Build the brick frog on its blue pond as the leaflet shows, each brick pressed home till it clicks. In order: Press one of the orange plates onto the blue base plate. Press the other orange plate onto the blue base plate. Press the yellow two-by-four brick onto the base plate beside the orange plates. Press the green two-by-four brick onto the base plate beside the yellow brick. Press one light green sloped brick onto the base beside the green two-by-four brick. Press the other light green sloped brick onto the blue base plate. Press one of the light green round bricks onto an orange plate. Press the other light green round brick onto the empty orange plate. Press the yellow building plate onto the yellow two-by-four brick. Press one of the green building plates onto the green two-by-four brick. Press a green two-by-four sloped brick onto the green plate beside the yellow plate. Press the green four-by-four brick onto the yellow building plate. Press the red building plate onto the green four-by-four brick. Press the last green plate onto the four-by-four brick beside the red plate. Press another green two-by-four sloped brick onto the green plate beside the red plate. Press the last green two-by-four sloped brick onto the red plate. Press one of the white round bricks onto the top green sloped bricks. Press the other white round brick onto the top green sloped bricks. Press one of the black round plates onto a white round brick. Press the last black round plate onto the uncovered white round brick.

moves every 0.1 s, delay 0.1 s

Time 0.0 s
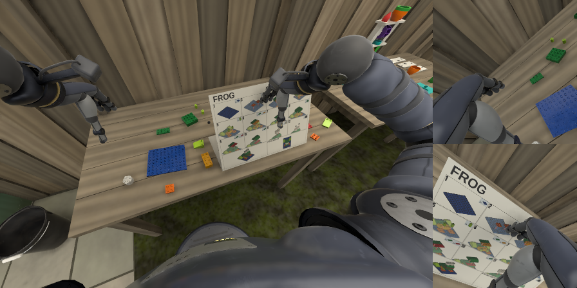C554 R543578338500600500477500597096t515488623i521606624m504606625r487607622l472604602e620563295 L426569319500600500523500403096t515512623i521394624m504394625r487393622l472396602e366548256 E486554

hold
R500498500 L500498500
R500493500e500493500 L500493500e500493500
R500487500e500486500 L500487500e500486500
R500481500e500482501 L500481499e500482500
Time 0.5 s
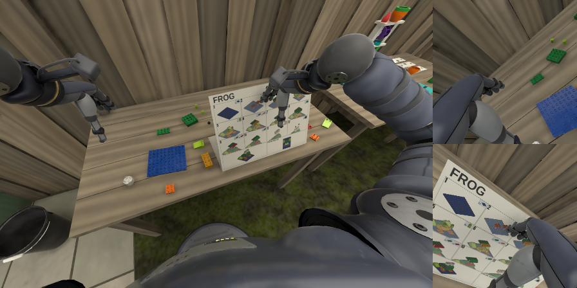C554 R543578338500600500477500597096t515488623i521606624m504606625r487607622l472604602e620563295 L426568319500600500523500403096t515512623i521394624m504394625r487393622l472396602e366548256 E486554

R500478499e498483503 L500478499e501482501
R500481499e498485502 L500481500e501483501
R500483500e499484501 L500483501e500484501
R500485500e500484500 L500485500e499484501
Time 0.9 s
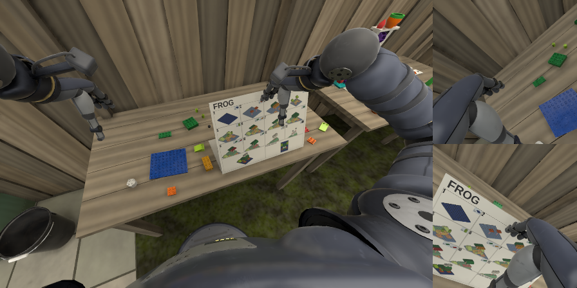C554 R543576338500600500477500597096t515488623i521606624m504606625r487607622l472604602e619563296 L426567319500600500523500403096t515512623i521394624m504394625r487393622l472396602e367548256 E486554

R500484500e500484499 L500484500e500484500
R500480500e500480500 L500480500e500481500
R500481500e500481500 L500481500e500481500
R500482500e500482500 L500482499e500482500
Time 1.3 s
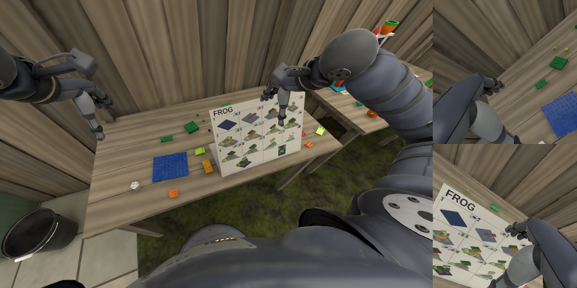C554 R543576338500600500477500597096t515488623i521606624m504606625r487607622l472604602e619563296 L426567319500600500523500403096t515512623i521394624m504394625r487393622l472396602e367547256 E486554

R500482500e500481499 L500482500e500482500
R500480500e500479499 L500480500e500479500
R500478499e500478499 L500479500e500478500
R500477499e500477500 L500478499e500477500
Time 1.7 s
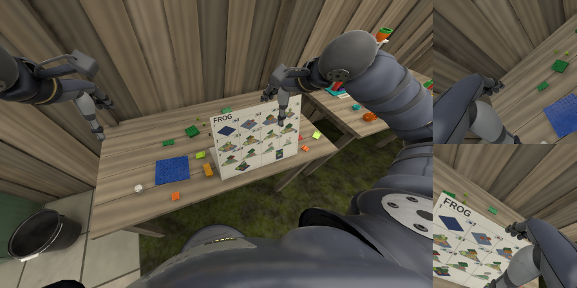C554 R543577338500600500477500597096t515488623i521606624m504606625r487607622l472604602e619563295 L426567319500600500523500403096t515512623i521394624m504394625r487393622l472396602e367548256 E486554

R500478500e500477500 L500477499e500477500
R500479500e500478500 L500478500e500478500
R500483500e501480499 L500483500e499480500
R500489500e502483497 L500489500e499485499
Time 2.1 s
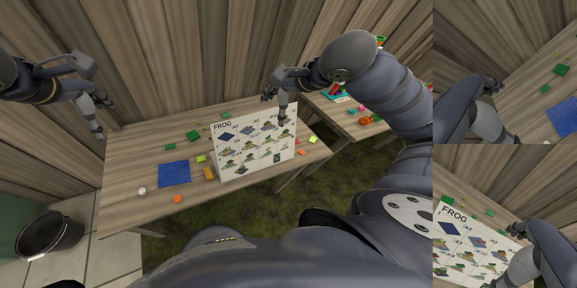C554 R543577338500600500477500597096t515488623i521606624m504606625r487607622l472604602e619563295 L426568319500600500523500403096t515512623i521394624m504394625r487393622l472396602e366547256 E486554

R500495500 L500495500
hold
hold
hold
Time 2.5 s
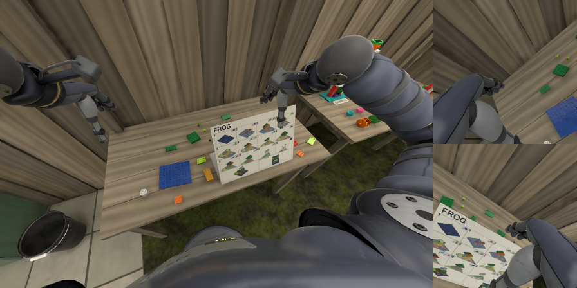C554 R543578338500600500477500597096t515488623i521606624m504606625r487607622l472604602e620563295 L426569319500600500523500403096t515512623i521394624m504394625r487393622l472396602e366548256 E486554

hold
B499500500
B491500500
B479500500
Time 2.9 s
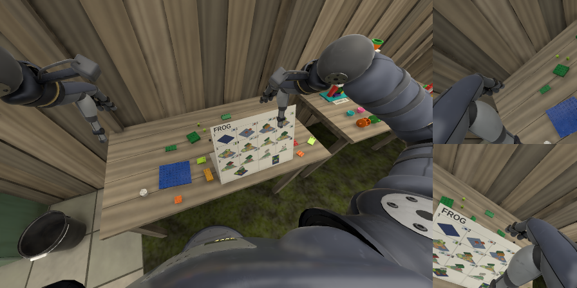C554 R543578338500600499477501597096t515488623i521606624m504606625r487607622l472604602e620563294 L426569319500600500523500403096t515512623i521394624m504394625r487393622l472396602e367548255 E486554

B473500500
B477500500
hold
hold
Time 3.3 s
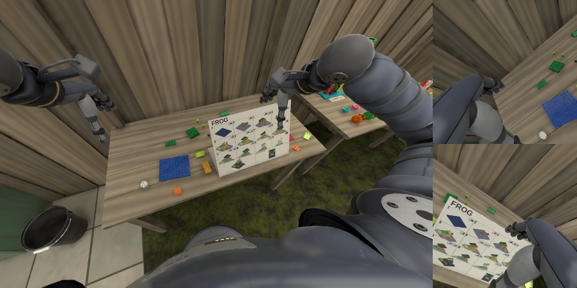C554 R542577339500600501477499597096t515488623i521606624m504606625r487607622l472604602e619563298 L426568319500600501523501403096t515512623i521394624m504394625r487393622l472396602e366548258 E486554

hold
hold
hold
hold
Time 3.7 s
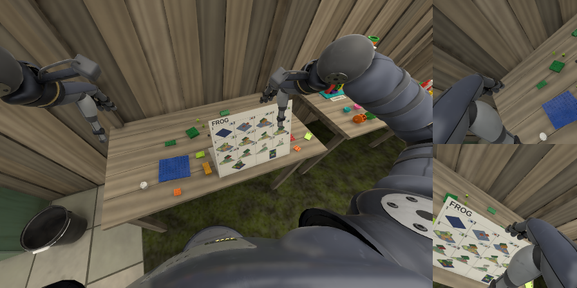C554 R543578338500600499477501597096t515488623i521606624m504606625r487607622l472604602e620563294 L426569319500600500523500403096t515512623i521394624m504394625r487393622l472396602e367548255 E486554

hold
hold
hold
hold
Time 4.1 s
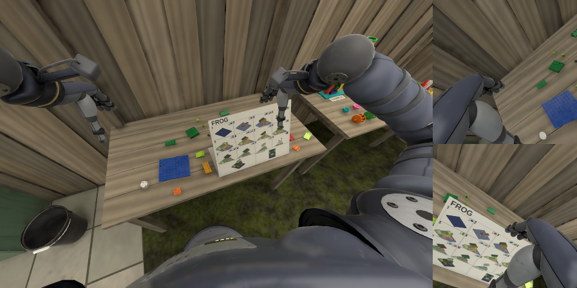C554 R543578338500600500477500597096t515488623i521606624m504606625r487607622l472604602e620563294 L426569319500600500523500403096t515512623i521394624m504394625r487393622l472396602e366548255 E486554

hold
Ri499500500m500490500r500497501
Ri497500500m500466493r500476499l501488505
Ri495500500m501445471r501442481l505457504
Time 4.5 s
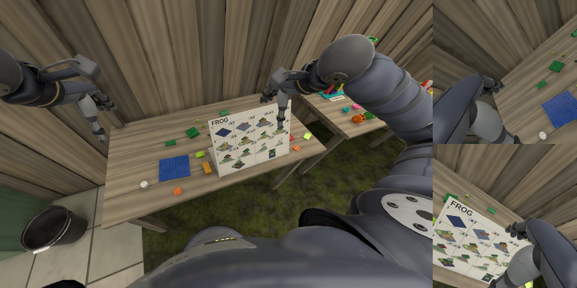C554 R543578338500600500477500597096t515488623i520606624m504594625r487600623l472602603e620563295 L426569319500600500523500403096t515512623i521394624m504394625r487393622l472396602e366548256 E486554

Ri495500500m502450457r502439455l507437481
Rm502472461r502460450l505449457
Rm501491479l503476457
Rm501498492r501499488
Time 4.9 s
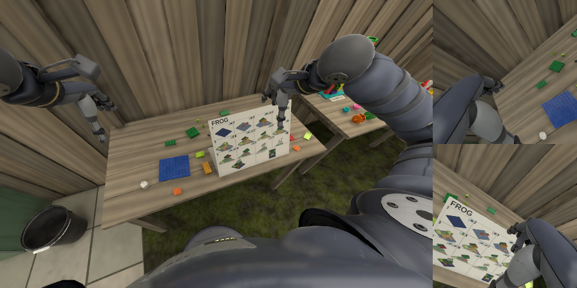C554 R543578338500600500477500597072t515488623i515605624m506545582r489540576l478538577e620563295 L426569319500600500523500403096t515512623i521394624m504394625r487393622l472396602e366548256 E486554

Rm500499494r501500497l501501491
Rr501500498
Rm500500497r500500498l500501497
Rr500500498
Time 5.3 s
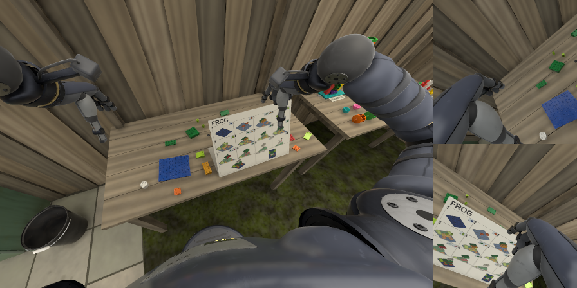C554 R543578338500600500477500597072t515488623i515605624m506543574r490539569l479539560e620563295 L426569319500600500523500403096t515512623i521394624m504394625r487393622l472396602e366548256 E486554

Rr500500498
hold
hold
Rr500501499
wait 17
R505504501500499500500t500508502i500486502 L497497495
R510510503500498500500t500512501i500483498 L492494489
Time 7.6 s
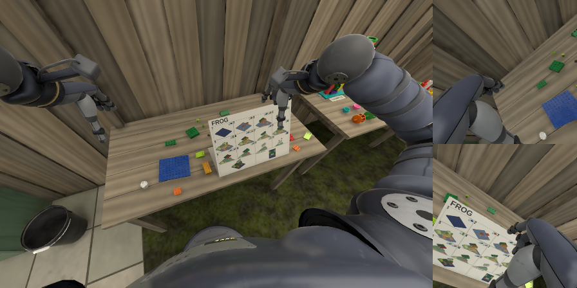C554 R543578338500600500476500597071t515488623i515605624m506543574r490540567l479539560e621562293 L426569319500600500523500403096t515512623i521394624m504394625r487393622l472396602e366548255 E486554

R519518503500497500500t500511501i500485496 L485493480
R526525503501496500500t500510499i500488487 L479494471
R535534502501494500500t500509494i501488485 L471495460
R541541500501493500500t500512487i501489488 L464496452
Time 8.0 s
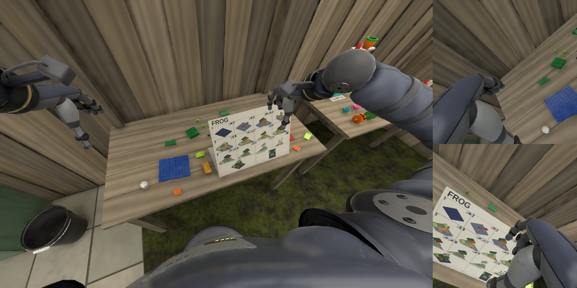C554 R552587340500600500471500596046t515502624i515583617m506543574r490540567l479539560e630551275 L419566309500600500523500403096t515512623i521394624m504394625r487393622l472396602e361548238 E486554

R545543496501493501500t500512483i501490494 L461498448
R546542493501494501500t501510487i501491499e501454460 L461499449
R547542491500494500500t501512493i501495500 L462500450
R547542491500493500500t501510498i500495500 L463500451e529503410
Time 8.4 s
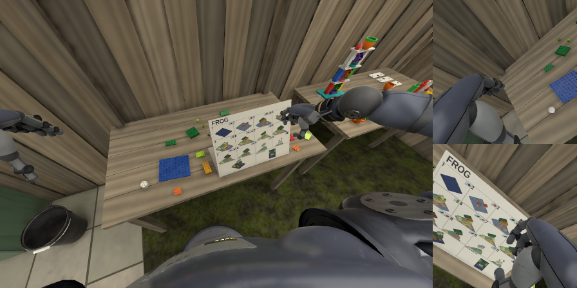C554 R571606338500600501462499592025t516517607i517570608m506543574r490540567l479539560e632531258 L402565288500600500523500403096t515512623i521394624m504394625r487393622l472396602e364547199 E486554

R545540491501494501500t500506499i500498499r500500499 L465501453
R541538491501494501500t500496500i500499500 L466502455
R537534493501495500500t500499500i500498500e500503502 L471502462
R534532497501495499500t500502500e506519495 L478502472
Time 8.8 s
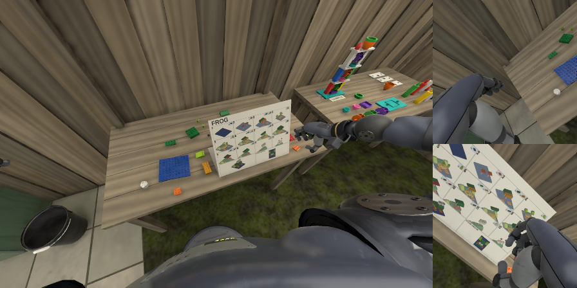C554 R590623334499600501454499589018t517522606i517567608m506543574r490540566l479539560e631527257 L387566268500600501523500403096t515512623i521394624m504394625r487393622l472396602e379551170 E486554

R532531500500495500500e508529493 L483503478
R534536505500494500500t501505500 L486503482
R536543512500493500500t501505499i501494498m500500499l500500499 L489503486
R532545523500492500500t501501500i500499500m499500500l501500500 L494502493
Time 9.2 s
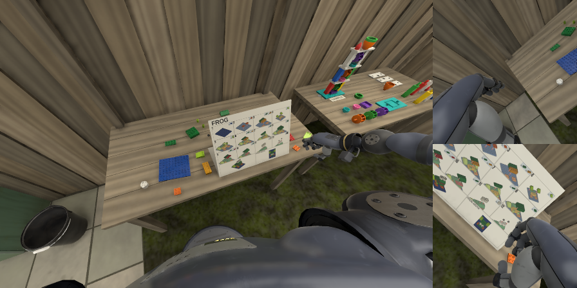C554 R602636334499600501448498586014t517526606i517566608m506543574r490540566l479539560e633538255 L381567259500600500523500403096t515512623i521394624m504394625r487393622l472396602e385554163 E486554

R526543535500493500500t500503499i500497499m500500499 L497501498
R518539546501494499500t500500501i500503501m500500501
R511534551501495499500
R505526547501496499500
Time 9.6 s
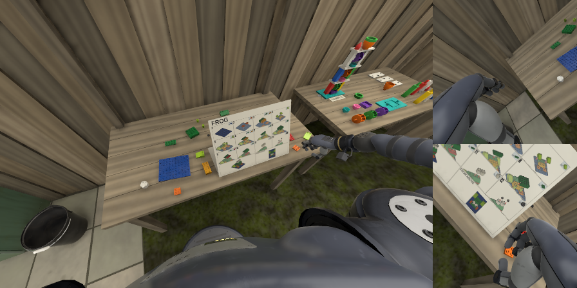C554 R614656351498600501439498579009t517529606i518564607m506543574r490540566l479539560e629557278 L379567257500600500523500403096t515512623i521394624m504394625r487393622l472396602e387554161 E486554

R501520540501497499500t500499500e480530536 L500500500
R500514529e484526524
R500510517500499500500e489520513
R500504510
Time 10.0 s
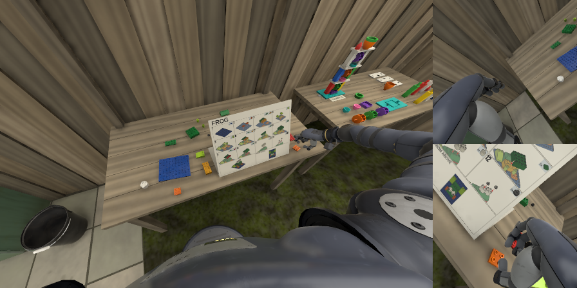C554 R615664366498600502436497577011t517528607i518565608m506543575r490540566l479539560e622568289 L379567257500600500523500403096t515512623i521394624m504394625r487393622l472396602e387554162 E486554

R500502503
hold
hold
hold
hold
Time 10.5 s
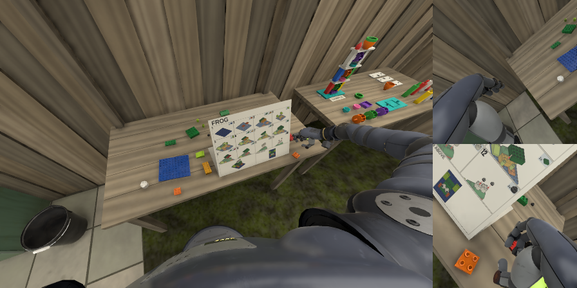C554 R615664368498600502435497576011t517528607i518565608m506543575r490540566l479539560e621568290 L379567257500600500523500403096t515512623i521394624m504394625r487393622l472396602e387554162 E486554

R501498495500503500500
R501494488500506500500
R499490479500508500500
R494486472500510500500
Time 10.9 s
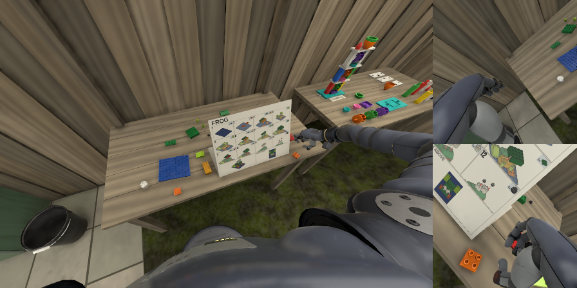C554 R615662363498600502441497581011t517528607i518565608m506543575r490540566l479539560e625564284 L379567257500600500523500403096t515512623i521394624m504394625r487393622l472396602e387554162 E486554

R480486466
R466488465500501501500
R453492468500493501500
R445495473500485500500
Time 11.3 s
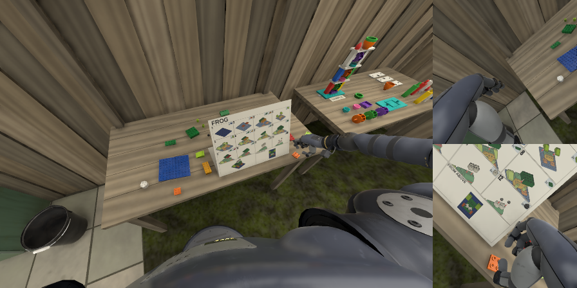C554 R602657349498600503443497582011t517528607i518565608m506543575r490540566l479539560e631555274 L379567257500600500523500403096t515512623i521394624m504394625r487393622l472396602e387554162 E486554

R442498477500480500500
R441499479500478500500
R440499479500477500500
R440499479500476500500
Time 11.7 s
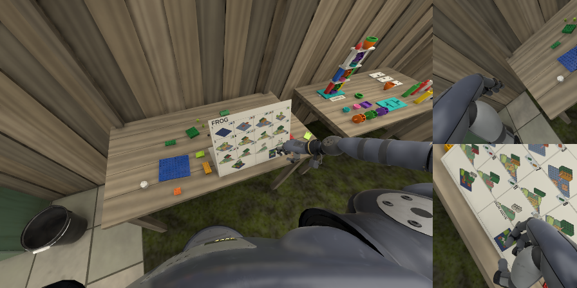C554 R576656339498600502420497560011t517528607i518565608m506543575r490540566l479539560e630557276 L379567257500600500523500403096t515512623i521394624m504394625r487393622l472396602e387554162 E486554

R441500479499476500500
R441501479499476500500
R441501478500477500500
R441501477500478501500
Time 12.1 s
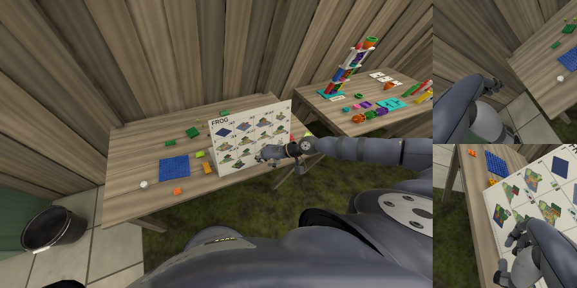C554 R551657330498600501404497529011t517528607i518565608m506543575r490540566l479539560e625563285 L379567257500600500523500403096t515512623i521394624m504394625r487393622l472396602e387554162 E486554

R442501477500479501500
R442501478500481500500
R441502478500482500500
R440502479500483500500
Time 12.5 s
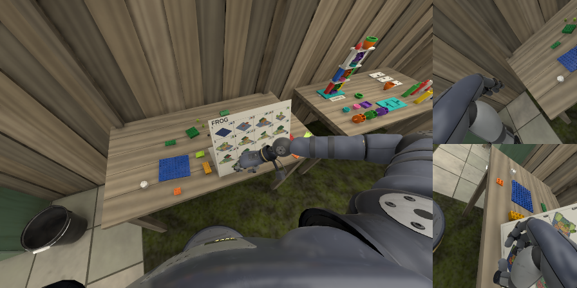C554 R529657322497600500400497503011t517528607i518565608m506543575r490540566l479539560e619569294 L379567257500600500523500403096t515512623i521394624m504394625r487393622l472396602e387554162 E486554

R440503481500485500500
R440503484500488501500
R439504487500491501500
R439504489500493500500
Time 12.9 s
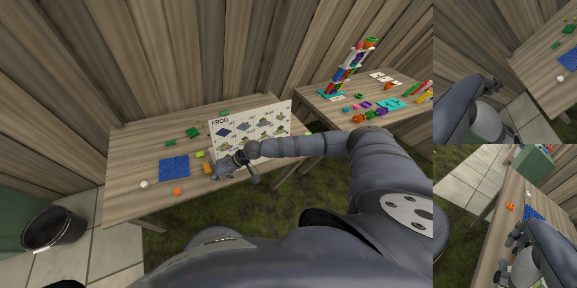C554 R499659314497600500402497481011t517528607i518565608m506543575r490540566l479539560e597583311 L379567257500600500523500403096t515512623i521394624m504394625r487393622l472396602e387554162 E486554

R438505491500495500500e445518522
R438506493
R438507493
R441507491
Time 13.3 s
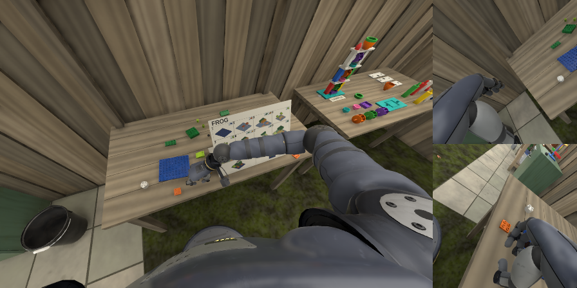C554 R472662310497600499403497476011t517528607i518565608m506543575r490540566l479539560e572591318 L379568257500600500523500403096t515512623i521394624m504394625r487393622l472396602e387554162 E486554

R449506492
R459505493
R472504495
R482503496500501500500
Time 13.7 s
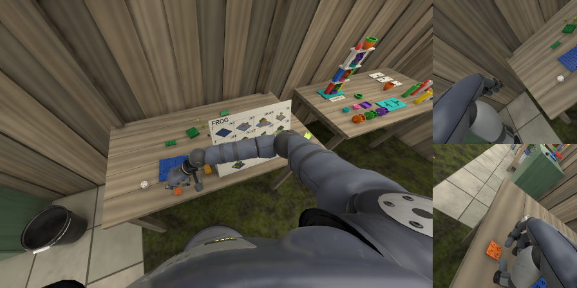C554 R454664307497600499403497476011t517528607i518566608m506543575r490540566l479539560e555596318 L379568257500600500523500403096t515512623i521394624m504394625r487393622l472396602e387554162 E486554

R492501499
R497500500
hold
hold
R502508499e500501500
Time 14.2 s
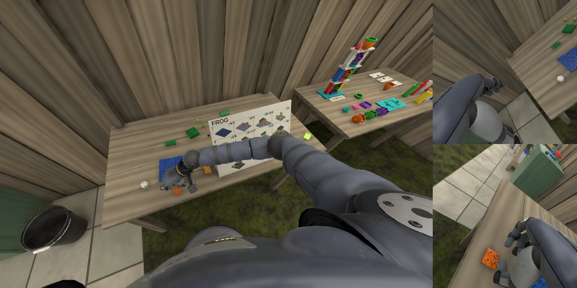C554 R451665307498600499403497477011t517528607i518566608m506543575r490540566l479539560e552597318 L379568257500600500523500403096t515512623i521394624m504394625r487393622l472396602e387554162 E486554

R503517498
R502521498
R501520499
R500515499
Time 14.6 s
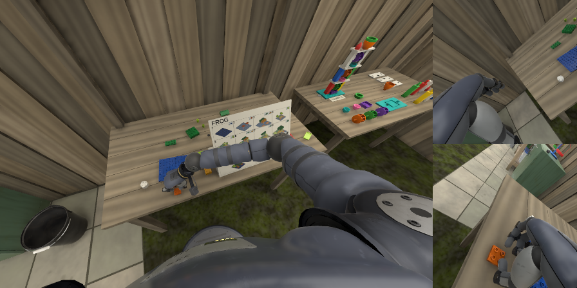C554 R452670307497600499403497477011t517528607i518566608m506543575r490540566l479539560e552599317 L379567257500600500523500403096t515512623i521394624m504394625r487393622l472396602e387554162 E486554

R500510500
hold
hold
Ri499500500
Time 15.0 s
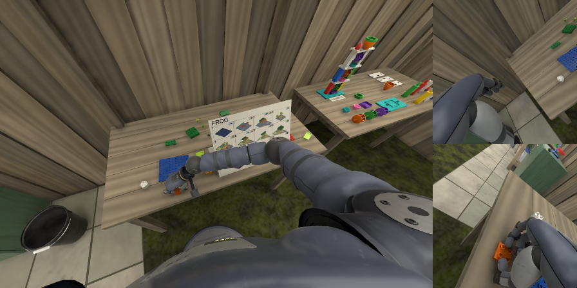C554 R452675306497600499403497477011t517528606i517565608m506543575r490540566l479539560e551601315 L379567257500600500523500403096t515512623i521394624m504394625r487393622l472396602e387554162 E486554

hold
Rt500504500i500496500
Rt500505500
Ri500495500
Rt501500500i500499500
Rt501501499i501497499m500500499l500500499
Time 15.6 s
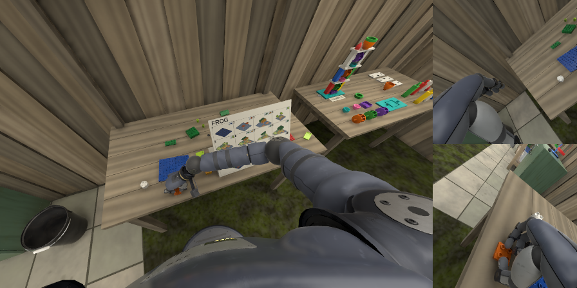C554 R452675307497600499403497477007t517531607i518563608m506543574r490540566l479539560e551601315 L379567257500600500523500403096t515512623i521394624m504394625r487393622l472396602e387554162 E486554

R500501500t501504497i501494497m500500497r500500497l500500497
Rt500507497i501493497
Rt500507497m500500497r500500497
Rt500508497i501492497m500500497r500500497l501500498
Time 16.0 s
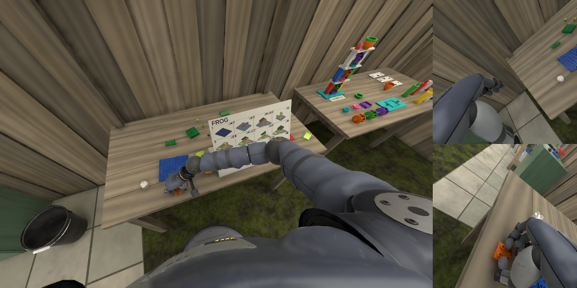C554 R452675307497600499403497477007t517531606i518563608m506543571r490540563l479539557e551601315 L379567257500600500523500403096t515512623i521394624m504394625r487393622l472396602e387554162 E486554

R500498500t501508497m500500497l501500498
R500496500m500500497r500500497l500500498
R499493502500502500500t501507497m500500497r500500497l500500498
R498491504500505500500t501504498i501495498m500500497l500500498
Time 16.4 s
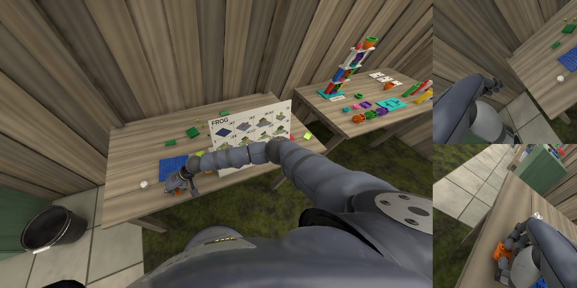C554 R452673307498600499402498478007t518531607i518562608m506543568r491540560l479539554e551600315 L379567257500600500523500403096t515512623i521394624m504394625r487393622l472396602e387554162 E486554

R495490509500511500500t500504498i501496498m500500497r499501498l500501498
R493491514500517500500m500501498
R491492519500523500500r499502500
R489492524500528500500r500502500l500501500
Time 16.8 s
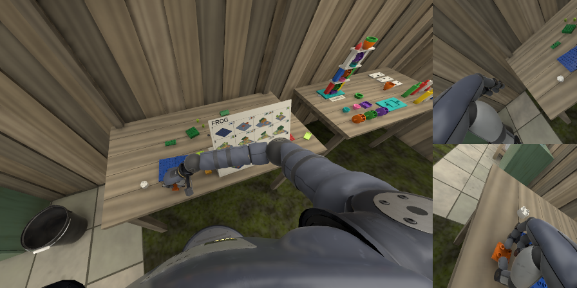C554 R449670313498600500400498502007t518531607i518562608m506544565r490541558l479540553e552603314 L379567257500600500523500403096t515512623i521394624m504394625r487393622l472396602e387554162 E486554

R487494526501532500500
R487495527501533500500t500505498i501495498r500501499l500501499
R487496526501533500500t500506497i501494497m500501499
R487497527501533500500t500507497i501493497r500501498e477512485
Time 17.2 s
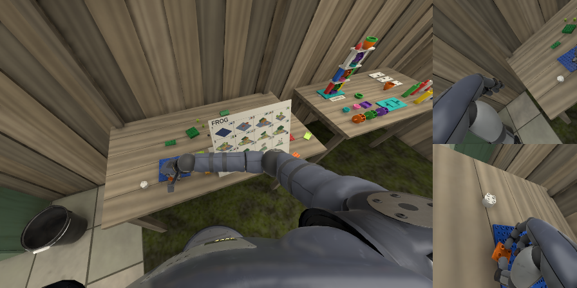C554 R444667324498600501412498548008t518531607i518562608m506545564r490542557l478541552e546610307 L379567257500600500523500403096t515512623i521394624m504394625r487393622l472396602e387554162 E486554

R487498527500533500500m500500498e472508486
R487499527500533500500t501508496i502492496m500500499l500500499e467505486
R487501526501533500500e464498491
R487501525501532500500t501509496i502491496e461487501
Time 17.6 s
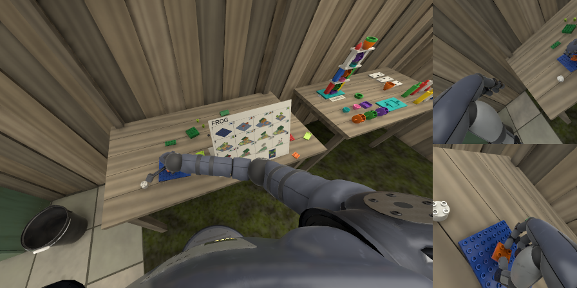C554 R439667336498600501445498583008t518531607i518562608m506545563r490543556l478541551e533612302 L379568257500600500523500403096t515512623i521394624m504394625r487393622l472396602e387554162 E486554

R488500523501527500500e463480506
R491501519500522499500e468480505
R494503513500516500500t500507497i501492496e475485502
R497503508501510500500i500493496e483490500
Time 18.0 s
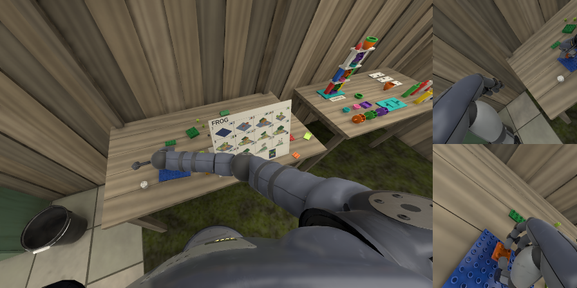C554 R435668344499600502476498597008t518531607i518562608m506545563r490543556l478541551e520604304 L379567257500600500523500403096t515512623i521394624m504394625r487393622l472396602e387554162 E486554

R499502504501505500500t500506498i500494497
Rt500504498i501495498
Rm500500501r500500501l501500501
hold
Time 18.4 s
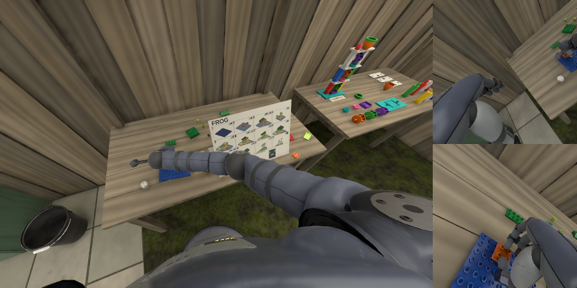C554 R434669345499600503480497598008t518531607i518562608m506545563r490543556l478541551e517603303 L379568257500600500523500403096t515512623i521394624m504394625r487393622l472396602e387554162 E486554

Rm500499502r500499501
R500503498499498500500
R500506497498497500500e502499503
R500507498e501497503
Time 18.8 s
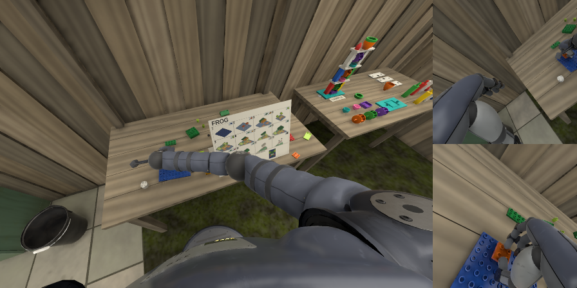C554 R434670344499600501478499598007t518531607i518562609m506544565r490542557l479541552e518603304 L379567257500600500523500403096t515512623i521394624m504394625r487393622l472396602e387554162 E486554

R500506500500499500500e499496503
R500505500
R500504500
R500504500
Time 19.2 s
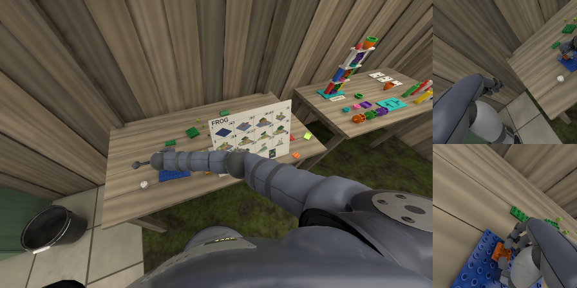C554 R434672344499600501477499597007t518531607i518562609m506544565r490542557l479541552e517602304 L379567257500600500523500403096t515512623i521394624m504394625r487393622l472396602e387554162 E486554

R500505500
R500508500t500505498l500500501
R501510500i501494497m500501499l501500500
R501511500t500506498i501493497r499501499l500500499
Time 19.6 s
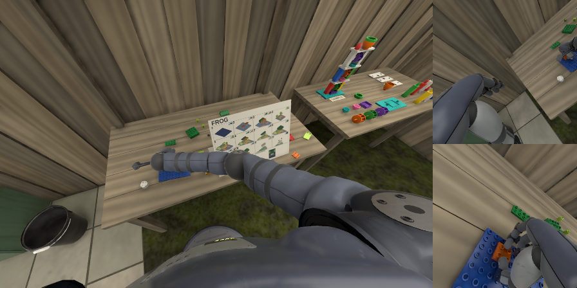C554 R434673345499600502477498597007t517531606i518562608m506544565r490542557l478541552e516602304 L379567257500600500523500403096t515512623i521394624m504394625r487393622l472396602e387554162 E486554

R501512500t501507498i501492497m500501498
Rt501508497
Ri502491497
R501507500r500500499
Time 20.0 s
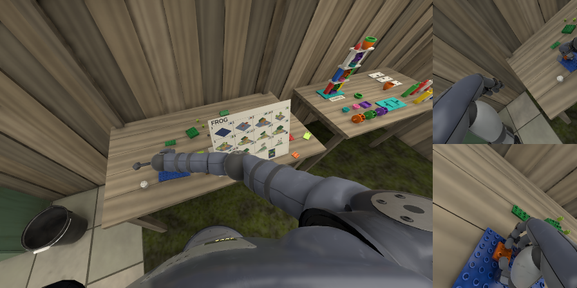C554 R433674345498600502477498597008t517531606i518563607m506545563r490543556l478541551e516603304 L379567257500600500523500403096t515512623i521394624m504394625r487393622l472396602e386554163 E486554

R501503500
R500501500
R500500500
R500499499
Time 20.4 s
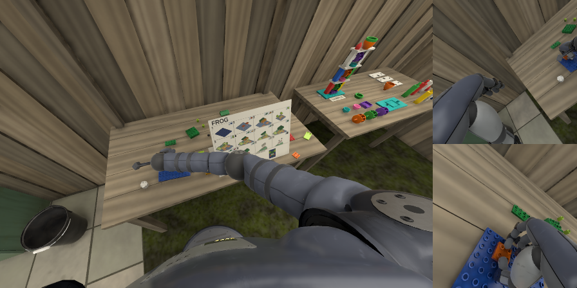C554 R434673344499600501477498597008t518531607i518562608m506545563r490543556l478541551e517602303 L379567257500600500523500403096t515512623i521394624m504394625r487393622l472396602e387554162 E486554

hold
Rt500506497i500494497
Rt500504498i500496498
Rt500503498i500497498r500500501
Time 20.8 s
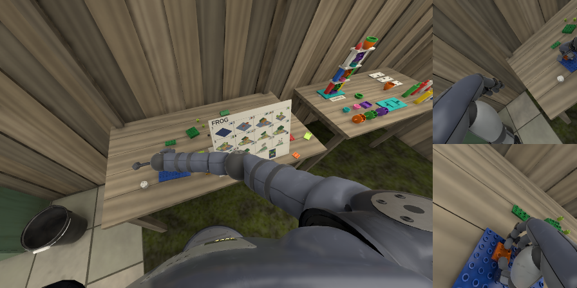C554 R434673344499600501477499597008t517531607i518562608m506545563r490543556l478541551e517602303 L379567257500600500523500403096t515512623i521394624m504394625r487393622l472396602e387554162 E486554

Rt500501500i501499500r500500501
Rt500499500i501501500r500500499
Rt500497500i500502500r500500499
Rt500496500i500503500
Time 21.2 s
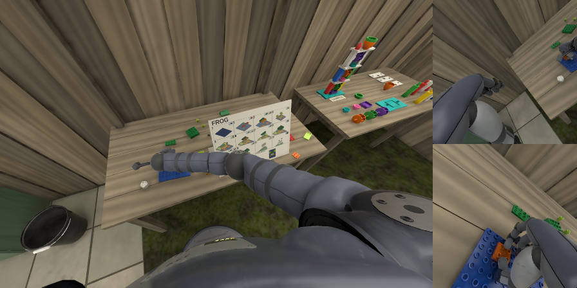C554 R434673344499600501477499597009t518530607i519563608m506545563r490543556l478541551e517602303 L379567257500600500523500403096t515512623i521394624m504394625r487393622l472396602e387554162 E486554

Rt500498500i500503500m500499502r500499501l500499501
R501499500i500502500m500499505r500497503l501498503
R501497500i499501500m500498507r500498506l501498505
R500494501m500499507r500499504
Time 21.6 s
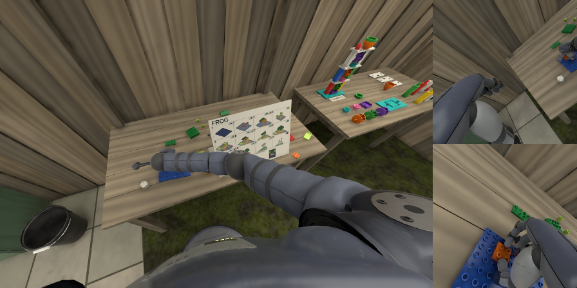C554 R434672344499600501477499597012t518528607i518566608m506544567r490540559l478539553e517602304 L379567257500600500523500403096t515512623i521394624m504394625r487393622l472396602e387554162 E486554

R500488500m500500506r500500503
R502483499r500500502l500501503
R509487493500501500500m500500503r500500502l500500504
R519494486500503500500r500500502e521505507
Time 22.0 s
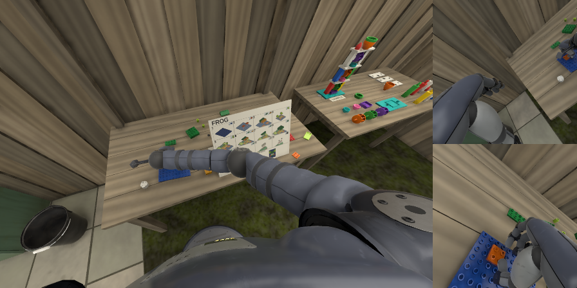C554 R435667344499600502477498597012t518528607i517566608m506544573r490540562l478539557e519602305 L379567257500600500523500403096t515512623i521394624m504394625r487393622l472396602e387554162 E486554

R530498478500505500500m500500501r500500502e530509506
R538498474500507500500r500500502e536513503
R545498470500508500500r500500502e540515500
R550499468500509500500e543514497
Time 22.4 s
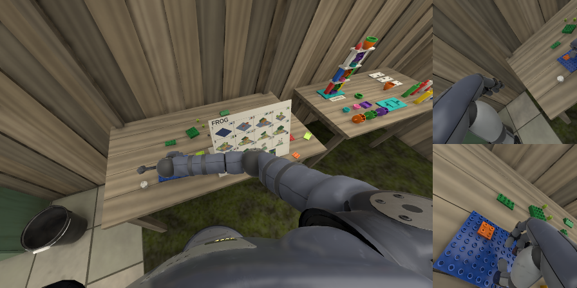C554 R448666334499600502486498599012t518528607i517566608m506543574r490540565l478539560e531606307 L379567257500600500523500403096t515512623i521394624m504394625r487393622l472396602e387554162 E486554

R553499469499509500500e543513495
R554499471499510499500e543511493
R556499474500510499500e543509492
R557500476500510499500e544507490
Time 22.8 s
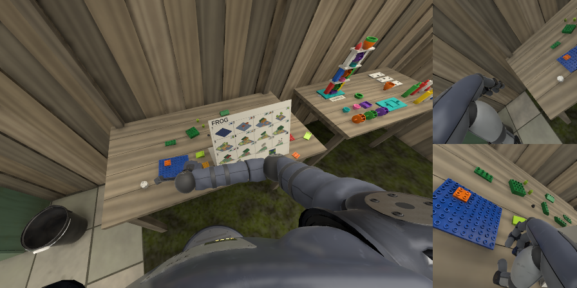C554 R474665320499600502501498600012t518528607i517566608m506543574r490540566l478539560e555612305 L379567257500600500523500403096t515512623i521394624m504394625r487393622l472396602e387554162 E486554

R558500479499510499500e545504489
R558499482499511499500e546500488
R559499486500511500500e548496487
R560500489500511500500e549492486
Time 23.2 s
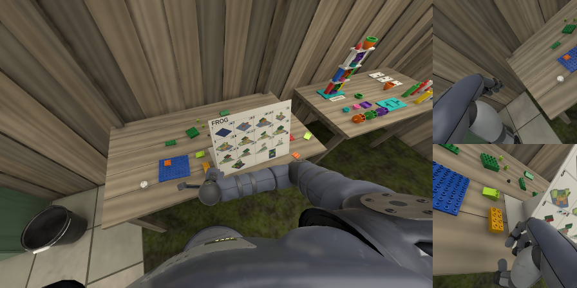C554 R499664312499600502517498599012t518528607i517566608m506543574r490540566l478539560e575612299 L379568257500600500523500403096t515512623i521394624m504394625r487393622l472396602e387554162 E486554

R561500493500511499500e550488486
R561499497500511499500e549483486
R560499501500511499500e549477486
R560499505500511499500e547472485
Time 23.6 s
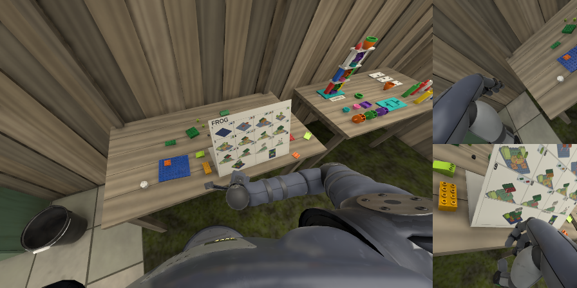C554 R522664310500600502531498595012t518528607i517566608m506543574r490540566l478539560e591607295 L379567257500600500523500403096t515512623i521394624m504394625r487393622l472396602e387554162 E486554

R560500509500511500500e545467485
R559500513500511500500e542464486
R558499516500511500500e536462486
R557499520500510499500e531462487
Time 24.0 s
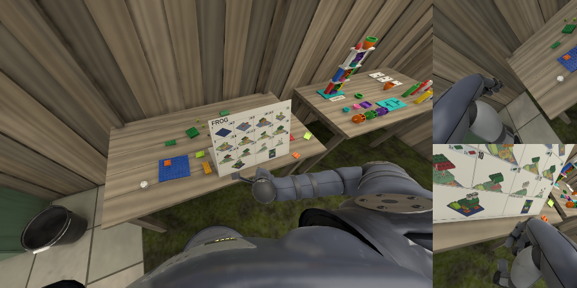C554 R548664314500600502546498589012t518528607i517566608m506543574r490540566l478539560e611594288 L379567257500600500523500403096t515512623i521394624m504394625r487393622l472396602e387554162 E486554

R555499524500510499500e526463488
R554500526500511500500e521466489
R553499529500510500500
R552499532500510500500
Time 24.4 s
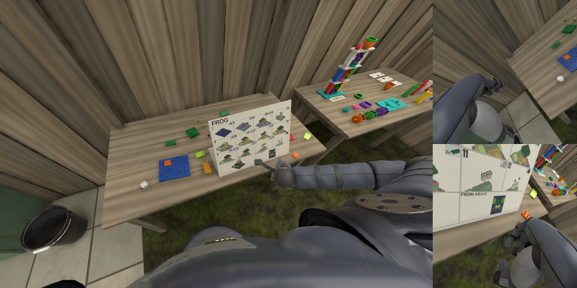C554 R575664326501600502561498579012t518528607i517566608m506543574r490540566l478539560e624575282 L379568257500600500523500403096t515512623i521394624m504394625r487393622l472396602e387554162 E486554

R550500534500510500500
R549500536500509499500
R547500538500509499500
R544500538500509500500
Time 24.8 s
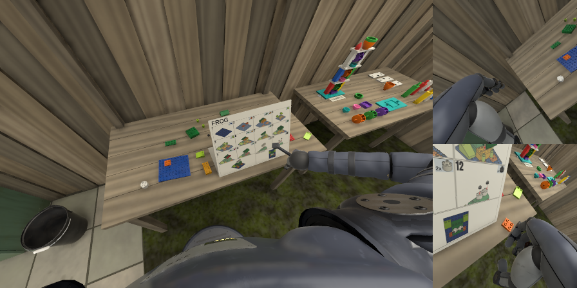C554 R596664341502600501571498570012t518528607i517566608m506543574r490540566l478539560e626568280 L379568257500600500523500403096t515512623i521394624m504394625r487393622l472396602e387554162 E486554

R538501534500507500500
R530501528501505499500
R520502519501504499500
R512502513500503500500
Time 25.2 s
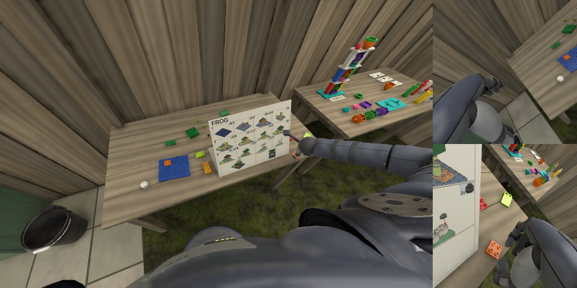C554 R609665353502600502577497564012t518528607i517566608m506543574r490540566l478539560e625569282 L379567257500600500523500403096t515512623i521394624m504394625r487393622l472396602e387554162 E486554

R506501506
R502500502
hold
hold
R499508500
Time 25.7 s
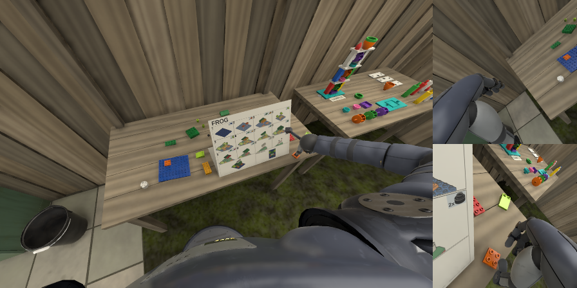C554 R611665355502600501578498563012t518528607i517566608m506543574r490540566l478539560e625570282 L379568257500600500523500403096t515512623i521394624m504394625r487393622l472396602e387554162 E486554

R499517500
R500522500e494510507
R501520500
R500514501
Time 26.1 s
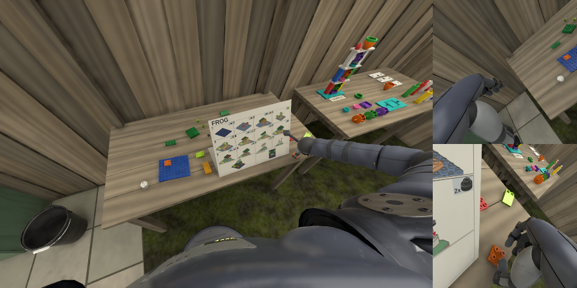C554 R611672355502600501578498563012t518528607i517566608m506543574r490540566l478539560e623574285 L379567257500600500523500403096t515512623i521394624m504394625r487393622l472396602e387554162 E486554

R500508500
hold
R499501499
hold
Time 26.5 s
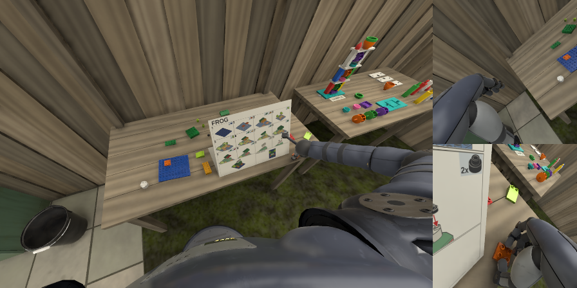C554 R611675355502600501578498563012t518528607i517566608m506543574r490540566l478539560e622575285 L379567257500600500523500403096t515512623i521394624m504394625r487393622l472396602e387554162 E486554

hold
Rt500504500i501495500
Rt500505500
Ri501495500
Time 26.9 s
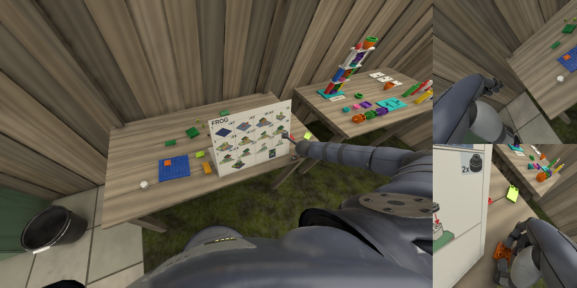C554 R611675355502600501578498563009t518529607i518564608m506543574r490540566l478539560e622575285 L379567257500600500523500403096t515512623i521394624m504394625r487393622l472396602e387554162 E486554

Rt500501500i500499500
Rt500501498i500496498m500500499l501500499
Rt501504497i501494497m500500497r500500497l501500497
Rt501506496i501492496
Rm500500497r500500497
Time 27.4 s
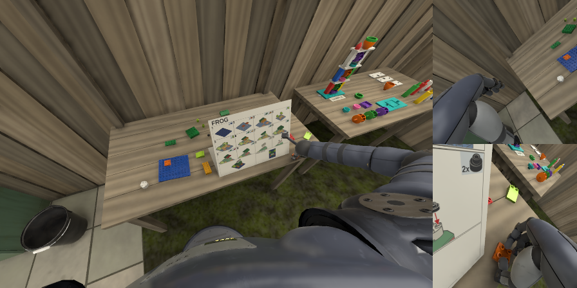C554 R611675355502600501578498563007t518530606i518562608m506543572r490540564l479539558e622575285 L379567257500600500523500403096t515512623i521394624m504394625r487393622l472396602e387554162 E486554

Rt500508496i501491496m500500497r500500497l501500497
R501498500m500500497
R500496500m500500497r500500497
R497495498500498500500m500500497r500500497l500500498
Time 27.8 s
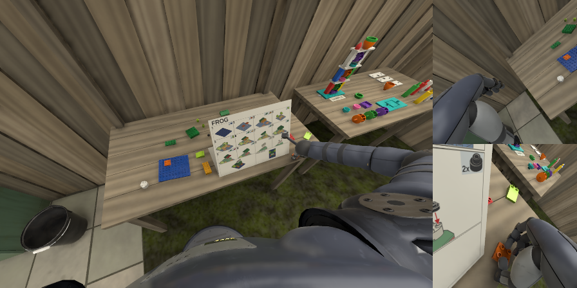C554 R611675355502600501578498563007t518531606i518562608m506543569r490540561l479539555e622575285 L379567257500600500523500403096t515512623i521394624m504394625r487393622l472396602e387554162 E486554

R492494494500496500500
R484494486500492500500m500500497r500501497l500501498
R475494479500488500500
R463494471500483500500
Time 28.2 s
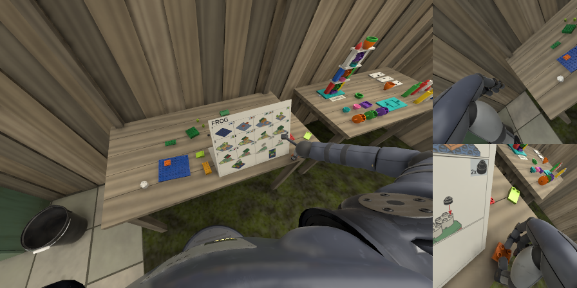C554 R606672351502600501572498569007t518531607i518562608m506544565r490540558l479540553e624572282 L379567257500600500523500403096t515512623i521394624m504394625r487393622l472396602e387554162 E486554

R455494466500478500500m500501498r499501499l500501499
R449495465500476500500
R447496466500475500500
R445497468500474501500t500507497m500501499r500502499l500501499
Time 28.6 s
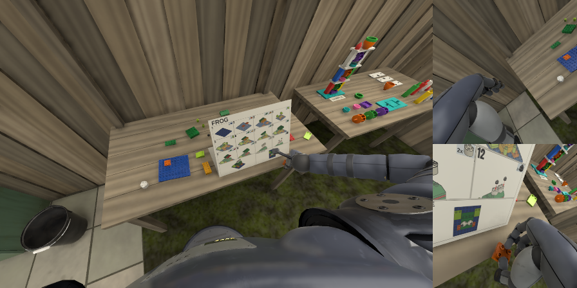C554 R586669337502600502546497589007t518531607i518562608m506544563r490541557l478541551e626571279 L379567257500600500523500403096t515512623i521394624m504394625r487393622l472396602e387554162 E486554

R444497470500474501500
R443498472500474500500e494512506
R442498474500473500500
R441498478500473500500
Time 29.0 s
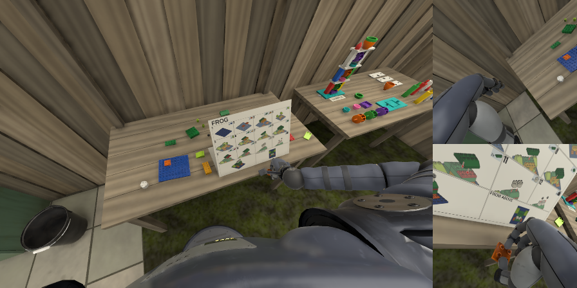C554 R561668324501600503508497600008t518531607i518562608m506545563r490543556l478542551e623577281 L379567257500600500523500403096t515512623i521394624m504394625r487393622l472396602e387554162 E486554

R440499480499473500500
R439498484499473501500
R438498486500472501500e477522520
R437499489500472500500e472521525
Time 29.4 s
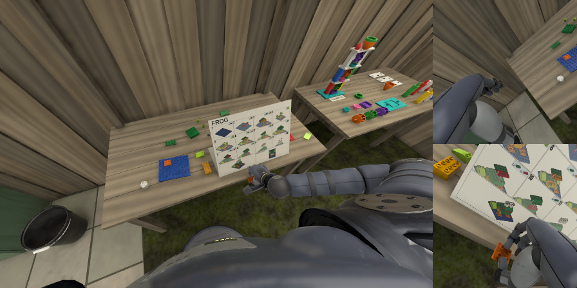C554 R535667316499600502468498595008t518531607i518562608m506545563r490543556l478542551e615587287 L379567257500600500523500403096t515512623i521394624m504394625r487393622l472396602e387554162 E486554

R437499492500472500500e468520527
R437499495500473501500e464517529
R437499498500473500500
R437499502499473500500
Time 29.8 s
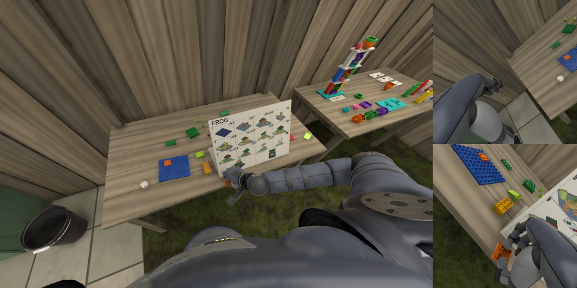C554 R507667313498600502432497574008t518531607i518562608m506545563r490543556l478542551e600595300 L379567257500600500523500403096t515512623i521394624m504394625r487393622l472396602e387554162 E486554

R437499505499473500500
R437499507500473501500e446493538
R437499510500474501500e440485538
R438500512500474500500e435477535
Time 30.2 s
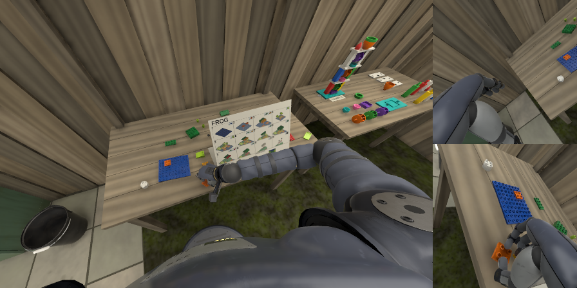C554 R480667316498600501409498541008t518531607i518562608m506545563r490543556l478542551e576592316 L379567257500600500523500403096t515512623i521394624m504394625r487393622l472396602e387554162 E486554

R441500513500475500500e431470531
R452500513500480501500e440470522
R464500512500486501500
R471500510499488500500e456476507
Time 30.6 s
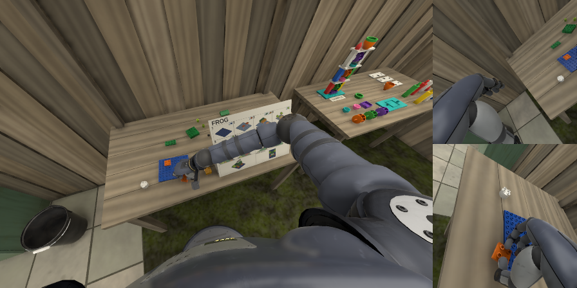C554 R457667321498600500400498509008t518531607i518562608m506545563r490543556l478542551e550580326 L379568257500600500523500403096t515512623i521394624m504394625r487393622l472396602e387554162 E486554

R473500510500488500500e460484502
R471500511500489500500e467499496
R470501511500488500500e476518489
R473502510500489500500
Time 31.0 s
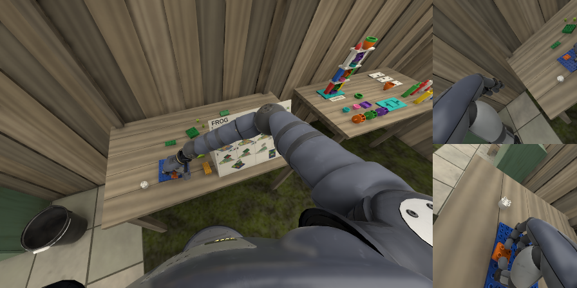C554 R444667326498600500400498492008t518531607i518562608m506545563r490543556l478542551e535579325 L379567257500600500523500403096t515512623i521394624m504394625r487393622l472396602e387554162 E486554

R481503507500491501500
R488502504500494501500
R495501502
Rt499505497i501493497
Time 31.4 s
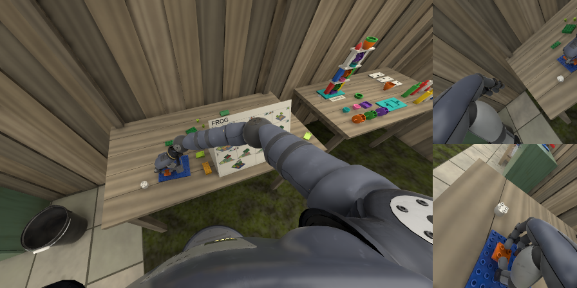C554 R437668329497600499402497480008t518531607i518562608m506545563r490543556l478542551e530586321 L379568257500600500523500403096t515512623i521394624m504394625r487393622l472396602e387554162 E486554

R500500500t499503498i501495498
Rm500499501r500500501l500500501
R500501500500499500500m500499502
R500504499500496499500l501499502
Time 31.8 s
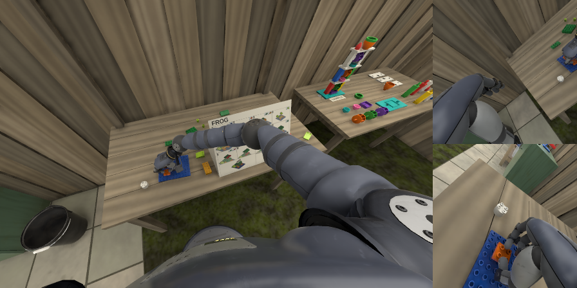C554 R436669329497600499402497480008t517531607i518562608m506545563r490543556l478542551e530586321 L379568257500600500523500403096t515512623i521394624m504394625r487393622l472396602e387554162 E486554

R500507498500496499500
R500507499
R501506500500499500500
R501504500
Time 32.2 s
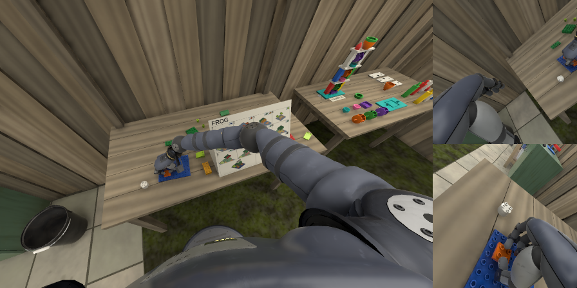C554 R437671329498600499403498476007t517531607i518562608m506544564r490543557l479541552e529589319 L379568257500600500523500403096t515512623i521394624m504394625r487393622l472396602e387554162 E486554

R501504500
R500505500
R500506500
R500508500i501494497
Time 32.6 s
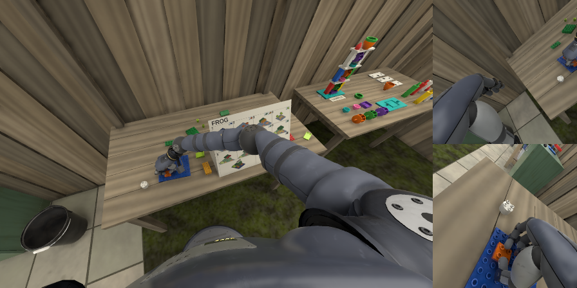C554 R436673329498600499403498475008t517531607i518562608m506544564r490543557l479541552e528590318 L379567257500600500523500403096t515512623i521394624m504394625r487393622l472396602e387554162 E486554

R500511500t499504498i501493497l500500499
R500511500t500505498m500500499l500501499e499510493
R501512499t501507497m500501499r500500499e499511493
Ri502491497
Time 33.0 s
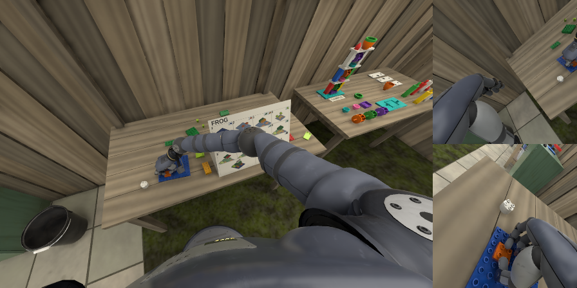C554 R436674329498600499403497476008t517531606i518562607m506544564r490543557l478542552e527592317 L379567257500600500523500403096t515512623i521394624m504394625r487393622l472396602e387554162 E486554

R501510499t501508497
R501506499m500500499
R501502499l500500499
R501500499
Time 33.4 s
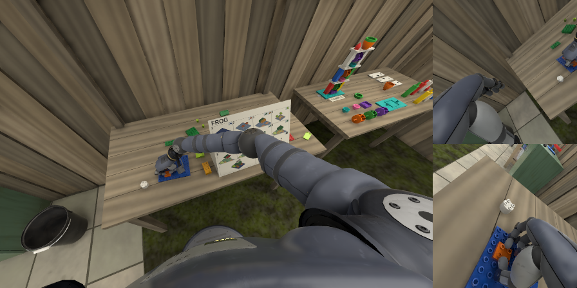C554 R436674329498600499403498476008t518531606i518562607m506545563r490543556l478542551e528592317 L379568257500600500523500403096t515512623i521394624m504394625r487393622l472396602e387554162 E486554

R501500499
R501500499
hold
hold
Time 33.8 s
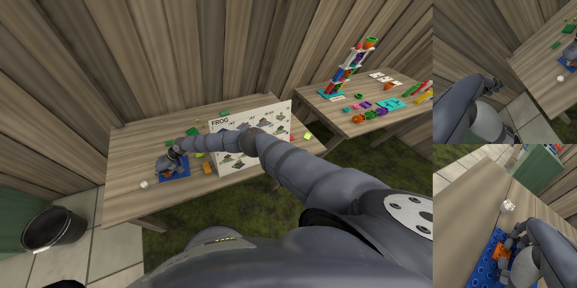C554 R437673329498600499403498475008t518530607i519562608m506545563r490543556l478542551e528591317 L379567257500600500523500403096t515512623i521394624m504394625r487393622l472396602e387554162 E486554

hold
R500500500t500505498i500495498
Rt500501500i500499500
R500499500t500498500i500501500
Rt500497501i500503500
Rt500495500i500505500
Rt499495500i499507500m500499504r500499502l500499503
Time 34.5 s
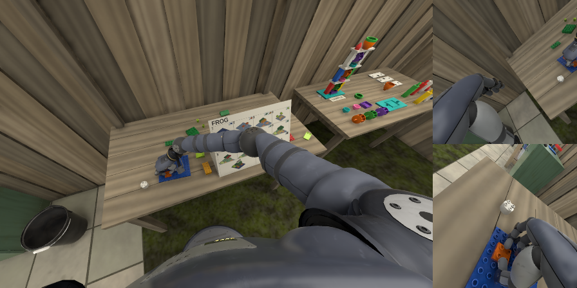C554 R437673328498600499403498475011t518528607i518564608m506545563r490543556l478542551e529591318 L379568257500600500523500403096t515512623i521394624m504394625r487393622l472396602e387554162 E486554

Rm500499506r500498506
Ri499503499l501498506
Rt500500499m500500506r500499503l500499504
Rm500500506r500500502l500500503
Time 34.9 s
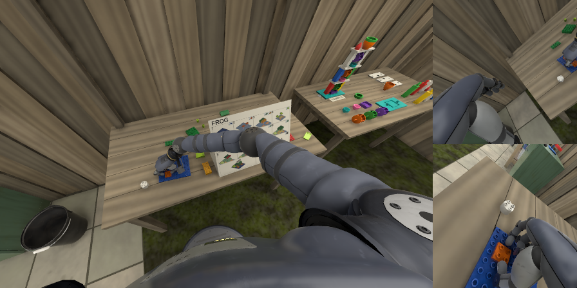C554 R437673328498600499403498475018t517524607i517570608m506544568r490541562l478540555e529591318 L379568257500600500523500403096t515512623i521394624m504394625r487393622l472396602e387554162 E486554

R500499500r500500502l500500502
R500497500
R501493500500502500500m500500501r500500502
R504488500501505499500r500500502l501500501
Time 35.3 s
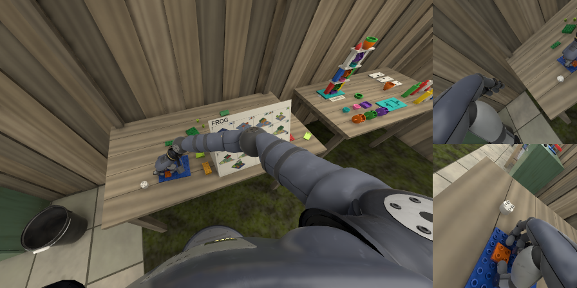C554 R437672328498600499403498476017t517524606i517570607m506544574r490541564l478540558e529590318 L379568257500600500523500403096t515512623i521394624m504394625r487393622l472396602e387554162 E486554

R508485500502510499500r500500502
R512486499502514499500
R514488498502517498500l500499501e514475514
R515490498501519498500
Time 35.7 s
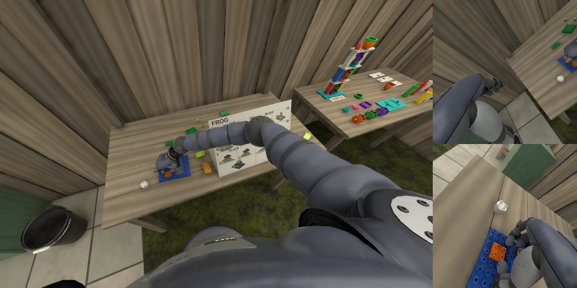C554 R441667328500600502400500492017t517524606i517570607m506544574r490541566l479540559e535580325 L379568257500600500523500403096t515512623i521394624m504394625r487393622l472396602e387554162 E486554

R514491497501520498500
R515492498502521498500
R518491499503524497500
R521491500503529496500
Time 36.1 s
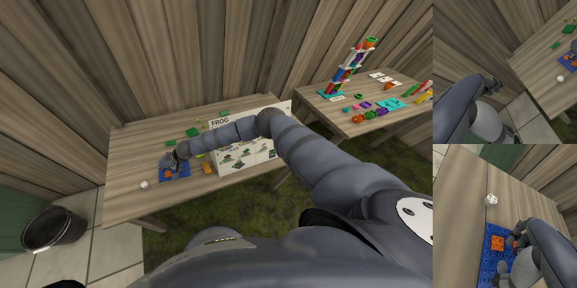C554 R447663327504600504402503522017t517524606i517570607m506544574r490541566l478539559e543581326 L379568257500600500523500403096t515512623i521394624m504394625r487393622l472396602e387554162 E486554

R522490500502531495500e511511497
R523491499502532495500e505508497
R523493499502532495500e501507497
R523494499501531494500
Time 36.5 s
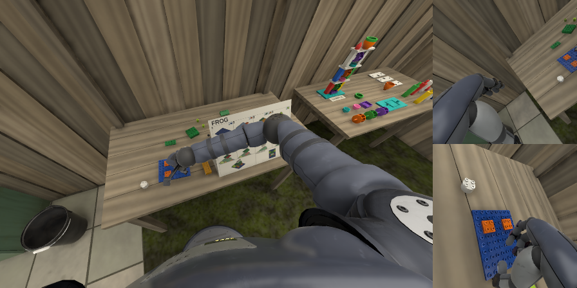C554 R457658327513599504423508563017t517524606i517570607m506544574r490541566l478539559e547586324 L379567257500600500523500403096t515512623i521394624m504394625r487393622l472396602e387554162 E486554

R523494499499531494500
R524495498498532494500
R524496499498532494500
R524496499498531494500e495506496
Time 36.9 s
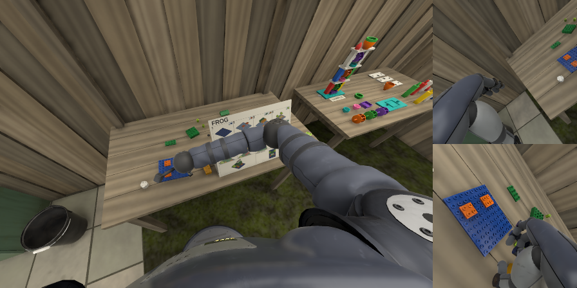C554 R468656326520598495460513591017t517524606i517570607m506544574r490541566l478539559e546590322 L379567257500600500523500403096t515512623i521394624m504394625r487393622l472396602e387554162 E486554

R524497499497531494500e496505497
R524498500497531495500e499507496
R521499500496527496500
R518499500497522496500
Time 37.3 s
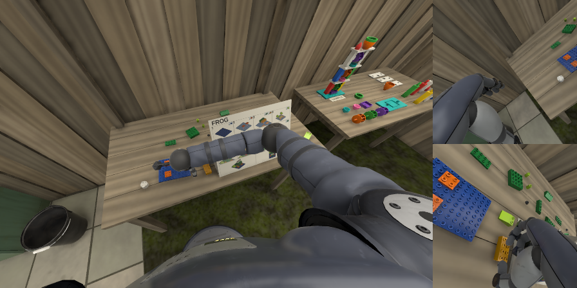C554 R478654326521596481506518598017t517524606i517570607m506544574r490541566l478539559e547592321 L379567257500600500523500403096t515512623i521394624m504394625r487393622l472396602e387554162 E486554

R514501499498516497500
R509502500498511499500
R504502500
R501501500500501499500
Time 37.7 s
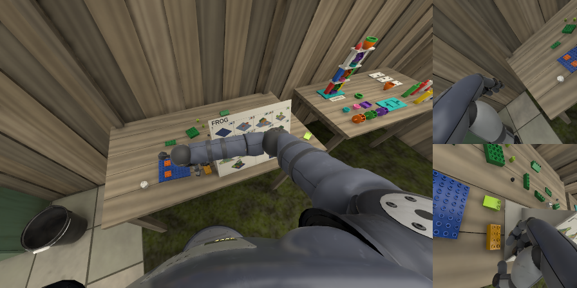C554 R483654325519595474526521594017t517524606i517570607m506544574r490541566l478539559e547594319 L379567257500600500523500403096t515512623i521394624m504394625r487393622l472396602e387554162 E486554

hold
R500500500500500500500
Rt500497500i500503500
Rt498489503i498511503
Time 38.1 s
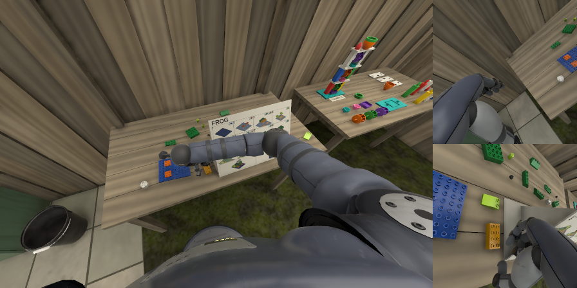C554 R483655325519595474528521594017t517524606i517570607m506544574r490541566l478539559e547595319 L379567257500600500523500403096t515512623i521394624m504394625r487393622l472396602e387554162 E486554

Rt498485511i498518515
Rt498482517i498518517
Rt501487514
Rt500492507i500504504
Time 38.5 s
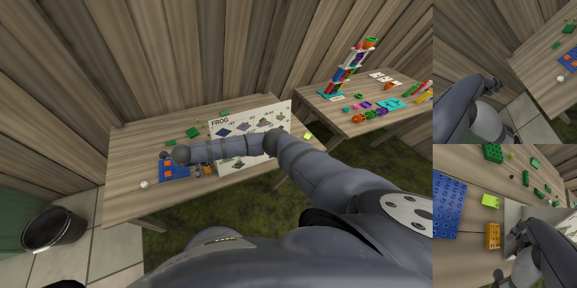C554 R483655325519595473528521594041t515510617i515588621m506544574r490541566l478539559e547595319 L379567257500600500523500403096t515512623i521394624m504394625r487393622l472396602e387554162 E486554

hold
Rt499499501
hold
hold
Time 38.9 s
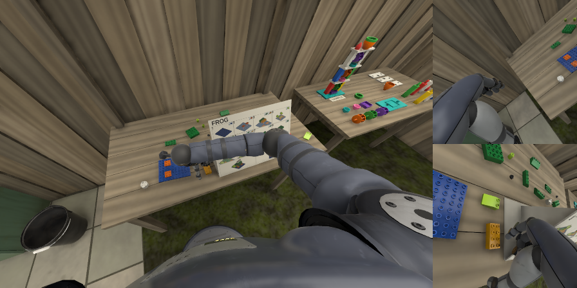C554 R483655325519595473528521594051t515502624i515592625m506544574r490541566l478539559e547595319 L379567257500600500523500403096t515512623i521394624m504394625r487393622l472396602e387554162 E486554

hold
hold
R500507500
R500514500
R500518500
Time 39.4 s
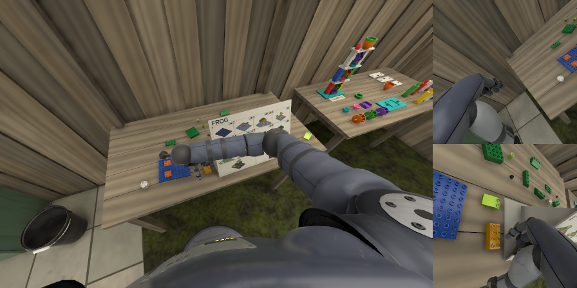C554 R483657325519594473528521594051t515501625i515592625m506544574r490541566l478539559e547596318 L379567257500600500523500403096t515512623i521394624m504394625r487393622l472396602e387554162 E486554

R500517501
R500514501
R500510500
R500507500
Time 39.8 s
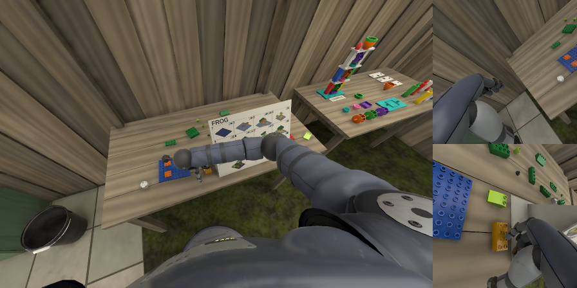C554 R483663326519594473528521594051t515501625i515592625m506544574r490541566l478539559e547598317 L379567257500600500523500403096t515512623i521394624m504394625r487393622l472396602e387554162 E486554

R500505499
R498503495e497499500
R497501491
R496501488
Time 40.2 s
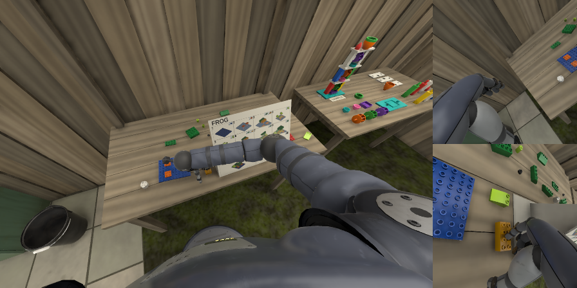C554 R483665325519595474528520594052t515501625i514594625m506544574r490541566l478539559e546598317 L379568257500600500523500403096t515512623i521394624m504394625r487393622l472396602e387554162 E486554

R496501488i501499501
R497501488
R497501488i502497501
R496501488
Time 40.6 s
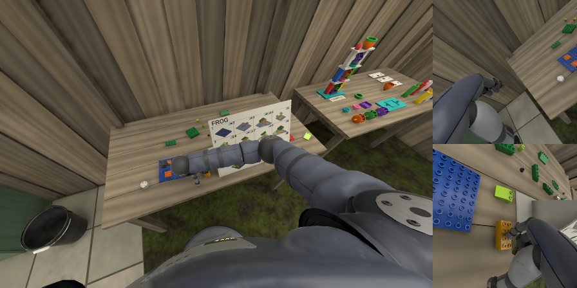C554 R481665320519595474528520594053t515502625i514595625m506544574r490541566l478539559e544600315 L379568257500600500523500403096t515512623i521394624m504394625r487393622l472396602e387554162 E486554

R496501488i502495500
R496502488
R496502488
R497501488
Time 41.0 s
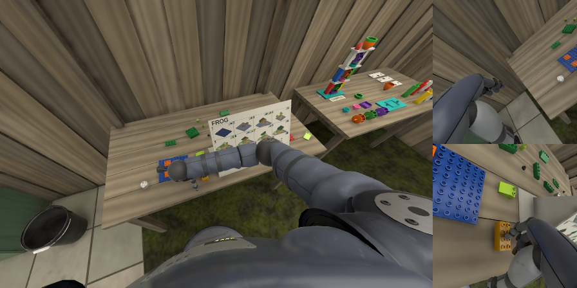C554 R479665316519595474528520594051t515502625i515592625m506544574r490541566l478539559e542601314 L379568257500600500523500403096t515512623i521394624m504394625r487393622l472396602e387554162 E486554

R497501488
R496501488
R496501488
R497501488
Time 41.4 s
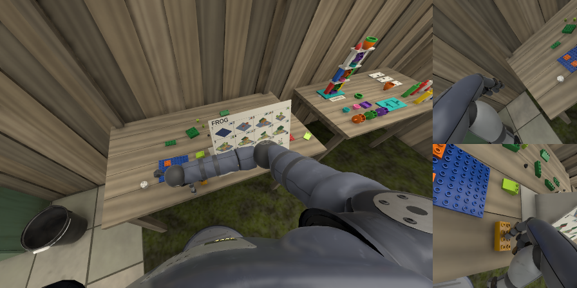C554 R477665311519595474528520594051t515502625i515591625m506544574r490541566l478539559e540603312 L379568257500600500523500403096t515512623i521394624m504394625r487393622l472396602e387554162 E486554

R497501488
R496501488i500499501
R496501489e494501498
R498501493
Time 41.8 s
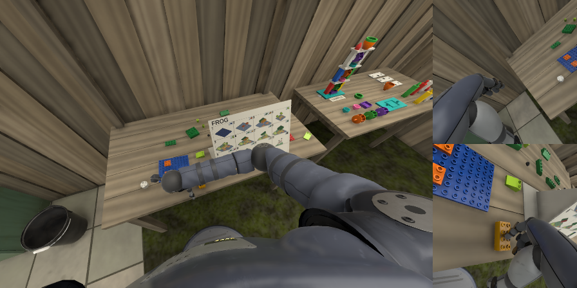C554 R476665306519595474528520594051t515502625i515592625m506544574r490541566l478539559e538604311 L379568257500600500523500403096t515512623i521394624m504394625r487393622l472396602e387554162 E486554

hold
R500499499
R500496499
R500492499e499495504
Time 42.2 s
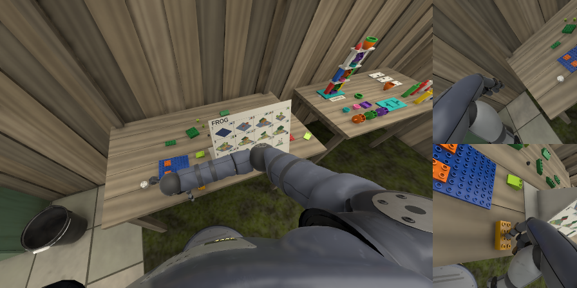C554 R475664305519595474528520594051t515501625i515591626m506544574r490541566l478539559e537604311 L379568257500600500523500403096t515512623i521394624m504394625r487393622l472396602e387554162 E486554

R500489500i500501500e499492507
R501492500i500501499e499494505
R501497500
hold
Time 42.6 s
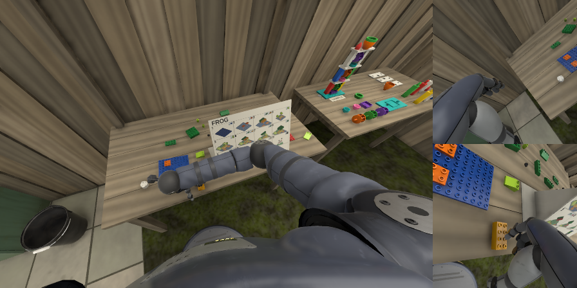C554 R476661305519595474528521594051t515501625i515591626m506544574r490541566l478539559e537601313 L379567257500600500523500403096t515512623i521394624m504394625r487393622l472396602e387554162 E486554

hold
R500494500t500502500i499496497
R500488500t500506496i500487484e498491506
R500486501t500510489i501487483e497487509
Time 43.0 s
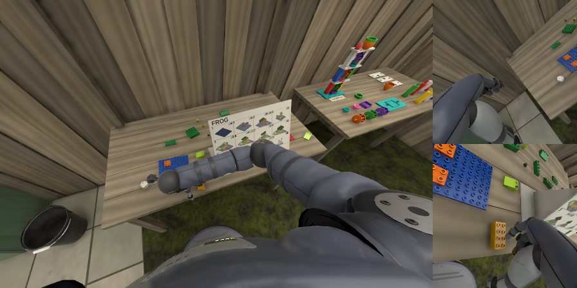C554 R476659304519595473528521594045t515504624i515585621m506544574r490541566l478539559e537600314 L379567257500600500523500403096t515512623i521394624m504394625r487393622l472396602e387554162 E486554

R500487500t501512483i502490487e497488508
R500492499t501509485i502491495e498493505
R500497500t501510491i501490499
Rt501510497
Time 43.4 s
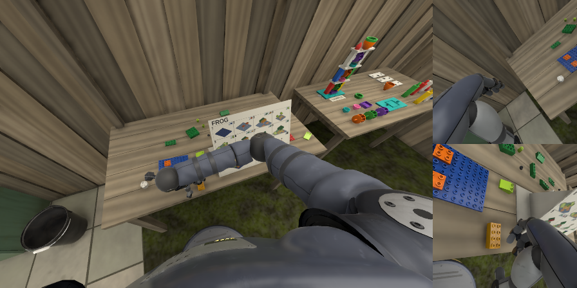C554 R476655304519595474528521594025t516517607i517571608m506544574r490541566l478539559e536596316 L379567257500600500523500403096t515512623i521394624m504394625r487393622l472396602e387554162 E486554

Rt501512499i500495500
Rt500503500i500499500
Rt500499499i501497499m500500499r500500499l500500499
Rt500499500i500498500m500500501r500500501l501500500
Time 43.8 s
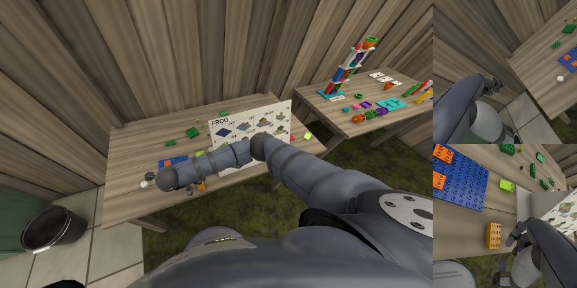C554 R476655305519595473528521594015t517525606i517566608m506544574r490540566l478539559e536596316 L379567257500600500523500403096t515512623i521394624m504394625r487393622l472396602e387554162 E486554

Rt500502500
Rt501504500m500500501r500500501l500500501
Rt500501500i500499500
R501500501501498501500t500502500
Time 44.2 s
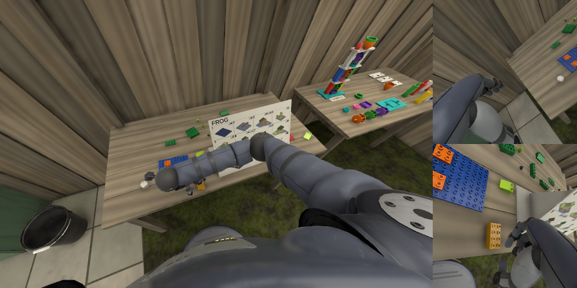C554 R476655305519595473528521594012t517528606i517565608m506544575r490540566l479539560e536596316 L379567257500600500523500403096t515512623i521394624m504394625r487393622l472396602e387554162 E486554

R501499503503494502500t500501499i500498499m500500499r500500499l500500499e503490507
R502500506505489504500t500502500i500501500m499500500l501500500e506482512
R504502509506485506500i500501500e512483513
R507506513508479509500e524488511
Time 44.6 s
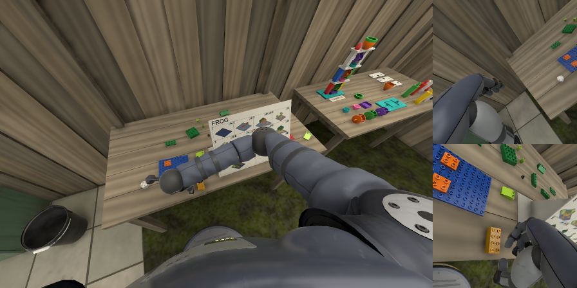C554 R476655307517597483512515598010t517529606i518565607m506544574r490540566l479539560e539591320 L379568257500600500523500403096t515512623i521394624m504394625r487393622l472396602e387554162 E486554

R508508515509475512500e535492509
R507508514508476512500m501500500e536493506
R506508511506480510500
R504508508504486507500
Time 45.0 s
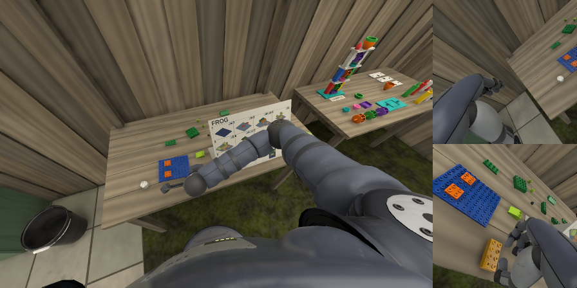C554 R478659313506600497480504598010t517530606i518565608m506544574r490540566l479539560e550588323 L379567257500600500523500403096t515512623i521394624m504394625r487393622l472396602e387554162 E486554

R503507505502492505500
R501504503501496503500
hold
hold
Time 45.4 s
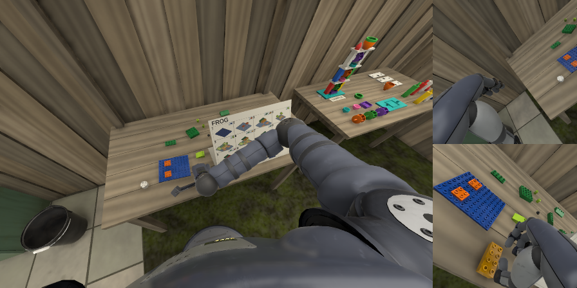C554 R479661315500600500469500595010t517530606i518565608m507544574r490540566l479539560e557587323 L379568257500600500523500403096t515512623i521394624m504394625r487393622l472396602e387554162 E486554

R501509500
R501518500
R501522500e497509496
R500520500
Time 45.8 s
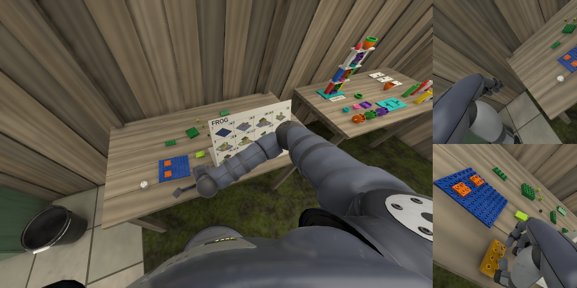C554 R479666315500600500469500595010t517530606i518565608m507544574r490540566l479539560e557589322 L379568257500600500523500403096t515512623i521394624m504394625r487393622l472396602e387554162 E486554

R500515500
R500509499
R500504500
R500502500
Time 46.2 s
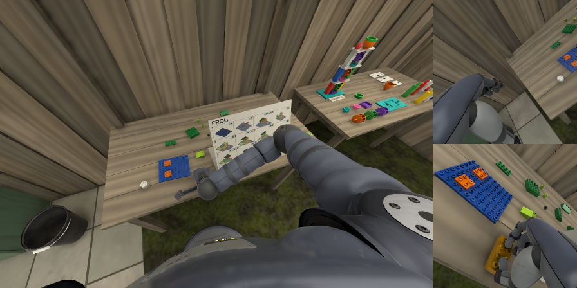C554 R479671315500600500469500595009t517530606i518565607m507544574r490540566l479539560e556592321 L379567257500600500523500403096t515512623i521394624m504394625r487393622l472396602e387554162 E486554

hold
Rt501499501i500499500
Rt500503501i500496501
Rt500499501
Ri500495500
Rt500501500i500498499
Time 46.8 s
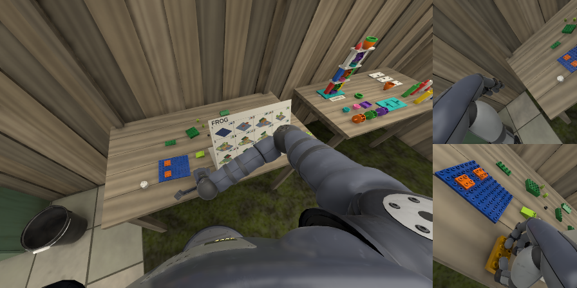C554 R479671315500600500469500595008t517530606i518563609m507544574r490540566l479539560e556592321 L379567257500600500523500403096t515512623i521394624m504394625r487393622l472396602e387554162 E486554

Rt501505498i501496497m500500498r500500498l500500498
Rt501508497i501494496m500500497r500500497l500500497
Rt501508497i501493496m500500497
Rt501508497i502492496m500500497r500500497l501500497
Rm500500497r500500497
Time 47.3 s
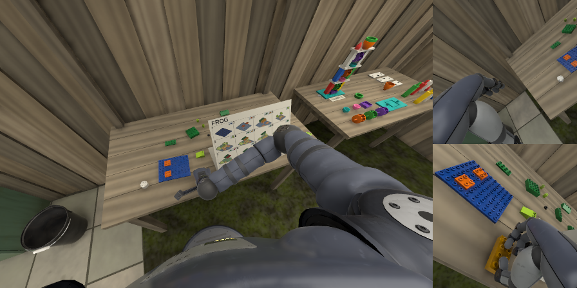C554 R479671315500600500469500595007t517531606i518563608m507544571r490540563l479539557e556592321 L379567257500600500523500403096t515512623i521394624m504394625r487393622l472396602e387554162 E486554

R500499501m500500497l501501498
R500497501m500500497r500500497l500500498
R498493502
R495490503m500500497r500501497l500500498
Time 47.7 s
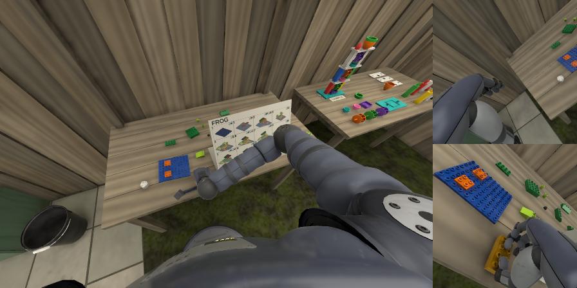C554 R479670316500600500469500595007t517531606i518563608m507544567r491540559l479539554e556591321 L379567257500600500523500403096t515512623i521394624m504394625r487393622l472396602e387554162 E486554

R487488508500501500500
R477488514500502500500m500500497l500501498e481492504
R466489521500503500500r499501498e472492504
R458491526500503500500e466494501
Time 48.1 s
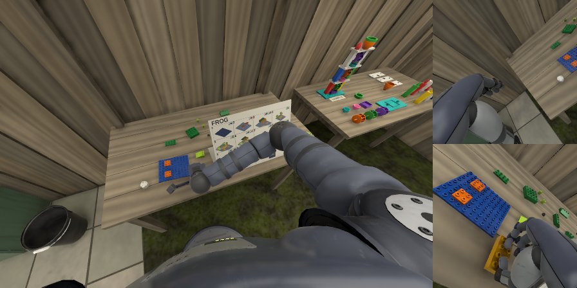C554 R470665322500600500471500596007t517531606i518563608m507544564r490541557l479540552e549589323 L379567257500600500523500403096t515512623i521394624m504394625r487393622l472396602e387554162 E486554

R454493528500504500500m500501498r499501499l500501499e462496498
R454495529500504500500t501507497i501492496r500502499e460497495
R460498525500503500500t501508497e464499493
R469501520500503500500l500501500
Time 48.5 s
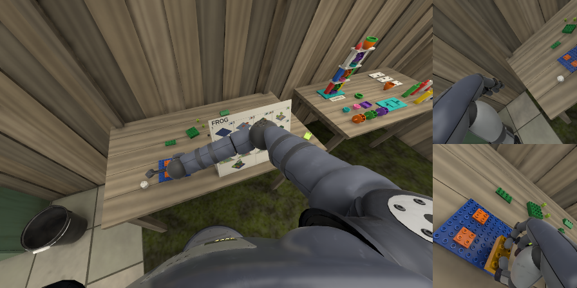C554 R451663333500600500477501597007t517531606i518563608m507545562r490543556l478541551e533587321 L379567257500600500523500403096t515512623i521394624m504394625r487393622l472396602e387554162 E486554

R479503514
R487504509e489506492
Rt501506497i501493496e496506495
R499501501t501504498i501495497
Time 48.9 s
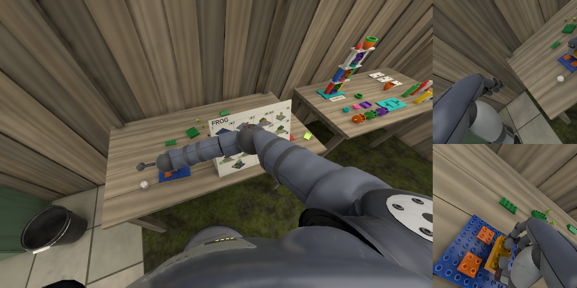C554 R444665338501600499478501598007t517531606i518563608m507545562r490543556l478542551e526589318 L379568257500600500523500403096t515512623i521394624m504394625r487393622l472396602e387554162 E486554

Rt501503499i501496498m500500501r500500501
Rm500500502r500499501l501500501
Ri500496498r500499502l501499501
R499503499500499500500m500500502
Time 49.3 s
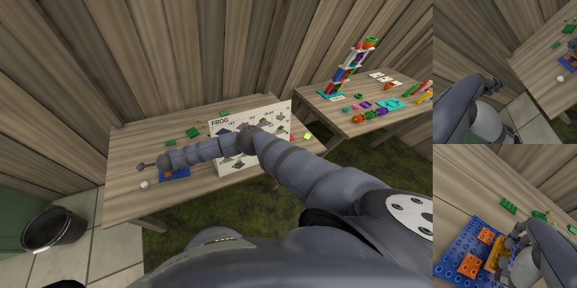C554 R444665338500600500478500598008t517531606i518563608m507545564r490543557l478542552e526589318 L379568257500600500523500403096t515512623i521394624m504394625r487393622l472396602e387554162 E486554

R499506498499498499500e500507496
R499508498e501511494
R500508500e501511494
R499505500e501509494
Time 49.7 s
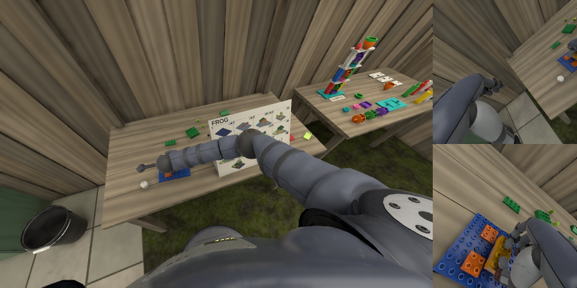C554 R444667337501600499476502597008t518531606i518563608m507545565r490542558l479541552e526592316 L379567257500600500523500403096t515512623i521394624m504394625r487393622l472396602e387554162 E486554

R499502500e501507495
R500501499e501507496
R500502499e502507496
R500504500e501508495
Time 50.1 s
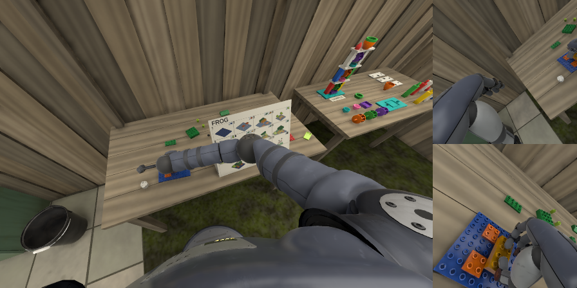C554 R443669337501600499476501597008t517531606i518563608m507545565r490542558l479541552e527596314 L379567257500600500523500403096t515512623i521394624m504394625r487393622l472396602e387554162 E486554

R500505501e501508494
R500510500t501504498i501495498e500509493
R500515500t501505498m500500499r500500499l500501500e499511491
R501519500t501506498i501494498m500500498l500501499e499512490
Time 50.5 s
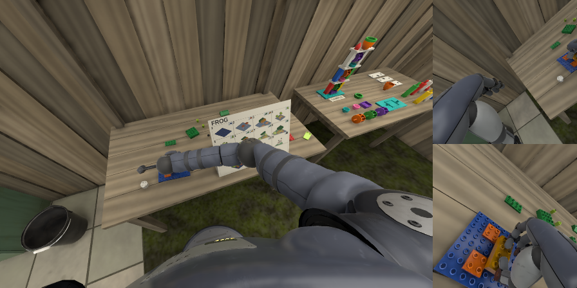C554 R442669338500600500476500597008t517531606i518563607m507545565r490542558l479541552e526599313 L379567257500600500523500403096t515512623i521394624m504394625r487393622l472396602e386554163 E486554

R501522500i501493497e499512490
R501523500t501507498i501492497r499501499e498510491
R501522501e498509493
R501516501e500509493
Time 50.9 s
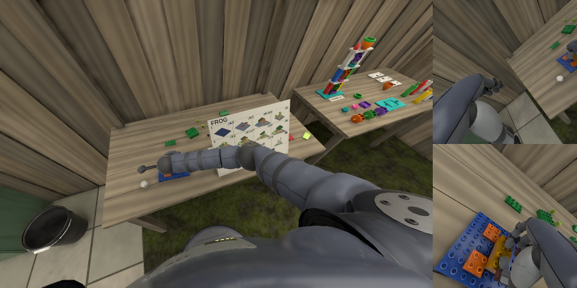C554 R442669339500600500476500597008t517531605i518563607m507545563r490543556l478542551e526601312 L379567257500600500523501403096t515512623i521394624m504394625r487393622l472396602e386554163 E486554

R501510501
R501506501
R501504500
R501503500
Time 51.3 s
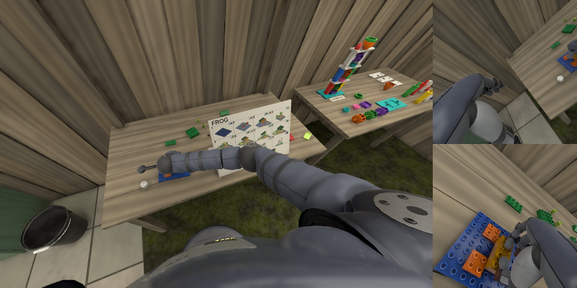C554 R443669337501600499476501597007t517531606i518563607m507545563r489543556l478542551e528602310 L379567257500600500523500403096t515512623i521394624m504394625r487393622l472396602e387554162 E486554

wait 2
R500501500
R500498500
R500497500
R499497501t501505498i501494497r500500499
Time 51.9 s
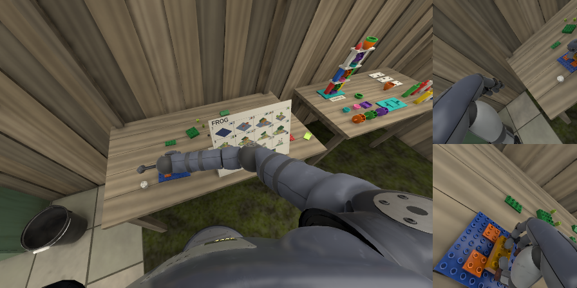C554 R443668337501600499476501597007t517531606i518563608m507545563r489543556l478542551e528602310 L379567257500600500523500403096t515512623i521394624m504394625r487393622l472396602e387554162 E486554

R499499500500500499500t501503499i501496498
R500501500m500500501r500500501l500500501
R500503500
R500504500r500499501l501499501
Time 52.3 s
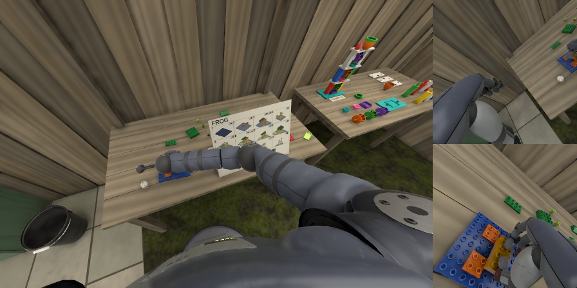C554 R443668337502600499476502597008t518531606i518563608m507545563r490543557l478542551e528601310 L379567257500600500523500403096t515512623i521394624m504394625r487393622l472396602e387554162 E486554

R500505500t500504498m500500501
R500507499t500505498i501495498l501500500
R500512499m500500499r500501499
R500517500t500506498i501493498l500501499
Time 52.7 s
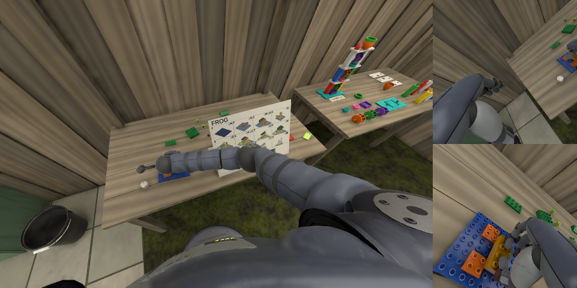C554 R442669338501600500477501597008t517531606i518563607m507545564r490542557l479541552e527602310 L379567257500600500523500403096t515512623i521394624m504394625r487393622l472396602e387554162 E486554

R501521500t501507498i501493498
R501524500t501508497i501492497r500500499
R501525500
R501524500
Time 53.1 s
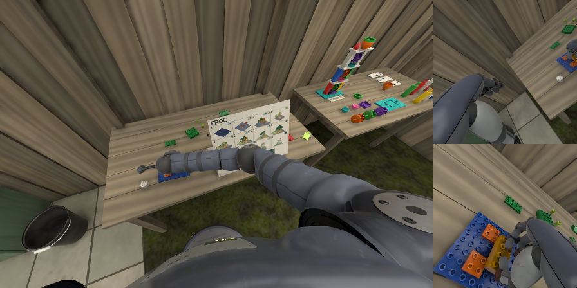C554 R442669339501600500477500597008t517531605i518563606m507545563r490543556l478542551e526602311 L379567257500600500523501403096t515512623i521394624m504394625r487393622l472396602e386554163 E486554

R501518500
R501512500
R500508500
R500506500
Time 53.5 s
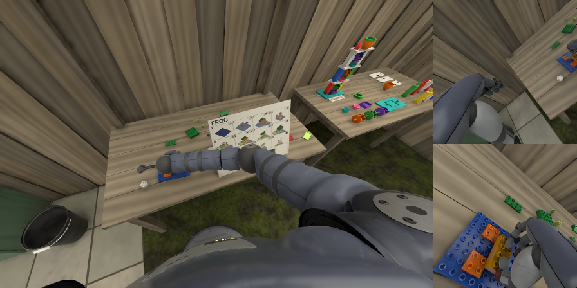C554 R443669338501600499477501597008t517531605i518563606m507545563r490543556l478542551e527602310 L379567257500600500523500403096t515512623i521394624m504394625r487393622l472396602e387554162 E486554

R500505500
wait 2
R500503500
R500500500
R501497500
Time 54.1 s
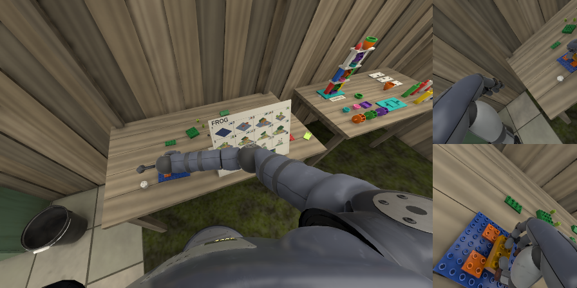C554 R443669338502600499477501597007t517531606i518563607m507545563r490543556l478542551e527602309 L379567257500600500523500403096t515512623i521394624m504394625r487393622l472396602e387554162 E486554

R501494500e502495505
R501491500t501505498i501494498
R501491500t501503499i501496499
R501495500m500500501r500500501l500500501
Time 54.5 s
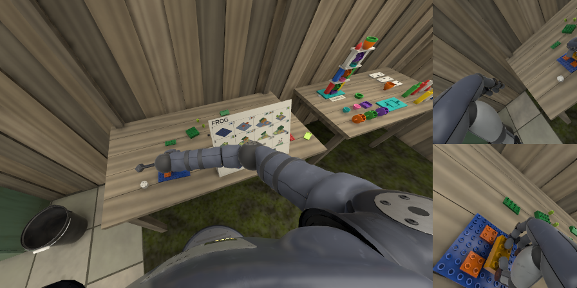C554 R443665337502600499477502597007t517531606i518562608m507545563r490543556l478542551e528600311 L379567257500600500523500403096t515512623i521394624m504394625r487393622l472396602e387554162 E486554

hold
Rl501499501
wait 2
R500501500501500498500
R499502500502500496500
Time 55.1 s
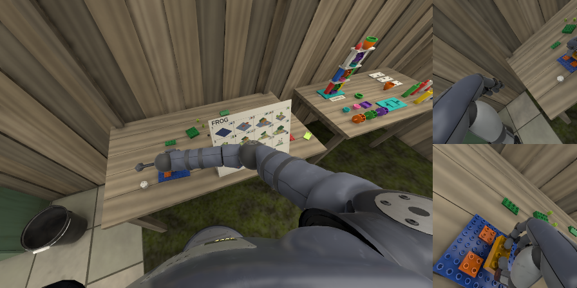C554 R444665337502600499477502597008t518531607i518562608m507545564r490543557l479541552e528600311 L379567257500600500523500403096t515512623i521394624m504394625r487393622l472396602e387554162 E486554

R498503500503499494500
R499503500503499494500
R499505499
R500507500
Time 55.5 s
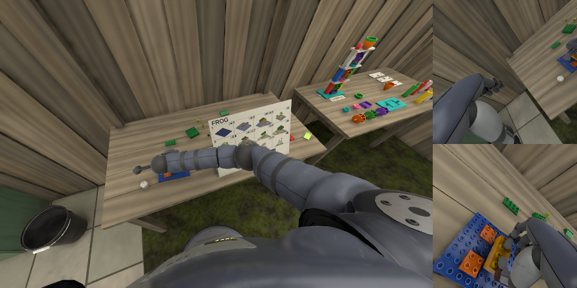C554 R443666338509600502476500597008t518531607i518562608m507545564r490543557l479541552e525600310 L379567257500600500523500403096t515512623i521394624m504394625r487393622l472396602e387554162 E486554

R500506499
R499503500
R499502500
R500502500
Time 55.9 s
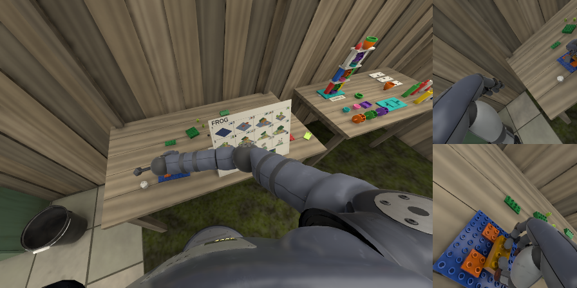C554 R443668338510599503476500597008t518531607i518562608m507545564r490543557l479541552e523600309 L379567257500600500523500403096t515512623i521394624m504394625r487393622l472396602e387554162 E486554

R500503499
R501505500
R501509500t500504498i501496497m500500501r500499501
R501514500i501495497r500499500
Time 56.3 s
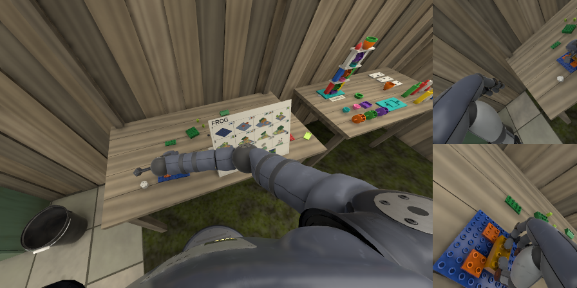C554 R443669338510599503475499597008t518531606i518563608m507545564r490543557l479541552e523601309 L379567257500600500523500403096t515512623i521394624m504394625r487393622l472396602e387554162 E486554

R501518500t500505498i501494497m500500499r500500499
R501519501t501506498i501493498l500501499
Rt501506498i501492498
Rt501507498i501491497r500501499
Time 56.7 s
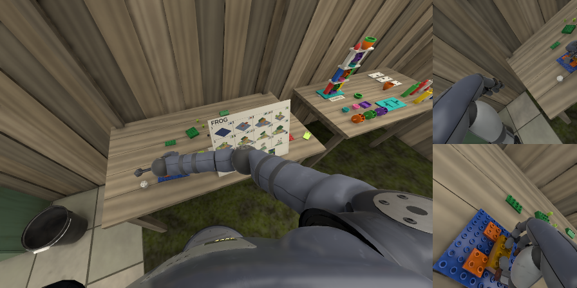C554 R442670339509600503476499597007t517532605i518563607m507545564r490542557l478541552e521602309 L379567257500600500523500403096t515512623i521394624m504394625r487393622l472396602e386554163 E486554

R501512501
R501506501m500500499
R501502501
R501500500e500496503
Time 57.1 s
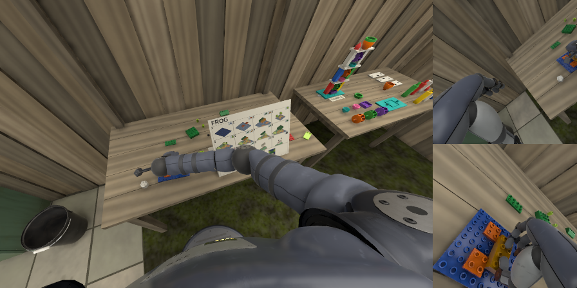C554 R442670338510599503476500597007t517531605i518563607m507545563r490543556l478542551e523601308 L379567257500600500523500403096t515512623i521394624m504394625r487393622l472396602e387554162 E486554

R500500500e499496502
R500500500
hold
Rt501507497i501493497
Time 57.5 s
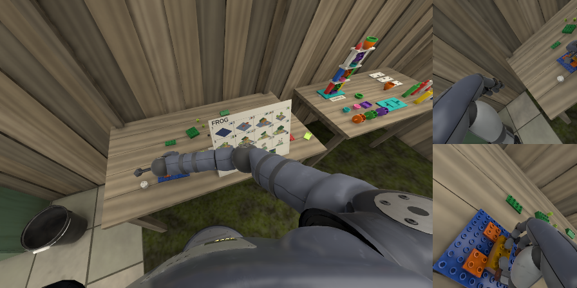C554 R443670337510599503476500597007t517531606i518563608m507545563r490543556l478542551e523601309 L379567257500600500523500403096t515512623i521394624m504394625r487393622l472396602e387554162 E486554

Rt501504498i501496498
Rt500501499i500498499
R501499500t500499500i500501500
R501497500
R500494501i500501500
R503488501500498500500t500499500i500501500m500499502r500499502l500499501
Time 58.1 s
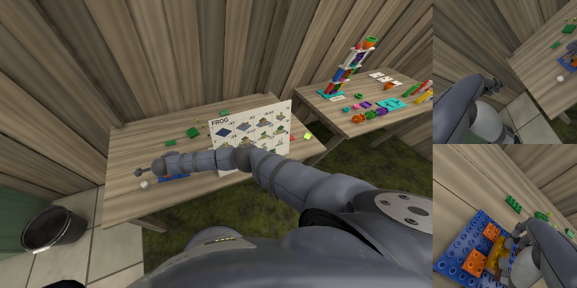C554 R443668337510599503476500597009t517530606i518564608m507545562r490543556l478542551e523600309 L379567257500600500523500403096t515512623i521394624m504394625r487393622l472396602e387554162 E486554

R507483500500495500500m500499506r500498503l501498503
R513475501500491500500m500500507r500497504l500499503
R519467502500488500500m499501507r500499505l501499505
R524460502500484500500m499500506l500499504e539480524
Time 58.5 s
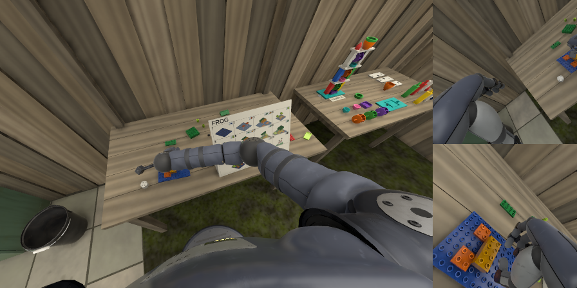C554 R448658338510599504464499593009t517530606i518564608m507544569r490541561l478540555e533597315 L379567257500600500523500403096t515512623i521394624m504394625r487393622l472396602e387554162 E486554

R528455502500481500500r500500504l500500503e544474525
R531454503500479499500m500499503l500500502e547471522
R531454503499479499500r500500502l500500502e548469518
R531454502499478500500r500500502
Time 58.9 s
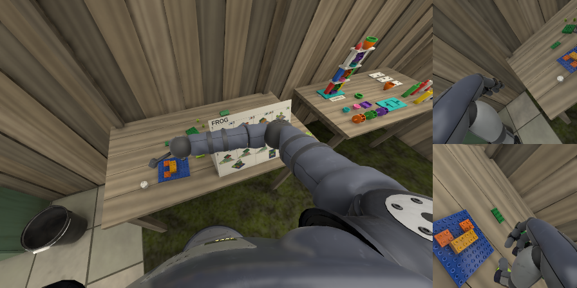C554 R461638339508599507438499579009t517530606i518564608m506543574r490541564l478540558e553585325 L379567257500600500523500403096t515512623i521394624m504394625r487393622l472396602e387554162 E486554

R532454502499478500500
R532454503499478500500
R532454503499478500500
R533454503500478500500e543462497
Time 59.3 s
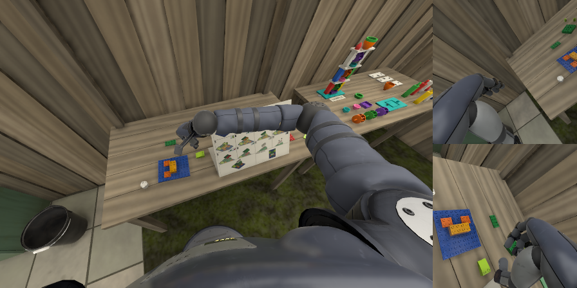C554 R474619340505599509416499555009t517530606i518564608m506543574r490541566l478539559e573571326 L379567257500600500523500403096t515512623i521394624m504394625r487393622l472396602e387554162 E486554

R532455503500478500500e542466493
R528462503499480500500e534474491
R523470502499484500500
R517480502499488500500
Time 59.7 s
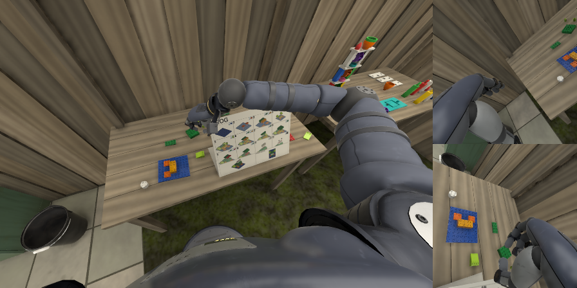C554 R485603341503599511405499531009t517530606i518564608m506543574r490541566l478539559e586561324 L379567257500600500523500403096t515512623i521394624m504394625r487393622l472396602e387554162 E486554

R511488502500492500500
R505494502500496500500
R501498500
R500500500
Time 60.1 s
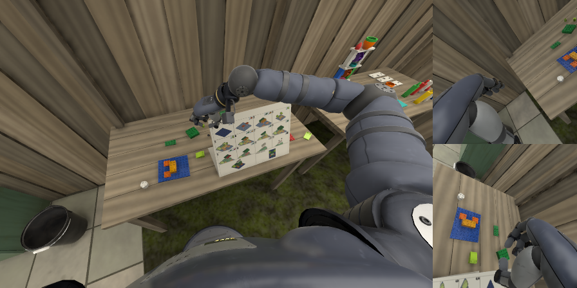C554 R489599341501599511402499521009t517530606i518564608m506543574r490541566l478539559e591558322 L379567257500600500523500403096t515512623i521394624m504394625r487393622l472396602e387554162 E486554

hold
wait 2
B500500496
B500500486
B500500470
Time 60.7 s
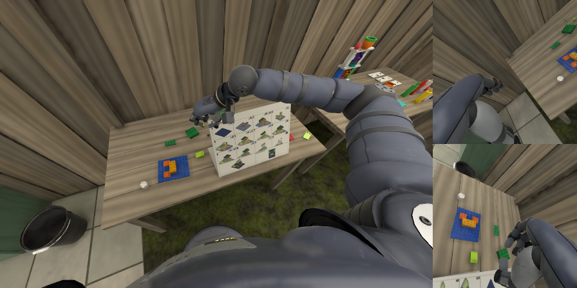C554 R490599341502599511402499521009t517530606i518564608m506543574r490541566l478539559e592558322 L379567257500600500523500403096t515512623i521394624m504394625r487393622l472396602e387554162 E486554

R502500501 L501500501 B500500454
B500500442
L502499502 B500500434
R501500500 B500500429
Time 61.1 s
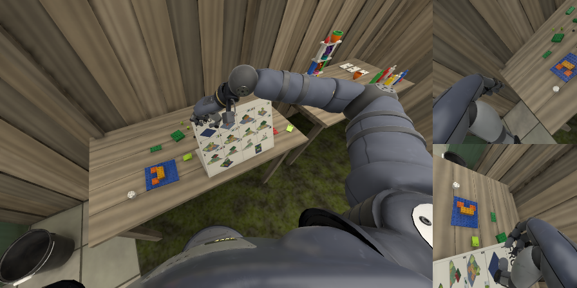C554 R490599341501599511402499521009t517530606i518564608m506543574r490541566l478539559e592558321 L379567257500600500523500403096t515512623i521394624m504394625r487393622l472396602e387554162 E486554

B500500428
B500500432
B500500439
B500500449
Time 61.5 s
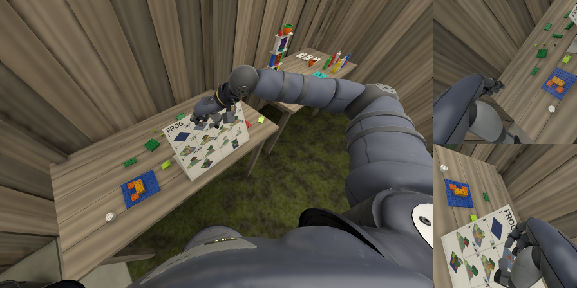C554 R490599341501599511402499521009t517530606i518564608m506543574r490541566l478539559e589558323 L379567257500600500523500403096t515512623i521394624m504394625r487393622l472396602e388554159 E486554

B500500461
R499500499 L499500499 B500500477
L499500498 B501500492
R498500499 B507500500
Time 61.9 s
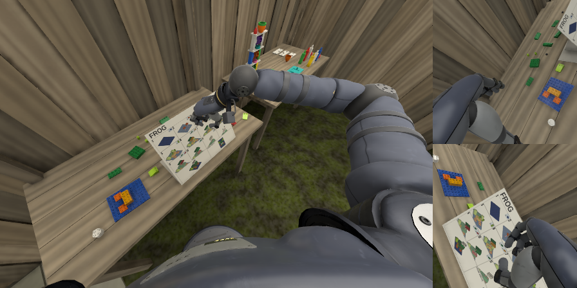C554 R490599341501599511402499521009t517530606i518564608m506543574r490541566l478539559e591558321 L379567257500600500523500403096t515512623i521394624m504394625r487393622l472396602e387554162 E486554

B517500501
L499501502 B529500501
B539500501
B548500501
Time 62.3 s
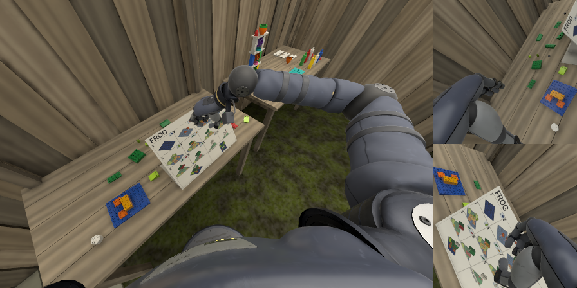C554 R489598341501599511402499521009t517530606i518564608m506543574r490541566l478539559e592558321 L379567257500600500523500403096t515512623i521394624m504394625r487393622l472396602e387554161 E486554

B555500500
B561500501
B565500501
B567500501
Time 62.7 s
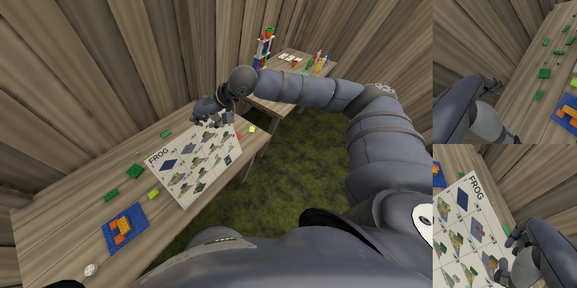C554 R489599341501599511402499521009t517530606i518564608m506543574r490541566l478539559e591558322 L379567257500600500523500403096t515512623i521394624m504394625r487393622l472396602e387554162 E486554

B567500500
B565500500
B562500501
B557500501
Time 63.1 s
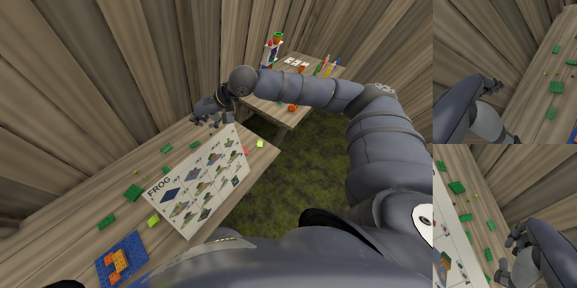C554 R490599341501599511402499521009t517530606i518564608m506543574r490541566l478539559e592558321 L379567257500600500523500403096t515512623i521394624m504394625r487393622l472396602e387554161 E486554

B550500501
B541500500
B532500500
R501498497 B522500500
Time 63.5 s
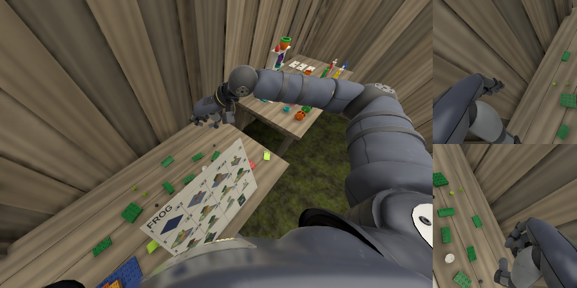C554 R490599341502599510402499521009t517530606i518564608m506543574r490541566l478539559e592558319 L379568257500600500523500403096t515512623i521394624m504394625r487393622l472396602e388554159 E486554

B510500500
B502500506
B499500521
B500500539
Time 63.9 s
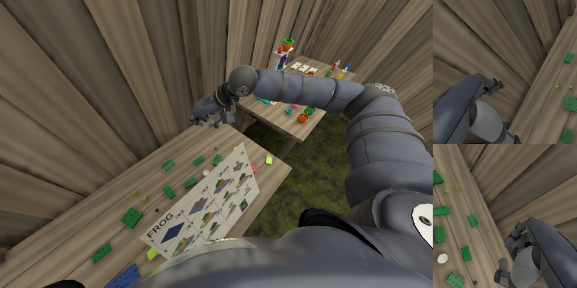C554 R489599341501599511402499521009t517530606i518564608m506543574r490541566l478539559e592558321 L379567257500600500523500403096t515512623i521394624m504394625r487393622l472396602e386554162 E486554

R498500500 B500500554
L498501500 B500500562
B500500564
B500500558
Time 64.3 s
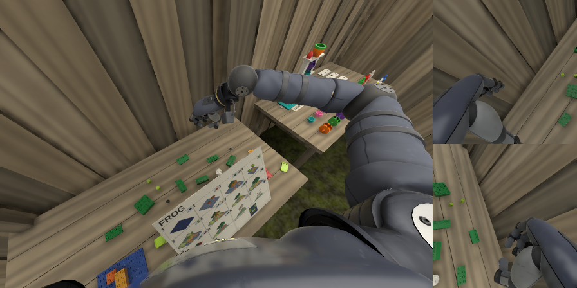C554 R489599341501599511402499521009t517530606i518564608m506543574r490541566l478539559e592558321 L379568256500600500523500403096t515512623i521394624m504394625r487393622l472396602e388554161 E486554

B500500547
B500500531
L501500502 B500500514
R502501501 L501500503
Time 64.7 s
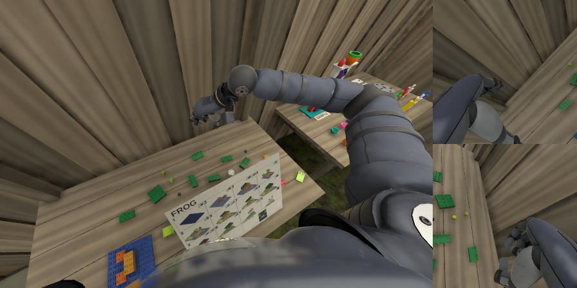C554 R489599341502599511402499521009t517530606i518564608m506543574r490541566l478539559e591558322 L379567257500600500523500403096t515512623i521394624m504394625r487393622l472396602e388554162 E486554

hold
hold
hold
hold
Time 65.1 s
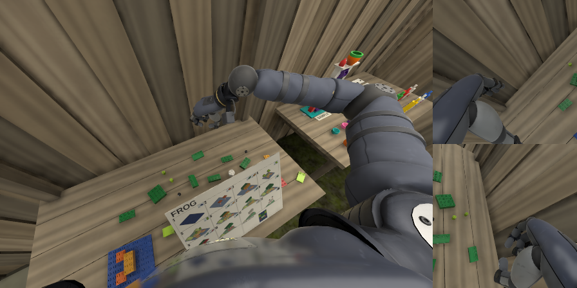C554 R490599341501599511402499521009t517530606i518564608m506543574r490541566l478539559e591558321 L379567257500600500523500403096t515512623i521394624m504394625r487393622l472396602e387554162 E486554

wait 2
E501502
E507516
E517538
E524553
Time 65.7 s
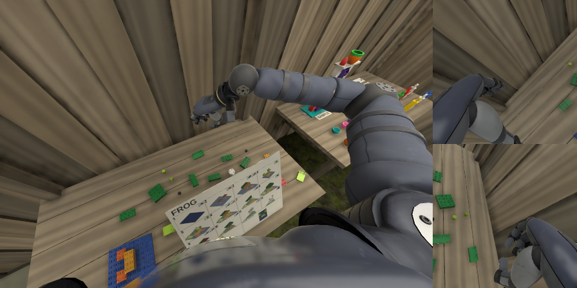C555 R490599341501599511402499522009t517530606i518564608m506543574r490541566l478539559e592558321 L379567258500600500523500403096t515512623i521394624m504394625r487393622l472396602e387554163 E487555

E522549
hold
hold
hold
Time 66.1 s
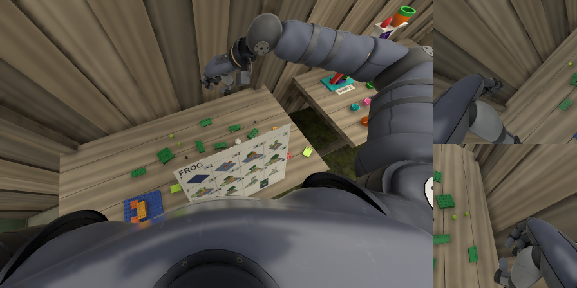C567 R500595345502599511405499530009t517530606i518564608m506543574r490541566l478539559e600554316 L382564272500600500514500401096t515512623i521394624m504394625r487393622l472396602e381550176 E492567

hold
hold
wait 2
R504505500500497500500
R510511499499493500500
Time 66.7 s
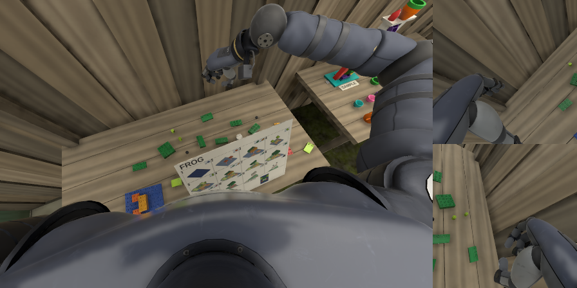C567 R501595345502599511405499530009t517530606i518564608m506543574r490541566l478539559e601555315 L382564273500600500513500401096t515512623i521394624m504394625r487393622l472396602e381550177 E492567

R518520499499489500500
R524528499499485500500
R531538499498480500500
R536546499497475500500
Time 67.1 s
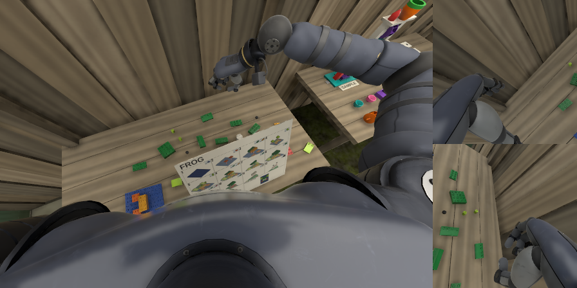C567 R508603345501600510401500515009t517530606i518564608m506543574r490541566l478539559e606558311 L382564273500600500513500401096t515512623i521394624m504394625r487393622l472396602e381550177 E492567

R539550499497474500500
R539550499498474500500
R538549499498473499500
R538549499498473498500
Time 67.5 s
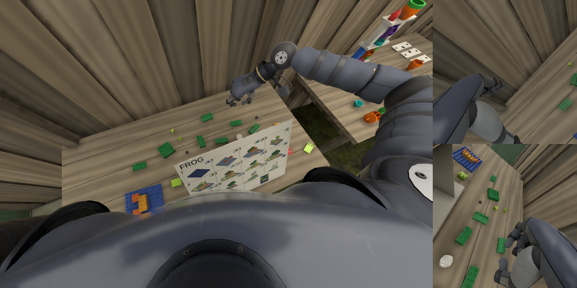C567 R526626344498600505403499474009t517530606i518564608m506543574r490541566l478539559e610568303 L382564273500600500513500401096t515512623i521394624m504394625r487393622l472396602e381550177 E492567

R537550499498474498500e492514502
R536549498498475499500e490514504
R531543499499478499500e489514504
R524535499499482498500e489512504
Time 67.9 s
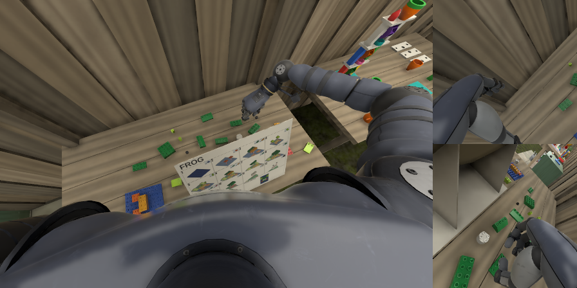C567 R541647343498600500420499441009t517530606i518564608m506543574r490541566l478539559e607574304 L382564273500600500513500401096t515512623i521394624m504394625r487393622l472396602e381550177 E492567

R516524500500488498500
R509516499500493499500
R504508500
hold
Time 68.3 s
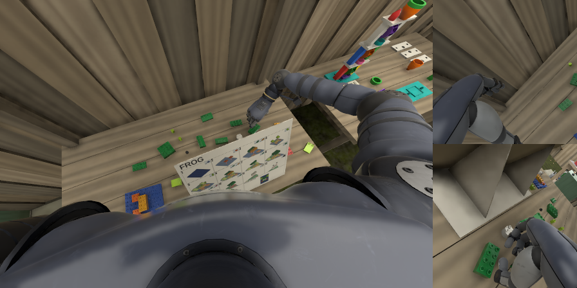C567 R548657342500600500430499428009t517530606i518564608m506543574r490541566l478539559e604577305 L382563273500600500513500401096t515512623i521394624m504394625r487393622l472396602e381550177 E492567

hold
hold
R501508499
R501517499500499500500
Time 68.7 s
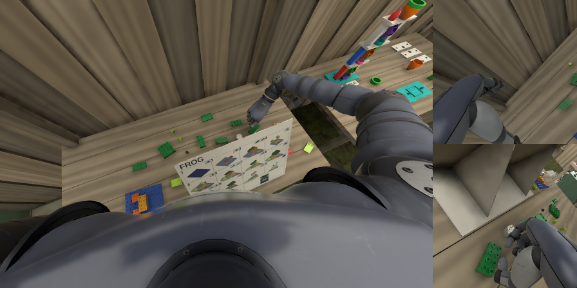C567 R548657343500600500430500429009t517530606i518564608m506543574r490541566l478539559e604577305 L382563273500600500513500401096t515512623i521394624m504394625r487393622l472396602e381550177 E492567

R501521499
R500520500
R500515500
R500509500
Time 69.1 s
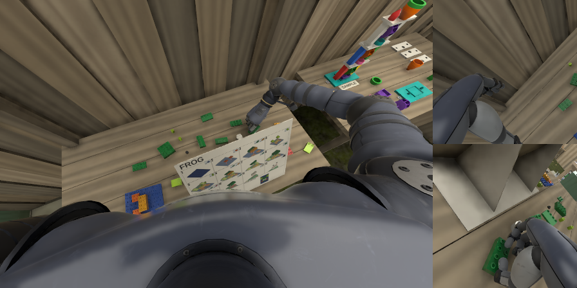C567 R548667342500600500431500428009t517530606i518564608m506543574r490541566l478539559e600582306 L382563273500600500513500401096t515512623i521394624m504394625r487393622l472396602e381550177 E492567

R500504500
hold
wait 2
Rt500504500i500495500
hold
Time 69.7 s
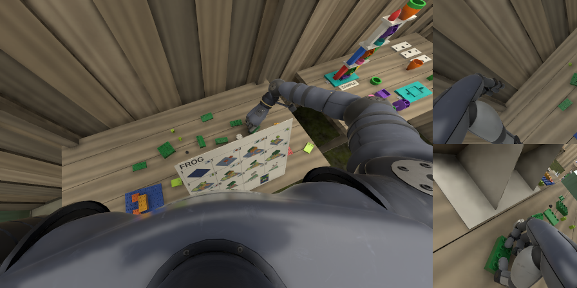C567 R548667342500600500431500428009t517530606i518564608m506543574r490541566l478539559e600583306 L382564273500600500513500401096t515512623i521394624m504394625r487393622l472396602e381550177 E492567

Rt500501500
Ri500498499
Rt501504498i501496497m500500498r500500498l501500499
Rt501507497i501493496m500500497r500500497l501500497
Rt501508497m500500497
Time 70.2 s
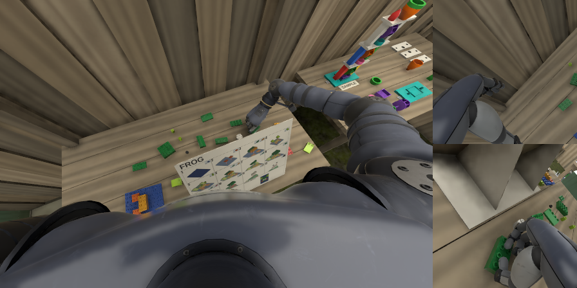C567 R548667342500600500431500428007t517531606i518563608m506543573r490541565l479539559e600582306 L382563273500600500513500401096t515512623i521394624m504394625r487393622l472396602e381550177 E492567

Rm500500497r500500497
R500500500t501507497m500500497r500500497l501500498
R500498500m500500497l501501498
R499494499t501506498i501493497m500500497r500500497l500501498
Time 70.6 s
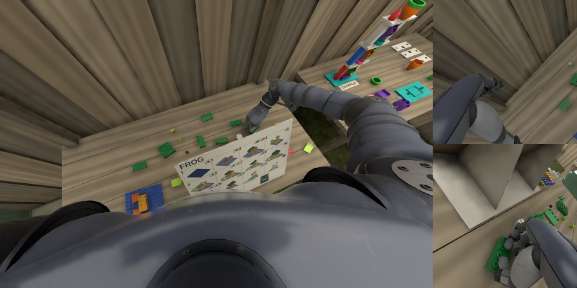C567 R548667342500600500431500428007t517531606i518563608m506543569r490540561l479540555e600582306 L382563273500600500513500401096t515512623i521394624m504394625r487393622l472396602e381550177 E492567

R498490499t500503499i501495498m500500497l500500498
R492485496500499500500i501496498m500500497r500501497l500500498
R483480493500496500500m500501498l500501498e502490503
R471478488500493500500l500501499e497490507
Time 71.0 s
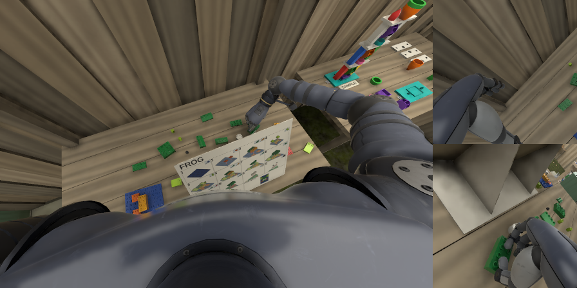C567 R544661341500600500433500426007t517531606i518563608m506543565r491541558l479540553e601580306 L382563273500600500513500401096t515512623i521394624m504394625r487393622l472396602e380550177 E492567

R459477483500491500500r499501500e490494511
R451478479500489500500e483499513
R447480477500488500500e476501516
R445484476499488500500e470501518
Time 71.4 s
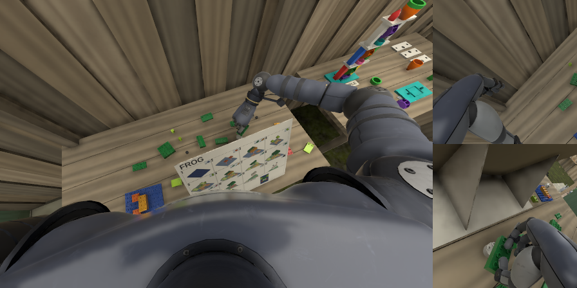C567 R524652332500600500445500417007t517531606i518563608m506544565r490542558l479541552e595579312 L382564273500600500513500401096t515512623i521394624m504394625r487393622l472396602e381550177 E492567

R445486476499488500500
R449489478500489500500
R457493481500491501500
R468497486500493501500
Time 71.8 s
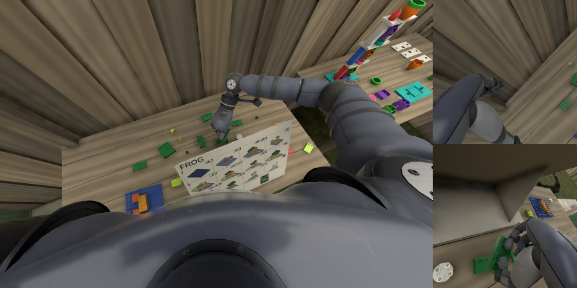C567 R505647324500600500458500409007t517531606i518563608m506544565r490542558l479541552e583580317 L382564273500600500513500401096t515512623i521394624m504394625r487393622l472396602e381550177 E492567

R479500491500495500500
R489502495
R496501498
hold
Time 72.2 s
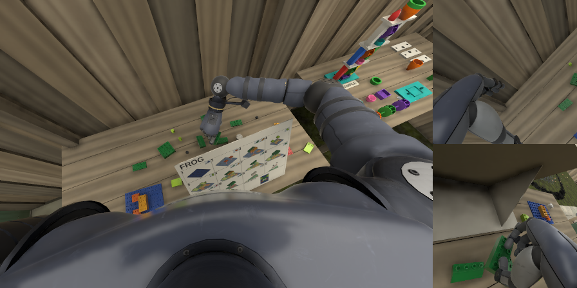C567 R497647320500600500463500407007t517531606i518563608m506544565r490542558l479541552e574581320 L382564273500600500513500401096t515512623i521394624m504394625r487393622l472396602e381550177 E492567

hold
B500500503
B500500514
B500500529
L499500499 B500500544
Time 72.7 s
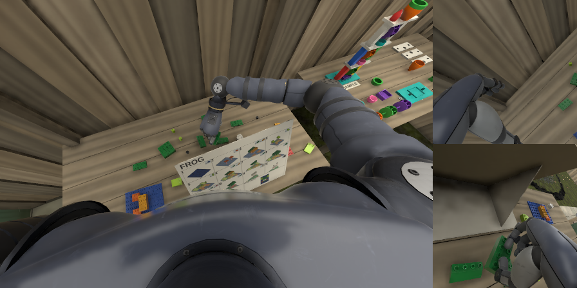C567 R497647320500600500463500407007t517531606i518563608m506544565r490542558l479541552e572582321 L382563273500600500513500401096t515512623i521394624m504394625r487393622l472396602e381550175 E492567

R498500499 L499500498 B500500555
R498500499500499500500 L499500498 B500500564
B500500570
L500500499 B500500574
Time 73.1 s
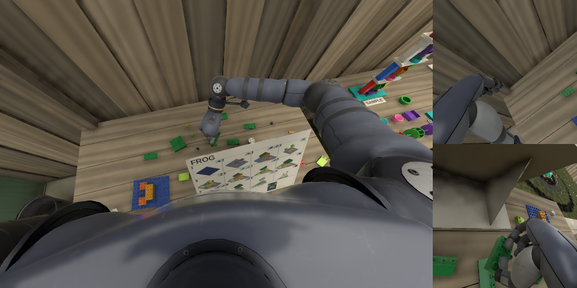C567 R496647320500600500464500407007t517531606i518563608m506544565r490542558l479541552e574582320 L382564272500600500513500401096t515512623i521394624m504394625r487393622l472396602e381550177 E492567

B500500573
B500500569
B500500562
B500500553
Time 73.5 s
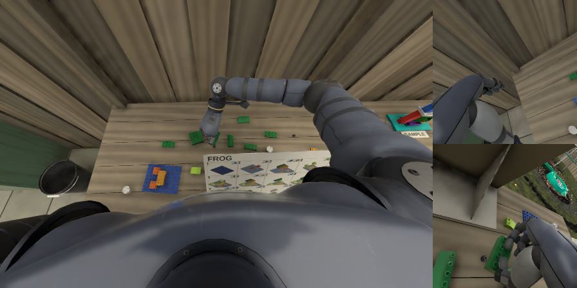C567 R496647320500600500464500407007t517531606i518563608m506544565r490542558l479541552e571582321 L382564272500600500513500401096t515512623i521394624m504394625r487393622l472396602e382550174 E492567

B500500540
R501500501 L501500501 B500500526
R502500501 B500500511
L502499502
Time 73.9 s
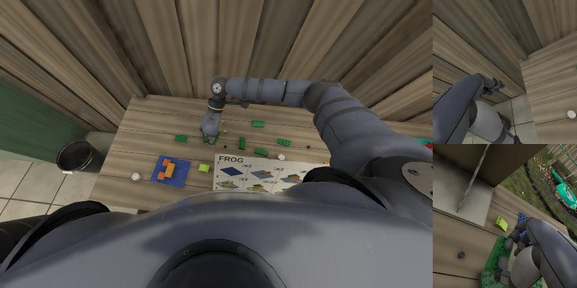C567 R496647321500600500464500407007t517531606i518563608m506544565r490542558l479541552e574582320 L382564272500600500513500401096t515512623i521394624m504394625r487393622l472396602e381550177 E492567

hold
hold
R500500499500501500500
hold
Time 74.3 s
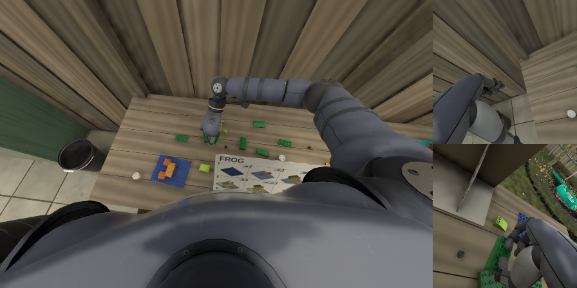C567 R497647320500600500464500407007t517531606i518563608m506544565r490542558l479541552e574582320 L382563273500600500513500401096t515512623i521394624m504394625r487393622l472396602e381550177 E492567

hold
L500500500
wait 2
R496501496
R490502492500499500500
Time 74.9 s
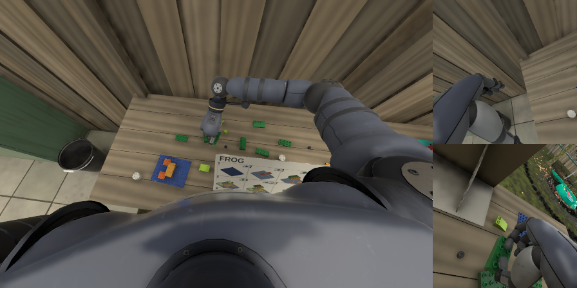C567 R497647320500600500463500407007t517531606i518563608m506544565r490542558l479541552e574582320 L382564273500600500513500401096t515512623i521394624m504394625r487393622l472396602e381550177 E492567

R482503486500498500500
R475504480500498500500
R466505473500497500500
R460507468500496500500
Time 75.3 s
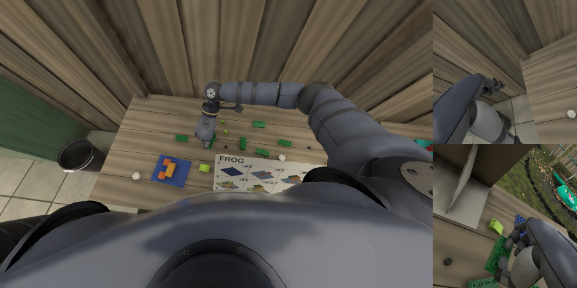C567 R488649313500600500466500406007t517531606i518563608m506544565r490542558l479541552e565585320 L382563273500600500513500401096t515512623i521394624m504394625r487393622l472396602e381550177 E492567

R457508466500496500500e460509498
R457508466500496500500e459508496
R457509467500496501500t501503498e457509493
R459510467500497501500
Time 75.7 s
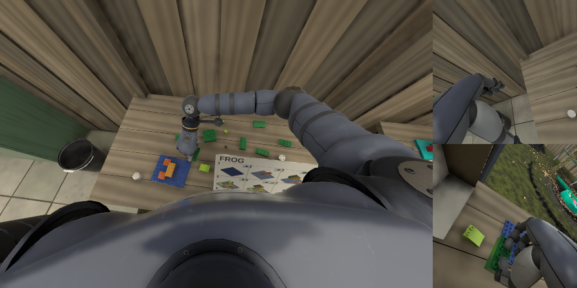C567 R469653299501600500472500404007t517531606i518563608m506544565r490542558l479541552e546589318 L382564273500600500513500401096t515512623i521394624m504394625r487393622l472396602e381550177 E492567

R465508471500497500500
R472508477t501504498i501495498m500501499r500501499e471514483
R481507485500498501500t500503498i500496498l500500499e481514485
R489506491
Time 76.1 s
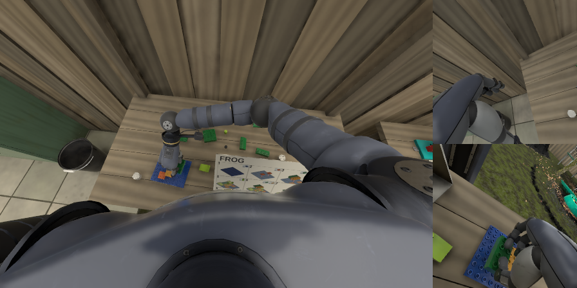C567 R456656288501600500475500403007t518531606i518563608m506544565r490542558l479541552e535593314 L382564273500600500513500401096t515512623i521394624m504394625r487393622l472396602e381550177 E492567

R495503496m500500501l501500500
Rl500500501
Rr500500501
hold
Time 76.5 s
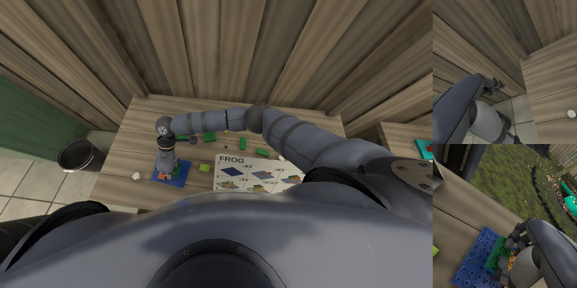C567 R453658286500600500476500403008t518531606i518563608m506545565r490543558l478541552e532595311 L382564273500600500513500401096t515512623i521394624m504394625r487393622l472396602e381550177 E492567

hold
R501503500501498500500
R501506500501496500500
R500509500
R500511500
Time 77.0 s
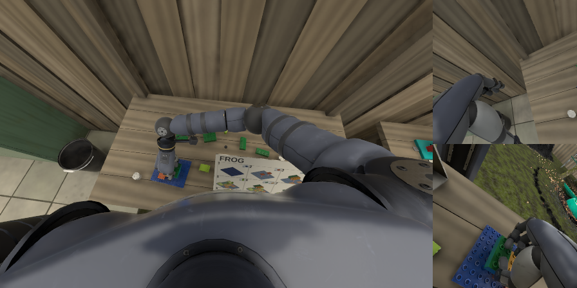C567 R453659286500600501480500402008t518531606i518563608m506545565r490543558l478541553e531595311 L382564273500600500513500401096t515512623i521394624m504394625r487393622l472396602e381550177 E492567

R500512500
R500510500
R500507500
R500505501e500506495
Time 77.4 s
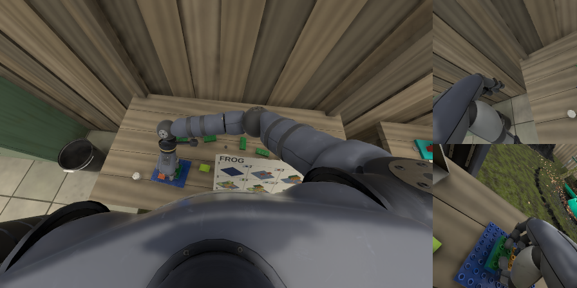C567 R453664286500600500480500402008t518531606i518563608m506545565r490543558l478541553e530597309 L382564273500600500513500401096t515512623i521394624m504394625r487393622l472396602e381550177 E492567

R500504500e500508493
R500505500e500508493
R500509500
R501514500t500504498m500500499r500500499l501500499
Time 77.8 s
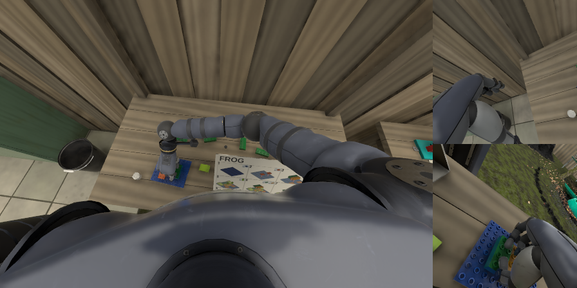C567 R452665286499600500480500402008t518531605i518563607m506545565r490543558l478541553e530600306 L382563273500600500513500401096t515512623i521394624m504394625r487393622l472396602e380550177 E492567

R501517500i501494498r500500498
R501518500t500505499i501493498m500500498
R501519500t500506499i501492498l500501499
R501518500t500507498
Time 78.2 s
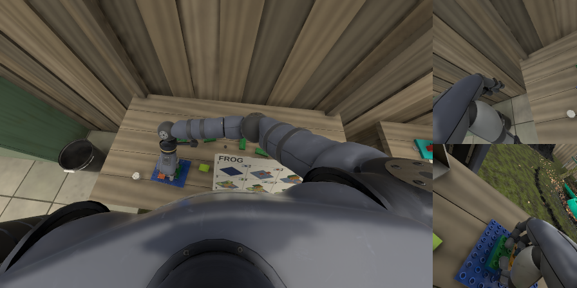C567 R452666287499600501480500402008t518531605i518563607m506545563r490543557l478541551e529601306 L382563273500600500513500401096t515512623i521394624m504394625r487393622l472396602e380550178 E492567

R501512500
R501506500
R500503500i501492497
R500500500
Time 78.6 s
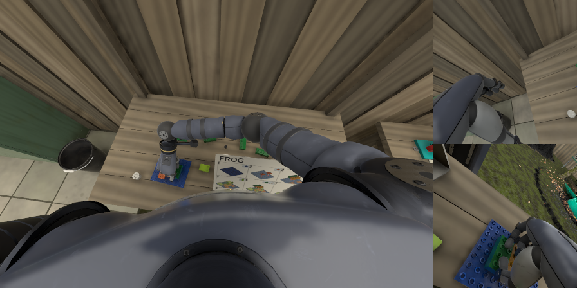C567 R453666286500600501480500402008t518531606i518563607m506545563r490543556l478542551e530600306 L382564273500600500513500401096t515512623i521394624m504394625r487393622l472396602e381550177 E492567

hold
R500500500
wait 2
Rt501504498i501496498
R500499500t500499500i500499500
R500497500i500501500
R501494500500501500500
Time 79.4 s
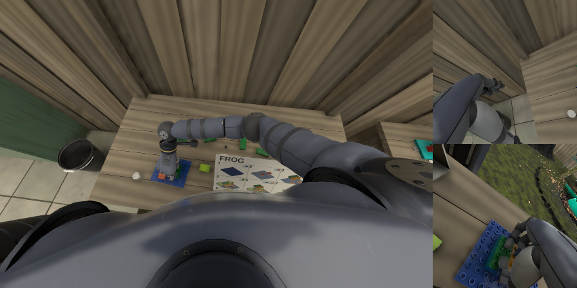C567 R453665286500600501480501402008t518531606i518563608m506545563r490543556l478542551e530600306 L382563273500600500513500401096t515512623i521394624m504394625r487393622l472396602e381550177 E492567

R507492504500505500500m500500501
R515490509500510500500m500499505r500498504l500500503
R525489515500516500500t500499500m500500506r500499504l501498505
R533488520500522500500m500500506r500499507l501497505e553498511
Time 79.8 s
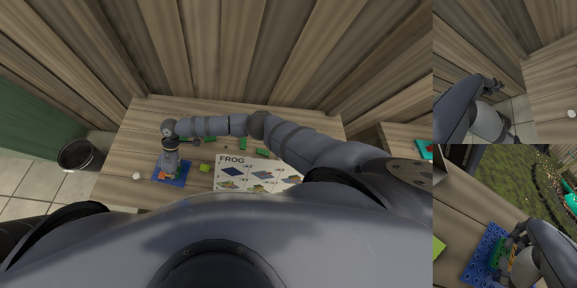C567 R457662289500600501470501405009t517530606i518564608m506544566r490541558l478542552e541600309 L382564273500600500513500401096t515512623i521394624m504394625r487393622l472396602e381550177 E492567

R541487525500529500500m500500506r500499505l501498504e565496508
R546486527500533500500m500499505r500499505l500500503e572495501
R549486527499534501500r500500502l500500502e573494494
R549487527499534500500r500500502l500500502
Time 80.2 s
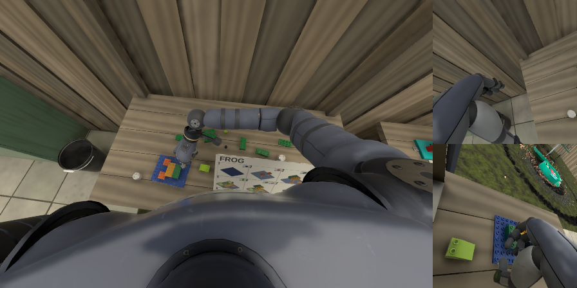C567 R472657298500600501437501423009t518529606i518564608m506544572r490540564l479539557e563599311 L382564273500600500513500401096t515512623i521394624m504394625r487393622l472396602e381550177 E492567

R549488526500534500500m500500501
R549488526500534500500
R550488525500534500500
R550489524500534499500
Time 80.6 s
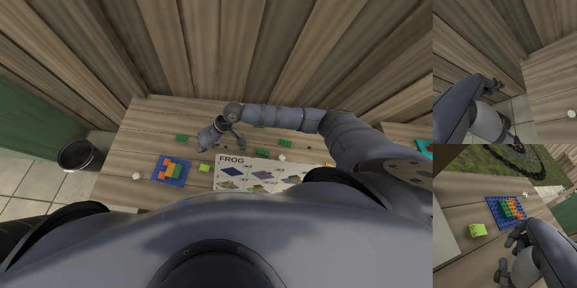C567 R496650311500600501405500470009t518529606i518564608m506543574r490540566l479539559e598592300 L382563273500600500513500401096t515512623i521394624m504394625r487393622l472396602e381550177 E492567

R550489523500534499500
R550489523500534500500
R551489523500534500500
R551489522500534500500
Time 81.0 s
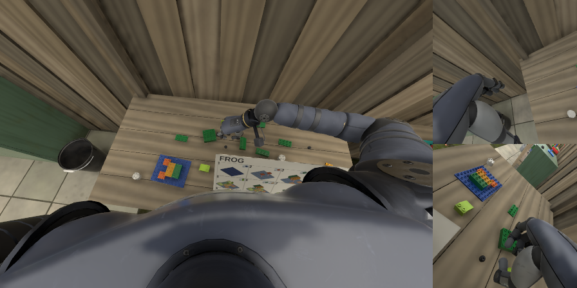C567 R518645321500600501402500520009t518529606i518564608m506543574r490540566l479539559e617583287 L382563273500600500513500401096t515512623i521394624m504394625r487393622l472396602e381550177 E492567

R551489521500534500500
R551489520500534500500
R551489520500534500500
R552490519500534500500
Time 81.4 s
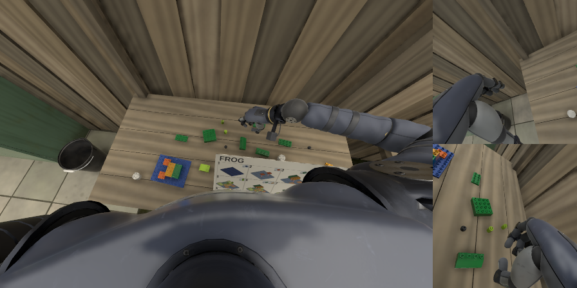C567 R540640330500600501425500566009t518529606i518564608m506543574r490540566l479539559e627571274 L382563273500600500513500401096t515512623i521394624m504394625r487393622l472396602e381550177 E492567

R552490518500535500500
R552490518499535500500
R552490517499534500500
R553490517500534500500
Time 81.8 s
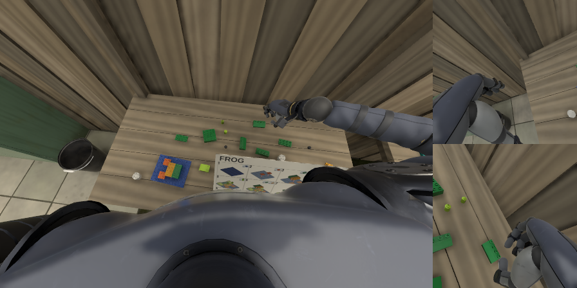C567 R560636337500600500461500592009t518529606i518564608m506543574r490540566l479539559e632563269 L382563273500600500513500401096t515512623i521394624m504394625r487393622l472396602e381550177 E492567

R553490516500535499500
R553490515500535499500
R553490514500534500500
R554490514500534500500
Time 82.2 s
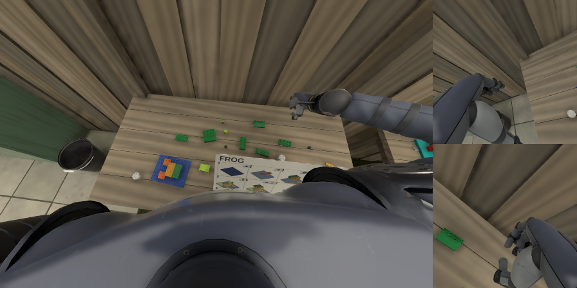C567 R583632343500600500511500599009t518529606i518564608m506543574r490540566l479539559e634554265 L382563273500600500513500401096t515512623i521394624m504394625r487393622l472396602e381550177 E492567

R554491513500534500500
R553492512500533500500
R546493510500529499500
R537495508500524499500
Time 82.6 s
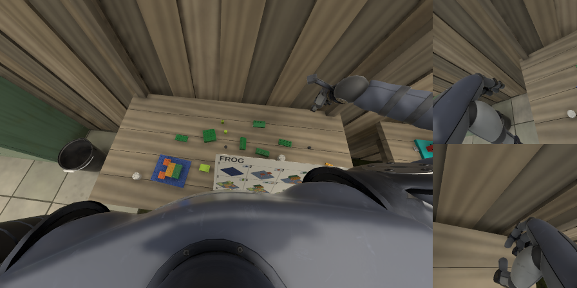C567 R607628349499600500558501581009t518529606i518564608m506543574r490540566l479539559e634551264 L382563273500600500513500401096t515512623i521394624m504394625r487393622l472396602e381550177 E492567

R526498505500516500500
R516499503500510500500
R508500502500505499500
hold
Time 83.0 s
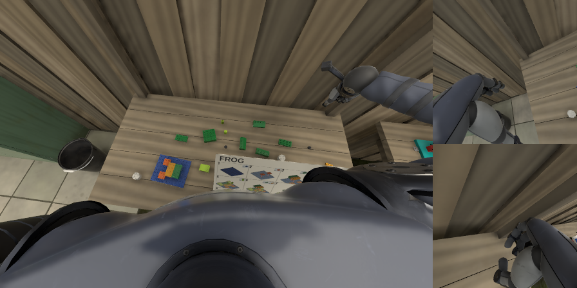C567 R619627351500600500578501562009t518529606i518564608m506543574r490540566l479539559e634554266 L382563273500600500513500401096t515512623i521394624m504394625r487393622l472396602e381550177 E492567

hold
hold
B500500497
B500500487
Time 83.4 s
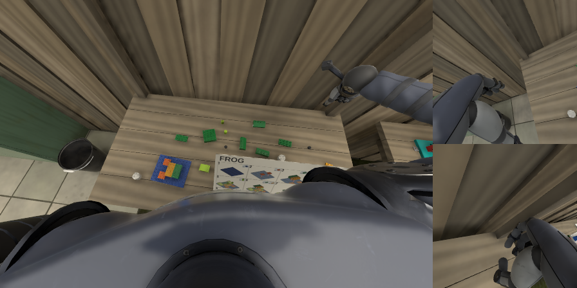C567 R620627352500600500578500562009t518529606i518564608m506543574r490540566l479539559e634554266 L382563273500600500513500401096t515512623i521394624m504394625r487393622l472396602e381550177 E492567

B500500471
R501500499 L501500501 B500500456
B500500445
R502500499 B500500437
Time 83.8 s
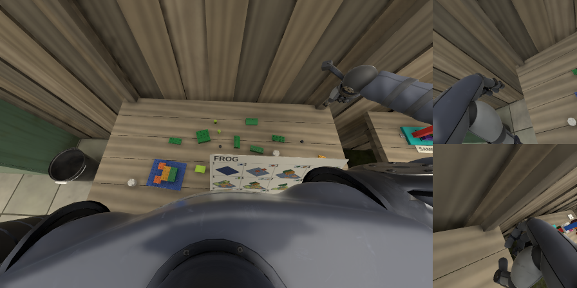C567 R620627351500600500578500562009t518529606i518564608m506543574r490540566l479539559e634554266 L382564273500600500513500401096t515512623i521394624m504394625r487393622l472396602e381550177 E492567

R501500499 B500500430
R500500499500501500500 L500500501 B500500427
B500500427
B500500431
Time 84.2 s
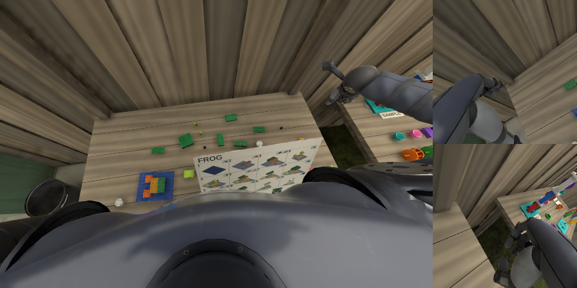C567 R620627351500600500579500561009t518529606i518564608m506543574r490540566l479539559e634554266 L382564273500600500513500401096t515512623i521394624m504394625r487393622l472396602e380550178 E492567

B500500437
L500499499 B500500446
B500500457
L499500499 B500500471
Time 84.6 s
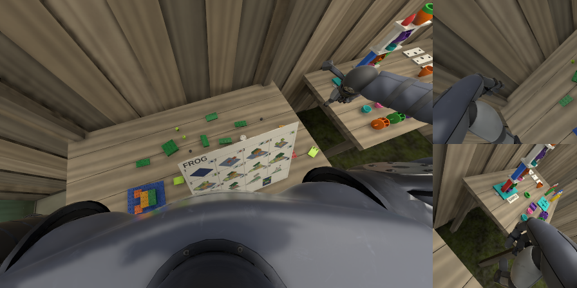C567 R620627351500600500579500562009t518529606i518564608m506543574r490540566l479539559e633554266 L382563273500600500513500401096t515512623i521394624m504394625r487393622l472396602e380550178 E492567

R499500501 L499501499 B500500486
R498500502500499500500 L499500498
R498499501 L499500499
hold
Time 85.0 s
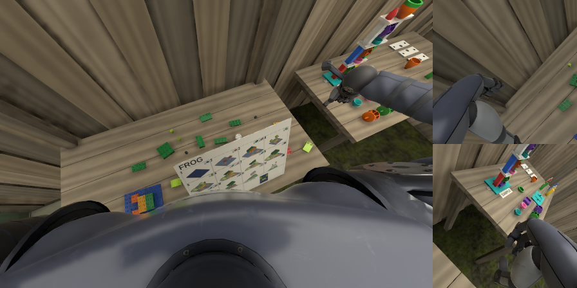C567 R619627351500600500578500562009t518529606i518564608m506543574r490540566l479539559e634554266 L382563272500600500513500401096t515512623i521394624m504394625r487393622l472396602e381550177 E492567

hold
hold
R500502497500503500500
R499505494500507500500
R498510489500512500500
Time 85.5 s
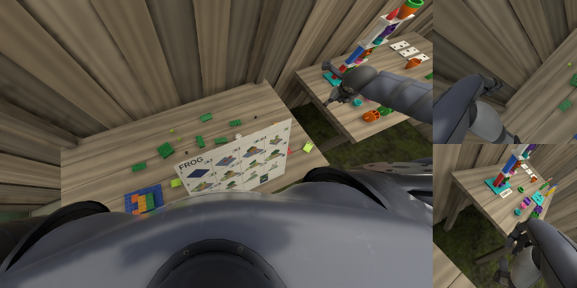C567 R619627351500600500580500560009t518529606i518564608m506543574r490540566l479539559e633555266 L382563273500600500513500401096t515512623i521394624m504394625r487393622l472396602e381550177 E492567

R498513485500517500500
R497518479500523500500
R497522476500527500500
R496523474500529500500
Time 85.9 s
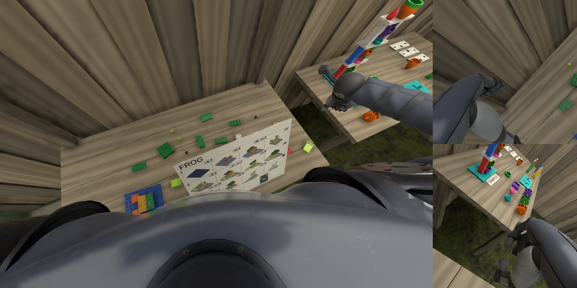C567 R618634343500600500594500535009t518529606i518564608m506543574r490540566l479539559e632560268 L382563273500600500513500401096t515512623i521394624m504394625r487393622l472396602e381550177 E492567

R496523474500530500500
R497524474500530500500
R497524474499530500500
R496524473499529500500
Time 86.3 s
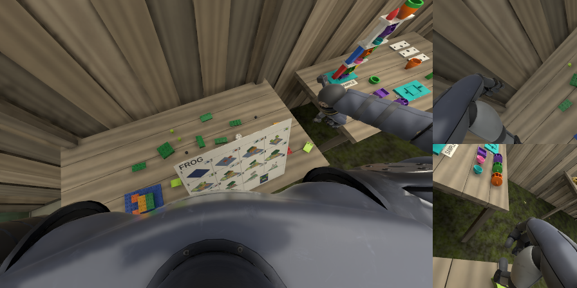C567 R617644332500600500600500491009t518529606i518564608m506543574r490540566l479539559e630569269 L382563273500600500513500401096t515512623i521394624m504394625r487393622l472396602e381550177 E492567

R496524475500528500500
R497522478500525500500
R498518482500520500500
R499514488500514500500
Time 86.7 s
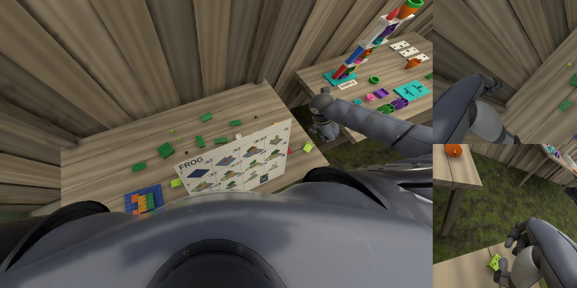C567 R615654322500600500588500453009t518529606i518564608m506543574r490540566l479539559e628576269 L382563273500600500513500401096t515512623i521394624m504394625r487393622l472396602e381550177 E492567

R499510493500509500500
R499505496
R500502499500501500500
R500500500
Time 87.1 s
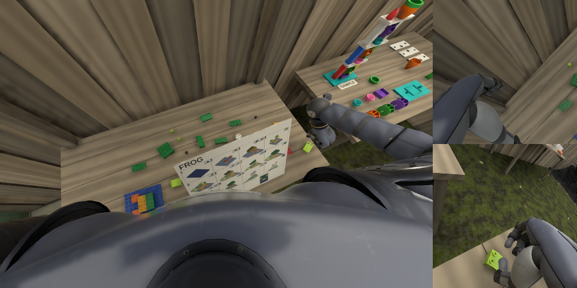C567 R615657319500600500582500443009t518529606i518564608m506543574r490540566l479539559e627577269 L382563273500600500513500401096t515512623i521394624m504394625r487393622l472396602e381550177 E492567

hold
R500501500t499496501i499504500
R501508501t499494501i499506500
R501517501i499506500
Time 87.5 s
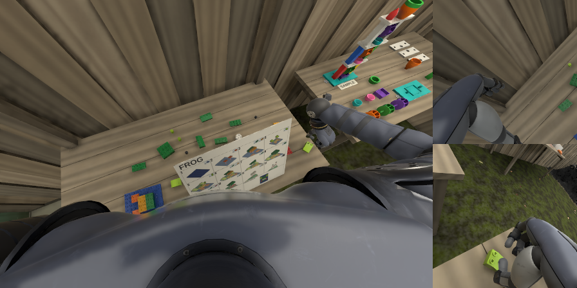C567 R615659319500600500582500443014t517526607i517567608m506543574r490540566l479539559e627578269 L382563273500600500513500401096t515512623i521394624m504394625r487393622l472396602e381550177 E492567

R500521500t500497500
R500520500e495508503
R500514500
R500508500
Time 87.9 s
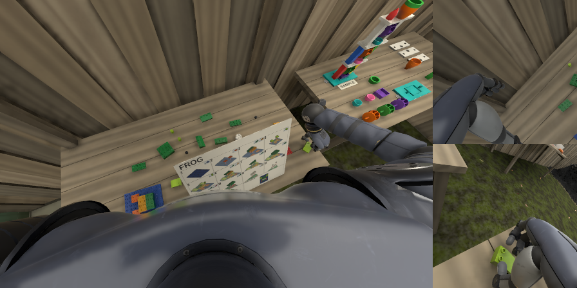C567 R615667319500600500582500443019t517523607i517571608m506543574r490540566l479539559e624582270 L382564273500600500513500401096t515512623i521394624m504394625r487393622l472396602e381550177 E492567

R500504500
hold
R500500500
hold
Rt501505500i501495500
hold
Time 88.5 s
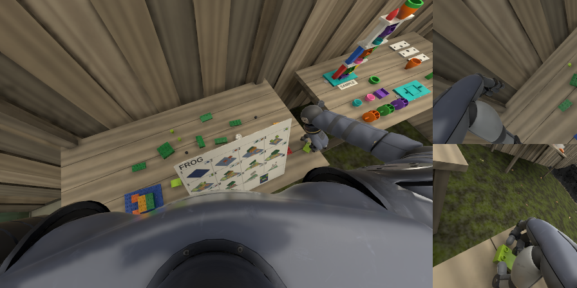C567 R615668319500600500582500443019t517523607i517571608m506543574r490540566l479539559e624583270 L382564273500600500513500401096t515512623i521394624m504394625r487393622l472396602e381550177 E492567

Ri501495500
Rt500502500i500495500
Rt500499500i500499500
Rt499500498i500497498m500500499r500500499
Rt500501498i501497498m500500497r500500497l500500498
Rt500503498i501495498
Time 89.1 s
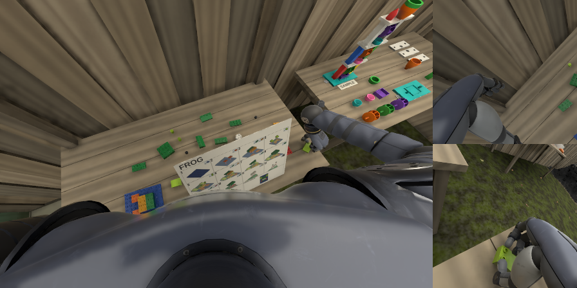C567 R615668319500600500582500443012t517527606i518564607m506543574r490540566l479539559e624583270 L382564273500600500513500401096t515512623i521394624m504394625r487393622l472396602e381550177 E492567

Rt501504499i501495499m500500497r500500497l501500497
Rt500504499m500500497r500500497
R500500500t500505499i501493498m500500497l501501498
R500498500t500505498m500500497r500500497l500500498
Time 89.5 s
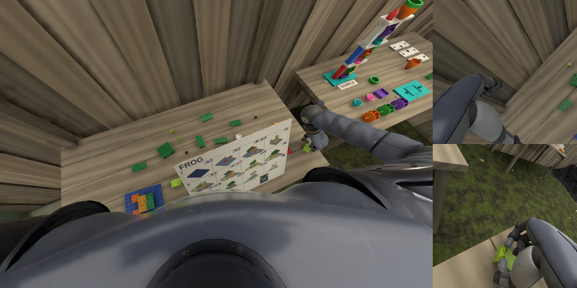C567 R615668319500600500582500443010t518528606i518564608m506543570r490540562l479540556e624583270 L382564273500600500513500401096t515512623i521394624m504394625r487393622l472396602e381550177 E492567

R500496500t500507497i501491496m500500497l500500498
R499494503500498500500t500508496i501490496m500500497r500501497l500500498
R496491508500495500500
R491487517500491500500m500500497r500501498l500501498
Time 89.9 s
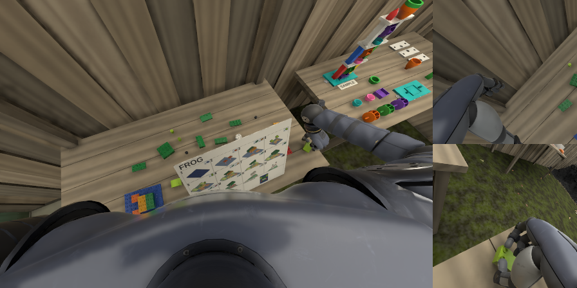C567 R614666320500600500584500445010t517528607i518564608m506544566r490541559l479540554e624582271 L382564273500600500513500401096t515512623i521394624m504394625r487393622l472396602e381550177 E492567

R485484526500485500500
R477481536500478500500m500501498r500501498l500501498
R470478543500472500500
R465476545500468500500
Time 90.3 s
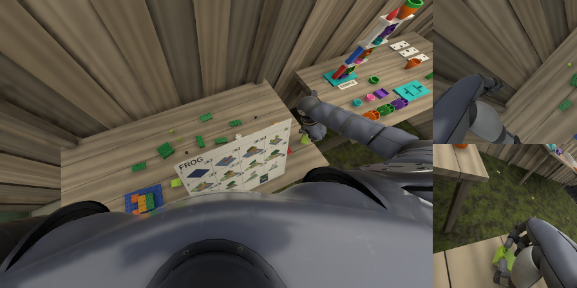C567 R607658333500600500595500469011t517528607i518564608m506544563r490542557l478541552e621584277 L382564273500600500513500401096t515512623i521394624m504394625r487393622l472396602e381550177 E492567

R462476542500466500500r499501499
R460477537500466500500
R459478532500466500500e492496519
R457478526500465500500
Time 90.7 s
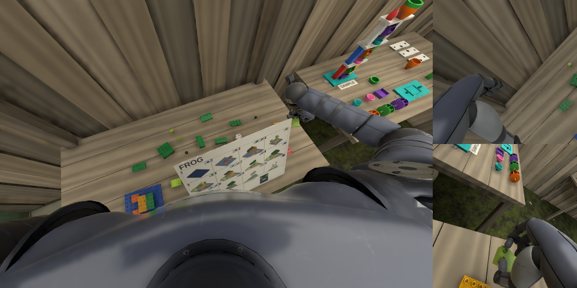C567 R590648350500600499598500519011t517528607i518564608m506544563r490542556l478541551e616584286 L382564273500600500513500401096t515512623i521394624m504394625r487393622l472396602e381550177 E492567

R455478521501465500500
R454479514501466500500
R453480508500466500500
R451480503500465501500
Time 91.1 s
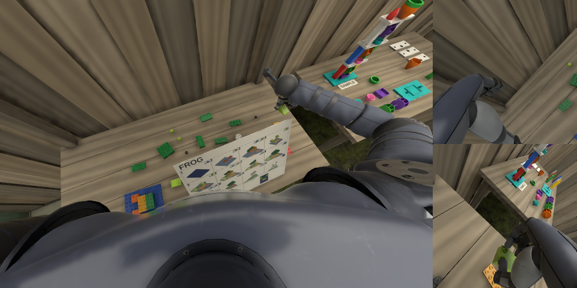C567 R571638358501600500576499565011t517528607i518564608m506544563r490543556l478541551e614583291 L382563273500600500513500401096t515512623i521394624m504394625r487393622l472396602e381550177 E492567

R450480498500465501500e497494508
R449480491500466500500e497494509
R447481486500466500500e495496509
R446482480500466501500e493498509
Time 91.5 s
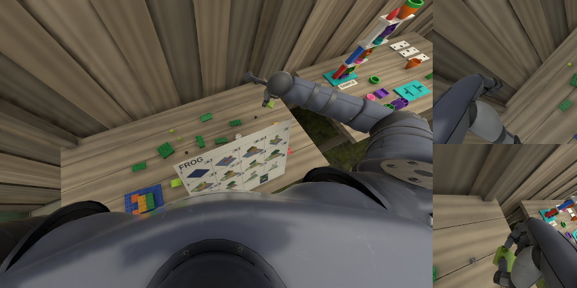C567 R549630356501600500534500594011t517528607i518564608m506544563r490543556l478541551e612581295 L382563273500600500513500401096t515512623i521394624m504394625r487393622l472396602e381550177 E492567

R447483476500467501500e492499510
R454486476500472501500
R464490480500478500500
R475495485499485500500
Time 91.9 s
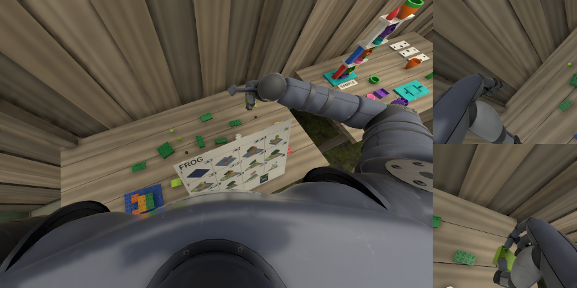C567 R530624348500600501493499600011t517528607i518564608m506544563r490543556l478541551e609581298 L382563273500600500513500401096t515512623i521394624m504394625r487393622l472396602e381550177 E492567

R484498490499491501500
R492499494500496501500
hold
R500500500500500500500
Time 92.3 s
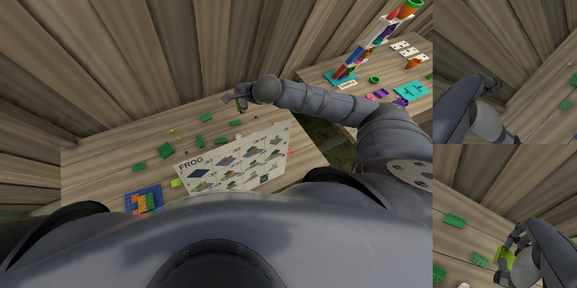C567 R521622343500600500477500597011t517528607i518564608m506544563r490543556l478541551e606582300 L382563273500600500513500401096t515512623i521394624m504394625r487393622l472396602e381550177 E492567

hold
hold
B500500506
R501500500 B500500516
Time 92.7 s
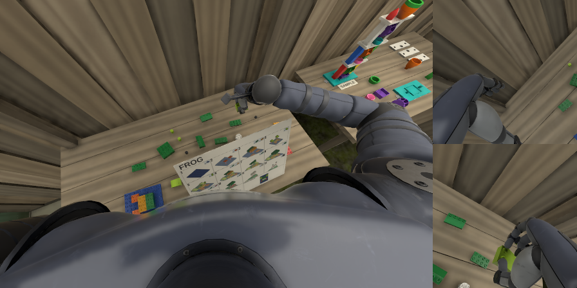C567 R521622343500600500477500597011t517528607i518564608m506544563r490543556l478541551e606582301 L382563273500600500513500401096t515512623i521394624m504394625r487393622l472396602e381550177 E492567

B500500529
R499500500 L499500499 B500500539
L499500498 B500500549
B500500558
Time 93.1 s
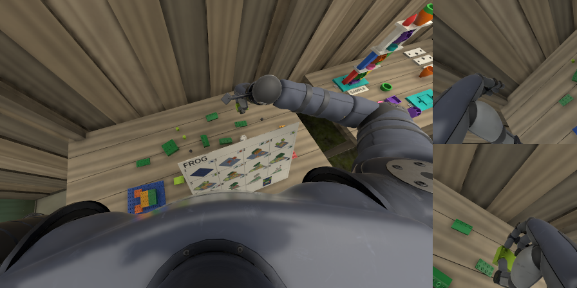C567 R521622343500600500477500597011t517528607i518564608m506544563r490543556l478541551e604582303 L382563272500600500513500401096t515512623i521394624m504394625r487393622l472396602e382550174 E492567

B500500566
R499499499500499500500 B500500572
L499500499 B500500576
R499500500 B500500578
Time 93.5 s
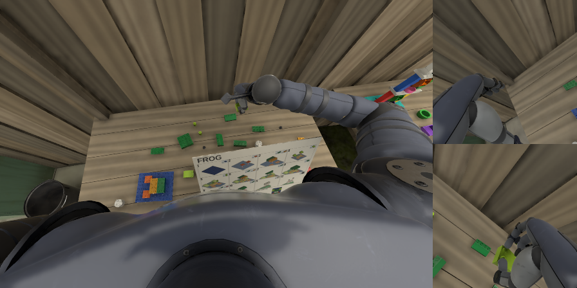C567 R521622343500600500477500597011t517528607i518564608m506544563r490543556l478541551e606582300 L382563272500600500513500401096t515512623i521394624m504394625r487393622l472396602e381550177 E492567

B500500579
B500500578
B500500575
B500500571
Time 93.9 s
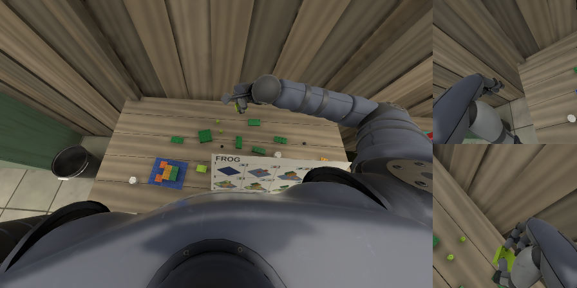C567 R521622343500600500476500597011t517528607i518564608m506544563r490543556l478541551e604582303 L382563272500600500513500401096t515512623i521394624m504394625r487393622l472396602e382550173 E492567

B500500565
B500500557
R501500500 L501500501 B500500548
B500500538
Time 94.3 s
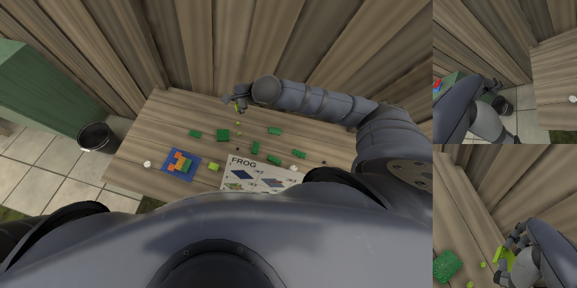C567 R521622343500600500476500597011t517528607i518564608m506544563r490543556l478541551e605582302 L382563272500600500513500401096t515512623i521394624m504394625r487393622l472396602e382550175 E492567

B500500527
R501500500 B500500515
R502500500500501500500 L501500501
hold
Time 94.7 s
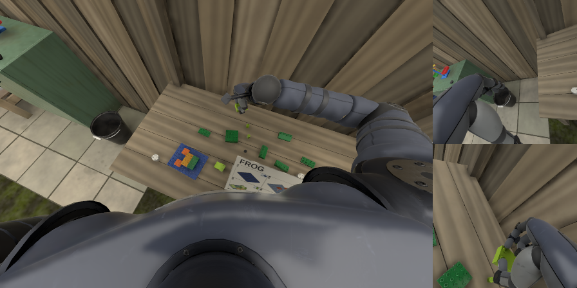C567 R521622343500600500476500597011t517528607i518564608m506544563r490543556l478541551e606582301 L382563272500600500513500401096t515512623i521394624m504394625r487393622l472396602e381550177 E492567

hold
hold
hold
R498501498500497500500
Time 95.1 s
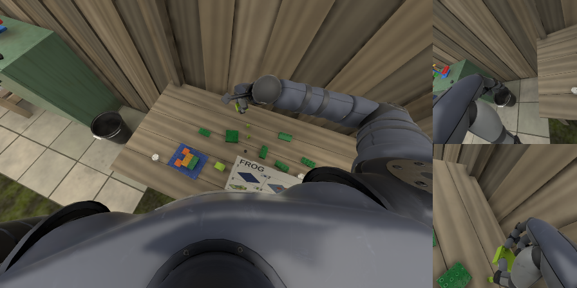C567 R522622343500600500477500597011t517528607i518564608m506544563r490543556l478541551e606582300 L382563272500600500513500401096t515512623i521394624m504394625r487393622l472396602e381550177 E492567

R496503495500492500500
R493507492500486500500
R489509489500481500500
R485512486500475500500
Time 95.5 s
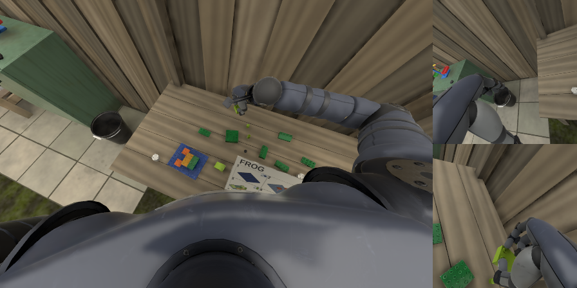C567 R519624341500600500463500593011t517528607i518564608m506544563r490543556l478541551e608582299 L382563272500600500513500401096t515512623i521394624m504394625r487393622l472396602e381550177 E492567

R483514483500470500500
R482515482500468500500
R482516481500467501500
R482516481500467501500
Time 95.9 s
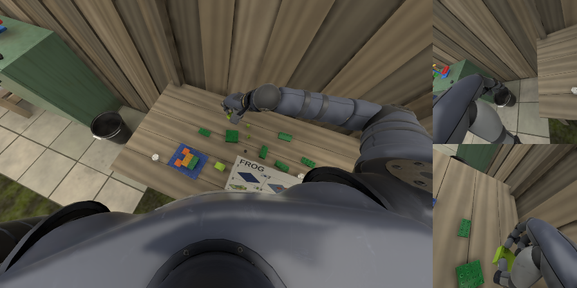C567 R512630333501600500426500568011t517528607i518564608m506544563r490543556l478541551e608581299 L382563273500600500513500401096t515512623i521394624m504394625r487393622l472396602e381550177 E492567

R482515482500467500500e493495511
R481515482500467500500e488495515
R481515482500467500500
R482516482500467500500
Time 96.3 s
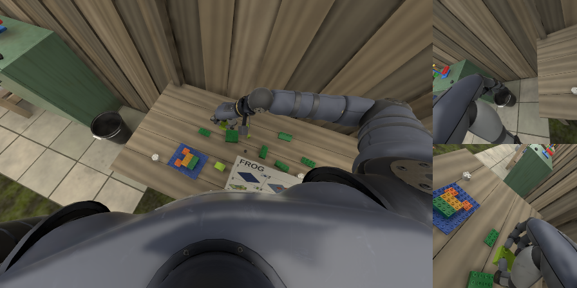C567 R504637325500600500403500524011t517528607i518564608m506544563r490543556l478541551e604580304 L382563272500600500513500401096t515512623i521394624m504394625r487393622l472396602e381550177 E492567

R482516482500467500500
R481516481500467500500
R481516481500467500500
R482516481499467500500
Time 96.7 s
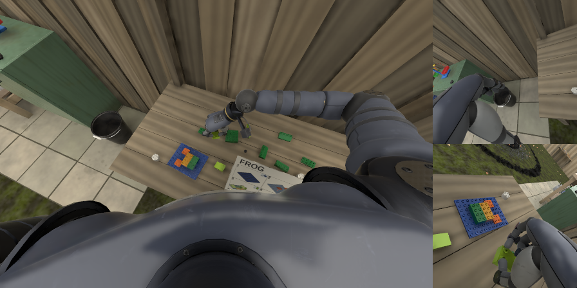C567 R495644317500600500403500476011t517528607i518564608m506544563r490543556l478541551e593582311 L382563272500600500513500401096t515512623i521394624m504394625r487393622l472396602e381550177 E492567

R482516482500467500500
R481517482500467500500
R482517482500467500500
R485515484500472501500
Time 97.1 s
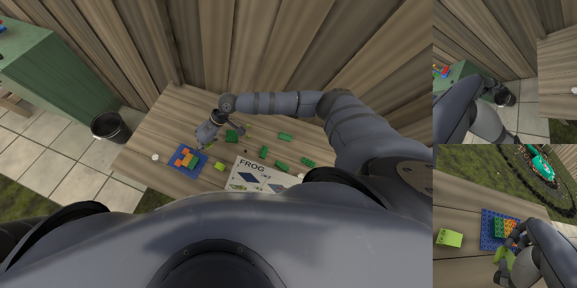C567 R487652309500600500426500433011t517528607i518564608m506544563r490543556l478541551e576587316 L382563272500600500513500401096t515512623i521394624m504394625r487393622l472396602e381550177 E492567

R488513487500478501500
R491510491500484500500
R495508494500490500500
R498504497500495500500
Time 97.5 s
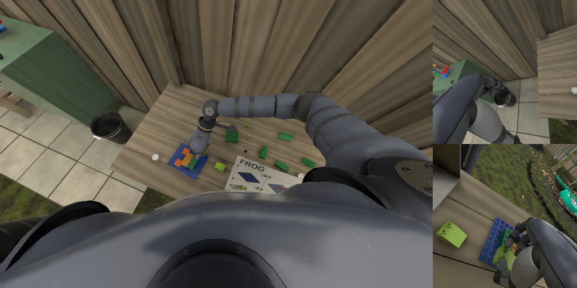C567 R483657305500600500450500414011t517528607i518564608m506544563r490543556l478541551e567590317 L382563272500600500513500401096t515512623i521394624m504394625r487393622l472396602e381550177 E492567

hold
hold
hold
R500503500499501498500
R499506500498501497500
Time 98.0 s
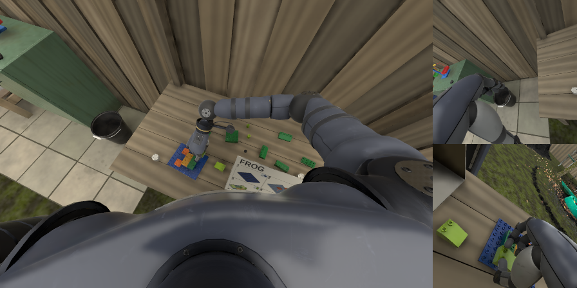C567 R482657304500600500452500412011t517528607i518564608m506544563r490543556l478541551e566590317 L382563273500600500513500401096t515512623i521394624m504394625r487393622l472396602e381550177 E492567

R499509499
R500511499500500499500e496502499
R500512499e496502499
R499510500
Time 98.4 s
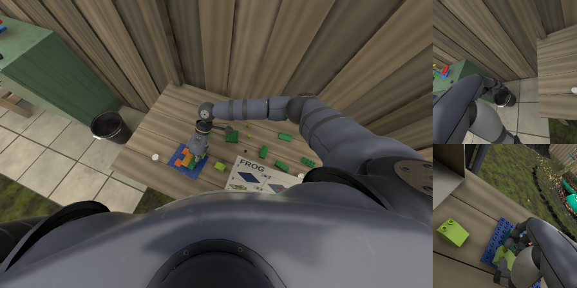C567 R482662304503600498452500413011t517528607i518564608m506544563r490543556l478541551e563591316 L382563272500600500513500401096t515512623i521394624m504394625r487393622l472396602e381550177 E492567

R500507499
R500504499
R500502500
R500501500
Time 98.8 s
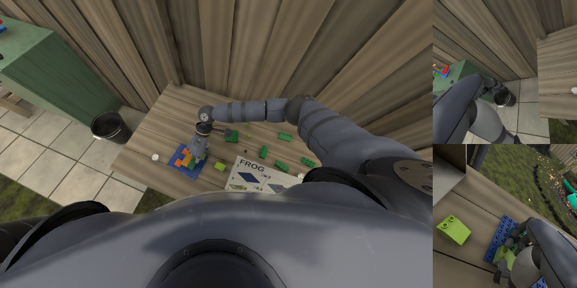C567 R482665303503600498451500413011t517528607i518564608m506544563r490543556l478541551e563592316 L382563272500600500513500401096t515512623i521394624m504394625r487393622l472396602e381550177 E492567

R500501500
hold
hold
R500503500
R500506500
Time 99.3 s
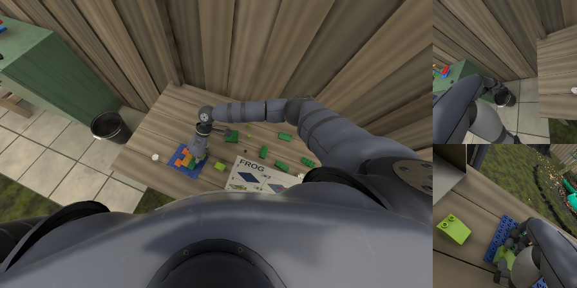C567 R482665304503600498451500413011t517528607i518564608m506544563r490543556l478541551e563592316 L382563273500600500513500401096t515512623i521394624m504394625r487393622l472396602e381550177 E492567

R500508500
R500508501
hold
hold
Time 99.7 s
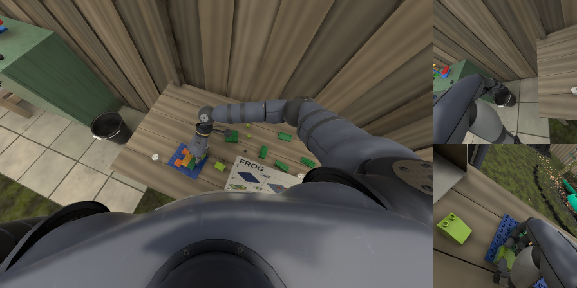C567 R482666304503600498451500413011t518528606i518564607m506544563r490543556l478541551e562593316 L382563273500600500513500401096t515512623i521394624m504394625r487393622l472396602e381550177 E492567

R500504500
R500502500t499508497i502490496l500501500
R500501500
hold
R500500500
hold
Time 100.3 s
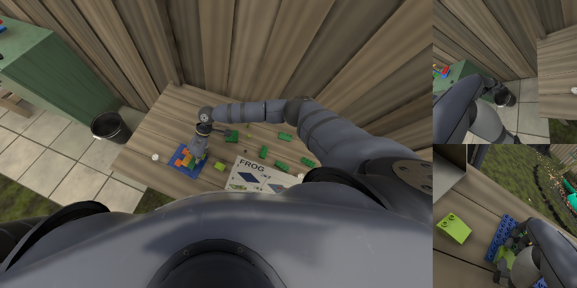C567 R482665304503600498451500413011t518528607i518564608m506544563r490543556l478542551e563593316 L382563273500600500513500401096t515512623i521394624m504394625r487393622l472396602e381550177 E492567

hold
Rt499504498i501495498
R500499500t500500499i500499500
R500497500t500498500i500502500
R500494500500499500500t500497501i500503500
R499494498500492500500t500495500i500505500
R498496496500484501500t499490501i499510500m500499505r500500503l501498503
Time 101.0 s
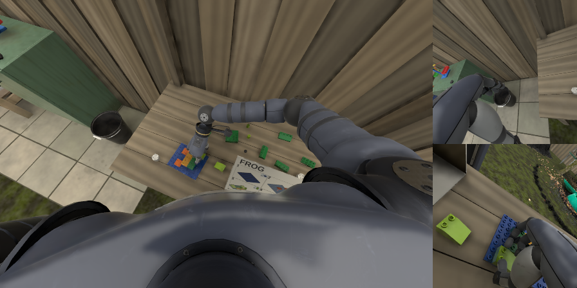C567 R482664303503600498453500412014t518526607i518566608m506544563r490543556l478542551e562592316 L382563273500600500513500401096t515512623i521394624m504394625r487393622l472396602e381550177 E492567

R497499494500476501500t499492501m500500506r500499504l501497504
R496499493501471501500t499496499m500501507r500498507l500499504e472495504
R495500493501470501500i499502500m500500506r500499504l501498503e470494504
R496500494500472501500m500499505r500501504l501498503e472495502
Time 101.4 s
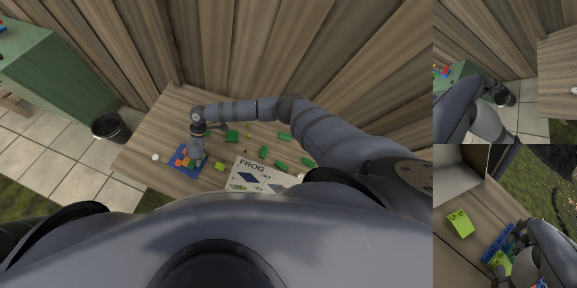C567 R480663301501600500488500401027t517518607i517575608m506545570r490541561l478540555e551591318 L382563272500600500513500401096t515512623i521394624m504394625r487393622l472396602e381550177 E492567

R497501495500477501500r500500502l501499503
R498502496500483501500m500500502r500500502
R500506498500491500500
R500510499500497500500r500500501l500500501
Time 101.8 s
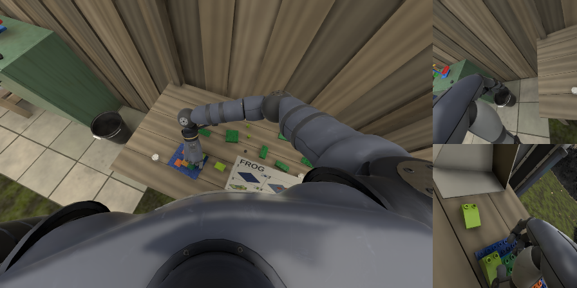C567 R479664299500600500519500402026t517518606i516575608m506543574r490541564l479539558e544590317 L382563273500600500513500401096t515512623i521394624m504394625r487393622l472396602e381550177 E492567

R500512500r500499501l500500501
R500512500
R501514500r500499501
R502517499t499498501
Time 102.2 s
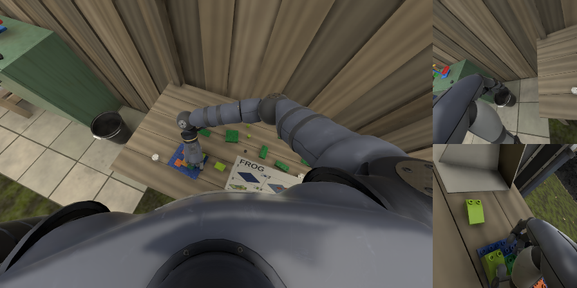C567 R478667300500600501520501402024t517520605i516575608m506544574r490540565l478539559e542592317 L382563273500600500513500401096t515512623i521394624m504394625r487393622l472396602e381550177 E492567

R503518498
R503519497t498496502
hold
R504517497t498495503
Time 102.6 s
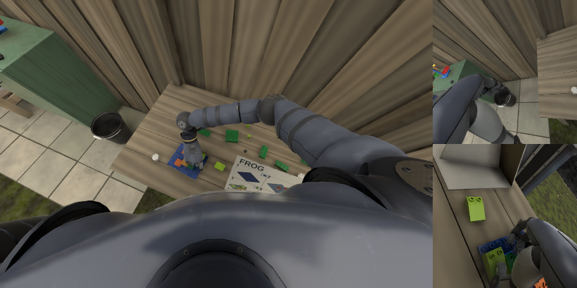C567 R478668300500600503520503402023t518521605i516575608m506544574r490540566l478539559e541592317 L382564273500600500513500401096t515512623i521394624m504394625r487393622l472396602e381550178 E492567

R504512497t498494504
R505505497
R505501497t498495503
R504499499t499496502
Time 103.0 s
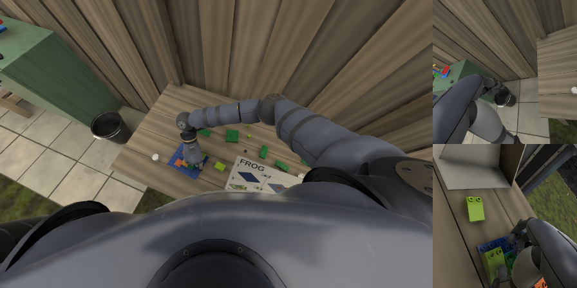C567 R479667299500600502521502402027t515518607i516575608m506544574r490540566l478539559e543592317 L382563273500600500513500401096t515512623i521394624m504394625r487393622l472396602e381550177 E492567

R502499500
Rt502499501
hold
Rt502501500
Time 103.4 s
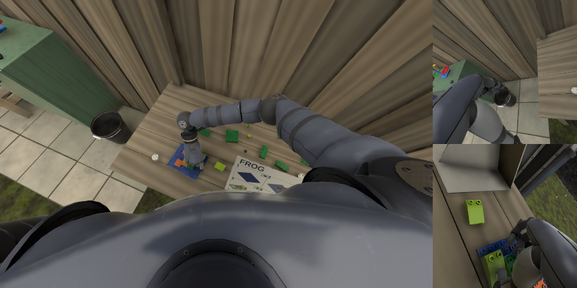C567 R479667299500600501520501402029t514515608i516575608m506544574r490540566l478539559e543592316 L382563273500600500513500401096t515512623i521394624m504394625r487393622l472396602e381550177 E492567

Rt502502500
Rt502502499
Rt502502499
Rt501502499
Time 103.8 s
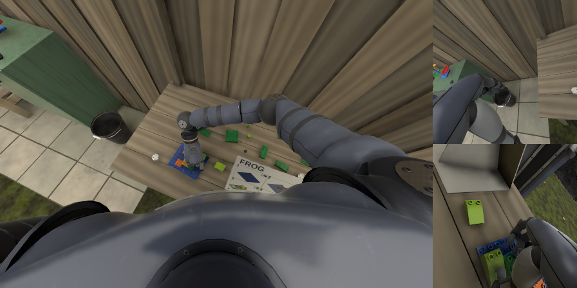C567 R479667299500600500520500402028t516517608i516575608m506544574r490540566l478539559e543592316 L382563272500600500513500401096t515512623i521394624m504394625r487393622l472396602e381550177 E492567

Rt500504499i500496500
Rt500506500
R500499500t500505500
Rt499502499i500498499m500500499
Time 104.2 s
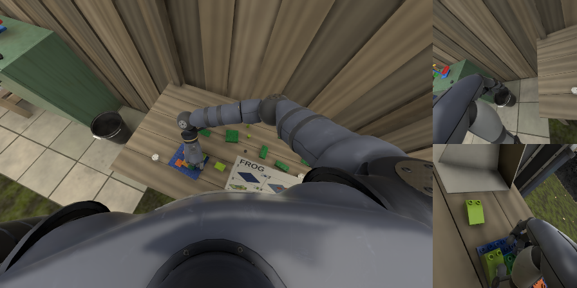C567 R479667299500600500520500402021t517521607i517572608m506544574r490540566l478539559e543592316 L382563272500600500513500401096t515512623i521394624m504394625r487393622l472396602e381550177 E492567

Rt500503498i501496498m500500497r500501498l501501498
Rt500506498i501493497r500500497l501501497
Rt500499500i500500501m500500501r500500501l500500501
R500498500t500498501r500500502l500500502
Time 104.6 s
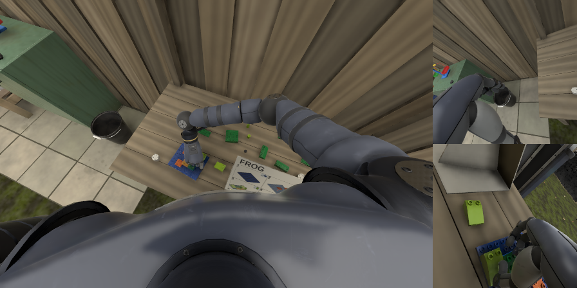C567 R479667299500600500520500402014t517526605i518566606m506544572r490540564l479539557e543592316 L382563272500600500513500401096t515512623i521394624m504394625r487393622l472396602e381550177 E492567

R501495500i499504502r500500502l500500502
R505490499500504500500e510493505
R511487497500509500500
R519486494500515500500
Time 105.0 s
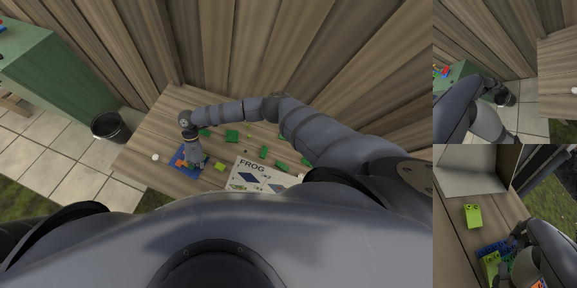C567 R481663298500600500514500401019t517523606i517570608m506544574r490540566l479539559e548590318 L382564272500600500513500401096t515512623i521394624m504394625r487393622l472396602e381550177 E492567

R528486491500522500500
R536487489500528500500
R540489487499532500500
R536493487499530501500e563494486
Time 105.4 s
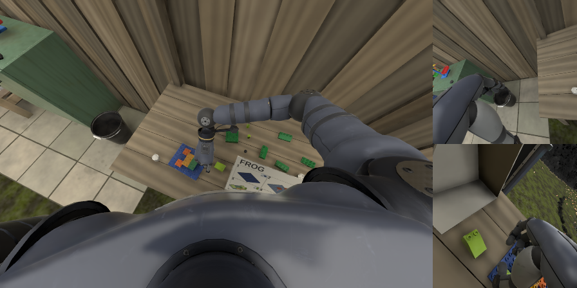C567 R495657294500600500475500403019t517523606i517570608m506544574r490540566l479539559e573589316 L382564272500600500513500401096t515512623i521394624m504394625r487393622l472396602e381550177 E492567

R529497489500524500500e551494485
R520500493500517500500e534497486
R513502496499511500500
R507502498499505500500
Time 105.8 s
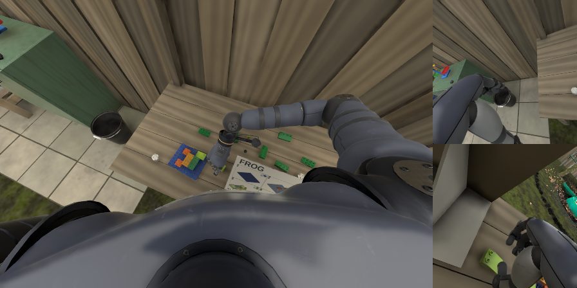C567 R505657290500600500449500414019t517523606i517570608m506544574r490540566l479539559e590587310 L382563273500600500513500401096t515512623i521394624m504394625r487393622l472396602e381550177 E492567

hold
hold
hold
R500509500
R501518499
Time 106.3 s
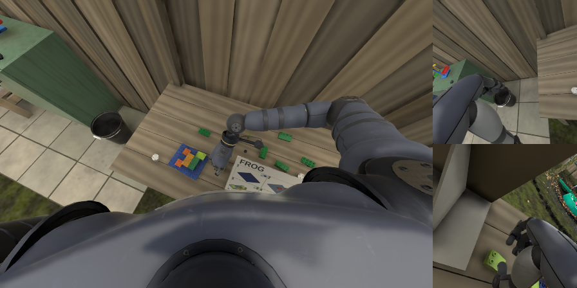C567 R505657290500600500448500415019t517523606i517570608m506544574r490540566l479539559e590587309 L382563272500600500513500401096t515512623i521394624m504394625r487393622l472396602e381550177 E492567

R501522499500499500500
R500520500
R500515500
R500509500
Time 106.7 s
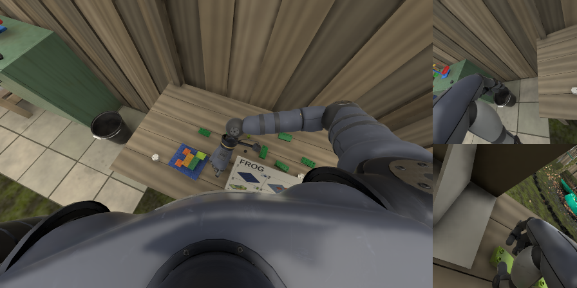C567 R506666290500600500449500414019t517523606i517570608m506544574r490540566l479539559e588591308 L382563272500600500513500401096t515512623i521394624m504394625r487393622l472396602e381550177 E492567

R500504500
hold
hold
hold
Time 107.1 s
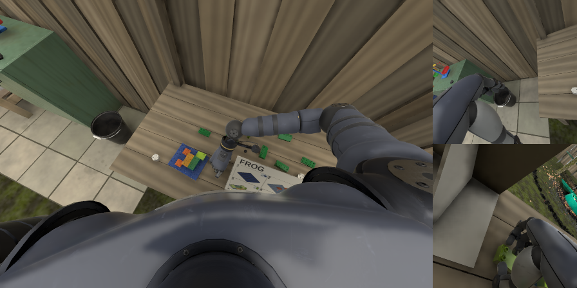C567 R506668290500600500449500414019t517523606i517570608m506544574r490540566l479539559e588592308 L382563272500600500513500401096t515512623i521394624m504394625r487393622l472396602e381550177 E492567

Rt501505500i501495500
hold
Ri501495500
Rt500502500i500495500
Rt500499500i500498499
Rt500501499i501496498m500500498r500500498l500500499
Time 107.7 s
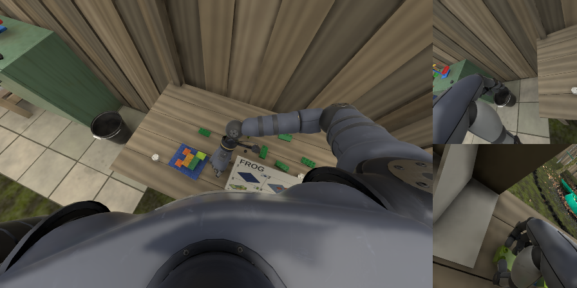C567 R506668290500600500449500414013t517526607i517565608m506544574r490540566l479539559e588592308 L382563273500600500513500401096t515512623i521394624m504394625r487393622l472396602e381550177 E492567

Ri501497498m500500497r500500497l500500497
Rt500504499i500496499m500500497
Ri500496499m500500497r500500497
Rm500500497r500501498l501501498
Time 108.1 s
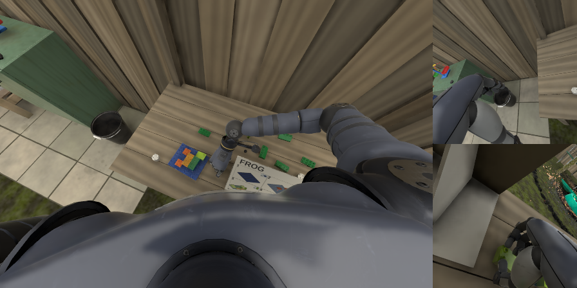C567 R506668290500600500449500414011t517527606i518564607m506544571r490540563l478539557e588592308 L382563272500600500513500401096t515512623i521394624m504394625r487393622l472396602e381550177 E492567

R500499500r500501498
R500498500
R500495500
R499491500
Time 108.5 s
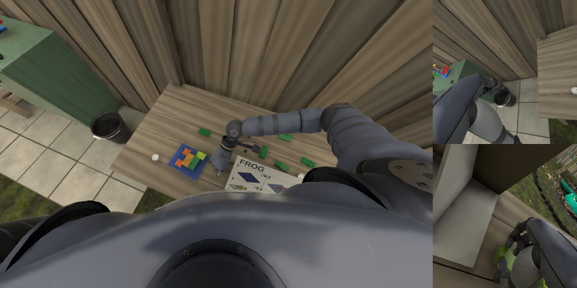C567 R506666290500600500449500414011t517528607i518564608m506544569r490541561l479540555e589591308 L382564272500600500513500401096t515512623i521394624m504394625r487393622l472396602e381550177 E492567

R494487498t500505498i501493498m500500498r500501498l500500499
R486483496
R475482494500499500500t500507497i501492497m500500497r500501497l500501498
R462483492i502491496l500501498e466501515
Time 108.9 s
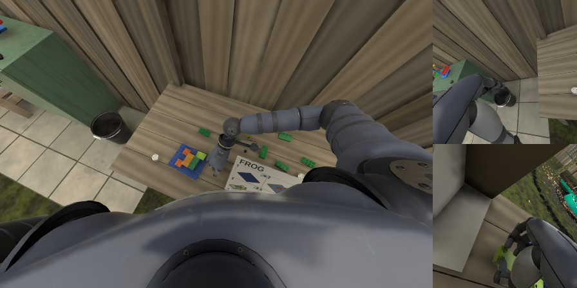C567 R500660288500600500449500414010t517528607i518563608m506544566r490542559l479541554e584590310 L382563273500600500513500401096t515512623i521394624m504394625r487393622l472396602e381550177 E492567

R454487490500498500500t501508496m500501498r500501498
R450492488500498500500
R453496489m500501498r500501498l500500499
R461500491500499500500
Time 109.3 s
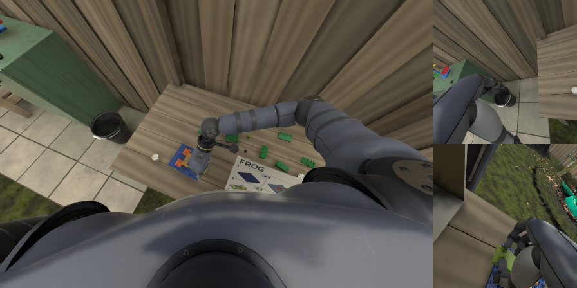C567 R480656284500600500451500413011t518528607i518563608m506545564r490543557l478541552e565593315 L382563272500600500513500401096t515512623i521394624m504394625r487393622l472396602e381550177 E492567

R472503493
R482504495
R490504498
R496502499
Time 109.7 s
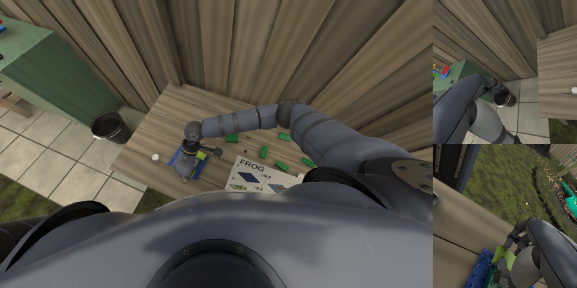C567 R470657282501600500452500412011t518528607i518563608m506545563r490543556l478541552e556595315 L382563273500600500513500401096t515512623i521394624m504394625r487393622l472396602e381550177 E492567

hold
hold
hold
R502503500499502500500
R503506500498504500500
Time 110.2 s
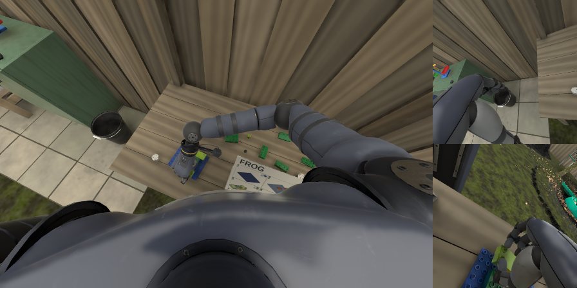C567 R470658282500600500452500413011t518528607i518563608m506545563r490543556l478541552e556596314 L382563272500600500513500401096t515512623i521394624m504394625r487393622l472396602e381550177 E492567

R502509501
R501511501
R500512500
R500510500
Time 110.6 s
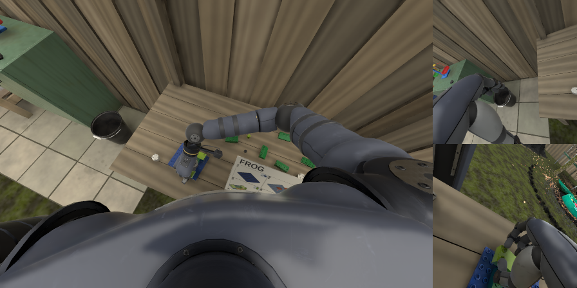C567 R471662282500600498449498414011t518528607i518563608m506545563r490543556l478541552e557598313 L382563272500600500513500401096t515512623i521394624m504394625r487393622l472396602e381550177 E492567

R500507501
R501504501
R501502500500501500500
R500502500
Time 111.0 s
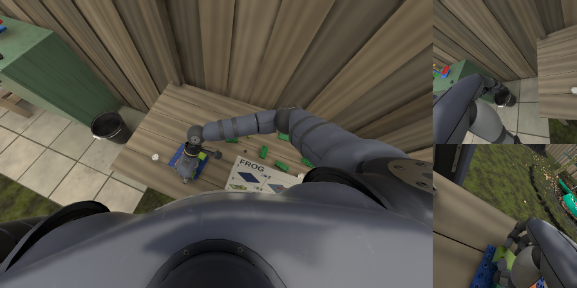C567 R471664282500600498449498414011t518528607i518563608m506545563r490543556l478541552e557599312 L382563272500600500513500401096t515512623i521394624m504394625r487393622l472396602e381550177 E492567

hold
hold
R500504500
R500506500
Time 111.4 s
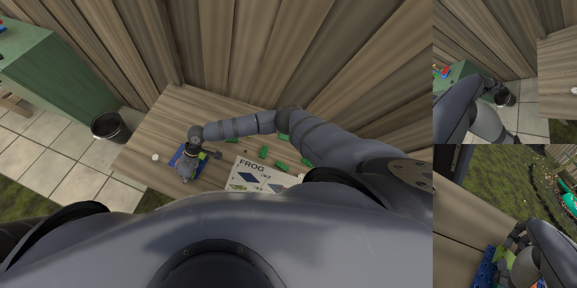C567 R471665282500600498448498415011t518528607i518563608m506545563r490543556l478541552e557599312 L382563273500600500513500401096t515512623i521394624m504394625r487393622l472396602e381550177 E492567

R500508500
R500508500
hold
Rt498507497m500500499l500501499
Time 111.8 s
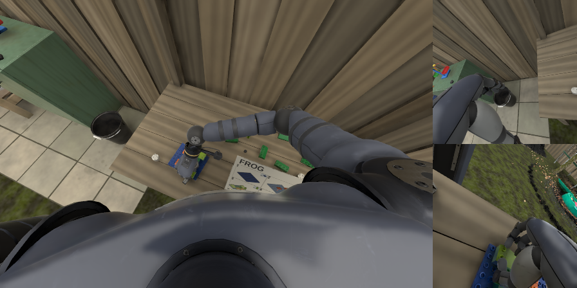C567 R470666282500600498448498415011t519528606i518564607m506545563r490543556l478541552e556599312 L382563273500600500513500401096t515512623i521394624m504394625r487393622l472396602e380550177 E492567

R500505499
R501503499e499498502
R501502499
R500501499
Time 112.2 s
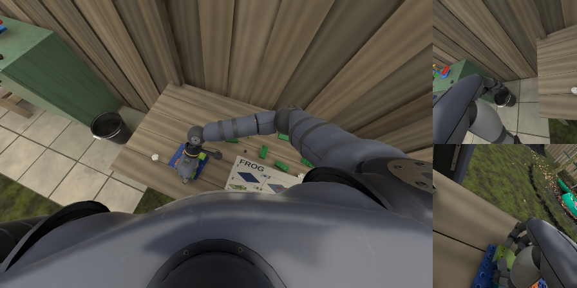C567 R471665282500600498448498415011t518529606i518564608m506545562r490543556l478542551e556598312 L382563272500600500513500401096t515512623i521394624m504394625r487393622l472396602e381550177 E492567

hold
hold
hold
R500500500
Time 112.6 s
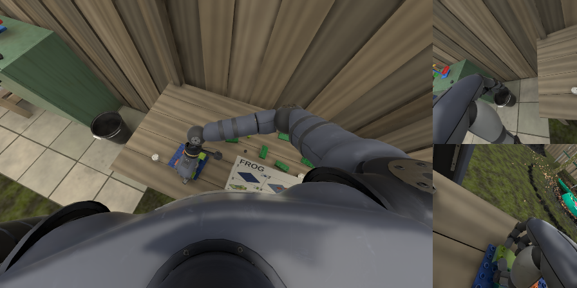C567 R471665282500600498448498415011t518528607i518563608m506545562r490543556l478542551e556598312 L382563273500600500513500401096t515512623i521394624m504394625r487393622l472396602e381550177 E492567

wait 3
Rt500504498i501494497
Rt500501500i500499500
Rt500499500i500501500
Rt500497500i500503500
Rt500495500i500504500
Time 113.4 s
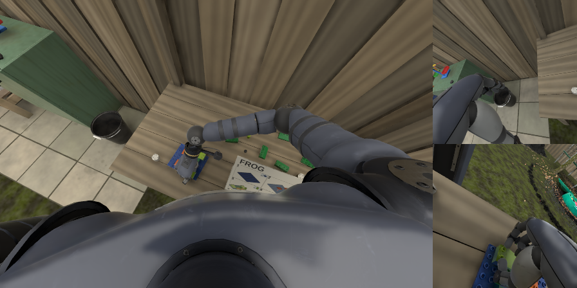C567 R471665282500600498448498415011t518528607i518564608m506545562r490543556l478542551e556598312 L382563273500600500513500401096t515512623i521394624m504394625r487393622l472396602e381550177 E492567

Rt499493501i499507500m500499502r500499501l500499501
Rt499492501i499510500m500499506r500500503l501497503
Rt499494499i499508499m500500507r500498506l501497504
Rt499497499m500500506r500499504l500499504
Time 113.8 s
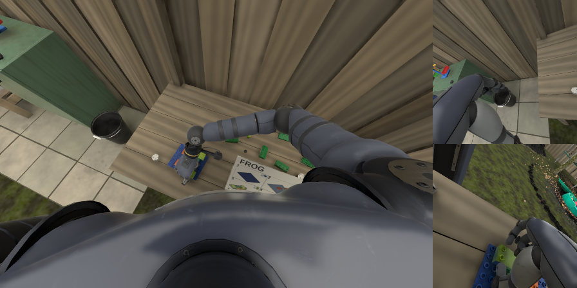C567 R471665282500600498448498415025t517519608i517574608m506544567r490542559l478540553e556598312 L382563273500600500513500401096t515512623i521394624m504394625r487393622l472396602e381550177 E492567

Ri499501500m500500506r500498506l500500503
R501499500i499500500r500499505
R501496500m500500503r500498503l501500502
R501495501500502500500r500500502
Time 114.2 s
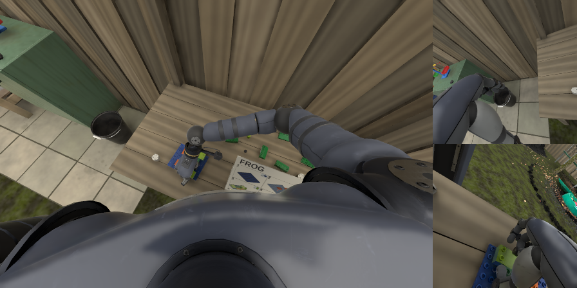C567 R471665282500600498448498415026t516518607i516575608m506544573r490540565l478540556e557598312 L382563272500600500513500401096t515512623i521394624m504394625r487393622l472396602e381550177 E492567

R501495503500507500500m500500501l500500502
R502496505501513500500l500500502
R503498507501519500500
R504499509501522500500
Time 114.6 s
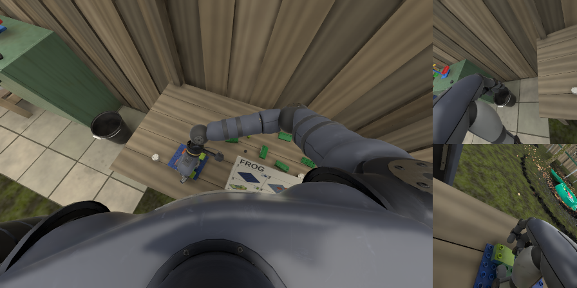C567 R472663284500600499433499425026t516518607i516575608m506544574r490540566l478540559e562598312 L382563272500600500513500401096t515512623i521394624m504394625r487393622l472396602e381550177 E492567

R504499509501522500500
R503500507500519500500
R502501506500515500500
R502503504501511500500
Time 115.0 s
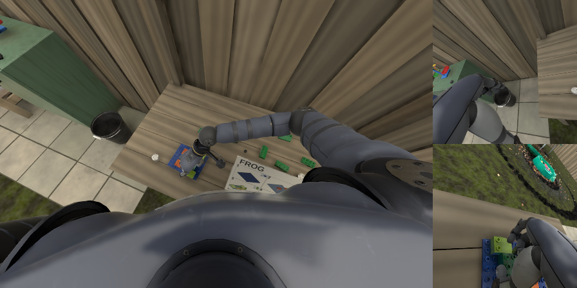C567 R473663288500600499415500447026t516518607i516575608m506544574r490540566l478540559e569599309 L382563272500600500513500401096t515512623i521394624m504394625r487393622l472396602e381550177 E492567

R501507501
R501511501500502500500
R500513500
R500512500
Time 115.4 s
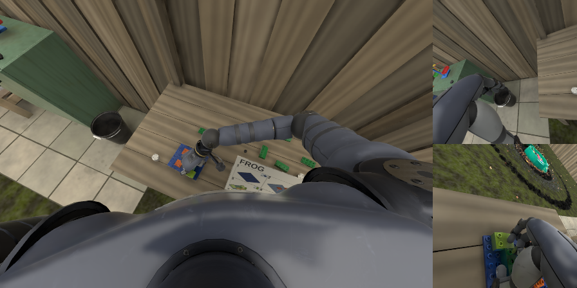C567 R473666288500600500412500452026t516518607i516575607m506544574r490540566l478540559e570601308 L382563273500600500513500401096t515512623i521394624m504394625r487393622l472396602e381550177 E492567

R501514500
R503516500i499503503
R504515499i499503505
R505515500501499498500i498504507
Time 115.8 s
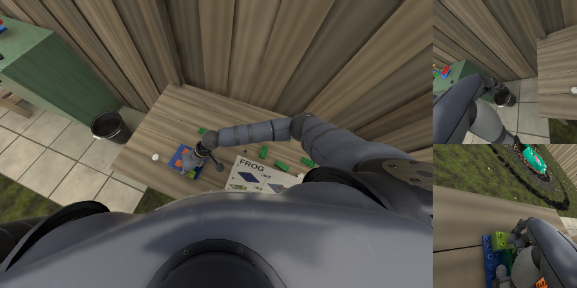C567 R472668289498600499412498452025t516518607i517572602m506544574r490540566l478540559e569602307 L382564273500600500513500401096t515512623i521394624m504394625r487393622l472396602e381550177 E492567

Ri498506508
R506511500i498507509
R506506500i497508510
R506501500i497509510
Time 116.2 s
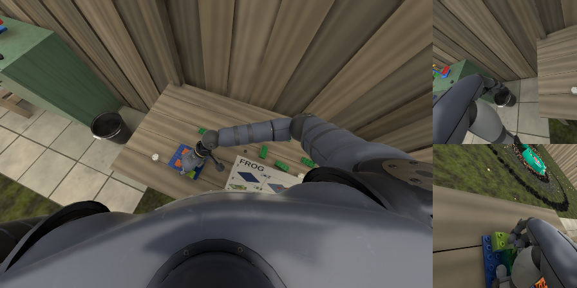C567 R472668288498600499412498452025t516518607i517573605m506544574r490540566l478540559e570602307 L382564273500600500513500401096t515512623i521394624m504394625r487393622l472396602e381550177 E492567

R505499500i497510509
R503499499i498509506
Ri499506503
Ri500503501
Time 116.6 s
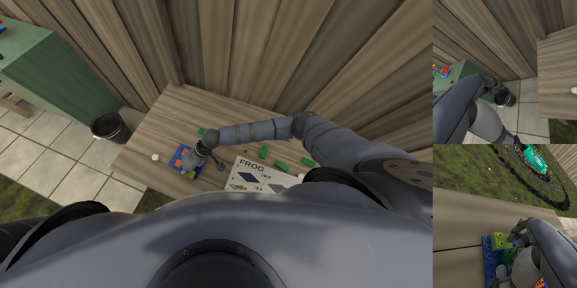C567 R473666288499600500412499452029t516518607i515580612m506544574r490540566l478540559e570601307 L382563273500600500513500401096t515512623i521394624m504394625r487393622l472396602e381550177 E492567

Ri500501500
Ri500499499
Ri500498499
Ri501497498
Ri501496498
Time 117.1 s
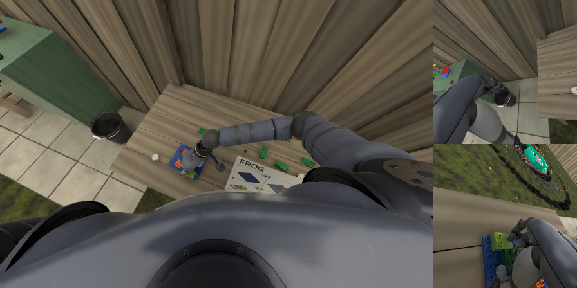C567 R473666288500600500412500452029t516518607i515580610m506544574r490540566l478540559e570601307 L382563273500600500513500401096t515512623i521394624m504394625r487393622l472396602e381550177 E492567

R501501500i501496498
Ri501497498
Rt501505500i501497499
R500499500t501512500i501490500
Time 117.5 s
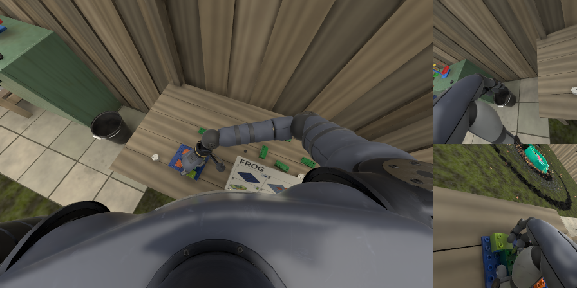C567 R473667288500600500413500452027t516518607i516576608m506544574r490540566l478540559e570601307 L382563272500600500513500401096t515512623i521394624m504394625r487393622l472396602e381550177 E492567

Ri501488500
Ri501489500
Ri501495500
Rt501503500i501497500
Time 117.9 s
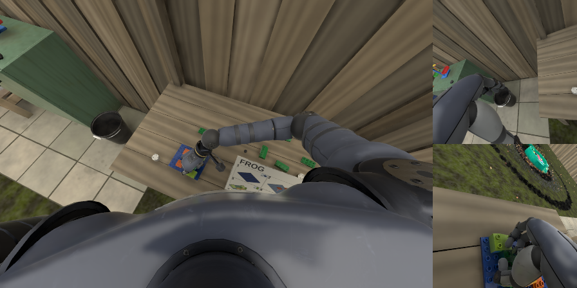C567 R473666288500600500413500451009t517530607i518563608m506544574r490540566l478540559e570601308 L382563273500600500513500401096t515512623i521394624m504394625r487393622l472396602e381550177 E492567

Rt500495499i500497499
Rt500499498i501493498m500500497r500500497l500500498
Rt500503497i501492496
Rm500500497l501500497
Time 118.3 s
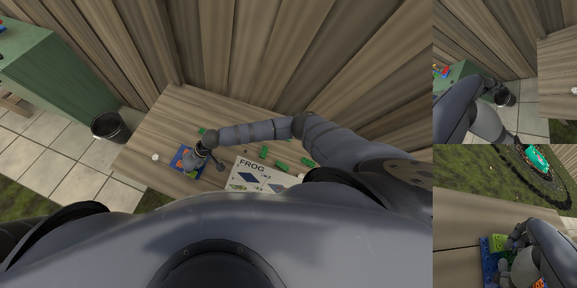C567 R473666288500600500413500451006t517530605i519557606m506544572r491540564l478540558e570601308 L382563272500600500513500401096t515512623i521394624m504394625r487393622l472396602e381550177 E492567

Rt501506498i501497498m500500497r500500497l501501498
Rt500500502i499506504m500500502r500500502l500499502
R500499500i499507504m500500502l500499503
R500497500r500500502
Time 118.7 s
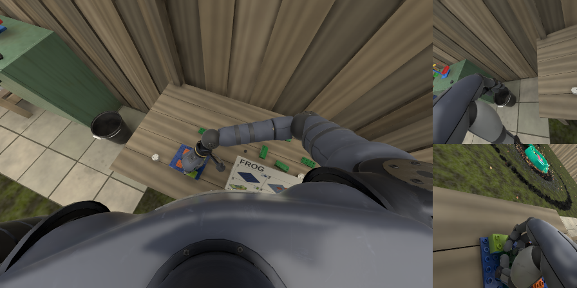C567 R473666288500600500413500451003t518533605i519559607m506544572r491540564l479539558e570601308 L382563272500600500513500401096t515512623i521394624m504394625r487393622l472396602e381550177 E492567

R500495502i499503501m500500502r499500502
R500491508l500500501
R500488516
R501488528e500485512
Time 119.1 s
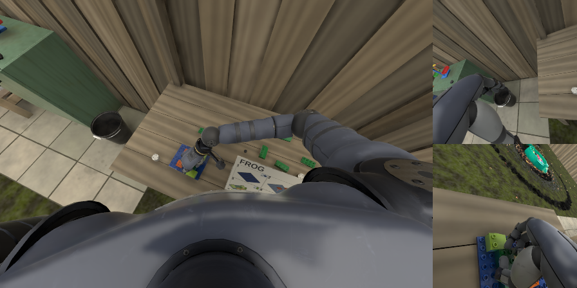C567 R473663290500600500413500451005t517533606i518562608m507544574r490540566l479539559e570600308 L382563273500600500513500401096t515512623i521394624m504394625r487393622l472396602e381550177 E492567

R504489539
R513489548500499500500
R524490550
R539492542500499500500
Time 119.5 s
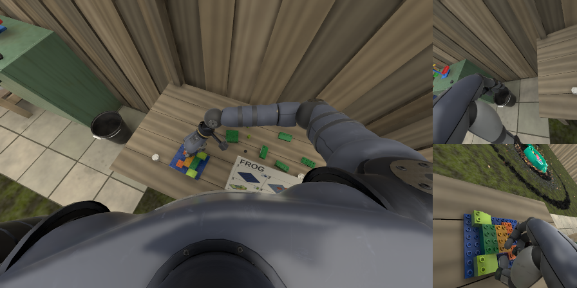C567 R479658311500600500413500451005t517533606i518562608m507544574r490540566l478539560e575592314 L382564272500600500513500401096t515512623i521394624m504394625r487393622l472396602e381550177 E492567

R549493531
R556495521500499500500
R559497514
R560498510500499500500e543484483
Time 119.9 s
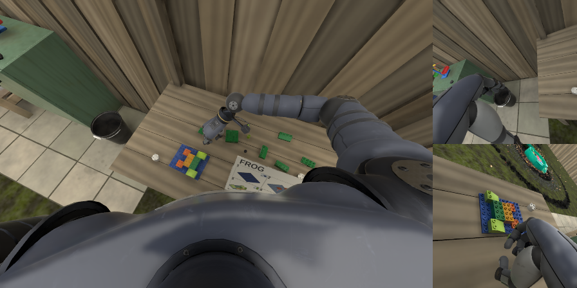C567 R499656320500600500414500450005t517533606i518562608m507544574r490540566l478539560e587588311 L382563272500600500513500401096t515512623i521394624m504394625r487393622l472396602e381550177 E492567

R560499510
R560500513500499499500
R557502514499498499500
R548502516
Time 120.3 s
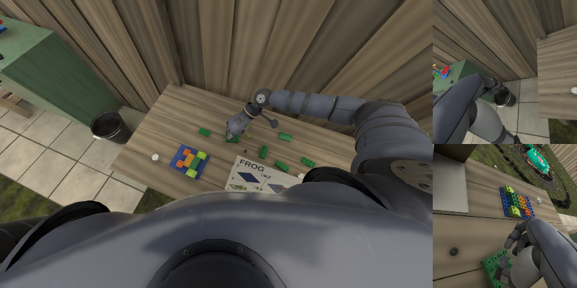C567 R525655325500600500414500448005t517533606i518562608m507544574r490540566l478539560e605581302 L382563273500600500513500401096t515512623i521394624m504394625r487393622l472396602e381550177 E492567

R536503516
R524504512
R515504507
R507503503
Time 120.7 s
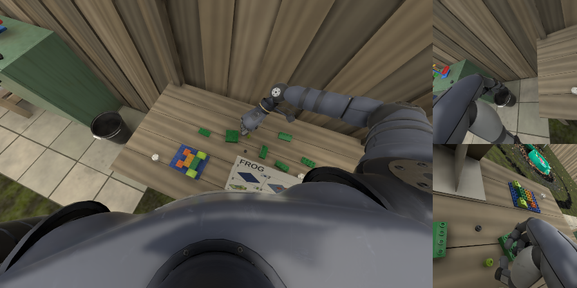C567 R539657331500600500415500448005t517533606i518562608m507544574r490540566l478539560e610579298 L382563272500600500513500401096t515512623i521394624m504394625r487393622l472396602e381550177 E492567

hold
hold
hold
hold
R500508499e498501502
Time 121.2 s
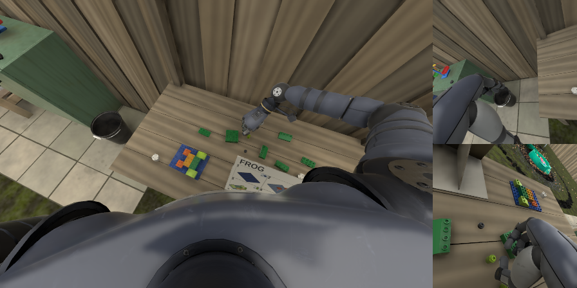C567 R540657331500600500415500448005t517533606i518562608m507544574r490540566l478539560e611579298 L382563272500600500513500401096t515512623i521394624m504394625r487393622l472396602e381550177 E492567

R500517499e496504502
R500521499
R500520499
R500515500
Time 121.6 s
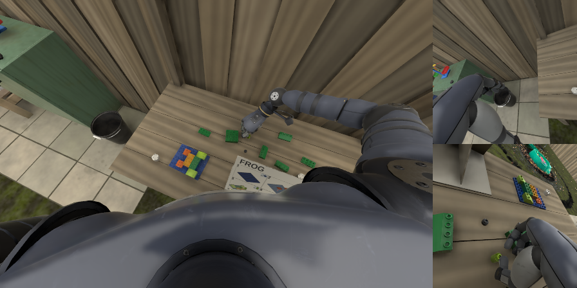C567 R540665331500600499415500448005t517533606i518562608m507544574r490540566l478539560e608582298 L382563272500600500513500401096t515512623i521394624m504394625r487393622l472396602e381550177 E492567

R500509500
hold
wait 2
Rt500505500i501495500
hold
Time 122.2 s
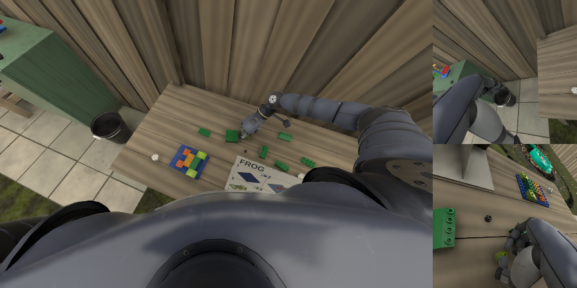C567 R540667331500600500415500448005t517533606i518562608m507544574r490540566l478539560e608583298 L382563273500600500513500401096t515512623i521394624m504394625r487393622l472396602e381550177 E492567

Ri501494499
Ri500494499
Rt500496500i500495500
Rt500498499i500498499r500500499
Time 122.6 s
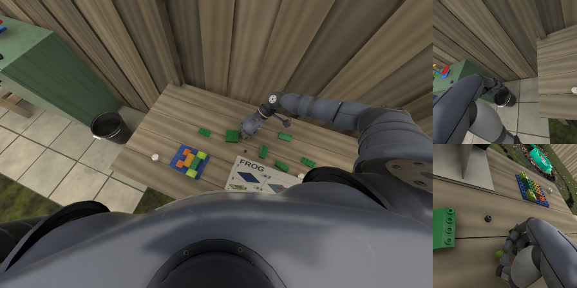C567 R540667331500600500415500448000t517536607i518557608m507544574r490540566l478539560e608583298 L382563273500600500513500401096t515512623i521394624m504394625r487393622l472396602e381550177 E492567

Rt501502498i501498498m500500497r500500497l501500498
Rt501503499
Rt501504498i501496498m500500497r500500497l501500497
Rt500504499m500500497r500500497l501500497
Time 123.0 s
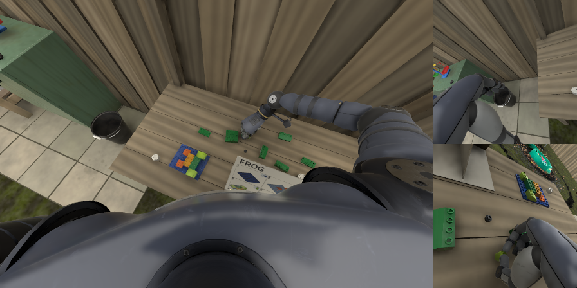C567 R540667331500600500415500448000t518535606i519555607m507544571r490540564l479539558e608583298 L382563272500600500513500401096t515512623i521394624m504394625r487393622l472396602e381550177 E492567

Rm500500497
Rm500500497r500500497l501501498
R500500500m500500497r500501497l500500498
R500498500m500500497l500500498
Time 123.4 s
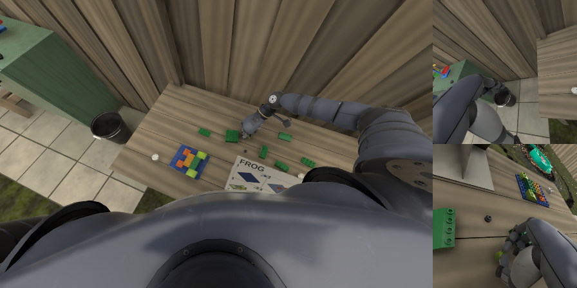C567 R540667331500600500415500448000t518535606i519555608m507544568r490540561l479539555e608583298 L382563273500600500513500401096t515512623i521394624m504394625r487393622l472396602e381550177 E492567

R499494500
R499491499m500501498r500501498l500501498
R494487497
R485482494
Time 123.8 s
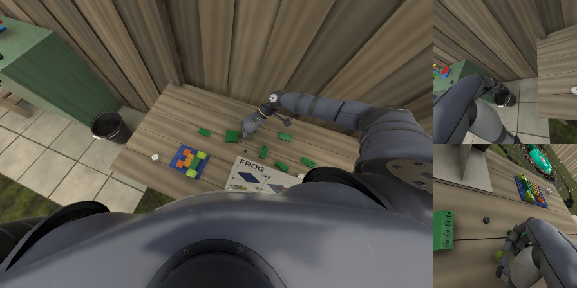C567 R539665331500600500415500448000t518535606i519555608m507544565r490541558l479540553e609581298 L382563272500600500513500401096t515512623i521394624m504394625r487393622l472396602e381550177 E492567

R472480489m500500499r500501499l500501499
R460482484
R451486480e484503514
R447490479e478505517
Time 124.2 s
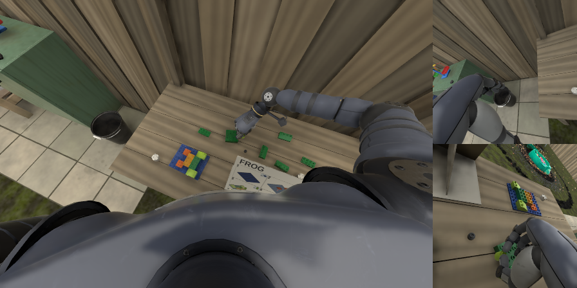C567 R528657326500600500415500448000t518535606i519555608m507545564r490542557l478541552e607581301 L382563272500600500513500401096t515512623i521394624m504394625r487393622l472396602e381550177 E492567

R447493479e473508517
R447495478e470511516
R447497478e466512516
R446499478
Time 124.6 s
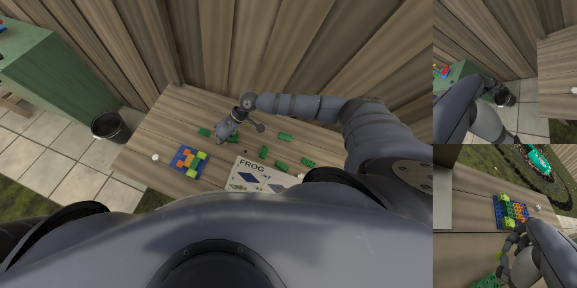C567 R502654316501600499415500448000t518535606i519555608m507545564r490542557l478541551e591586310 L382563272500600500513500401096t515512623i521394624m504394625r487393622l472396602e381550177 E492567

R446500478501501501500
R446501478
R447502479
R447504478
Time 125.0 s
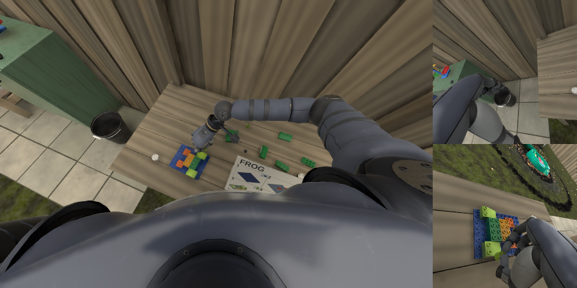C567 R479654307500600500414500448000t518535606i519555608m507545564r490542557l478541551e573592314 L382563272500600500513500401096t515512623i521394624m504394625r487393622l472396602e381550177 E492567

R452505480e454509503
R460505483
R470504488
R481505492
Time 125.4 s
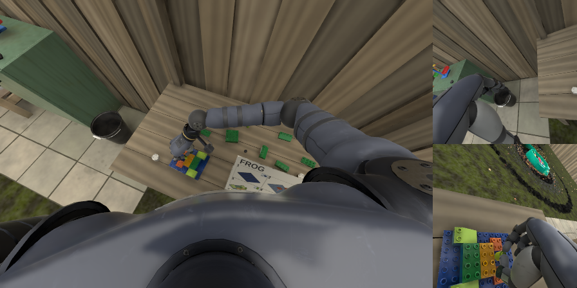C567 R460656299500600500414500448000t518535606i519555608m507545564r490542557l478541551e556595315 L382563272500600500513500401096t515512623i521394624m504394625r487393622l472396602e381550177 E492567

R490503496
R496501498
hold
hold
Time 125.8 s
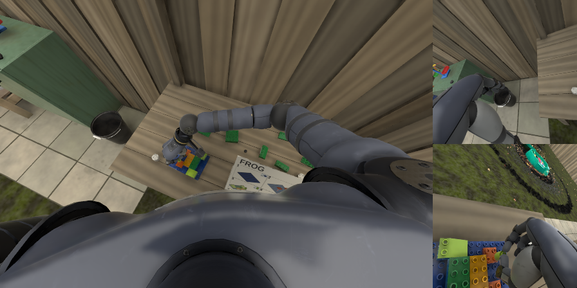C567 R455657297500600500414500448000t518535606i519555608m507545564r490542557l478541551e553596314 L382563273500600500513500401096t515512623i521394624m504394625r487393622l472396602e381550177 E492567

R504503498501500499500
R507506496503500498500
R505509497
R502511499
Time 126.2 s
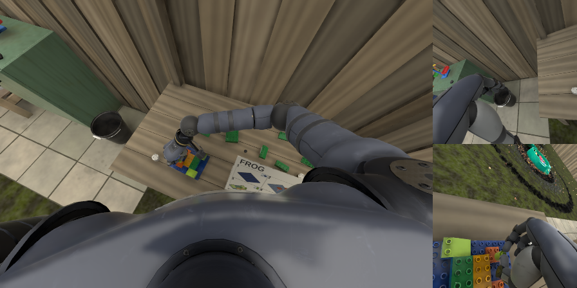C567 R457659296502600503414503448000t518535606i519555608m507545564r490542557l478541551e553597314 L382563273500600500513500401096t515512623i521394624m504394625r487393622l472396602e381550177 E492567

R501509500
R501505499
R501503500
R501502500
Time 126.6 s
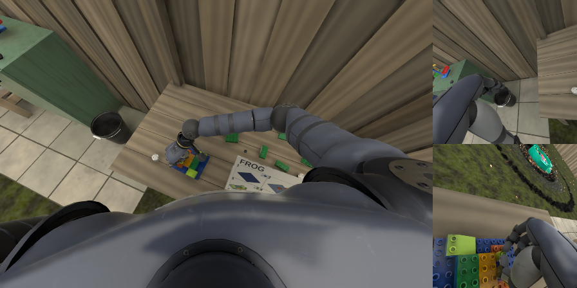C567 R458662296502600503414503448000t518535606i519555608m507545564r490542557l478541551e553598313 L382563272500600500513500401096t515512623i521394624m504394625r487393622l472396602e381550177 E492567

R500502500
hold
R500501500
Rt501505497i500496498r500501500l500501500
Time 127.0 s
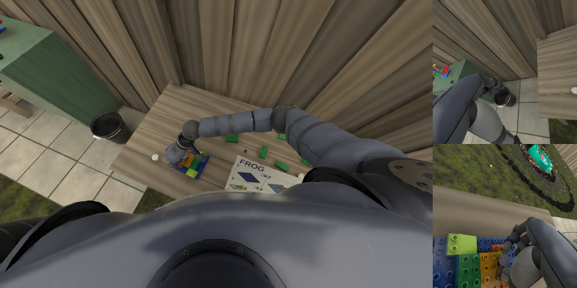C567 R457663296502600503414503448000t517535606i519555608m507545564r490542557l478541551e553598312 L382563272500600500513500401096t515512623i521394624m504394625r487393622l472396602e381550177 E492567

hold
Rt501504498i500497499
Rt500503499i500498500m500500501r500500501l501499501
R500502500m500500503r500499502l501499502
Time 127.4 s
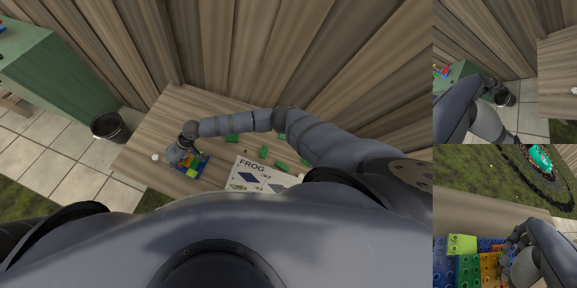C567 R457663296502600503414503448000t518535606i519555608m507545564r490543557l478542551e553598312 L382563273500600500513500401096t515512623i521394624m504394625r487393622l472396602e381550177 E492567

R500504500r500499503
R501506500m500499503l500499502
R501507500
R501508500t501503499i501497499
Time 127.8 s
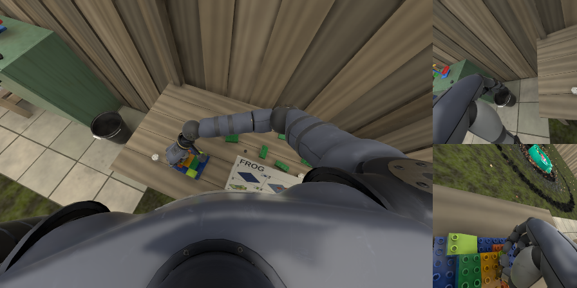C567 R457664296501600503414503448000t517535606i519555608m507544567r490542560l478540554e553599312 L382563273500600500513500401096t515512623i521394624m504394625r487393622l472396602e381550177 E492567

R501509500t501504499m500500499r500500499
Rt501505498l501501499
Rt500504499i500496499m500501498
R502506499r499500499
R502502499l500500499
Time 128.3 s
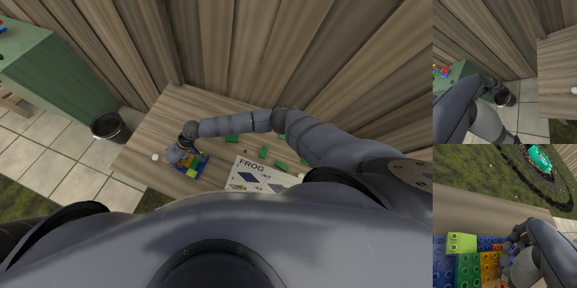C567 R457664297501600503414502448000t517535605i519555607m507544566r490542559l479541553e553599312 L382563273500600500513500401096t515512623i521394624m504394625r487393622l472396602e381550177 E492567

R501500499t501505499
R501500499i501495498m500500499r500501499
R501500500
R501500500
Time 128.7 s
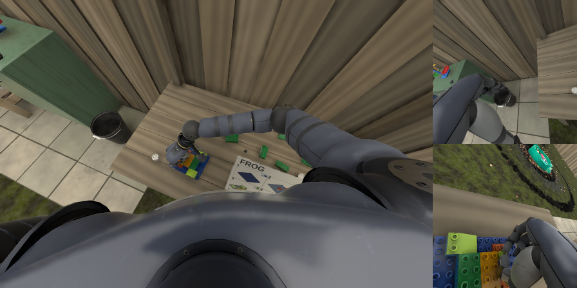C567 R457664296502600503414503448000t517535606i519555608m507544565r490542558l478541553e553599312 L382563272500600500513500401096t515512623i521394624m504394625r487393622l472396602e381550177 E492567

Rm500500499r500500499l500501499
hold
R500500500t501504498i501497498
Rt500501499i500499499l500499500
R500499500t500499500i500501500m500500501r500500501l500499501
R500497500t500497500i500502500
R501494500t500496500i500504500
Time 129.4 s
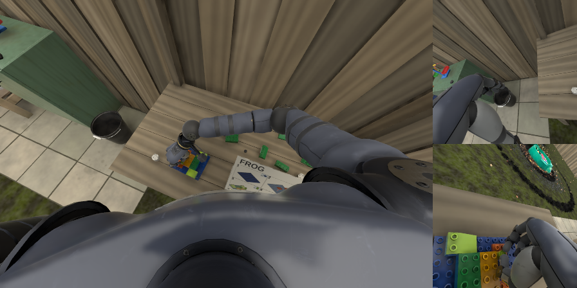C567 R458664296502600503414503448000t517535606i519555608m507544564r490542558l478541552e553598312 L382563273500600500513500401096t515512623i521394624m504394625r487393622l472396602e381550177 E492567

R506492503500501500500i499506500m500499503r500500502l501500502
R513491508500502500500t500499500m500499506r500498503
R523492515500504500500m500500506r500498504l501498503
R532493520499506500500m499500506r500499503l501498503e534489504
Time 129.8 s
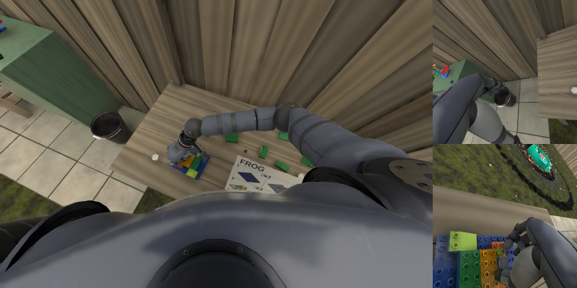C567 R460661298502600503414503450005t517532606i518561608m507543567r490542560l478541554e557597313 L382563273500600500513500401096t515512623i521394624m504394625r487393622l472396602e381550177 E492567

R540493525499507500500l501499503
R546494529500508500500r500500502l500500502
R548495530500509501500m500500502r500500502l500500502
R548496529499509501500r500500502l500500502
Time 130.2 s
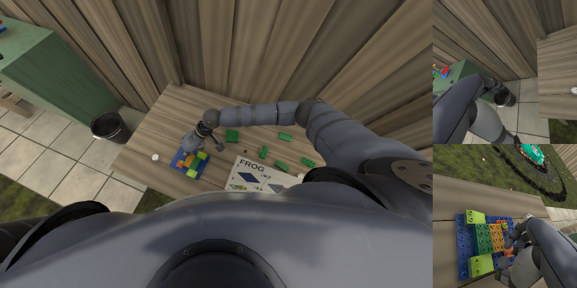C567 R479658310502600503408503460005t517532606i518562608m506543573r490540563l479539558e579591312 L382563272500600500513500401096t515512623i521394624m504394625r487393622l472396602e381550177 E492567

R548497530499508500500r500500502
R549498530499508500500
R548498531500509500500
R548499530500509500500r500500501e532484487
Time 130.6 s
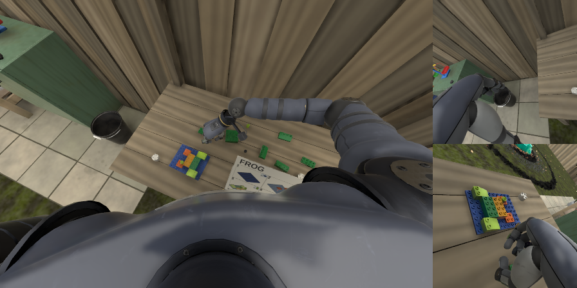C567 R498656321501600501404501471005t517532606i518562608m506543574r490540565l479539559e592587308 L382563272500600500513500401096t515512623i521394624m504394625r487393622l472396602e381550177 E492567

R549499530499508500500
R549499531499508500500
R548500530500509500500
R547501529500508500500
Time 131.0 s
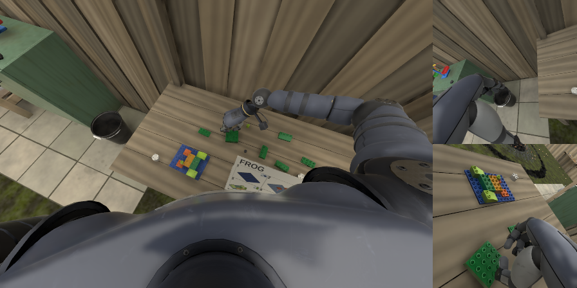C567 R519656334500600500401500483005t517532606i518562608m506543574r490540566l479539559e605581302 L382563273500600500513500401096t515512623i521394624m504394625r487393622l472396602e381550177 E492567

R541502525500507500500
R533502521500506500500
R523502514500504500500
R514503508500502500500
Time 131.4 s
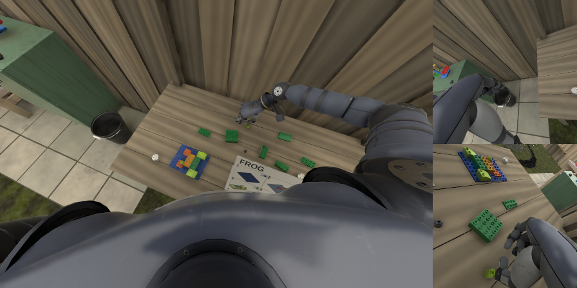C567 R536656345500600500400500494005t517532606i518562608m506543574r490540566l479539559e611579297 L382563272500600500513500401096t515512623i521394624m504394625r487393622l472396602e381550177 E492567

R506502504
R502501502500501500500
hold
hold
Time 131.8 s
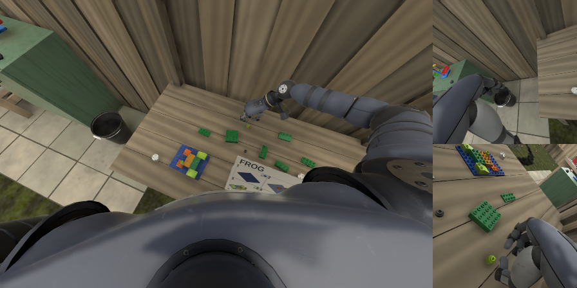C567 R540657347500600500400500497005t517532606i518562608m506543574r490540566l479539559e612579296 L382563272500600500513500401096t515512623i521394624m504394625r487393622l472396602e381550177 E492567

R500509499
R499517498e495505503
R499521499
R500519500
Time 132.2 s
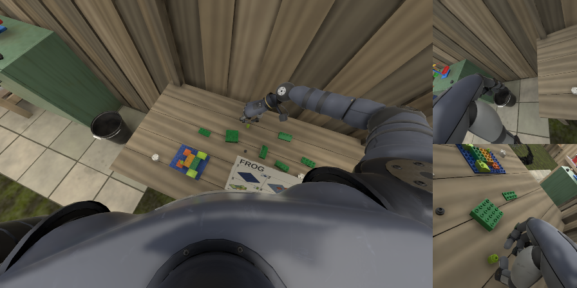C567 R540662347500600500400500497005t517532606i518562608m506543574r490540566l479539559e610581297 L382563273500600500513500401096t515512623i521394624m504394625r487393622l472396602e381550177 E492567

R500515500
R500509500
hold
hold
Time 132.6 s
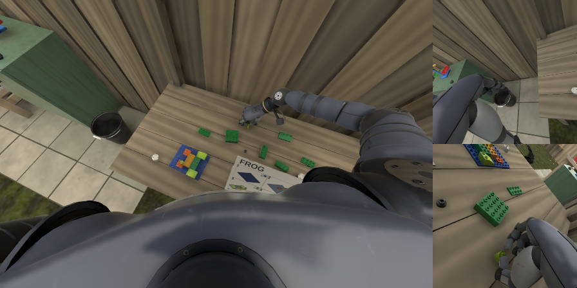C567 R540667347500600500400500497005t517532606i518562608m506543574r490540566l479539559e609583297 L382563272500600500513500401096t515512623i521394624m504394625r487393622l472396602e381550177 E492567

R500500500
hold
Rt500504501i500495500
hold
Rt500504500i500495500
Ri501494500
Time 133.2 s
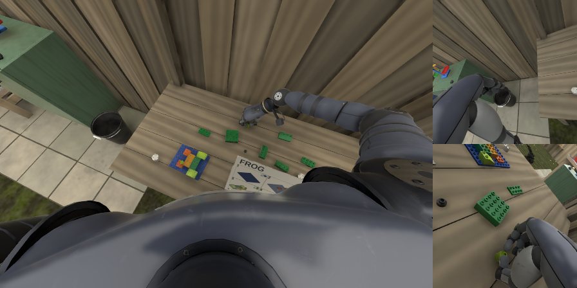C567 R540668347500600500400500497001t517535607i518558608m506543574r490540566l479539559e609583297 L382563273500600500513500401096t515512623i521394624m504394625r487393622l472396602e381550177 E492567

Rt500497500
Rt500497500i500499500
Rt500501498i500499498m500500499r500500499
Rt501504498i501498497m500500497r500500497l501500498
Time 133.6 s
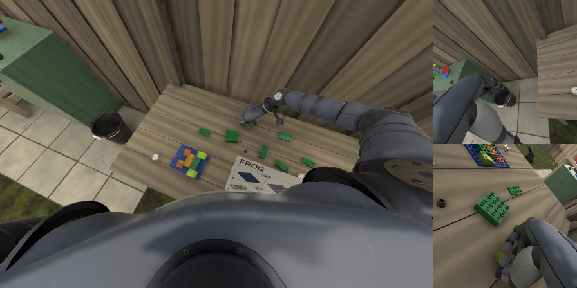C567 R540667347500600500400500497001t517533607i519555608m506543574r490540566l479539559e609583297 L382563273500600500513500401096t515512623i521394624m504394625r487393622l472396602e381550177 E492567

Rt501505498i501496498
Rm500500497r500500497l501500497
Rt500503499i500497499m500500497r500500497
Rt500502499m500500497r500500497l500500498
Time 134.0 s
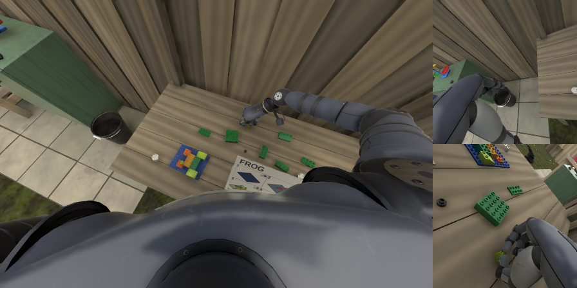C567 R540667347500600500400500497000t518535606i519555608m506543571r490540563l479539557e609583297 L382563272500600500513500401096t515512623i521394624m504394625r487393622l472396602e381550177 E492567

Rm500500497r500501498l500501498
R500498500
R500496500
R498493500
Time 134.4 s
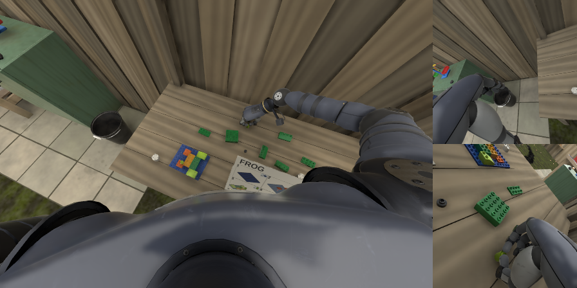C567 R540667347500600500400500497000t518535606i519554608m506543568r490541560l479540555e609583297 L382563272500600500513500401096t515512623i521394624m504394625r487393622l472396602e381550177 E492567

R495491499
R485488498
R474486497
R461486494500499500500
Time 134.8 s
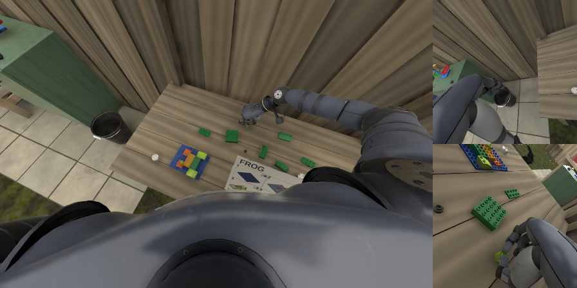C567 R535663346500600500400500497000t518535606i519554608m506543567r490541560l479540554e608582299 L382563273500600500513500401096t515512623i521394624m504394625r487393622l472396602e381550177 E492567

R453488491e483500517
R448490487e479501519
R447492485500499500500
R447494481
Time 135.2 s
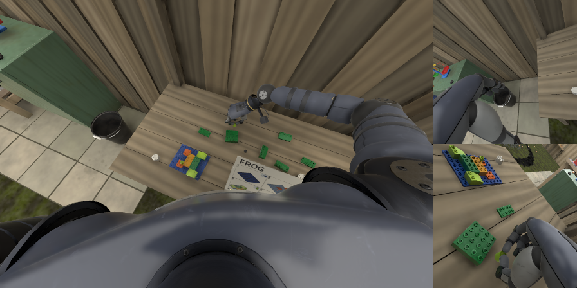C567 R515658342500600500400500496000t518535606i519554608m506543567r490541560l479540554e600582306 L382563272500600500513500401096t515512623i521394624m504394625r487393622l472396602e381550177 E492567

R448496478
R449496476
R451497473500499500500
R452498470e468510510
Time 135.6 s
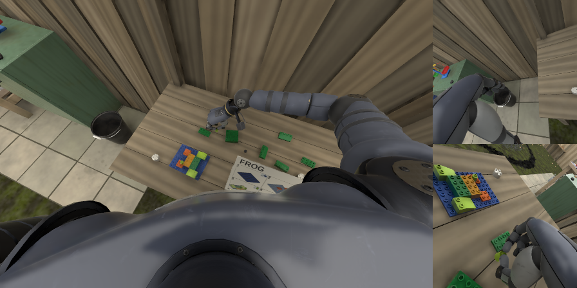C567 R496656334500600500400500495000t518535606i519554608m506543567r490541560l479540554e590586310 L382563272500600500513500401096t515512623i521394624m504394625r487393622l472396602e381550177 E492567

R454500468e467511508
R456500466
R459501464500499500500
R466502467
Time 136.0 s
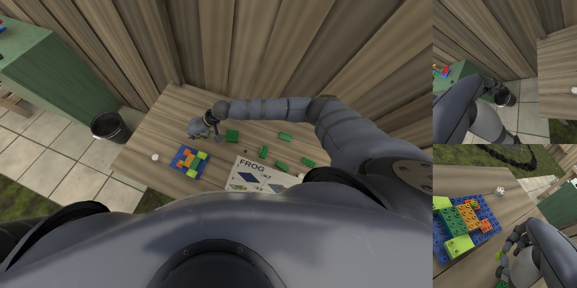C567 R473656319500600500400500494000t518535606i519554608m506543567r490541560l479540554e573592314 L382563272500600500513500401096t515512623i521394624m504394625r487393622l472396602e381550177 E492567

R474503473
R482503481
R489503488
R495502495
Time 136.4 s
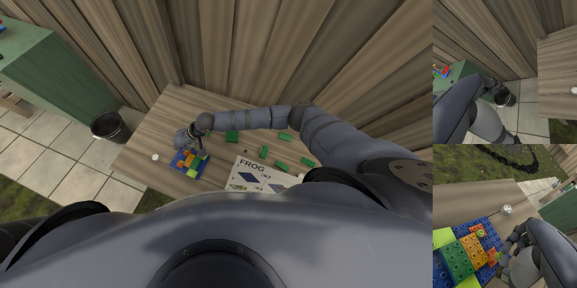C567 R463657308501600500400501493000t518535606i519554608m506543567r490541560l479540554e565597312 L382563273500600500513500401096t515512623i521394624m504394625r487393622l472396602e381550177 E492567

hold
hold
hold
R502503499500500501500
R504506498
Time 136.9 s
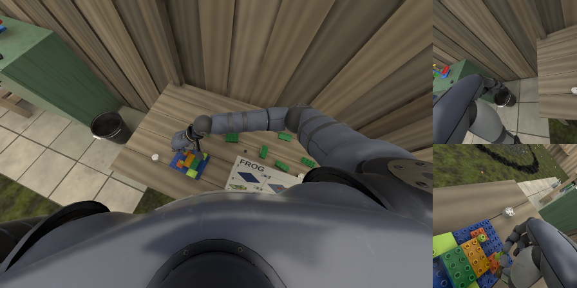C567 R462657307500600500400500493000t518535606i519554608m506543567r490541560l479540554e564597312 L382563273500600500513500401096t515512623i521394624m504394625r487393622l472396602e381550177 E492567

R503509499
R501511500
R501509500
R501505499
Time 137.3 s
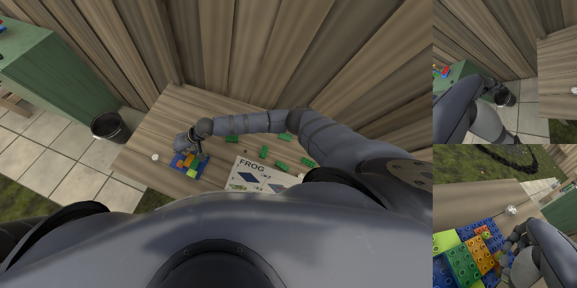C567 R463662307500600500400500493000t518535606i519554608m506543567r490541560l479540554e565599310 L382563272500600500513500401096t515512623i521394624m504394625r487393622l472396602e381550177 E492567

R501503499
hold
R500502500
R500502500
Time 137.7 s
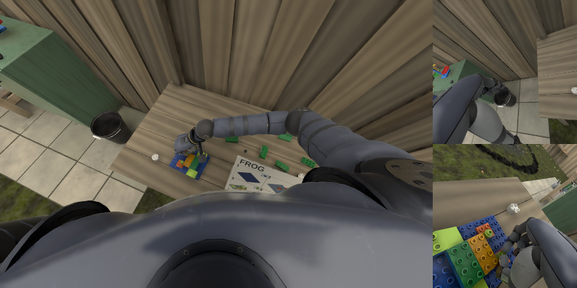C567 R463663307500600500400500493000t518535606i519554608m506543567r490541560l479540554e565600310 L382563272500600500513500401096t515512623i521394624m504394625r487393622l472396602e381550177 E492567

hold
hold
R501502500
R500504500
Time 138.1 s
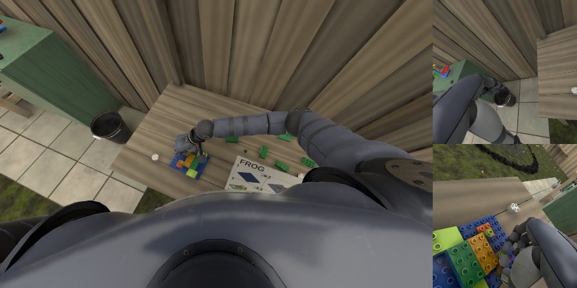C567 R463663307499600500400500493000t518535606i519554608m506543567r490541560l479540554e565600310 L382563272500600500513500401096t515512623i521394624m504394625r487393622l472396602e381550177 E492567

R500506500
R500507500
R501508500
R501508500t500503499r500501499
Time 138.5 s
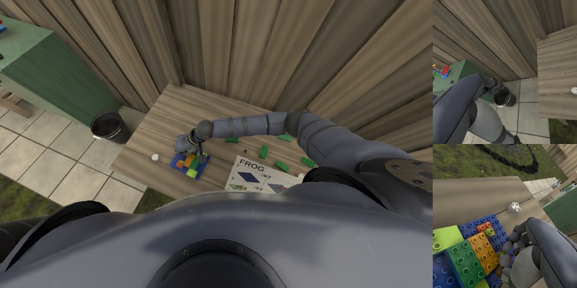C567 R463664307499600500400499493000t517535606i519555607m506543567r490541560l479540554e565600310 L382563273500600500513500401096t515512623i521394624m504394625r487393622l472396602e381550177 E492567

R501508500i501496499m500501499l500501499
Rt500504499m500501498r499501498
R501505499r499501498l500501498
R501502499m500500498r500501498
R501500499m500500498r500501498
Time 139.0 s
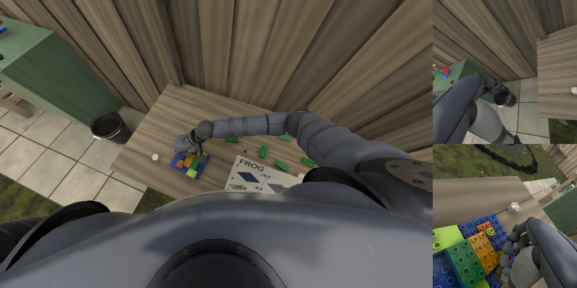C567 R463664307499600500400499493000t518535606i519555607m506544566r490542558l478541553e565600310 L382563273500600500513500401096t515512623i521394624m504394625r487393622l472396602e381550177 E492567

R501499499
hold
R500499500
Ri500495497l500500499
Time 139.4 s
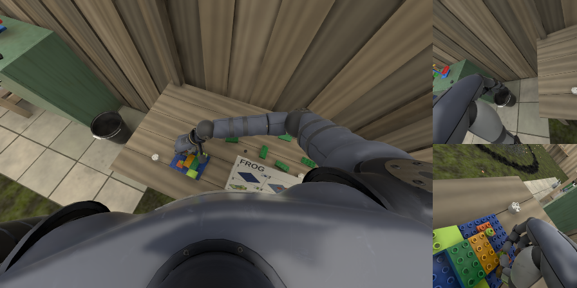C567 R463664307500600500400500493000t517535606i519555608m506544564r490543557l478541552e565600310 L382563273500600500513500401096t515512623i521394624m504394625r487393622l472396602e381550177 E492567

Rt500502499i500497498
Rt500501499i500498499m500500501r500499500l500500501
Rt500501500i500499500r500500501l500500501
R500499500t500499500i500501500m500500499r500501500
Rt500498500i500503500m500500499r500501500
Rt500496500i500504500
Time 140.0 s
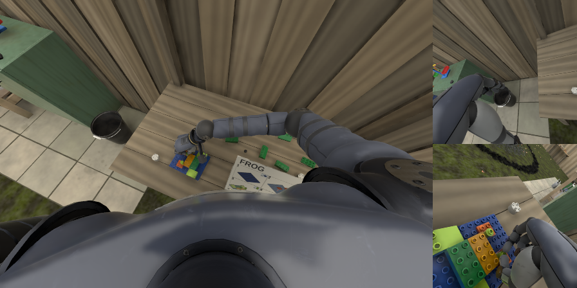C567 R463664307500600500400500493000t517534606i519555608m506544564r490543557l478541552e565600310 L382563273500600500513500401096t515512623i521394624m504394625r487393622l472396602e381550177 E492567

Rt500492500i499510500m500499504r500499502l501499502
Rt500495501m500500506r500497504l501499504
Rt500498500m500500506r500497504l500500503
Rm500500506r500499502l500500503
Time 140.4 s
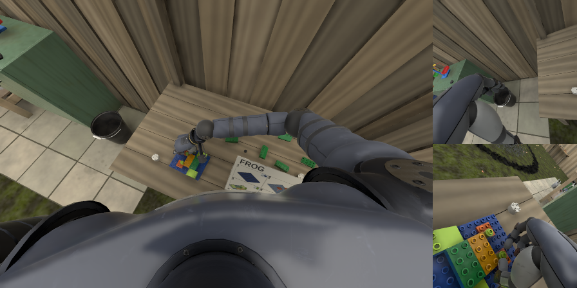C567 R463664307500600500400500493011t517528607i518564608m506544568r490541560l479540555e565600310 L382563273500600500513500401096t515512623i521394624m504394625r487393622l472396602e381550177 E492567

Rm500500505r500500502
Rr500500502l500500502
R500497500m500500502
R501494501r500500502l500500501
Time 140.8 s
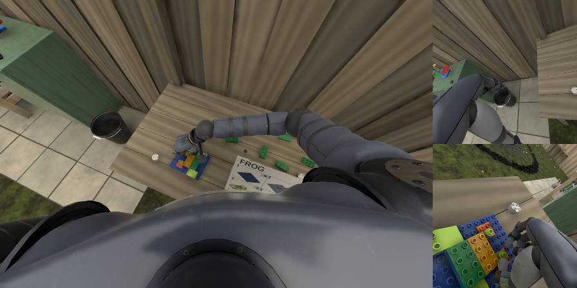C567 R463664307500600500400500493011t517529606i518565608m506544573r490541563l478540557e565600310 L382563272500600500513500401096t515512623i521394624m504394625r487393622l472396602e381550177 E492567

R507491504r500500502
R515489507500501500500r500500502
R526487512r500500502l501499501
R536486518500502500500e534481504
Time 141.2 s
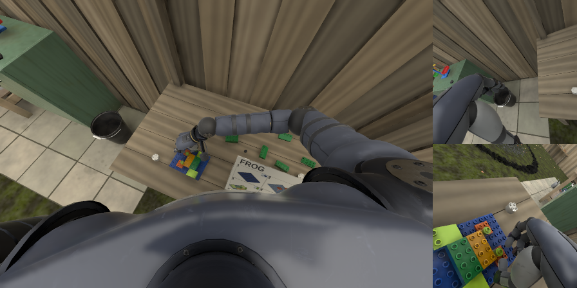C567 R468660309500600500400500494011t517529606i518565608m506543574r490540565l478540558e572597311 L382563272500600500513500401096t515512623i521394624m504394625r487393622l472396602e381550177 E492567

R546486523500503500500
R553486526500503500500
R555486527500502500500
R555487528499502500500
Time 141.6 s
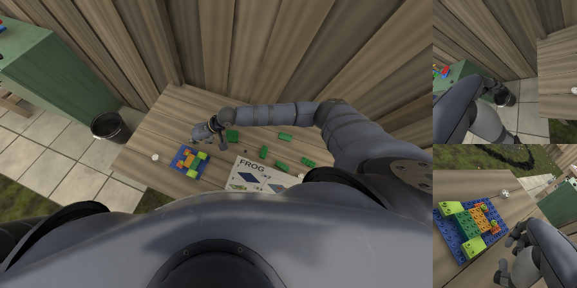C567 R488653319499600501400499498011t517529606i518565608m506543574r490540566l479539559e591586309 L382563272500600500513500401096t515512623i521394624m504394625r487393622l472396602e381550177 E492567

R556489528499503500500
R556489528500503500500
R556489527500503500500
R556490528500503499500
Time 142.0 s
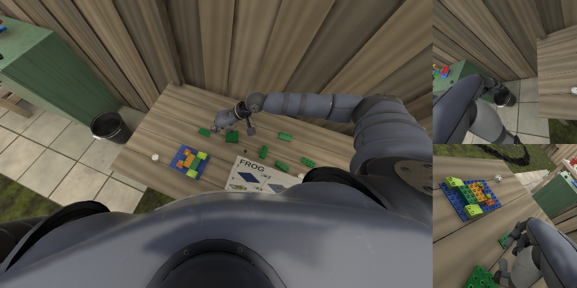C567 R512648331499600501400499502011t517529606i518565608m506543574r490540566l479539559e608576302 L382563272500600500513500401096t515512623i521394624m504394625r487393622l472396602e381550177 E492567

R556491528500503499500
R554492527500503500500e521482484
R547494524e515487487
R538496519500502500500
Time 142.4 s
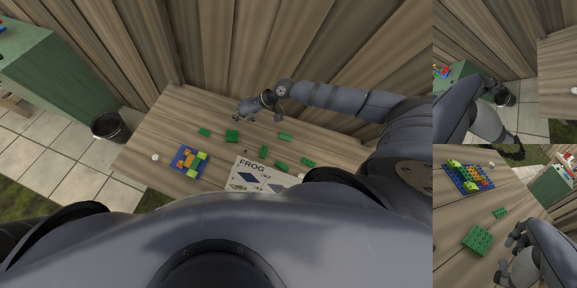C567 R536644343499600501400499507011t517529606i518565608m506543574r490540566l479539559e617569295 L382563272500600500513500401096t515512623i521394624m504394625r487393622l472396602e381550177 E492567

R527499513
R517501508499501499500
R508501504
hold
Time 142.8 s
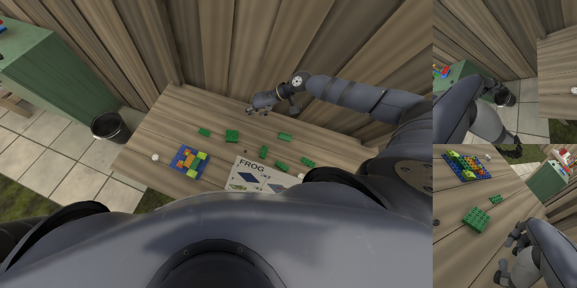C567 R546644348499600500400499509011t517529606i518565608m506543574r490540566l479539559e619569293 L382563273500600500513500401096t515512623i521394624m504394625r487393622l472396602e381550177 E492567

R500500500
hold
B500500499
B500500492
B500500479
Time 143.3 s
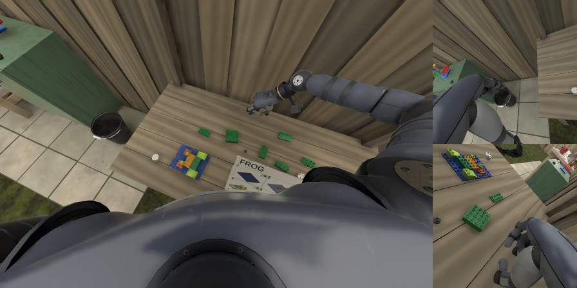C567 R546644348499600500400499509011t517529606i518565608m506543574r490540566l479539559e619569292 L382564272500600500513500401096t515512623i521394624m504394625r487393622l472396602e381550177 E492567

B500500464
L501500501 B500500451
R502500500 B500500440
L501500501 B500500432
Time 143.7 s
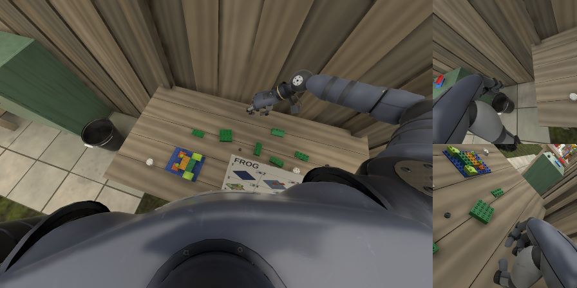C567 R547644348500600500400500509011t517529606i518565608m506543574r490540566l479539559e621569290 L382564273500600500513500401096t515512623i521394624m504394625r487393622l472396602e380550180 E492567

L501499501 B500500428
B500500428
B500500430
B500500435
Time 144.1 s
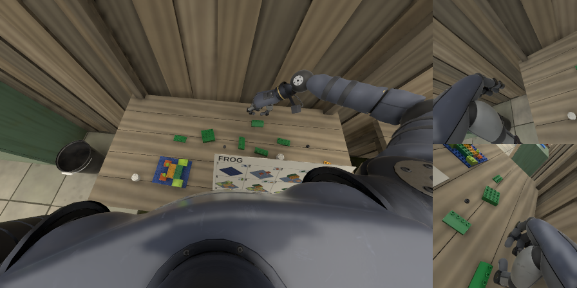C567 R547644348499600500400499509011t517529606i518565608m506543574r490540566l479539559e621569289 L382563273500600500513500401096t515512623i521394624m504394625r487393622l472396602e379550180 E492567

B500500443
B500500455
B500500468
R499500500 L499501499 B500500483
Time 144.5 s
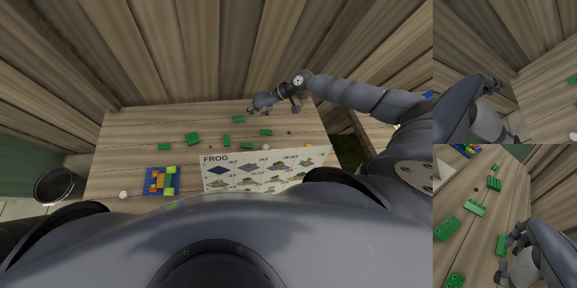C567 R547644348499600500400499509011t517529606i518565608m506543574r490540566l479539559e620569291 L382563273500600500513500401096t515512623i521394624m504394625r487393622l472396602e380550178 E492567

L499501498
R498500500 L499500498
hold
hold
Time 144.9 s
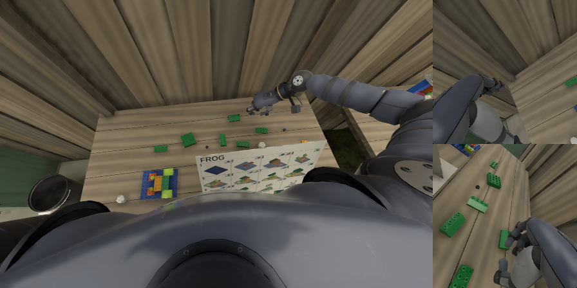C567 R546644348499600500400499509011t517529606i518565608m506543574r490540566l479539559e619569293 L382564272500600500513500401096t515512623i521394624m504394625r487393622l472396602e381550177 E492567

hold
R506501498
R512502494
R522505490500501500500
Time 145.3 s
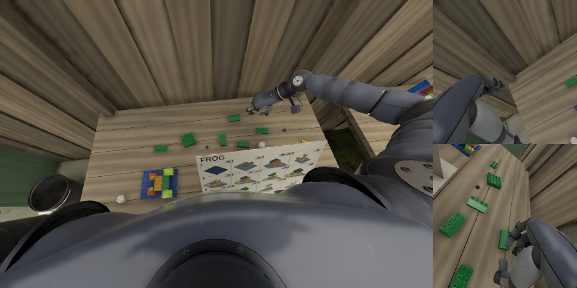C567 R548645347499600500400499509011t517529606i518565608m506543574r490540566l479539559e620569291 L382564272500600500513500401096t515512623i521394624m504394625r487393622l472396602e381550177 E492567

R532507486
R542509481500501501500
R549510478500501501500
R553512476
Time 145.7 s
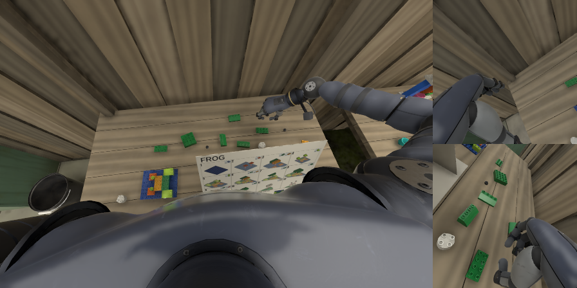C567 R563648340499600500401499510011t517529606i518565608m506543574r490540566l479539559e627565280 L382564272500600500513500401096t515512623i521394624m504394625r487393622l472396602e381550177 E492567

R553512476500502500500
R552512476
R552512476500501500500
R553513477500501501500
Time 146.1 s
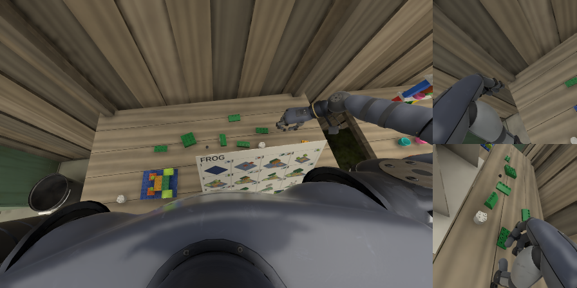C567 R585653330498600500401498512011t517529606i518565608m506543574r490540566l479539559e632558269 L382564272500600500513500401096t515512623i521394624m504394625r487393622l472396602e381550177 E492567

R551513478500502501500
R544512480
R535511484
R524509489
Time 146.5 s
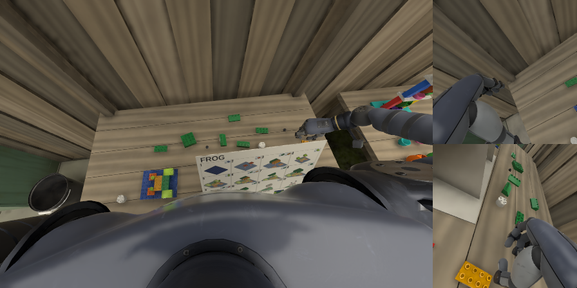C567 R604658322497600501401497514011t517529606i518565608m506543574r490540566l479539559e633555266 L382563273500600500513500401096t515512623i521394624m504394625r487393622l472396602e381550177 E492567

R515507494
R507504497
hold
hold
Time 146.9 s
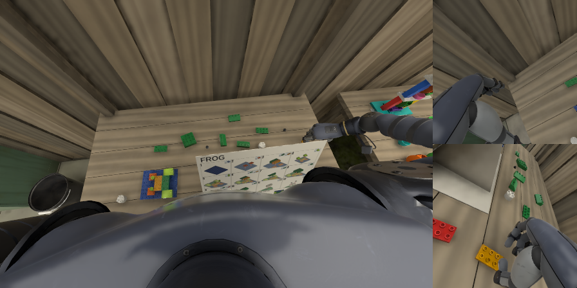C567 R611661318497600501401497514011t517529606i518565608m506543574r490540566l479539559e633556265 L382564272500600500513500401096t515512623i521394624m504394625r487393622l472396602e381550177 E492567

R499500500
R499502500500501500500
R500509500
R500517500
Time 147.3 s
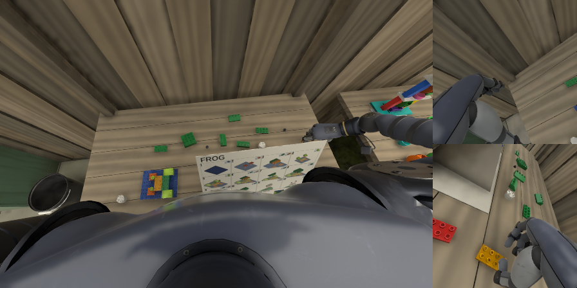C567 R611662318497600501401497515011t517529606i518565608m506543574r490540566l479539559e633557266 L382564272500600500513500401096t515512623i521394624m504394625r487393622l472396602e381550177 E492567

R500521499
R500520499
R500514500e497510507
R500508500e498505505
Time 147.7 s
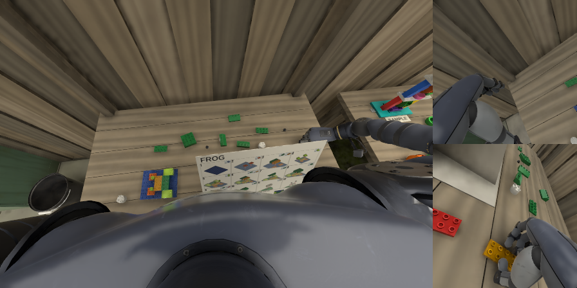C567 R611670318497600500401497515011t517529606i518565608m506543574r490540566l479539559e632562268 L382563272500600500513500401096t515512623i521394624m504394625r487393622l472396602e381550177 E492567

Re499501503
R500501500
hold
Ri499501500
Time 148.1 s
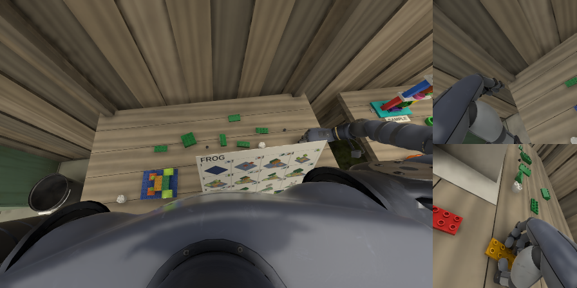C567 R611671318497600501401497515011t517529606i518565608m506543574r490540566l479539559e631563269 L382564273500600500513500401096t515512623i521394624m504394625r487393622l472396602e381550177 E492567

Rt500504500i500496500
Rt500505500
Ri500495500
Rt500498500i500498500
Rt501501499i501497499m500500499r500500499
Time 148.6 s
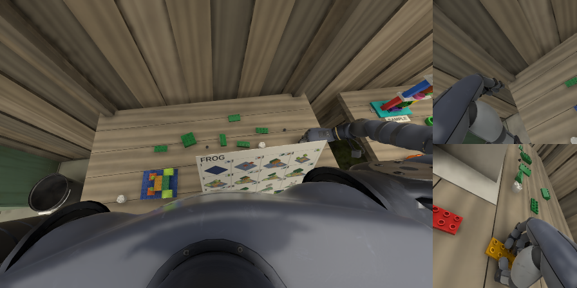C567 R611671318497600501401497515008t517530606i518562608m506543574r490540566l479539559e632563269 L382564272500600500513500401096t515512623i521394624m504394625r487393622l472396602e381550177 E492567

Rt501504497i501495497m500500497r500500497l500500498
Rt501508497i501493497
Rm500500497r500500497l501500497
Rt501508497i501492497m500500497r500500497
R500499500m500500497r500500497l501501498
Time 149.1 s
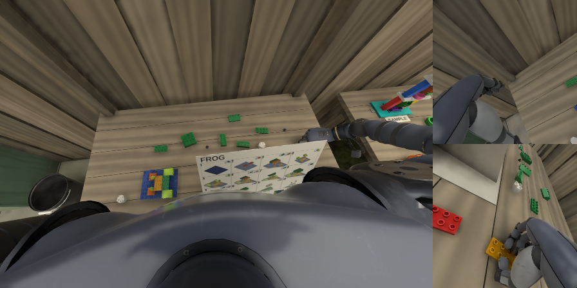C567 R611671318497600501401497515007t517531606i518562608m506544570r490540562l479539556e631563269 L382564273500600500513500401096t515512623i521394624m504394625r487393622l472396602e381550177 E492567

R499497500m500500497r500500497l500500498
R497494501500498500500t501507497m500500497r500500497l500500498
R492491502500495500500m500500497l500500498
R481488504500489500500m500500497r500501497l500501498
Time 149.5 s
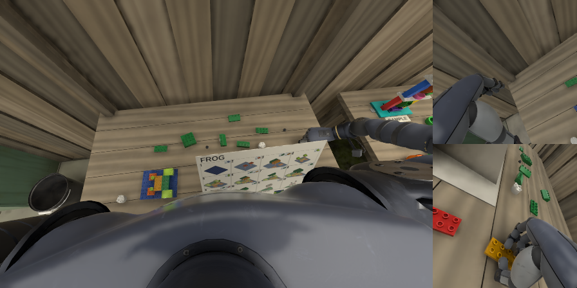C567 R610669319497600500401497512007t517531607i518562608m506544566r490540559l479540554e632562269 L382564272500600500513500401096t515512623i521394624m504394625r487393622l472396602e381550177 E492567

R470487506500483500500m500500497l500501498
R457486507500476500500
R447485507500470500500t500505498i501495498m500501498r499501499l500501499
R443485506500467500500t500504498i501496498m500501500r499502499
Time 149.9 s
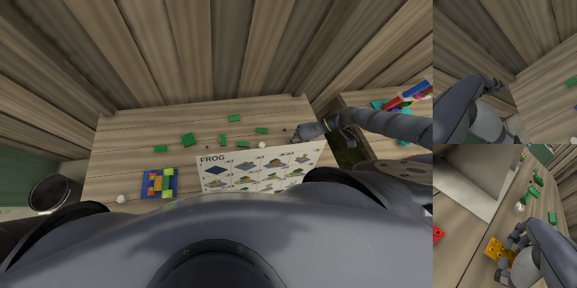C567 R592663321497600500403497477007t517531607i518562608m506544563r490541557l479541552e630564273 L382564273500600500513500401096t515512623i521394624m504394625r487393622l472396602e381550177 E492567

R442486504499466500500m500501501r499501500
R442488500499466500500l500500501e481515533
R442489497500466500500e478514535
R443489495500466500500t500505498i501495498e474515535
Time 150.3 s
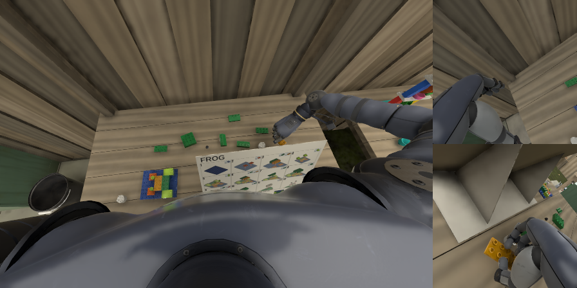C567 R570658322498600498422497437008t517531607i518562608m506545564r490542557l478542552e625569283 L382563272500600500513500401096t515512623i521394624m504394625r487393622l472396602e381550177 E492567

R443489492500466500500t500504498i500496498e469516536
R443490488500466500500e464515537
R444491485499467500500e459515537
R445491483499467500500i501495498e454514536
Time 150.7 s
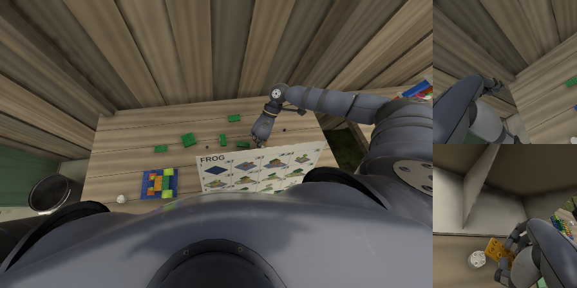C567 R543653317499600498469497405008t517531607i518562608m506545564r490542557l478541552e607577303 L382564272500600500513500401096t515512623i521394624m504394625r487393622l472396602e381550177 E492567

R446492481500467500500t500505497l501500499e450513533
R453494482500471500500t500506497i501494497m500500499r500501499e453511527
R462496484500477500500t500507497i501493497e459508520
R474499488500484500500i502492496l500500499
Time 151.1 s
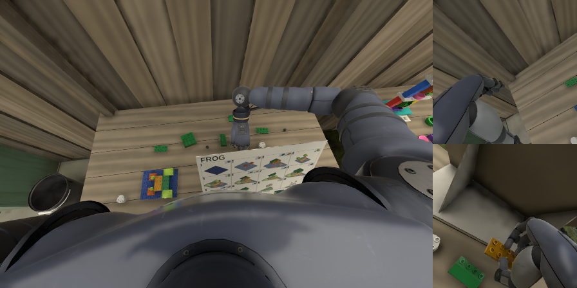C567 R523650310501600498512498401008t517531607i518562608m506545564r490543557l478542551e588581315 L382563272500600500513500401096t515512623i521394624m504394625r487393622l472396602e381550177 E492567

R484501491500490500500t501508497m500500499
Rt501508496
R498500499499499501500
R500500500t501506497i501494497
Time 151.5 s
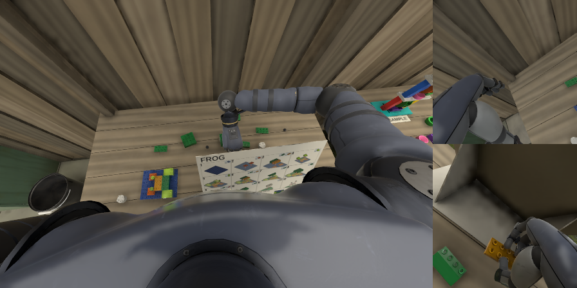C567 R518650307501600497521497402008t517531607i519562608m506545563r490543556l478541551e582582316 L382564272500600500513500401096t515512623i521394624m504394625r487393622l472396602e381550177 E492567

R500500500500500500500t500503498i500496498
Rm500500501l501500501
Rm500500502r500500501 B500500506
B500500516
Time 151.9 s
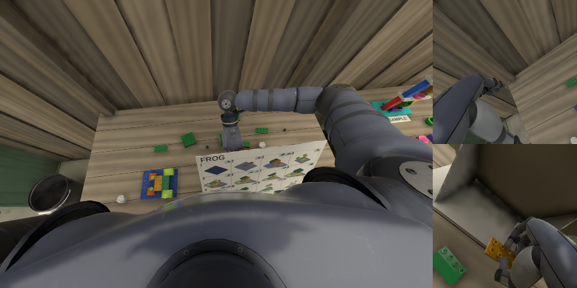C567 R518650307501600497521497402008t517531607i518562608m506545563r490543556l478541551e582582316 L382564272500600500513500401096t515512623i521394624m504394625r487393622l472396602e381550177 E492567

B500500529
L499500499 B500500541
R499500499 L499500498 B500500551
B500500559
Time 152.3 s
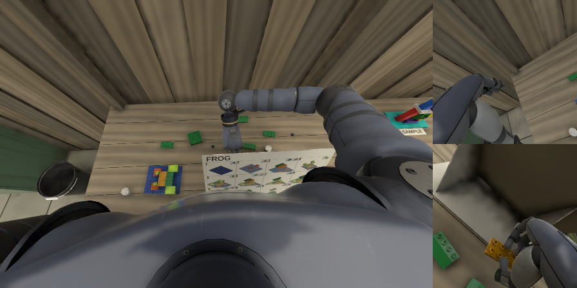C567 R518650307500600497521497402008t517531607i518562608m506545565r490543557l479541552e582582316 L382564272500600500513500401096t515512623i521394624m504394625r487393622l472396602e381550177 E492567

L500500499 B500500566
B500500572
R499500500 B500500576
B500500578
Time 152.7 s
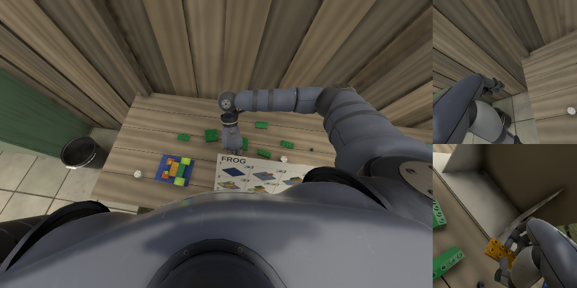C567 R518651307501600497521497402008t517531607i518562608m506545565r490543557l479541552e585583314 L382564272500600500513500401096t515512623i521394624m504394625r487393622l472396602e380550180 E492567

L500500499 B500500578
B500500577
B500500573
B500500567
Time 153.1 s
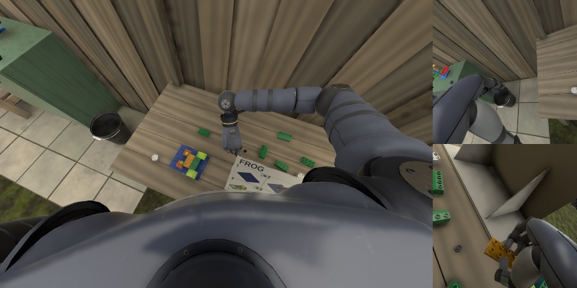C567 R518651307501600497521497402008t517531607i518562608m506545565r490543557l479541552e582583316 L382564272500600500513500401096t515512623i521394624m504394625r487393622l472396602e381550176 E492567

B500500560
R501500500 B500500552
B500500542
L501499501 B500500531
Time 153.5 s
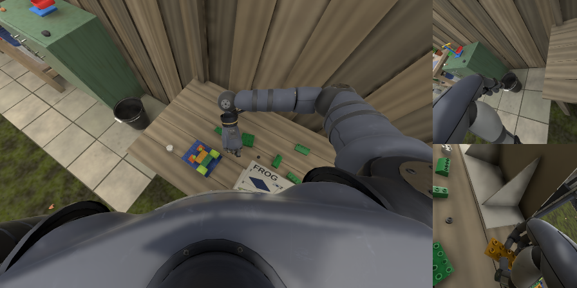C567 R518651307501600497521497402008t517531607i518562608m506545565r490543557l479541552e582583317 L382564272500600500513500401096t515512623i521394624m504394625r487393622l472396602e382550176 E492567

R501500500 B500500519
Rt501504498i501495497 B500500508
R501500500 L501500502
Rm500500499
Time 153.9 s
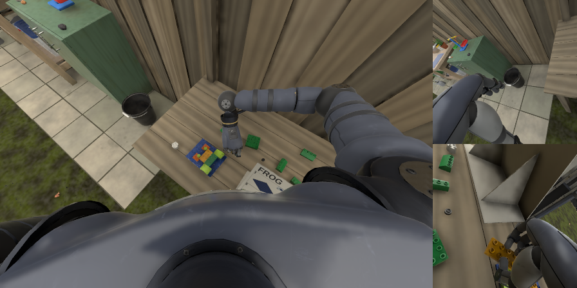C567 R518651307501600497521497402008t517531607i518562608m506545565r490543557l479541552e582583316 L382563272500600500513500401096t515512623i521394624m504394625r487393622l472396602e381550177 E492567

Rr500500499
hold
Rt500505498m500500499l500500499
Ri501494497
hold
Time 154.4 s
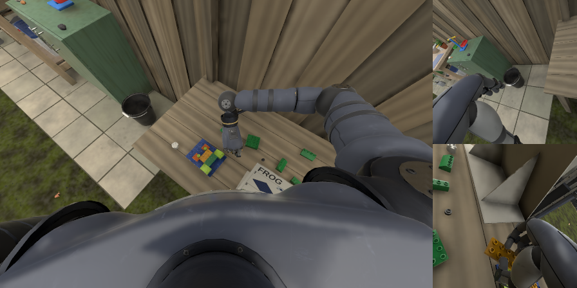C567 R518651307501600497521497402008t517531607i518562608m506545563r490543557l478541551e582583316 L382564273500600500513500401096t515512623i521394624m504394625r487393622l472396602e381550177 E492567

hold
R494501499500497500500
R487502498500492500500r500501499
R477504497500487500500
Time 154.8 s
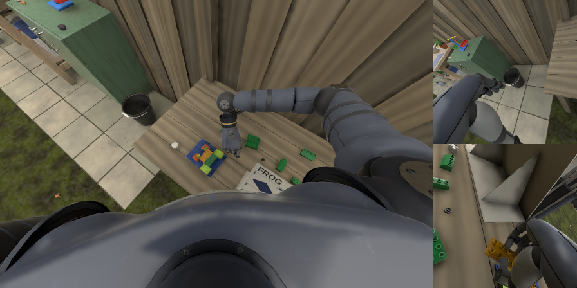C567 R516651307500600497524497403008t517531607i518562608m506545563r490543556l478541551e581583317 L382563273500600500513500401096t515512623i521394624m504394625r487393622l472396602e381550177 E492567

R468507497500482500500t500506497i501493497
R457510495500475500500
R450511494500471500500t501506497
R454511494501473500500t501507497
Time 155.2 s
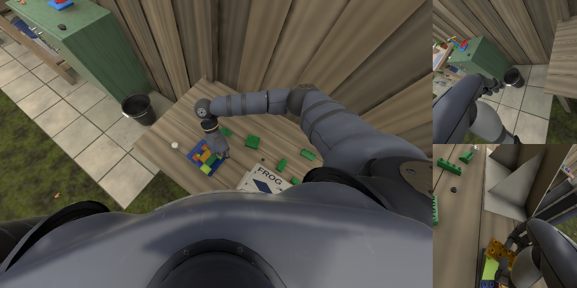C567 R498655305501600497557497418008t517531607i518562608m506545563r490543556l478541551e554587320 L382563273500600500513500401096t515512623i521394624m504394625r487393622l472396602e381550177 E492567

R463511495501478500500i502492496
R475510496500485500500t501508496
R486508498500491500500i502491496
R494504500501495501500t501509496e489498499
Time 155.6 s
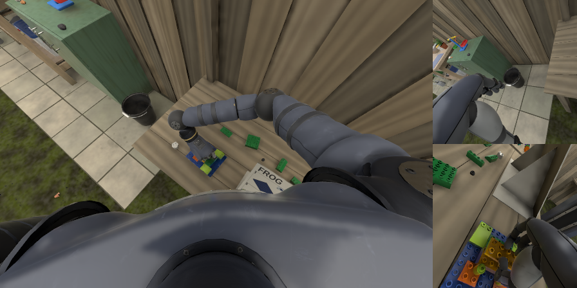C567 R487659304503600498576497435008t517531607i518562608m506545563r490543556l478541551e537588317 L382564273500600500513500401096t515512623i521394624m504394625r487393622l472396602e381550177 E492567

R498501500t501506497i501493497e497497501
Rt500504498i500495497e500498501
Rm500500501r500499501l500500501
R501501500
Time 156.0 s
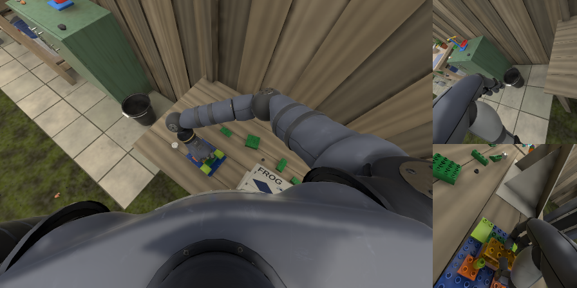C567 R486660304502600499577498436008t517531607i518562608m506545563r490543556l478541551e537587318 L382564273500600500513500401096t515512623i521394624m504394625r487393622l472396602e381550177 E492567

R501503500499501501500i501495498m500500502
R501506500
R500507500l501500501
R500508500
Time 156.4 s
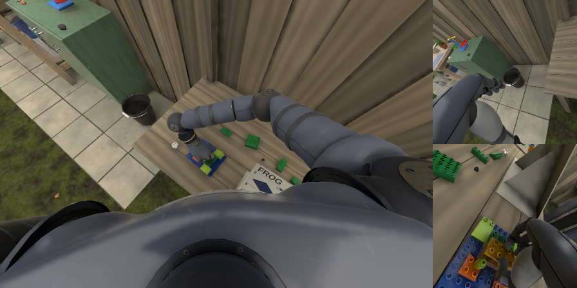C567 R486662303501600498576498435008t517531607i518562608m506545565r490542557l478541552e537588317 L382564273500600500513500401096t515512623i521394624m504394625r487393622l472396602e381550177 E492567

R499505500t501505498m500500499l501500500
R499503501
Ri501494497
R500502500m500500499l500500499e502505497
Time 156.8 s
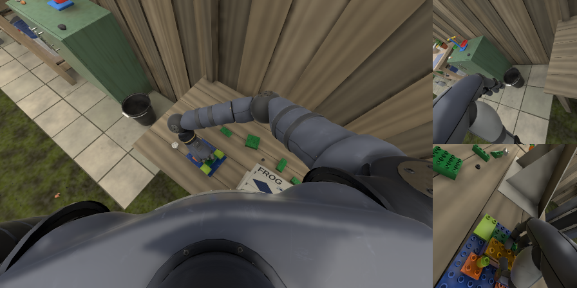C567 R486663304501600498576498435008t517531607i518562608m506545564r490542557l479541552e536589317 L382564273500600500513500401096t515512623i521394624m504394625r487393622l472396602e381550177 E492567

R500503499r500501499e503508496
R500505500t501506497m500500499e502509495
R501510500i501493497e501510493
R501515500t501508497i502492497e500511492
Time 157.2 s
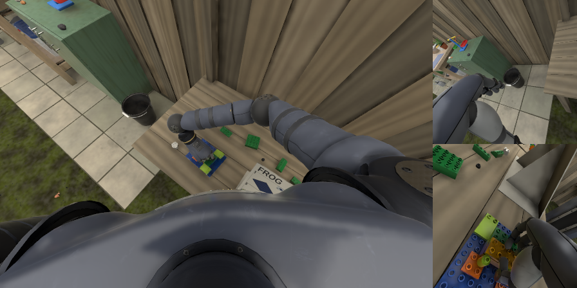C567 R485664304501600498576498436008t517531606i518563607m507545563r490543556l478541551e537592315 L382563273500600500513500401096t515512623i521394624m504394625r487393622l472396602e381550177 E492567

R501517499t501508497
R501518499i501490498
R502518500i501490498
hold
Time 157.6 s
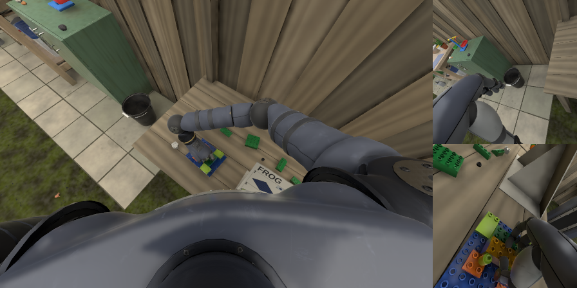C567 R485665305501600498577498436008t517531604i518564605m507545563r490543556l478541551e536593315 L382563273500600500513500401096t515512623i521394624m504394625r487393622l472396602e381550178 E492567

R502511499
R502505499
R502502499
R501500500
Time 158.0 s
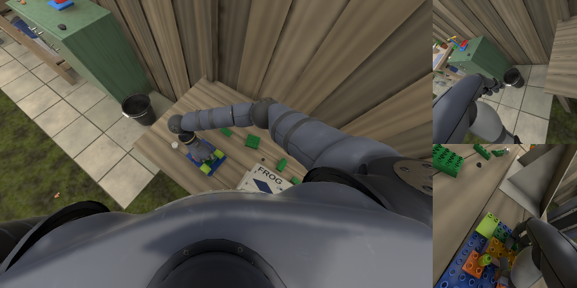C567 R486664304501600498577498436008t517531606i518563607m507545563r490543556l478541551e537593314 L382563273500600500513500401096t515512623i521394624m504394625r487393622l472396602e381550177 E492567

R501500500
hold
Rt501509496
hold
Rt501507497i501493497
R501500500t500502499i500498499
Rt500499500i500501500
R500497500t500498500i500502500
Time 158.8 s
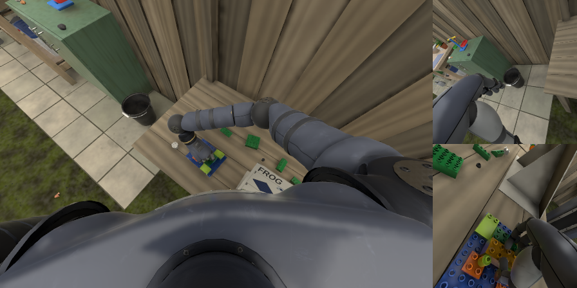C567 R486664304501600498576498435008t517531607i518562608m507545563r490543556l478541551e537593314 L382563273500600500513500401096t515512623i521394624m504394625r487393622l472396602e381550177 E492567

R500494500
R501491502500504501500t500499500m500500501r500499501l500500501
R503490504500509501500m500499505r500498503l500500503e509492507
R505490507500516500500t500501500m500498507r500499503l500499503e513488510
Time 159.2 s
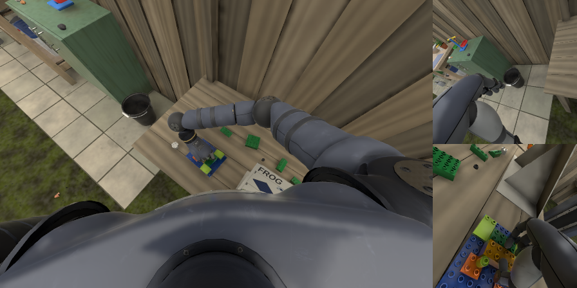C567 R486661304500600498574498432010t517529607i518564608m507545564r490543557l478541551e538592315 L382563273500600500513500401096t515512623i521394624m504394625r487393622l472396602e381550177 E492567

R507491508500522500500m500499507r500498506l501498505e518492508
R508493511500527500500m500500506r500499505l500499503
R509494512500531500500r500500504l500500503
R510496512500533500500m500500503r500500502l500500502
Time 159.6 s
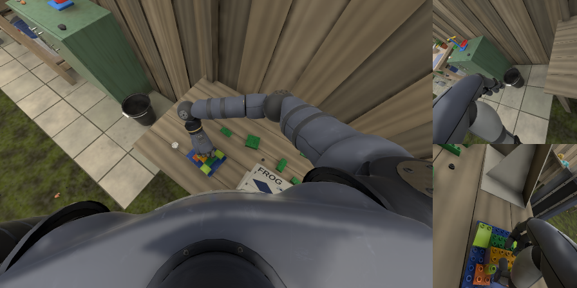C567 R489658309500600498540499409009t517530607i518564608m507543573r490541563l478540557e550590318 L382564273500600500513500401096t515512623i521394624m504394625r487393622l472396602e381550177 E492567

R510497513500533500500r500500502
R510498513500532500500
R510499513500532500500r500500502l501500501
R510499513501533500500
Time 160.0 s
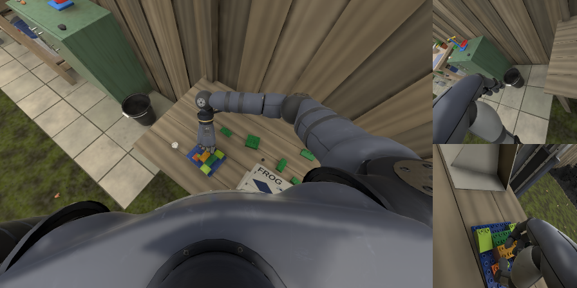C567 R494657314499600499492499400009t517530607i518564608m507543574r490541565l478540558e564592316 L382564273500600500513500401096t515512623i521394624m504394625r487393622l472396602e381550177 E492567

R510499512501533500500l500500501
R509500513500532500500l500499501
R509500513500532500500
R510500513500532500500
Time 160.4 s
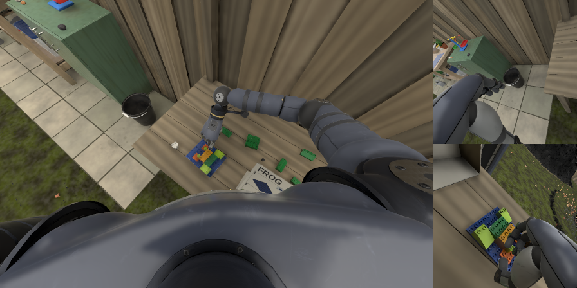C567 R497656320500600499446499416009t517530607i518564608m507543574r490541566l479539559e577593311 L382564273500600500513500401096t515512623i521394624m504394625r487393622l472396602e381550177 E492567

R510501512500533501500
R509501512500533501500
R509501512501532500500
R510501513501532500500
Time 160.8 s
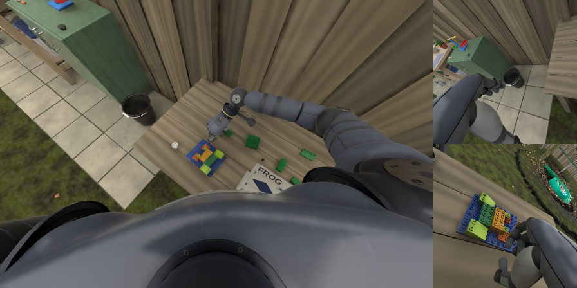C567 R501657326499600500413499451009t517530607i518564608m507543574r490541566l479539560e590594305 L382564273500600500513500401096t515512623i521394624m504394625r487393622l472396602e381550177 E492567

R510502512500533500500
R509502512500533500500
R509502512500533500500
R509502513500533500500
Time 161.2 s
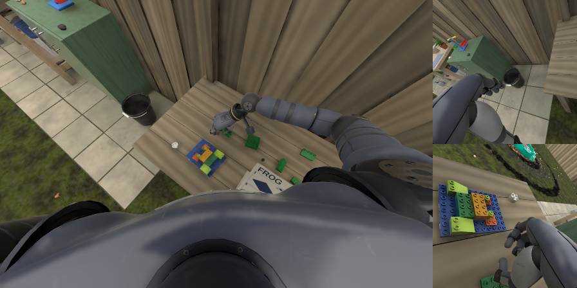C567 R505658330500600501400500492009t517530607i518564608m507543574r490541566l479539560e597594299 L382564273500600500513500401096t515512623i521394624m504394625r487393622l472396602e381550177 E492567

R509502513500532500500
R510503512500532500500
R509504512500532500500
R508504511500528500500
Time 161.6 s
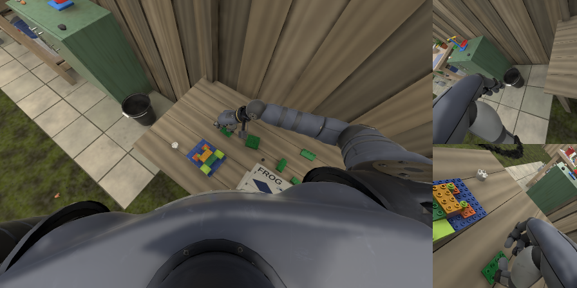C567 R509659336500600500408500539009t517530607i518564608m507543574r490541566l479539560e602596293 L382564273500600500513500401096t515512623i521394624m504394625r487393622l472396602e381550177 E492567

R506504509500523500500
R504503506500516500500e498508493
R503503504500511500500
hold
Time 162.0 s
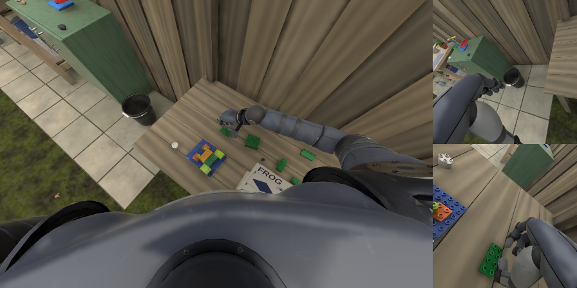C567 R512660340500600500425500566009t517530607i518564608m507543574r490541566l479539560e601601287 L382563273500600500513500401096t515512623i521394624m504394625r487393622l472396602e381550177 E492567

hold
hold
R500509500
R500518500
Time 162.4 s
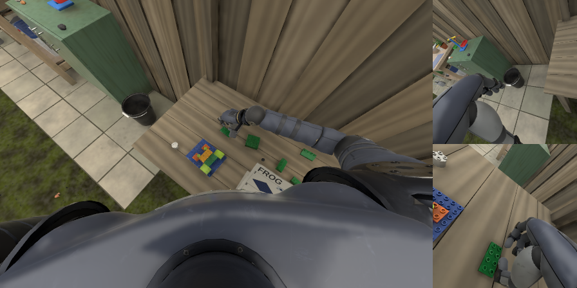C567 R512661340500600500426500567009t517530607i518564608m507543574r490541566l479539560e601602287 L382563273500600500513500401096t515512623i521394624m504394625r487393622l472396602e381550177 E492567

R500522499
R501520499
R500515500
R500509500
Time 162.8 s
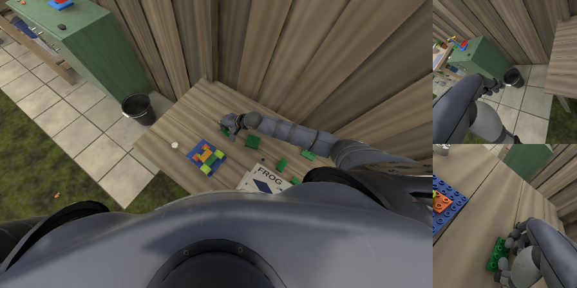C567 R512670339500600500426500567009t517530607i518564608m507543574r490541566l479539560e599605285 L382563273500600500513500401096t515512623i521394624m504394625r487393622l472396602e381550177 E492567

R500505500
hold
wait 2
Ri500495500
hold
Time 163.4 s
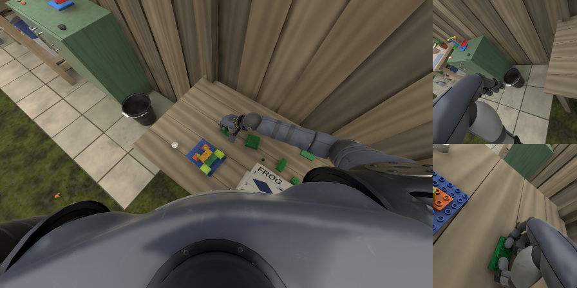C567 R512671340500600500426500567008t517530606i518564608m507543574r490541566l479539560e598605285 L382563273500600500513500401096t515512623i521394624m504394625r487393622l472396602e381550177 E492567

Ri500495500
Rt500502500i500498499
Rt501505498i501496497m500500498r500500498l500501498
Rt501508497i501493496m500500497r500500497l501500497
Rt501508496m500500497l501501497
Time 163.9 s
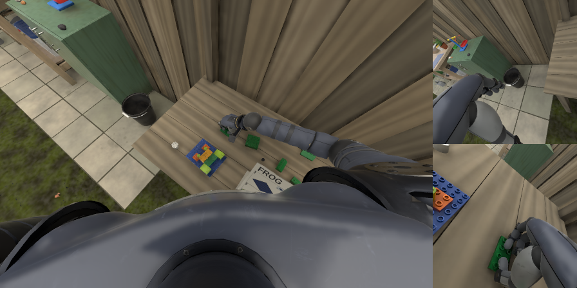C567 R512670340500600500426500567007t517530606i518562608m507543572r490541565l479539558e598605285 L382563273500600500513500401096t515512623i521394624m504394625r487393622l472396602e381550177 E492567

Ri502492496m500500497r500500497l501501497
R501501500m500500497r500500497
R501498500t501508497m500500497l500500498
R500495499500499500500m500500497r500500497l500500498
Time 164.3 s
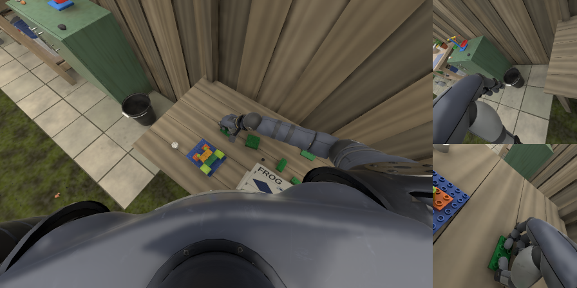C567 R512670339500600500426500567007t517531606i518562608m507543569r490541561l479540555e599605285 L382563273500600500513500401096t515512623i521394624m504394625r487393622l472396602e381550177 E492567

R499491498500498500500t501505498i501494497m500500497l500500498
R497487494500494500500t500503499i500496498m500500497r500500497l500501498
R494484489500487500500m500501498r499501498
R491484483500479500500
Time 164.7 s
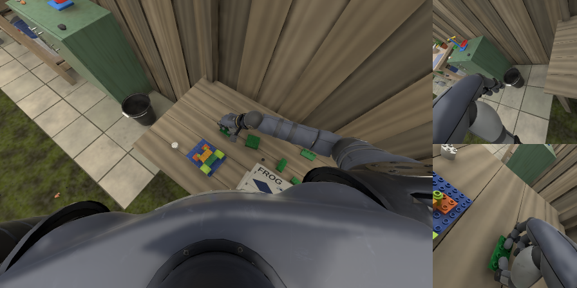C567 R511665337500600500419500559007t517531607i518562608m507544565r490541558l479541552e601602287 L382563273500600500513500401096t515512623i521394624m504394625r487393622l472396602e381550177 E492567

R489486477500473500500r499502499
R487488473499470500500t501504498
R486490472499468500500i501495497m500500499r500501499
R486493472500467500500t501505497i501494497l500501499
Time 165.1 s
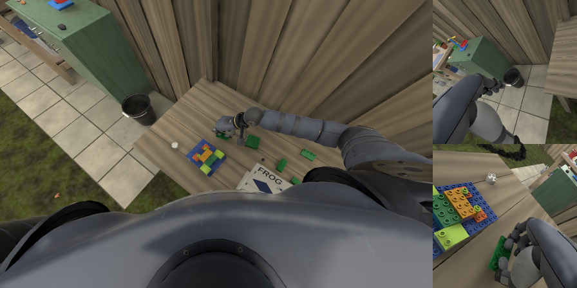C567 R505660326500600500402500519007t517531607i518562608m507544565r490542557l479541552e601595294 L382563273500600500513500401096t515512623i521394624m504394625r487393622l472396602e381550177 E492567

R486495471500467500500t501506497i501493496m500501498r500501499
R486496471499467500500t501507497r500501499
R486497471499467500500i502492496
R486498471499467500500r500500499
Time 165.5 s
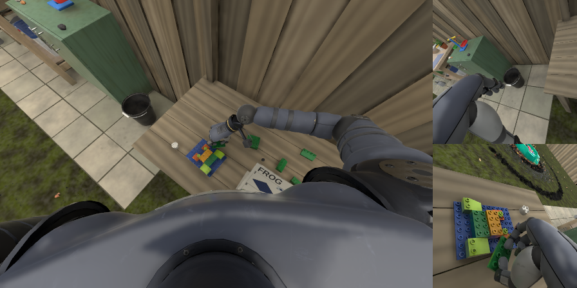C567 R500658315500600500403500477008t517531607i518562608m507545563r490543557l478542551e598594299 L382563273500600500513500401096t515512623i521394624m504394625r487393622l472396602e381550177 E492567

R486499471500467500500
R487500474500470500500
R489501479500475500500t500505497i500494497
R492502484500481500500t500504498i500495497
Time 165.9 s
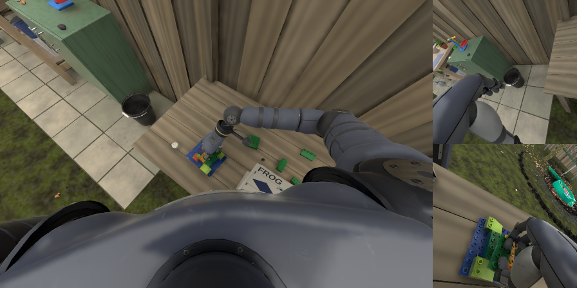C567 R494658303500600500423500436008t518531607i518562608m507545563r490543556l478542551e588595305 L382563273500600500513500401096t515512623i521394624m504394625r487393622l472396602e381550177 E492567

R495503489500487500500t500503498i500496498
R497503494499493499500m500499501r500500501
R499502498499497500500m500499502l501499501
hold
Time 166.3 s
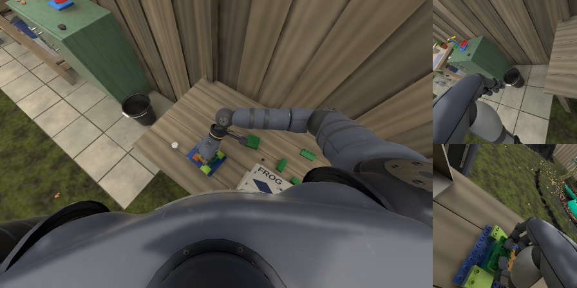C567 R492659299500600500436500423007t517531607i518562608m507544564r490543557l478542551e581596308 L382563273500600500513500401096t515512623i521394624m504394625r487393622l472396602e381550177 E492567

R500500500
hold
R500501500501500499500t500504498i501495498
R499504500m500500499
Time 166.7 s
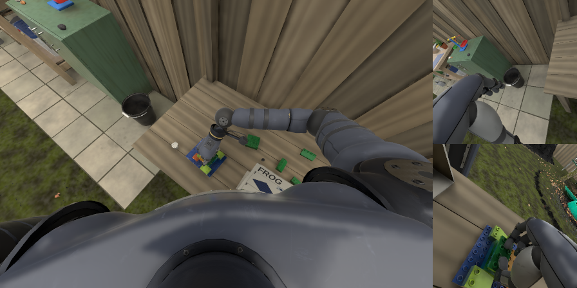C567 R492659299500600500436500423007t517531607i518562608m507544565r490543557l479541552e581596308 L382563273500600500513500401096t515512623i521394624m504394625r487393622l472396602e381550177 E492567

R499507500500499499500
R500509500i501495497r500500499l500501499
R500507500500500499500m500501499
hold
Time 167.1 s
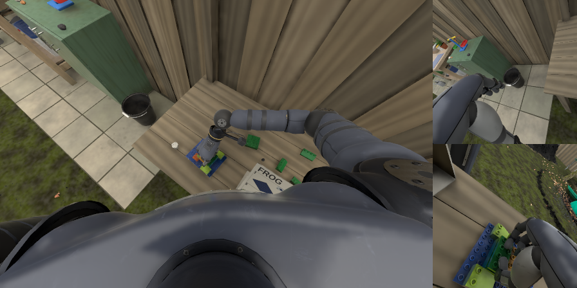C567 R492662299502600500436501423007t517531607i518562608m507545564r490543557l478542551e580597307 L382563273500600500513500401096t515512623i521394624m504394625r487393622l472396602e381550177 E492567

R499501500i501494497
R500502500t500505497
R500503500
R500504500
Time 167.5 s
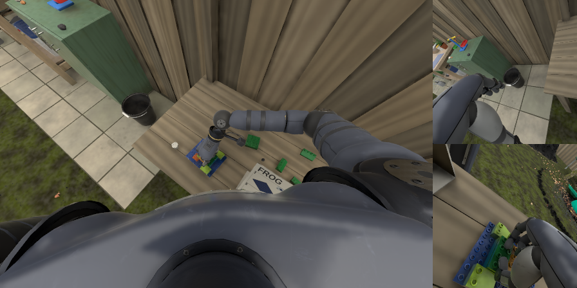C567 R492663299502600500436501423008t517531606i518562608m507545563r490543556l478542551e579598307 L382563273500600500513500401096t515512623i521394624m504394625r487393622l472396602e381550177 E492567

R500507500
R500512500t500506497i501493497
R500516500t501507497i502492497e497503499
R500518500
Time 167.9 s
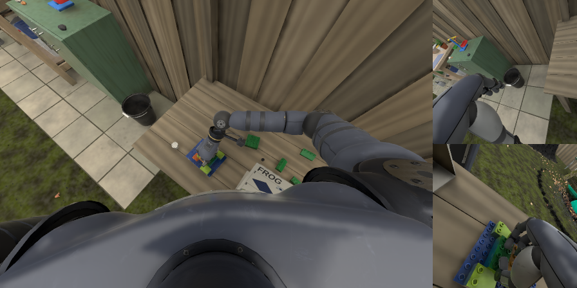C567 R491664300501600500436501423008t518531606i518563607m507545563r490543556l478542551e578598308 L382563273500600500513500401096t515512623i521394624m504394625r487393622l472396602e380550177 E492567

R501519500
R501519500
R501516500
R501509500
R501505500
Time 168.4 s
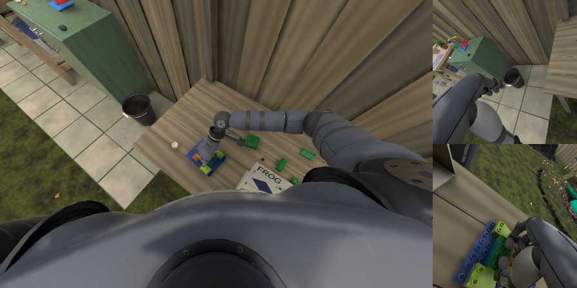C567 R491664300501600501436501423008t518531606i518563607m507545563r490543556l478542551e578598308 L382564273500600500513500401096t515512623i521394624m504394625r487393622l472396602e381550178 E492567

R501501500
R501500500
Rt500508497i501492496
hold
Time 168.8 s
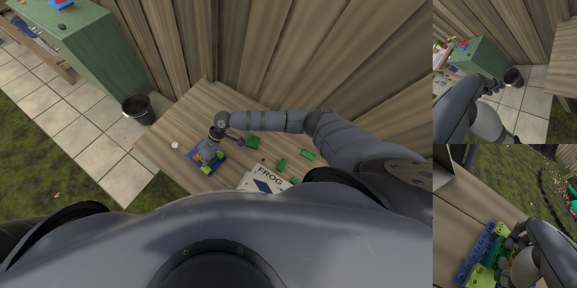C567 R492664299502600500436501423008t518531606i518562608m507545563r490543556l478542551e579598308 L382563273500600500513500401096t515512623i521394624m504394625r487393622l472396602e381550177 E492567

hold
Rt501506497i501493497r500501499
R500500500t501503498i501496498
Rt501500500i501500500r500499500
R500498500t500498500i500502500r500499500
R500496500
R504493500
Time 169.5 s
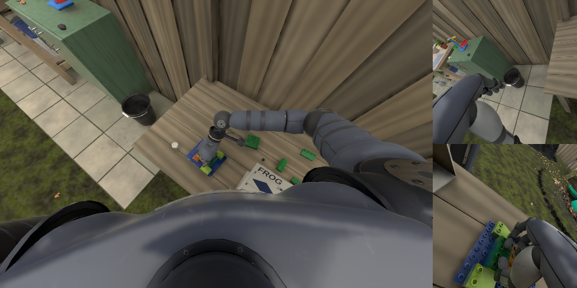C567 R492663299502600500436501423010t518529606i518564608m507545563r490542556l478542551e579597308 L382563273500600500513500401096t515512623i521394624m504394625r487393622l472396602e381550177 E492567

R510491499m500499504r500498502l500499503
R521491499t500501500m500500506r500498506
R532492498m500500506r500500505l501498506
R543493497500499501500m500500506r500500504l500499503
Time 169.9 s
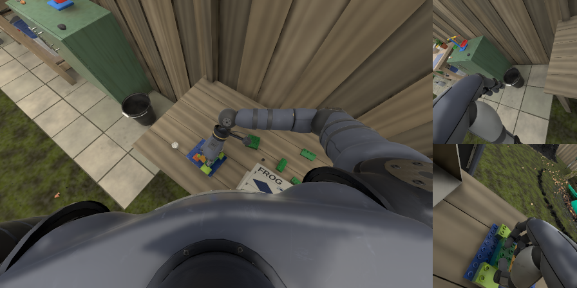C567 R498660299502600500436501423010t518529607i518564608m507545568r490540560l478541554e584595307 L382563273500600500513500401096t515512623i521394624m504394625r487393622l472396602e381550177 E492567

R552494496m500499505l500500503
R557495496r500500502l500500502
R557496496m500499502r500500502
R557497496499499500500e540473476
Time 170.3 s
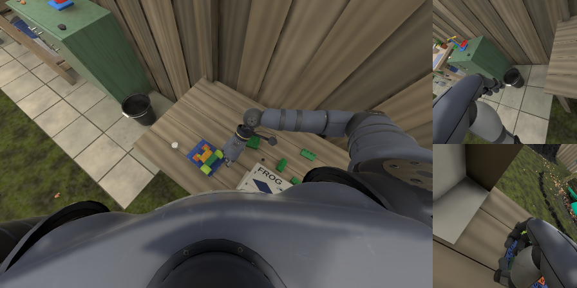C567 R521657297501600501437501423009t518530607i518564608m507544573r490541563l478540558e603588299 L382563273500600500513500401096t515512623i521394624m504394625r487393622l472396602e381550177 E492567

R557498496r500500502l500499501
R557499496
R557499496500499500500
R557499496r500499501l501500501
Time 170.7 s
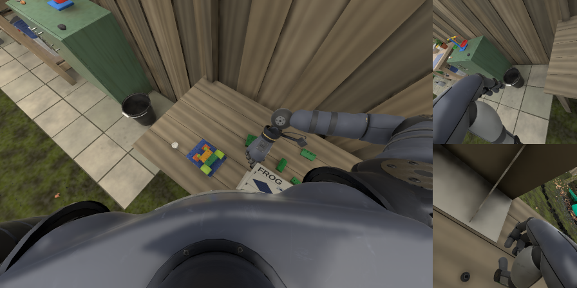C567 R548656295500600500438500422009t518530606i518564608m507543574r490541565l478539559e623574284 L382564273500600500513500401096t515512623i521394624m504394625r487393622l472396602e381550177 E492567

R557500497
R552501497500499499500
R544502497
R533503498
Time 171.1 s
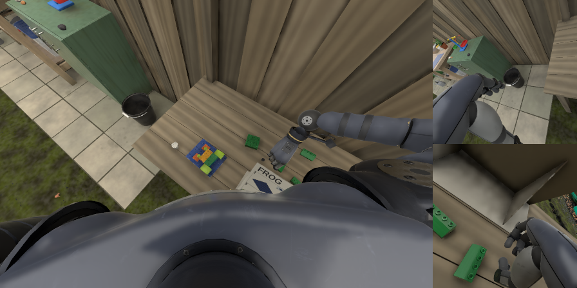C567 R570656294500600500439500421009t518530606i518564608m507543574r490540566l479539560e630563273 L382563273500600500513500401096t515512623i521394624m504394625r487393622l472396602e381550177 E492567

R522503499
R512503499
hold
hold
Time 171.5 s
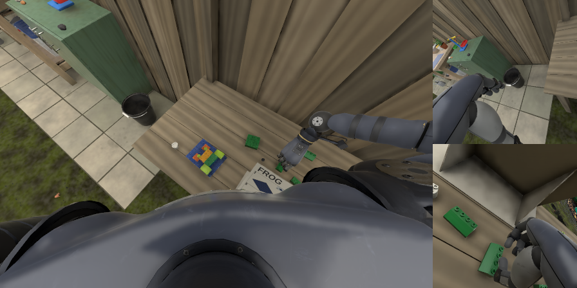C567 R577658293500600500439501421009t518530606i518564608m507543574r490540566l479539560e631561271 L382564273500600500513500401096t515512623i521394624m504394625r487393622l472396602e381550177 E492567

hold
R500500500
hold
Rt500497504i499504505m499500504
Rt500486514i500517515m498505523
Rt501474518i502532517m498528544
Rt499465513i504532511m500552545
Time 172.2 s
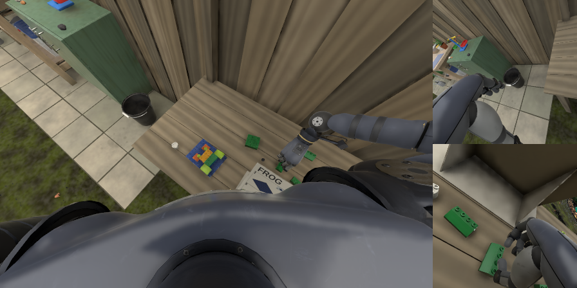C567 R577658293501600500439501421022t518522616i517576620m504544588r490540566l479539560e631561271 L382564273500600500513500401096t515512623i521394624m504394625r487393622l472396602e381550177 E492567

Rt499471503i504521501m503553528
Rt497483498i504509498m501539508
Rt498493498i503505499m501519500
hold
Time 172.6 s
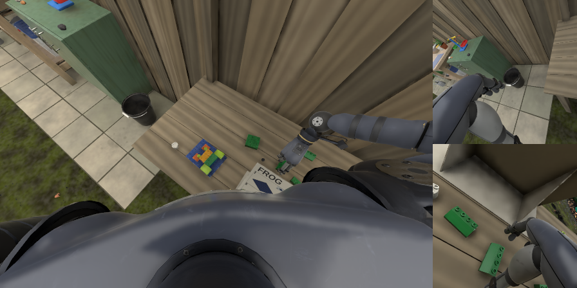C567 R577658293501600500439501421096t516490624i523604624m507601625r490540566l479539560e631561271 L382564273500600500513500401096t515512623i521394624m504394625r487393622l472396602e381550177 E492567

hold
hold
R499501499t500504501i500496501m500495500
R499503498t500512501i500488501m500487500
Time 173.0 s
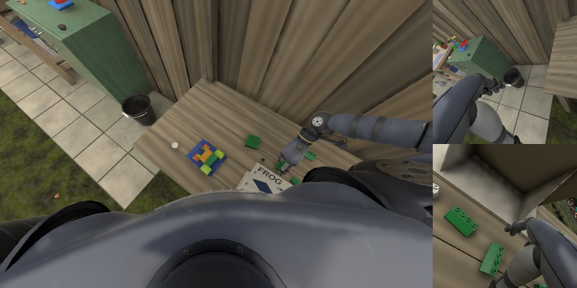C567 R577658293501600500439501421096t515488623i524606624m507606625r490540566l479539560e631561271 L382564273500600500513500401096t515512623i521394624m504394625r487393622l472396602e381550177 E492567

R499513498500499501500t500513501i500488501m500487500
R500522500t500506501i500495501m500499501
R500521500t500507500i500498500m500498500r500500499l500500499
R500515500t500504500i500497500m500496500r499500500l500499500
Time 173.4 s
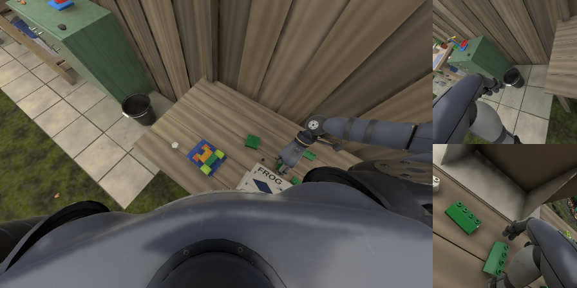C567 R577665293500600500439500421081t515500625i524595626m507597626r490540566l479539560e630565273 L382564273500600500513500401096t515512623i521394624m504394625r487393622l472396602e381550177 E492567

R500509500t500503499i500498499m500496499l500499500
R500505500i500497500m500496500l500500501
Rt500505500i500499500r500501500l500501500
Rt499500500i500498500
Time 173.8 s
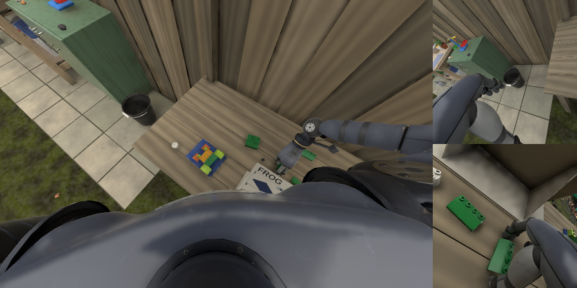C567 R577668293500600500439500421073t515503624i524591626m507592625r490540566l479539560e629567274 L382564273500600500513500401096t515512623i521394624m504394625r487393622l472396602e381550177 E492567

hold
Rt500498500
Rt500505500i500497500m500496500
Ri500496500m500495500
Rt500506500i500495500m500495500
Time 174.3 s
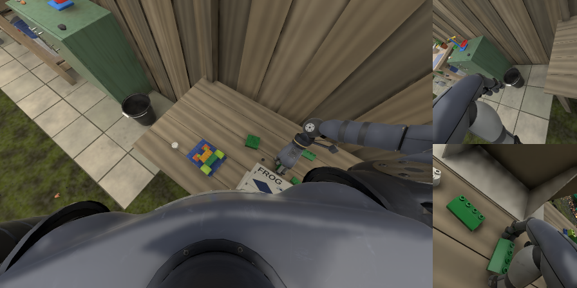C567 R577668293500600500439500421065t515507624i524588626m507587625r490541566l479540560e629567273 L382564273500600500513500401096t515512623i521394624m504394625r487393622l472396602e381550177 E492567

Rt500505500i500495500m500495500
Rt500501500i500495500m500495500
Rt500507500i500497500m500497500
Rt501524497i499491499m500491498r500500498l500500498
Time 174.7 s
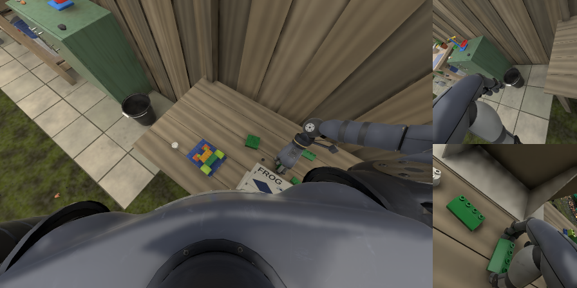C567 R577667293500600500439500421061t515508624i524584626m507584625r490541566l479540560e629567273 L382564273500600500513500401096t515512623i521394624m504394625r487393622l472396602e381550177 E492567

Rt503540491i499484498m499484496r500500497
Rt504543489i499480497m499481495l501500497
Rt504543489i499477497m499478495r500500497
Rr500500497l501501498
R500499500t504542488i498477497l501500498
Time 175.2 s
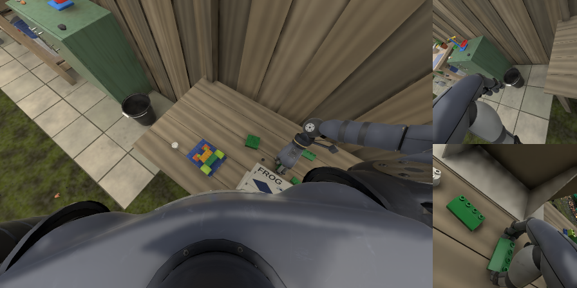C567 R577667293500600500439500421057t515512624i524584625m506584625r490540562l479540556e629567273 L382564273500600500513500401096t515512623i521394624m504394625r487393622l472396602e381550177 E492567

R500497500i498478497r500500497l500500498
R497494500
R492492500r500501497l500500498
R482490501500501500500
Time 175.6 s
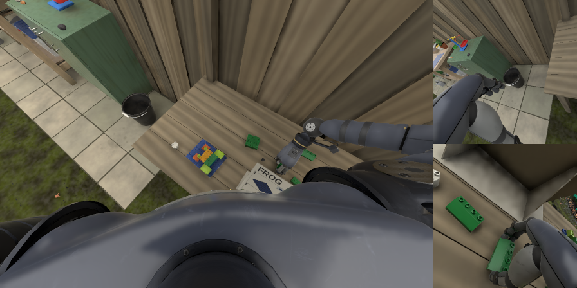C567 R576666293500600500439500420057t515512625i524584625m506584625r490540559l479540554e629566273 L382564273500600500513500401096t515512623i521394624m504394625r487393622l472396602e381550177 E492567

R470489502r500501498l500501498e495504511
R457488503499501500500
R448488504
R442490504500501500500r500501499l500501499
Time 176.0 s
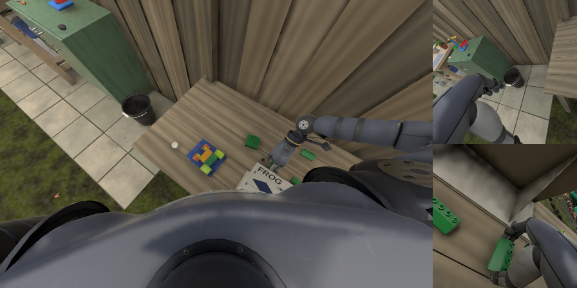C567 R564661294500600500438500421057t515512625i524584625m506584625r490541557l478541552e627568278 L382563273500600500513500401096t515512623i521394624m504394625r487393622l472396602e381550177 E492567

R441491504500502500500
R440491504
R440492504500501500500r499501499
R440493504e463522531
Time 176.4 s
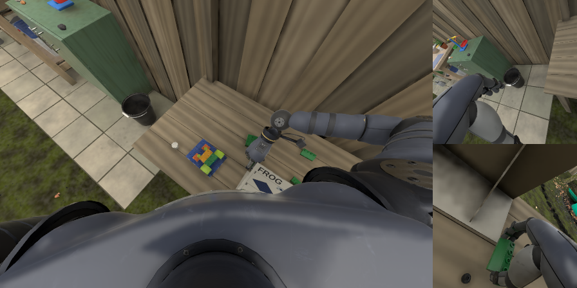C567 R535657296500600499437500422057t515512625i524584625m506584625r490542556l478542551e613582292 L382563273500600500513500401096t515512623i521394624m504394625r487393622l472396602e381550177 E492567

R440494504500502500500e460520530
R440495504e456519528
R442496503500502501500e455518524
R450497503
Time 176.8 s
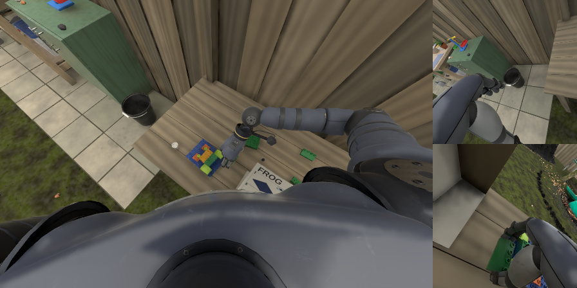C567 R513655297501600499436500424057t515512625i524584625m506584625r489543556l478542551e600589302 L382564273500600500513500401096t515512623i521394624m504394625r487393622l472396602e381550177 E492567

R459499502
R472501502
R483502501
R492501501
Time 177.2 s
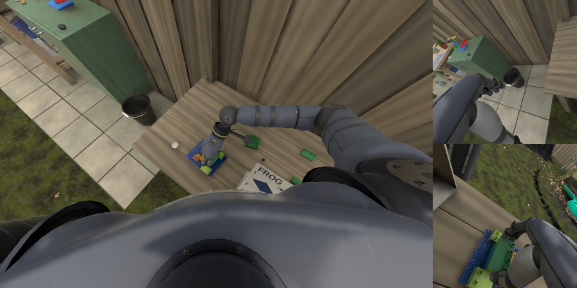C567 R495654298500600499435500424057t515512625i524584625m506584625r489543556l478542551e584594308 L382564273500600500513500401096t515512623i521394624m504394625r487393622l472396602e381550177 E492567

R498500500501501500500
R500500500
hold
hold
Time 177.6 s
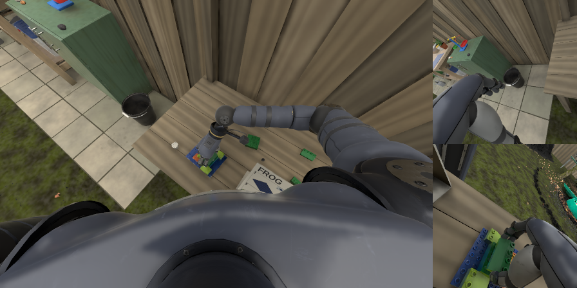C567 R492655299500600500434500425057t515512625i524584625m506584625r489543556l478542551e582594309 L382563273500600500513500401096t515512623i521394624m504394625r487393622l472396602e381550177 E492567

R502503500501499501500
R503506500502498501500
R502507500
R500507500
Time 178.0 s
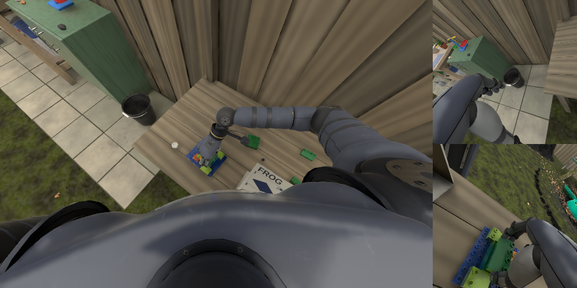C567 R493657299499600502435501424057t515512625i524584625m506584625r489543556l478542551e583595308 L382563273500600500513500401096t515512623i521394624m504394625r487393622l472396602e381550177 E492567

R499505500
R500503500
R500502500
R501502499
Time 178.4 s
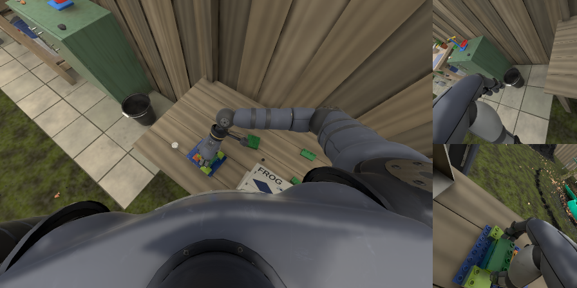C567 R493658299499600502435501424057t515512625i524584625m506584625r489543556l478542551e583595308 L382563273500600500513500401096t515512623i521394624m504394625r487393622l472396602e381550177 E492567

Rt503543488
R500501500
hold
hold
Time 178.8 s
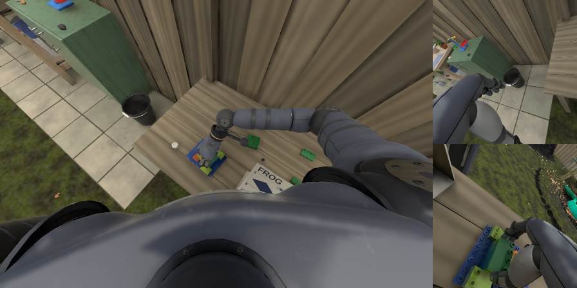C567 R493659299499600502435501424057t515512625i523584625m506584625r489543556l478542551e582595308 L382563273500600500513500401096t515512623i521394624m504394625r487393622l472396602e381550177 E492567

R500503500
R500505500
R500509500
R501514500
R501517500
R501517500
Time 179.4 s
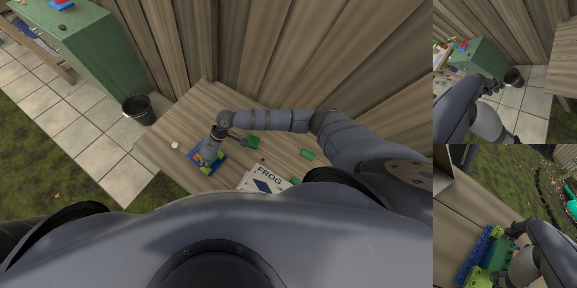C567 R492660299499600502435501424057t515511624i524583625m506583625r489543556l478542551e582596308 L382563273500600500513500401096t515512623i521394624m504394625r487393622l472396602e381550177 E492567

R501517501
hold
hold
R502507501t502534493i499484499m500485498
R502500501t501512499i500495500m500495500
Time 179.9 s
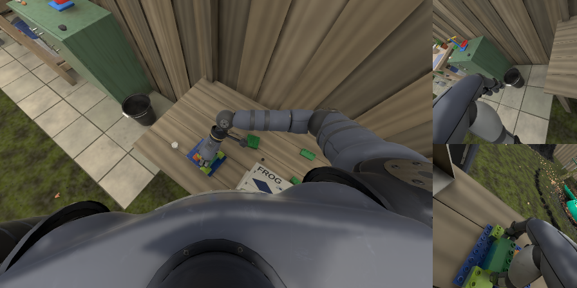C567 R492660299499600502435501424057t515510624i524583625m506582624r489543556l478542551e582596308 L382564273500600500513500401096t515512623i521394624m504394625r487393622l472396602e381550178 E492567

R501499501t500499500i500501500m500501500
R501499500t500497500i500501500m500501500
R501497500t500497500i500503500m500502500
R500493500t500496500i500504500m500503500
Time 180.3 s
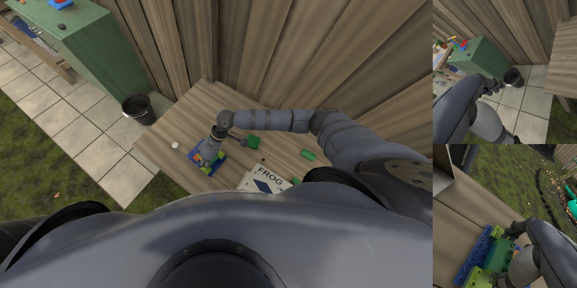C567 R493660299499600502435501424062t515507624i524585625m506585625r489543556l478542551e583596307 L382563273500600500513500401096t515512623i521394624m504394625r487393622l472396602e381550177 E492567

R500487500t500491499i500509500m500510500r500500503l501498502
R500482500t500494500i500505500m500508501r500499504l500499503
R500479500t500497500m500503501r500498507l501498506
R501480501t500501500r500499504e502489507
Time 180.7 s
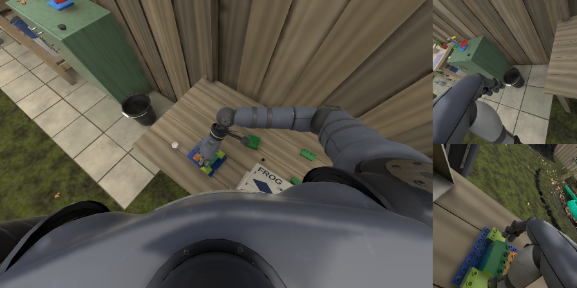C567 R493654299499600502435501424077t515500624i524592625m507593625r490542559l478540554e584593309 L382563273500600500513500401096t515512623i521394624m504394625r487393622l472396602e381550177 E492567

R509487504500498500500r500501504l500500503
R519495508499497499500r500500502l500500502
R530500514499495499500r500500502
R538503517500493500500
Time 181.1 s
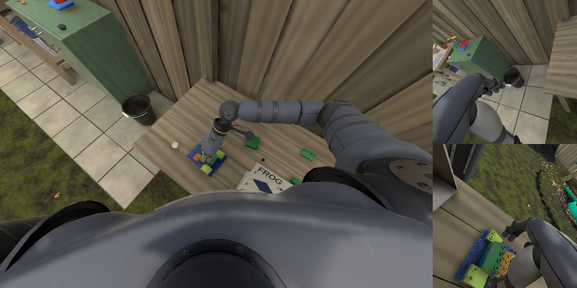C567 R497649300500600502437501422075t515502624i524592625m507591626r490542563l478540558e587590310 L382564273500600500513500401096t515512623i521394624m504394625r487393622l472396602e381550177 E492567

R544505519500491500500r500500501l501500501
R547505521499491500500r500499501
R549506523499491500500
R549507522499491499500r500499501
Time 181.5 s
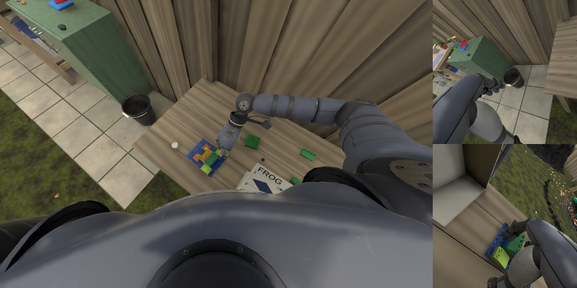C567 R517651310499600501448500414075t515502624i524592625m507591626r490541565l479539559e600584305 L382563273500600500513500401096t515512623i521394624m504394625r487393622l472396602e381550177 E492567

R549508521500490499500
R547507521500490499500e514488495
R540507518500492499500e510490497
R532507515500494500500e506494498
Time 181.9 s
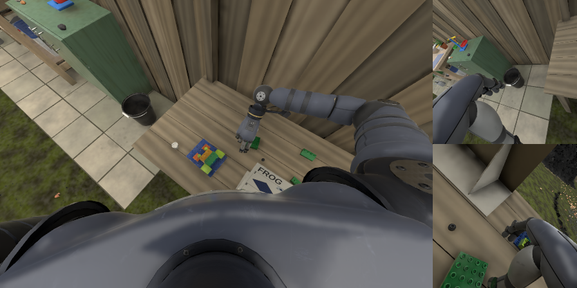C567 R538654319500600500461500408075t515502624i524592625m507591626r490540566l479539559e606580302 L382563273500600500513500401096t515512623i521394624m504394625r487393622l472396602e381550177 E492567

R522507510500496500500
R514506506500497499500
hold
R502501501
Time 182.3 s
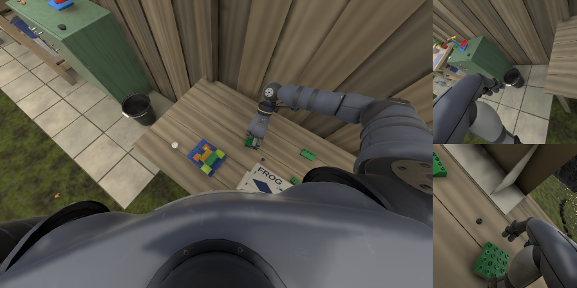C567 R547657323500600500466500406075t515502624i524592625m507591626r490540566l479539559e607579301 L382563273500600500513500401096t515512623i521394624m504394625r487393622l472396602e381550177 E492567

R500500500
hold
Rt500502501
R500501500t500507500i500498500m500498499
R500504500t500502500m500499500
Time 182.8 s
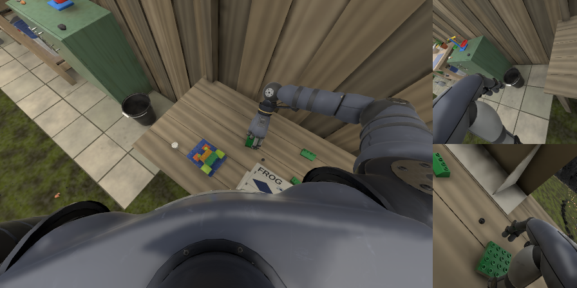C567 R547657323500600500466500406072t515504625i524591625m507591625r490540566l479539559e607579301 L382563273500600500513500401096t515512623i521394624m504394625r487393622l472396602e381550177 E492567

R500513500t500505500i500498500m500498500
R500521500t500497500m500500501
R500521500t500498500m499500500
R501515500m500501500
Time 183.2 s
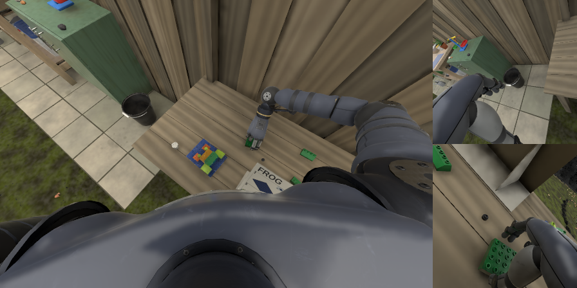C567 R547664323500600500466500406070t515505624i524589625m506590626r490540566l479539559e605583301 L382563273500600500513500401096t515512623i521394624m504394625r487393622l472396602e381550177 E492567

R500509500
R500505500
hold
Rm500499500
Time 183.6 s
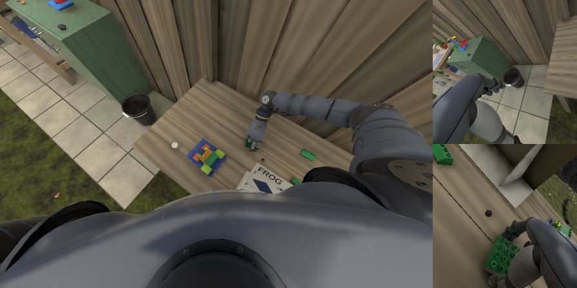C567 R547667323500600500466500406070t515504624i524589625m506590626r490540566l479539559e604584301 L382563273500600500513500401096t515512623i521394624m504394625r487393622l472396602e381550177 E492567

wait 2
Rt500505500i500495500m500495500
hold
Rt500505500i500495500m500495500
Rt500505500i500495500m500495500
Rt500499500i500495500m500495500
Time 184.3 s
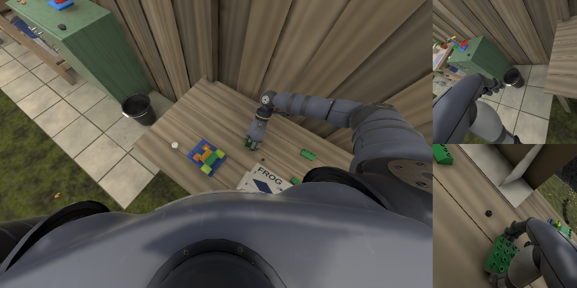C567 R547667323500600500466500406061t515508624i524584625m506585626r490540566l479539559e604584301 L382563273500600500513500401096t515512623i521394624m504394625r487393622l472396602e381550177 E492567

Rt500507500i500497500m500497499
Rt501525497i499491499m500491498r500500498l500500498
Rt503541492i499484498m499484496r500500497
Rt504543489i498480497m499481495l501500497
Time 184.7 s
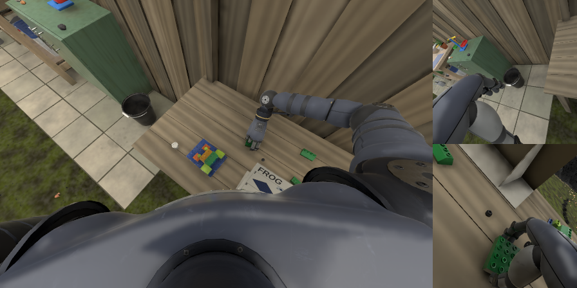C567 R547667323500600500466500406058t515510624i524583625m506583625r490540565l479539558e604584301 L382563273500600500513500401096t515512623i521394624m504394625r487393622l472396602e381550177 E492567

Rt504543488i498477496m499478494r500500497
Rr500500497l501501498
R500498500l500500498
R499496499r500500497l500500498
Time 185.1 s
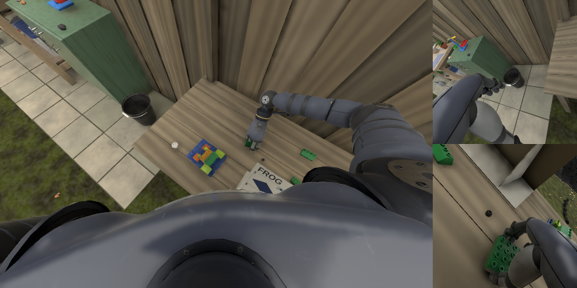C567 R547667323500600500466500406057t515511624i523583625m506583625r490540561l479540555e604584301 L382563273500600500513500401096t515512623i521394624m504394625r487393622l472396602e381550177 E492567

R496493499
R490489497500501500500r500501497l500501498
R481485495500503500500
R469483492500506500500
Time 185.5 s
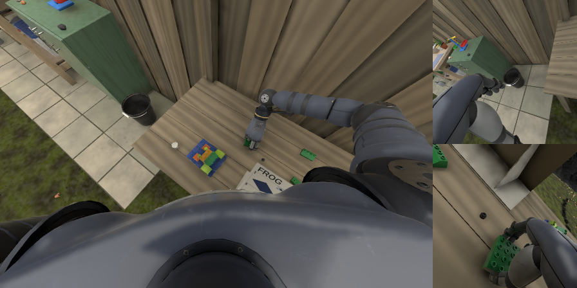C567 R543662321500600500464500407057t515511624i523583625m506583625r490541558l478541553e604583302 L382563273500600500513500401096t515512623i521394624m504394625r487393622l472396602e381550177 E492567

R458481489500507501500t503542488r500501498l500501498e489501509
R451481486500508501500e485502511
R448482485500509500500e481505512
R447484485500509500500r500502499e477508512
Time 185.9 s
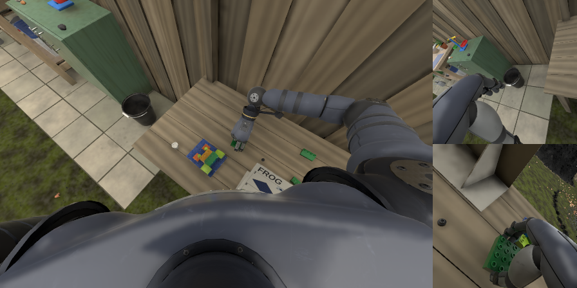C567 R523654316500600500453500412057t515511624i523583625m506583625r490541556l478542551e598584306 L382564273500600500513500401096t515512623i521394624m504394625r487393622l472396602e381550177 E492567

R446486485500509500500e474509512
R446488484499510501500e471509512
R446491484500510501500
R450494486500508500500
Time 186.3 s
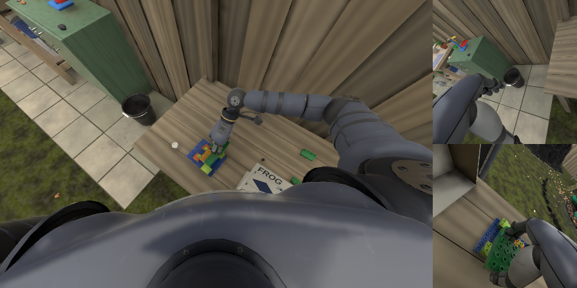C567 R499649309500600500441500419057t515511624i523583625m506583625r490543556l478542551e585588312 L382564273500600500513500401096t515512623i521394624m504394625r487393622l472396602e381550177 E492567

R458498488500507500500
R470503492500505501500
R483507495500503501500
R492507497
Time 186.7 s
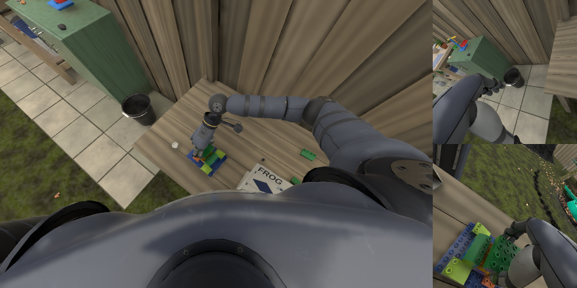C567 R486649306500600500436500423057t515511624i523583625m506583625r490543556l478542551e577591313 L382564273500600500513500401096t515512623i521394624m504394625r487393622l472396602e381550177 E492567

hold
hold
hold
R502503500500501499500
R504506500
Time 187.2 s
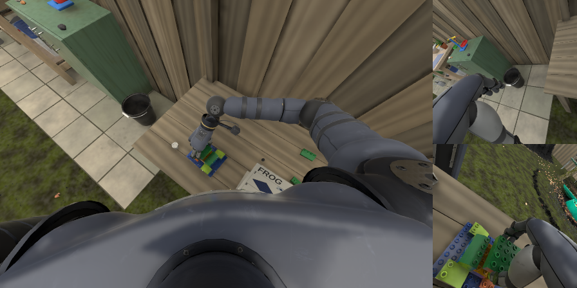C567 R485651305500600500435500424057t515511624i523583625m506583625r490543556l478542551e575593313 L382564273500600500513500401096t515512623i521394624m504394625r487393622l472396602e381550177 E492567

R503509500500500499500
R501511500
R500512499
R501510499
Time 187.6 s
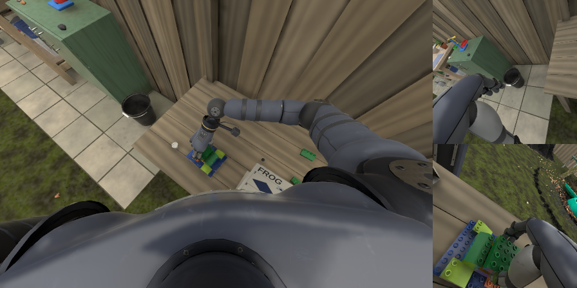C567 R486655305502600500435501424057t515511624i523583625m506583625r490543556l478542551e574594312 L382564273500600500513500401096t515512623i521394624m504394625r487393622l472396602e381550177 E492567

R501507500
R501504500
R500502500
R500501500
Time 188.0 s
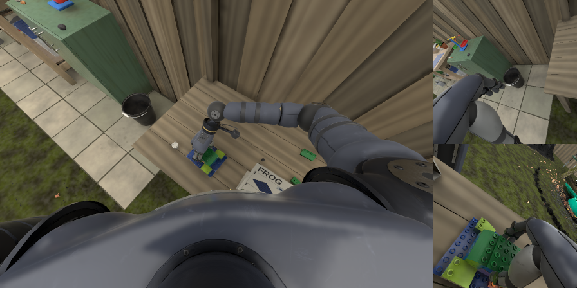C567 R486658305502600500435501424057t515511624i523583625m506583625r490543556l478542551e574595311 L382564273500600500513500401096t515512623i521394624m504394625r487393622l472396602e381550177 E492567

R500501500
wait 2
R500503500
R500505500
R501509500
R501513500
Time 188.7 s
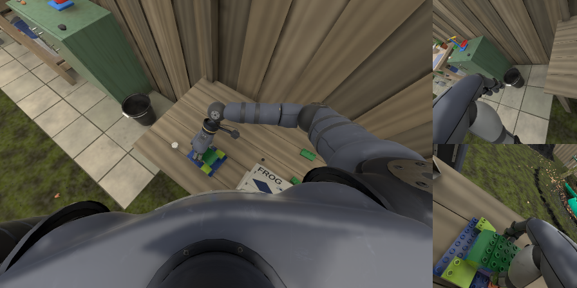C567 R486658305501600500435501424057t515511624i523583625m506583625r490543556l478542551e574595312 L382564273500600500513500401096t515512623i521394624m504394625r487393622l472396602e381550177 E492567

R501517501
R501519501
R501516501
hold
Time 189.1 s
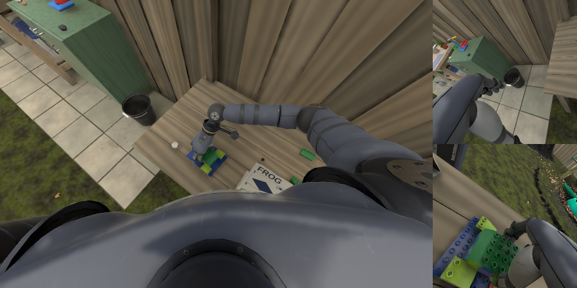C567 R485660306501600500435500424057t515509624i523581625m506581624r490543556l478542551e573596312 L382564273500600500513500401096t515512623i521394624m504394625r487393622l472396602e381550178 E492567

hold
R502507501t501524497i499490499m500490499e500499501
R502500501t500501500i500500501m500500501
R502499502500500499500t500498500i500501500m500501500
R501499501t500497500i500502500m500502500
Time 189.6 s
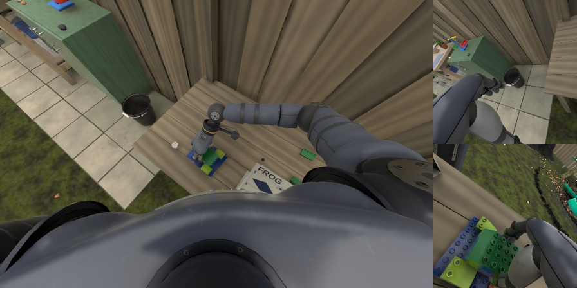C567 R486659305501600500435501424060t515508624i523583625m506583624r490543556l478542551e574595311 L382564273500600500513500401096t515512623i521394624m504394625r487393622l472396602e381550177 E492567

R501497500t500497500i500503500m500503500
R500493499t500493499i500508500m500508500r500499502l500499501
R500488500t500493500m500508501r500497503l501497503
R500484500t500497500i500505500m500505501r500498506l501498505
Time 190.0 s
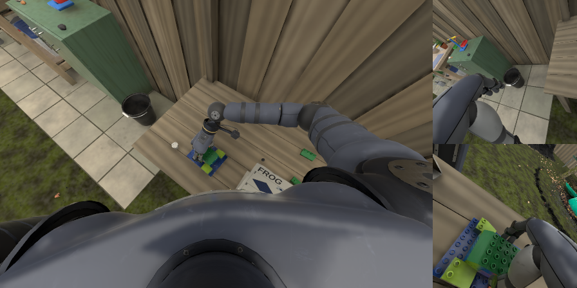C567 R486657305502600500435501424071t515502624i523588625m506588624r490542557l478541551e574594312 L382563273500600500513500401096t515512623i521394624m504394625r487393622l472396602e381550177 E492567

R500483500r500499504
R500484500t500502500r500500503
R500490500t500502500r500500502l500501503
Rr500500502
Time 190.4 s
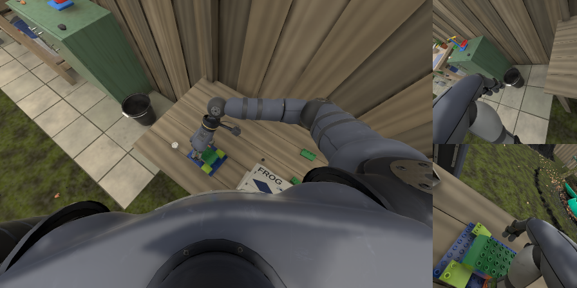C567 R486650305502600500435501424075t515501624i523591625m506591625r490541562l479539556e575592313 L382564273500600500513500401096t515512623i521394624m504394625r487393622l472396602e381550177 E492567

Rr500500502l500500502
Rr500500502l500500501
Rl500500501
Rt500499501i499502501m500494499
Rt500494501i496507501m499478491r500500501
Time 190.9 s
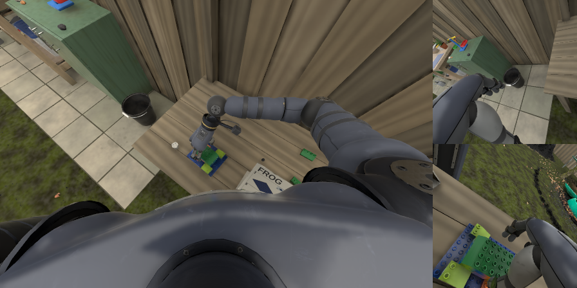C567 R486650305502600500435501424074t515502624i523591625m506591625r490541564l478540559e575592313 L382564273500600500513500401096t515512623i521394624m504394625r487393622l472396602e381550177 E492567

Rt501489500i494511500m499457470
Rt500488499i493511498m500460455r500500501l501499501
Rt500492498
hold
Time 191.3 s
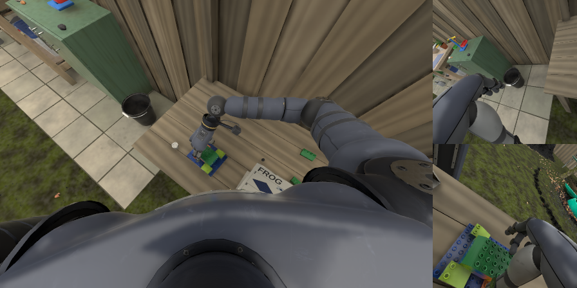C567 R486650305502600500435501424070t515490624i517604624m505546589r490541565l479539560e575592313 L382564273500600500513500401096t515512623i521394624m504394625r487393622l472396602e381550177 E492567

Rm501498493
Rm500500495
hold
hold
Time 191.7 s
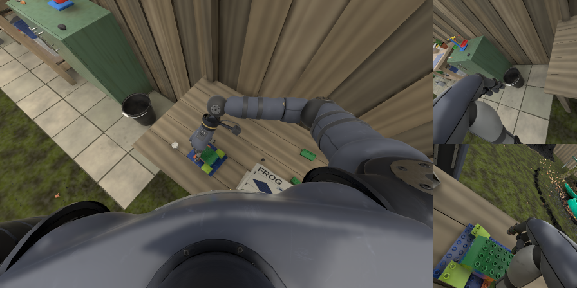C567 R486650305502600500435501424070t515488623i515604624m506543576r490540566l479539560e575592313 L382564273500600500513500401096t515512623i521394624m504394625r487393622l472396602e381550177 E492567

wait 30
R501500500t501502501i500499501
R506498502500501500500t500514501i499491501
R514497505500503500500t500516499i499488501
R525496508500506500500i500486497
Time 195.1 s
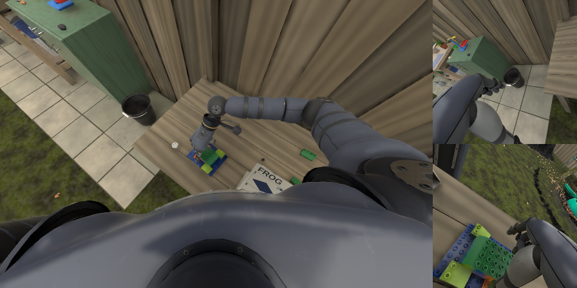C567 R488650306502600500434501425060t515496625i515599625m506544574r490540566l479539560e578591313 L382564273500600500513500401096t515512623i521394624m504394625r487393622l472396602e381550177 E492567

R536495511500508501500t500508494i500488491
R548493515500510501500t501510488i501487483
R557493518499512501500t501511485i501489485e553480479
R560493519499514501500t501512488i501490491
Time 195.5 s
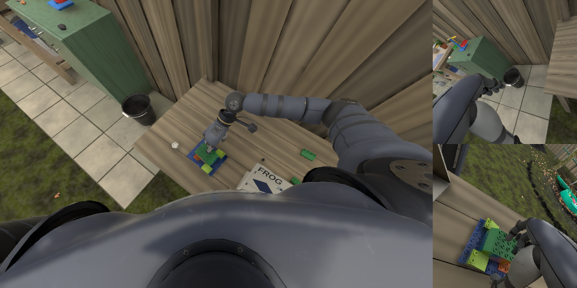C567 R505647311501600500425500434036t516511616i515580613m506544574r490540566l479539560e598585306 L382564273500600500513500401096t515512623i521394624m504394625r487393622l472396602e381550177 E492567

R560494520499514501500t501512494i501490498
R560494519500513500500i501490500
R561495520500513500500t501509499i501495500
R561495519500514501500t500502500i500499500
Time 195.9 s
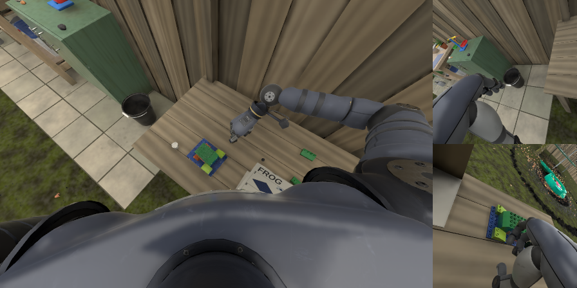C567 R531644319499600499413499451017t517524607i517568608m506544574r490540566l479539560e617576292 L382563273500600500513500401096t515512623i521394624m504394625r487393622l472396602e381550177 E492567

R559496519500514501500t500501499i501495498m500500499r500500499l500500499
R551497516500511500500t500497500i500498500m501500500r500500501
R541499513499509500500t500502500
R528501510500506500500t501507498i501494498m500500499r500500499l500500499e507489492
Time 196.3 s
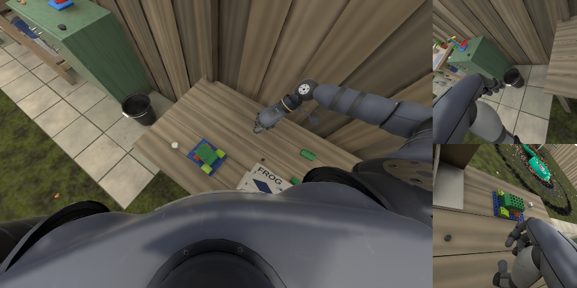C567 R554643327498600500405498468014t517525606i518565607m506543574r490540566l479539559e625568282 L382563273500600500513500401096t515512623i521394624m504394625r487393622l472396602e381550177 E492567

R518503506500504500500t500503500i500501500m500500501r499500500l500500501
R509502503t500503499i500496499m499500500r500500499l500501500
Rt500498501i499503502m500500501r500500501l500500501
hold
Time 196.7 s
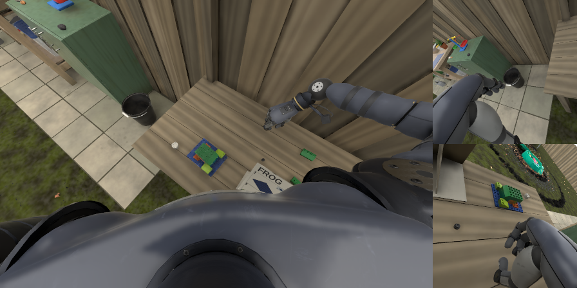C567 R561644329497600499404497473008t517530606i518563607m506543574r490540566l479539559e627566280 L382563273500600500513500401096t515512623i521394624m504394625r487393622l472396602e381550177 E492567

hold
Ri500501500
B500500495
B500500487
B500500476
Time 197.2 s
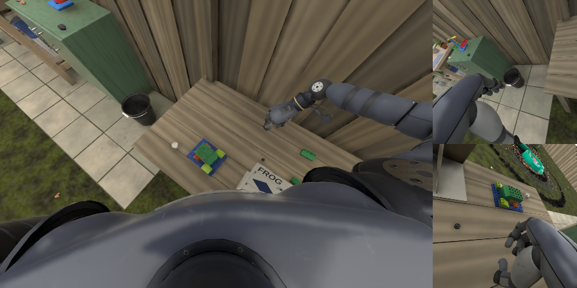C567 R561644329497600499404497473011t517528606i518565608m506543574r490540566l479539560e627566279 L382564273500600500513500401096t515512623i521394624m504394625r487393622l472396602e381550178 E492567

R501500500 L501500501 B500500466
B500500457
B500500450
R501500499 B500500443
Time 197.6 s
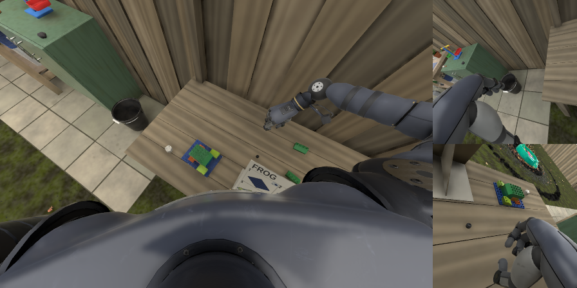C567 R562644329497600499404497473011t517528606i518565608m506543574r490540566l479539560e627566280 L382564273500600500513500401096t515512623i521394624m504394625r487393622l472396602e381550177 E492567

B500500436
B500500430
L501499501 B500500425
B500500422
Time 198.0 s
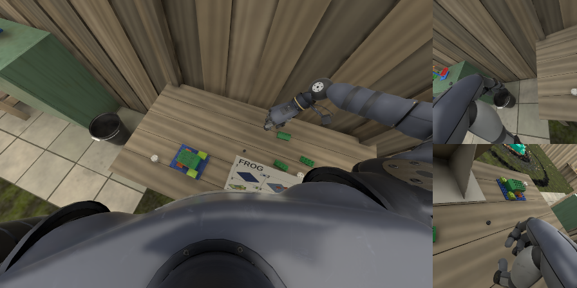C567 R562644329497600499404497473011t517528606i518565608m506543574r490540566l479539560e629566276 L382564273500600500513500401096t515512623i521394624m504394625r487393622l472396602e379550181 E492567

B500500420
B500500418
B500500418
B500500419
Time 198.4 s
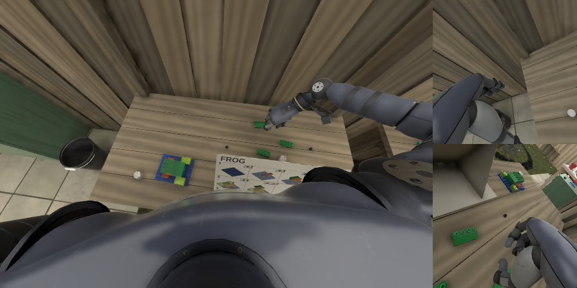C567 R562644329497600499404497473011t517528606i518565608m506543574r490540566l479539560e627566280 L382563273500600500513500401096t515512623i521394624m504394625r487393622l472396602e380550177 E492567

B500500422
B500500425
B500500430
B500500436
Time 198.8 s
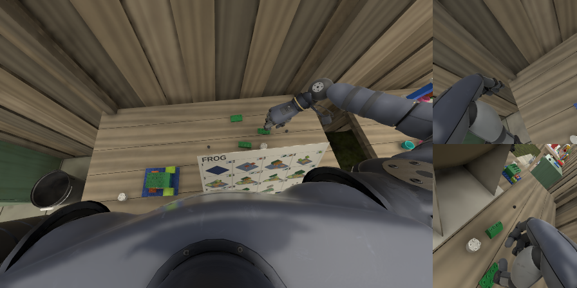C567 R562644329497600499404497473011t517528606i518565608m506543574r490540566l479539560e628566277 L382563273500600500513500401096t515512623i521394624m504394625r487393622l472396602e379550180 E492567

B500500443
L499500499 B500500450
B500500458
B500500467
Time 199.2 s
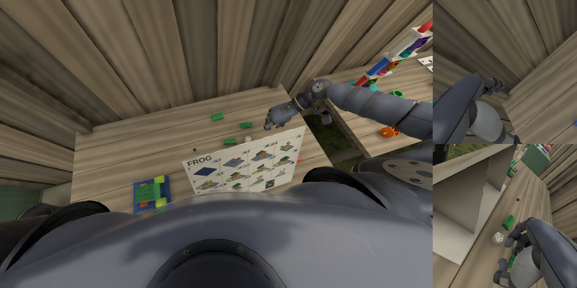C567 R562644329497600499404497473011t517528606i518565608m506543574r490540566l479539560e628566278 L382563273500600500513500401096t515512623i521394624m504394625r487393622l472396602e380550179 E492567

R499500500 B500500477
B500500487
R499499501 L499500499
R499499501
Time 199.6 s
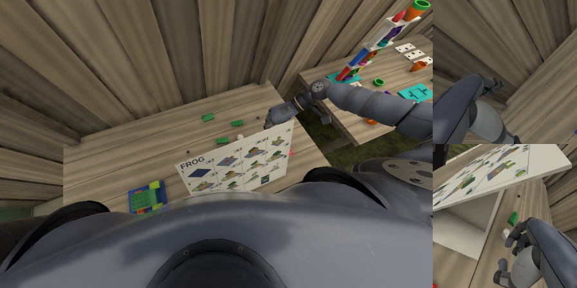C567 R561644329497600499404497473011t517528606i518565608m506543574r490540566l479539560e627566280 L382563273500600500513500401096t515512623i521394624m504394625r487393622l472396602e380550177 E492567

L500500499
hold
hold
R505503497
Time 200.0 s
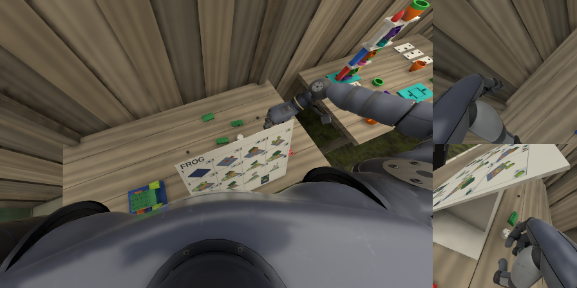C567 R561643329497600499404497473011t517528606i518565608m506543574r490540566l479539560e627566280 L382563273500600500513500401096t515512623i521394624m504394625r487393622l472396602e381550177 E492567

R511506494
R519510489
R527515484
R536521479500501500500
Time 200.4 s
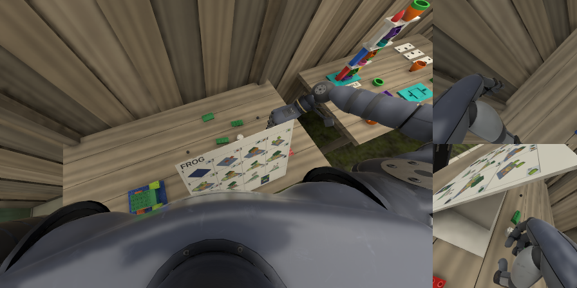C567 R567647326497600499404497473011t517528606i518565608m506543574r490540566l479539560e629564276 L382563273500600500513500401096t515512623i521394624m504394625r487393622l472396602e381550177 E492567

R541525476
R538524477
R530520482
R520516489
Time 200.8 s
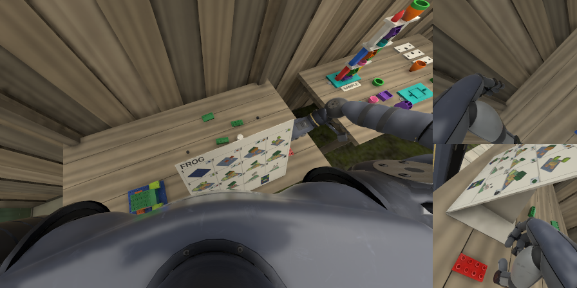C567 R582656317497600500404497474011t517528606i518565608m506543574r490540566l479539560e631561270 L382563273500600500513500401096t515512623i521394624m504394625r487393622l472396602e381550177 E492567

R511512494
R505506497
hold
hold
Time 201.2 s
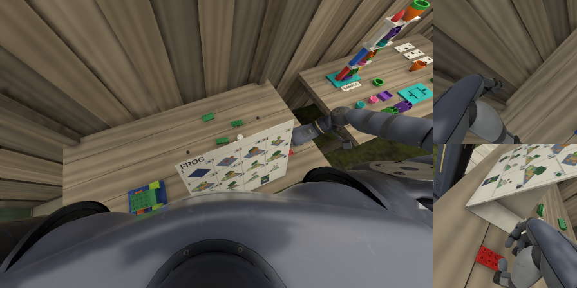C567 R588661313497600500404497474011t517528606i518565608m506543574r490540566l479539560e632561269 L382563273500600500513500401096t515512623i521394624m504394625r487393622l472396602e381550177 E492567

hold
R500509501500496500500
R500517501500493500500
R500521500
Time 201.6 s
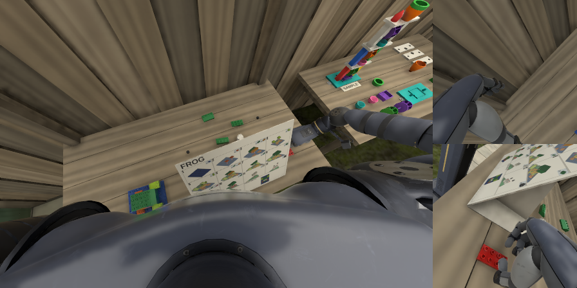C567 R588664314497600499405497469011t517528606i518565608m506543574r490540566l479539560e631564271 L382563273500600500513500401096t515512623i521394624m504394625r487393622l472396602e381550177 E492567

R501520500
R500515500
R500508500
R500503500
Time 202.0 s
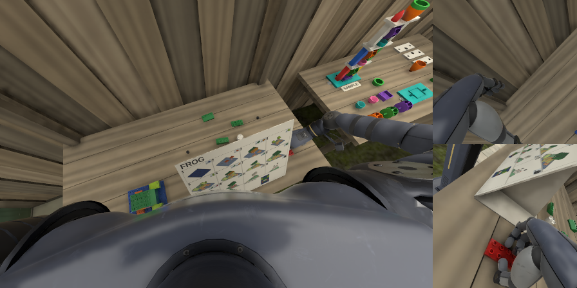C567 R588671314497600499405497468011t517528606i518565608m506543574r490540566l479539560e629569273 L382563273500600500513500401096t515512623i521394624m504394625r487393622l472396602e381550177 E492567

hold
hold
R500501500500499500500t500504500i500496500
Rt500505500i500495500
hold
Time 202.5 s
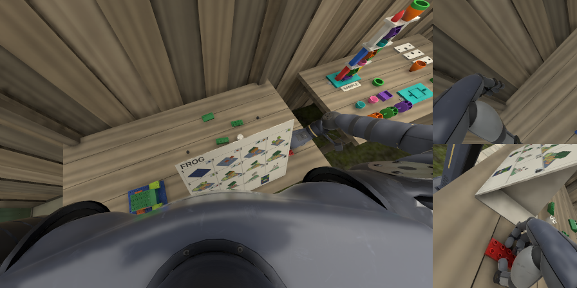C567 R588671314497600499406497467009t517529606i518564608m506543574r490540566l479539560e629569273 L382563273500600500513500401096t515512623i521394624m504394625r487393622l472396602e381550177 E492567

Rt500499500i500499500
R500501500t501502498i501497498m500500499r500500499l500500499
Rt501505497i501494497m500500497r500500497l501500497
Rt501507497i501493497
Rm500500497r500500497
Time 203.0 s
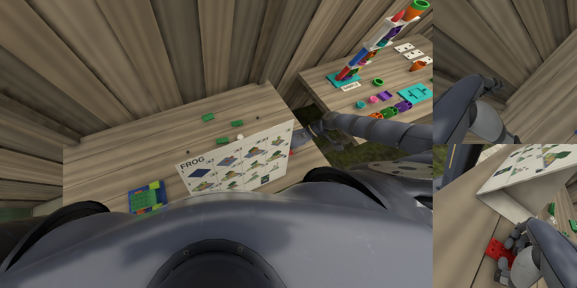C567 R588671314497600499406497467008t518530606i518563608m506543572r490540564l479539558e629569273 L382563273500600500513500401096t515512623i521394624m504394625r487393622l472396602e381550177 E492567

R500500500t501508497i502492497m500500497r500500497l501500497
R500499500m500500497
R500497500m500500497r500500497
R498493501t501507497i501493497m500500497r500500497l500500498
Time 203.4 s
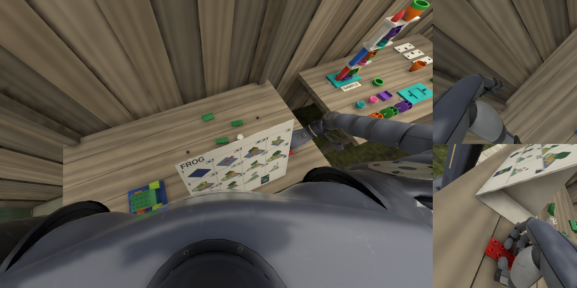C567 R588670314497600499406497467007t518530607i519562608m506544568r491540561l480539555e629569272 L382563273500600500513500401096t515512623i521394624m504394625r487393622l472396602e381550177 E492567

R495489503500498500500m500500497l500500498
R487484508500493500500m500500497r500501497
R477481514500488500500i501492496m500500497l500501498
R464480523500481500500e487510525
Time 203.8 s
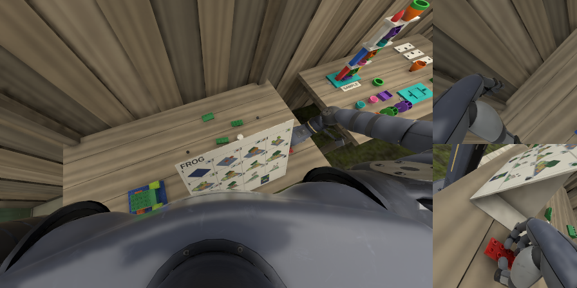C567 R584665316497600499408497461007t518531607i518562608m507544565r491540558l479539553e629568273 L382563273500600500513500401096t515512623i521394624m504394625r487393622l472396602e381550177 E492567

R456481528500477500500t501508496m500501498r499501499e479516536
R458485527499478499500l500501499
R466491521499482499500m500501499r499501499
R476496515500487500500r500501499l500501500
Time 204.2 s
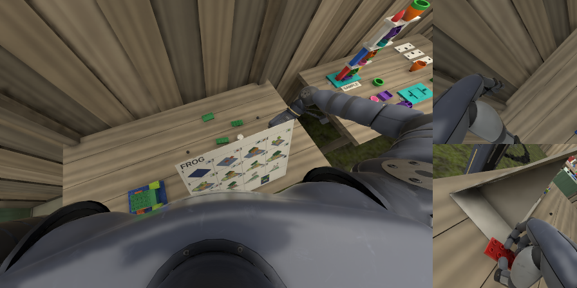C567 R566658328498600498427497432008t518531607i518562608m507545563r490542557l479541551e619575289 L382563272500600500513500401096t515512623i521394624m504394625r487393622l472396602e381550177 E492567

R485500509500492500500
R493502504500496500500
R497501501
hold
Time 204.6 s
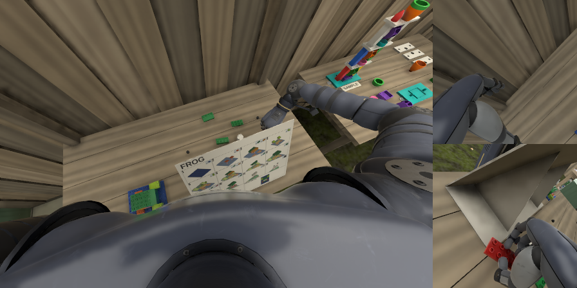C567 R561658330499600498432497427008t518531607i518562608m507545562r490542556l478541551e615577293 L382563273500600500513500401096t515512623i521394624m504394625r487393622l472396602e381550177 E492567

hold
hold
B500500504
B500500512
B500500522
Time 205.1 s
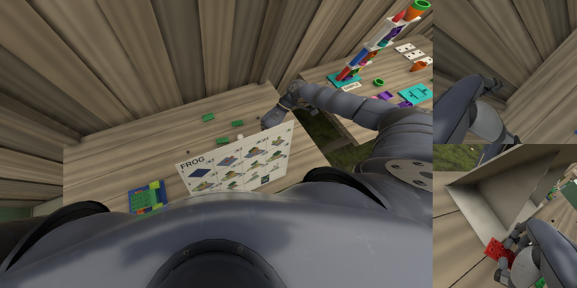C567 R561658330498600498432497427008t518531607i518562608m507545562r490542556l478541551e615577293 L382563273500600500513500401096t515512623i521394624m504394625r487393622l472396602e381550177 E492567

L499500499 B500500531
B500500538
R499500500 B500500546
L500500499 B500500553
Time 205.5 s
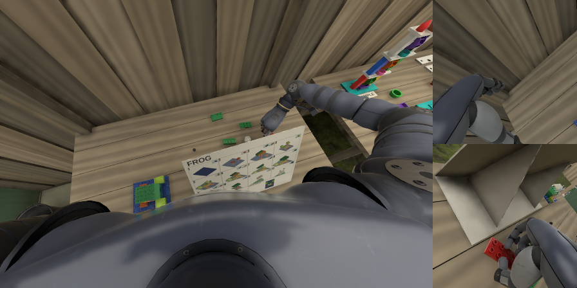C567 R561658330498600498432497427008t518531607i518562608m507545562r490542556l478541551e615578293 L382563272500600500513500401096t515512623i521394624m504394625r487393622l472396602e381550177 E492567

B500500560
B500500565
R499500500500499500500 B500500570
B500500575
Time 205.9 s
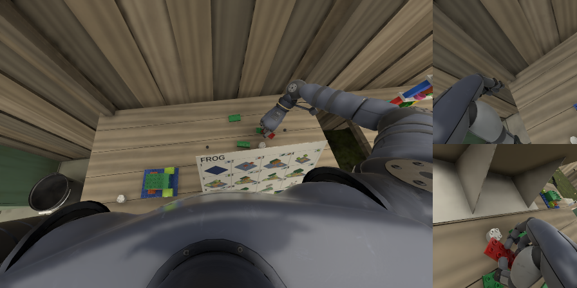C567 R561658331498600498432497426008t518531607i518562608m507545562r490542556l478541551e615578294 L382563272500600500513500401096t515512623i521394624m504394625r487393622l472396602e381550177 E492567

B500500579
L500500499 B500500581
B500500582
B500500583
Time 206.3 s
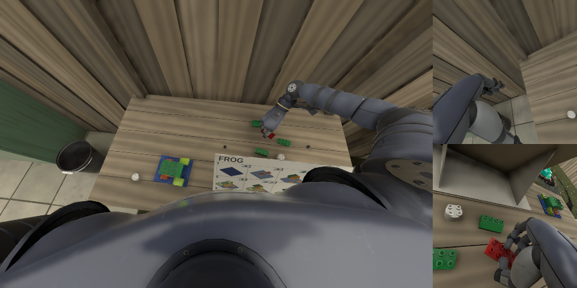C567 R561658331498600498433497426008t518531607i518562608m507545562r490542556l478541551e614578294 L382563272500600500513500401096t515512623i521394624m504394625r487393622l472396602e381550176 E492567

B500500583
B500500582
B500500579
B500500576
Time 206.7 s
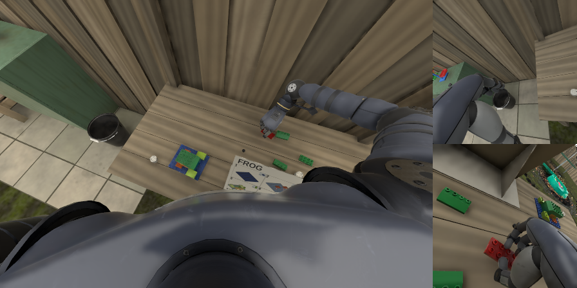C567 R561658331498600498433497426008t518531607i518562608m507545562r490542556l478541551e617578290 L382563272500600500513500401096t515512623i521394624m504394625r487393622l472396602e380550180 E492567

B500500572
B500500567
B500500561
R501500500 B500500555
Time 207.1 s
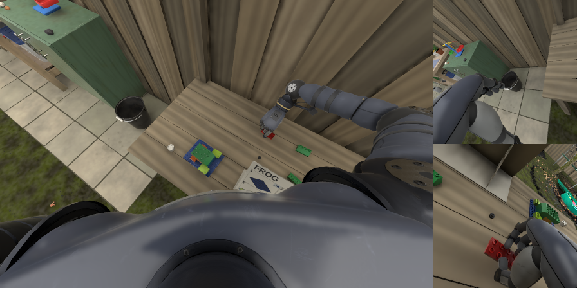C567 R561658331498600498433497426008t518531607i518562608m507545562r490542556l478541551e614578294 L382563272500600500513500401096t515512623i521394624m504394625r487393622l472396602e381550176 E492567

L500500501 B500500548
B500500540
B500500532
B500500524
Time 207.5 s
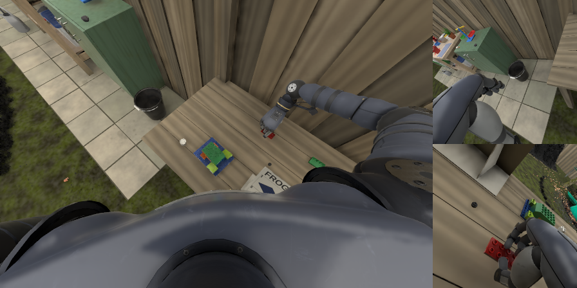C567 R561658331498600498433497426008t518531607i518562608m507545562r490542556l478541551e615578294 L382563272500600500513500401096t515512623i521394624m504394625r487393622l472396602e381550177 E492567

R501500500 B500500515
R501500499500501500500 L501499501 B500500506
hold
R501500500
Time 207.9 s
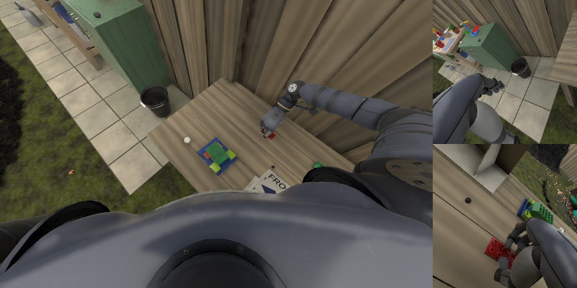C567 R561658330499600498432497427008t518531607i518562608m507545562r490542556l478541551e615578294 L382563273500600500513500401096t515512623i521394624m504394625r487393622l472396602e381550177 E492567

hold
hold
hold
R494499498500497500500
R487498496500492500500
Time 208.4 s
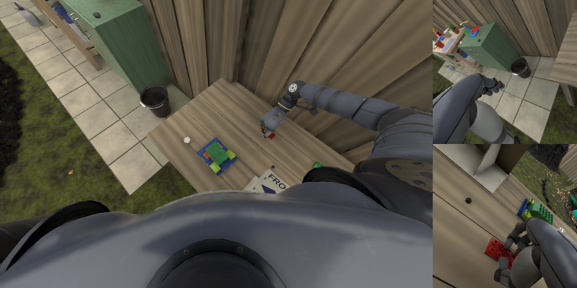C567 R561658330498600498432497426008t518531607i518562608m507545562r490542556l478541551e614578294 L382563273500600500513500401096t515512623i521394624m504394625r487393622l472396602e381550177 E492567

R477497494500486500500
R468497491500480500500
R457496488500474500500
R449495485500469500500
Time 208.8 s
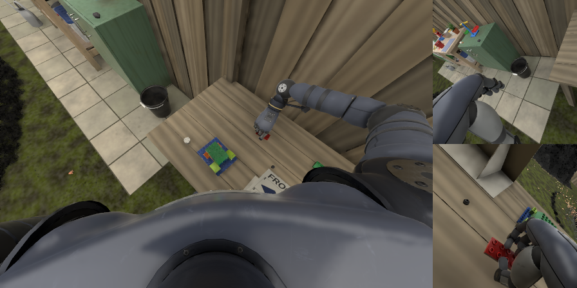C567 R550657327499600497452497412008t518531607i518562608m507545562r490542556l478541551e606581301 L382563273500600500513500401096t515512623i521394624m504394625r487393622l472396602e381550177 E492567

R445494484500467500500e455510531
R445494484500466500500e449508531
R445494484500466500500e444508528
R445495484500467500500e440508523
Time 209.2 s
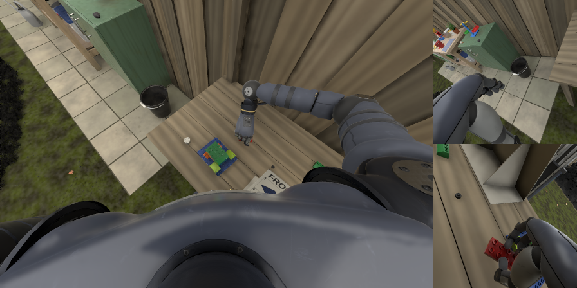C567 R527654320500600497500497400008t518531607i518562608m507545562r490542556l478541551e585585313 L382563272500600500513500401096t515512623i521394624m504394625r487393622l472396602e381550177 E492567

R445496484500467500500e436505519
R447497484500467500500e434501515
R454497486500472500500e440494512
R463499489500477500500e450491508
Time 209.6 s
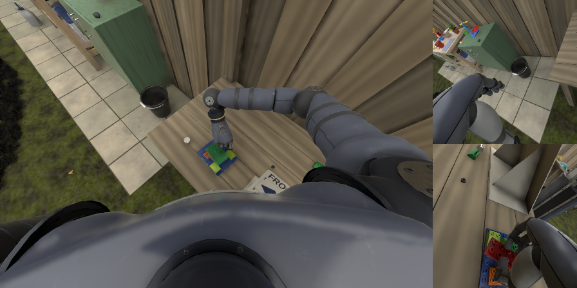C567 R503653314501600498548497412008t518531607i518562608m507545562r490542556l478541551e558586320 L382563273500600500513500401096t515512623i521394624m504394625r487393622l472396602e381550177 E492567

R474501492500484500500
R484502495500490500500
R493501498
R499500499500499501500
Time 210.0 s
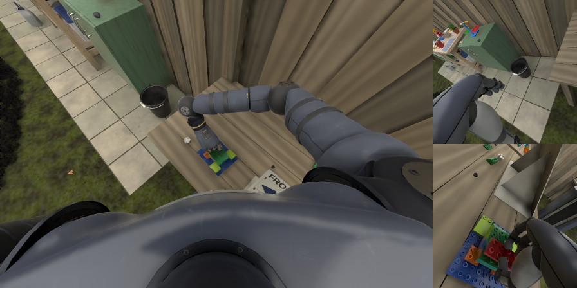C567 R493653311502600498565497424008t518531607i518562608m507545562r490542556l478541551e547585321 L382563272500600500513500401096t515512623i521394624m504394625r487393622l472396602e381550177 E492567

hold
R500500500500500500500
R500500500
R500501500
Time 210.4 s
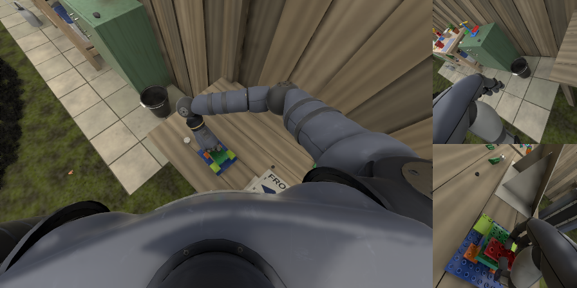C567 R493653311502600498566497424008t518531607i518562608m507545562r490542556l478541551e547585321 L382563273500600500513500401096t515512623i521394624m504394625r487393622l472396602e381550177 E492567

R502504501500499500500
R502507502500497501500
R502507502
R501506501500499500500
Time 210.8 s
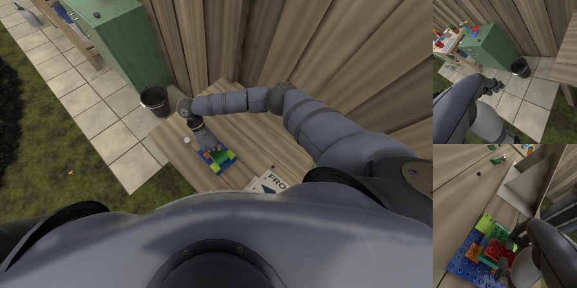C567 R494655311501600498567498426008t518531607i518562608m507545562r490542556l478541551e547585321 L382563273500600500513500401096t515512623i521394624m504394625r487393622l472396602e381550177 E492567

R500505500
R499504500
R500504500
R500505500t500506497r500501499
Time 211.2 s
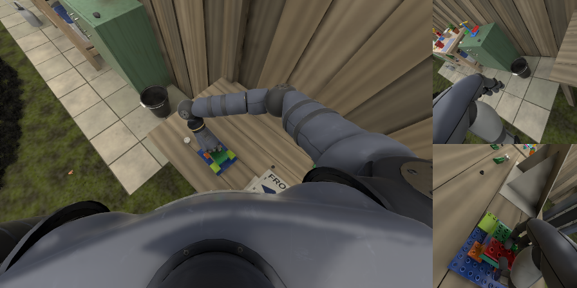C567 R494657312502600498568497426008t518531607i518562608m507545562r490542556l478541551e546586320 L382563273500600500513500401096t515512623i521394624m504394625r487393622l472396602e381550177 E492567

R500510500
R500514500t500507497i501491496
R501517499
R501518499
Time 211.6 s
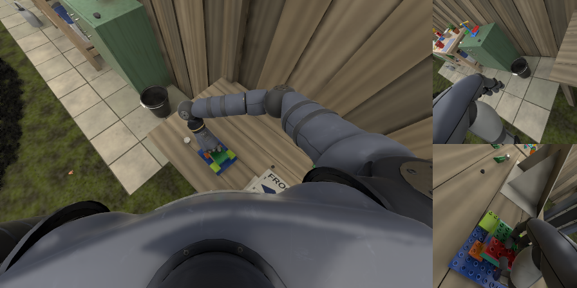C567 R494658312502600498568498426008t518531605i518563606m507545562r490543556l478541551e546587320 L382563273500600500513500401096t515512623i521394624m504394625r487393622l472396602e381550177 E492567

R501518499
R501517499
R501511499
R501505499
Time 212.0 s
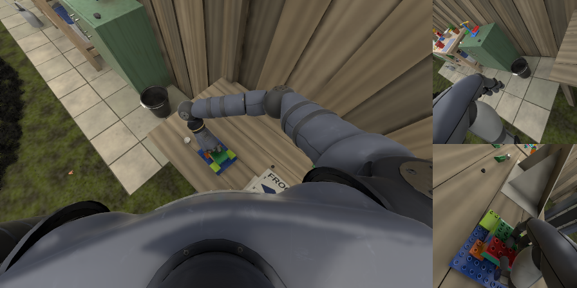C567 R493659313502600499568498427008t518531604i518564605m507545562r490543556l478541551e546587320 L382563273500600500513500401096t515512623i521394624m504394625r487393622l472396602e381550178 E492567

R501501499
R501499499
hold
hold
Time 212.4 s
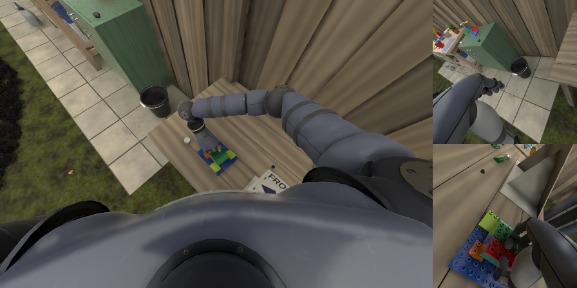C567 R494658312501600498568498426008t518531606i518562608m507545562r490543556l478541551e546587320 L382563273500600500513500401096t515512623i521394624m504394625r487393622l472396602e381550177 E492567

Ri501492497
hold
Rt500506497i501494497
R500500500t500502499i500498499
Rt500499500i500501500
Rt500498500i500502500
hold
Rt500499500
R500499499
R500497499
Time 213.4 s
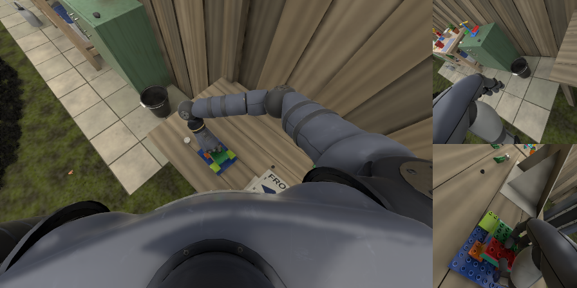C567 R494658311501600498568497426010t518529607i518564608m507545562r490543556l478541551e546587320 L382563273500600500513500401096t515512623i521394624m504394625r487393622l472396602e381550177 E492567

R501495501500501500500i500501500m500499504r500499502l500499502
R505493503500504500500
R510492505500508500500m500499506r500497503l501498503
R518493508500514500500m500500506r500499505l501498503e526494504
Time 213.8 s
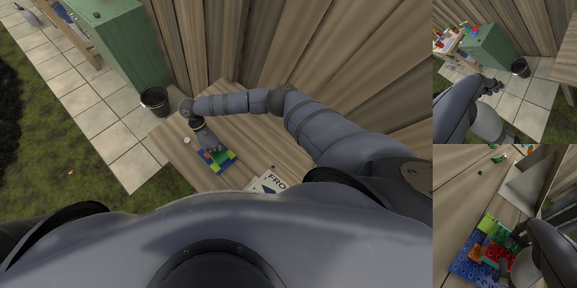C567 R496655312501600498563497422010t518529607i518565608m506544567r490541558l478540553e550586320 L382563273500600500513500401096t515512623i521394624m504394625r487393622l472396602e381550177 E492567

R525495511500520500500m500500506r500499504l501499505
R531498514500525500500m500500505
R535500515500529500500r500500502
R537501516500530500500r500500502l500500502
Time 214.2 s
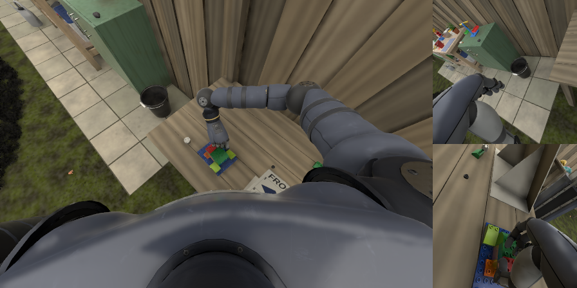C567 R506654317501600498537498407010t518529607i518565608m507543573r490541562l479539558e562584321 L382563272500600500513500401096t515512623i521394624m504394625r487393622l472396602e381550177 E492567

R537502516500530500500
R537503516500530500500m500500501r500500502
R536504517500530500500r500500502e543494484
R536505516500530500500e540493483
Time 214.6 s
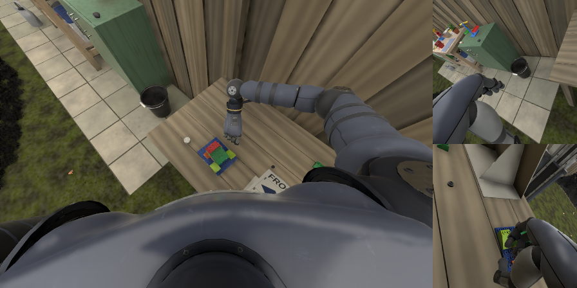C567 R524655325500600498487498401010t518529607i518565608m507543574r490540565l479539559e587583314 L382563273500600500513500401096t515512623i521394624m504394625r487393622l472396602e381550177 E492567

R536505516500529500500
R531506514500525500500
R525506511500520500500r500500501
R517505508501514500500
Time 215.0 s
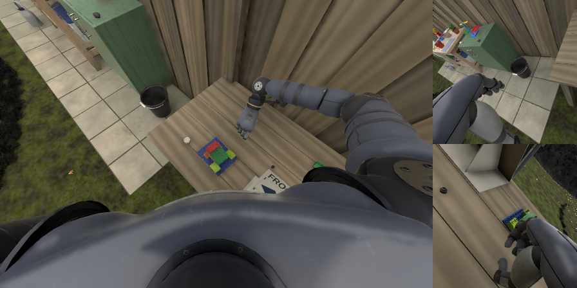C567 R537657331499600498451498413010t518529607i518565608m507543574r490540566l479539559e600582306 L382563273500600500513500401096t515512623i521394624m504394625r487393622l472396602e381550177 E492567

R511505504500509500500
R505503502
hold
hold
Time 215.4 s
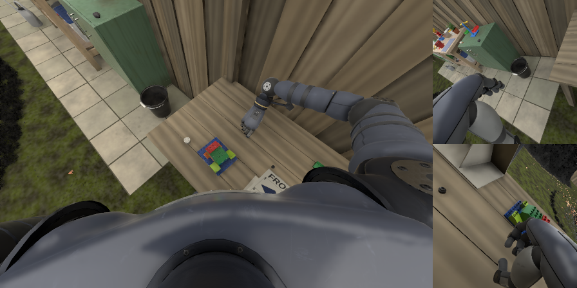C567 R541658332499600498444497417010t518529607i518565608m507543574r490540566l479539559e602582304 L382563273500600500513500401096t515512623i521394624m504394625r487393622l472396602e381550177 E492567

hold
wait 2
B500500493
B500500481
B500500466
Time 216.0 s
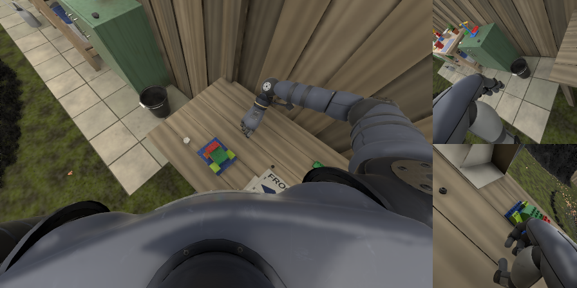C567 R540658332499600498444498417010t518529607i518565608m507543574r490540566l479539559e602582305 L382563273500600500513500401096t515512623i521394624m504394625r487393622l472396602e381550177 E492567

L501500501 B500500454
R502501500 B500500443
L501499501 B500500435
R501500500500501500500 L501499501 B500500429
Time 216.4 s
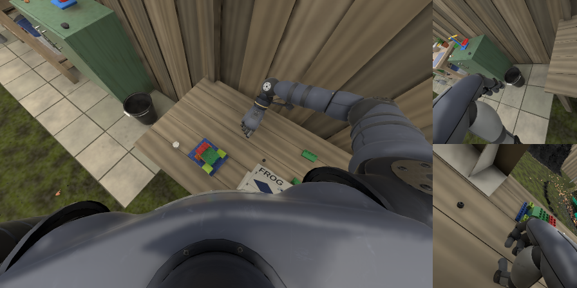C567 R541659332499600498444498417010t518529607i518565608m507543574r490540566l479539559e600582307 L382563273500600500513500401096t515512623i521394624m504394625r487393622l472396602e382550174 E492567

B500500426
B500500424
B500500426
B500500431
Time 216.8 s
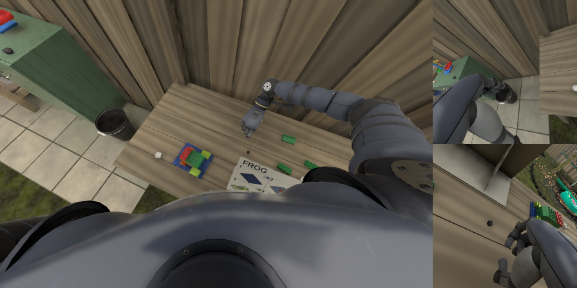C567 R541659332499600498444498417010t518529607i518565608m507543574r490540566l479539559e602582304 L382563273500600500513500401096t515512623i521394624m504394625r487393622l472396602e380550177 E492567

B500500438
B500500447
B500500458
B500500471
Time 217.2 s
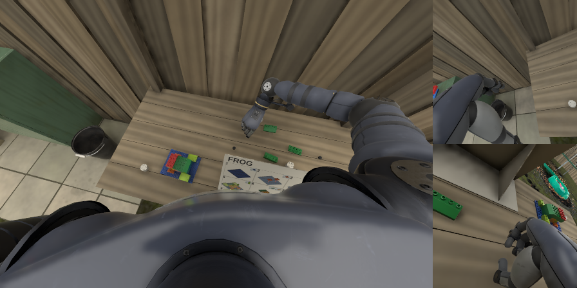C567 R541659332499600498444497417010t518529607i518565608m507543574r490540566l479539559e602582304 L382563273500600500513500401096t515512623i521394624m504394625r487393622l472396602e380550177 E492567

R499500500 L499500499 B500500484
R498500500 L499500498
hold
hold
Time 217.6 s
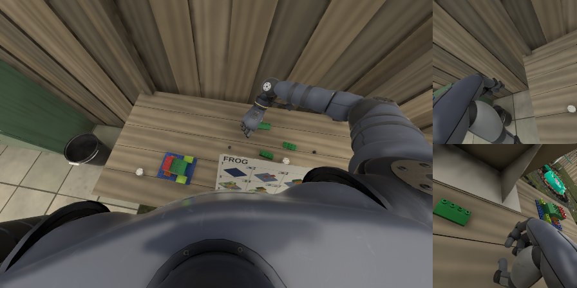C567 R540659332499600498444497417010t518529607i518565608m507543574r490540566l479539559e602582304 L382563273500600500513500401096t515512623i521394624m504394625r487393622l472396602e380550177 E492567

hold
hold
R505500499500503500500
R510499497500507500500
R517499495500513500500
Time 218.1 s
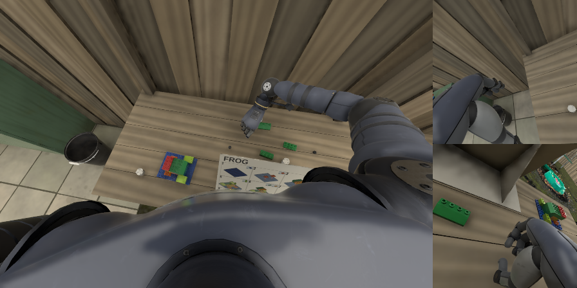C567 R542659332499600498441498419010t518529607i518565608m507543574r490540566l479539559e605581303 L382563273500600500513500401096t515512623i521394624m504394625r487393622l472396602e381550177 E492567

R524500494500518500500
R532500491500524500500
R538499489501528500500
R541499489501530500500
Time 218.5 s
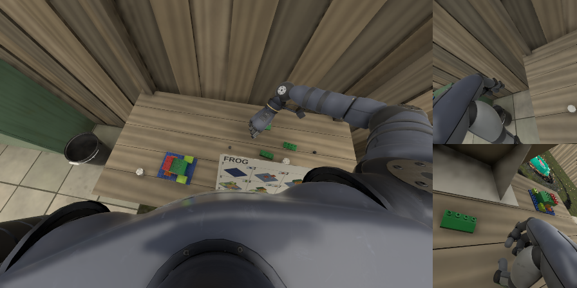C567 R551659329499600498423498436010t518529607i518565608m507543574r490540566l479539559e614578294 L382563273500600500513500401096t515512623i521394624m504394625r487393622l472396602e381550177 E492567

R541500489500531500500
R541500489500531500500
R541500489500530499500
R541501489500530499500
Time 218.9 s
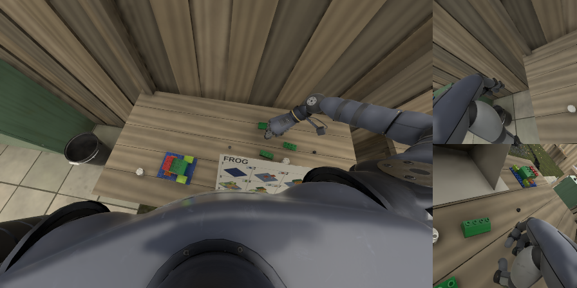C567 R568658324499600499403499477010t518529607i518565608m507543574r490540566l479539559e627569278 L382563273500600500513500401096t515512623i521394624m504394625r487393622l472396602e381550177 E492567

R540502489500530500500
R535502491501526500500
R528502493501520499500
R519503495500514499500
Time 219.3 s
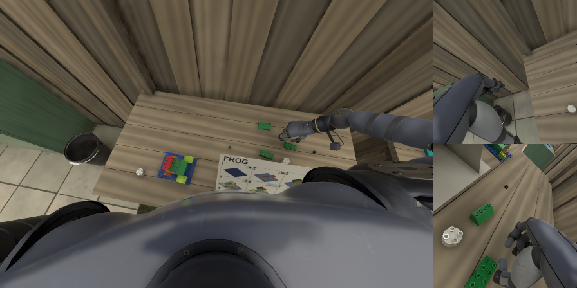C567 R587659320500600500403500523010t518529607i518565608m507543574r490540566l479539559e634555265 L382563273500600500513500401096t515512623i521394624m504394625r487393622l472396602e381550177 E492567

R511504497500509500500
R505503498500505500500
hold
R500500500
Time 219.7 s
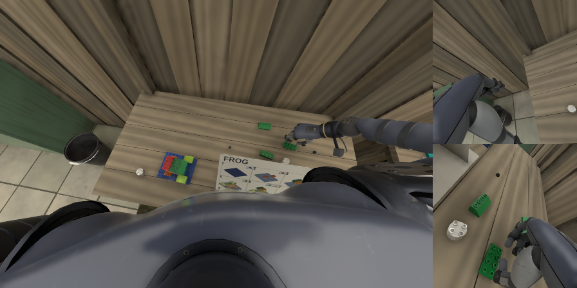C567 R591660318500600500406500535010t518529607i518565608m507543574r490540566l479539559e634554263 L382563273500600500513500401096t515512623i521394624m504394625r487393622l472396602e381550177 E492567

hold
R500502500
R501509500
R502516500500499500500
R501520500
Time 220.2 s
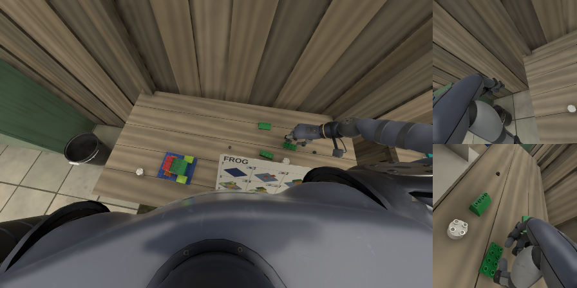C567 R592663318500600500406500535010t518529607i518565608m507543574r490540566l479539559e634556265 L382563273500600500513500401096t515512623i521394624m504394625r487393622l472396602e381550177 E492567

R500520500
R500515500
R500510500
hold
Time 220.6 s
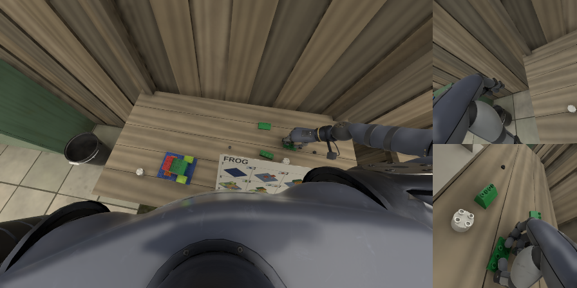C567 R592670318500600500406500534010t518529607i518565608m507543574r490540566l479539559e633561266 L382563273500600500513500401096t515512623i521394624m504394625r487393622l472396602e381550177 E492567

hold
R500502500
hold
Ri500497501
Ri500496501
Ri500496500
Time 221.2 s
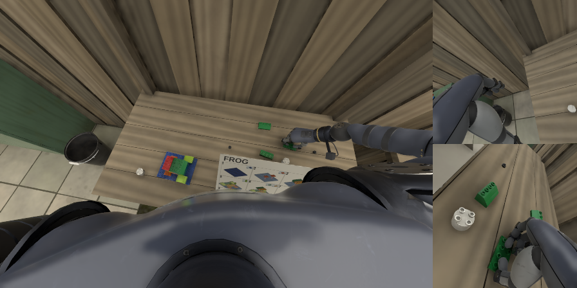C567 R592670319500600500406500534009t518529606i518563608m507543574r490540566l479539559e633561266 L382563273500600500513500401096t515512623i521394624m504394625r487393622l472396602e381550177 E492567

Ri500499500
Rt500504499i500497498m500500499r500500499
Rt500507498i501495497m500500497r500500497l500501498
Rt501508497i502493496l501500497
Rm500500497r500500497l501501497
Ri501492496m500500497r500500497l501501498
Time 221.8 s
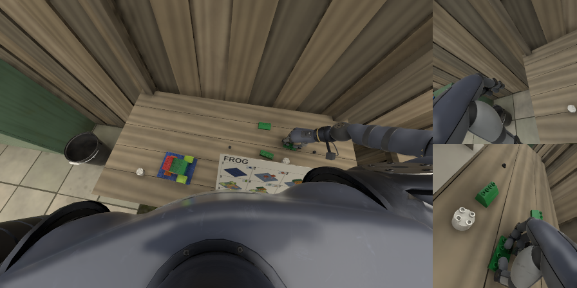C567 R592670319500600500406500534007t518530606i518562608m507543572r491540564l479539557e632561266 L382563273500600500513500401096t515512623i521394624m504394625r487393622l472396602e381550177 E492567

R499500500t500507497m500500497l500500498
R499497500m500500497r499500497l500500498
R497493499500499500500t500505498i501493497m500500497l500500498
R493490498500498500500t500503499i501496498m500500497r500500497l500501498
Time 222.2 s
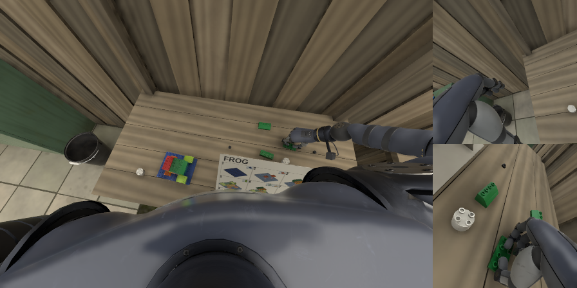C567 R591670318500600500406500534007t518531606i518562608m507543568r490540560l479540554e633560266 L382563273500600500513500401096t515512623i521394624m504394625r487393622l472396602e381550177 E492567

R483487496500494500500t500502499m500500497r500501498l500501498
R470486494500490500500m500501498
R457486492500485500500
R447487490499482500500r500501499e496507512
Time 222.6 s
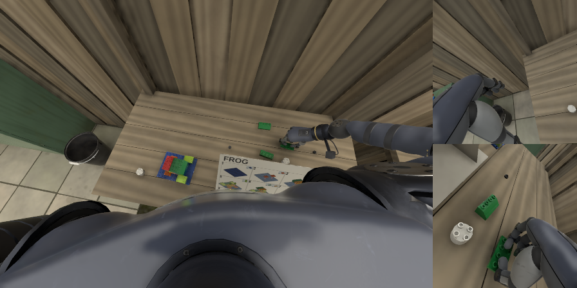C567 R582664316500600500403500523007t518531607i518562608m507544565r490541558l478541552e633560267 L382563273500600500513500401096t515512623i521394624m504394625r487393622l472396602e381550177 E492567

R441488488499480500500e493512518
R439489488500479500500e490518521
R439491487500479501500e485524525
R439492488500479501500e481525530
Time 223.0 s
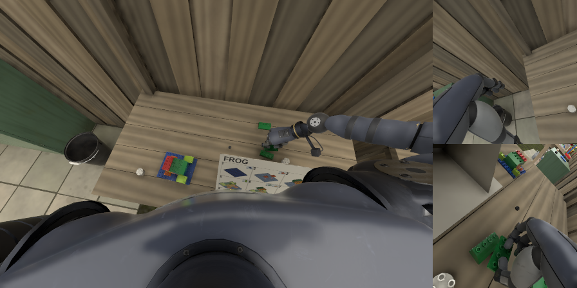C567 R556659311500600500400500493008t518531607i518562608m507544565r490542557l478541552e628567276 L382563273500600500513500401096t515512623i521394624m504394625r487393622l472396602e381550177 E492567

R439492488500479500500
R439493488500479500500
R438494488500479500500
R438494487500479500500
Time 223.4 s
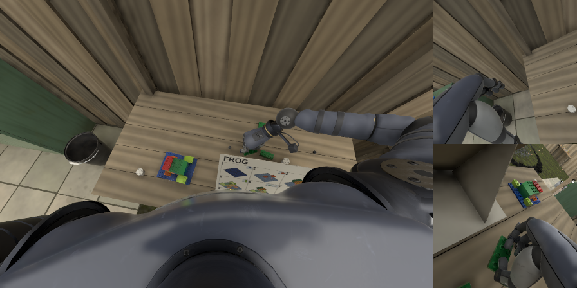C567 R530656306500600500407500462008t518531607i518562608m507544565r490542557l478541552e615579291 L382563273500600500513500401096t515512623i521394624m504394625r487393622l472396602e381550177 E492567

R438494487500479500500
R439495488500479500500e443521538
R439496488500479500500e438517536
R438496487500479500500t500503498e433514531
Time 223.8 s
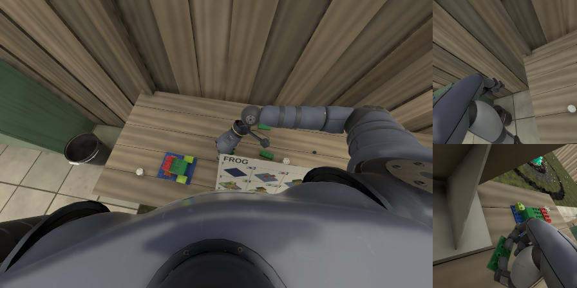C567 R507654302500600500421500438008t518531607i518562608m507544565r490542557l478541552e598587304 L382563273500600500513500401096t515512623i521394624m504394625r487393622l472396602e381550177 E492567

R438496487500479501500
R438496487500479501500i501495498
R438497487500479500500t500504498i501494497m500500499r500501499l500501499
R440497487500479500500t500505497
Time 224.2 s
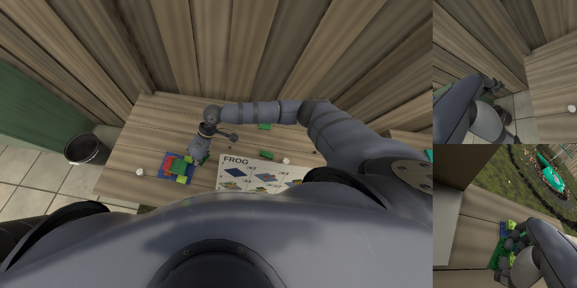C567 R477653296500600500448500414008t518531606i518562608m507544565r490542557l478541552e559593316 L382563273500600500513500401096t515512623i521394624m504394625r487393622l472396602e381550177 E492567

R448498489500482500500t500506497i501493497
R458499491500486501500i501492496m500501499
R471501493500490501500
R482502496500494501500t501508496i502491496r499501499e475496496
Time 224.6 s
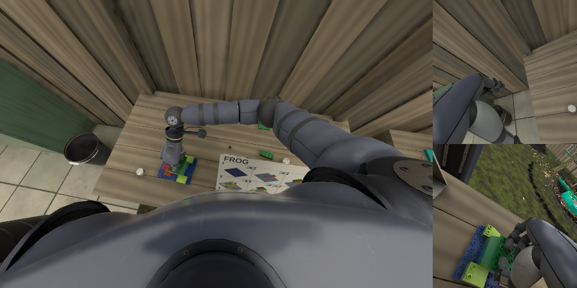C567 R456652292500600500471500404008t518531606i518562608m507545563r490543557l478542551e536593314 L382563273500600500513500401096t515512623i521394624m504394625r487393622l472396602e381550177 E492567

R492501498500497500500t500505497i501493497
R497500500t500503498i501495498
Rm500499501r500499501
Rl501499501
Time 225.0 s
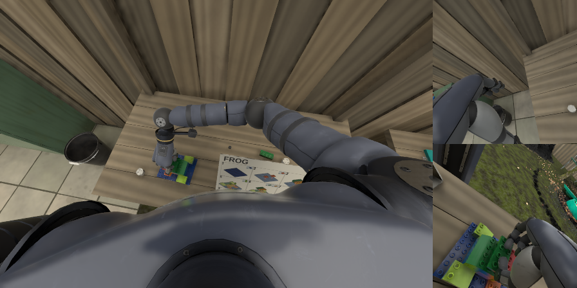C567 R452653291501600500475500403008t518531606i518562608m507545563r490543556l478542551e532592313 L382563273500600500513500401096t515512623i521394624m504394625r487393622l472396602e381550177 E492567

Rm500499502
R500502500500498501500
R499505500500496501500
R499508500500497500500
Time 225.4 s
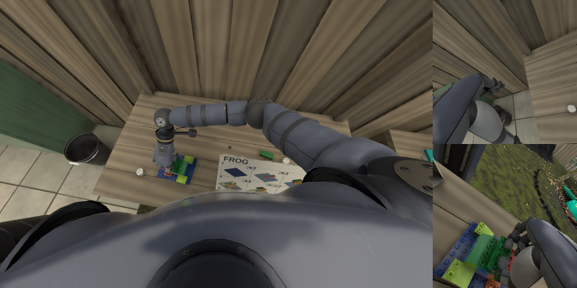C567 R452654291500600500478500403007t518531606i518562608m507544565r490542557l479541552e531592313 L382563273500600500513500401096t515512623i521394624m504394625r487393622l472396602e381550177 E492567

R499508500
R500506500
R500503500
hold
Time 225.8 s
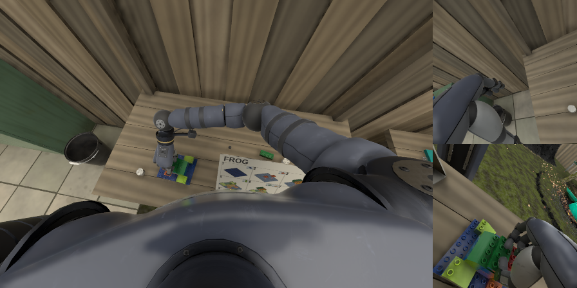C567 R452656291500600500479500402007t518531607i518562608m507544565r490542557l479541552e530593312 L382563273500600500513500401096t515512623i521394624m504394625r487393622l472396602e381550177 E492567

R500501501
R500503500
R500505500
R500510500t500504498i501494498
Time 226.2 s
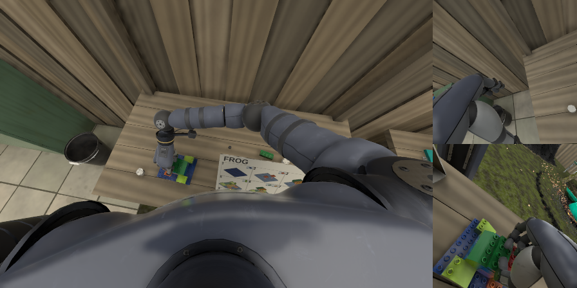C567 R452657291500600500479500402007t518531606i518562608m507544565r490542557l479541552e530593312 L382563273500600500513500401096t515512623i521394624m504394625r487393622l472396602e381550177 E492567

R500515500t500505498m500500499
R500518500t500506498i501493497m500501498r500501499l500501499
R500519500t500507498i501492497
R500519500i501491497
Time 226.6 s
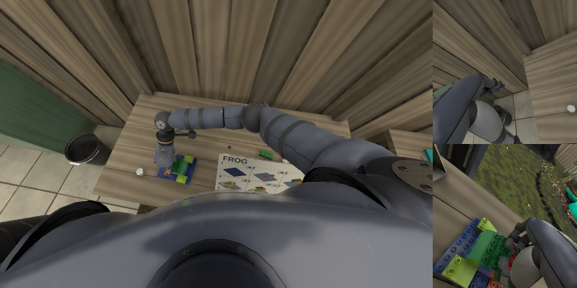C567 R451658292499600500479500402008t518531605i518563607m507545563r490543557l478542551e528594312 L382563273500600500513500401096t515512623i521394624m504394625r487393622l472396602e380550178 E492567

Rt501508498
R500513500
R500507500
R500503500r500500499
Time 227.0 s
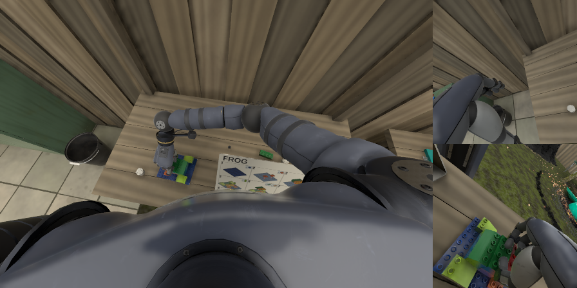C567 R451658292499600501479500402008t518531606i518563607m507545563r490543556l478542551e529594312 L382563273500600500513500401096t515512623i521394624m504394625r487393622l472396602e380550177 E492567

R500501500
R500500500500500500500
Ri502491496
hold
Rt500506498i501493497
Rt500503498i501496498
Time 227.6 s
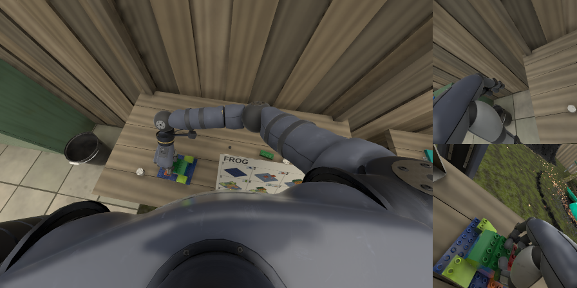C567 R452657291500600500479500402008t518531606i518562608m507545563r490543556l478542551e530594311 L382563273500600500513500401096t515512623i521394624m504394625r487393622l472396602e381550177 E492567

Rt500501499i500499499
R500500500t500499500i500501500
R500497500t500498500i500502500
R501495500
R509493501500503500500t500499500i500502500m500499502r500499501l500499501
R518493504500506500500m500499505r500499502
R531494508500511500500m500498507r500498506l501498505e541498512
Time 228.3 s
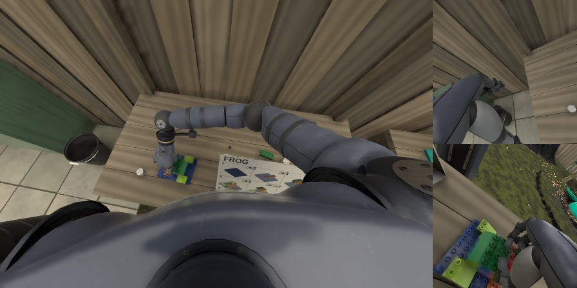C567 R454655291500600500476500403010t518529606i518565608m507545564r490542556l478541551e536594313 L382563273500600500513500401096t515512623i521394624m504394625r487393622l472396602e381550177 E492567

R542495510500515500500i500500499m500499507r500499504l500499503
R553497514500518500500m500500506r500497504l500499503
R559498516499521500500r500498503l500499504
R562499519499522500500t500501500r500499503
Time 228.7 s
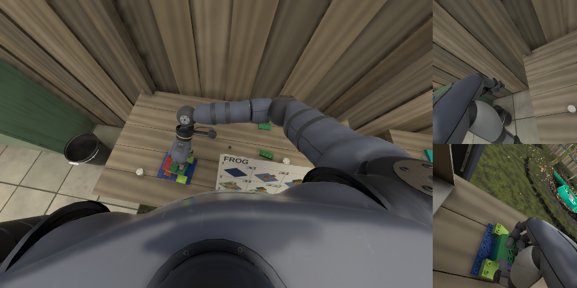C567 R473653297500600501454501411010t518529606i518565608m507543573r490540562l478540555e563593315 L382563273500600500513500401096t515512623i521394624m504394625r487393622l472396602e381550177 E492567

R562499521500523500500r500500502l501500504e575489486
R561500524500523500500m500500501r500500502e570485481
R560501525500522500500r500501502e564484476
R558502527499522500500e557483472
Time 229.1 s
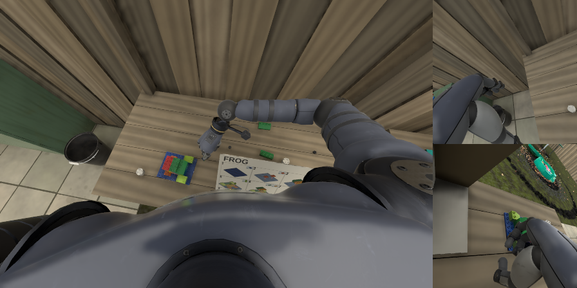C567 R497653305500600501429500429009t518530606i518565607m507544574r490539564l479539559e587589310 L382563273500600500513500401096t515512623i521394624m504394625r487393622l472396602e381550177 E492567

R557502529499523499500e550481471
R557503531500523499500e543480471
R556503533500523500500
R555503535500522500500
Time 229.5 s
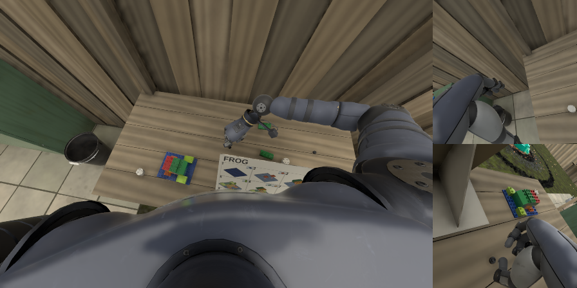C567 R525654318500600500408500461009t518530607i518565607m507544574r490540566l479539560e613579295 L382563273500600500513500401096t515512623i521394624m504394625r487393622l472396602e381550177 E492567

R553503536500522500500
R552504538500522500500
R550505538500522499500
R542504534501519499500
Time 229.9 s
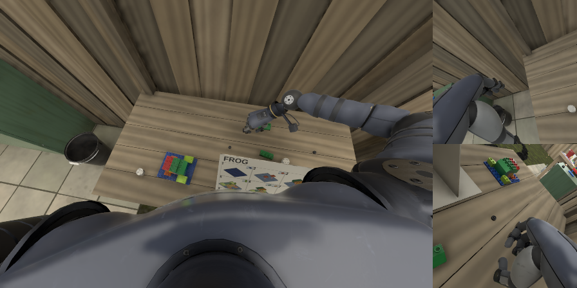C567 R548655334499600500400499493009t518530607i518565607m507544574r490540566l479539560e621574286 L382563273500600500513500401096t515512623i521394624m504394625r487393622l472396602e381550177 E492567

R533504528501515500500
R522504520500510500500
R514504513500506499500e500498502
R507503506500503499500
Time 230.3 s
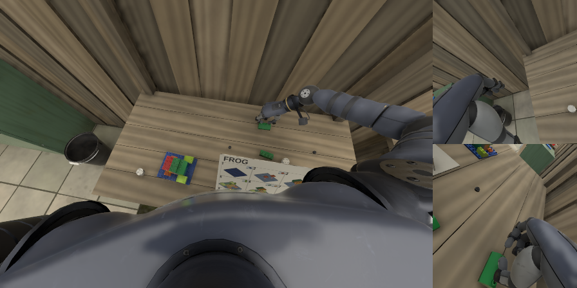C567 R561657345500600500401500513009t518530606i518565607m507544574r490540566l479539560e622574285 L382563273500600500513500401096t515512623i521394624m504394625r487393622l472396602e381550177 E492567

hold
hold
hold
Rt500499501i500501503
Rt500493509i499509511m499501511
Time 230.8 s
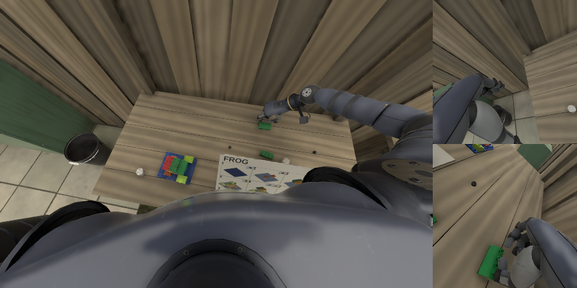C567 R562657346500600500401500515009t518530607i518565608m507544574r490540566l479539560e622573286 L382563273500600500513500401096t515512623i521394624m504394625r487393622l472396602e381550177 E492567

Rt501478517i500524518m498514535
Rt500469516i503533514m499537547
Rt498468508i506530505m500558538
Rt498478501i506516499m501545518
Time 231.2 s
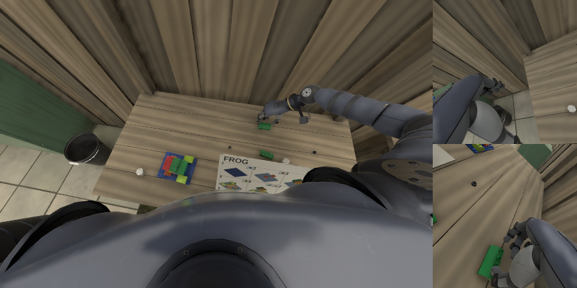C567 R562657346500600500401500515060t518505624i519595626m505565617r490540566l479539560e622573286 L382563273500600500513500401096t515512623i521394624m504394625r487393622l472396602e381550177 E492567

Rt497489498i504507498m501527502
Rt498495498m501512499
Rt499498499
hold
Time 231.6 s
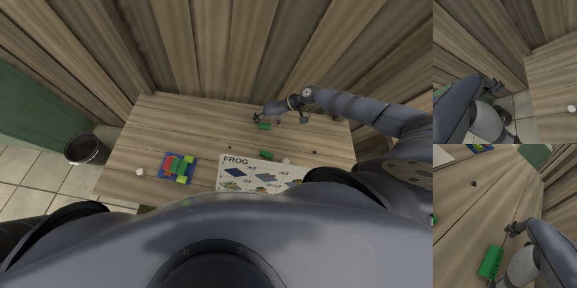C567 R562657346500600500401500515096t515490623i524605624m506603625r490540566l479539560e622573286 L382563273500600500513500401096t515512623i521394624m504394625r487393622l472396602e381550177 E492567

hold
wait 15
R501500500t500511501i500490501m500494500
R503503500i500484501m500488500
R503513500t500510501m500488500
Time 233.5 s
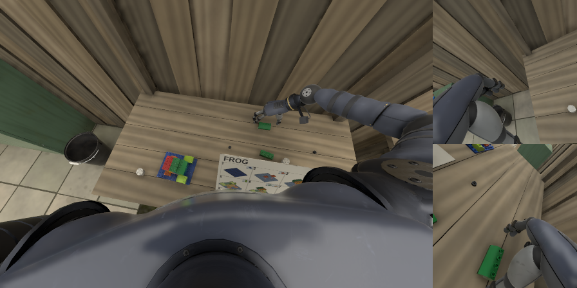C567 R562658346500600500401500515087t515496624i524596625m506601625r490540566l479539560e622573285 L382563273500600500513500401096t515512623i521394624m504394625r487393622l472396602e381550177 E492567

R501522499t500507500i500494500m500490500
R500521500
R500515500t500506500i500498500m500499500l500500499
R499509500t500501500i500499500m500499500l500499500
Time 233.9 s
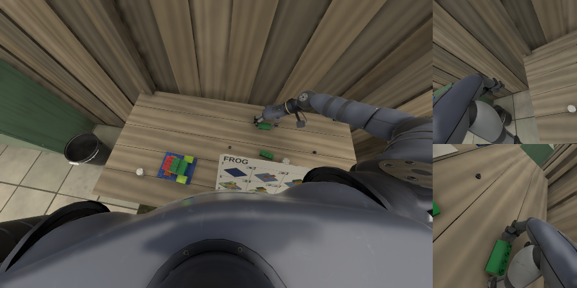C567 R563666346500600500401500515072t515503624i524590625m506591625r490540566l479539560e619578286 L382563273500600500513500401096t515512623i521394624m504394625r487393622l472396602e381550177 E492567

R500505500m500499500
Ri500501500
R500500500
Rl500501500
hold
Rt499506500i500495500m500496500
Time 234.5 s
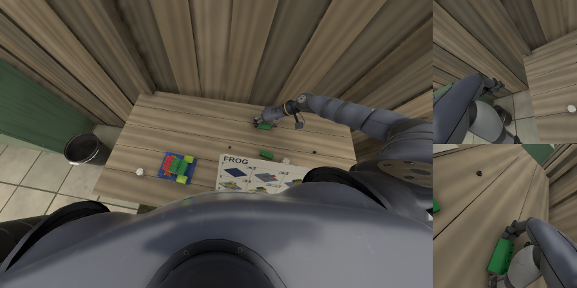C567 R563667346500600500401500515072t516503624i524590625m506591625r490540566l478539560e619578287 L382563273500600500513500401096t515512623i521394624m504394625r487393622l472396602e381550177 E492567

Rt499507500i500494500m500495500
Ri500494500m500495500
Rt500506500i500494500m500495500
Rt500501500i500499500m500495500
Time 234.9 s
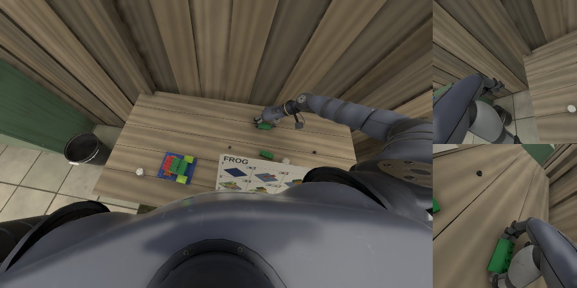C567 R563667346500600500401500515061t515509624i524584625m506585625r490540566l478539560e619578287 L382563273500600500513500401096t515512623i521394624m504394625r487393622l472396602e381550177 E492567

Ri500499500m500499500
Rt501517499i499492500m500494499r500500499l501500499
Rt503534495i499484499m500487498r500500497l501500497
Rt504544489i498478497m500480495
Rr500500497
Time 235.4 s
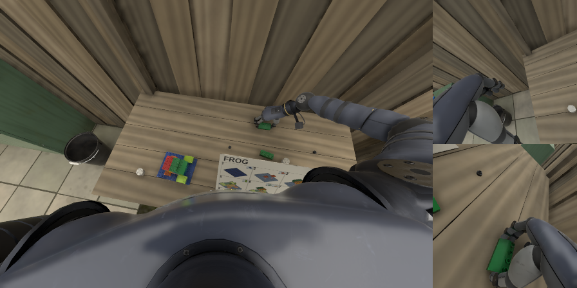C567 R563667346500600500401500515058t515511624i524584625m507584625r490540564l479539558e619578287 L382563273500600500513500401096t515512623i521394624m504394625r487393622l472396602e381550177 E492567

Rt503542488i498476496m499479494r500500497l500500498
R500499500l501500498
R499498500m499478495r500500497l501500498
R497495498500498500500t504542488r500500497l500501498
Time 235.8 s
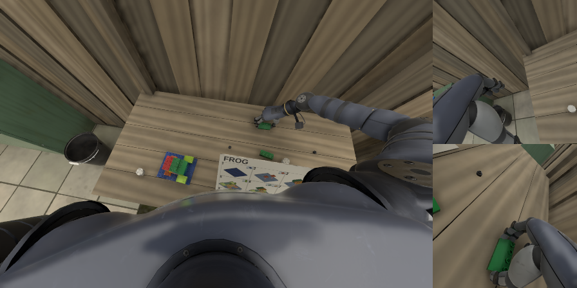C567 R562667346500600500401500515057t514512624i524584625m506584625r490540561l479539555e619578287 L382563273500600500513500401096t515512623i521394624m504394625r487393622l472396602e381550177 E492567

R493493496500497500500
R484491491500494500500r500501497l500500498
R473489486500490501500l500501498
R461488481500485501500e494499510
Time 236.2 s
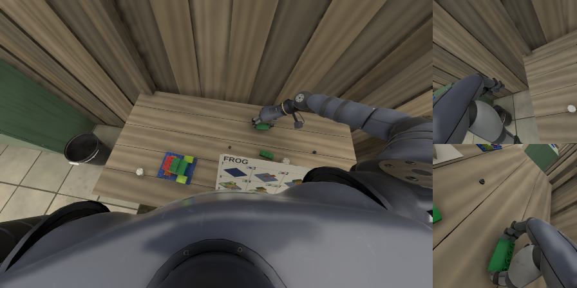C567 R557664343500600500400500508057t515512625i524584625m506584625r490540558l479540553e619577287 L382563273500600500513500401096t515512623i521394624m504394625r487393622l472396602e381550177 E492567

R453487477500482500500
R448488475500481500500r499501499l500501499
R448489473500480500500
R447490473500479500500
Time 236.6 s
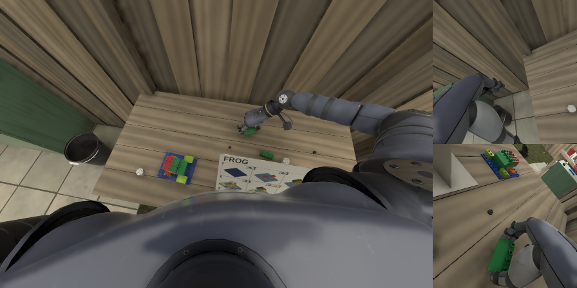C567 R534658332500600500403500478057t515512625i524584625m506584625r490541556l478542551e613580294 L382563273500600500513500401096t515512623i521394624m504394625r487393622l472396602e381550177 E492567

R447490473500479500500r500502499e472509525
R447491473499480500500e467509527
R447492474499480500500
R446492473500480500500
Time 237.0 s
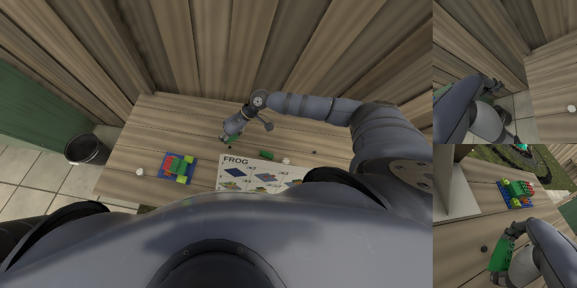C567 R511654320500600500414500449057t515512625i524584625m506584625r490543555l478542551e599584305 L382563273500600500513500401096t515512623i521394624m504394625r487393622l472396602e381550177 E492567

R447492473500480500500
R447492473500480500500
R447493473500480501500e444507521
R446493473500480501500e440504518
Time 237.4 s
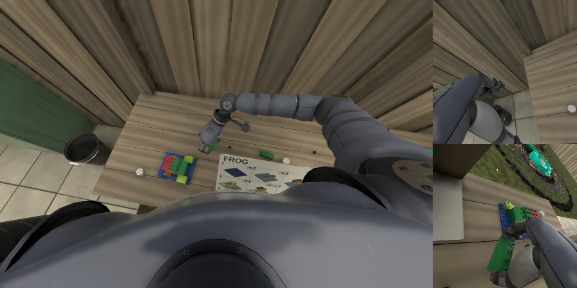C567 R488651309500600500433500425057t515512625i524584625m506584625r490543555l478542551e577588315 L382563273500600500513500401096t515512623i521394624m504394625r487393622l472396602e381550177 E492567

R447493473500479500500
R447494473500479500500
R448495473500480500500
R455496476500483500500
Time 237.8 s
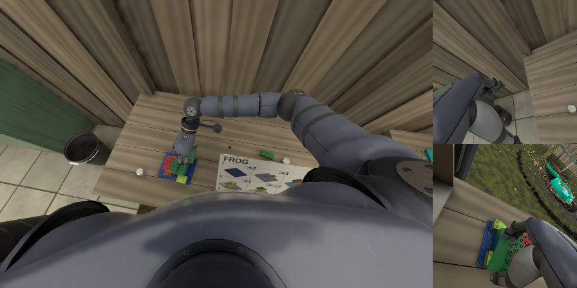C567 R465648297500600500459500409057t515512625i524584625m506584625r490543555l478542551e549590318 L382563273500600500513500401096t515512623i521394624m504394625r487393622l472396602e381550177 E492567

R464497481500487500500
R475499487500491501500
R484500492500494501500
R493501496
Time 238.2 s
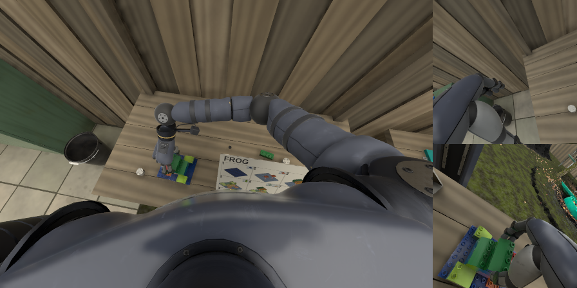C567 R453648291500600500474500403057t515512625i524584625m506584625r490543555l478542551e534590315 L382563273500600500513500401096t515512623i521394624m504394625r487393622l472396602e381550177 E492567

R498500499500499500500
hold
hold
R501503501
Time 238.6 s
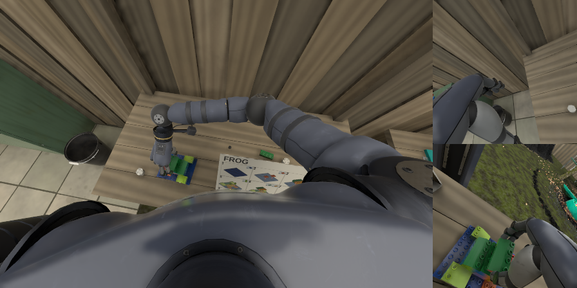C567 R452648291500600500475500403057t515512625i524584625m506584625r490543555l478542551e532590315 L382563273500600500513500401096t515512623i521394624m504394625r487393622l472396602e381550177 E492567

R501507501501501500500e501499501
R501508500
R501506500
R500505500
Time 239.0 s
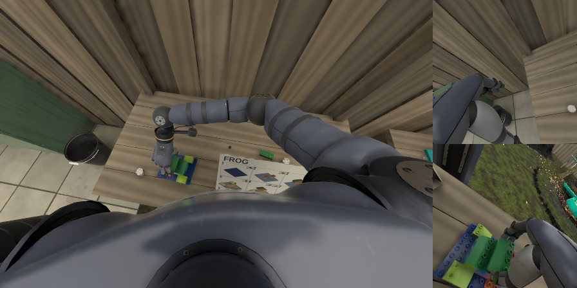C567 R453651291500600501474501403057t515512625i524584625m506584625r490543555l478542551e533590315 L382563273500600500513500401096t515512623i521394624m504394625r487393622l472396602e381550177 E492567

R500503500
R500502500
hold
R500501500
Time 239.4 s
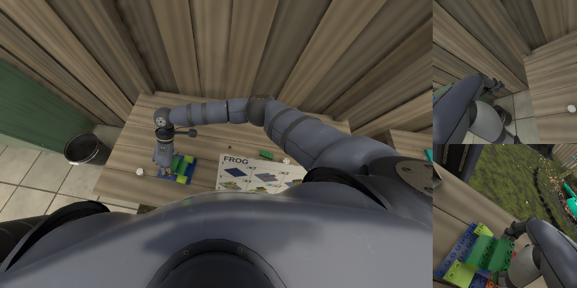C567 R453652291500600501474501403057t515512625i524584625m506584625r490543555l478542551e532590315 L382563273500600500513500401096t515512623i521394624m504394625r487393622l472396602e381550177 E492567

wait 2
R500503500
R500505500
R501509500
R501514500
R501517501
R500518501
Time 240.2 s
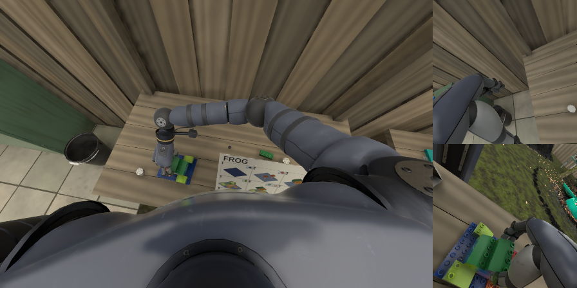C567 R452653291500600501474501403057t515511624i524583625m506583625r490543555l478542551e532591314 L382563273500600500513500401096t515512623i521394624m504394625r487393622l472396602e380550177 E492567

hold
hold
R501516502i498479497m499481496
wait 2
R501507502t501523497i499489499m500490499
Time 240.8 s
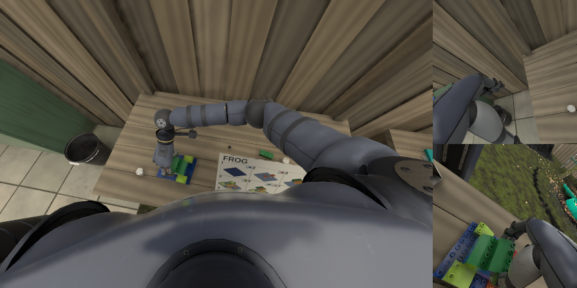C567 R452654291499600501474501403057t515510624i524582625m506582624r490543555l478542551e531592314 L382563273500600500513500401096t515512623i521394624m504394625r487393622l472396602e380550178 E492567

R501500502t501500500i501500500m500500501
R501499502t500498500i500501500m500501500
R501499502t500497500i500502500m500502500
R501497500t500497500i500503500m500503500
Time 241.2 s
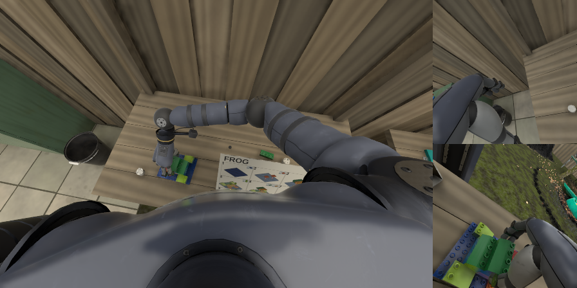C567 R453653291500600501474501403062t515507624i524584625m506584624r490543555l478542551e533591314 L382563273500600500513500401096t515512623i521394624m504394625r487393622l472396602e381550177 E492567

R501493500t500492499i500508500m500508500r500499502l500499501
R500487500t500494500m500509501r500498506l501498505
R500482500t500497500m500504500r500499504l500499503
R500480500i500501500m500501500r500497504l501499505
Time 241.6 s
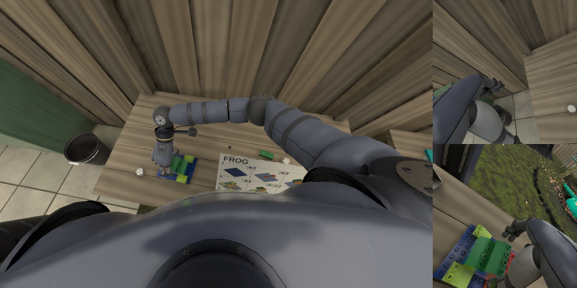C567 R453649291500600501474501403076t515500624i524591625m506592625r490541559l478540554e533590315 L382563273500600500513500401096t515512623i521394624m504394625r487393622l472396602e381550177 E492567

R502480501500501500500t500502500m500499500r500499505l500499504
R511487505500505500500e515493508
R522497510500510500500l500499502e531497509
R535503517500517500500r500500502l501500501e549501507
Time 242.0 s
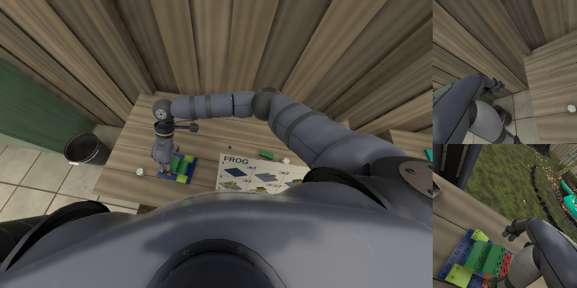C567 R458642293500600501467501406074t515502624i524591625m506592625r490540565l478539559e540587319 L382563273500600500513500401096t515512623i521394624m504394625r487393622l472396602e381550177 E492567

R545504521500522500500e562503503
R553505523499525500500e572502498
R558507522499527501500e577500491
R560508520500528500500
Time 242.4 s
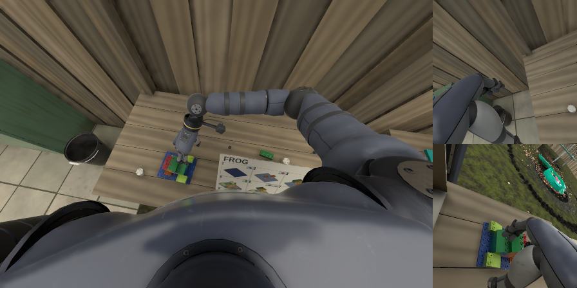C567 R479644303500600500435501424074t515502624i524591625m506591625r490540566l479539559e570587318 L382563273500600500513500401096t515512623i521394624m504394625r487393622l472396602e381550177 E492567

R561508518500528500500
R561508516500528500500
R562508514500528500500
R563509511500528500500
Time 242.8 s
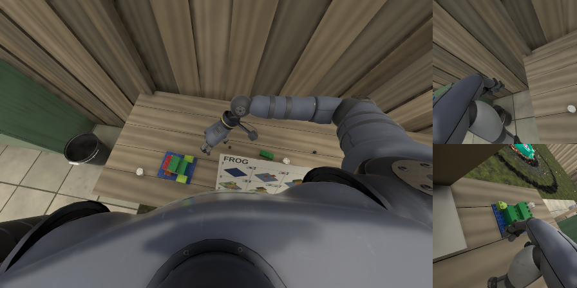C567 R505648309500600500410500457074t515502624i524591625m506591625r490540566l479539559e601584304 L382563273500600500513500401096t515512623i521394624m504394625r487393622l472396602e381550177 E492567

R563509509500528500500
R563509506500528500500e549472455
R563509504500528500500e542467456
R563510501500528500500
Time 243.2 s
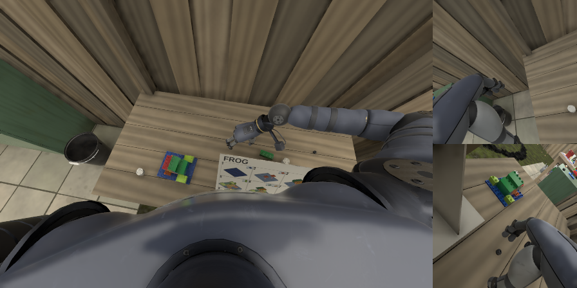C567 R532652312500600500400500498074t515502624i524591625m506591625r490540566l479539559e623572284 L382563273500600500513500401096t515512623i521394624m504394625r487393622l472396602e381550177 E492567

R562511499500527500500
R554510498500523500500
R543508497500518499500
R529507497500512499500
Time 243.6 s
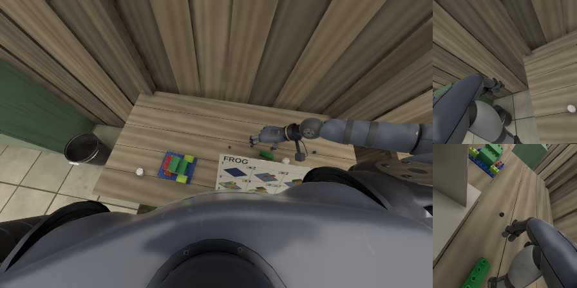C567 R555656311500600500406500533074t515502624i524591625m506591625r490540566l479539559e632560270 L382563273500600500513500401096t515512623i521394624m504394625r487393622l472396602e380550177 E492567

R518506498500508500500
R509503500
hold
hold
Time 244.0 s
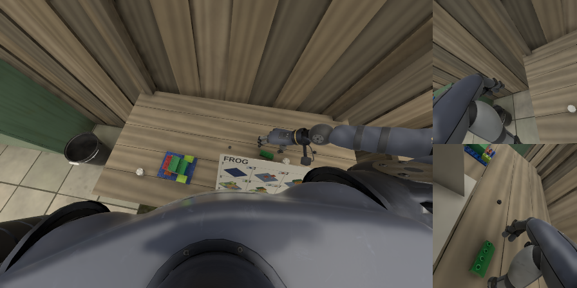C567 R561657311500600500408500540074t515502624i524591625m506591625r490540566l479539559e633558267 L382563273500600500513500401096t515512623i521394624m504394625r487393622l472396602e381550177 E492567

hold
R500499500t500502500i500498500m500498500
R500501499
R499512494
R498524489
R498524489
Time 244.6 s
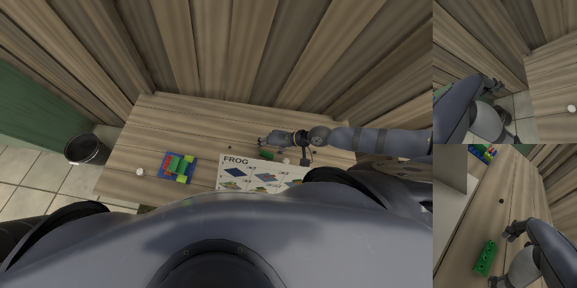C567 R560662309500600500408500539071t515504624i524590625m506590625r490540566l479539559e632561268 L382563273500600500513500401096t515512623i521394624m504394625r487393622l472396602e381550177 E492567

R499517493
R500509497
R501505499
hold
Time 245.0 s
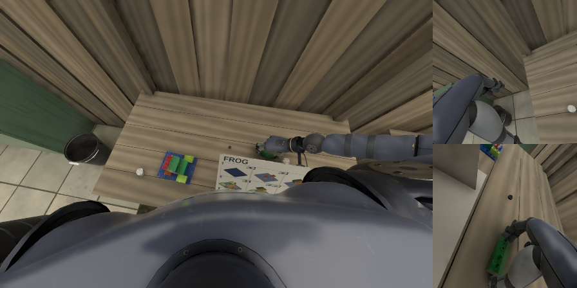C567 R560667307500600500408500539071t515504624i524590625m506590625r490540566l479539559e631564269 L382563273500600500513500401096t515512623i521394624m504394625r487393622l472396602e381550177 E492567

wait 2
Rt500507500i500493500m500495500
hold
Ri500493500m500495500
Rt500501500i500499500m500495500
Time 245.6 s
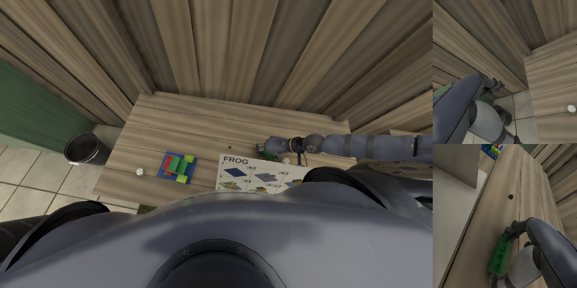C567 R560667307500600500408500539062t515508624i524585625m506586625r490540566l479539559e631564269 L382563273500600500513500401096t515512623i521394624m504394625r487393622l472396602e381550177 E492567

Rm500495500
Rt500509500i499495500m500497500
Rt501527497i499488499m500491498r500501498l500500498
Rt503541491i499481498m500484496r500500497
Rt503543489i498478497m500481495l500500497
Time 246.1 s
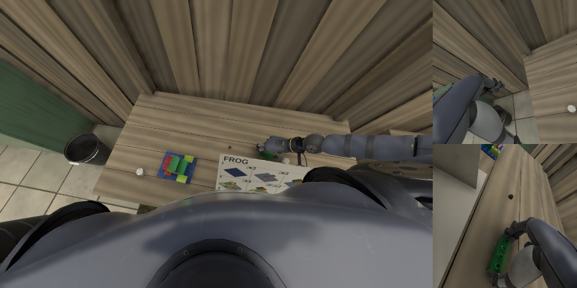C567 R560667307500600500408500539058t515511624i524583625m506584625r490540564l479539558e631564269 L382563273500600500513500401096t515512623i521394624m504394625r487393622l472396602e381550177 E492567

Rt504543489i498477497m499479495r500500497
R500499500i498476496r500500497l501501498
R500498500t504543488r500500497l501501498
R498496500500499500500r500500497l501501498
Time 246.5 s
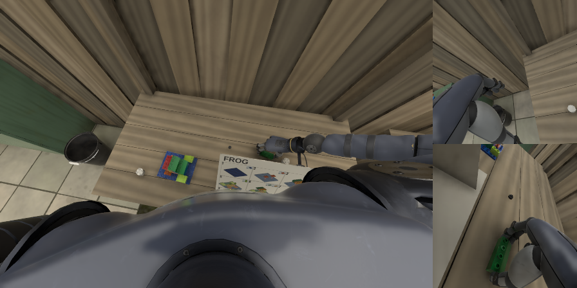C567 R560667307500600500408500539057t515511625i524583625m506583625r490540561l479540555e631564269 L382563273500600500513500401096t515512623i521394624m504394625r487393622l472396602e381550177 E492567

R495494501500498500500
R487491502500495500500r500501497l500500498
R477488503500491500500
R465486505500486500500l500500498
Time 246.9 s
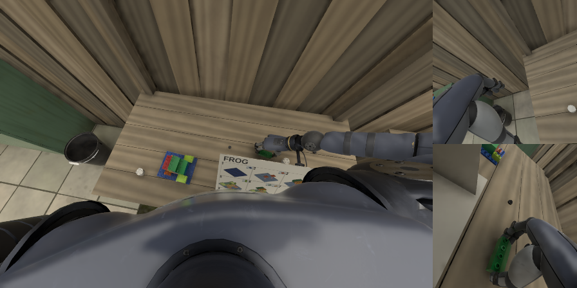C567 R555663307500600500405500532057t515511624i524583625m506583625r491541558l479540553e631564271 L382563273500600500513500401096t515512623i521394624m504394625r487393622l472396602e381550177 E492567

R454485505500481500500
R447484505499478500500r499501499l500501499
R444484504499477500500e474525538
R443486502500476500500e468524542
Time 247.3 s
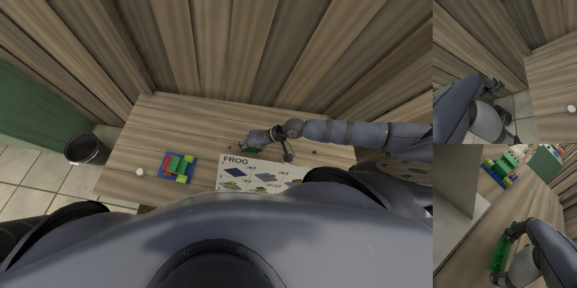C567 R533656309500600500400500502057t515511624i524583625m506583625r490542557l479541551e623574283 L382563273500600500513500401096t515512623i521394624m504394625r487393622l472396602e381550177 E492567

R443487500500476500500r500502499e462522543
R442487499500476500500
R442487497500476500500
R442488494500476500500
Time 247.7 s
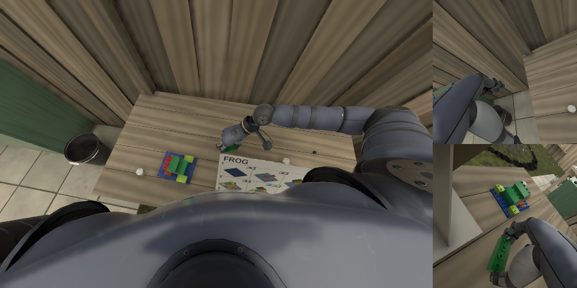C567 R511652309500600500405500470057t515511624i524583625m506583625r490543556l478541551e609581297 L382563273500600500513500401096t515512623i521394624m504394625r487393622l472396602e381550177 E492567

R443489493500476500500
R443489491500476500500
R443489489500476501500
R443490487500476501500e430501522
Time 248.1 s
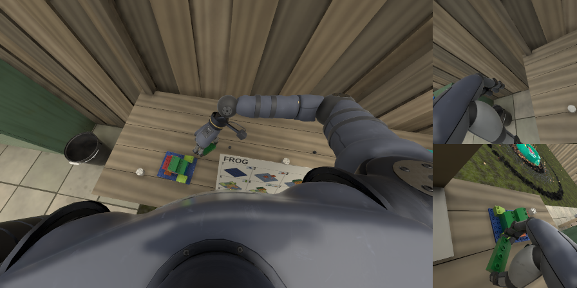C567 R483646305500600500425500434057t515511624i524583625m506583625r490543556l478541551e577588315 L382563273500600500513500401096t515512623i521394624m504394625r487393622l472396602e381550177 E492567

R443492486500476500500
R443493484500475500500
R444494481500475500500
R449496481500478500500
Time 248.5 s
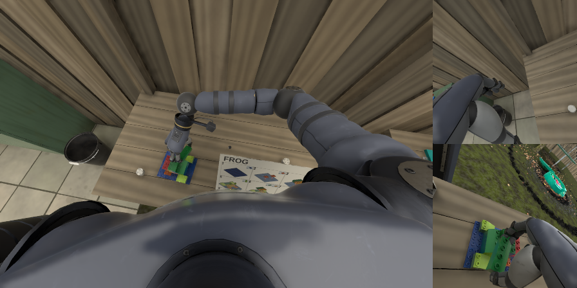C567 R459643299501600500454500411057t515511624i524583625m506583625r490543556l478541551e545587319 L382563273500600500513500401096t515512623i521394624m504394625r487393622l472396602e381550177 E492567

R458499483500482501500
R470502488501487501500
R482505492501492501500
R491505496500496500500
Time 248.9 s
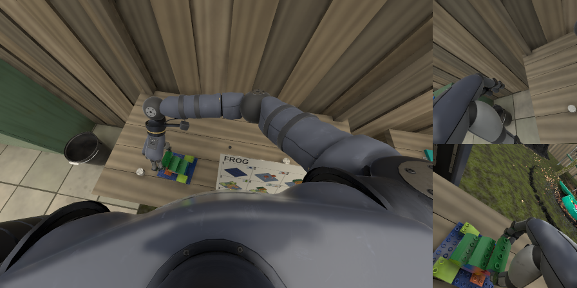C567 R446644294500600500473500404057t515511624i524583625m506583625r490543556l478541551e528587315 L382563273500600500513500401096t515512623i521394624m504394625r487393622l472396602e381550177 E492567

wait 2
R500500500
hold
R500501500
R501504501
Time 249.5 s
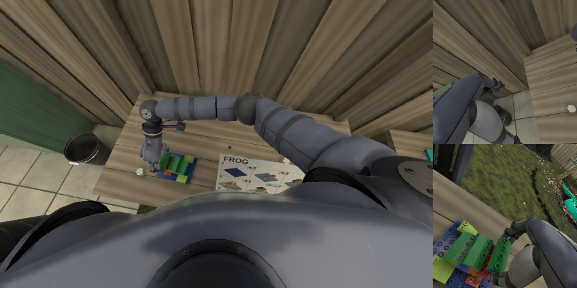C567 R444645293500600500475500403057t515511624i524583625m506583625r490543556l478541551e524587314 L382563273500600500513500401096t515512623i521394624m504394625r487393622l472396602e381550177 E492567

R502508502500501499500
R502511501e499501499
R501512500
R501511500
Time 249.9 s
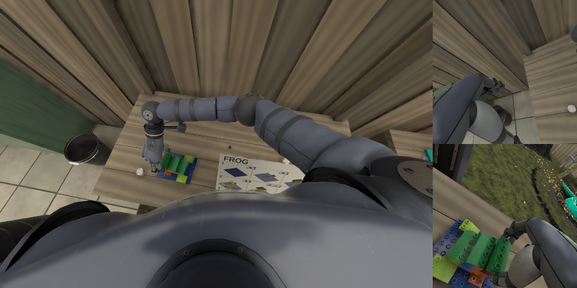C567 R444649294501600500474500404057t515511624i524583625m506583625r490543556l478541551e524588313 L382563273500600500513500401096t515512623i521394624m504394625r487393622l472396602e381550177 E492567

R501508500
R501505500
R500503500
R500502500
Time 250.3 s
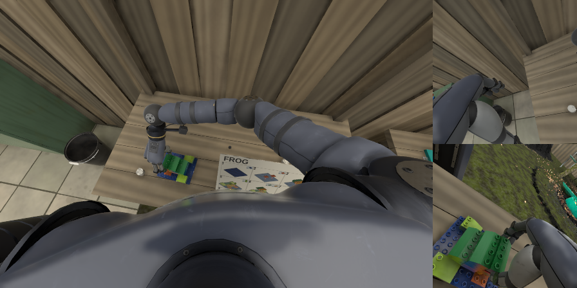C567 R445652293501600500474500404057t515511624i524583625m506583625r490543556l478541551e523589312 L382563273500600500513500401096t515512623i521394624m504394625r487393622l472396602e381550177 E492567

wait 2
R500503500
R501505500
R501510500
R501514500
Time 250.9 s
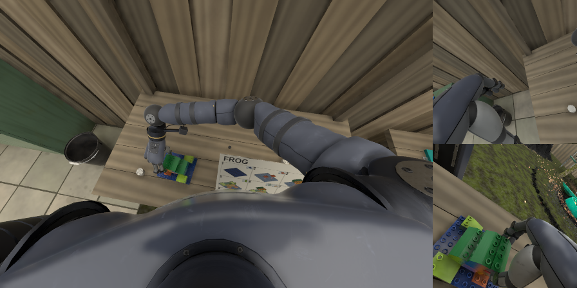C567 R444653294501600500474500404057t515511624i524582625m506583625r490543556l478541551e523589312 L382563273500600500513500401096t515512623i521394624m504394625r487393622l472396602e380550177 E492567

R501517500
R501517501
R501518501
hold
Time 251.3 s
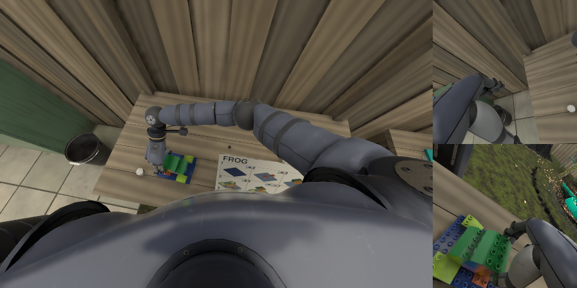C567 R444654294500600500474500403057t515509624i524581625m506581624r490543556l478541551e522590312 L382563273500600500513500401096t515512623i521394624m504394625r487393622l472396602e380550178 E492567

hold
hold
R501508502t501524497i499489499m500491499
R501501502t499500500i500500501m500499500
R501499502t500498500i500501500m500501500
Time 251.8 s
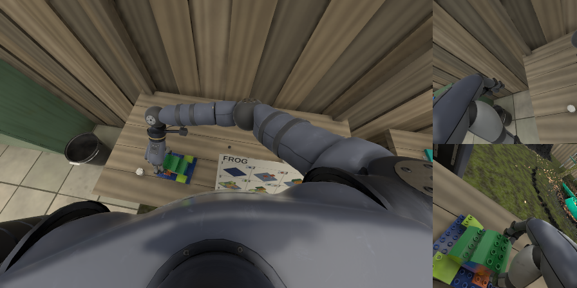C567 R444653294501600500474500403058t515509624i524581625m506582624r490543556l478541551e523590312 L382563273500600500513500401096t515512623i521394624m504394625r487393622l472396602e380550177 E492567

R501499501t500497500i500502500m500502500
R501497501t500497500i500503500m500503500
R501493500t500493499i500508500m500508500r500499502l500499502
R501488500t500494500i500508500m500510501r500500504l500499504
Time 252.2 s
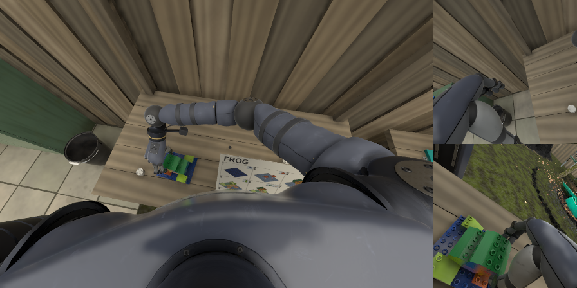C567 R445652294501600500474500404065t515505624i524585625m506585624r490543556l478541551e523589312 L382563273500600500513500401096t515512623i521394624m504394625r487393622l472396602e381550177 E492567

R500484500t500497500i500505500m500506501r500499505l500499503
R500483500t500501500m500501500r500497505l501499505e501490507
R500484500t500502500m500499500r500497504
R500491500r500498503l501499504
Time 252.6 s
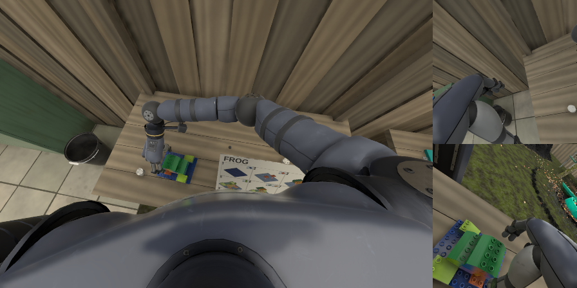C567 R445646294501600500474500404075t515501624i524591625m506592625r490541562l479540556e524586314 L382563273500600500513500401096t515512623i521394624m504394625r487393622l472396602e381550177 E492567

R500497500r500500502l500500502
Rr500500502
Rl500500501
hold
Rt500499501i498502501m500494499r500500501
Rt500495501i496507501m499475491
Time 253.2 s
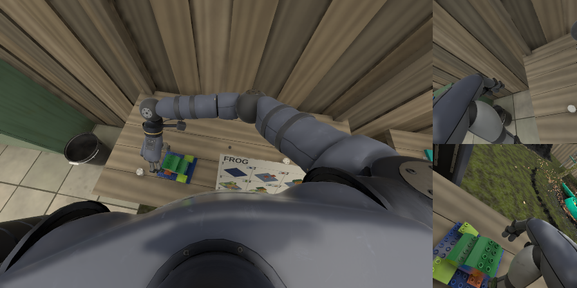C567 R445644294501600500474500404075t515502624i524591625m506592625r490540565l479539560e524586315 L382563273500600500513500401096t515512623i521394624m504394625r487393622l472396602e381550177 E492567

Rt500490500i493511500m499460473
Rt500488499i493511498m500461460
Ri498507498m499477462
Ri498505499m500491479
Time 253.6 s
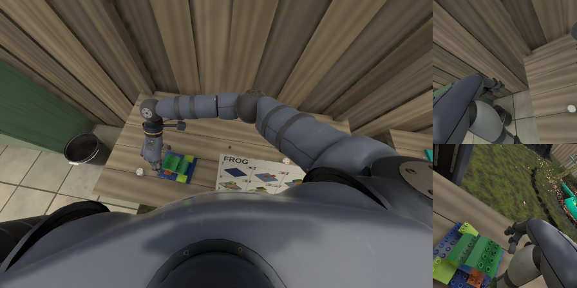C567 R445644294501600500474500404070t515492624i519601626m505553600r490540566l479539560e524586315 L382563273500600500513500401096t515512623i521394624m504394625r487393622l472396602e381550177 E492567

Ri498501499m501497493
Rm501499495
hold
Rm500500496
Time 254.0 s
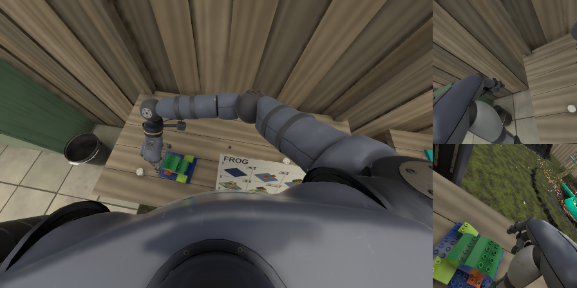C567 R445644294501600500474500404071t515488623i515605624m506543577r490540566l479539560e524586315 L382563273500600500513500401096t515512623i521394624m504394625r487393622l472396602e381550177 E492567

hold
hold
hold
R507500500500502500500t501514502i500485502
R514500501500504500500t501516500i500481497
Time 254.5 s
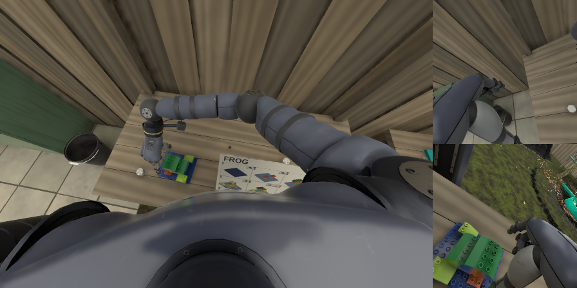C567 R446644294501600500473500404067t515491623i515602624m506543574r490540566l479539560e526586315 L382563273500600500513500401096t515512623i521394624m504394625r487393622l472396602e381550177 E492567

R525500503500507500500t500516497i500483495
R535501504500510500500t500511490i501487484
R548503505499514501500t501512484i501489486
R556504506499516501500t501510486i501490490e571503505
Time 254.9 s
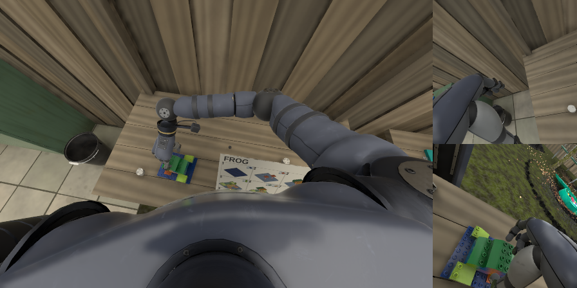C567 R457645295501600500462500408038t515509618i516581614m506543574r490540566l479539560e537588318 L382563273500600500513500401096t515512623i521394624m504394625r487393622l472396602e381550177 E492567

R560505507499517500500t501512491i501490497e573499500
R560505508500517500500t501511496i501494499
R559505509500517500500t501511499i501495500
R558505510499518500500t500505500i500499500
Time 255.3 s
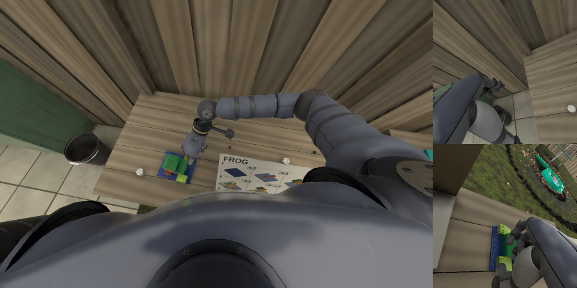C567 R483647298500600499439499421019t517523606i517570608m506543574r490540566l479539560e569588317 L382563273500600500513500401096t515512623i521394624m504394625r487393622l472396602e381550177 E492567

R559505511499518500500t499500499i500494498m500500499r500501499l500500499
R559505512500517500500t499495500i500497500m501500500r500501500l501500500
R559506511500517500500t500501500m500501500l501500500e558481468
R559506511500517500500m500500501r500500501
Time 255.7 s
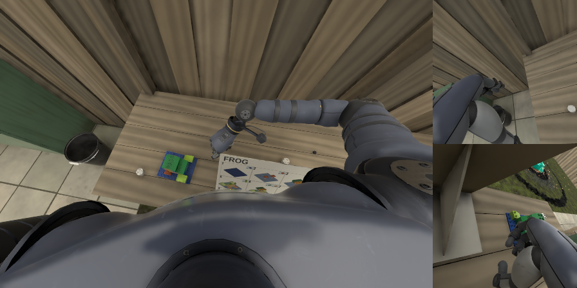C567 R511649303499600499419498442016t516524606i517566608m507543574r490541566l479539559e604582303 L382563273500600500513500401096t515512623i521394624m504394625r487393622l472396602e381550177 E492567

R559505511500517500500t501504500
R559506509499517500500t501504499i501494498m500500499r500500499l500500499
R559506507500517500500t501511496i502488495m500500497r500500497l500500498
R560506505500518500500t500502499i500498499m500500499r499500500l499500500
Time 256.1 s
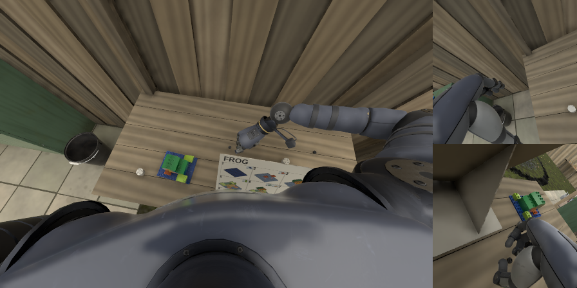C567 R537651307498600499406498465007t517530605i518561606m506544573r490540565l479539559e623572285 L382563273500600500513500401096t515512623i521394624m504394625r487393622l472396602e381550177 E492567

R560506501500518500500t500498501i499505502m500500501r500500501l500500501
R559507498500517500500
R559507495500517500500r500500501
R557507491500516500500i500501500
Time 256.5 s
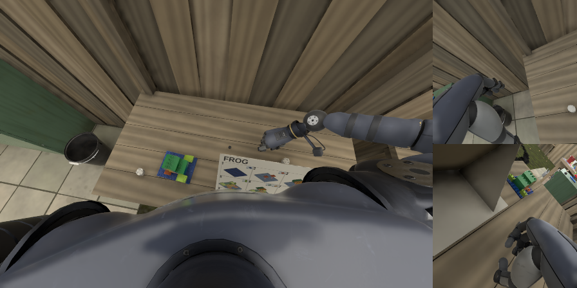C567 R562654306497600499400497491011t517529606i517566608m506543574r490540566l479539560e632559269 L382563273500600500513500401096t515512623i521394624m504394625r487393622l472396602e381550177 E492567

R549507489500514500500
R538506488500511500500
R526505490500507500500
R516504493500505500500
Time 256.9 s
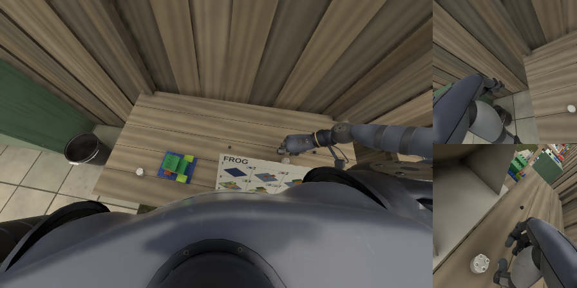C567 R579656302497600500400497507011t518528606i518566608m506544574r490540566l479539560e634551262 L382563273500600500513500401096t515512623i521394624m504394625r487393622l472396602e381550177 E492567

R508503497
hold
hold
hold
hold
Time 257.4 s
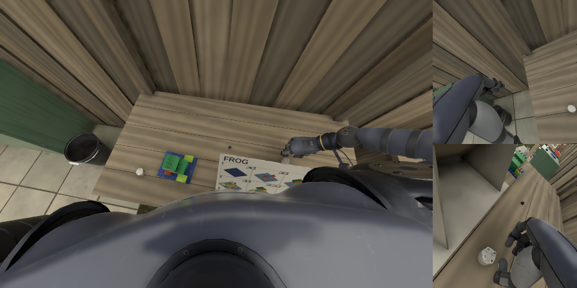C567 R582658300497600500401497510011t518528606i518566608m506544574r490540566l479539560e635549260 L382563273500600500513500401096t515512623i521394624m504394625r487393622l472396602e381550177 E492567

R499508497
R499517495
R500521494
R500520495
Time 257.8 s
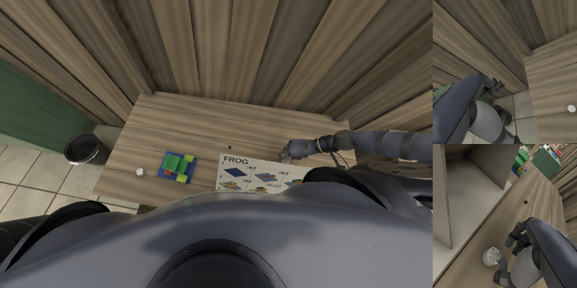C567 R581663299497600500401497510011t518528606i518566608m506544574r490540566l479539560e634552262 L382563273500600500513500401096t515512623i521394624m504394625r487393622l472396602e381550177 E492567

R500515497
R499508498
R500503500
R500501500
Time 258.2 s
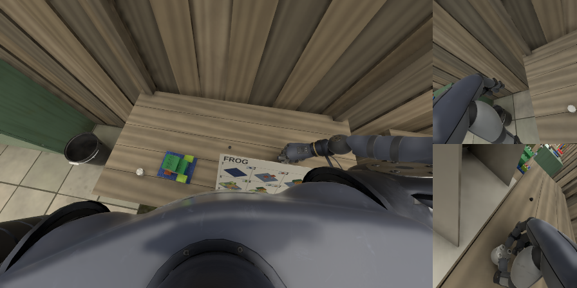C567 R581668298497600500401497510011t518528606i518566607m506544574r490540566l479539560e634555264 L382563273500600500513500401096t515512623i521394624m504394625r487393622l472396602e381550177 E492567

hold
hold
Rt500505500i500495500
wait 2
Rt500499500i500499500
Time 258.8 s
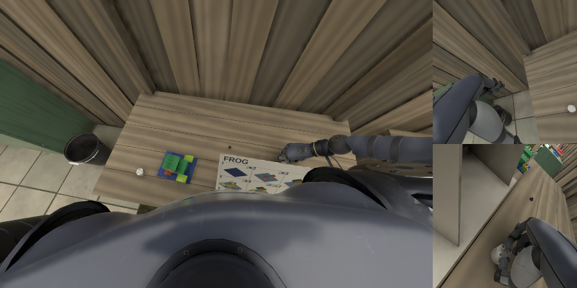C567 R581668298497600500401497510008t517530606i518563608m506543574r490540566l479539560e634555263 L382563273500600500513500401096t515512623i521394624m504394625r487393622l472396602e381550177 E492567

Rt500502498i500497498m500500499r500500499l500500499
Rt501505497i501494497m500500497r500500497l500500497
Rt501507497i502493497
Ri501493497m500500497r500500497
Rt500507497i501492497m500500497r500500497l501501498
Rm500500497l501501498
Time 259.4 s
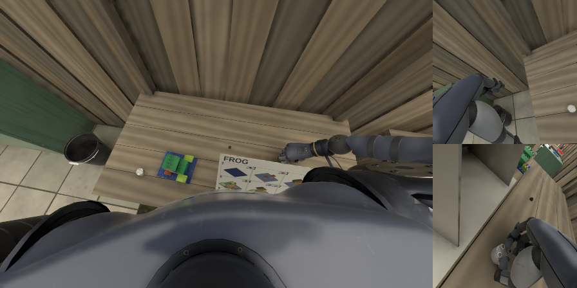C567 R581668298497600500401497510007t518531606i518563607m506544570r490540562l479540557e634555264 L382563273500600500513500401096t515512623i521394624m504394625r487393622l472396602e381550177 E492567

R500500500m500500497r500500497l501501498
R500498500t501507497m500500497r500500497l500500498
R499496501
R495493503500499500500t501508497i502491496m500500497r500501497l500500498
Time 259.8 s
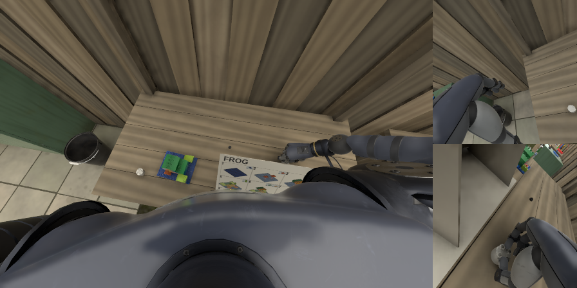C567 R581667298497600500401497510007t518531606i518562608m506544566r490540559l479540554e634555263 L382563273500600500513500401096t515512623i521394624m504394625r487393622l472396602e381550177 E492567

R488491506500496500500t500507497i501493497m500500497l500501498
R478490510500493500500t500504498i501495498
R466489513500490500500i500496498m500501499r499502499
R455487514500486500500i501496498e493516520
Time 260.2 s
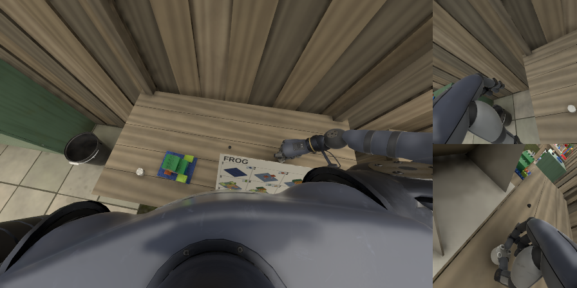C567 R574663301497600500400497502007t517531607i518562608m506544564r490541557l478541552e634556264 L382563273500600500513500401096t515512623i521394624m504394625r487393622l472396602e381550177 E492567

R447487513500484500500m500501501r500501501e489521527
R443487510500483500500e485523532
R442488505500482500500
R442488501500482500500
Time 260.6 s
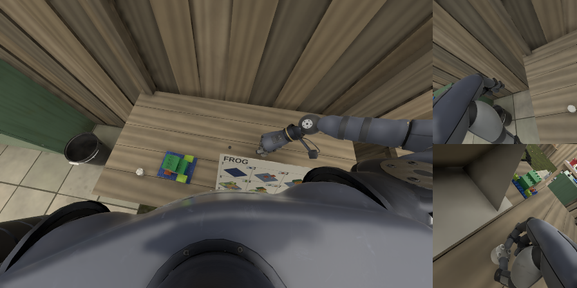C567 R548657306497600499403497475008t517531607i518562608m506545564r490542558l478541552e627567279 L382563273500600500513500401096t515512623i521394624m504394625r487393622l472396602e381550177 E492567

R441489498500482500500
R441489496500483500500
R441489494500483500500e461521541
R441490492500482501500e455518542
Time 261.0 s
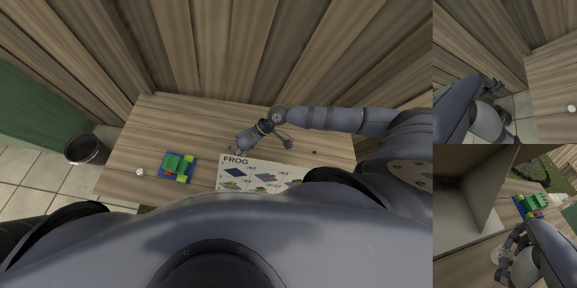C567 R523653305498600499413498450008t517531607i518562608m506545564r490542558l478541552e613578296 L382563273500600500513500401096t515512623i521394624m504394625r487393622l472396602e381550177 E492567

R442491491500482500500
R442491491500482500500
R442491491500482500500l500500501
R441491491500482501500
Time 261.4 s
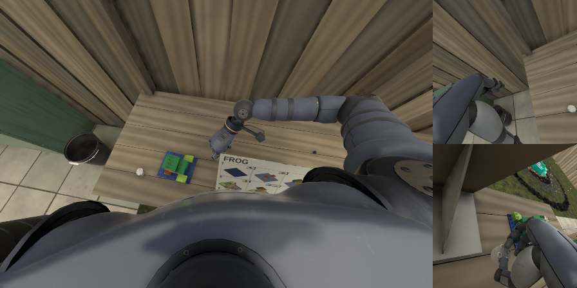C567 R501649301498600498428498431008t517531607i518562608m506545564r490542558l478541552e596583309 L382563273500600500513500401096t515512623i521394624m504394625r487393622l472396602e381550177 E492567

R441491492500482501500e433505524
R441492492500482500500t501505498i501495498r500500499l500500499
R441492493500482500500i501494497m500500499
R441493494500482500500t501506497i501493497r499501498
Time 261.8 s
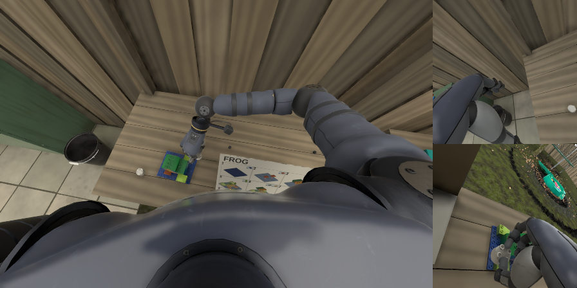C567 R472645298499600497452497412008t518531607i518562608m506545564r490542557l478541552e559586320 L382563273500600500513500401096t515512623i521394624m504394625r487393622l472396602e381550177 E492567

R446494495500484501500t500507497
R455495496500487501500t500508496i501492496m500500499
R466497498501490501500e456493494
R477499499501493500500i502491496l501501499
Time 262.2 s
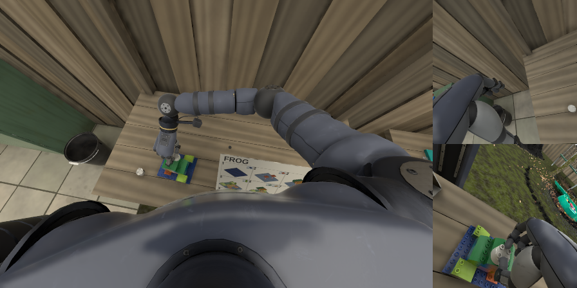C567 R452643296499600497471497404008t518531607i518562608m506545563r489543556l478541552e534585318 L382563273500600500513500401096t515512623i521394624m504394625r487393622l472396602e381550177 E492567

R488500500500496500500t500506497i501493497
R496501500t500504498i501495498
Rm500500501r500500501l500499501
R500500500501500501500
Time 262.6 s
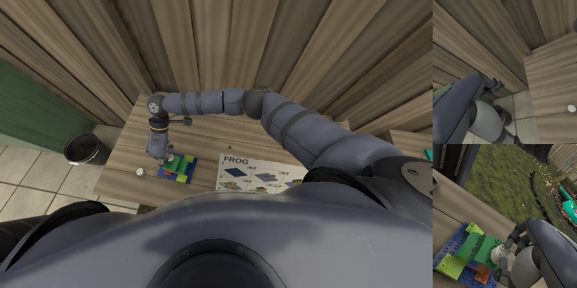C567 R449644296500600497475497403008t518531607i518562608m506545563r489543556l478542551e529584317 L382563273500600500513500401096t515512623i521394624m504394625r487393622l472396602e381550177 E492567

Rm500500502r500499501
R500500500500500500500
R500502501500499500500
R500505502500497500500
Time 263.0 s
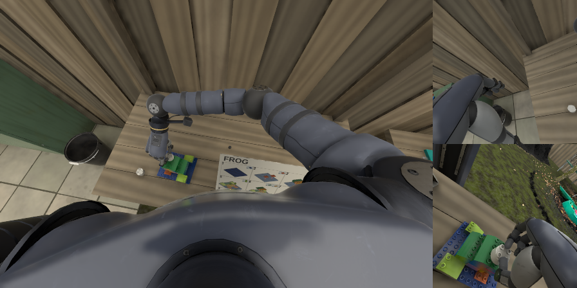C567 R449644297499600498475497403008t518531607i518562608m506545565r490542557l478541552e529584317 L382563273500600500513500401096t515512623i521394624m504394625r487393622l472396602e381550177 E492567

R501507502500497500500
R500506500
R500506500
R500505500
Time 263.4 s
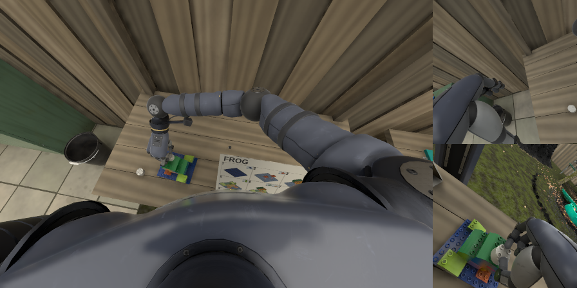C567 R449647297499600498478497403008t518531607i518562608m506545565r490542557l478541552e528585316 L382563273500600500513500401096t515512623i521394624m504394625r487393622l472396602e381550177 E492567

R501504500
R500504500
R500506500r500500501l501500501
R501509500t500505498i501494497m500500499r500501500l501500500
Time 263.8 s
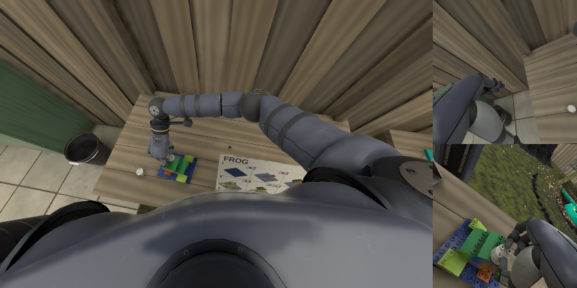C567 R449648297499600498478497403008t518531606i518562608m506545565r490542557l478541552e527586316 L382563273500600500513500401096t515512623i521394624m504394625r487393622l472396602e381550177 E492567

R501511500t500506498i501493497r500501499
R500511500m500500498l500501499
R500512500t500508498i501492498
Ri502491497r500500499
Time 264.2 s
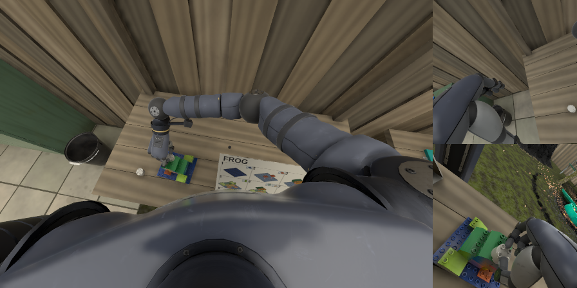C567 R448649298499600498478497403008t518531605i518563607m506545563r490543557l478542551e526587315 L382563273500600500513500401096t515512623i521394624m504394625r487393622l472396602e380550177 E492567

R501510500t501508498
R501506500
R501502499
R501500499
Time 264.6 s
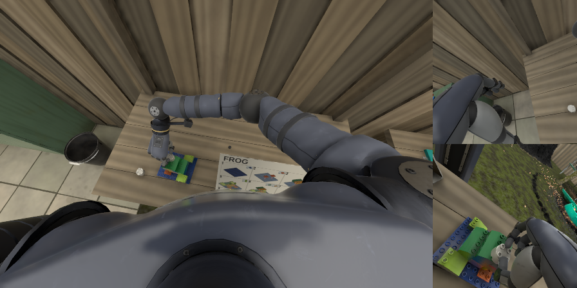C567 R449648297499600498478498403008t518531606i518563607m506545563r490543556l478542551e527586315 L382563273500600500513500401096t515512623i521394624m504394625r487393622l472396602e381550177 E492567

R501500500
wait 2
R501500500t500504498i500495498
R501499500t500500499i500499500
R500497500t500498500i500502500
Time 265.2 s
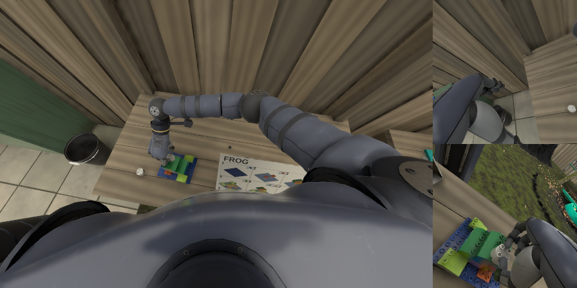C567 R449648297499600498478498403008t518531607i518562608m506545563r490543556l478542551e528586315 L382563273500600500513500401096t515512623i521394624m504394625r487393622l472396602e381550177 E492567

R500494500t500497500i500503500
R500489502500502500500
R500487506500505500500t500499500i500502500m500499503r500499502l500499501
R500489513500512500500i500501500m500500506r500498504l501498505e510493508
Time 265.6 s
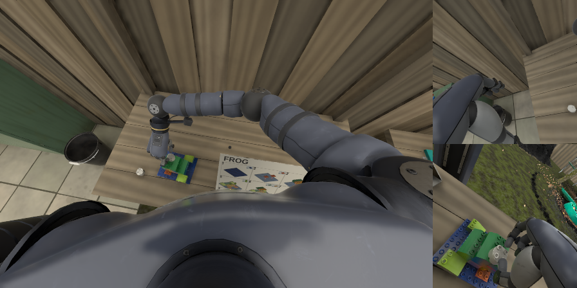C567 R449644298499600498474498403012t518528606i518565608m506545563r490543557l478542551e529585317 L382563273500600500513500401096t515512623i521394624m504394625r487393622l472396602e381550177 E492567

R500495519500518500500m500500506r500499503l500499503
R500503525500523500500t499500500i499500500m500500506r500499506l501499505
R499510527500526500500m500499505l501499504
R499516529500528500500m500499504r500499505
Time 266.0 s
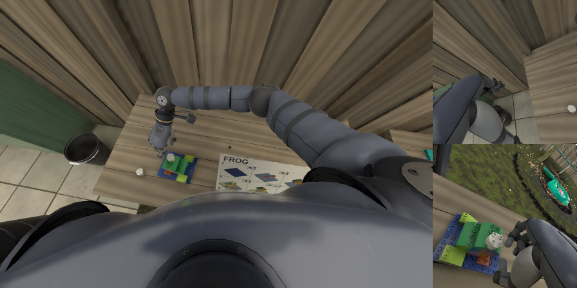C567 R449644307499600498449498414012t518528606i518566608m506544570r490541562l478540556e534584319 L382563273500600500513500401096t515512623i521394624m504394625r487393622l472396602e381550177 E492567

R500520529500528501500m500500503r500500502l501499502
R500523524500523501500r500500502e513508498
R500523518500518500500l500500501
R500519511501511500500
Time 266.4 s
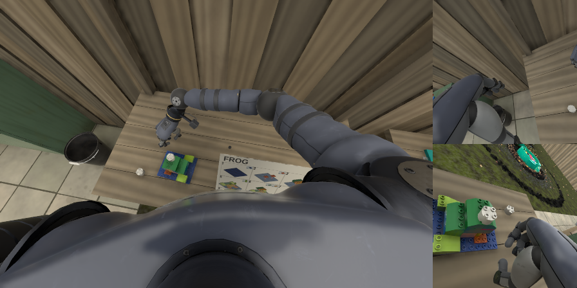C567 R448654319498600498419497441012t517528606i517566608m506544574r490541566l479539559e541589318 L382563273500600500513500401096t515512623i521394624m504394625r487393622l472396602e381550177 E492567

R500514505501505500500
R500508502
R500503500
hold
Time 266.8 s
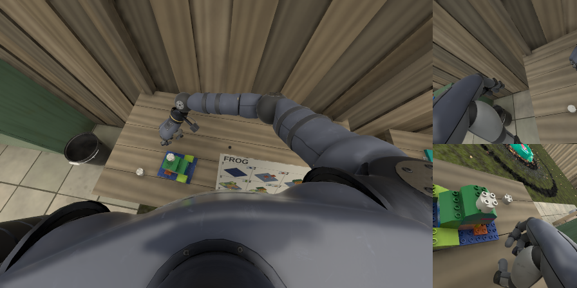C567 R448658320498600499417498444012t517528606i517566608m506544574r490541566l478539560e541591317 L382563273500600500513500401096t515512623i521394624m504394625r487393622l472396602e381550177 E492567

hold
hold
B500500508
B500500521
L500500499 B500500538
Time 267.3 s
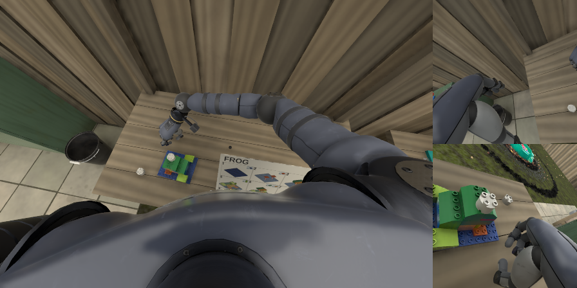C567 R448658320498600499417498444012t517528606i517566608m506544574r490541566l478539560e541591316 L382563272500600500513500401096t515512623i521394624m504394625r487393622l472396602e380550177 E492567

L499500498 B500500551
R498499498 B500500561
L499500498 B500500568
B500500572
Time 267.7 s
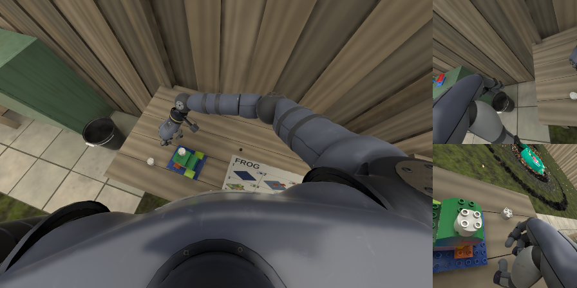C567 R448658320498600499417498444012t517528606i517566608m506544574r490541566l478539560e541591317 L382563272500600500513500401096t515512623i521394624m504394625r487393622l472396602e381550177 E492567

B500500571
B500500567
B500500560
B500500550
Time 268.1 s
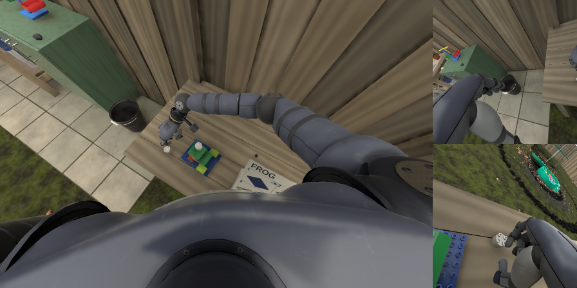C567 R448658320498600499417498444012t517528606i517566608m506544574r490541566l478539560e541590317 L382563272500600500513500401096t515512623i521394624m504394625r487393622l472396602e381550177 E492567

B500500537
R501500501 B500500523
L502500502
R502500501
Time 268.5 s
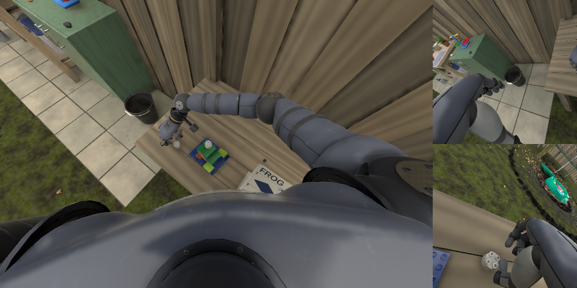C567 R448658320498600499417498444012t517528606i517566608m506544574r490541566l478539560e541590317 L382563272500600500513500401096t515512623i521394624m504394625r487393622l472396602e381550177 E492567

hold
hold
L500499500
hold
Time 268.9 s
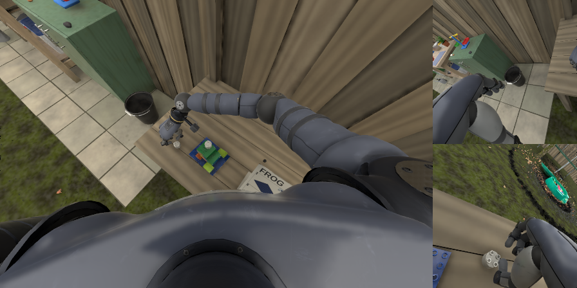C567 R448658320498600499417498444012t517528606i517566608m506544574r490541566l478539560e541590317 L382563273500600500513500401096t515512623i521394624m504394625r487393622l472396602e381550177 E492567

L500500500
hold
hold
R501508501
R502516501
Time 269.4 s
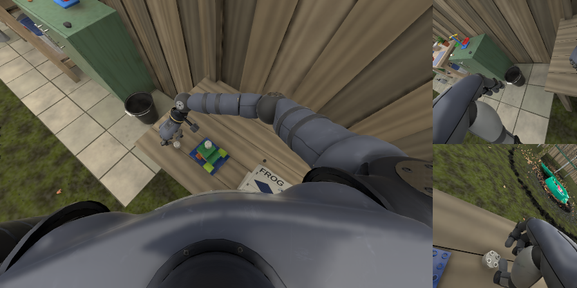C567 R448658320498600499417498444012t517528606i517566608m506544574r490541566l478539560e541591317 L382563273500600500513500401096t515512623i521394624m504394625r487393622l472396602e381550177 E492567

R502520501
R501518501500501500500
R501514500
R500508500
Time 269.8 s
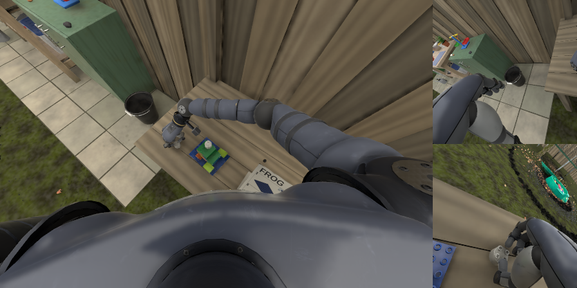C567 R449666320498600499417498445012t517528606i517566608m506544574r490541566l478539560e540594314 L382563273500600500513500401096t515512623i521394624m504394625r487393622l472396602e381550177 E492567

R500503500
R500501500
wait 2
Rt500505500i500495500
hold
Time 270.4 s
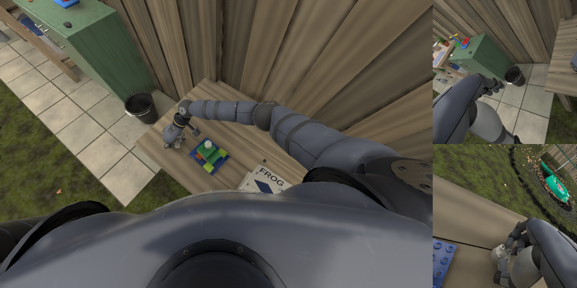C567 R449667320498600499417498445010t517529606i518565608m506544574r490541566l478539560e539595313 L382563273500600500513500401096t515512623i521394624m504394625r487393622l472396602e381550177 E492567

hold
Rt500499500i500499500
Rt501502498i501497498m500500499r500500499l500500499
Rt501505497i501494497m500500497r500500497l501500497
Rt501507497i501493497
Rm500500497r500500497l501501497
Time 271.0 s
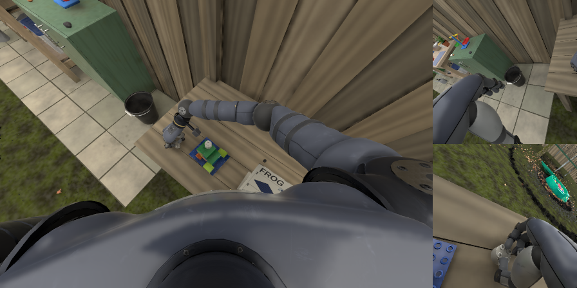C567 R449667320498600499417498445008t517530606i518562608m507544572r490541564l479539558e539595313 L382563273500600500513500401096t515512623i521394624m504394625r487393622l472396602e381550177 E492567

Rt501508497i502491497m500500497r500500497l501501497
Rm500500497
R500500500m500500497r500500497l500500498
R501498500i501491496m500500497r500501497l500500498
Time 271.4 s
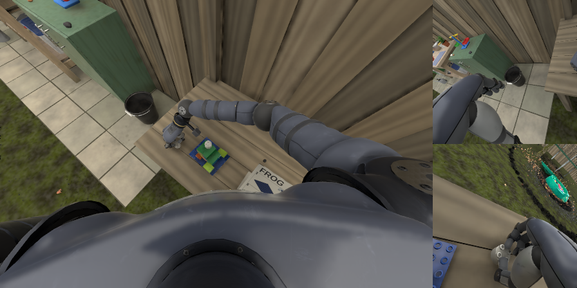C567 R449667320498600499417498445007t518530607i518562608m507544569r490541561l479540555e539595313 L382563273500600500513500401096t515512623i521394624m504394625r487393622l472396602e381550177 E492567

R501495499500499500500
R501492497500497501500t500506497i501494497m500500497r500501497l500501498
R503489493500492501500m500500497
R506486489500486500500r500501498
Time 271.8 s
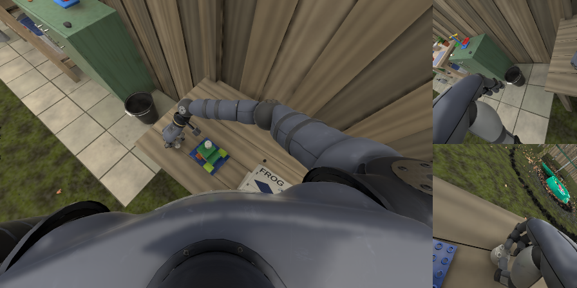C567 R449665319498600499419497442007t518530607i518562608m507544565r490541557l479540552e540594314 L382563273500600500513500401096t515512623i521394624m504394625r487393622l472396602e381550177 E492567

R508483485500480500500m500501498l500501499
R511481481500474500500i501493496r499501499e496489507
R514481479500470499500e493487507
R516482481500468499500t500507497i501492496e492488505
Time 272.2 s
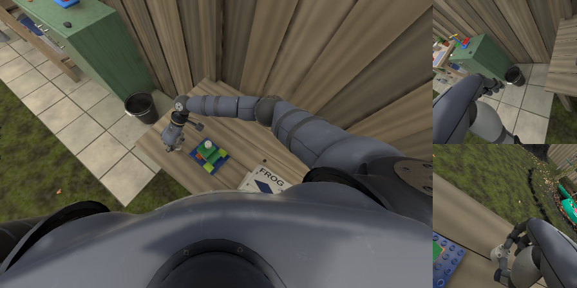C567 R453658312498600499441498419008t518530607i518562608m507545563r490542556l478542551e539590317 L382563273500600500513500401096t515512623i521394624m504394625r487393622l472396602e381550177 E492567

R517483483499468500500t500508496e491490504
R519484486499468499500e491489504
R520485488499468499500e491488505
R521485491500468499500
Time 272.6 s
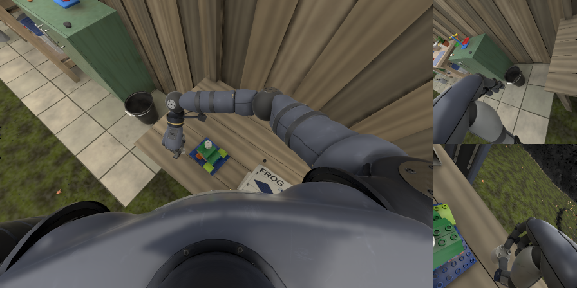C567 R461650305499600498485498401008t518531607i518562608m507545563r489542556l478542551e536585319 L382563273500600500513500401096t515512623i521394624m504394625r487393622l472396602e381550177 E492567

R522486493500467499500
R523486495500467500500
R525487498500468500500
R526488502500468499500
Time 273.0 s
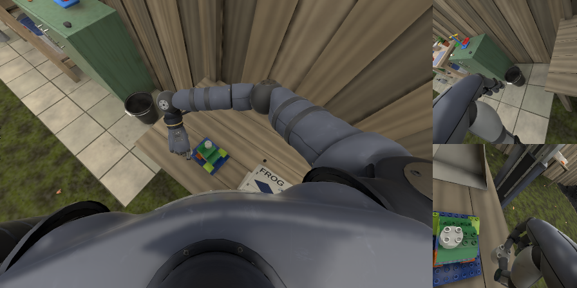C567 R471644303500600498533498406008t518531607i518562608m507545563r489542556l478542551e535580321 L382563273500600500513500401096t515512623i521394624m504394625r487393622l472396602e381550177 E492567

R524490504500471499500e500485506
R521492504500476499500
R516495504500482499500
R511498503500487499500
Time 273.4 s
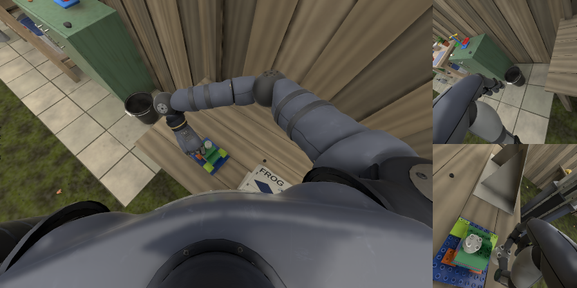C567 R481640304501600498567498426008t518531607i518562608m507545563r489543556l478542551e536576323 L382563273500600500513500401096t515512623i521394624m504394625r487393622l472396602e381550177 E492567

R507500502500493499500
hold
hold
R500500500500500500500
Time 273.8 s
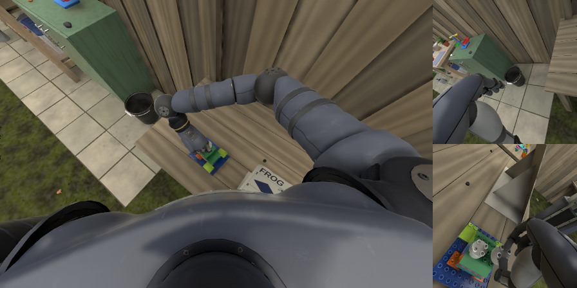C567 R483640305502600498574497433008t518531607i518562608m507545563r489542556l478542551e536575323 L382563273500600500513500401096t515512623i521394624m504394625r487393622l472396602e381550177 E492567

hold
R501501500500499500500
R502504500501497500500
R502508500502497500500
R501511500
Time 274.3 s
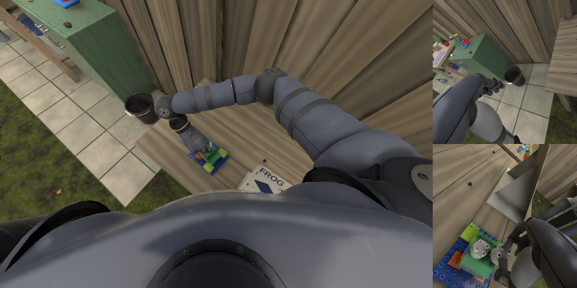C567 R484642305502600500576498435008t518531607i518562608m507545563r489542556l478542551e536576323 L382563273500600500513500401096t515512623i521394624m504394625r487393622l472396602e381550177 E492567

R501512500
R501511501
R501508501e501508497
R500506500
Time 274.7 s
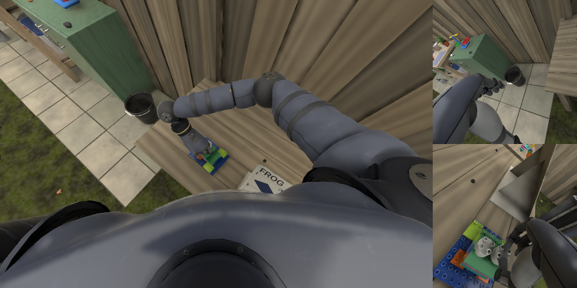C567 R484646305502600500576498435008t518531607i518562608m507545563r489543556l478542551e536579322 L382563273500600500513500401096t515512623i521394624m504394625r487393622l472396602e381550177 E492567

R500504500
R500504500e501506497
R500506500e501509496
R500509500
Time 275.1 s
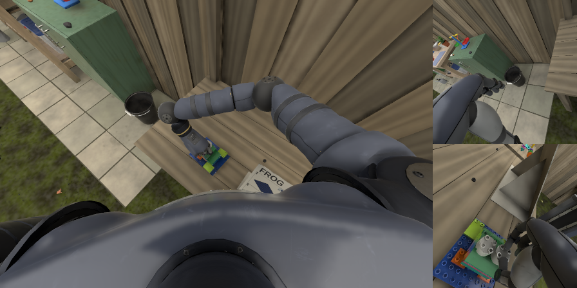C567 R484648305502600500576498435008t518531607i518562608m507545563r489543556l478542551e536581321 L382563273500600500513500401096t515512623i521394624m504394625r487393622l472396602e381550177 E492567

R500510500
R500511500e501509496
R501512500e501510495
Re501508496
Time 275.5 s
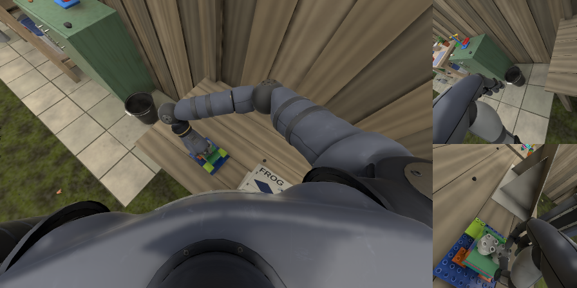C567 R484649306502600500576499435008t518531605i518563607m507545563r489542556l478542551e536583321 L382563273500600500513500401096t515512623i521394624m504394625r487393622l472396602e381550177 E492567

R501509500
R501505500
R501502500
R501500500e500495503
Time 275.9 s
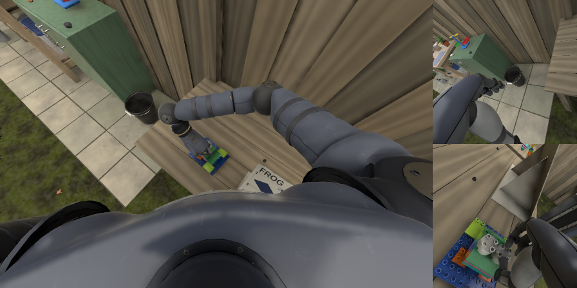C567 R484649306502600500576498435008t518531606i518563607m507545563r489542556l478542551e536583320 L382563273500600500513500401096t515512623i521394624m504394625r487393622l472396602e381550177 E492567

R501500500e500493503
R500500500
hold
hold
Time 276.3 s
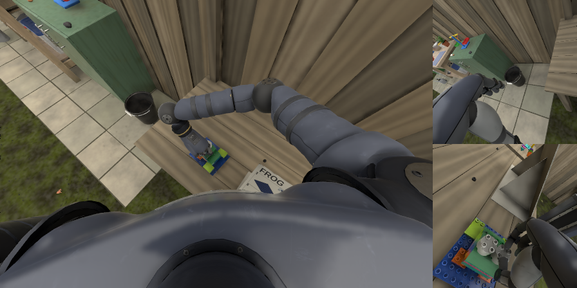C567 R484648305503600500576498435008t518531607i518562608m507545563r489543556l478542551e536581321 L382563273500600500513500401096t515512623i521394624m504394625r487393622l472396602e381550177 E492567

hold
Rt500504498i501496498
R500499500t500500499i500499500
Rt500498500i500502500
hold
R501498500
R501496500m500499504r500500503l501498502e500494503
R503493500500502500500t500501500m500499506r500499504l501497503e503488506
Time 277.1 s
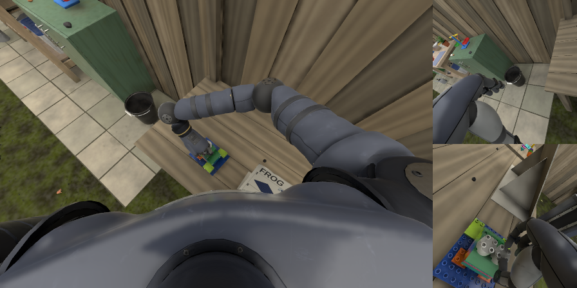C567 R484648305502600500576498435011t518529607i518564608m507545563r489542556l478542551e536580321 L382563273500600500513500401096t515512623i521394624m504394625r487393622l472396602e381550177 E492567

R507491499500505500500r500498507l500498505e510489507
R516491498500511500500m500500506l500499503e523493507
R525494498500518501500m500500506r500500504l501500502e537499506
R533499498500524501500r500500502l501500502e550504503
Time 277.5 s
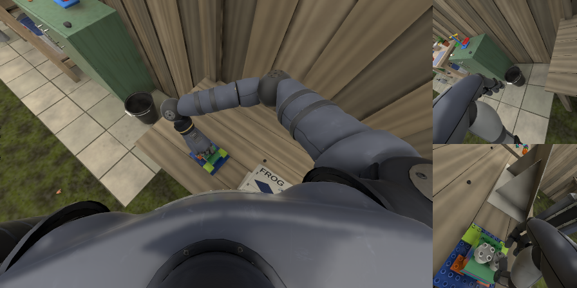C567 R488644305502600500570498429009t518530607i518564608m507544569r490541562l478539556e541577324 L382563273500600500513500401096t515512623i521394624m504394625r487393622l472396602e381550177 E492567

R539503497499529500500r500500502e559505499
R542506497499531500500l500500502e565504494
R543507497500532500500r500500502l500500502e568507486
R543508496500532500500e568508478
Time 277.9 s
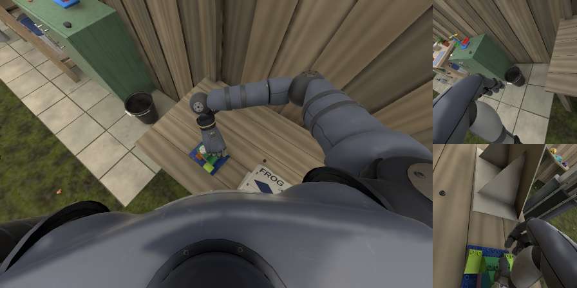C567 R505645304501600499531499405009t518530607i518564608m507544574r490541565l478539558e572579321 L382563273500600500513500401096t515512623i521394624m504394625r487393622l472396602e381550177 E492567

R543510496500532500500e565502474
R543511496500532501500
R543511497500531501500
R543512497500531500500
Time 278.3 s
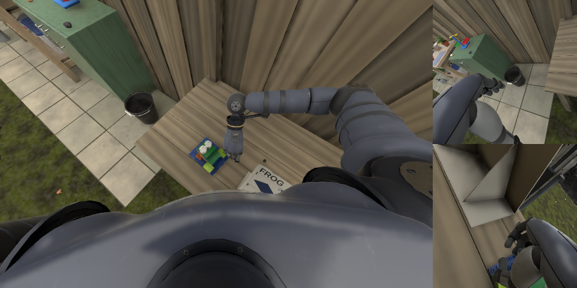C567 R524650302500600499483499402009t518530607i518564608m507544574r490541566l478539559e600579308 L382563273500600500513500401096t515512623i521394624m504394625r487393622l472396602e381550177 E492567

R543513496501532500500
R543513496501532500500
R543514496500531500500
R539514497500529500500
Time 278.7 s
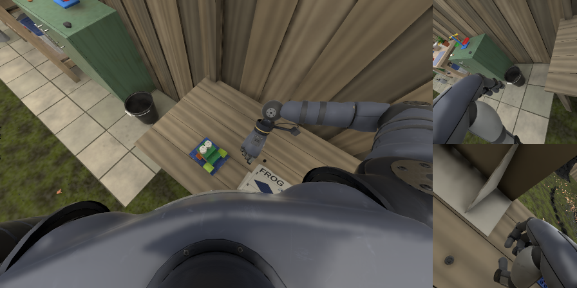C567 R542655300500600500439500421009t518530607i518564608m507544574r490541566l478539559e620573289 L382563273500600500513500401096t515512623i521394624m504394625r487393622l472396602e381550177 E492567

R533513497500524500500
R525510498501518500500
R516508499501512500500
R509506500500507500500
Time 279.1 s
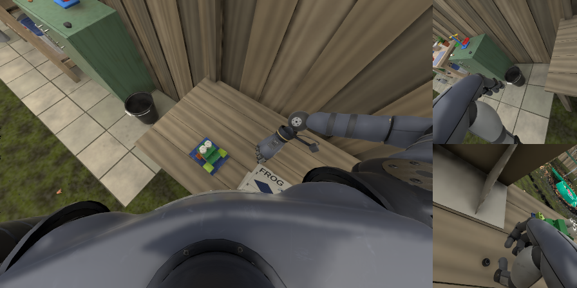C567 R554660299500600500418500443009t518530607i518564608m507544574r490541566l478539559e626568280 L382563273500600500513500401096t515512623i521394624m504394625r487393622l472396602e381550177 E492567

hold
hold
hold
R500508499t500497500i500503500
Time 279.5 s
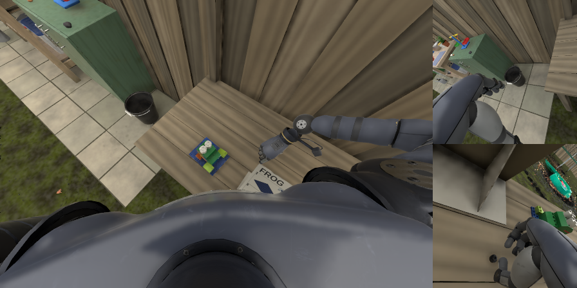C567 R557661299500600500415500448009t518530607i518564608m507544574r490541566l478539559e627567278 L382563273500600500513500401096t515512623i521394624m504394625r487393622l472396602e381550177 E492567

R500517499
R500521500e494509507
R500520500e494509507
R500514500e496507504
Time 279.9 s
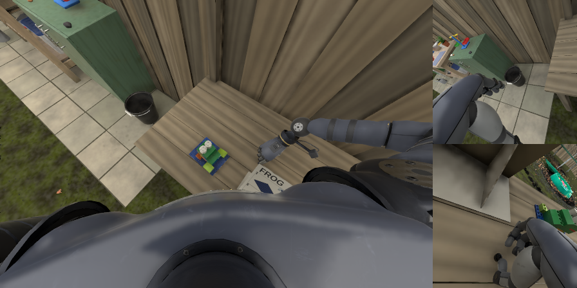C567 R557667299500600500415500448013t518527607i518567608m507544574r490541566l478539559e626570280 L382563273500600500513500401096t515512623i521394624m504394625r487393622l472396602e381550177 E492567

R500508499
hold
hold
hold
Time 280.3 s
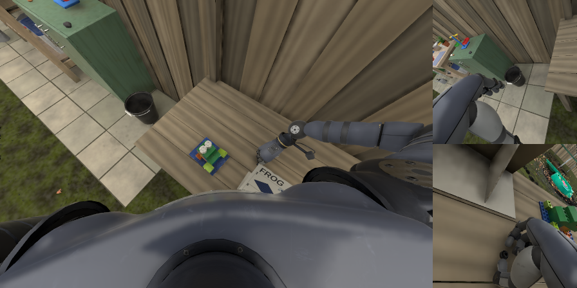C567 R557671299500600500415500448013t518527607i518567608m507544574r490541566l478539559e625572281 L382563273500600500513500401096t515512623i521394624m504394625r487393622l472396602e381550177 E492567

Rt500505500i500495500
hold
Ri500495500
Rt500502500i501495500
Ri501495500
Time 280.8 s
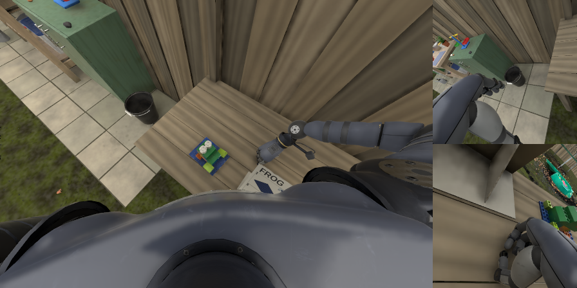C567 R557671299500600500415500448005t518532607i518561608m507544574r490541566l478539559e625572281 L382563273500600500513500401096t515512623i521394624m504394625r487393622l472396602e381550177 E492567

Rt500501500i501495500
Rt500503500i500495500
Rt500500499i500498499
Rt500503497i500497497m500500499r500500498l501501499
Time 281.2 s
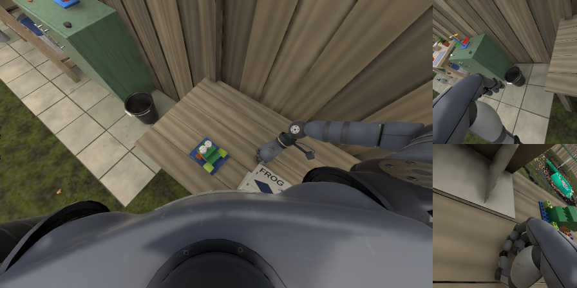C567 R557671299500600500415500448004t517532607i518558609m507544574r490541566l478539559e625572281 L382563273500600500513500401096t515512623i521394624m504394625r487393622l472396602e381550177 E492567

Rt500505496i501494496m500500497r500500497l501501497
Rt501506497
Rm500500497r500500497
Rm500500497r500500497l501500498
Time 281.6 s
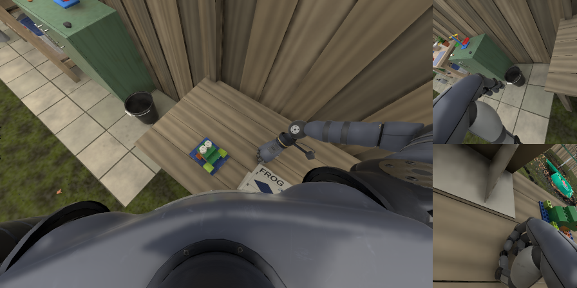C567 R557671299500600500415500448003t518533607i518559608m507544571r490541563l479540556e625572281 L382563273500600500513500401096t515512623i521394624m504394625r487393622l472396602e381550177 E492567

Rt500505497m500500497l500500498
Rm500500497r500500497l500500498
R500499500m500500497l500500498
R498496500
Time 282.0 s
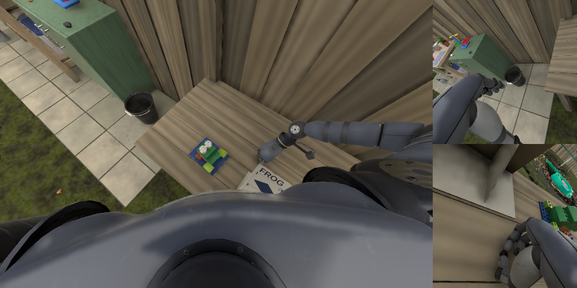C567 R557671299500600500415500448003t518533607i518559608m507544567r490541560l479540554e625572281 L382563273500600500513500401096t515512623i521394624m504394625r487393622l472396602e381550177 E492567

R496492500500499500500m500500497r500501497l500501498
R490488501500496500500
R481484502500493500500
R469480503500490500500m500501498r500501498l500501499
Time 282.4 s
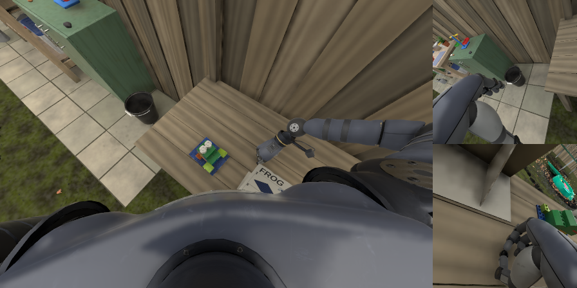C567 R552666299500600500418500443003t518533607i518559608m507544564r490541557l478541552e624572282 L382563273500600500513500401096t515512623i521394624m504394625r487393622l472396602e381550177 E492567

R458476503500487500500
R451475504500484500500e474511534
R447476505500483500500e467512539
R446477505500483500500e460512541
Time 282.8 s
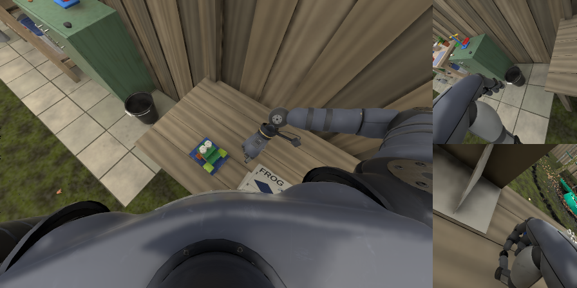C567 R532656301500600500432500426004t518533607i518559608m507545563r490542556l478541551e613577296 L382563273500600500513500401096t515512623i521394624m504394625r487393622l472396602e381550177 E492567

R446478504500483500500
R446479504500482500500
R445480504500482500500
R445481504500482500500
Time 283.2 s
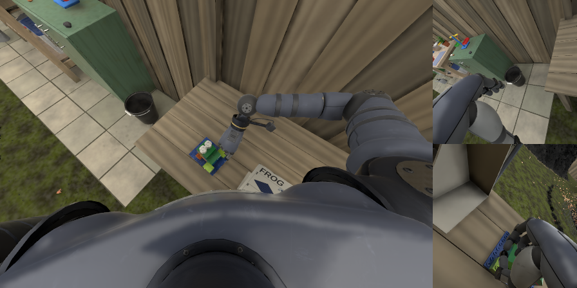C567 R509647303500600500454500411004t518533607i518559608m507545563r490542556l478542551e592581312 L382563273500600500513500401096t515512623i521394624m504394625r487393622l472396602e381550177 E492567

R444483504500482500500e435500528
R448487504500484500500e437497522
R456492503500486500500
R468498502500489501500
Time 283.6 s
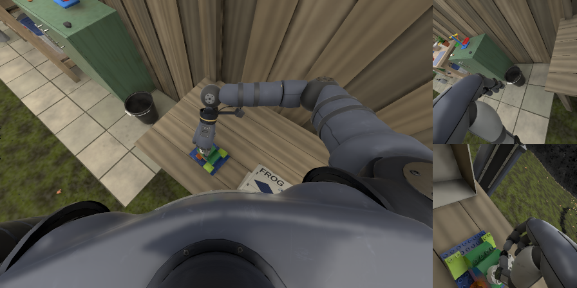C567 R489641305501600500475500403004t518533607i518559608m507545563r490542556l478542551e571581321 L382563273500600500513500401096t515512623i521394624m504394625r487393622l472396602e381550177 E492567

R481503502500493501500
R491505501
R497503500500499500500
hold
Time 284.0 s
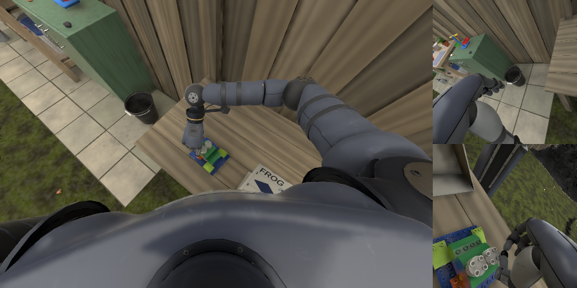C567 R481642305500600500484500401004t518533607i518559608m507545563r490542556l478542551e558582322 L382563273500600500513500401096t515512623i521394624m504394625r487393622l472396602e381550177 E492567

hold
R500503500500500499500
R500507500500500498500
R500508500
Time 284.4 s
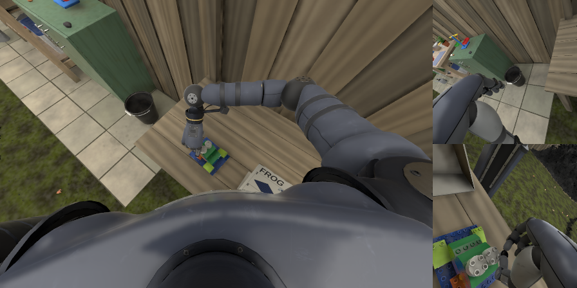C567 R481644305502600500484500401004t518533607i518559608m507545563r490542556l478542551e557582322 L382563273500600500513500401096t515512623i521394624m504394625r487393622l472396602e381550177 E492567

R500506500500500499500
R500505500
hold
R500502500
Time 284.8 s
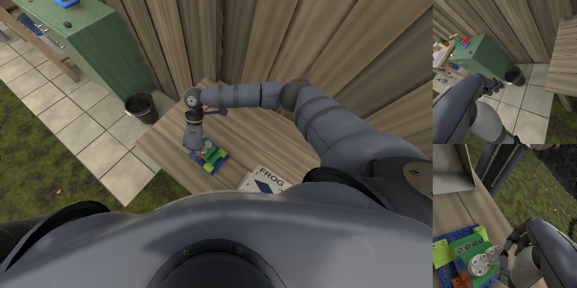C567 R481646305503600500484500401004t518533607i518559608m507545563r490542556l478542551e556583322 L382563273500600500513500401096t515512623i521394624m504394625r487393622l472396602e381550177 E492567

R500502500
hold
hold
R500503500
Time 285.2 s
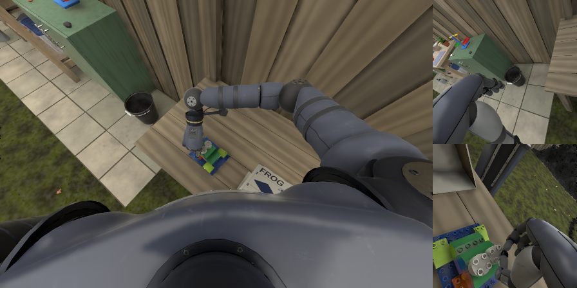C567 R481646305503600500484500401004t518533607i518559608m507545563r490542556l478542551e556583322 L382563273500600500513500401096t515512623i521394624m504394625r487393622l472396602e381550177 E492567

R500505500
R500506499
R500506500
R500506500
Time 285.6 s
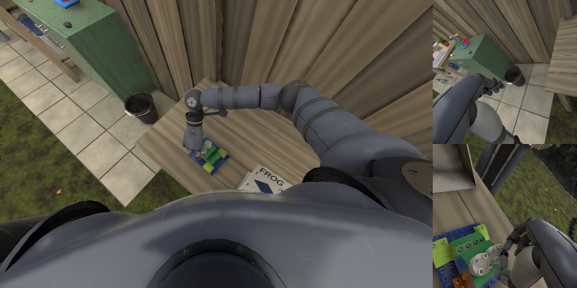C567 R481647306502600500484500401004t518533606i518559608m507545563r490542556l478542551e556584322 L382563273500600500513500401096t515512623i521394624m504394625r487393622l472396602e381550177 E492567

hold
R501503499
R501501499
R501500499
R500499499t499504498i502493496r500501500
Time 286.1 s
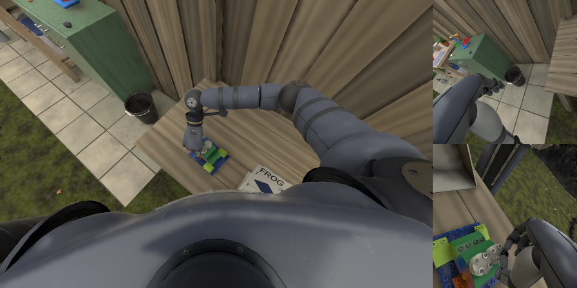C567 R481647305502600500484500401004t518533606i518559608m507545563r490542556l478542551e556584321 L382563273500600500513500401096t515512623i521394624m504394625r487393622l472396602e381550177 E492567

hold
hold
hold
Rt500502499i500496498
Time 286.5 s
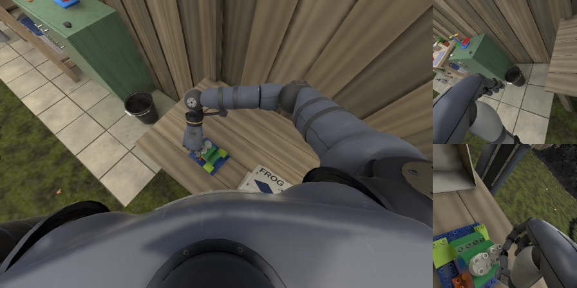C567 R481647305503600500484500401004t518533607i519559608m507545563r490543556l478542551e556584321 L382563273500600500513500401096t515512623i521394624m504394625r487393622l472396602e381550177 E492567

R501499500t500499500i499500500
Rt500498500i500502500
R500499500t500497501i500503500
Rt500494501i500507500m500499502r500499501l500499501
Ri499507500m500499506r500500503l500499504
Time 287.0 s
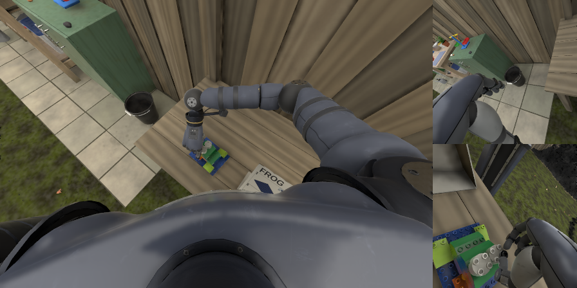C567 R481647305503600500484500401007t518530607i519561608m507545563r490543556l478542551e556584321 L382563273500600500513500401096t515512623i521394624m504394625r487393622l472396602e381550177 E492567

Rt500497499m500498507r500499504l500499503
Ri499502500m500499507r500499503l501499505
R500499500m500500506r500497504l501499504
R500496500r500498504l501499504
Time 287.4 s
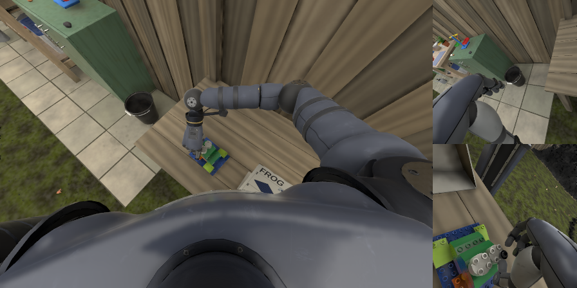C567 R481647305503600500484500401013t518526606i518567608m507543572r490541561l478540557e556584321 L382563273500600500513500401096t515512623i521394624m504394625r487393622l472396602e381550177 E492567

R504493500500501500500
R511490501500502500500r500500502l500500502
R522490502500505500500r500500502e527492501
R535494503500508500500e542492498
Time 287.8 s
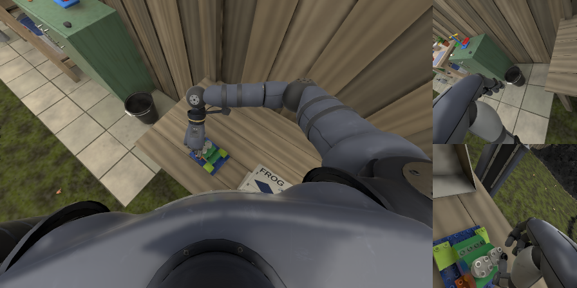C567 R484644305503600500482500402014t518527606i518567608m507544574r490540564l478539559e559583322 L382563273500600500513500401096t515512623i521394624m504394625r487393622l472396602e381550177 E492567

R548499503500511500500r500500502e555494491
R558504503499514500500e564495483
R563508504499515500500e567494476
R563511504500514500500e564493470
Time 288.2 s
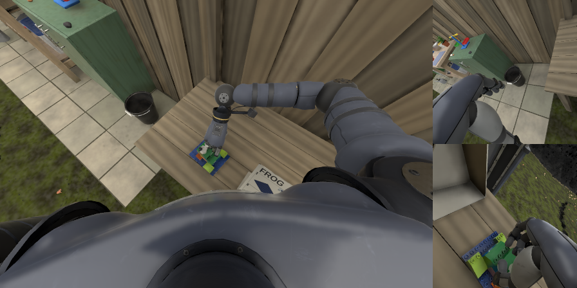C567 R509644307502600499461500408014t518527606i518567608m507544574r490540566l478539560e588579315 L382563272500600500513500401096t515512623i521394624m504394625r487393622l472396602e381550177 E492567

R562512504500514500500e558490466
R562513504500515500500e552487464
R562515504500515500500e546486463
R562516504500514500500
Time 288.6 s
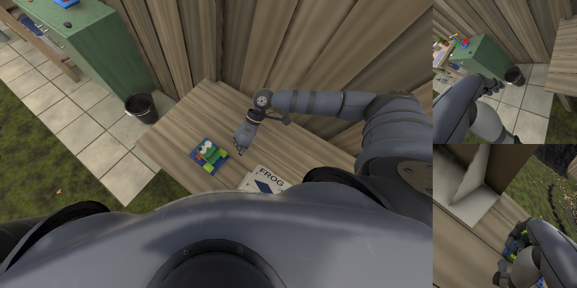C567 R536650309501600499442500418014t518527606i518567608m507544574r490540566l478539560e612574299 L382563273500600500513500401096t515512623i521394624m504394625r487393622l472396602e381550177 E492567

R556515504500513499500
R547514503500510499500
R534512502500508500500
R522510502500505500500
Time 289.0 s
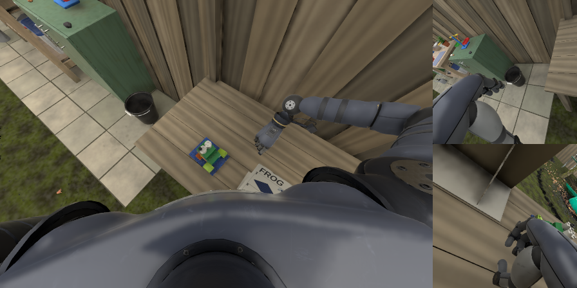C567 R556656310501600498430500429014t518527606i518567608m507544574r490540566l478539560e622569287 L382563273500600500513500401096t515512623i521394624m504394625r487393622l472396602e381550177 E492567

R512507502500503500500
R505503500
hold
hold
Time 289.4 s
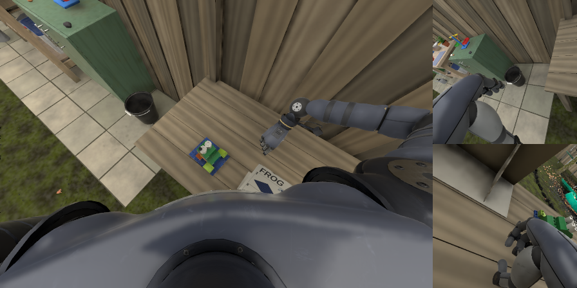C567 R560658310501600498428500431014t518527606i518567608m507544574r490540566l478539560e623569285 L382563273500600500513500401096t515512623i521394624m504394625r487393622l472396602e381550177 E492567

hold
B500500497
B500500487
B500500472
R501500500 L501500501 B500500457
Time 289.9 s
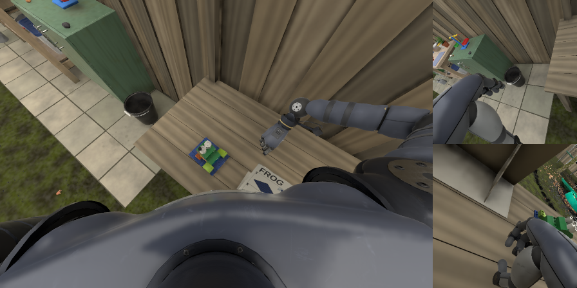C567 R560658310501600498428500431014t518527606i518567608m507544574r490540566l478539560e623569286 L382563273500600500513500401096t515512623i521394624m504394625r487393622l472396602e381550177 E492567

B500500445
B500500436
R501500500 L501499501 B500500430
B500500427
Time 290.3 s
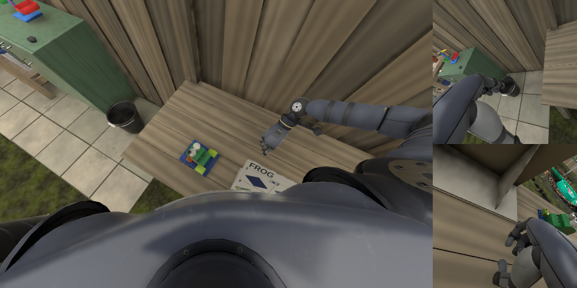C567 R560658310501600498428500431014t518527606i518567608m507544574r490540566l478539560e625569282 L382563273500600500513500401096t515512623i521394624m504394625r487393622l472396602e379549181 E492567

L500500500 B500500427
B500500430
B500500436
B500500444
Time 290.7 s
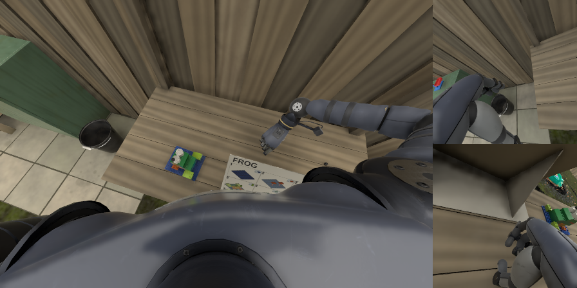C567 R560658310501600498428500431014t518527606i518567608m507544574r490540566l478539560e625569283 L382563273500600500513500401096t515512623i521394624m504394625r487393622l472396602e379549180 E492567

B500500456
L499500499 B500500469
R499500500 B500500484
L499500498
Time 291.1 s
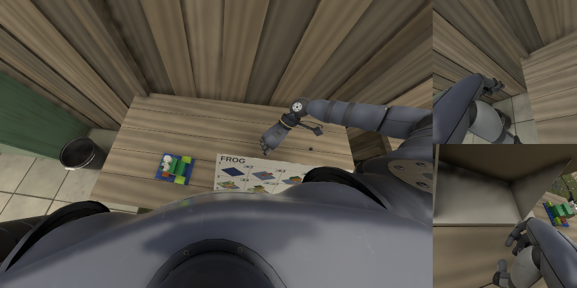C567 R560658310501600498428500431014t518527606i518567608m507544574r490540566l478539560e623569285 L382563273500600500513500401096t515512623i521394624m504394625r487393622l472396602e380549178 E492567

hold
hold
hold
hold
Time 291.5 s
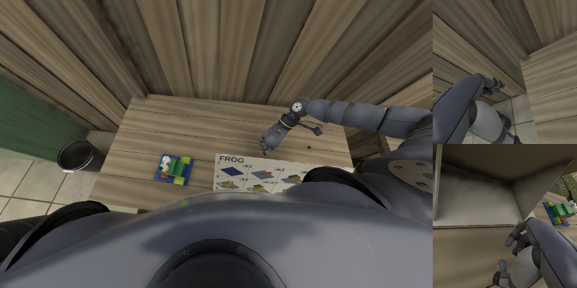C567 R560658310501600498428500431014t518527606i518567608m507544574r490540566l478539560e623569286 L382563272500600500513500401096t515512623i521394624m504394625r487393622l472396602e381550177 E492567

R506500501
R513500501500501500500
R522500502500503500500
R531500503500504500500
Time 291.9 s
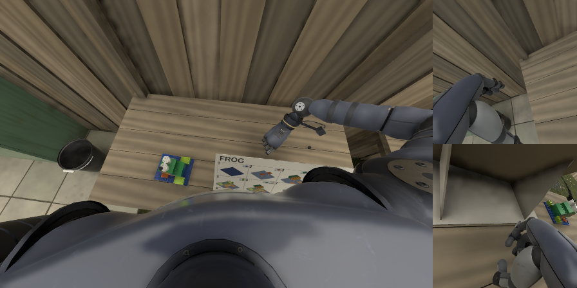C567 R564658310501600498427500431014t518527606i518567608m507544574r490540566l478539560e624568284 L382563272500600500513500401096t515512623i521394624m504394625r487393622l472396602e381550177 E492567

R543501505501505500500
R551501506501505501500
R554502506500506501500
R554502506500506500500
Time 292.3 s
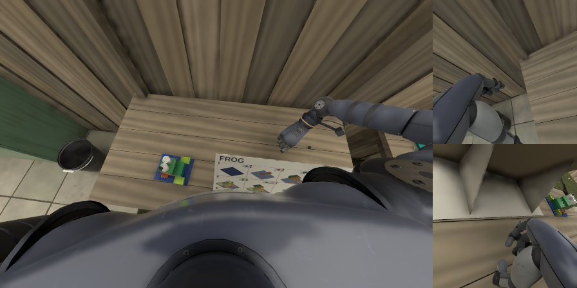C567 R585658313500600499422499438014t518527606i518567608m507544574r490540566l478539560e629563276 L382563272500600500513500401096t515512623i521394624m504394625r487393622l472396602e381550177 E492567

R554502507501506500500
R553503506501505500500
R546504505500505499500
R536504504500504499500
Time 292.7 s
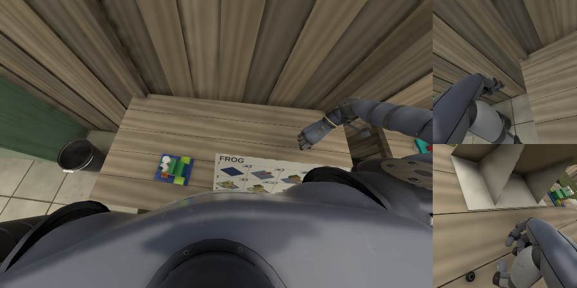C567 R608660315500600500417500445014t518527606i518567608m507544574r490540566l478539560e630561273 L382563272500600500513500401096t515512623i521394624m504394625r487393622l472396602e381550177 E492567

R524504503
R515504501500501500500
R507503501
hold
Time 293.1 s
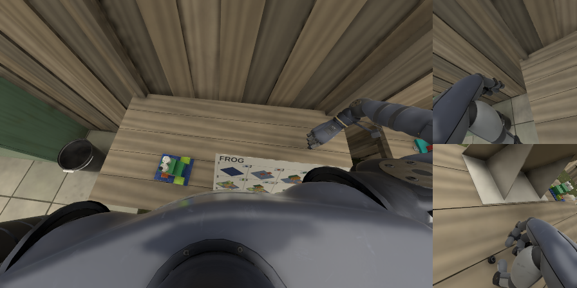C567 R615661316500600500415500447014t518527606i518567608m507544574r490540566l478539560e630563274 L382563272500600500513500401096t515512623i521394624m504394625r487393622l472396602e381550177 E492567

hold
hold
R500509500e497502506
R501518499
R500521500
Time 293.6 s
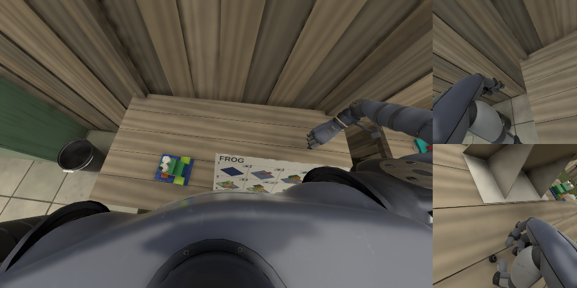C567 R615664316500600500415500447014t518527606i518567608m507544574r490540566l478539560e629565276 L382563273500600500513500401096t515512623i521394624m504394625r487393622l472396602e381550177 E492567

R500520499
R500514500
R500507500
R500502500
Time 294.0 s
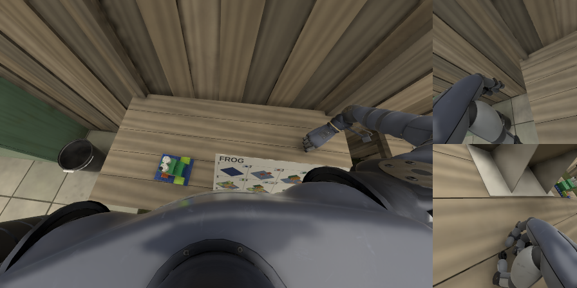C567 R615671316500600500415500447014t518527606i518567608m507544574r490540566l478539560e627568278 L382563272500600500513500401096t515512623i521394624m504394625r487393622l472396602e381550177 E492567

hold
hold
Rt500505500i500495500
hold
Ri501495500
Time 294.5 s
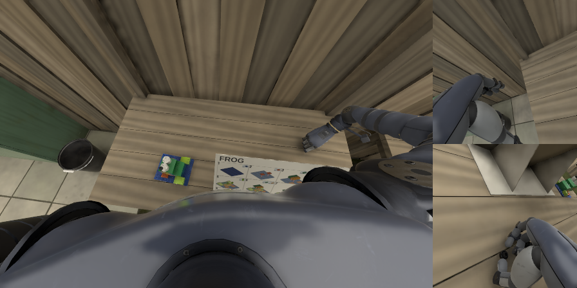C567 R615672316500600500415500447010t518528606i518565608m507544574r490540566l478539560e627569278 L382563272500600500513500401096t515512623i521394624m504394625r487393622l472396602e381550177 E492567

Rt500502500i501495500
Rt500502500i501495500m499500501
Ri500495500
Rt500503500i500495500
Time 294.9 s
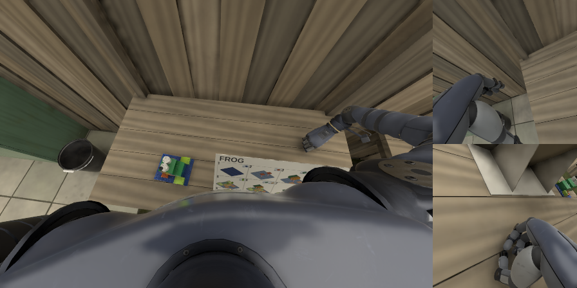C567 R615672316500600500415500447004t518532607i518558609m506543574r490540566l478539560e627569278 L382563272500600500513500401096t515512623i521394624m504394625r487393622l472396602e381550177 E492567

Rt500500499i500498499
Rt501503498i501496497m500500498r500501498l501500498
Rt501505496i502494495m500500497r500500497
Ri501494496l501500497
Rt500505497m500500497r500500497
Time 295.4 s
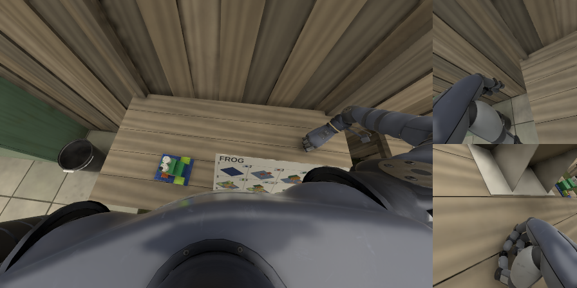C567 R615672316500600500415500447003t518533606i519558608m506543572r490540564l479539558e627569278 L382563272500600500513500401096t515512623i521394624m504394625r487393622l472396602e381550177 E492567

Rm500500497r500500497l501500497
Rm500500497r500500497
Rt499504498i501494497m500500497r500500497l500500498
R500499500t499502498i501496498m500500497r500500497l500500498
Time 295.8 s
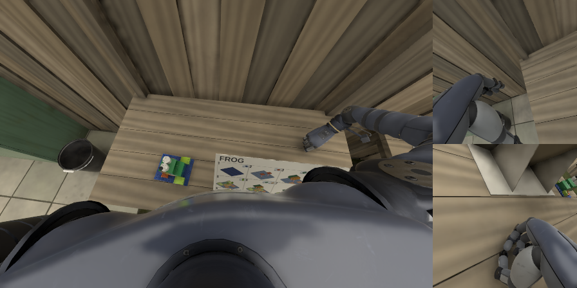C567 R615672316500600500415500447003t518533607i518558608m506544569r491540561l480539555e627569278 L382563272500600500513500401096t515512623i521394624m504394625r487393622l472396602e381550177 E492567

R498496500t499501498i501497498m500500497r500501498l500501498
R494493499m500501498l500501499
R485491498t500501499m500501500r499502500
R474490497500499500500
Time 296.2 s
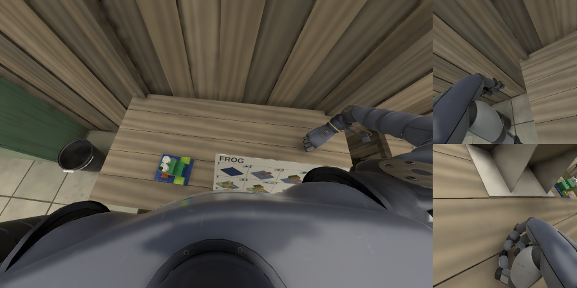C567 R613670316500600500415500447004t518532606i519559608m506544565r491540559l479540553e628567277 L382563272500600500513500401096t515512623i521394624m504394625r487393622l472396602e381550177 E492567

R461488496
R450487494500498500500i500496499
R442487493500498500500
R438487493500498500500t500502498
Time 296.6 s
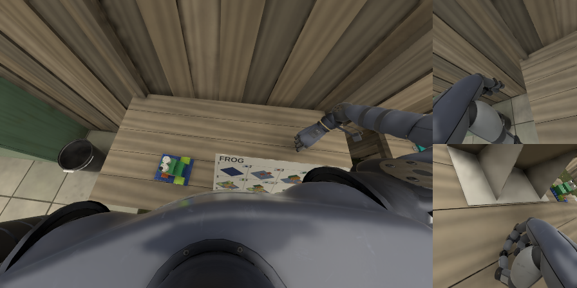C567 R595665314500600500417500445004t518532607i518558608m506545566r490542559l479541553e629564275 L382563272500600500513500401096t515512623i521394624m504394625r487393622l472396602e381550177 E492567

R437487493500498501500i501496498m500500499r500501499e496502510
R437488493500497501500l500501499
R437489492i501495497
R437489492500498500500m500500499r500500499
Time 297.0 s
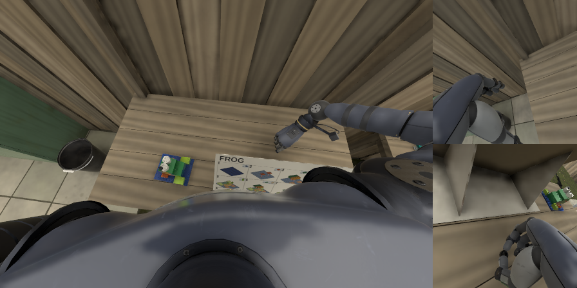C567 R568659311500600500419500441004t518533606i518558609m506545565r490542558l478541553e627566281 L382563272500600500513500401096t515512623i521394624m504394625r487393622l472396602e381550177 E492567

R437489492500497500500t500503498r500500499l500500499
R437490493m500500498e479515528
R437490493500498501500r500501499e475515531
R437490492500498501500r500501499
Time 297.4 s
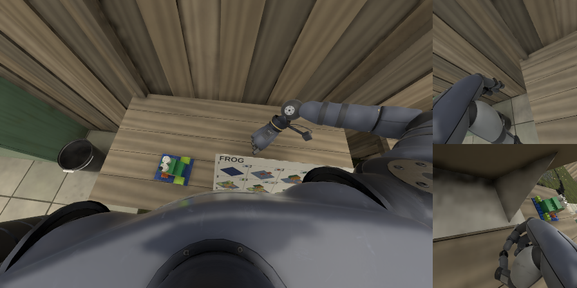C567 R541654308501600500421501439004t518533607i518558608m506545564r490542557l478541552e618573293 L382563272500600500513500401096t515512623i521394624m504394625r487393622l472396602e381550177 E492567

R437490492500498500500
R437490493500498500500i501494497
R437490493500497501500r500500499l500501499
R437491492e451513530
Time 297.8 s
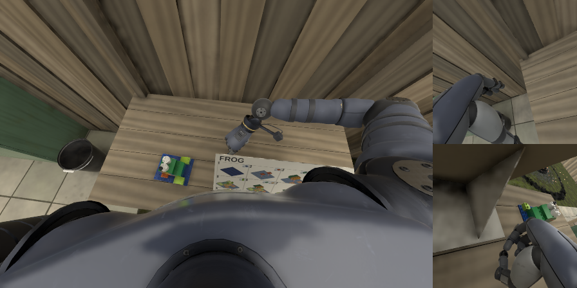C567 R517651305501600500423501436004t518533607i518558608m506545563r490543557l478541552e605579303 L382563272500600500513500401096t515512623i521394624m504394625r487393622l472396602e381550177 E492567

R437491492500498500500
R437491492500497500500t499504497
R437492492i501493496
R437492492500498501500
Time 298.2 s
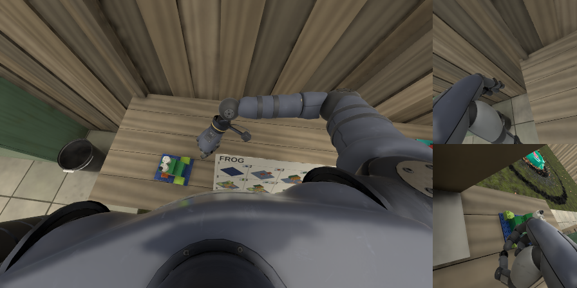C567 R486646301501600500426500433004t518533607i518558608m506545563r490543556l478542551e576586317 L382563272500600500513500401096t515512623i521394624m504394625r487393622l472396602e381550177 E492567

R437492492500497501500e438503511
R437492493e437499507
R442493493501498500500
R452495494501498501500
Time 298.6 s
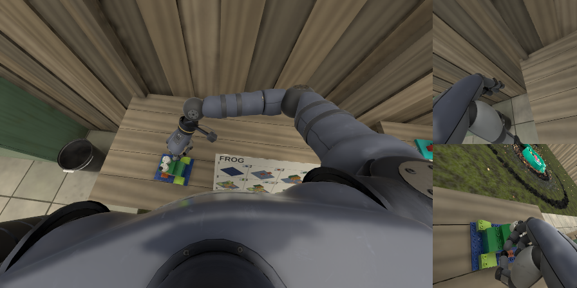C567 R462644298501600499428500431004t517533607i518558608m506545563r490543556l478542551e555587320 L382563272500600500513500401096t515512623i521394624m504394625r487393622l472396602e381550177 E492567

R464497495
R476499497500499501500
R487500499
hold
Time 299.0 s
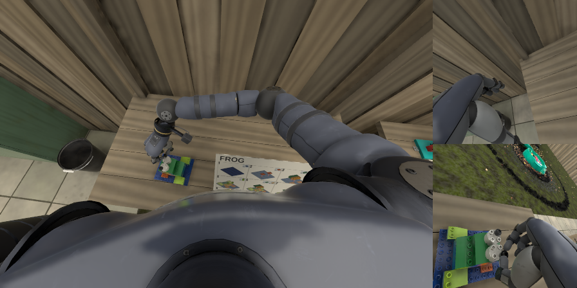C567 R444642296500600500430500429004t517533607i518558608m506545563r490543556l478542551e537587318 L382563272500600500513500401096t515512623i521394624m504394625r487393622l472396602e381550177 E492567

R500501500
hold
hold
hold
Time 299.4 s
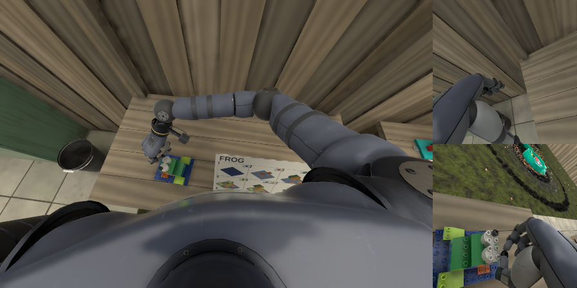C567 R444642296500600500430500429004t517533607i518558608m506545563r490543556l478542551e537587318 L382563272500600500513500401096t515512623i521394624m504394625r487393622l472396602e381550177 E492567

R500503500498500498500
R500506500497500497500
R500507500
R500506500
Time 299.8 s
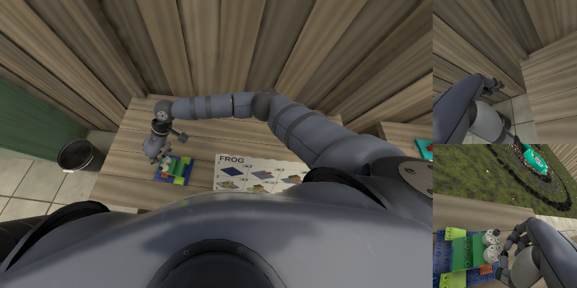C567 R444645296503600497430500429004t517533607i518558608m506545563r490543556l478542551e536588317 L382563272500600500513500401096t515512623i521394624m504394625r487393622l472396602e381550177 E492567

R500505500
R500503500
R500502500
R500502500
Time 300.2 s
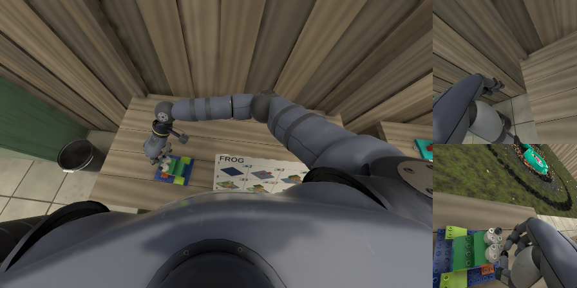C567 R444646296503600497430500429004t517533607i518558608m506545563r490543556l478542551e535589317 L382563272500600500513500401096t515512623i521394624m504394625r487393622l472396602e381550177 E492567

hold
hold
hold
R500503500
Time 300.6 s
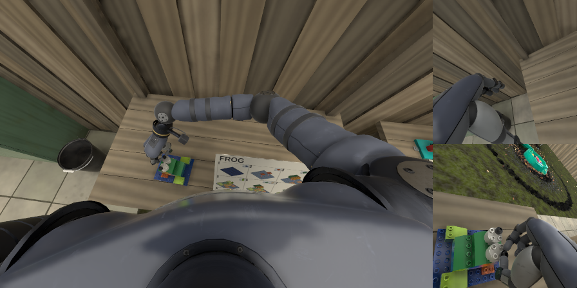C567 R444646296502600497430500429004t517533607i518558608m506545563r490543556l478542551e535589317 L382563272500600500513500401096t515512623i521394624m504394625r487393622l472396602e381550177 E492567

R500505500
R501507500
R501507500
hold
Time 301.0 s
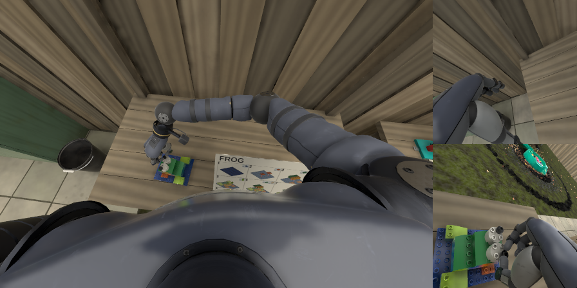C567 R443647296502600497430499429004t517533606i518559607m506545563r490543556l478542551e535589316 L382563273500600500513500401096t515512623i521394624m504394625r487393622l472396602e380550177 E492567

hold
R500504500
R500502500500500499500
R500501500
R500500500
hold
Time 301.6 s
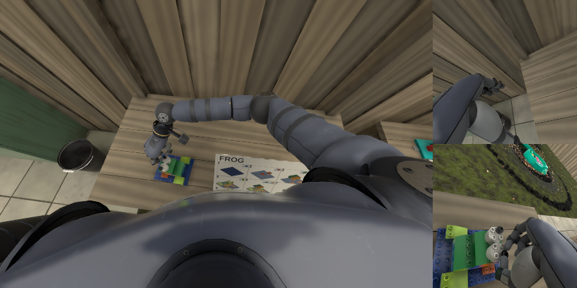C567 R444647296503600497430500429004t517533607i518559608m506545563r490543556l478542551e535589316 L382563272500600500513500401096t515512623i521394624m504394625r487393622l472396602e381550177 E492567

hold
Rt500503499i501497499
Rt500500499i500499500
Rt500498500i500502500
Rt500496501i499503500
Rt500496500i499505500
hold
Ri499504500
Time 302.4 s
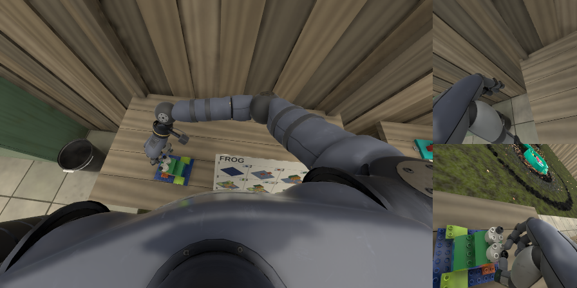C567 R444647296503600497430500429009t517529607i518562607m506545563r490543556l478542551e535589316 L382563272500600500513500401096t515512623i521394624m504394625r487393622l472396602e381550177 E492567

hold
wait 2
R501498500
R501496500
R500495500i500501500m500499504r500499502l500499501
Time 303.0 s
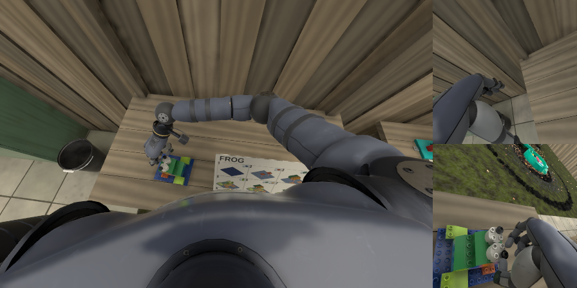C567 R444647296503600497430500429011t517528606i518565607m506545563r490543556l478542551e536589316 L382563272500600500513500401096t515512623i521394624m504394625r487393622l472396602e381550177 E492567

R499494500501500501500t500501500m500499507r500498506l501497503
R499493500502500502500m500499507r500499505l501498506
R499494500502500502500m500500506r500499503l501499504
R499495500m500500504r500500502l500500502
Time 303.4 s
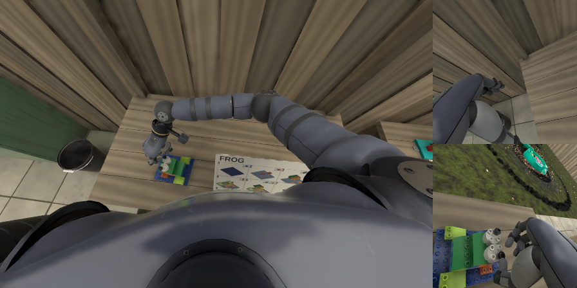C567 R444644296501600499430500429011t517529606i518566607m506543570r490541561l478540555e536588317 L382563272500600500513500401096t515512623i521394624m504394625r487393622l472396602e381550177 E492567

Rm500500503r500500502l500500502e500496502
Ri500499500r500500502
Rr500500502
Rr500500502l500500502
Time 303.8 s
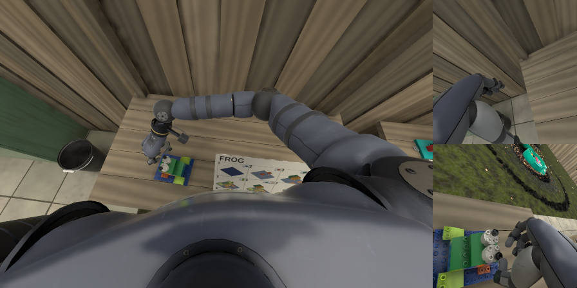C567 R443643296500600500430500429010t517529606i518565608m506543573r490541563l478540557e536587318 L382563272500600500513500401096t515512623i521394624m504394625r487393622l472396602e381550177 E492567

Rt500505500i500495500r500499503l501499502
R500501500
R500502500
Ri501495500
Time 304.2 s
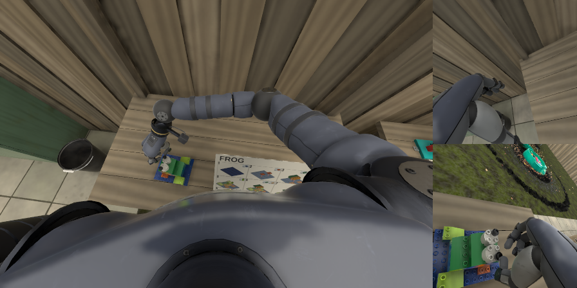C567 R443644296500600500430500429004t517533607i518561608m506543573r490540566l479539559e536587318 L382563272500600500513500401096t515512623i521394624m504394625r487393622l472396602e381550177 E492567

Rt500501500i501495500
Rt500501500i501495500
R501501500t500502500i500495500
R501503500t500503500i500495500
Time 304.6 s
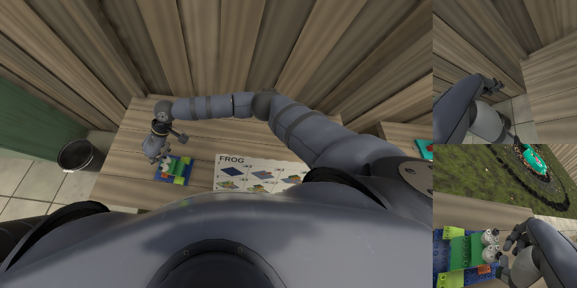C567 R443644296500600500430500429000t517535607i519556608m506543574r490540566l479539559e536587318 L382563272500600500513500401096t515512623i521394624m504394625r487393622l472396602e381550177 E492567

R500505500t500503500i500495500
R500506500t500503500
R500506499t500503500
R500506500t500504500
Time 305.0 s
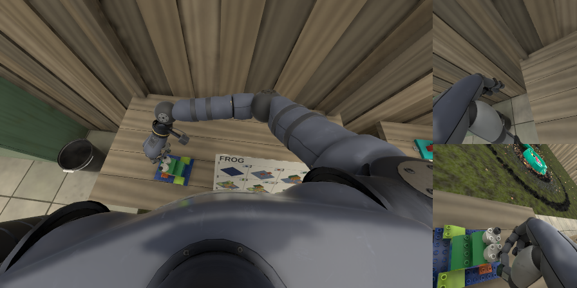C567 R443646296500600500430500429000t517538606i519551608m506543573r490540566l479539559e536588317 L382563273500600500513500401096t515512623i521394624m504394625r487393622l472396602e381550177 E492567

R501506500t500504500
R501506500
R501505500t500504500
R501503500t500500499i500498499
R501501500t501503498i501496498m500500498r500500498l500501498
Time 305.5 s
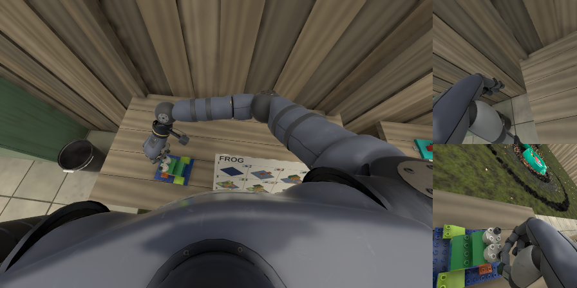C567 R443646297500600500430500429000t517540606i519551607m506543573r490540566l479539559e536588317 L382563273500600500513500401096t515512623i521394624m504394625r487393622l472396602e381550177 E492567

R501499500t501505497i501494497m500500497r500500497l501500497
R501498500m500500497
R500498500m500500497r500500497l501500497
Rm500500497r500500497
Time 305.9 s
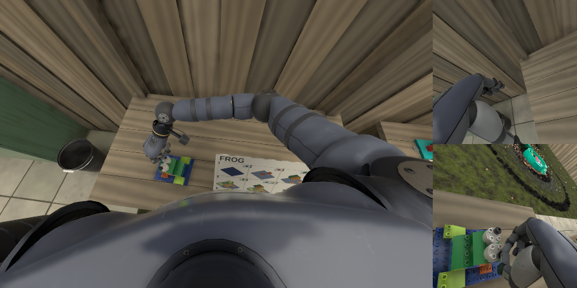C567 R443645296501600500430500429000t517540606i519550607m506543571r490540563l479539557e536588317 L382563272500600500513500401096t515512623i521394624m504394625r487393622l472396602e381550177 E492567

Rt501506497i501495497m500500497l500500498
Rm500500497r500500497l500500498
Rt501504498i501497498m500500499r500500499
R500499500t500497501i499506500m500500502r500500502l500500501
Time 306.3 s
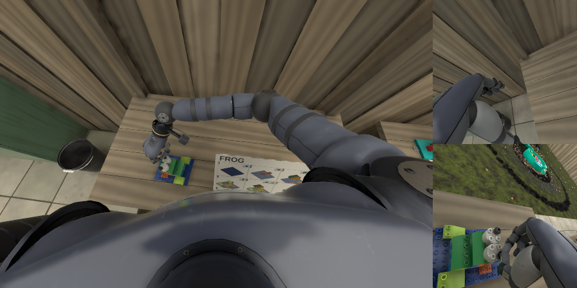C567 R443645296500600500430500429000t517540606i519550607m506543567r491540560l479539554e536588317 L382563272500600500513500401096t515512623i521394624m504394625r487393622l472396602e381550177 E492567

Rt500489501i498516501m500498504r499500504l500500504
Rt499485502i497518501m500500507l500499504
Rt500488500r500500502
Rt500493500r500500502l500500502
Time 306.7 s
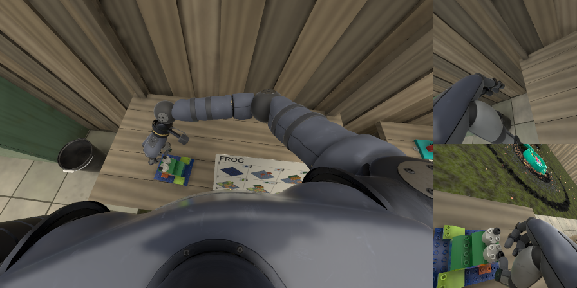C567 R443645296500600500430500429010t517529607i517566608m506542572r490540563l479539557e536588317 L382563272500600500513500401096t515512623i521394624m504394625r487393622l472396602e381550177 E492567

Rr500500502
Rt500499500
R501498500l500500501
R501496500
R501491500
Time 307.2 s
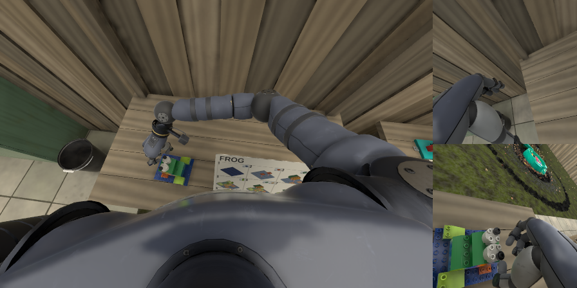C567 R443645296500600500430500429017t517525607i517569608m506543574r490540566l478539559e536588317 L382563272500600500513500401096t515512623i521394624m504394625r487393622l472396602e381550177 E492567

R503486501
R509478503
R515470504
R520466506e520482513
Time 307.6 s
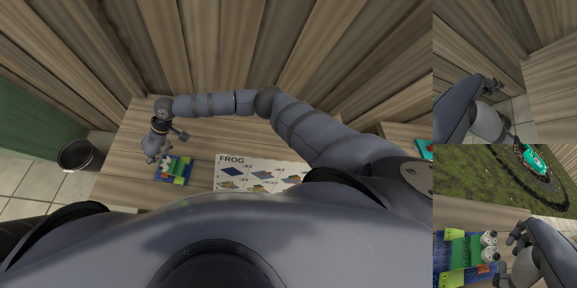C567 R446637297500600500430500429017t517525607i517569608m506543574r490540566l478539559e540584320 L382563272500600500513500401096t515512623i521394624m504394625r487393622l472396602e381550177 E492567

R522468506500500500500e521481512
R518474505
R513482504500500500500
R508490502
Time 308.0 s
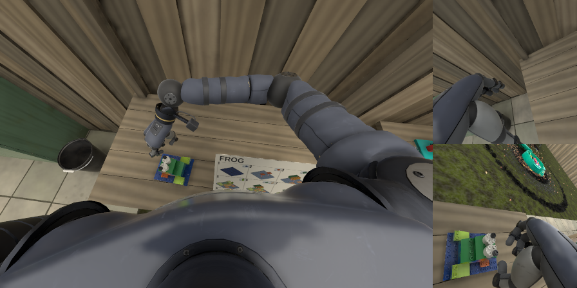C567 R454625299500600500430500429017t517525607i517569608m506543574r490540566l478539559e548578324 L382563272500600500513500401096t515512623i521394624m504394625r487393622l472396602e381550177 E492567

hold
hold
hold
R500500500
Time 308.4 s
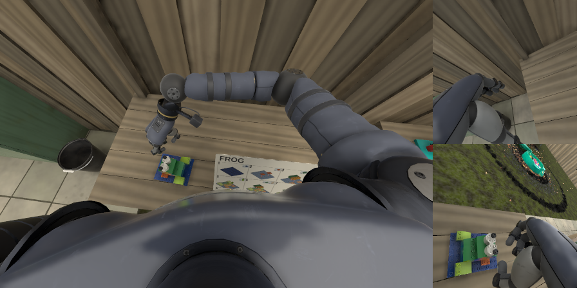C567 R455623300500600500430500429017t517525607i517569608m506543574r490540566l478539559e549577324 L382563272500600500513500401096t515512623i521394624m504394625r487393622l472396602e381550177 E492567

hold
hold
hold
hold
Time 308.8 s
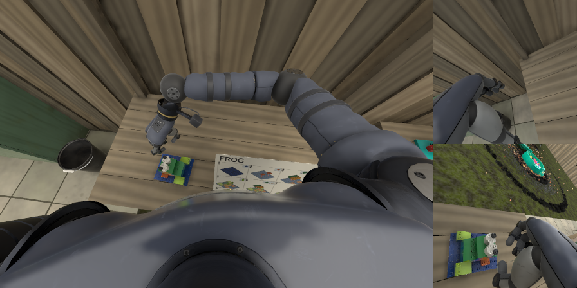C567 R455623300500600500430500429017t517525607i517569608m506543574r490540566l478539559e549577324 L382563272500600500513500401096t515512623i521394624m504394625r487393622l472396602e381550177 E492567

hold
hold
hold
hold
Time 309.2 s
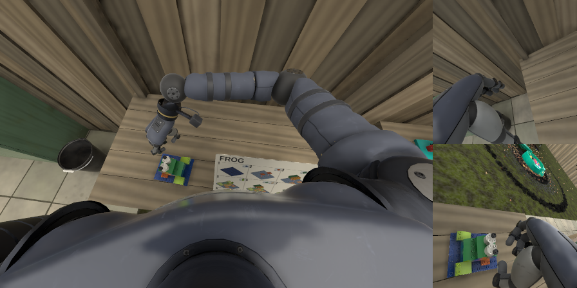C567 R455623300500600500430500429017t517525607i517569608m506543574r490540566l478539559e549577324 L382563272500600500513500401096t515512623i521394624m504394625r487393622l472396602e381550177 E492567

done
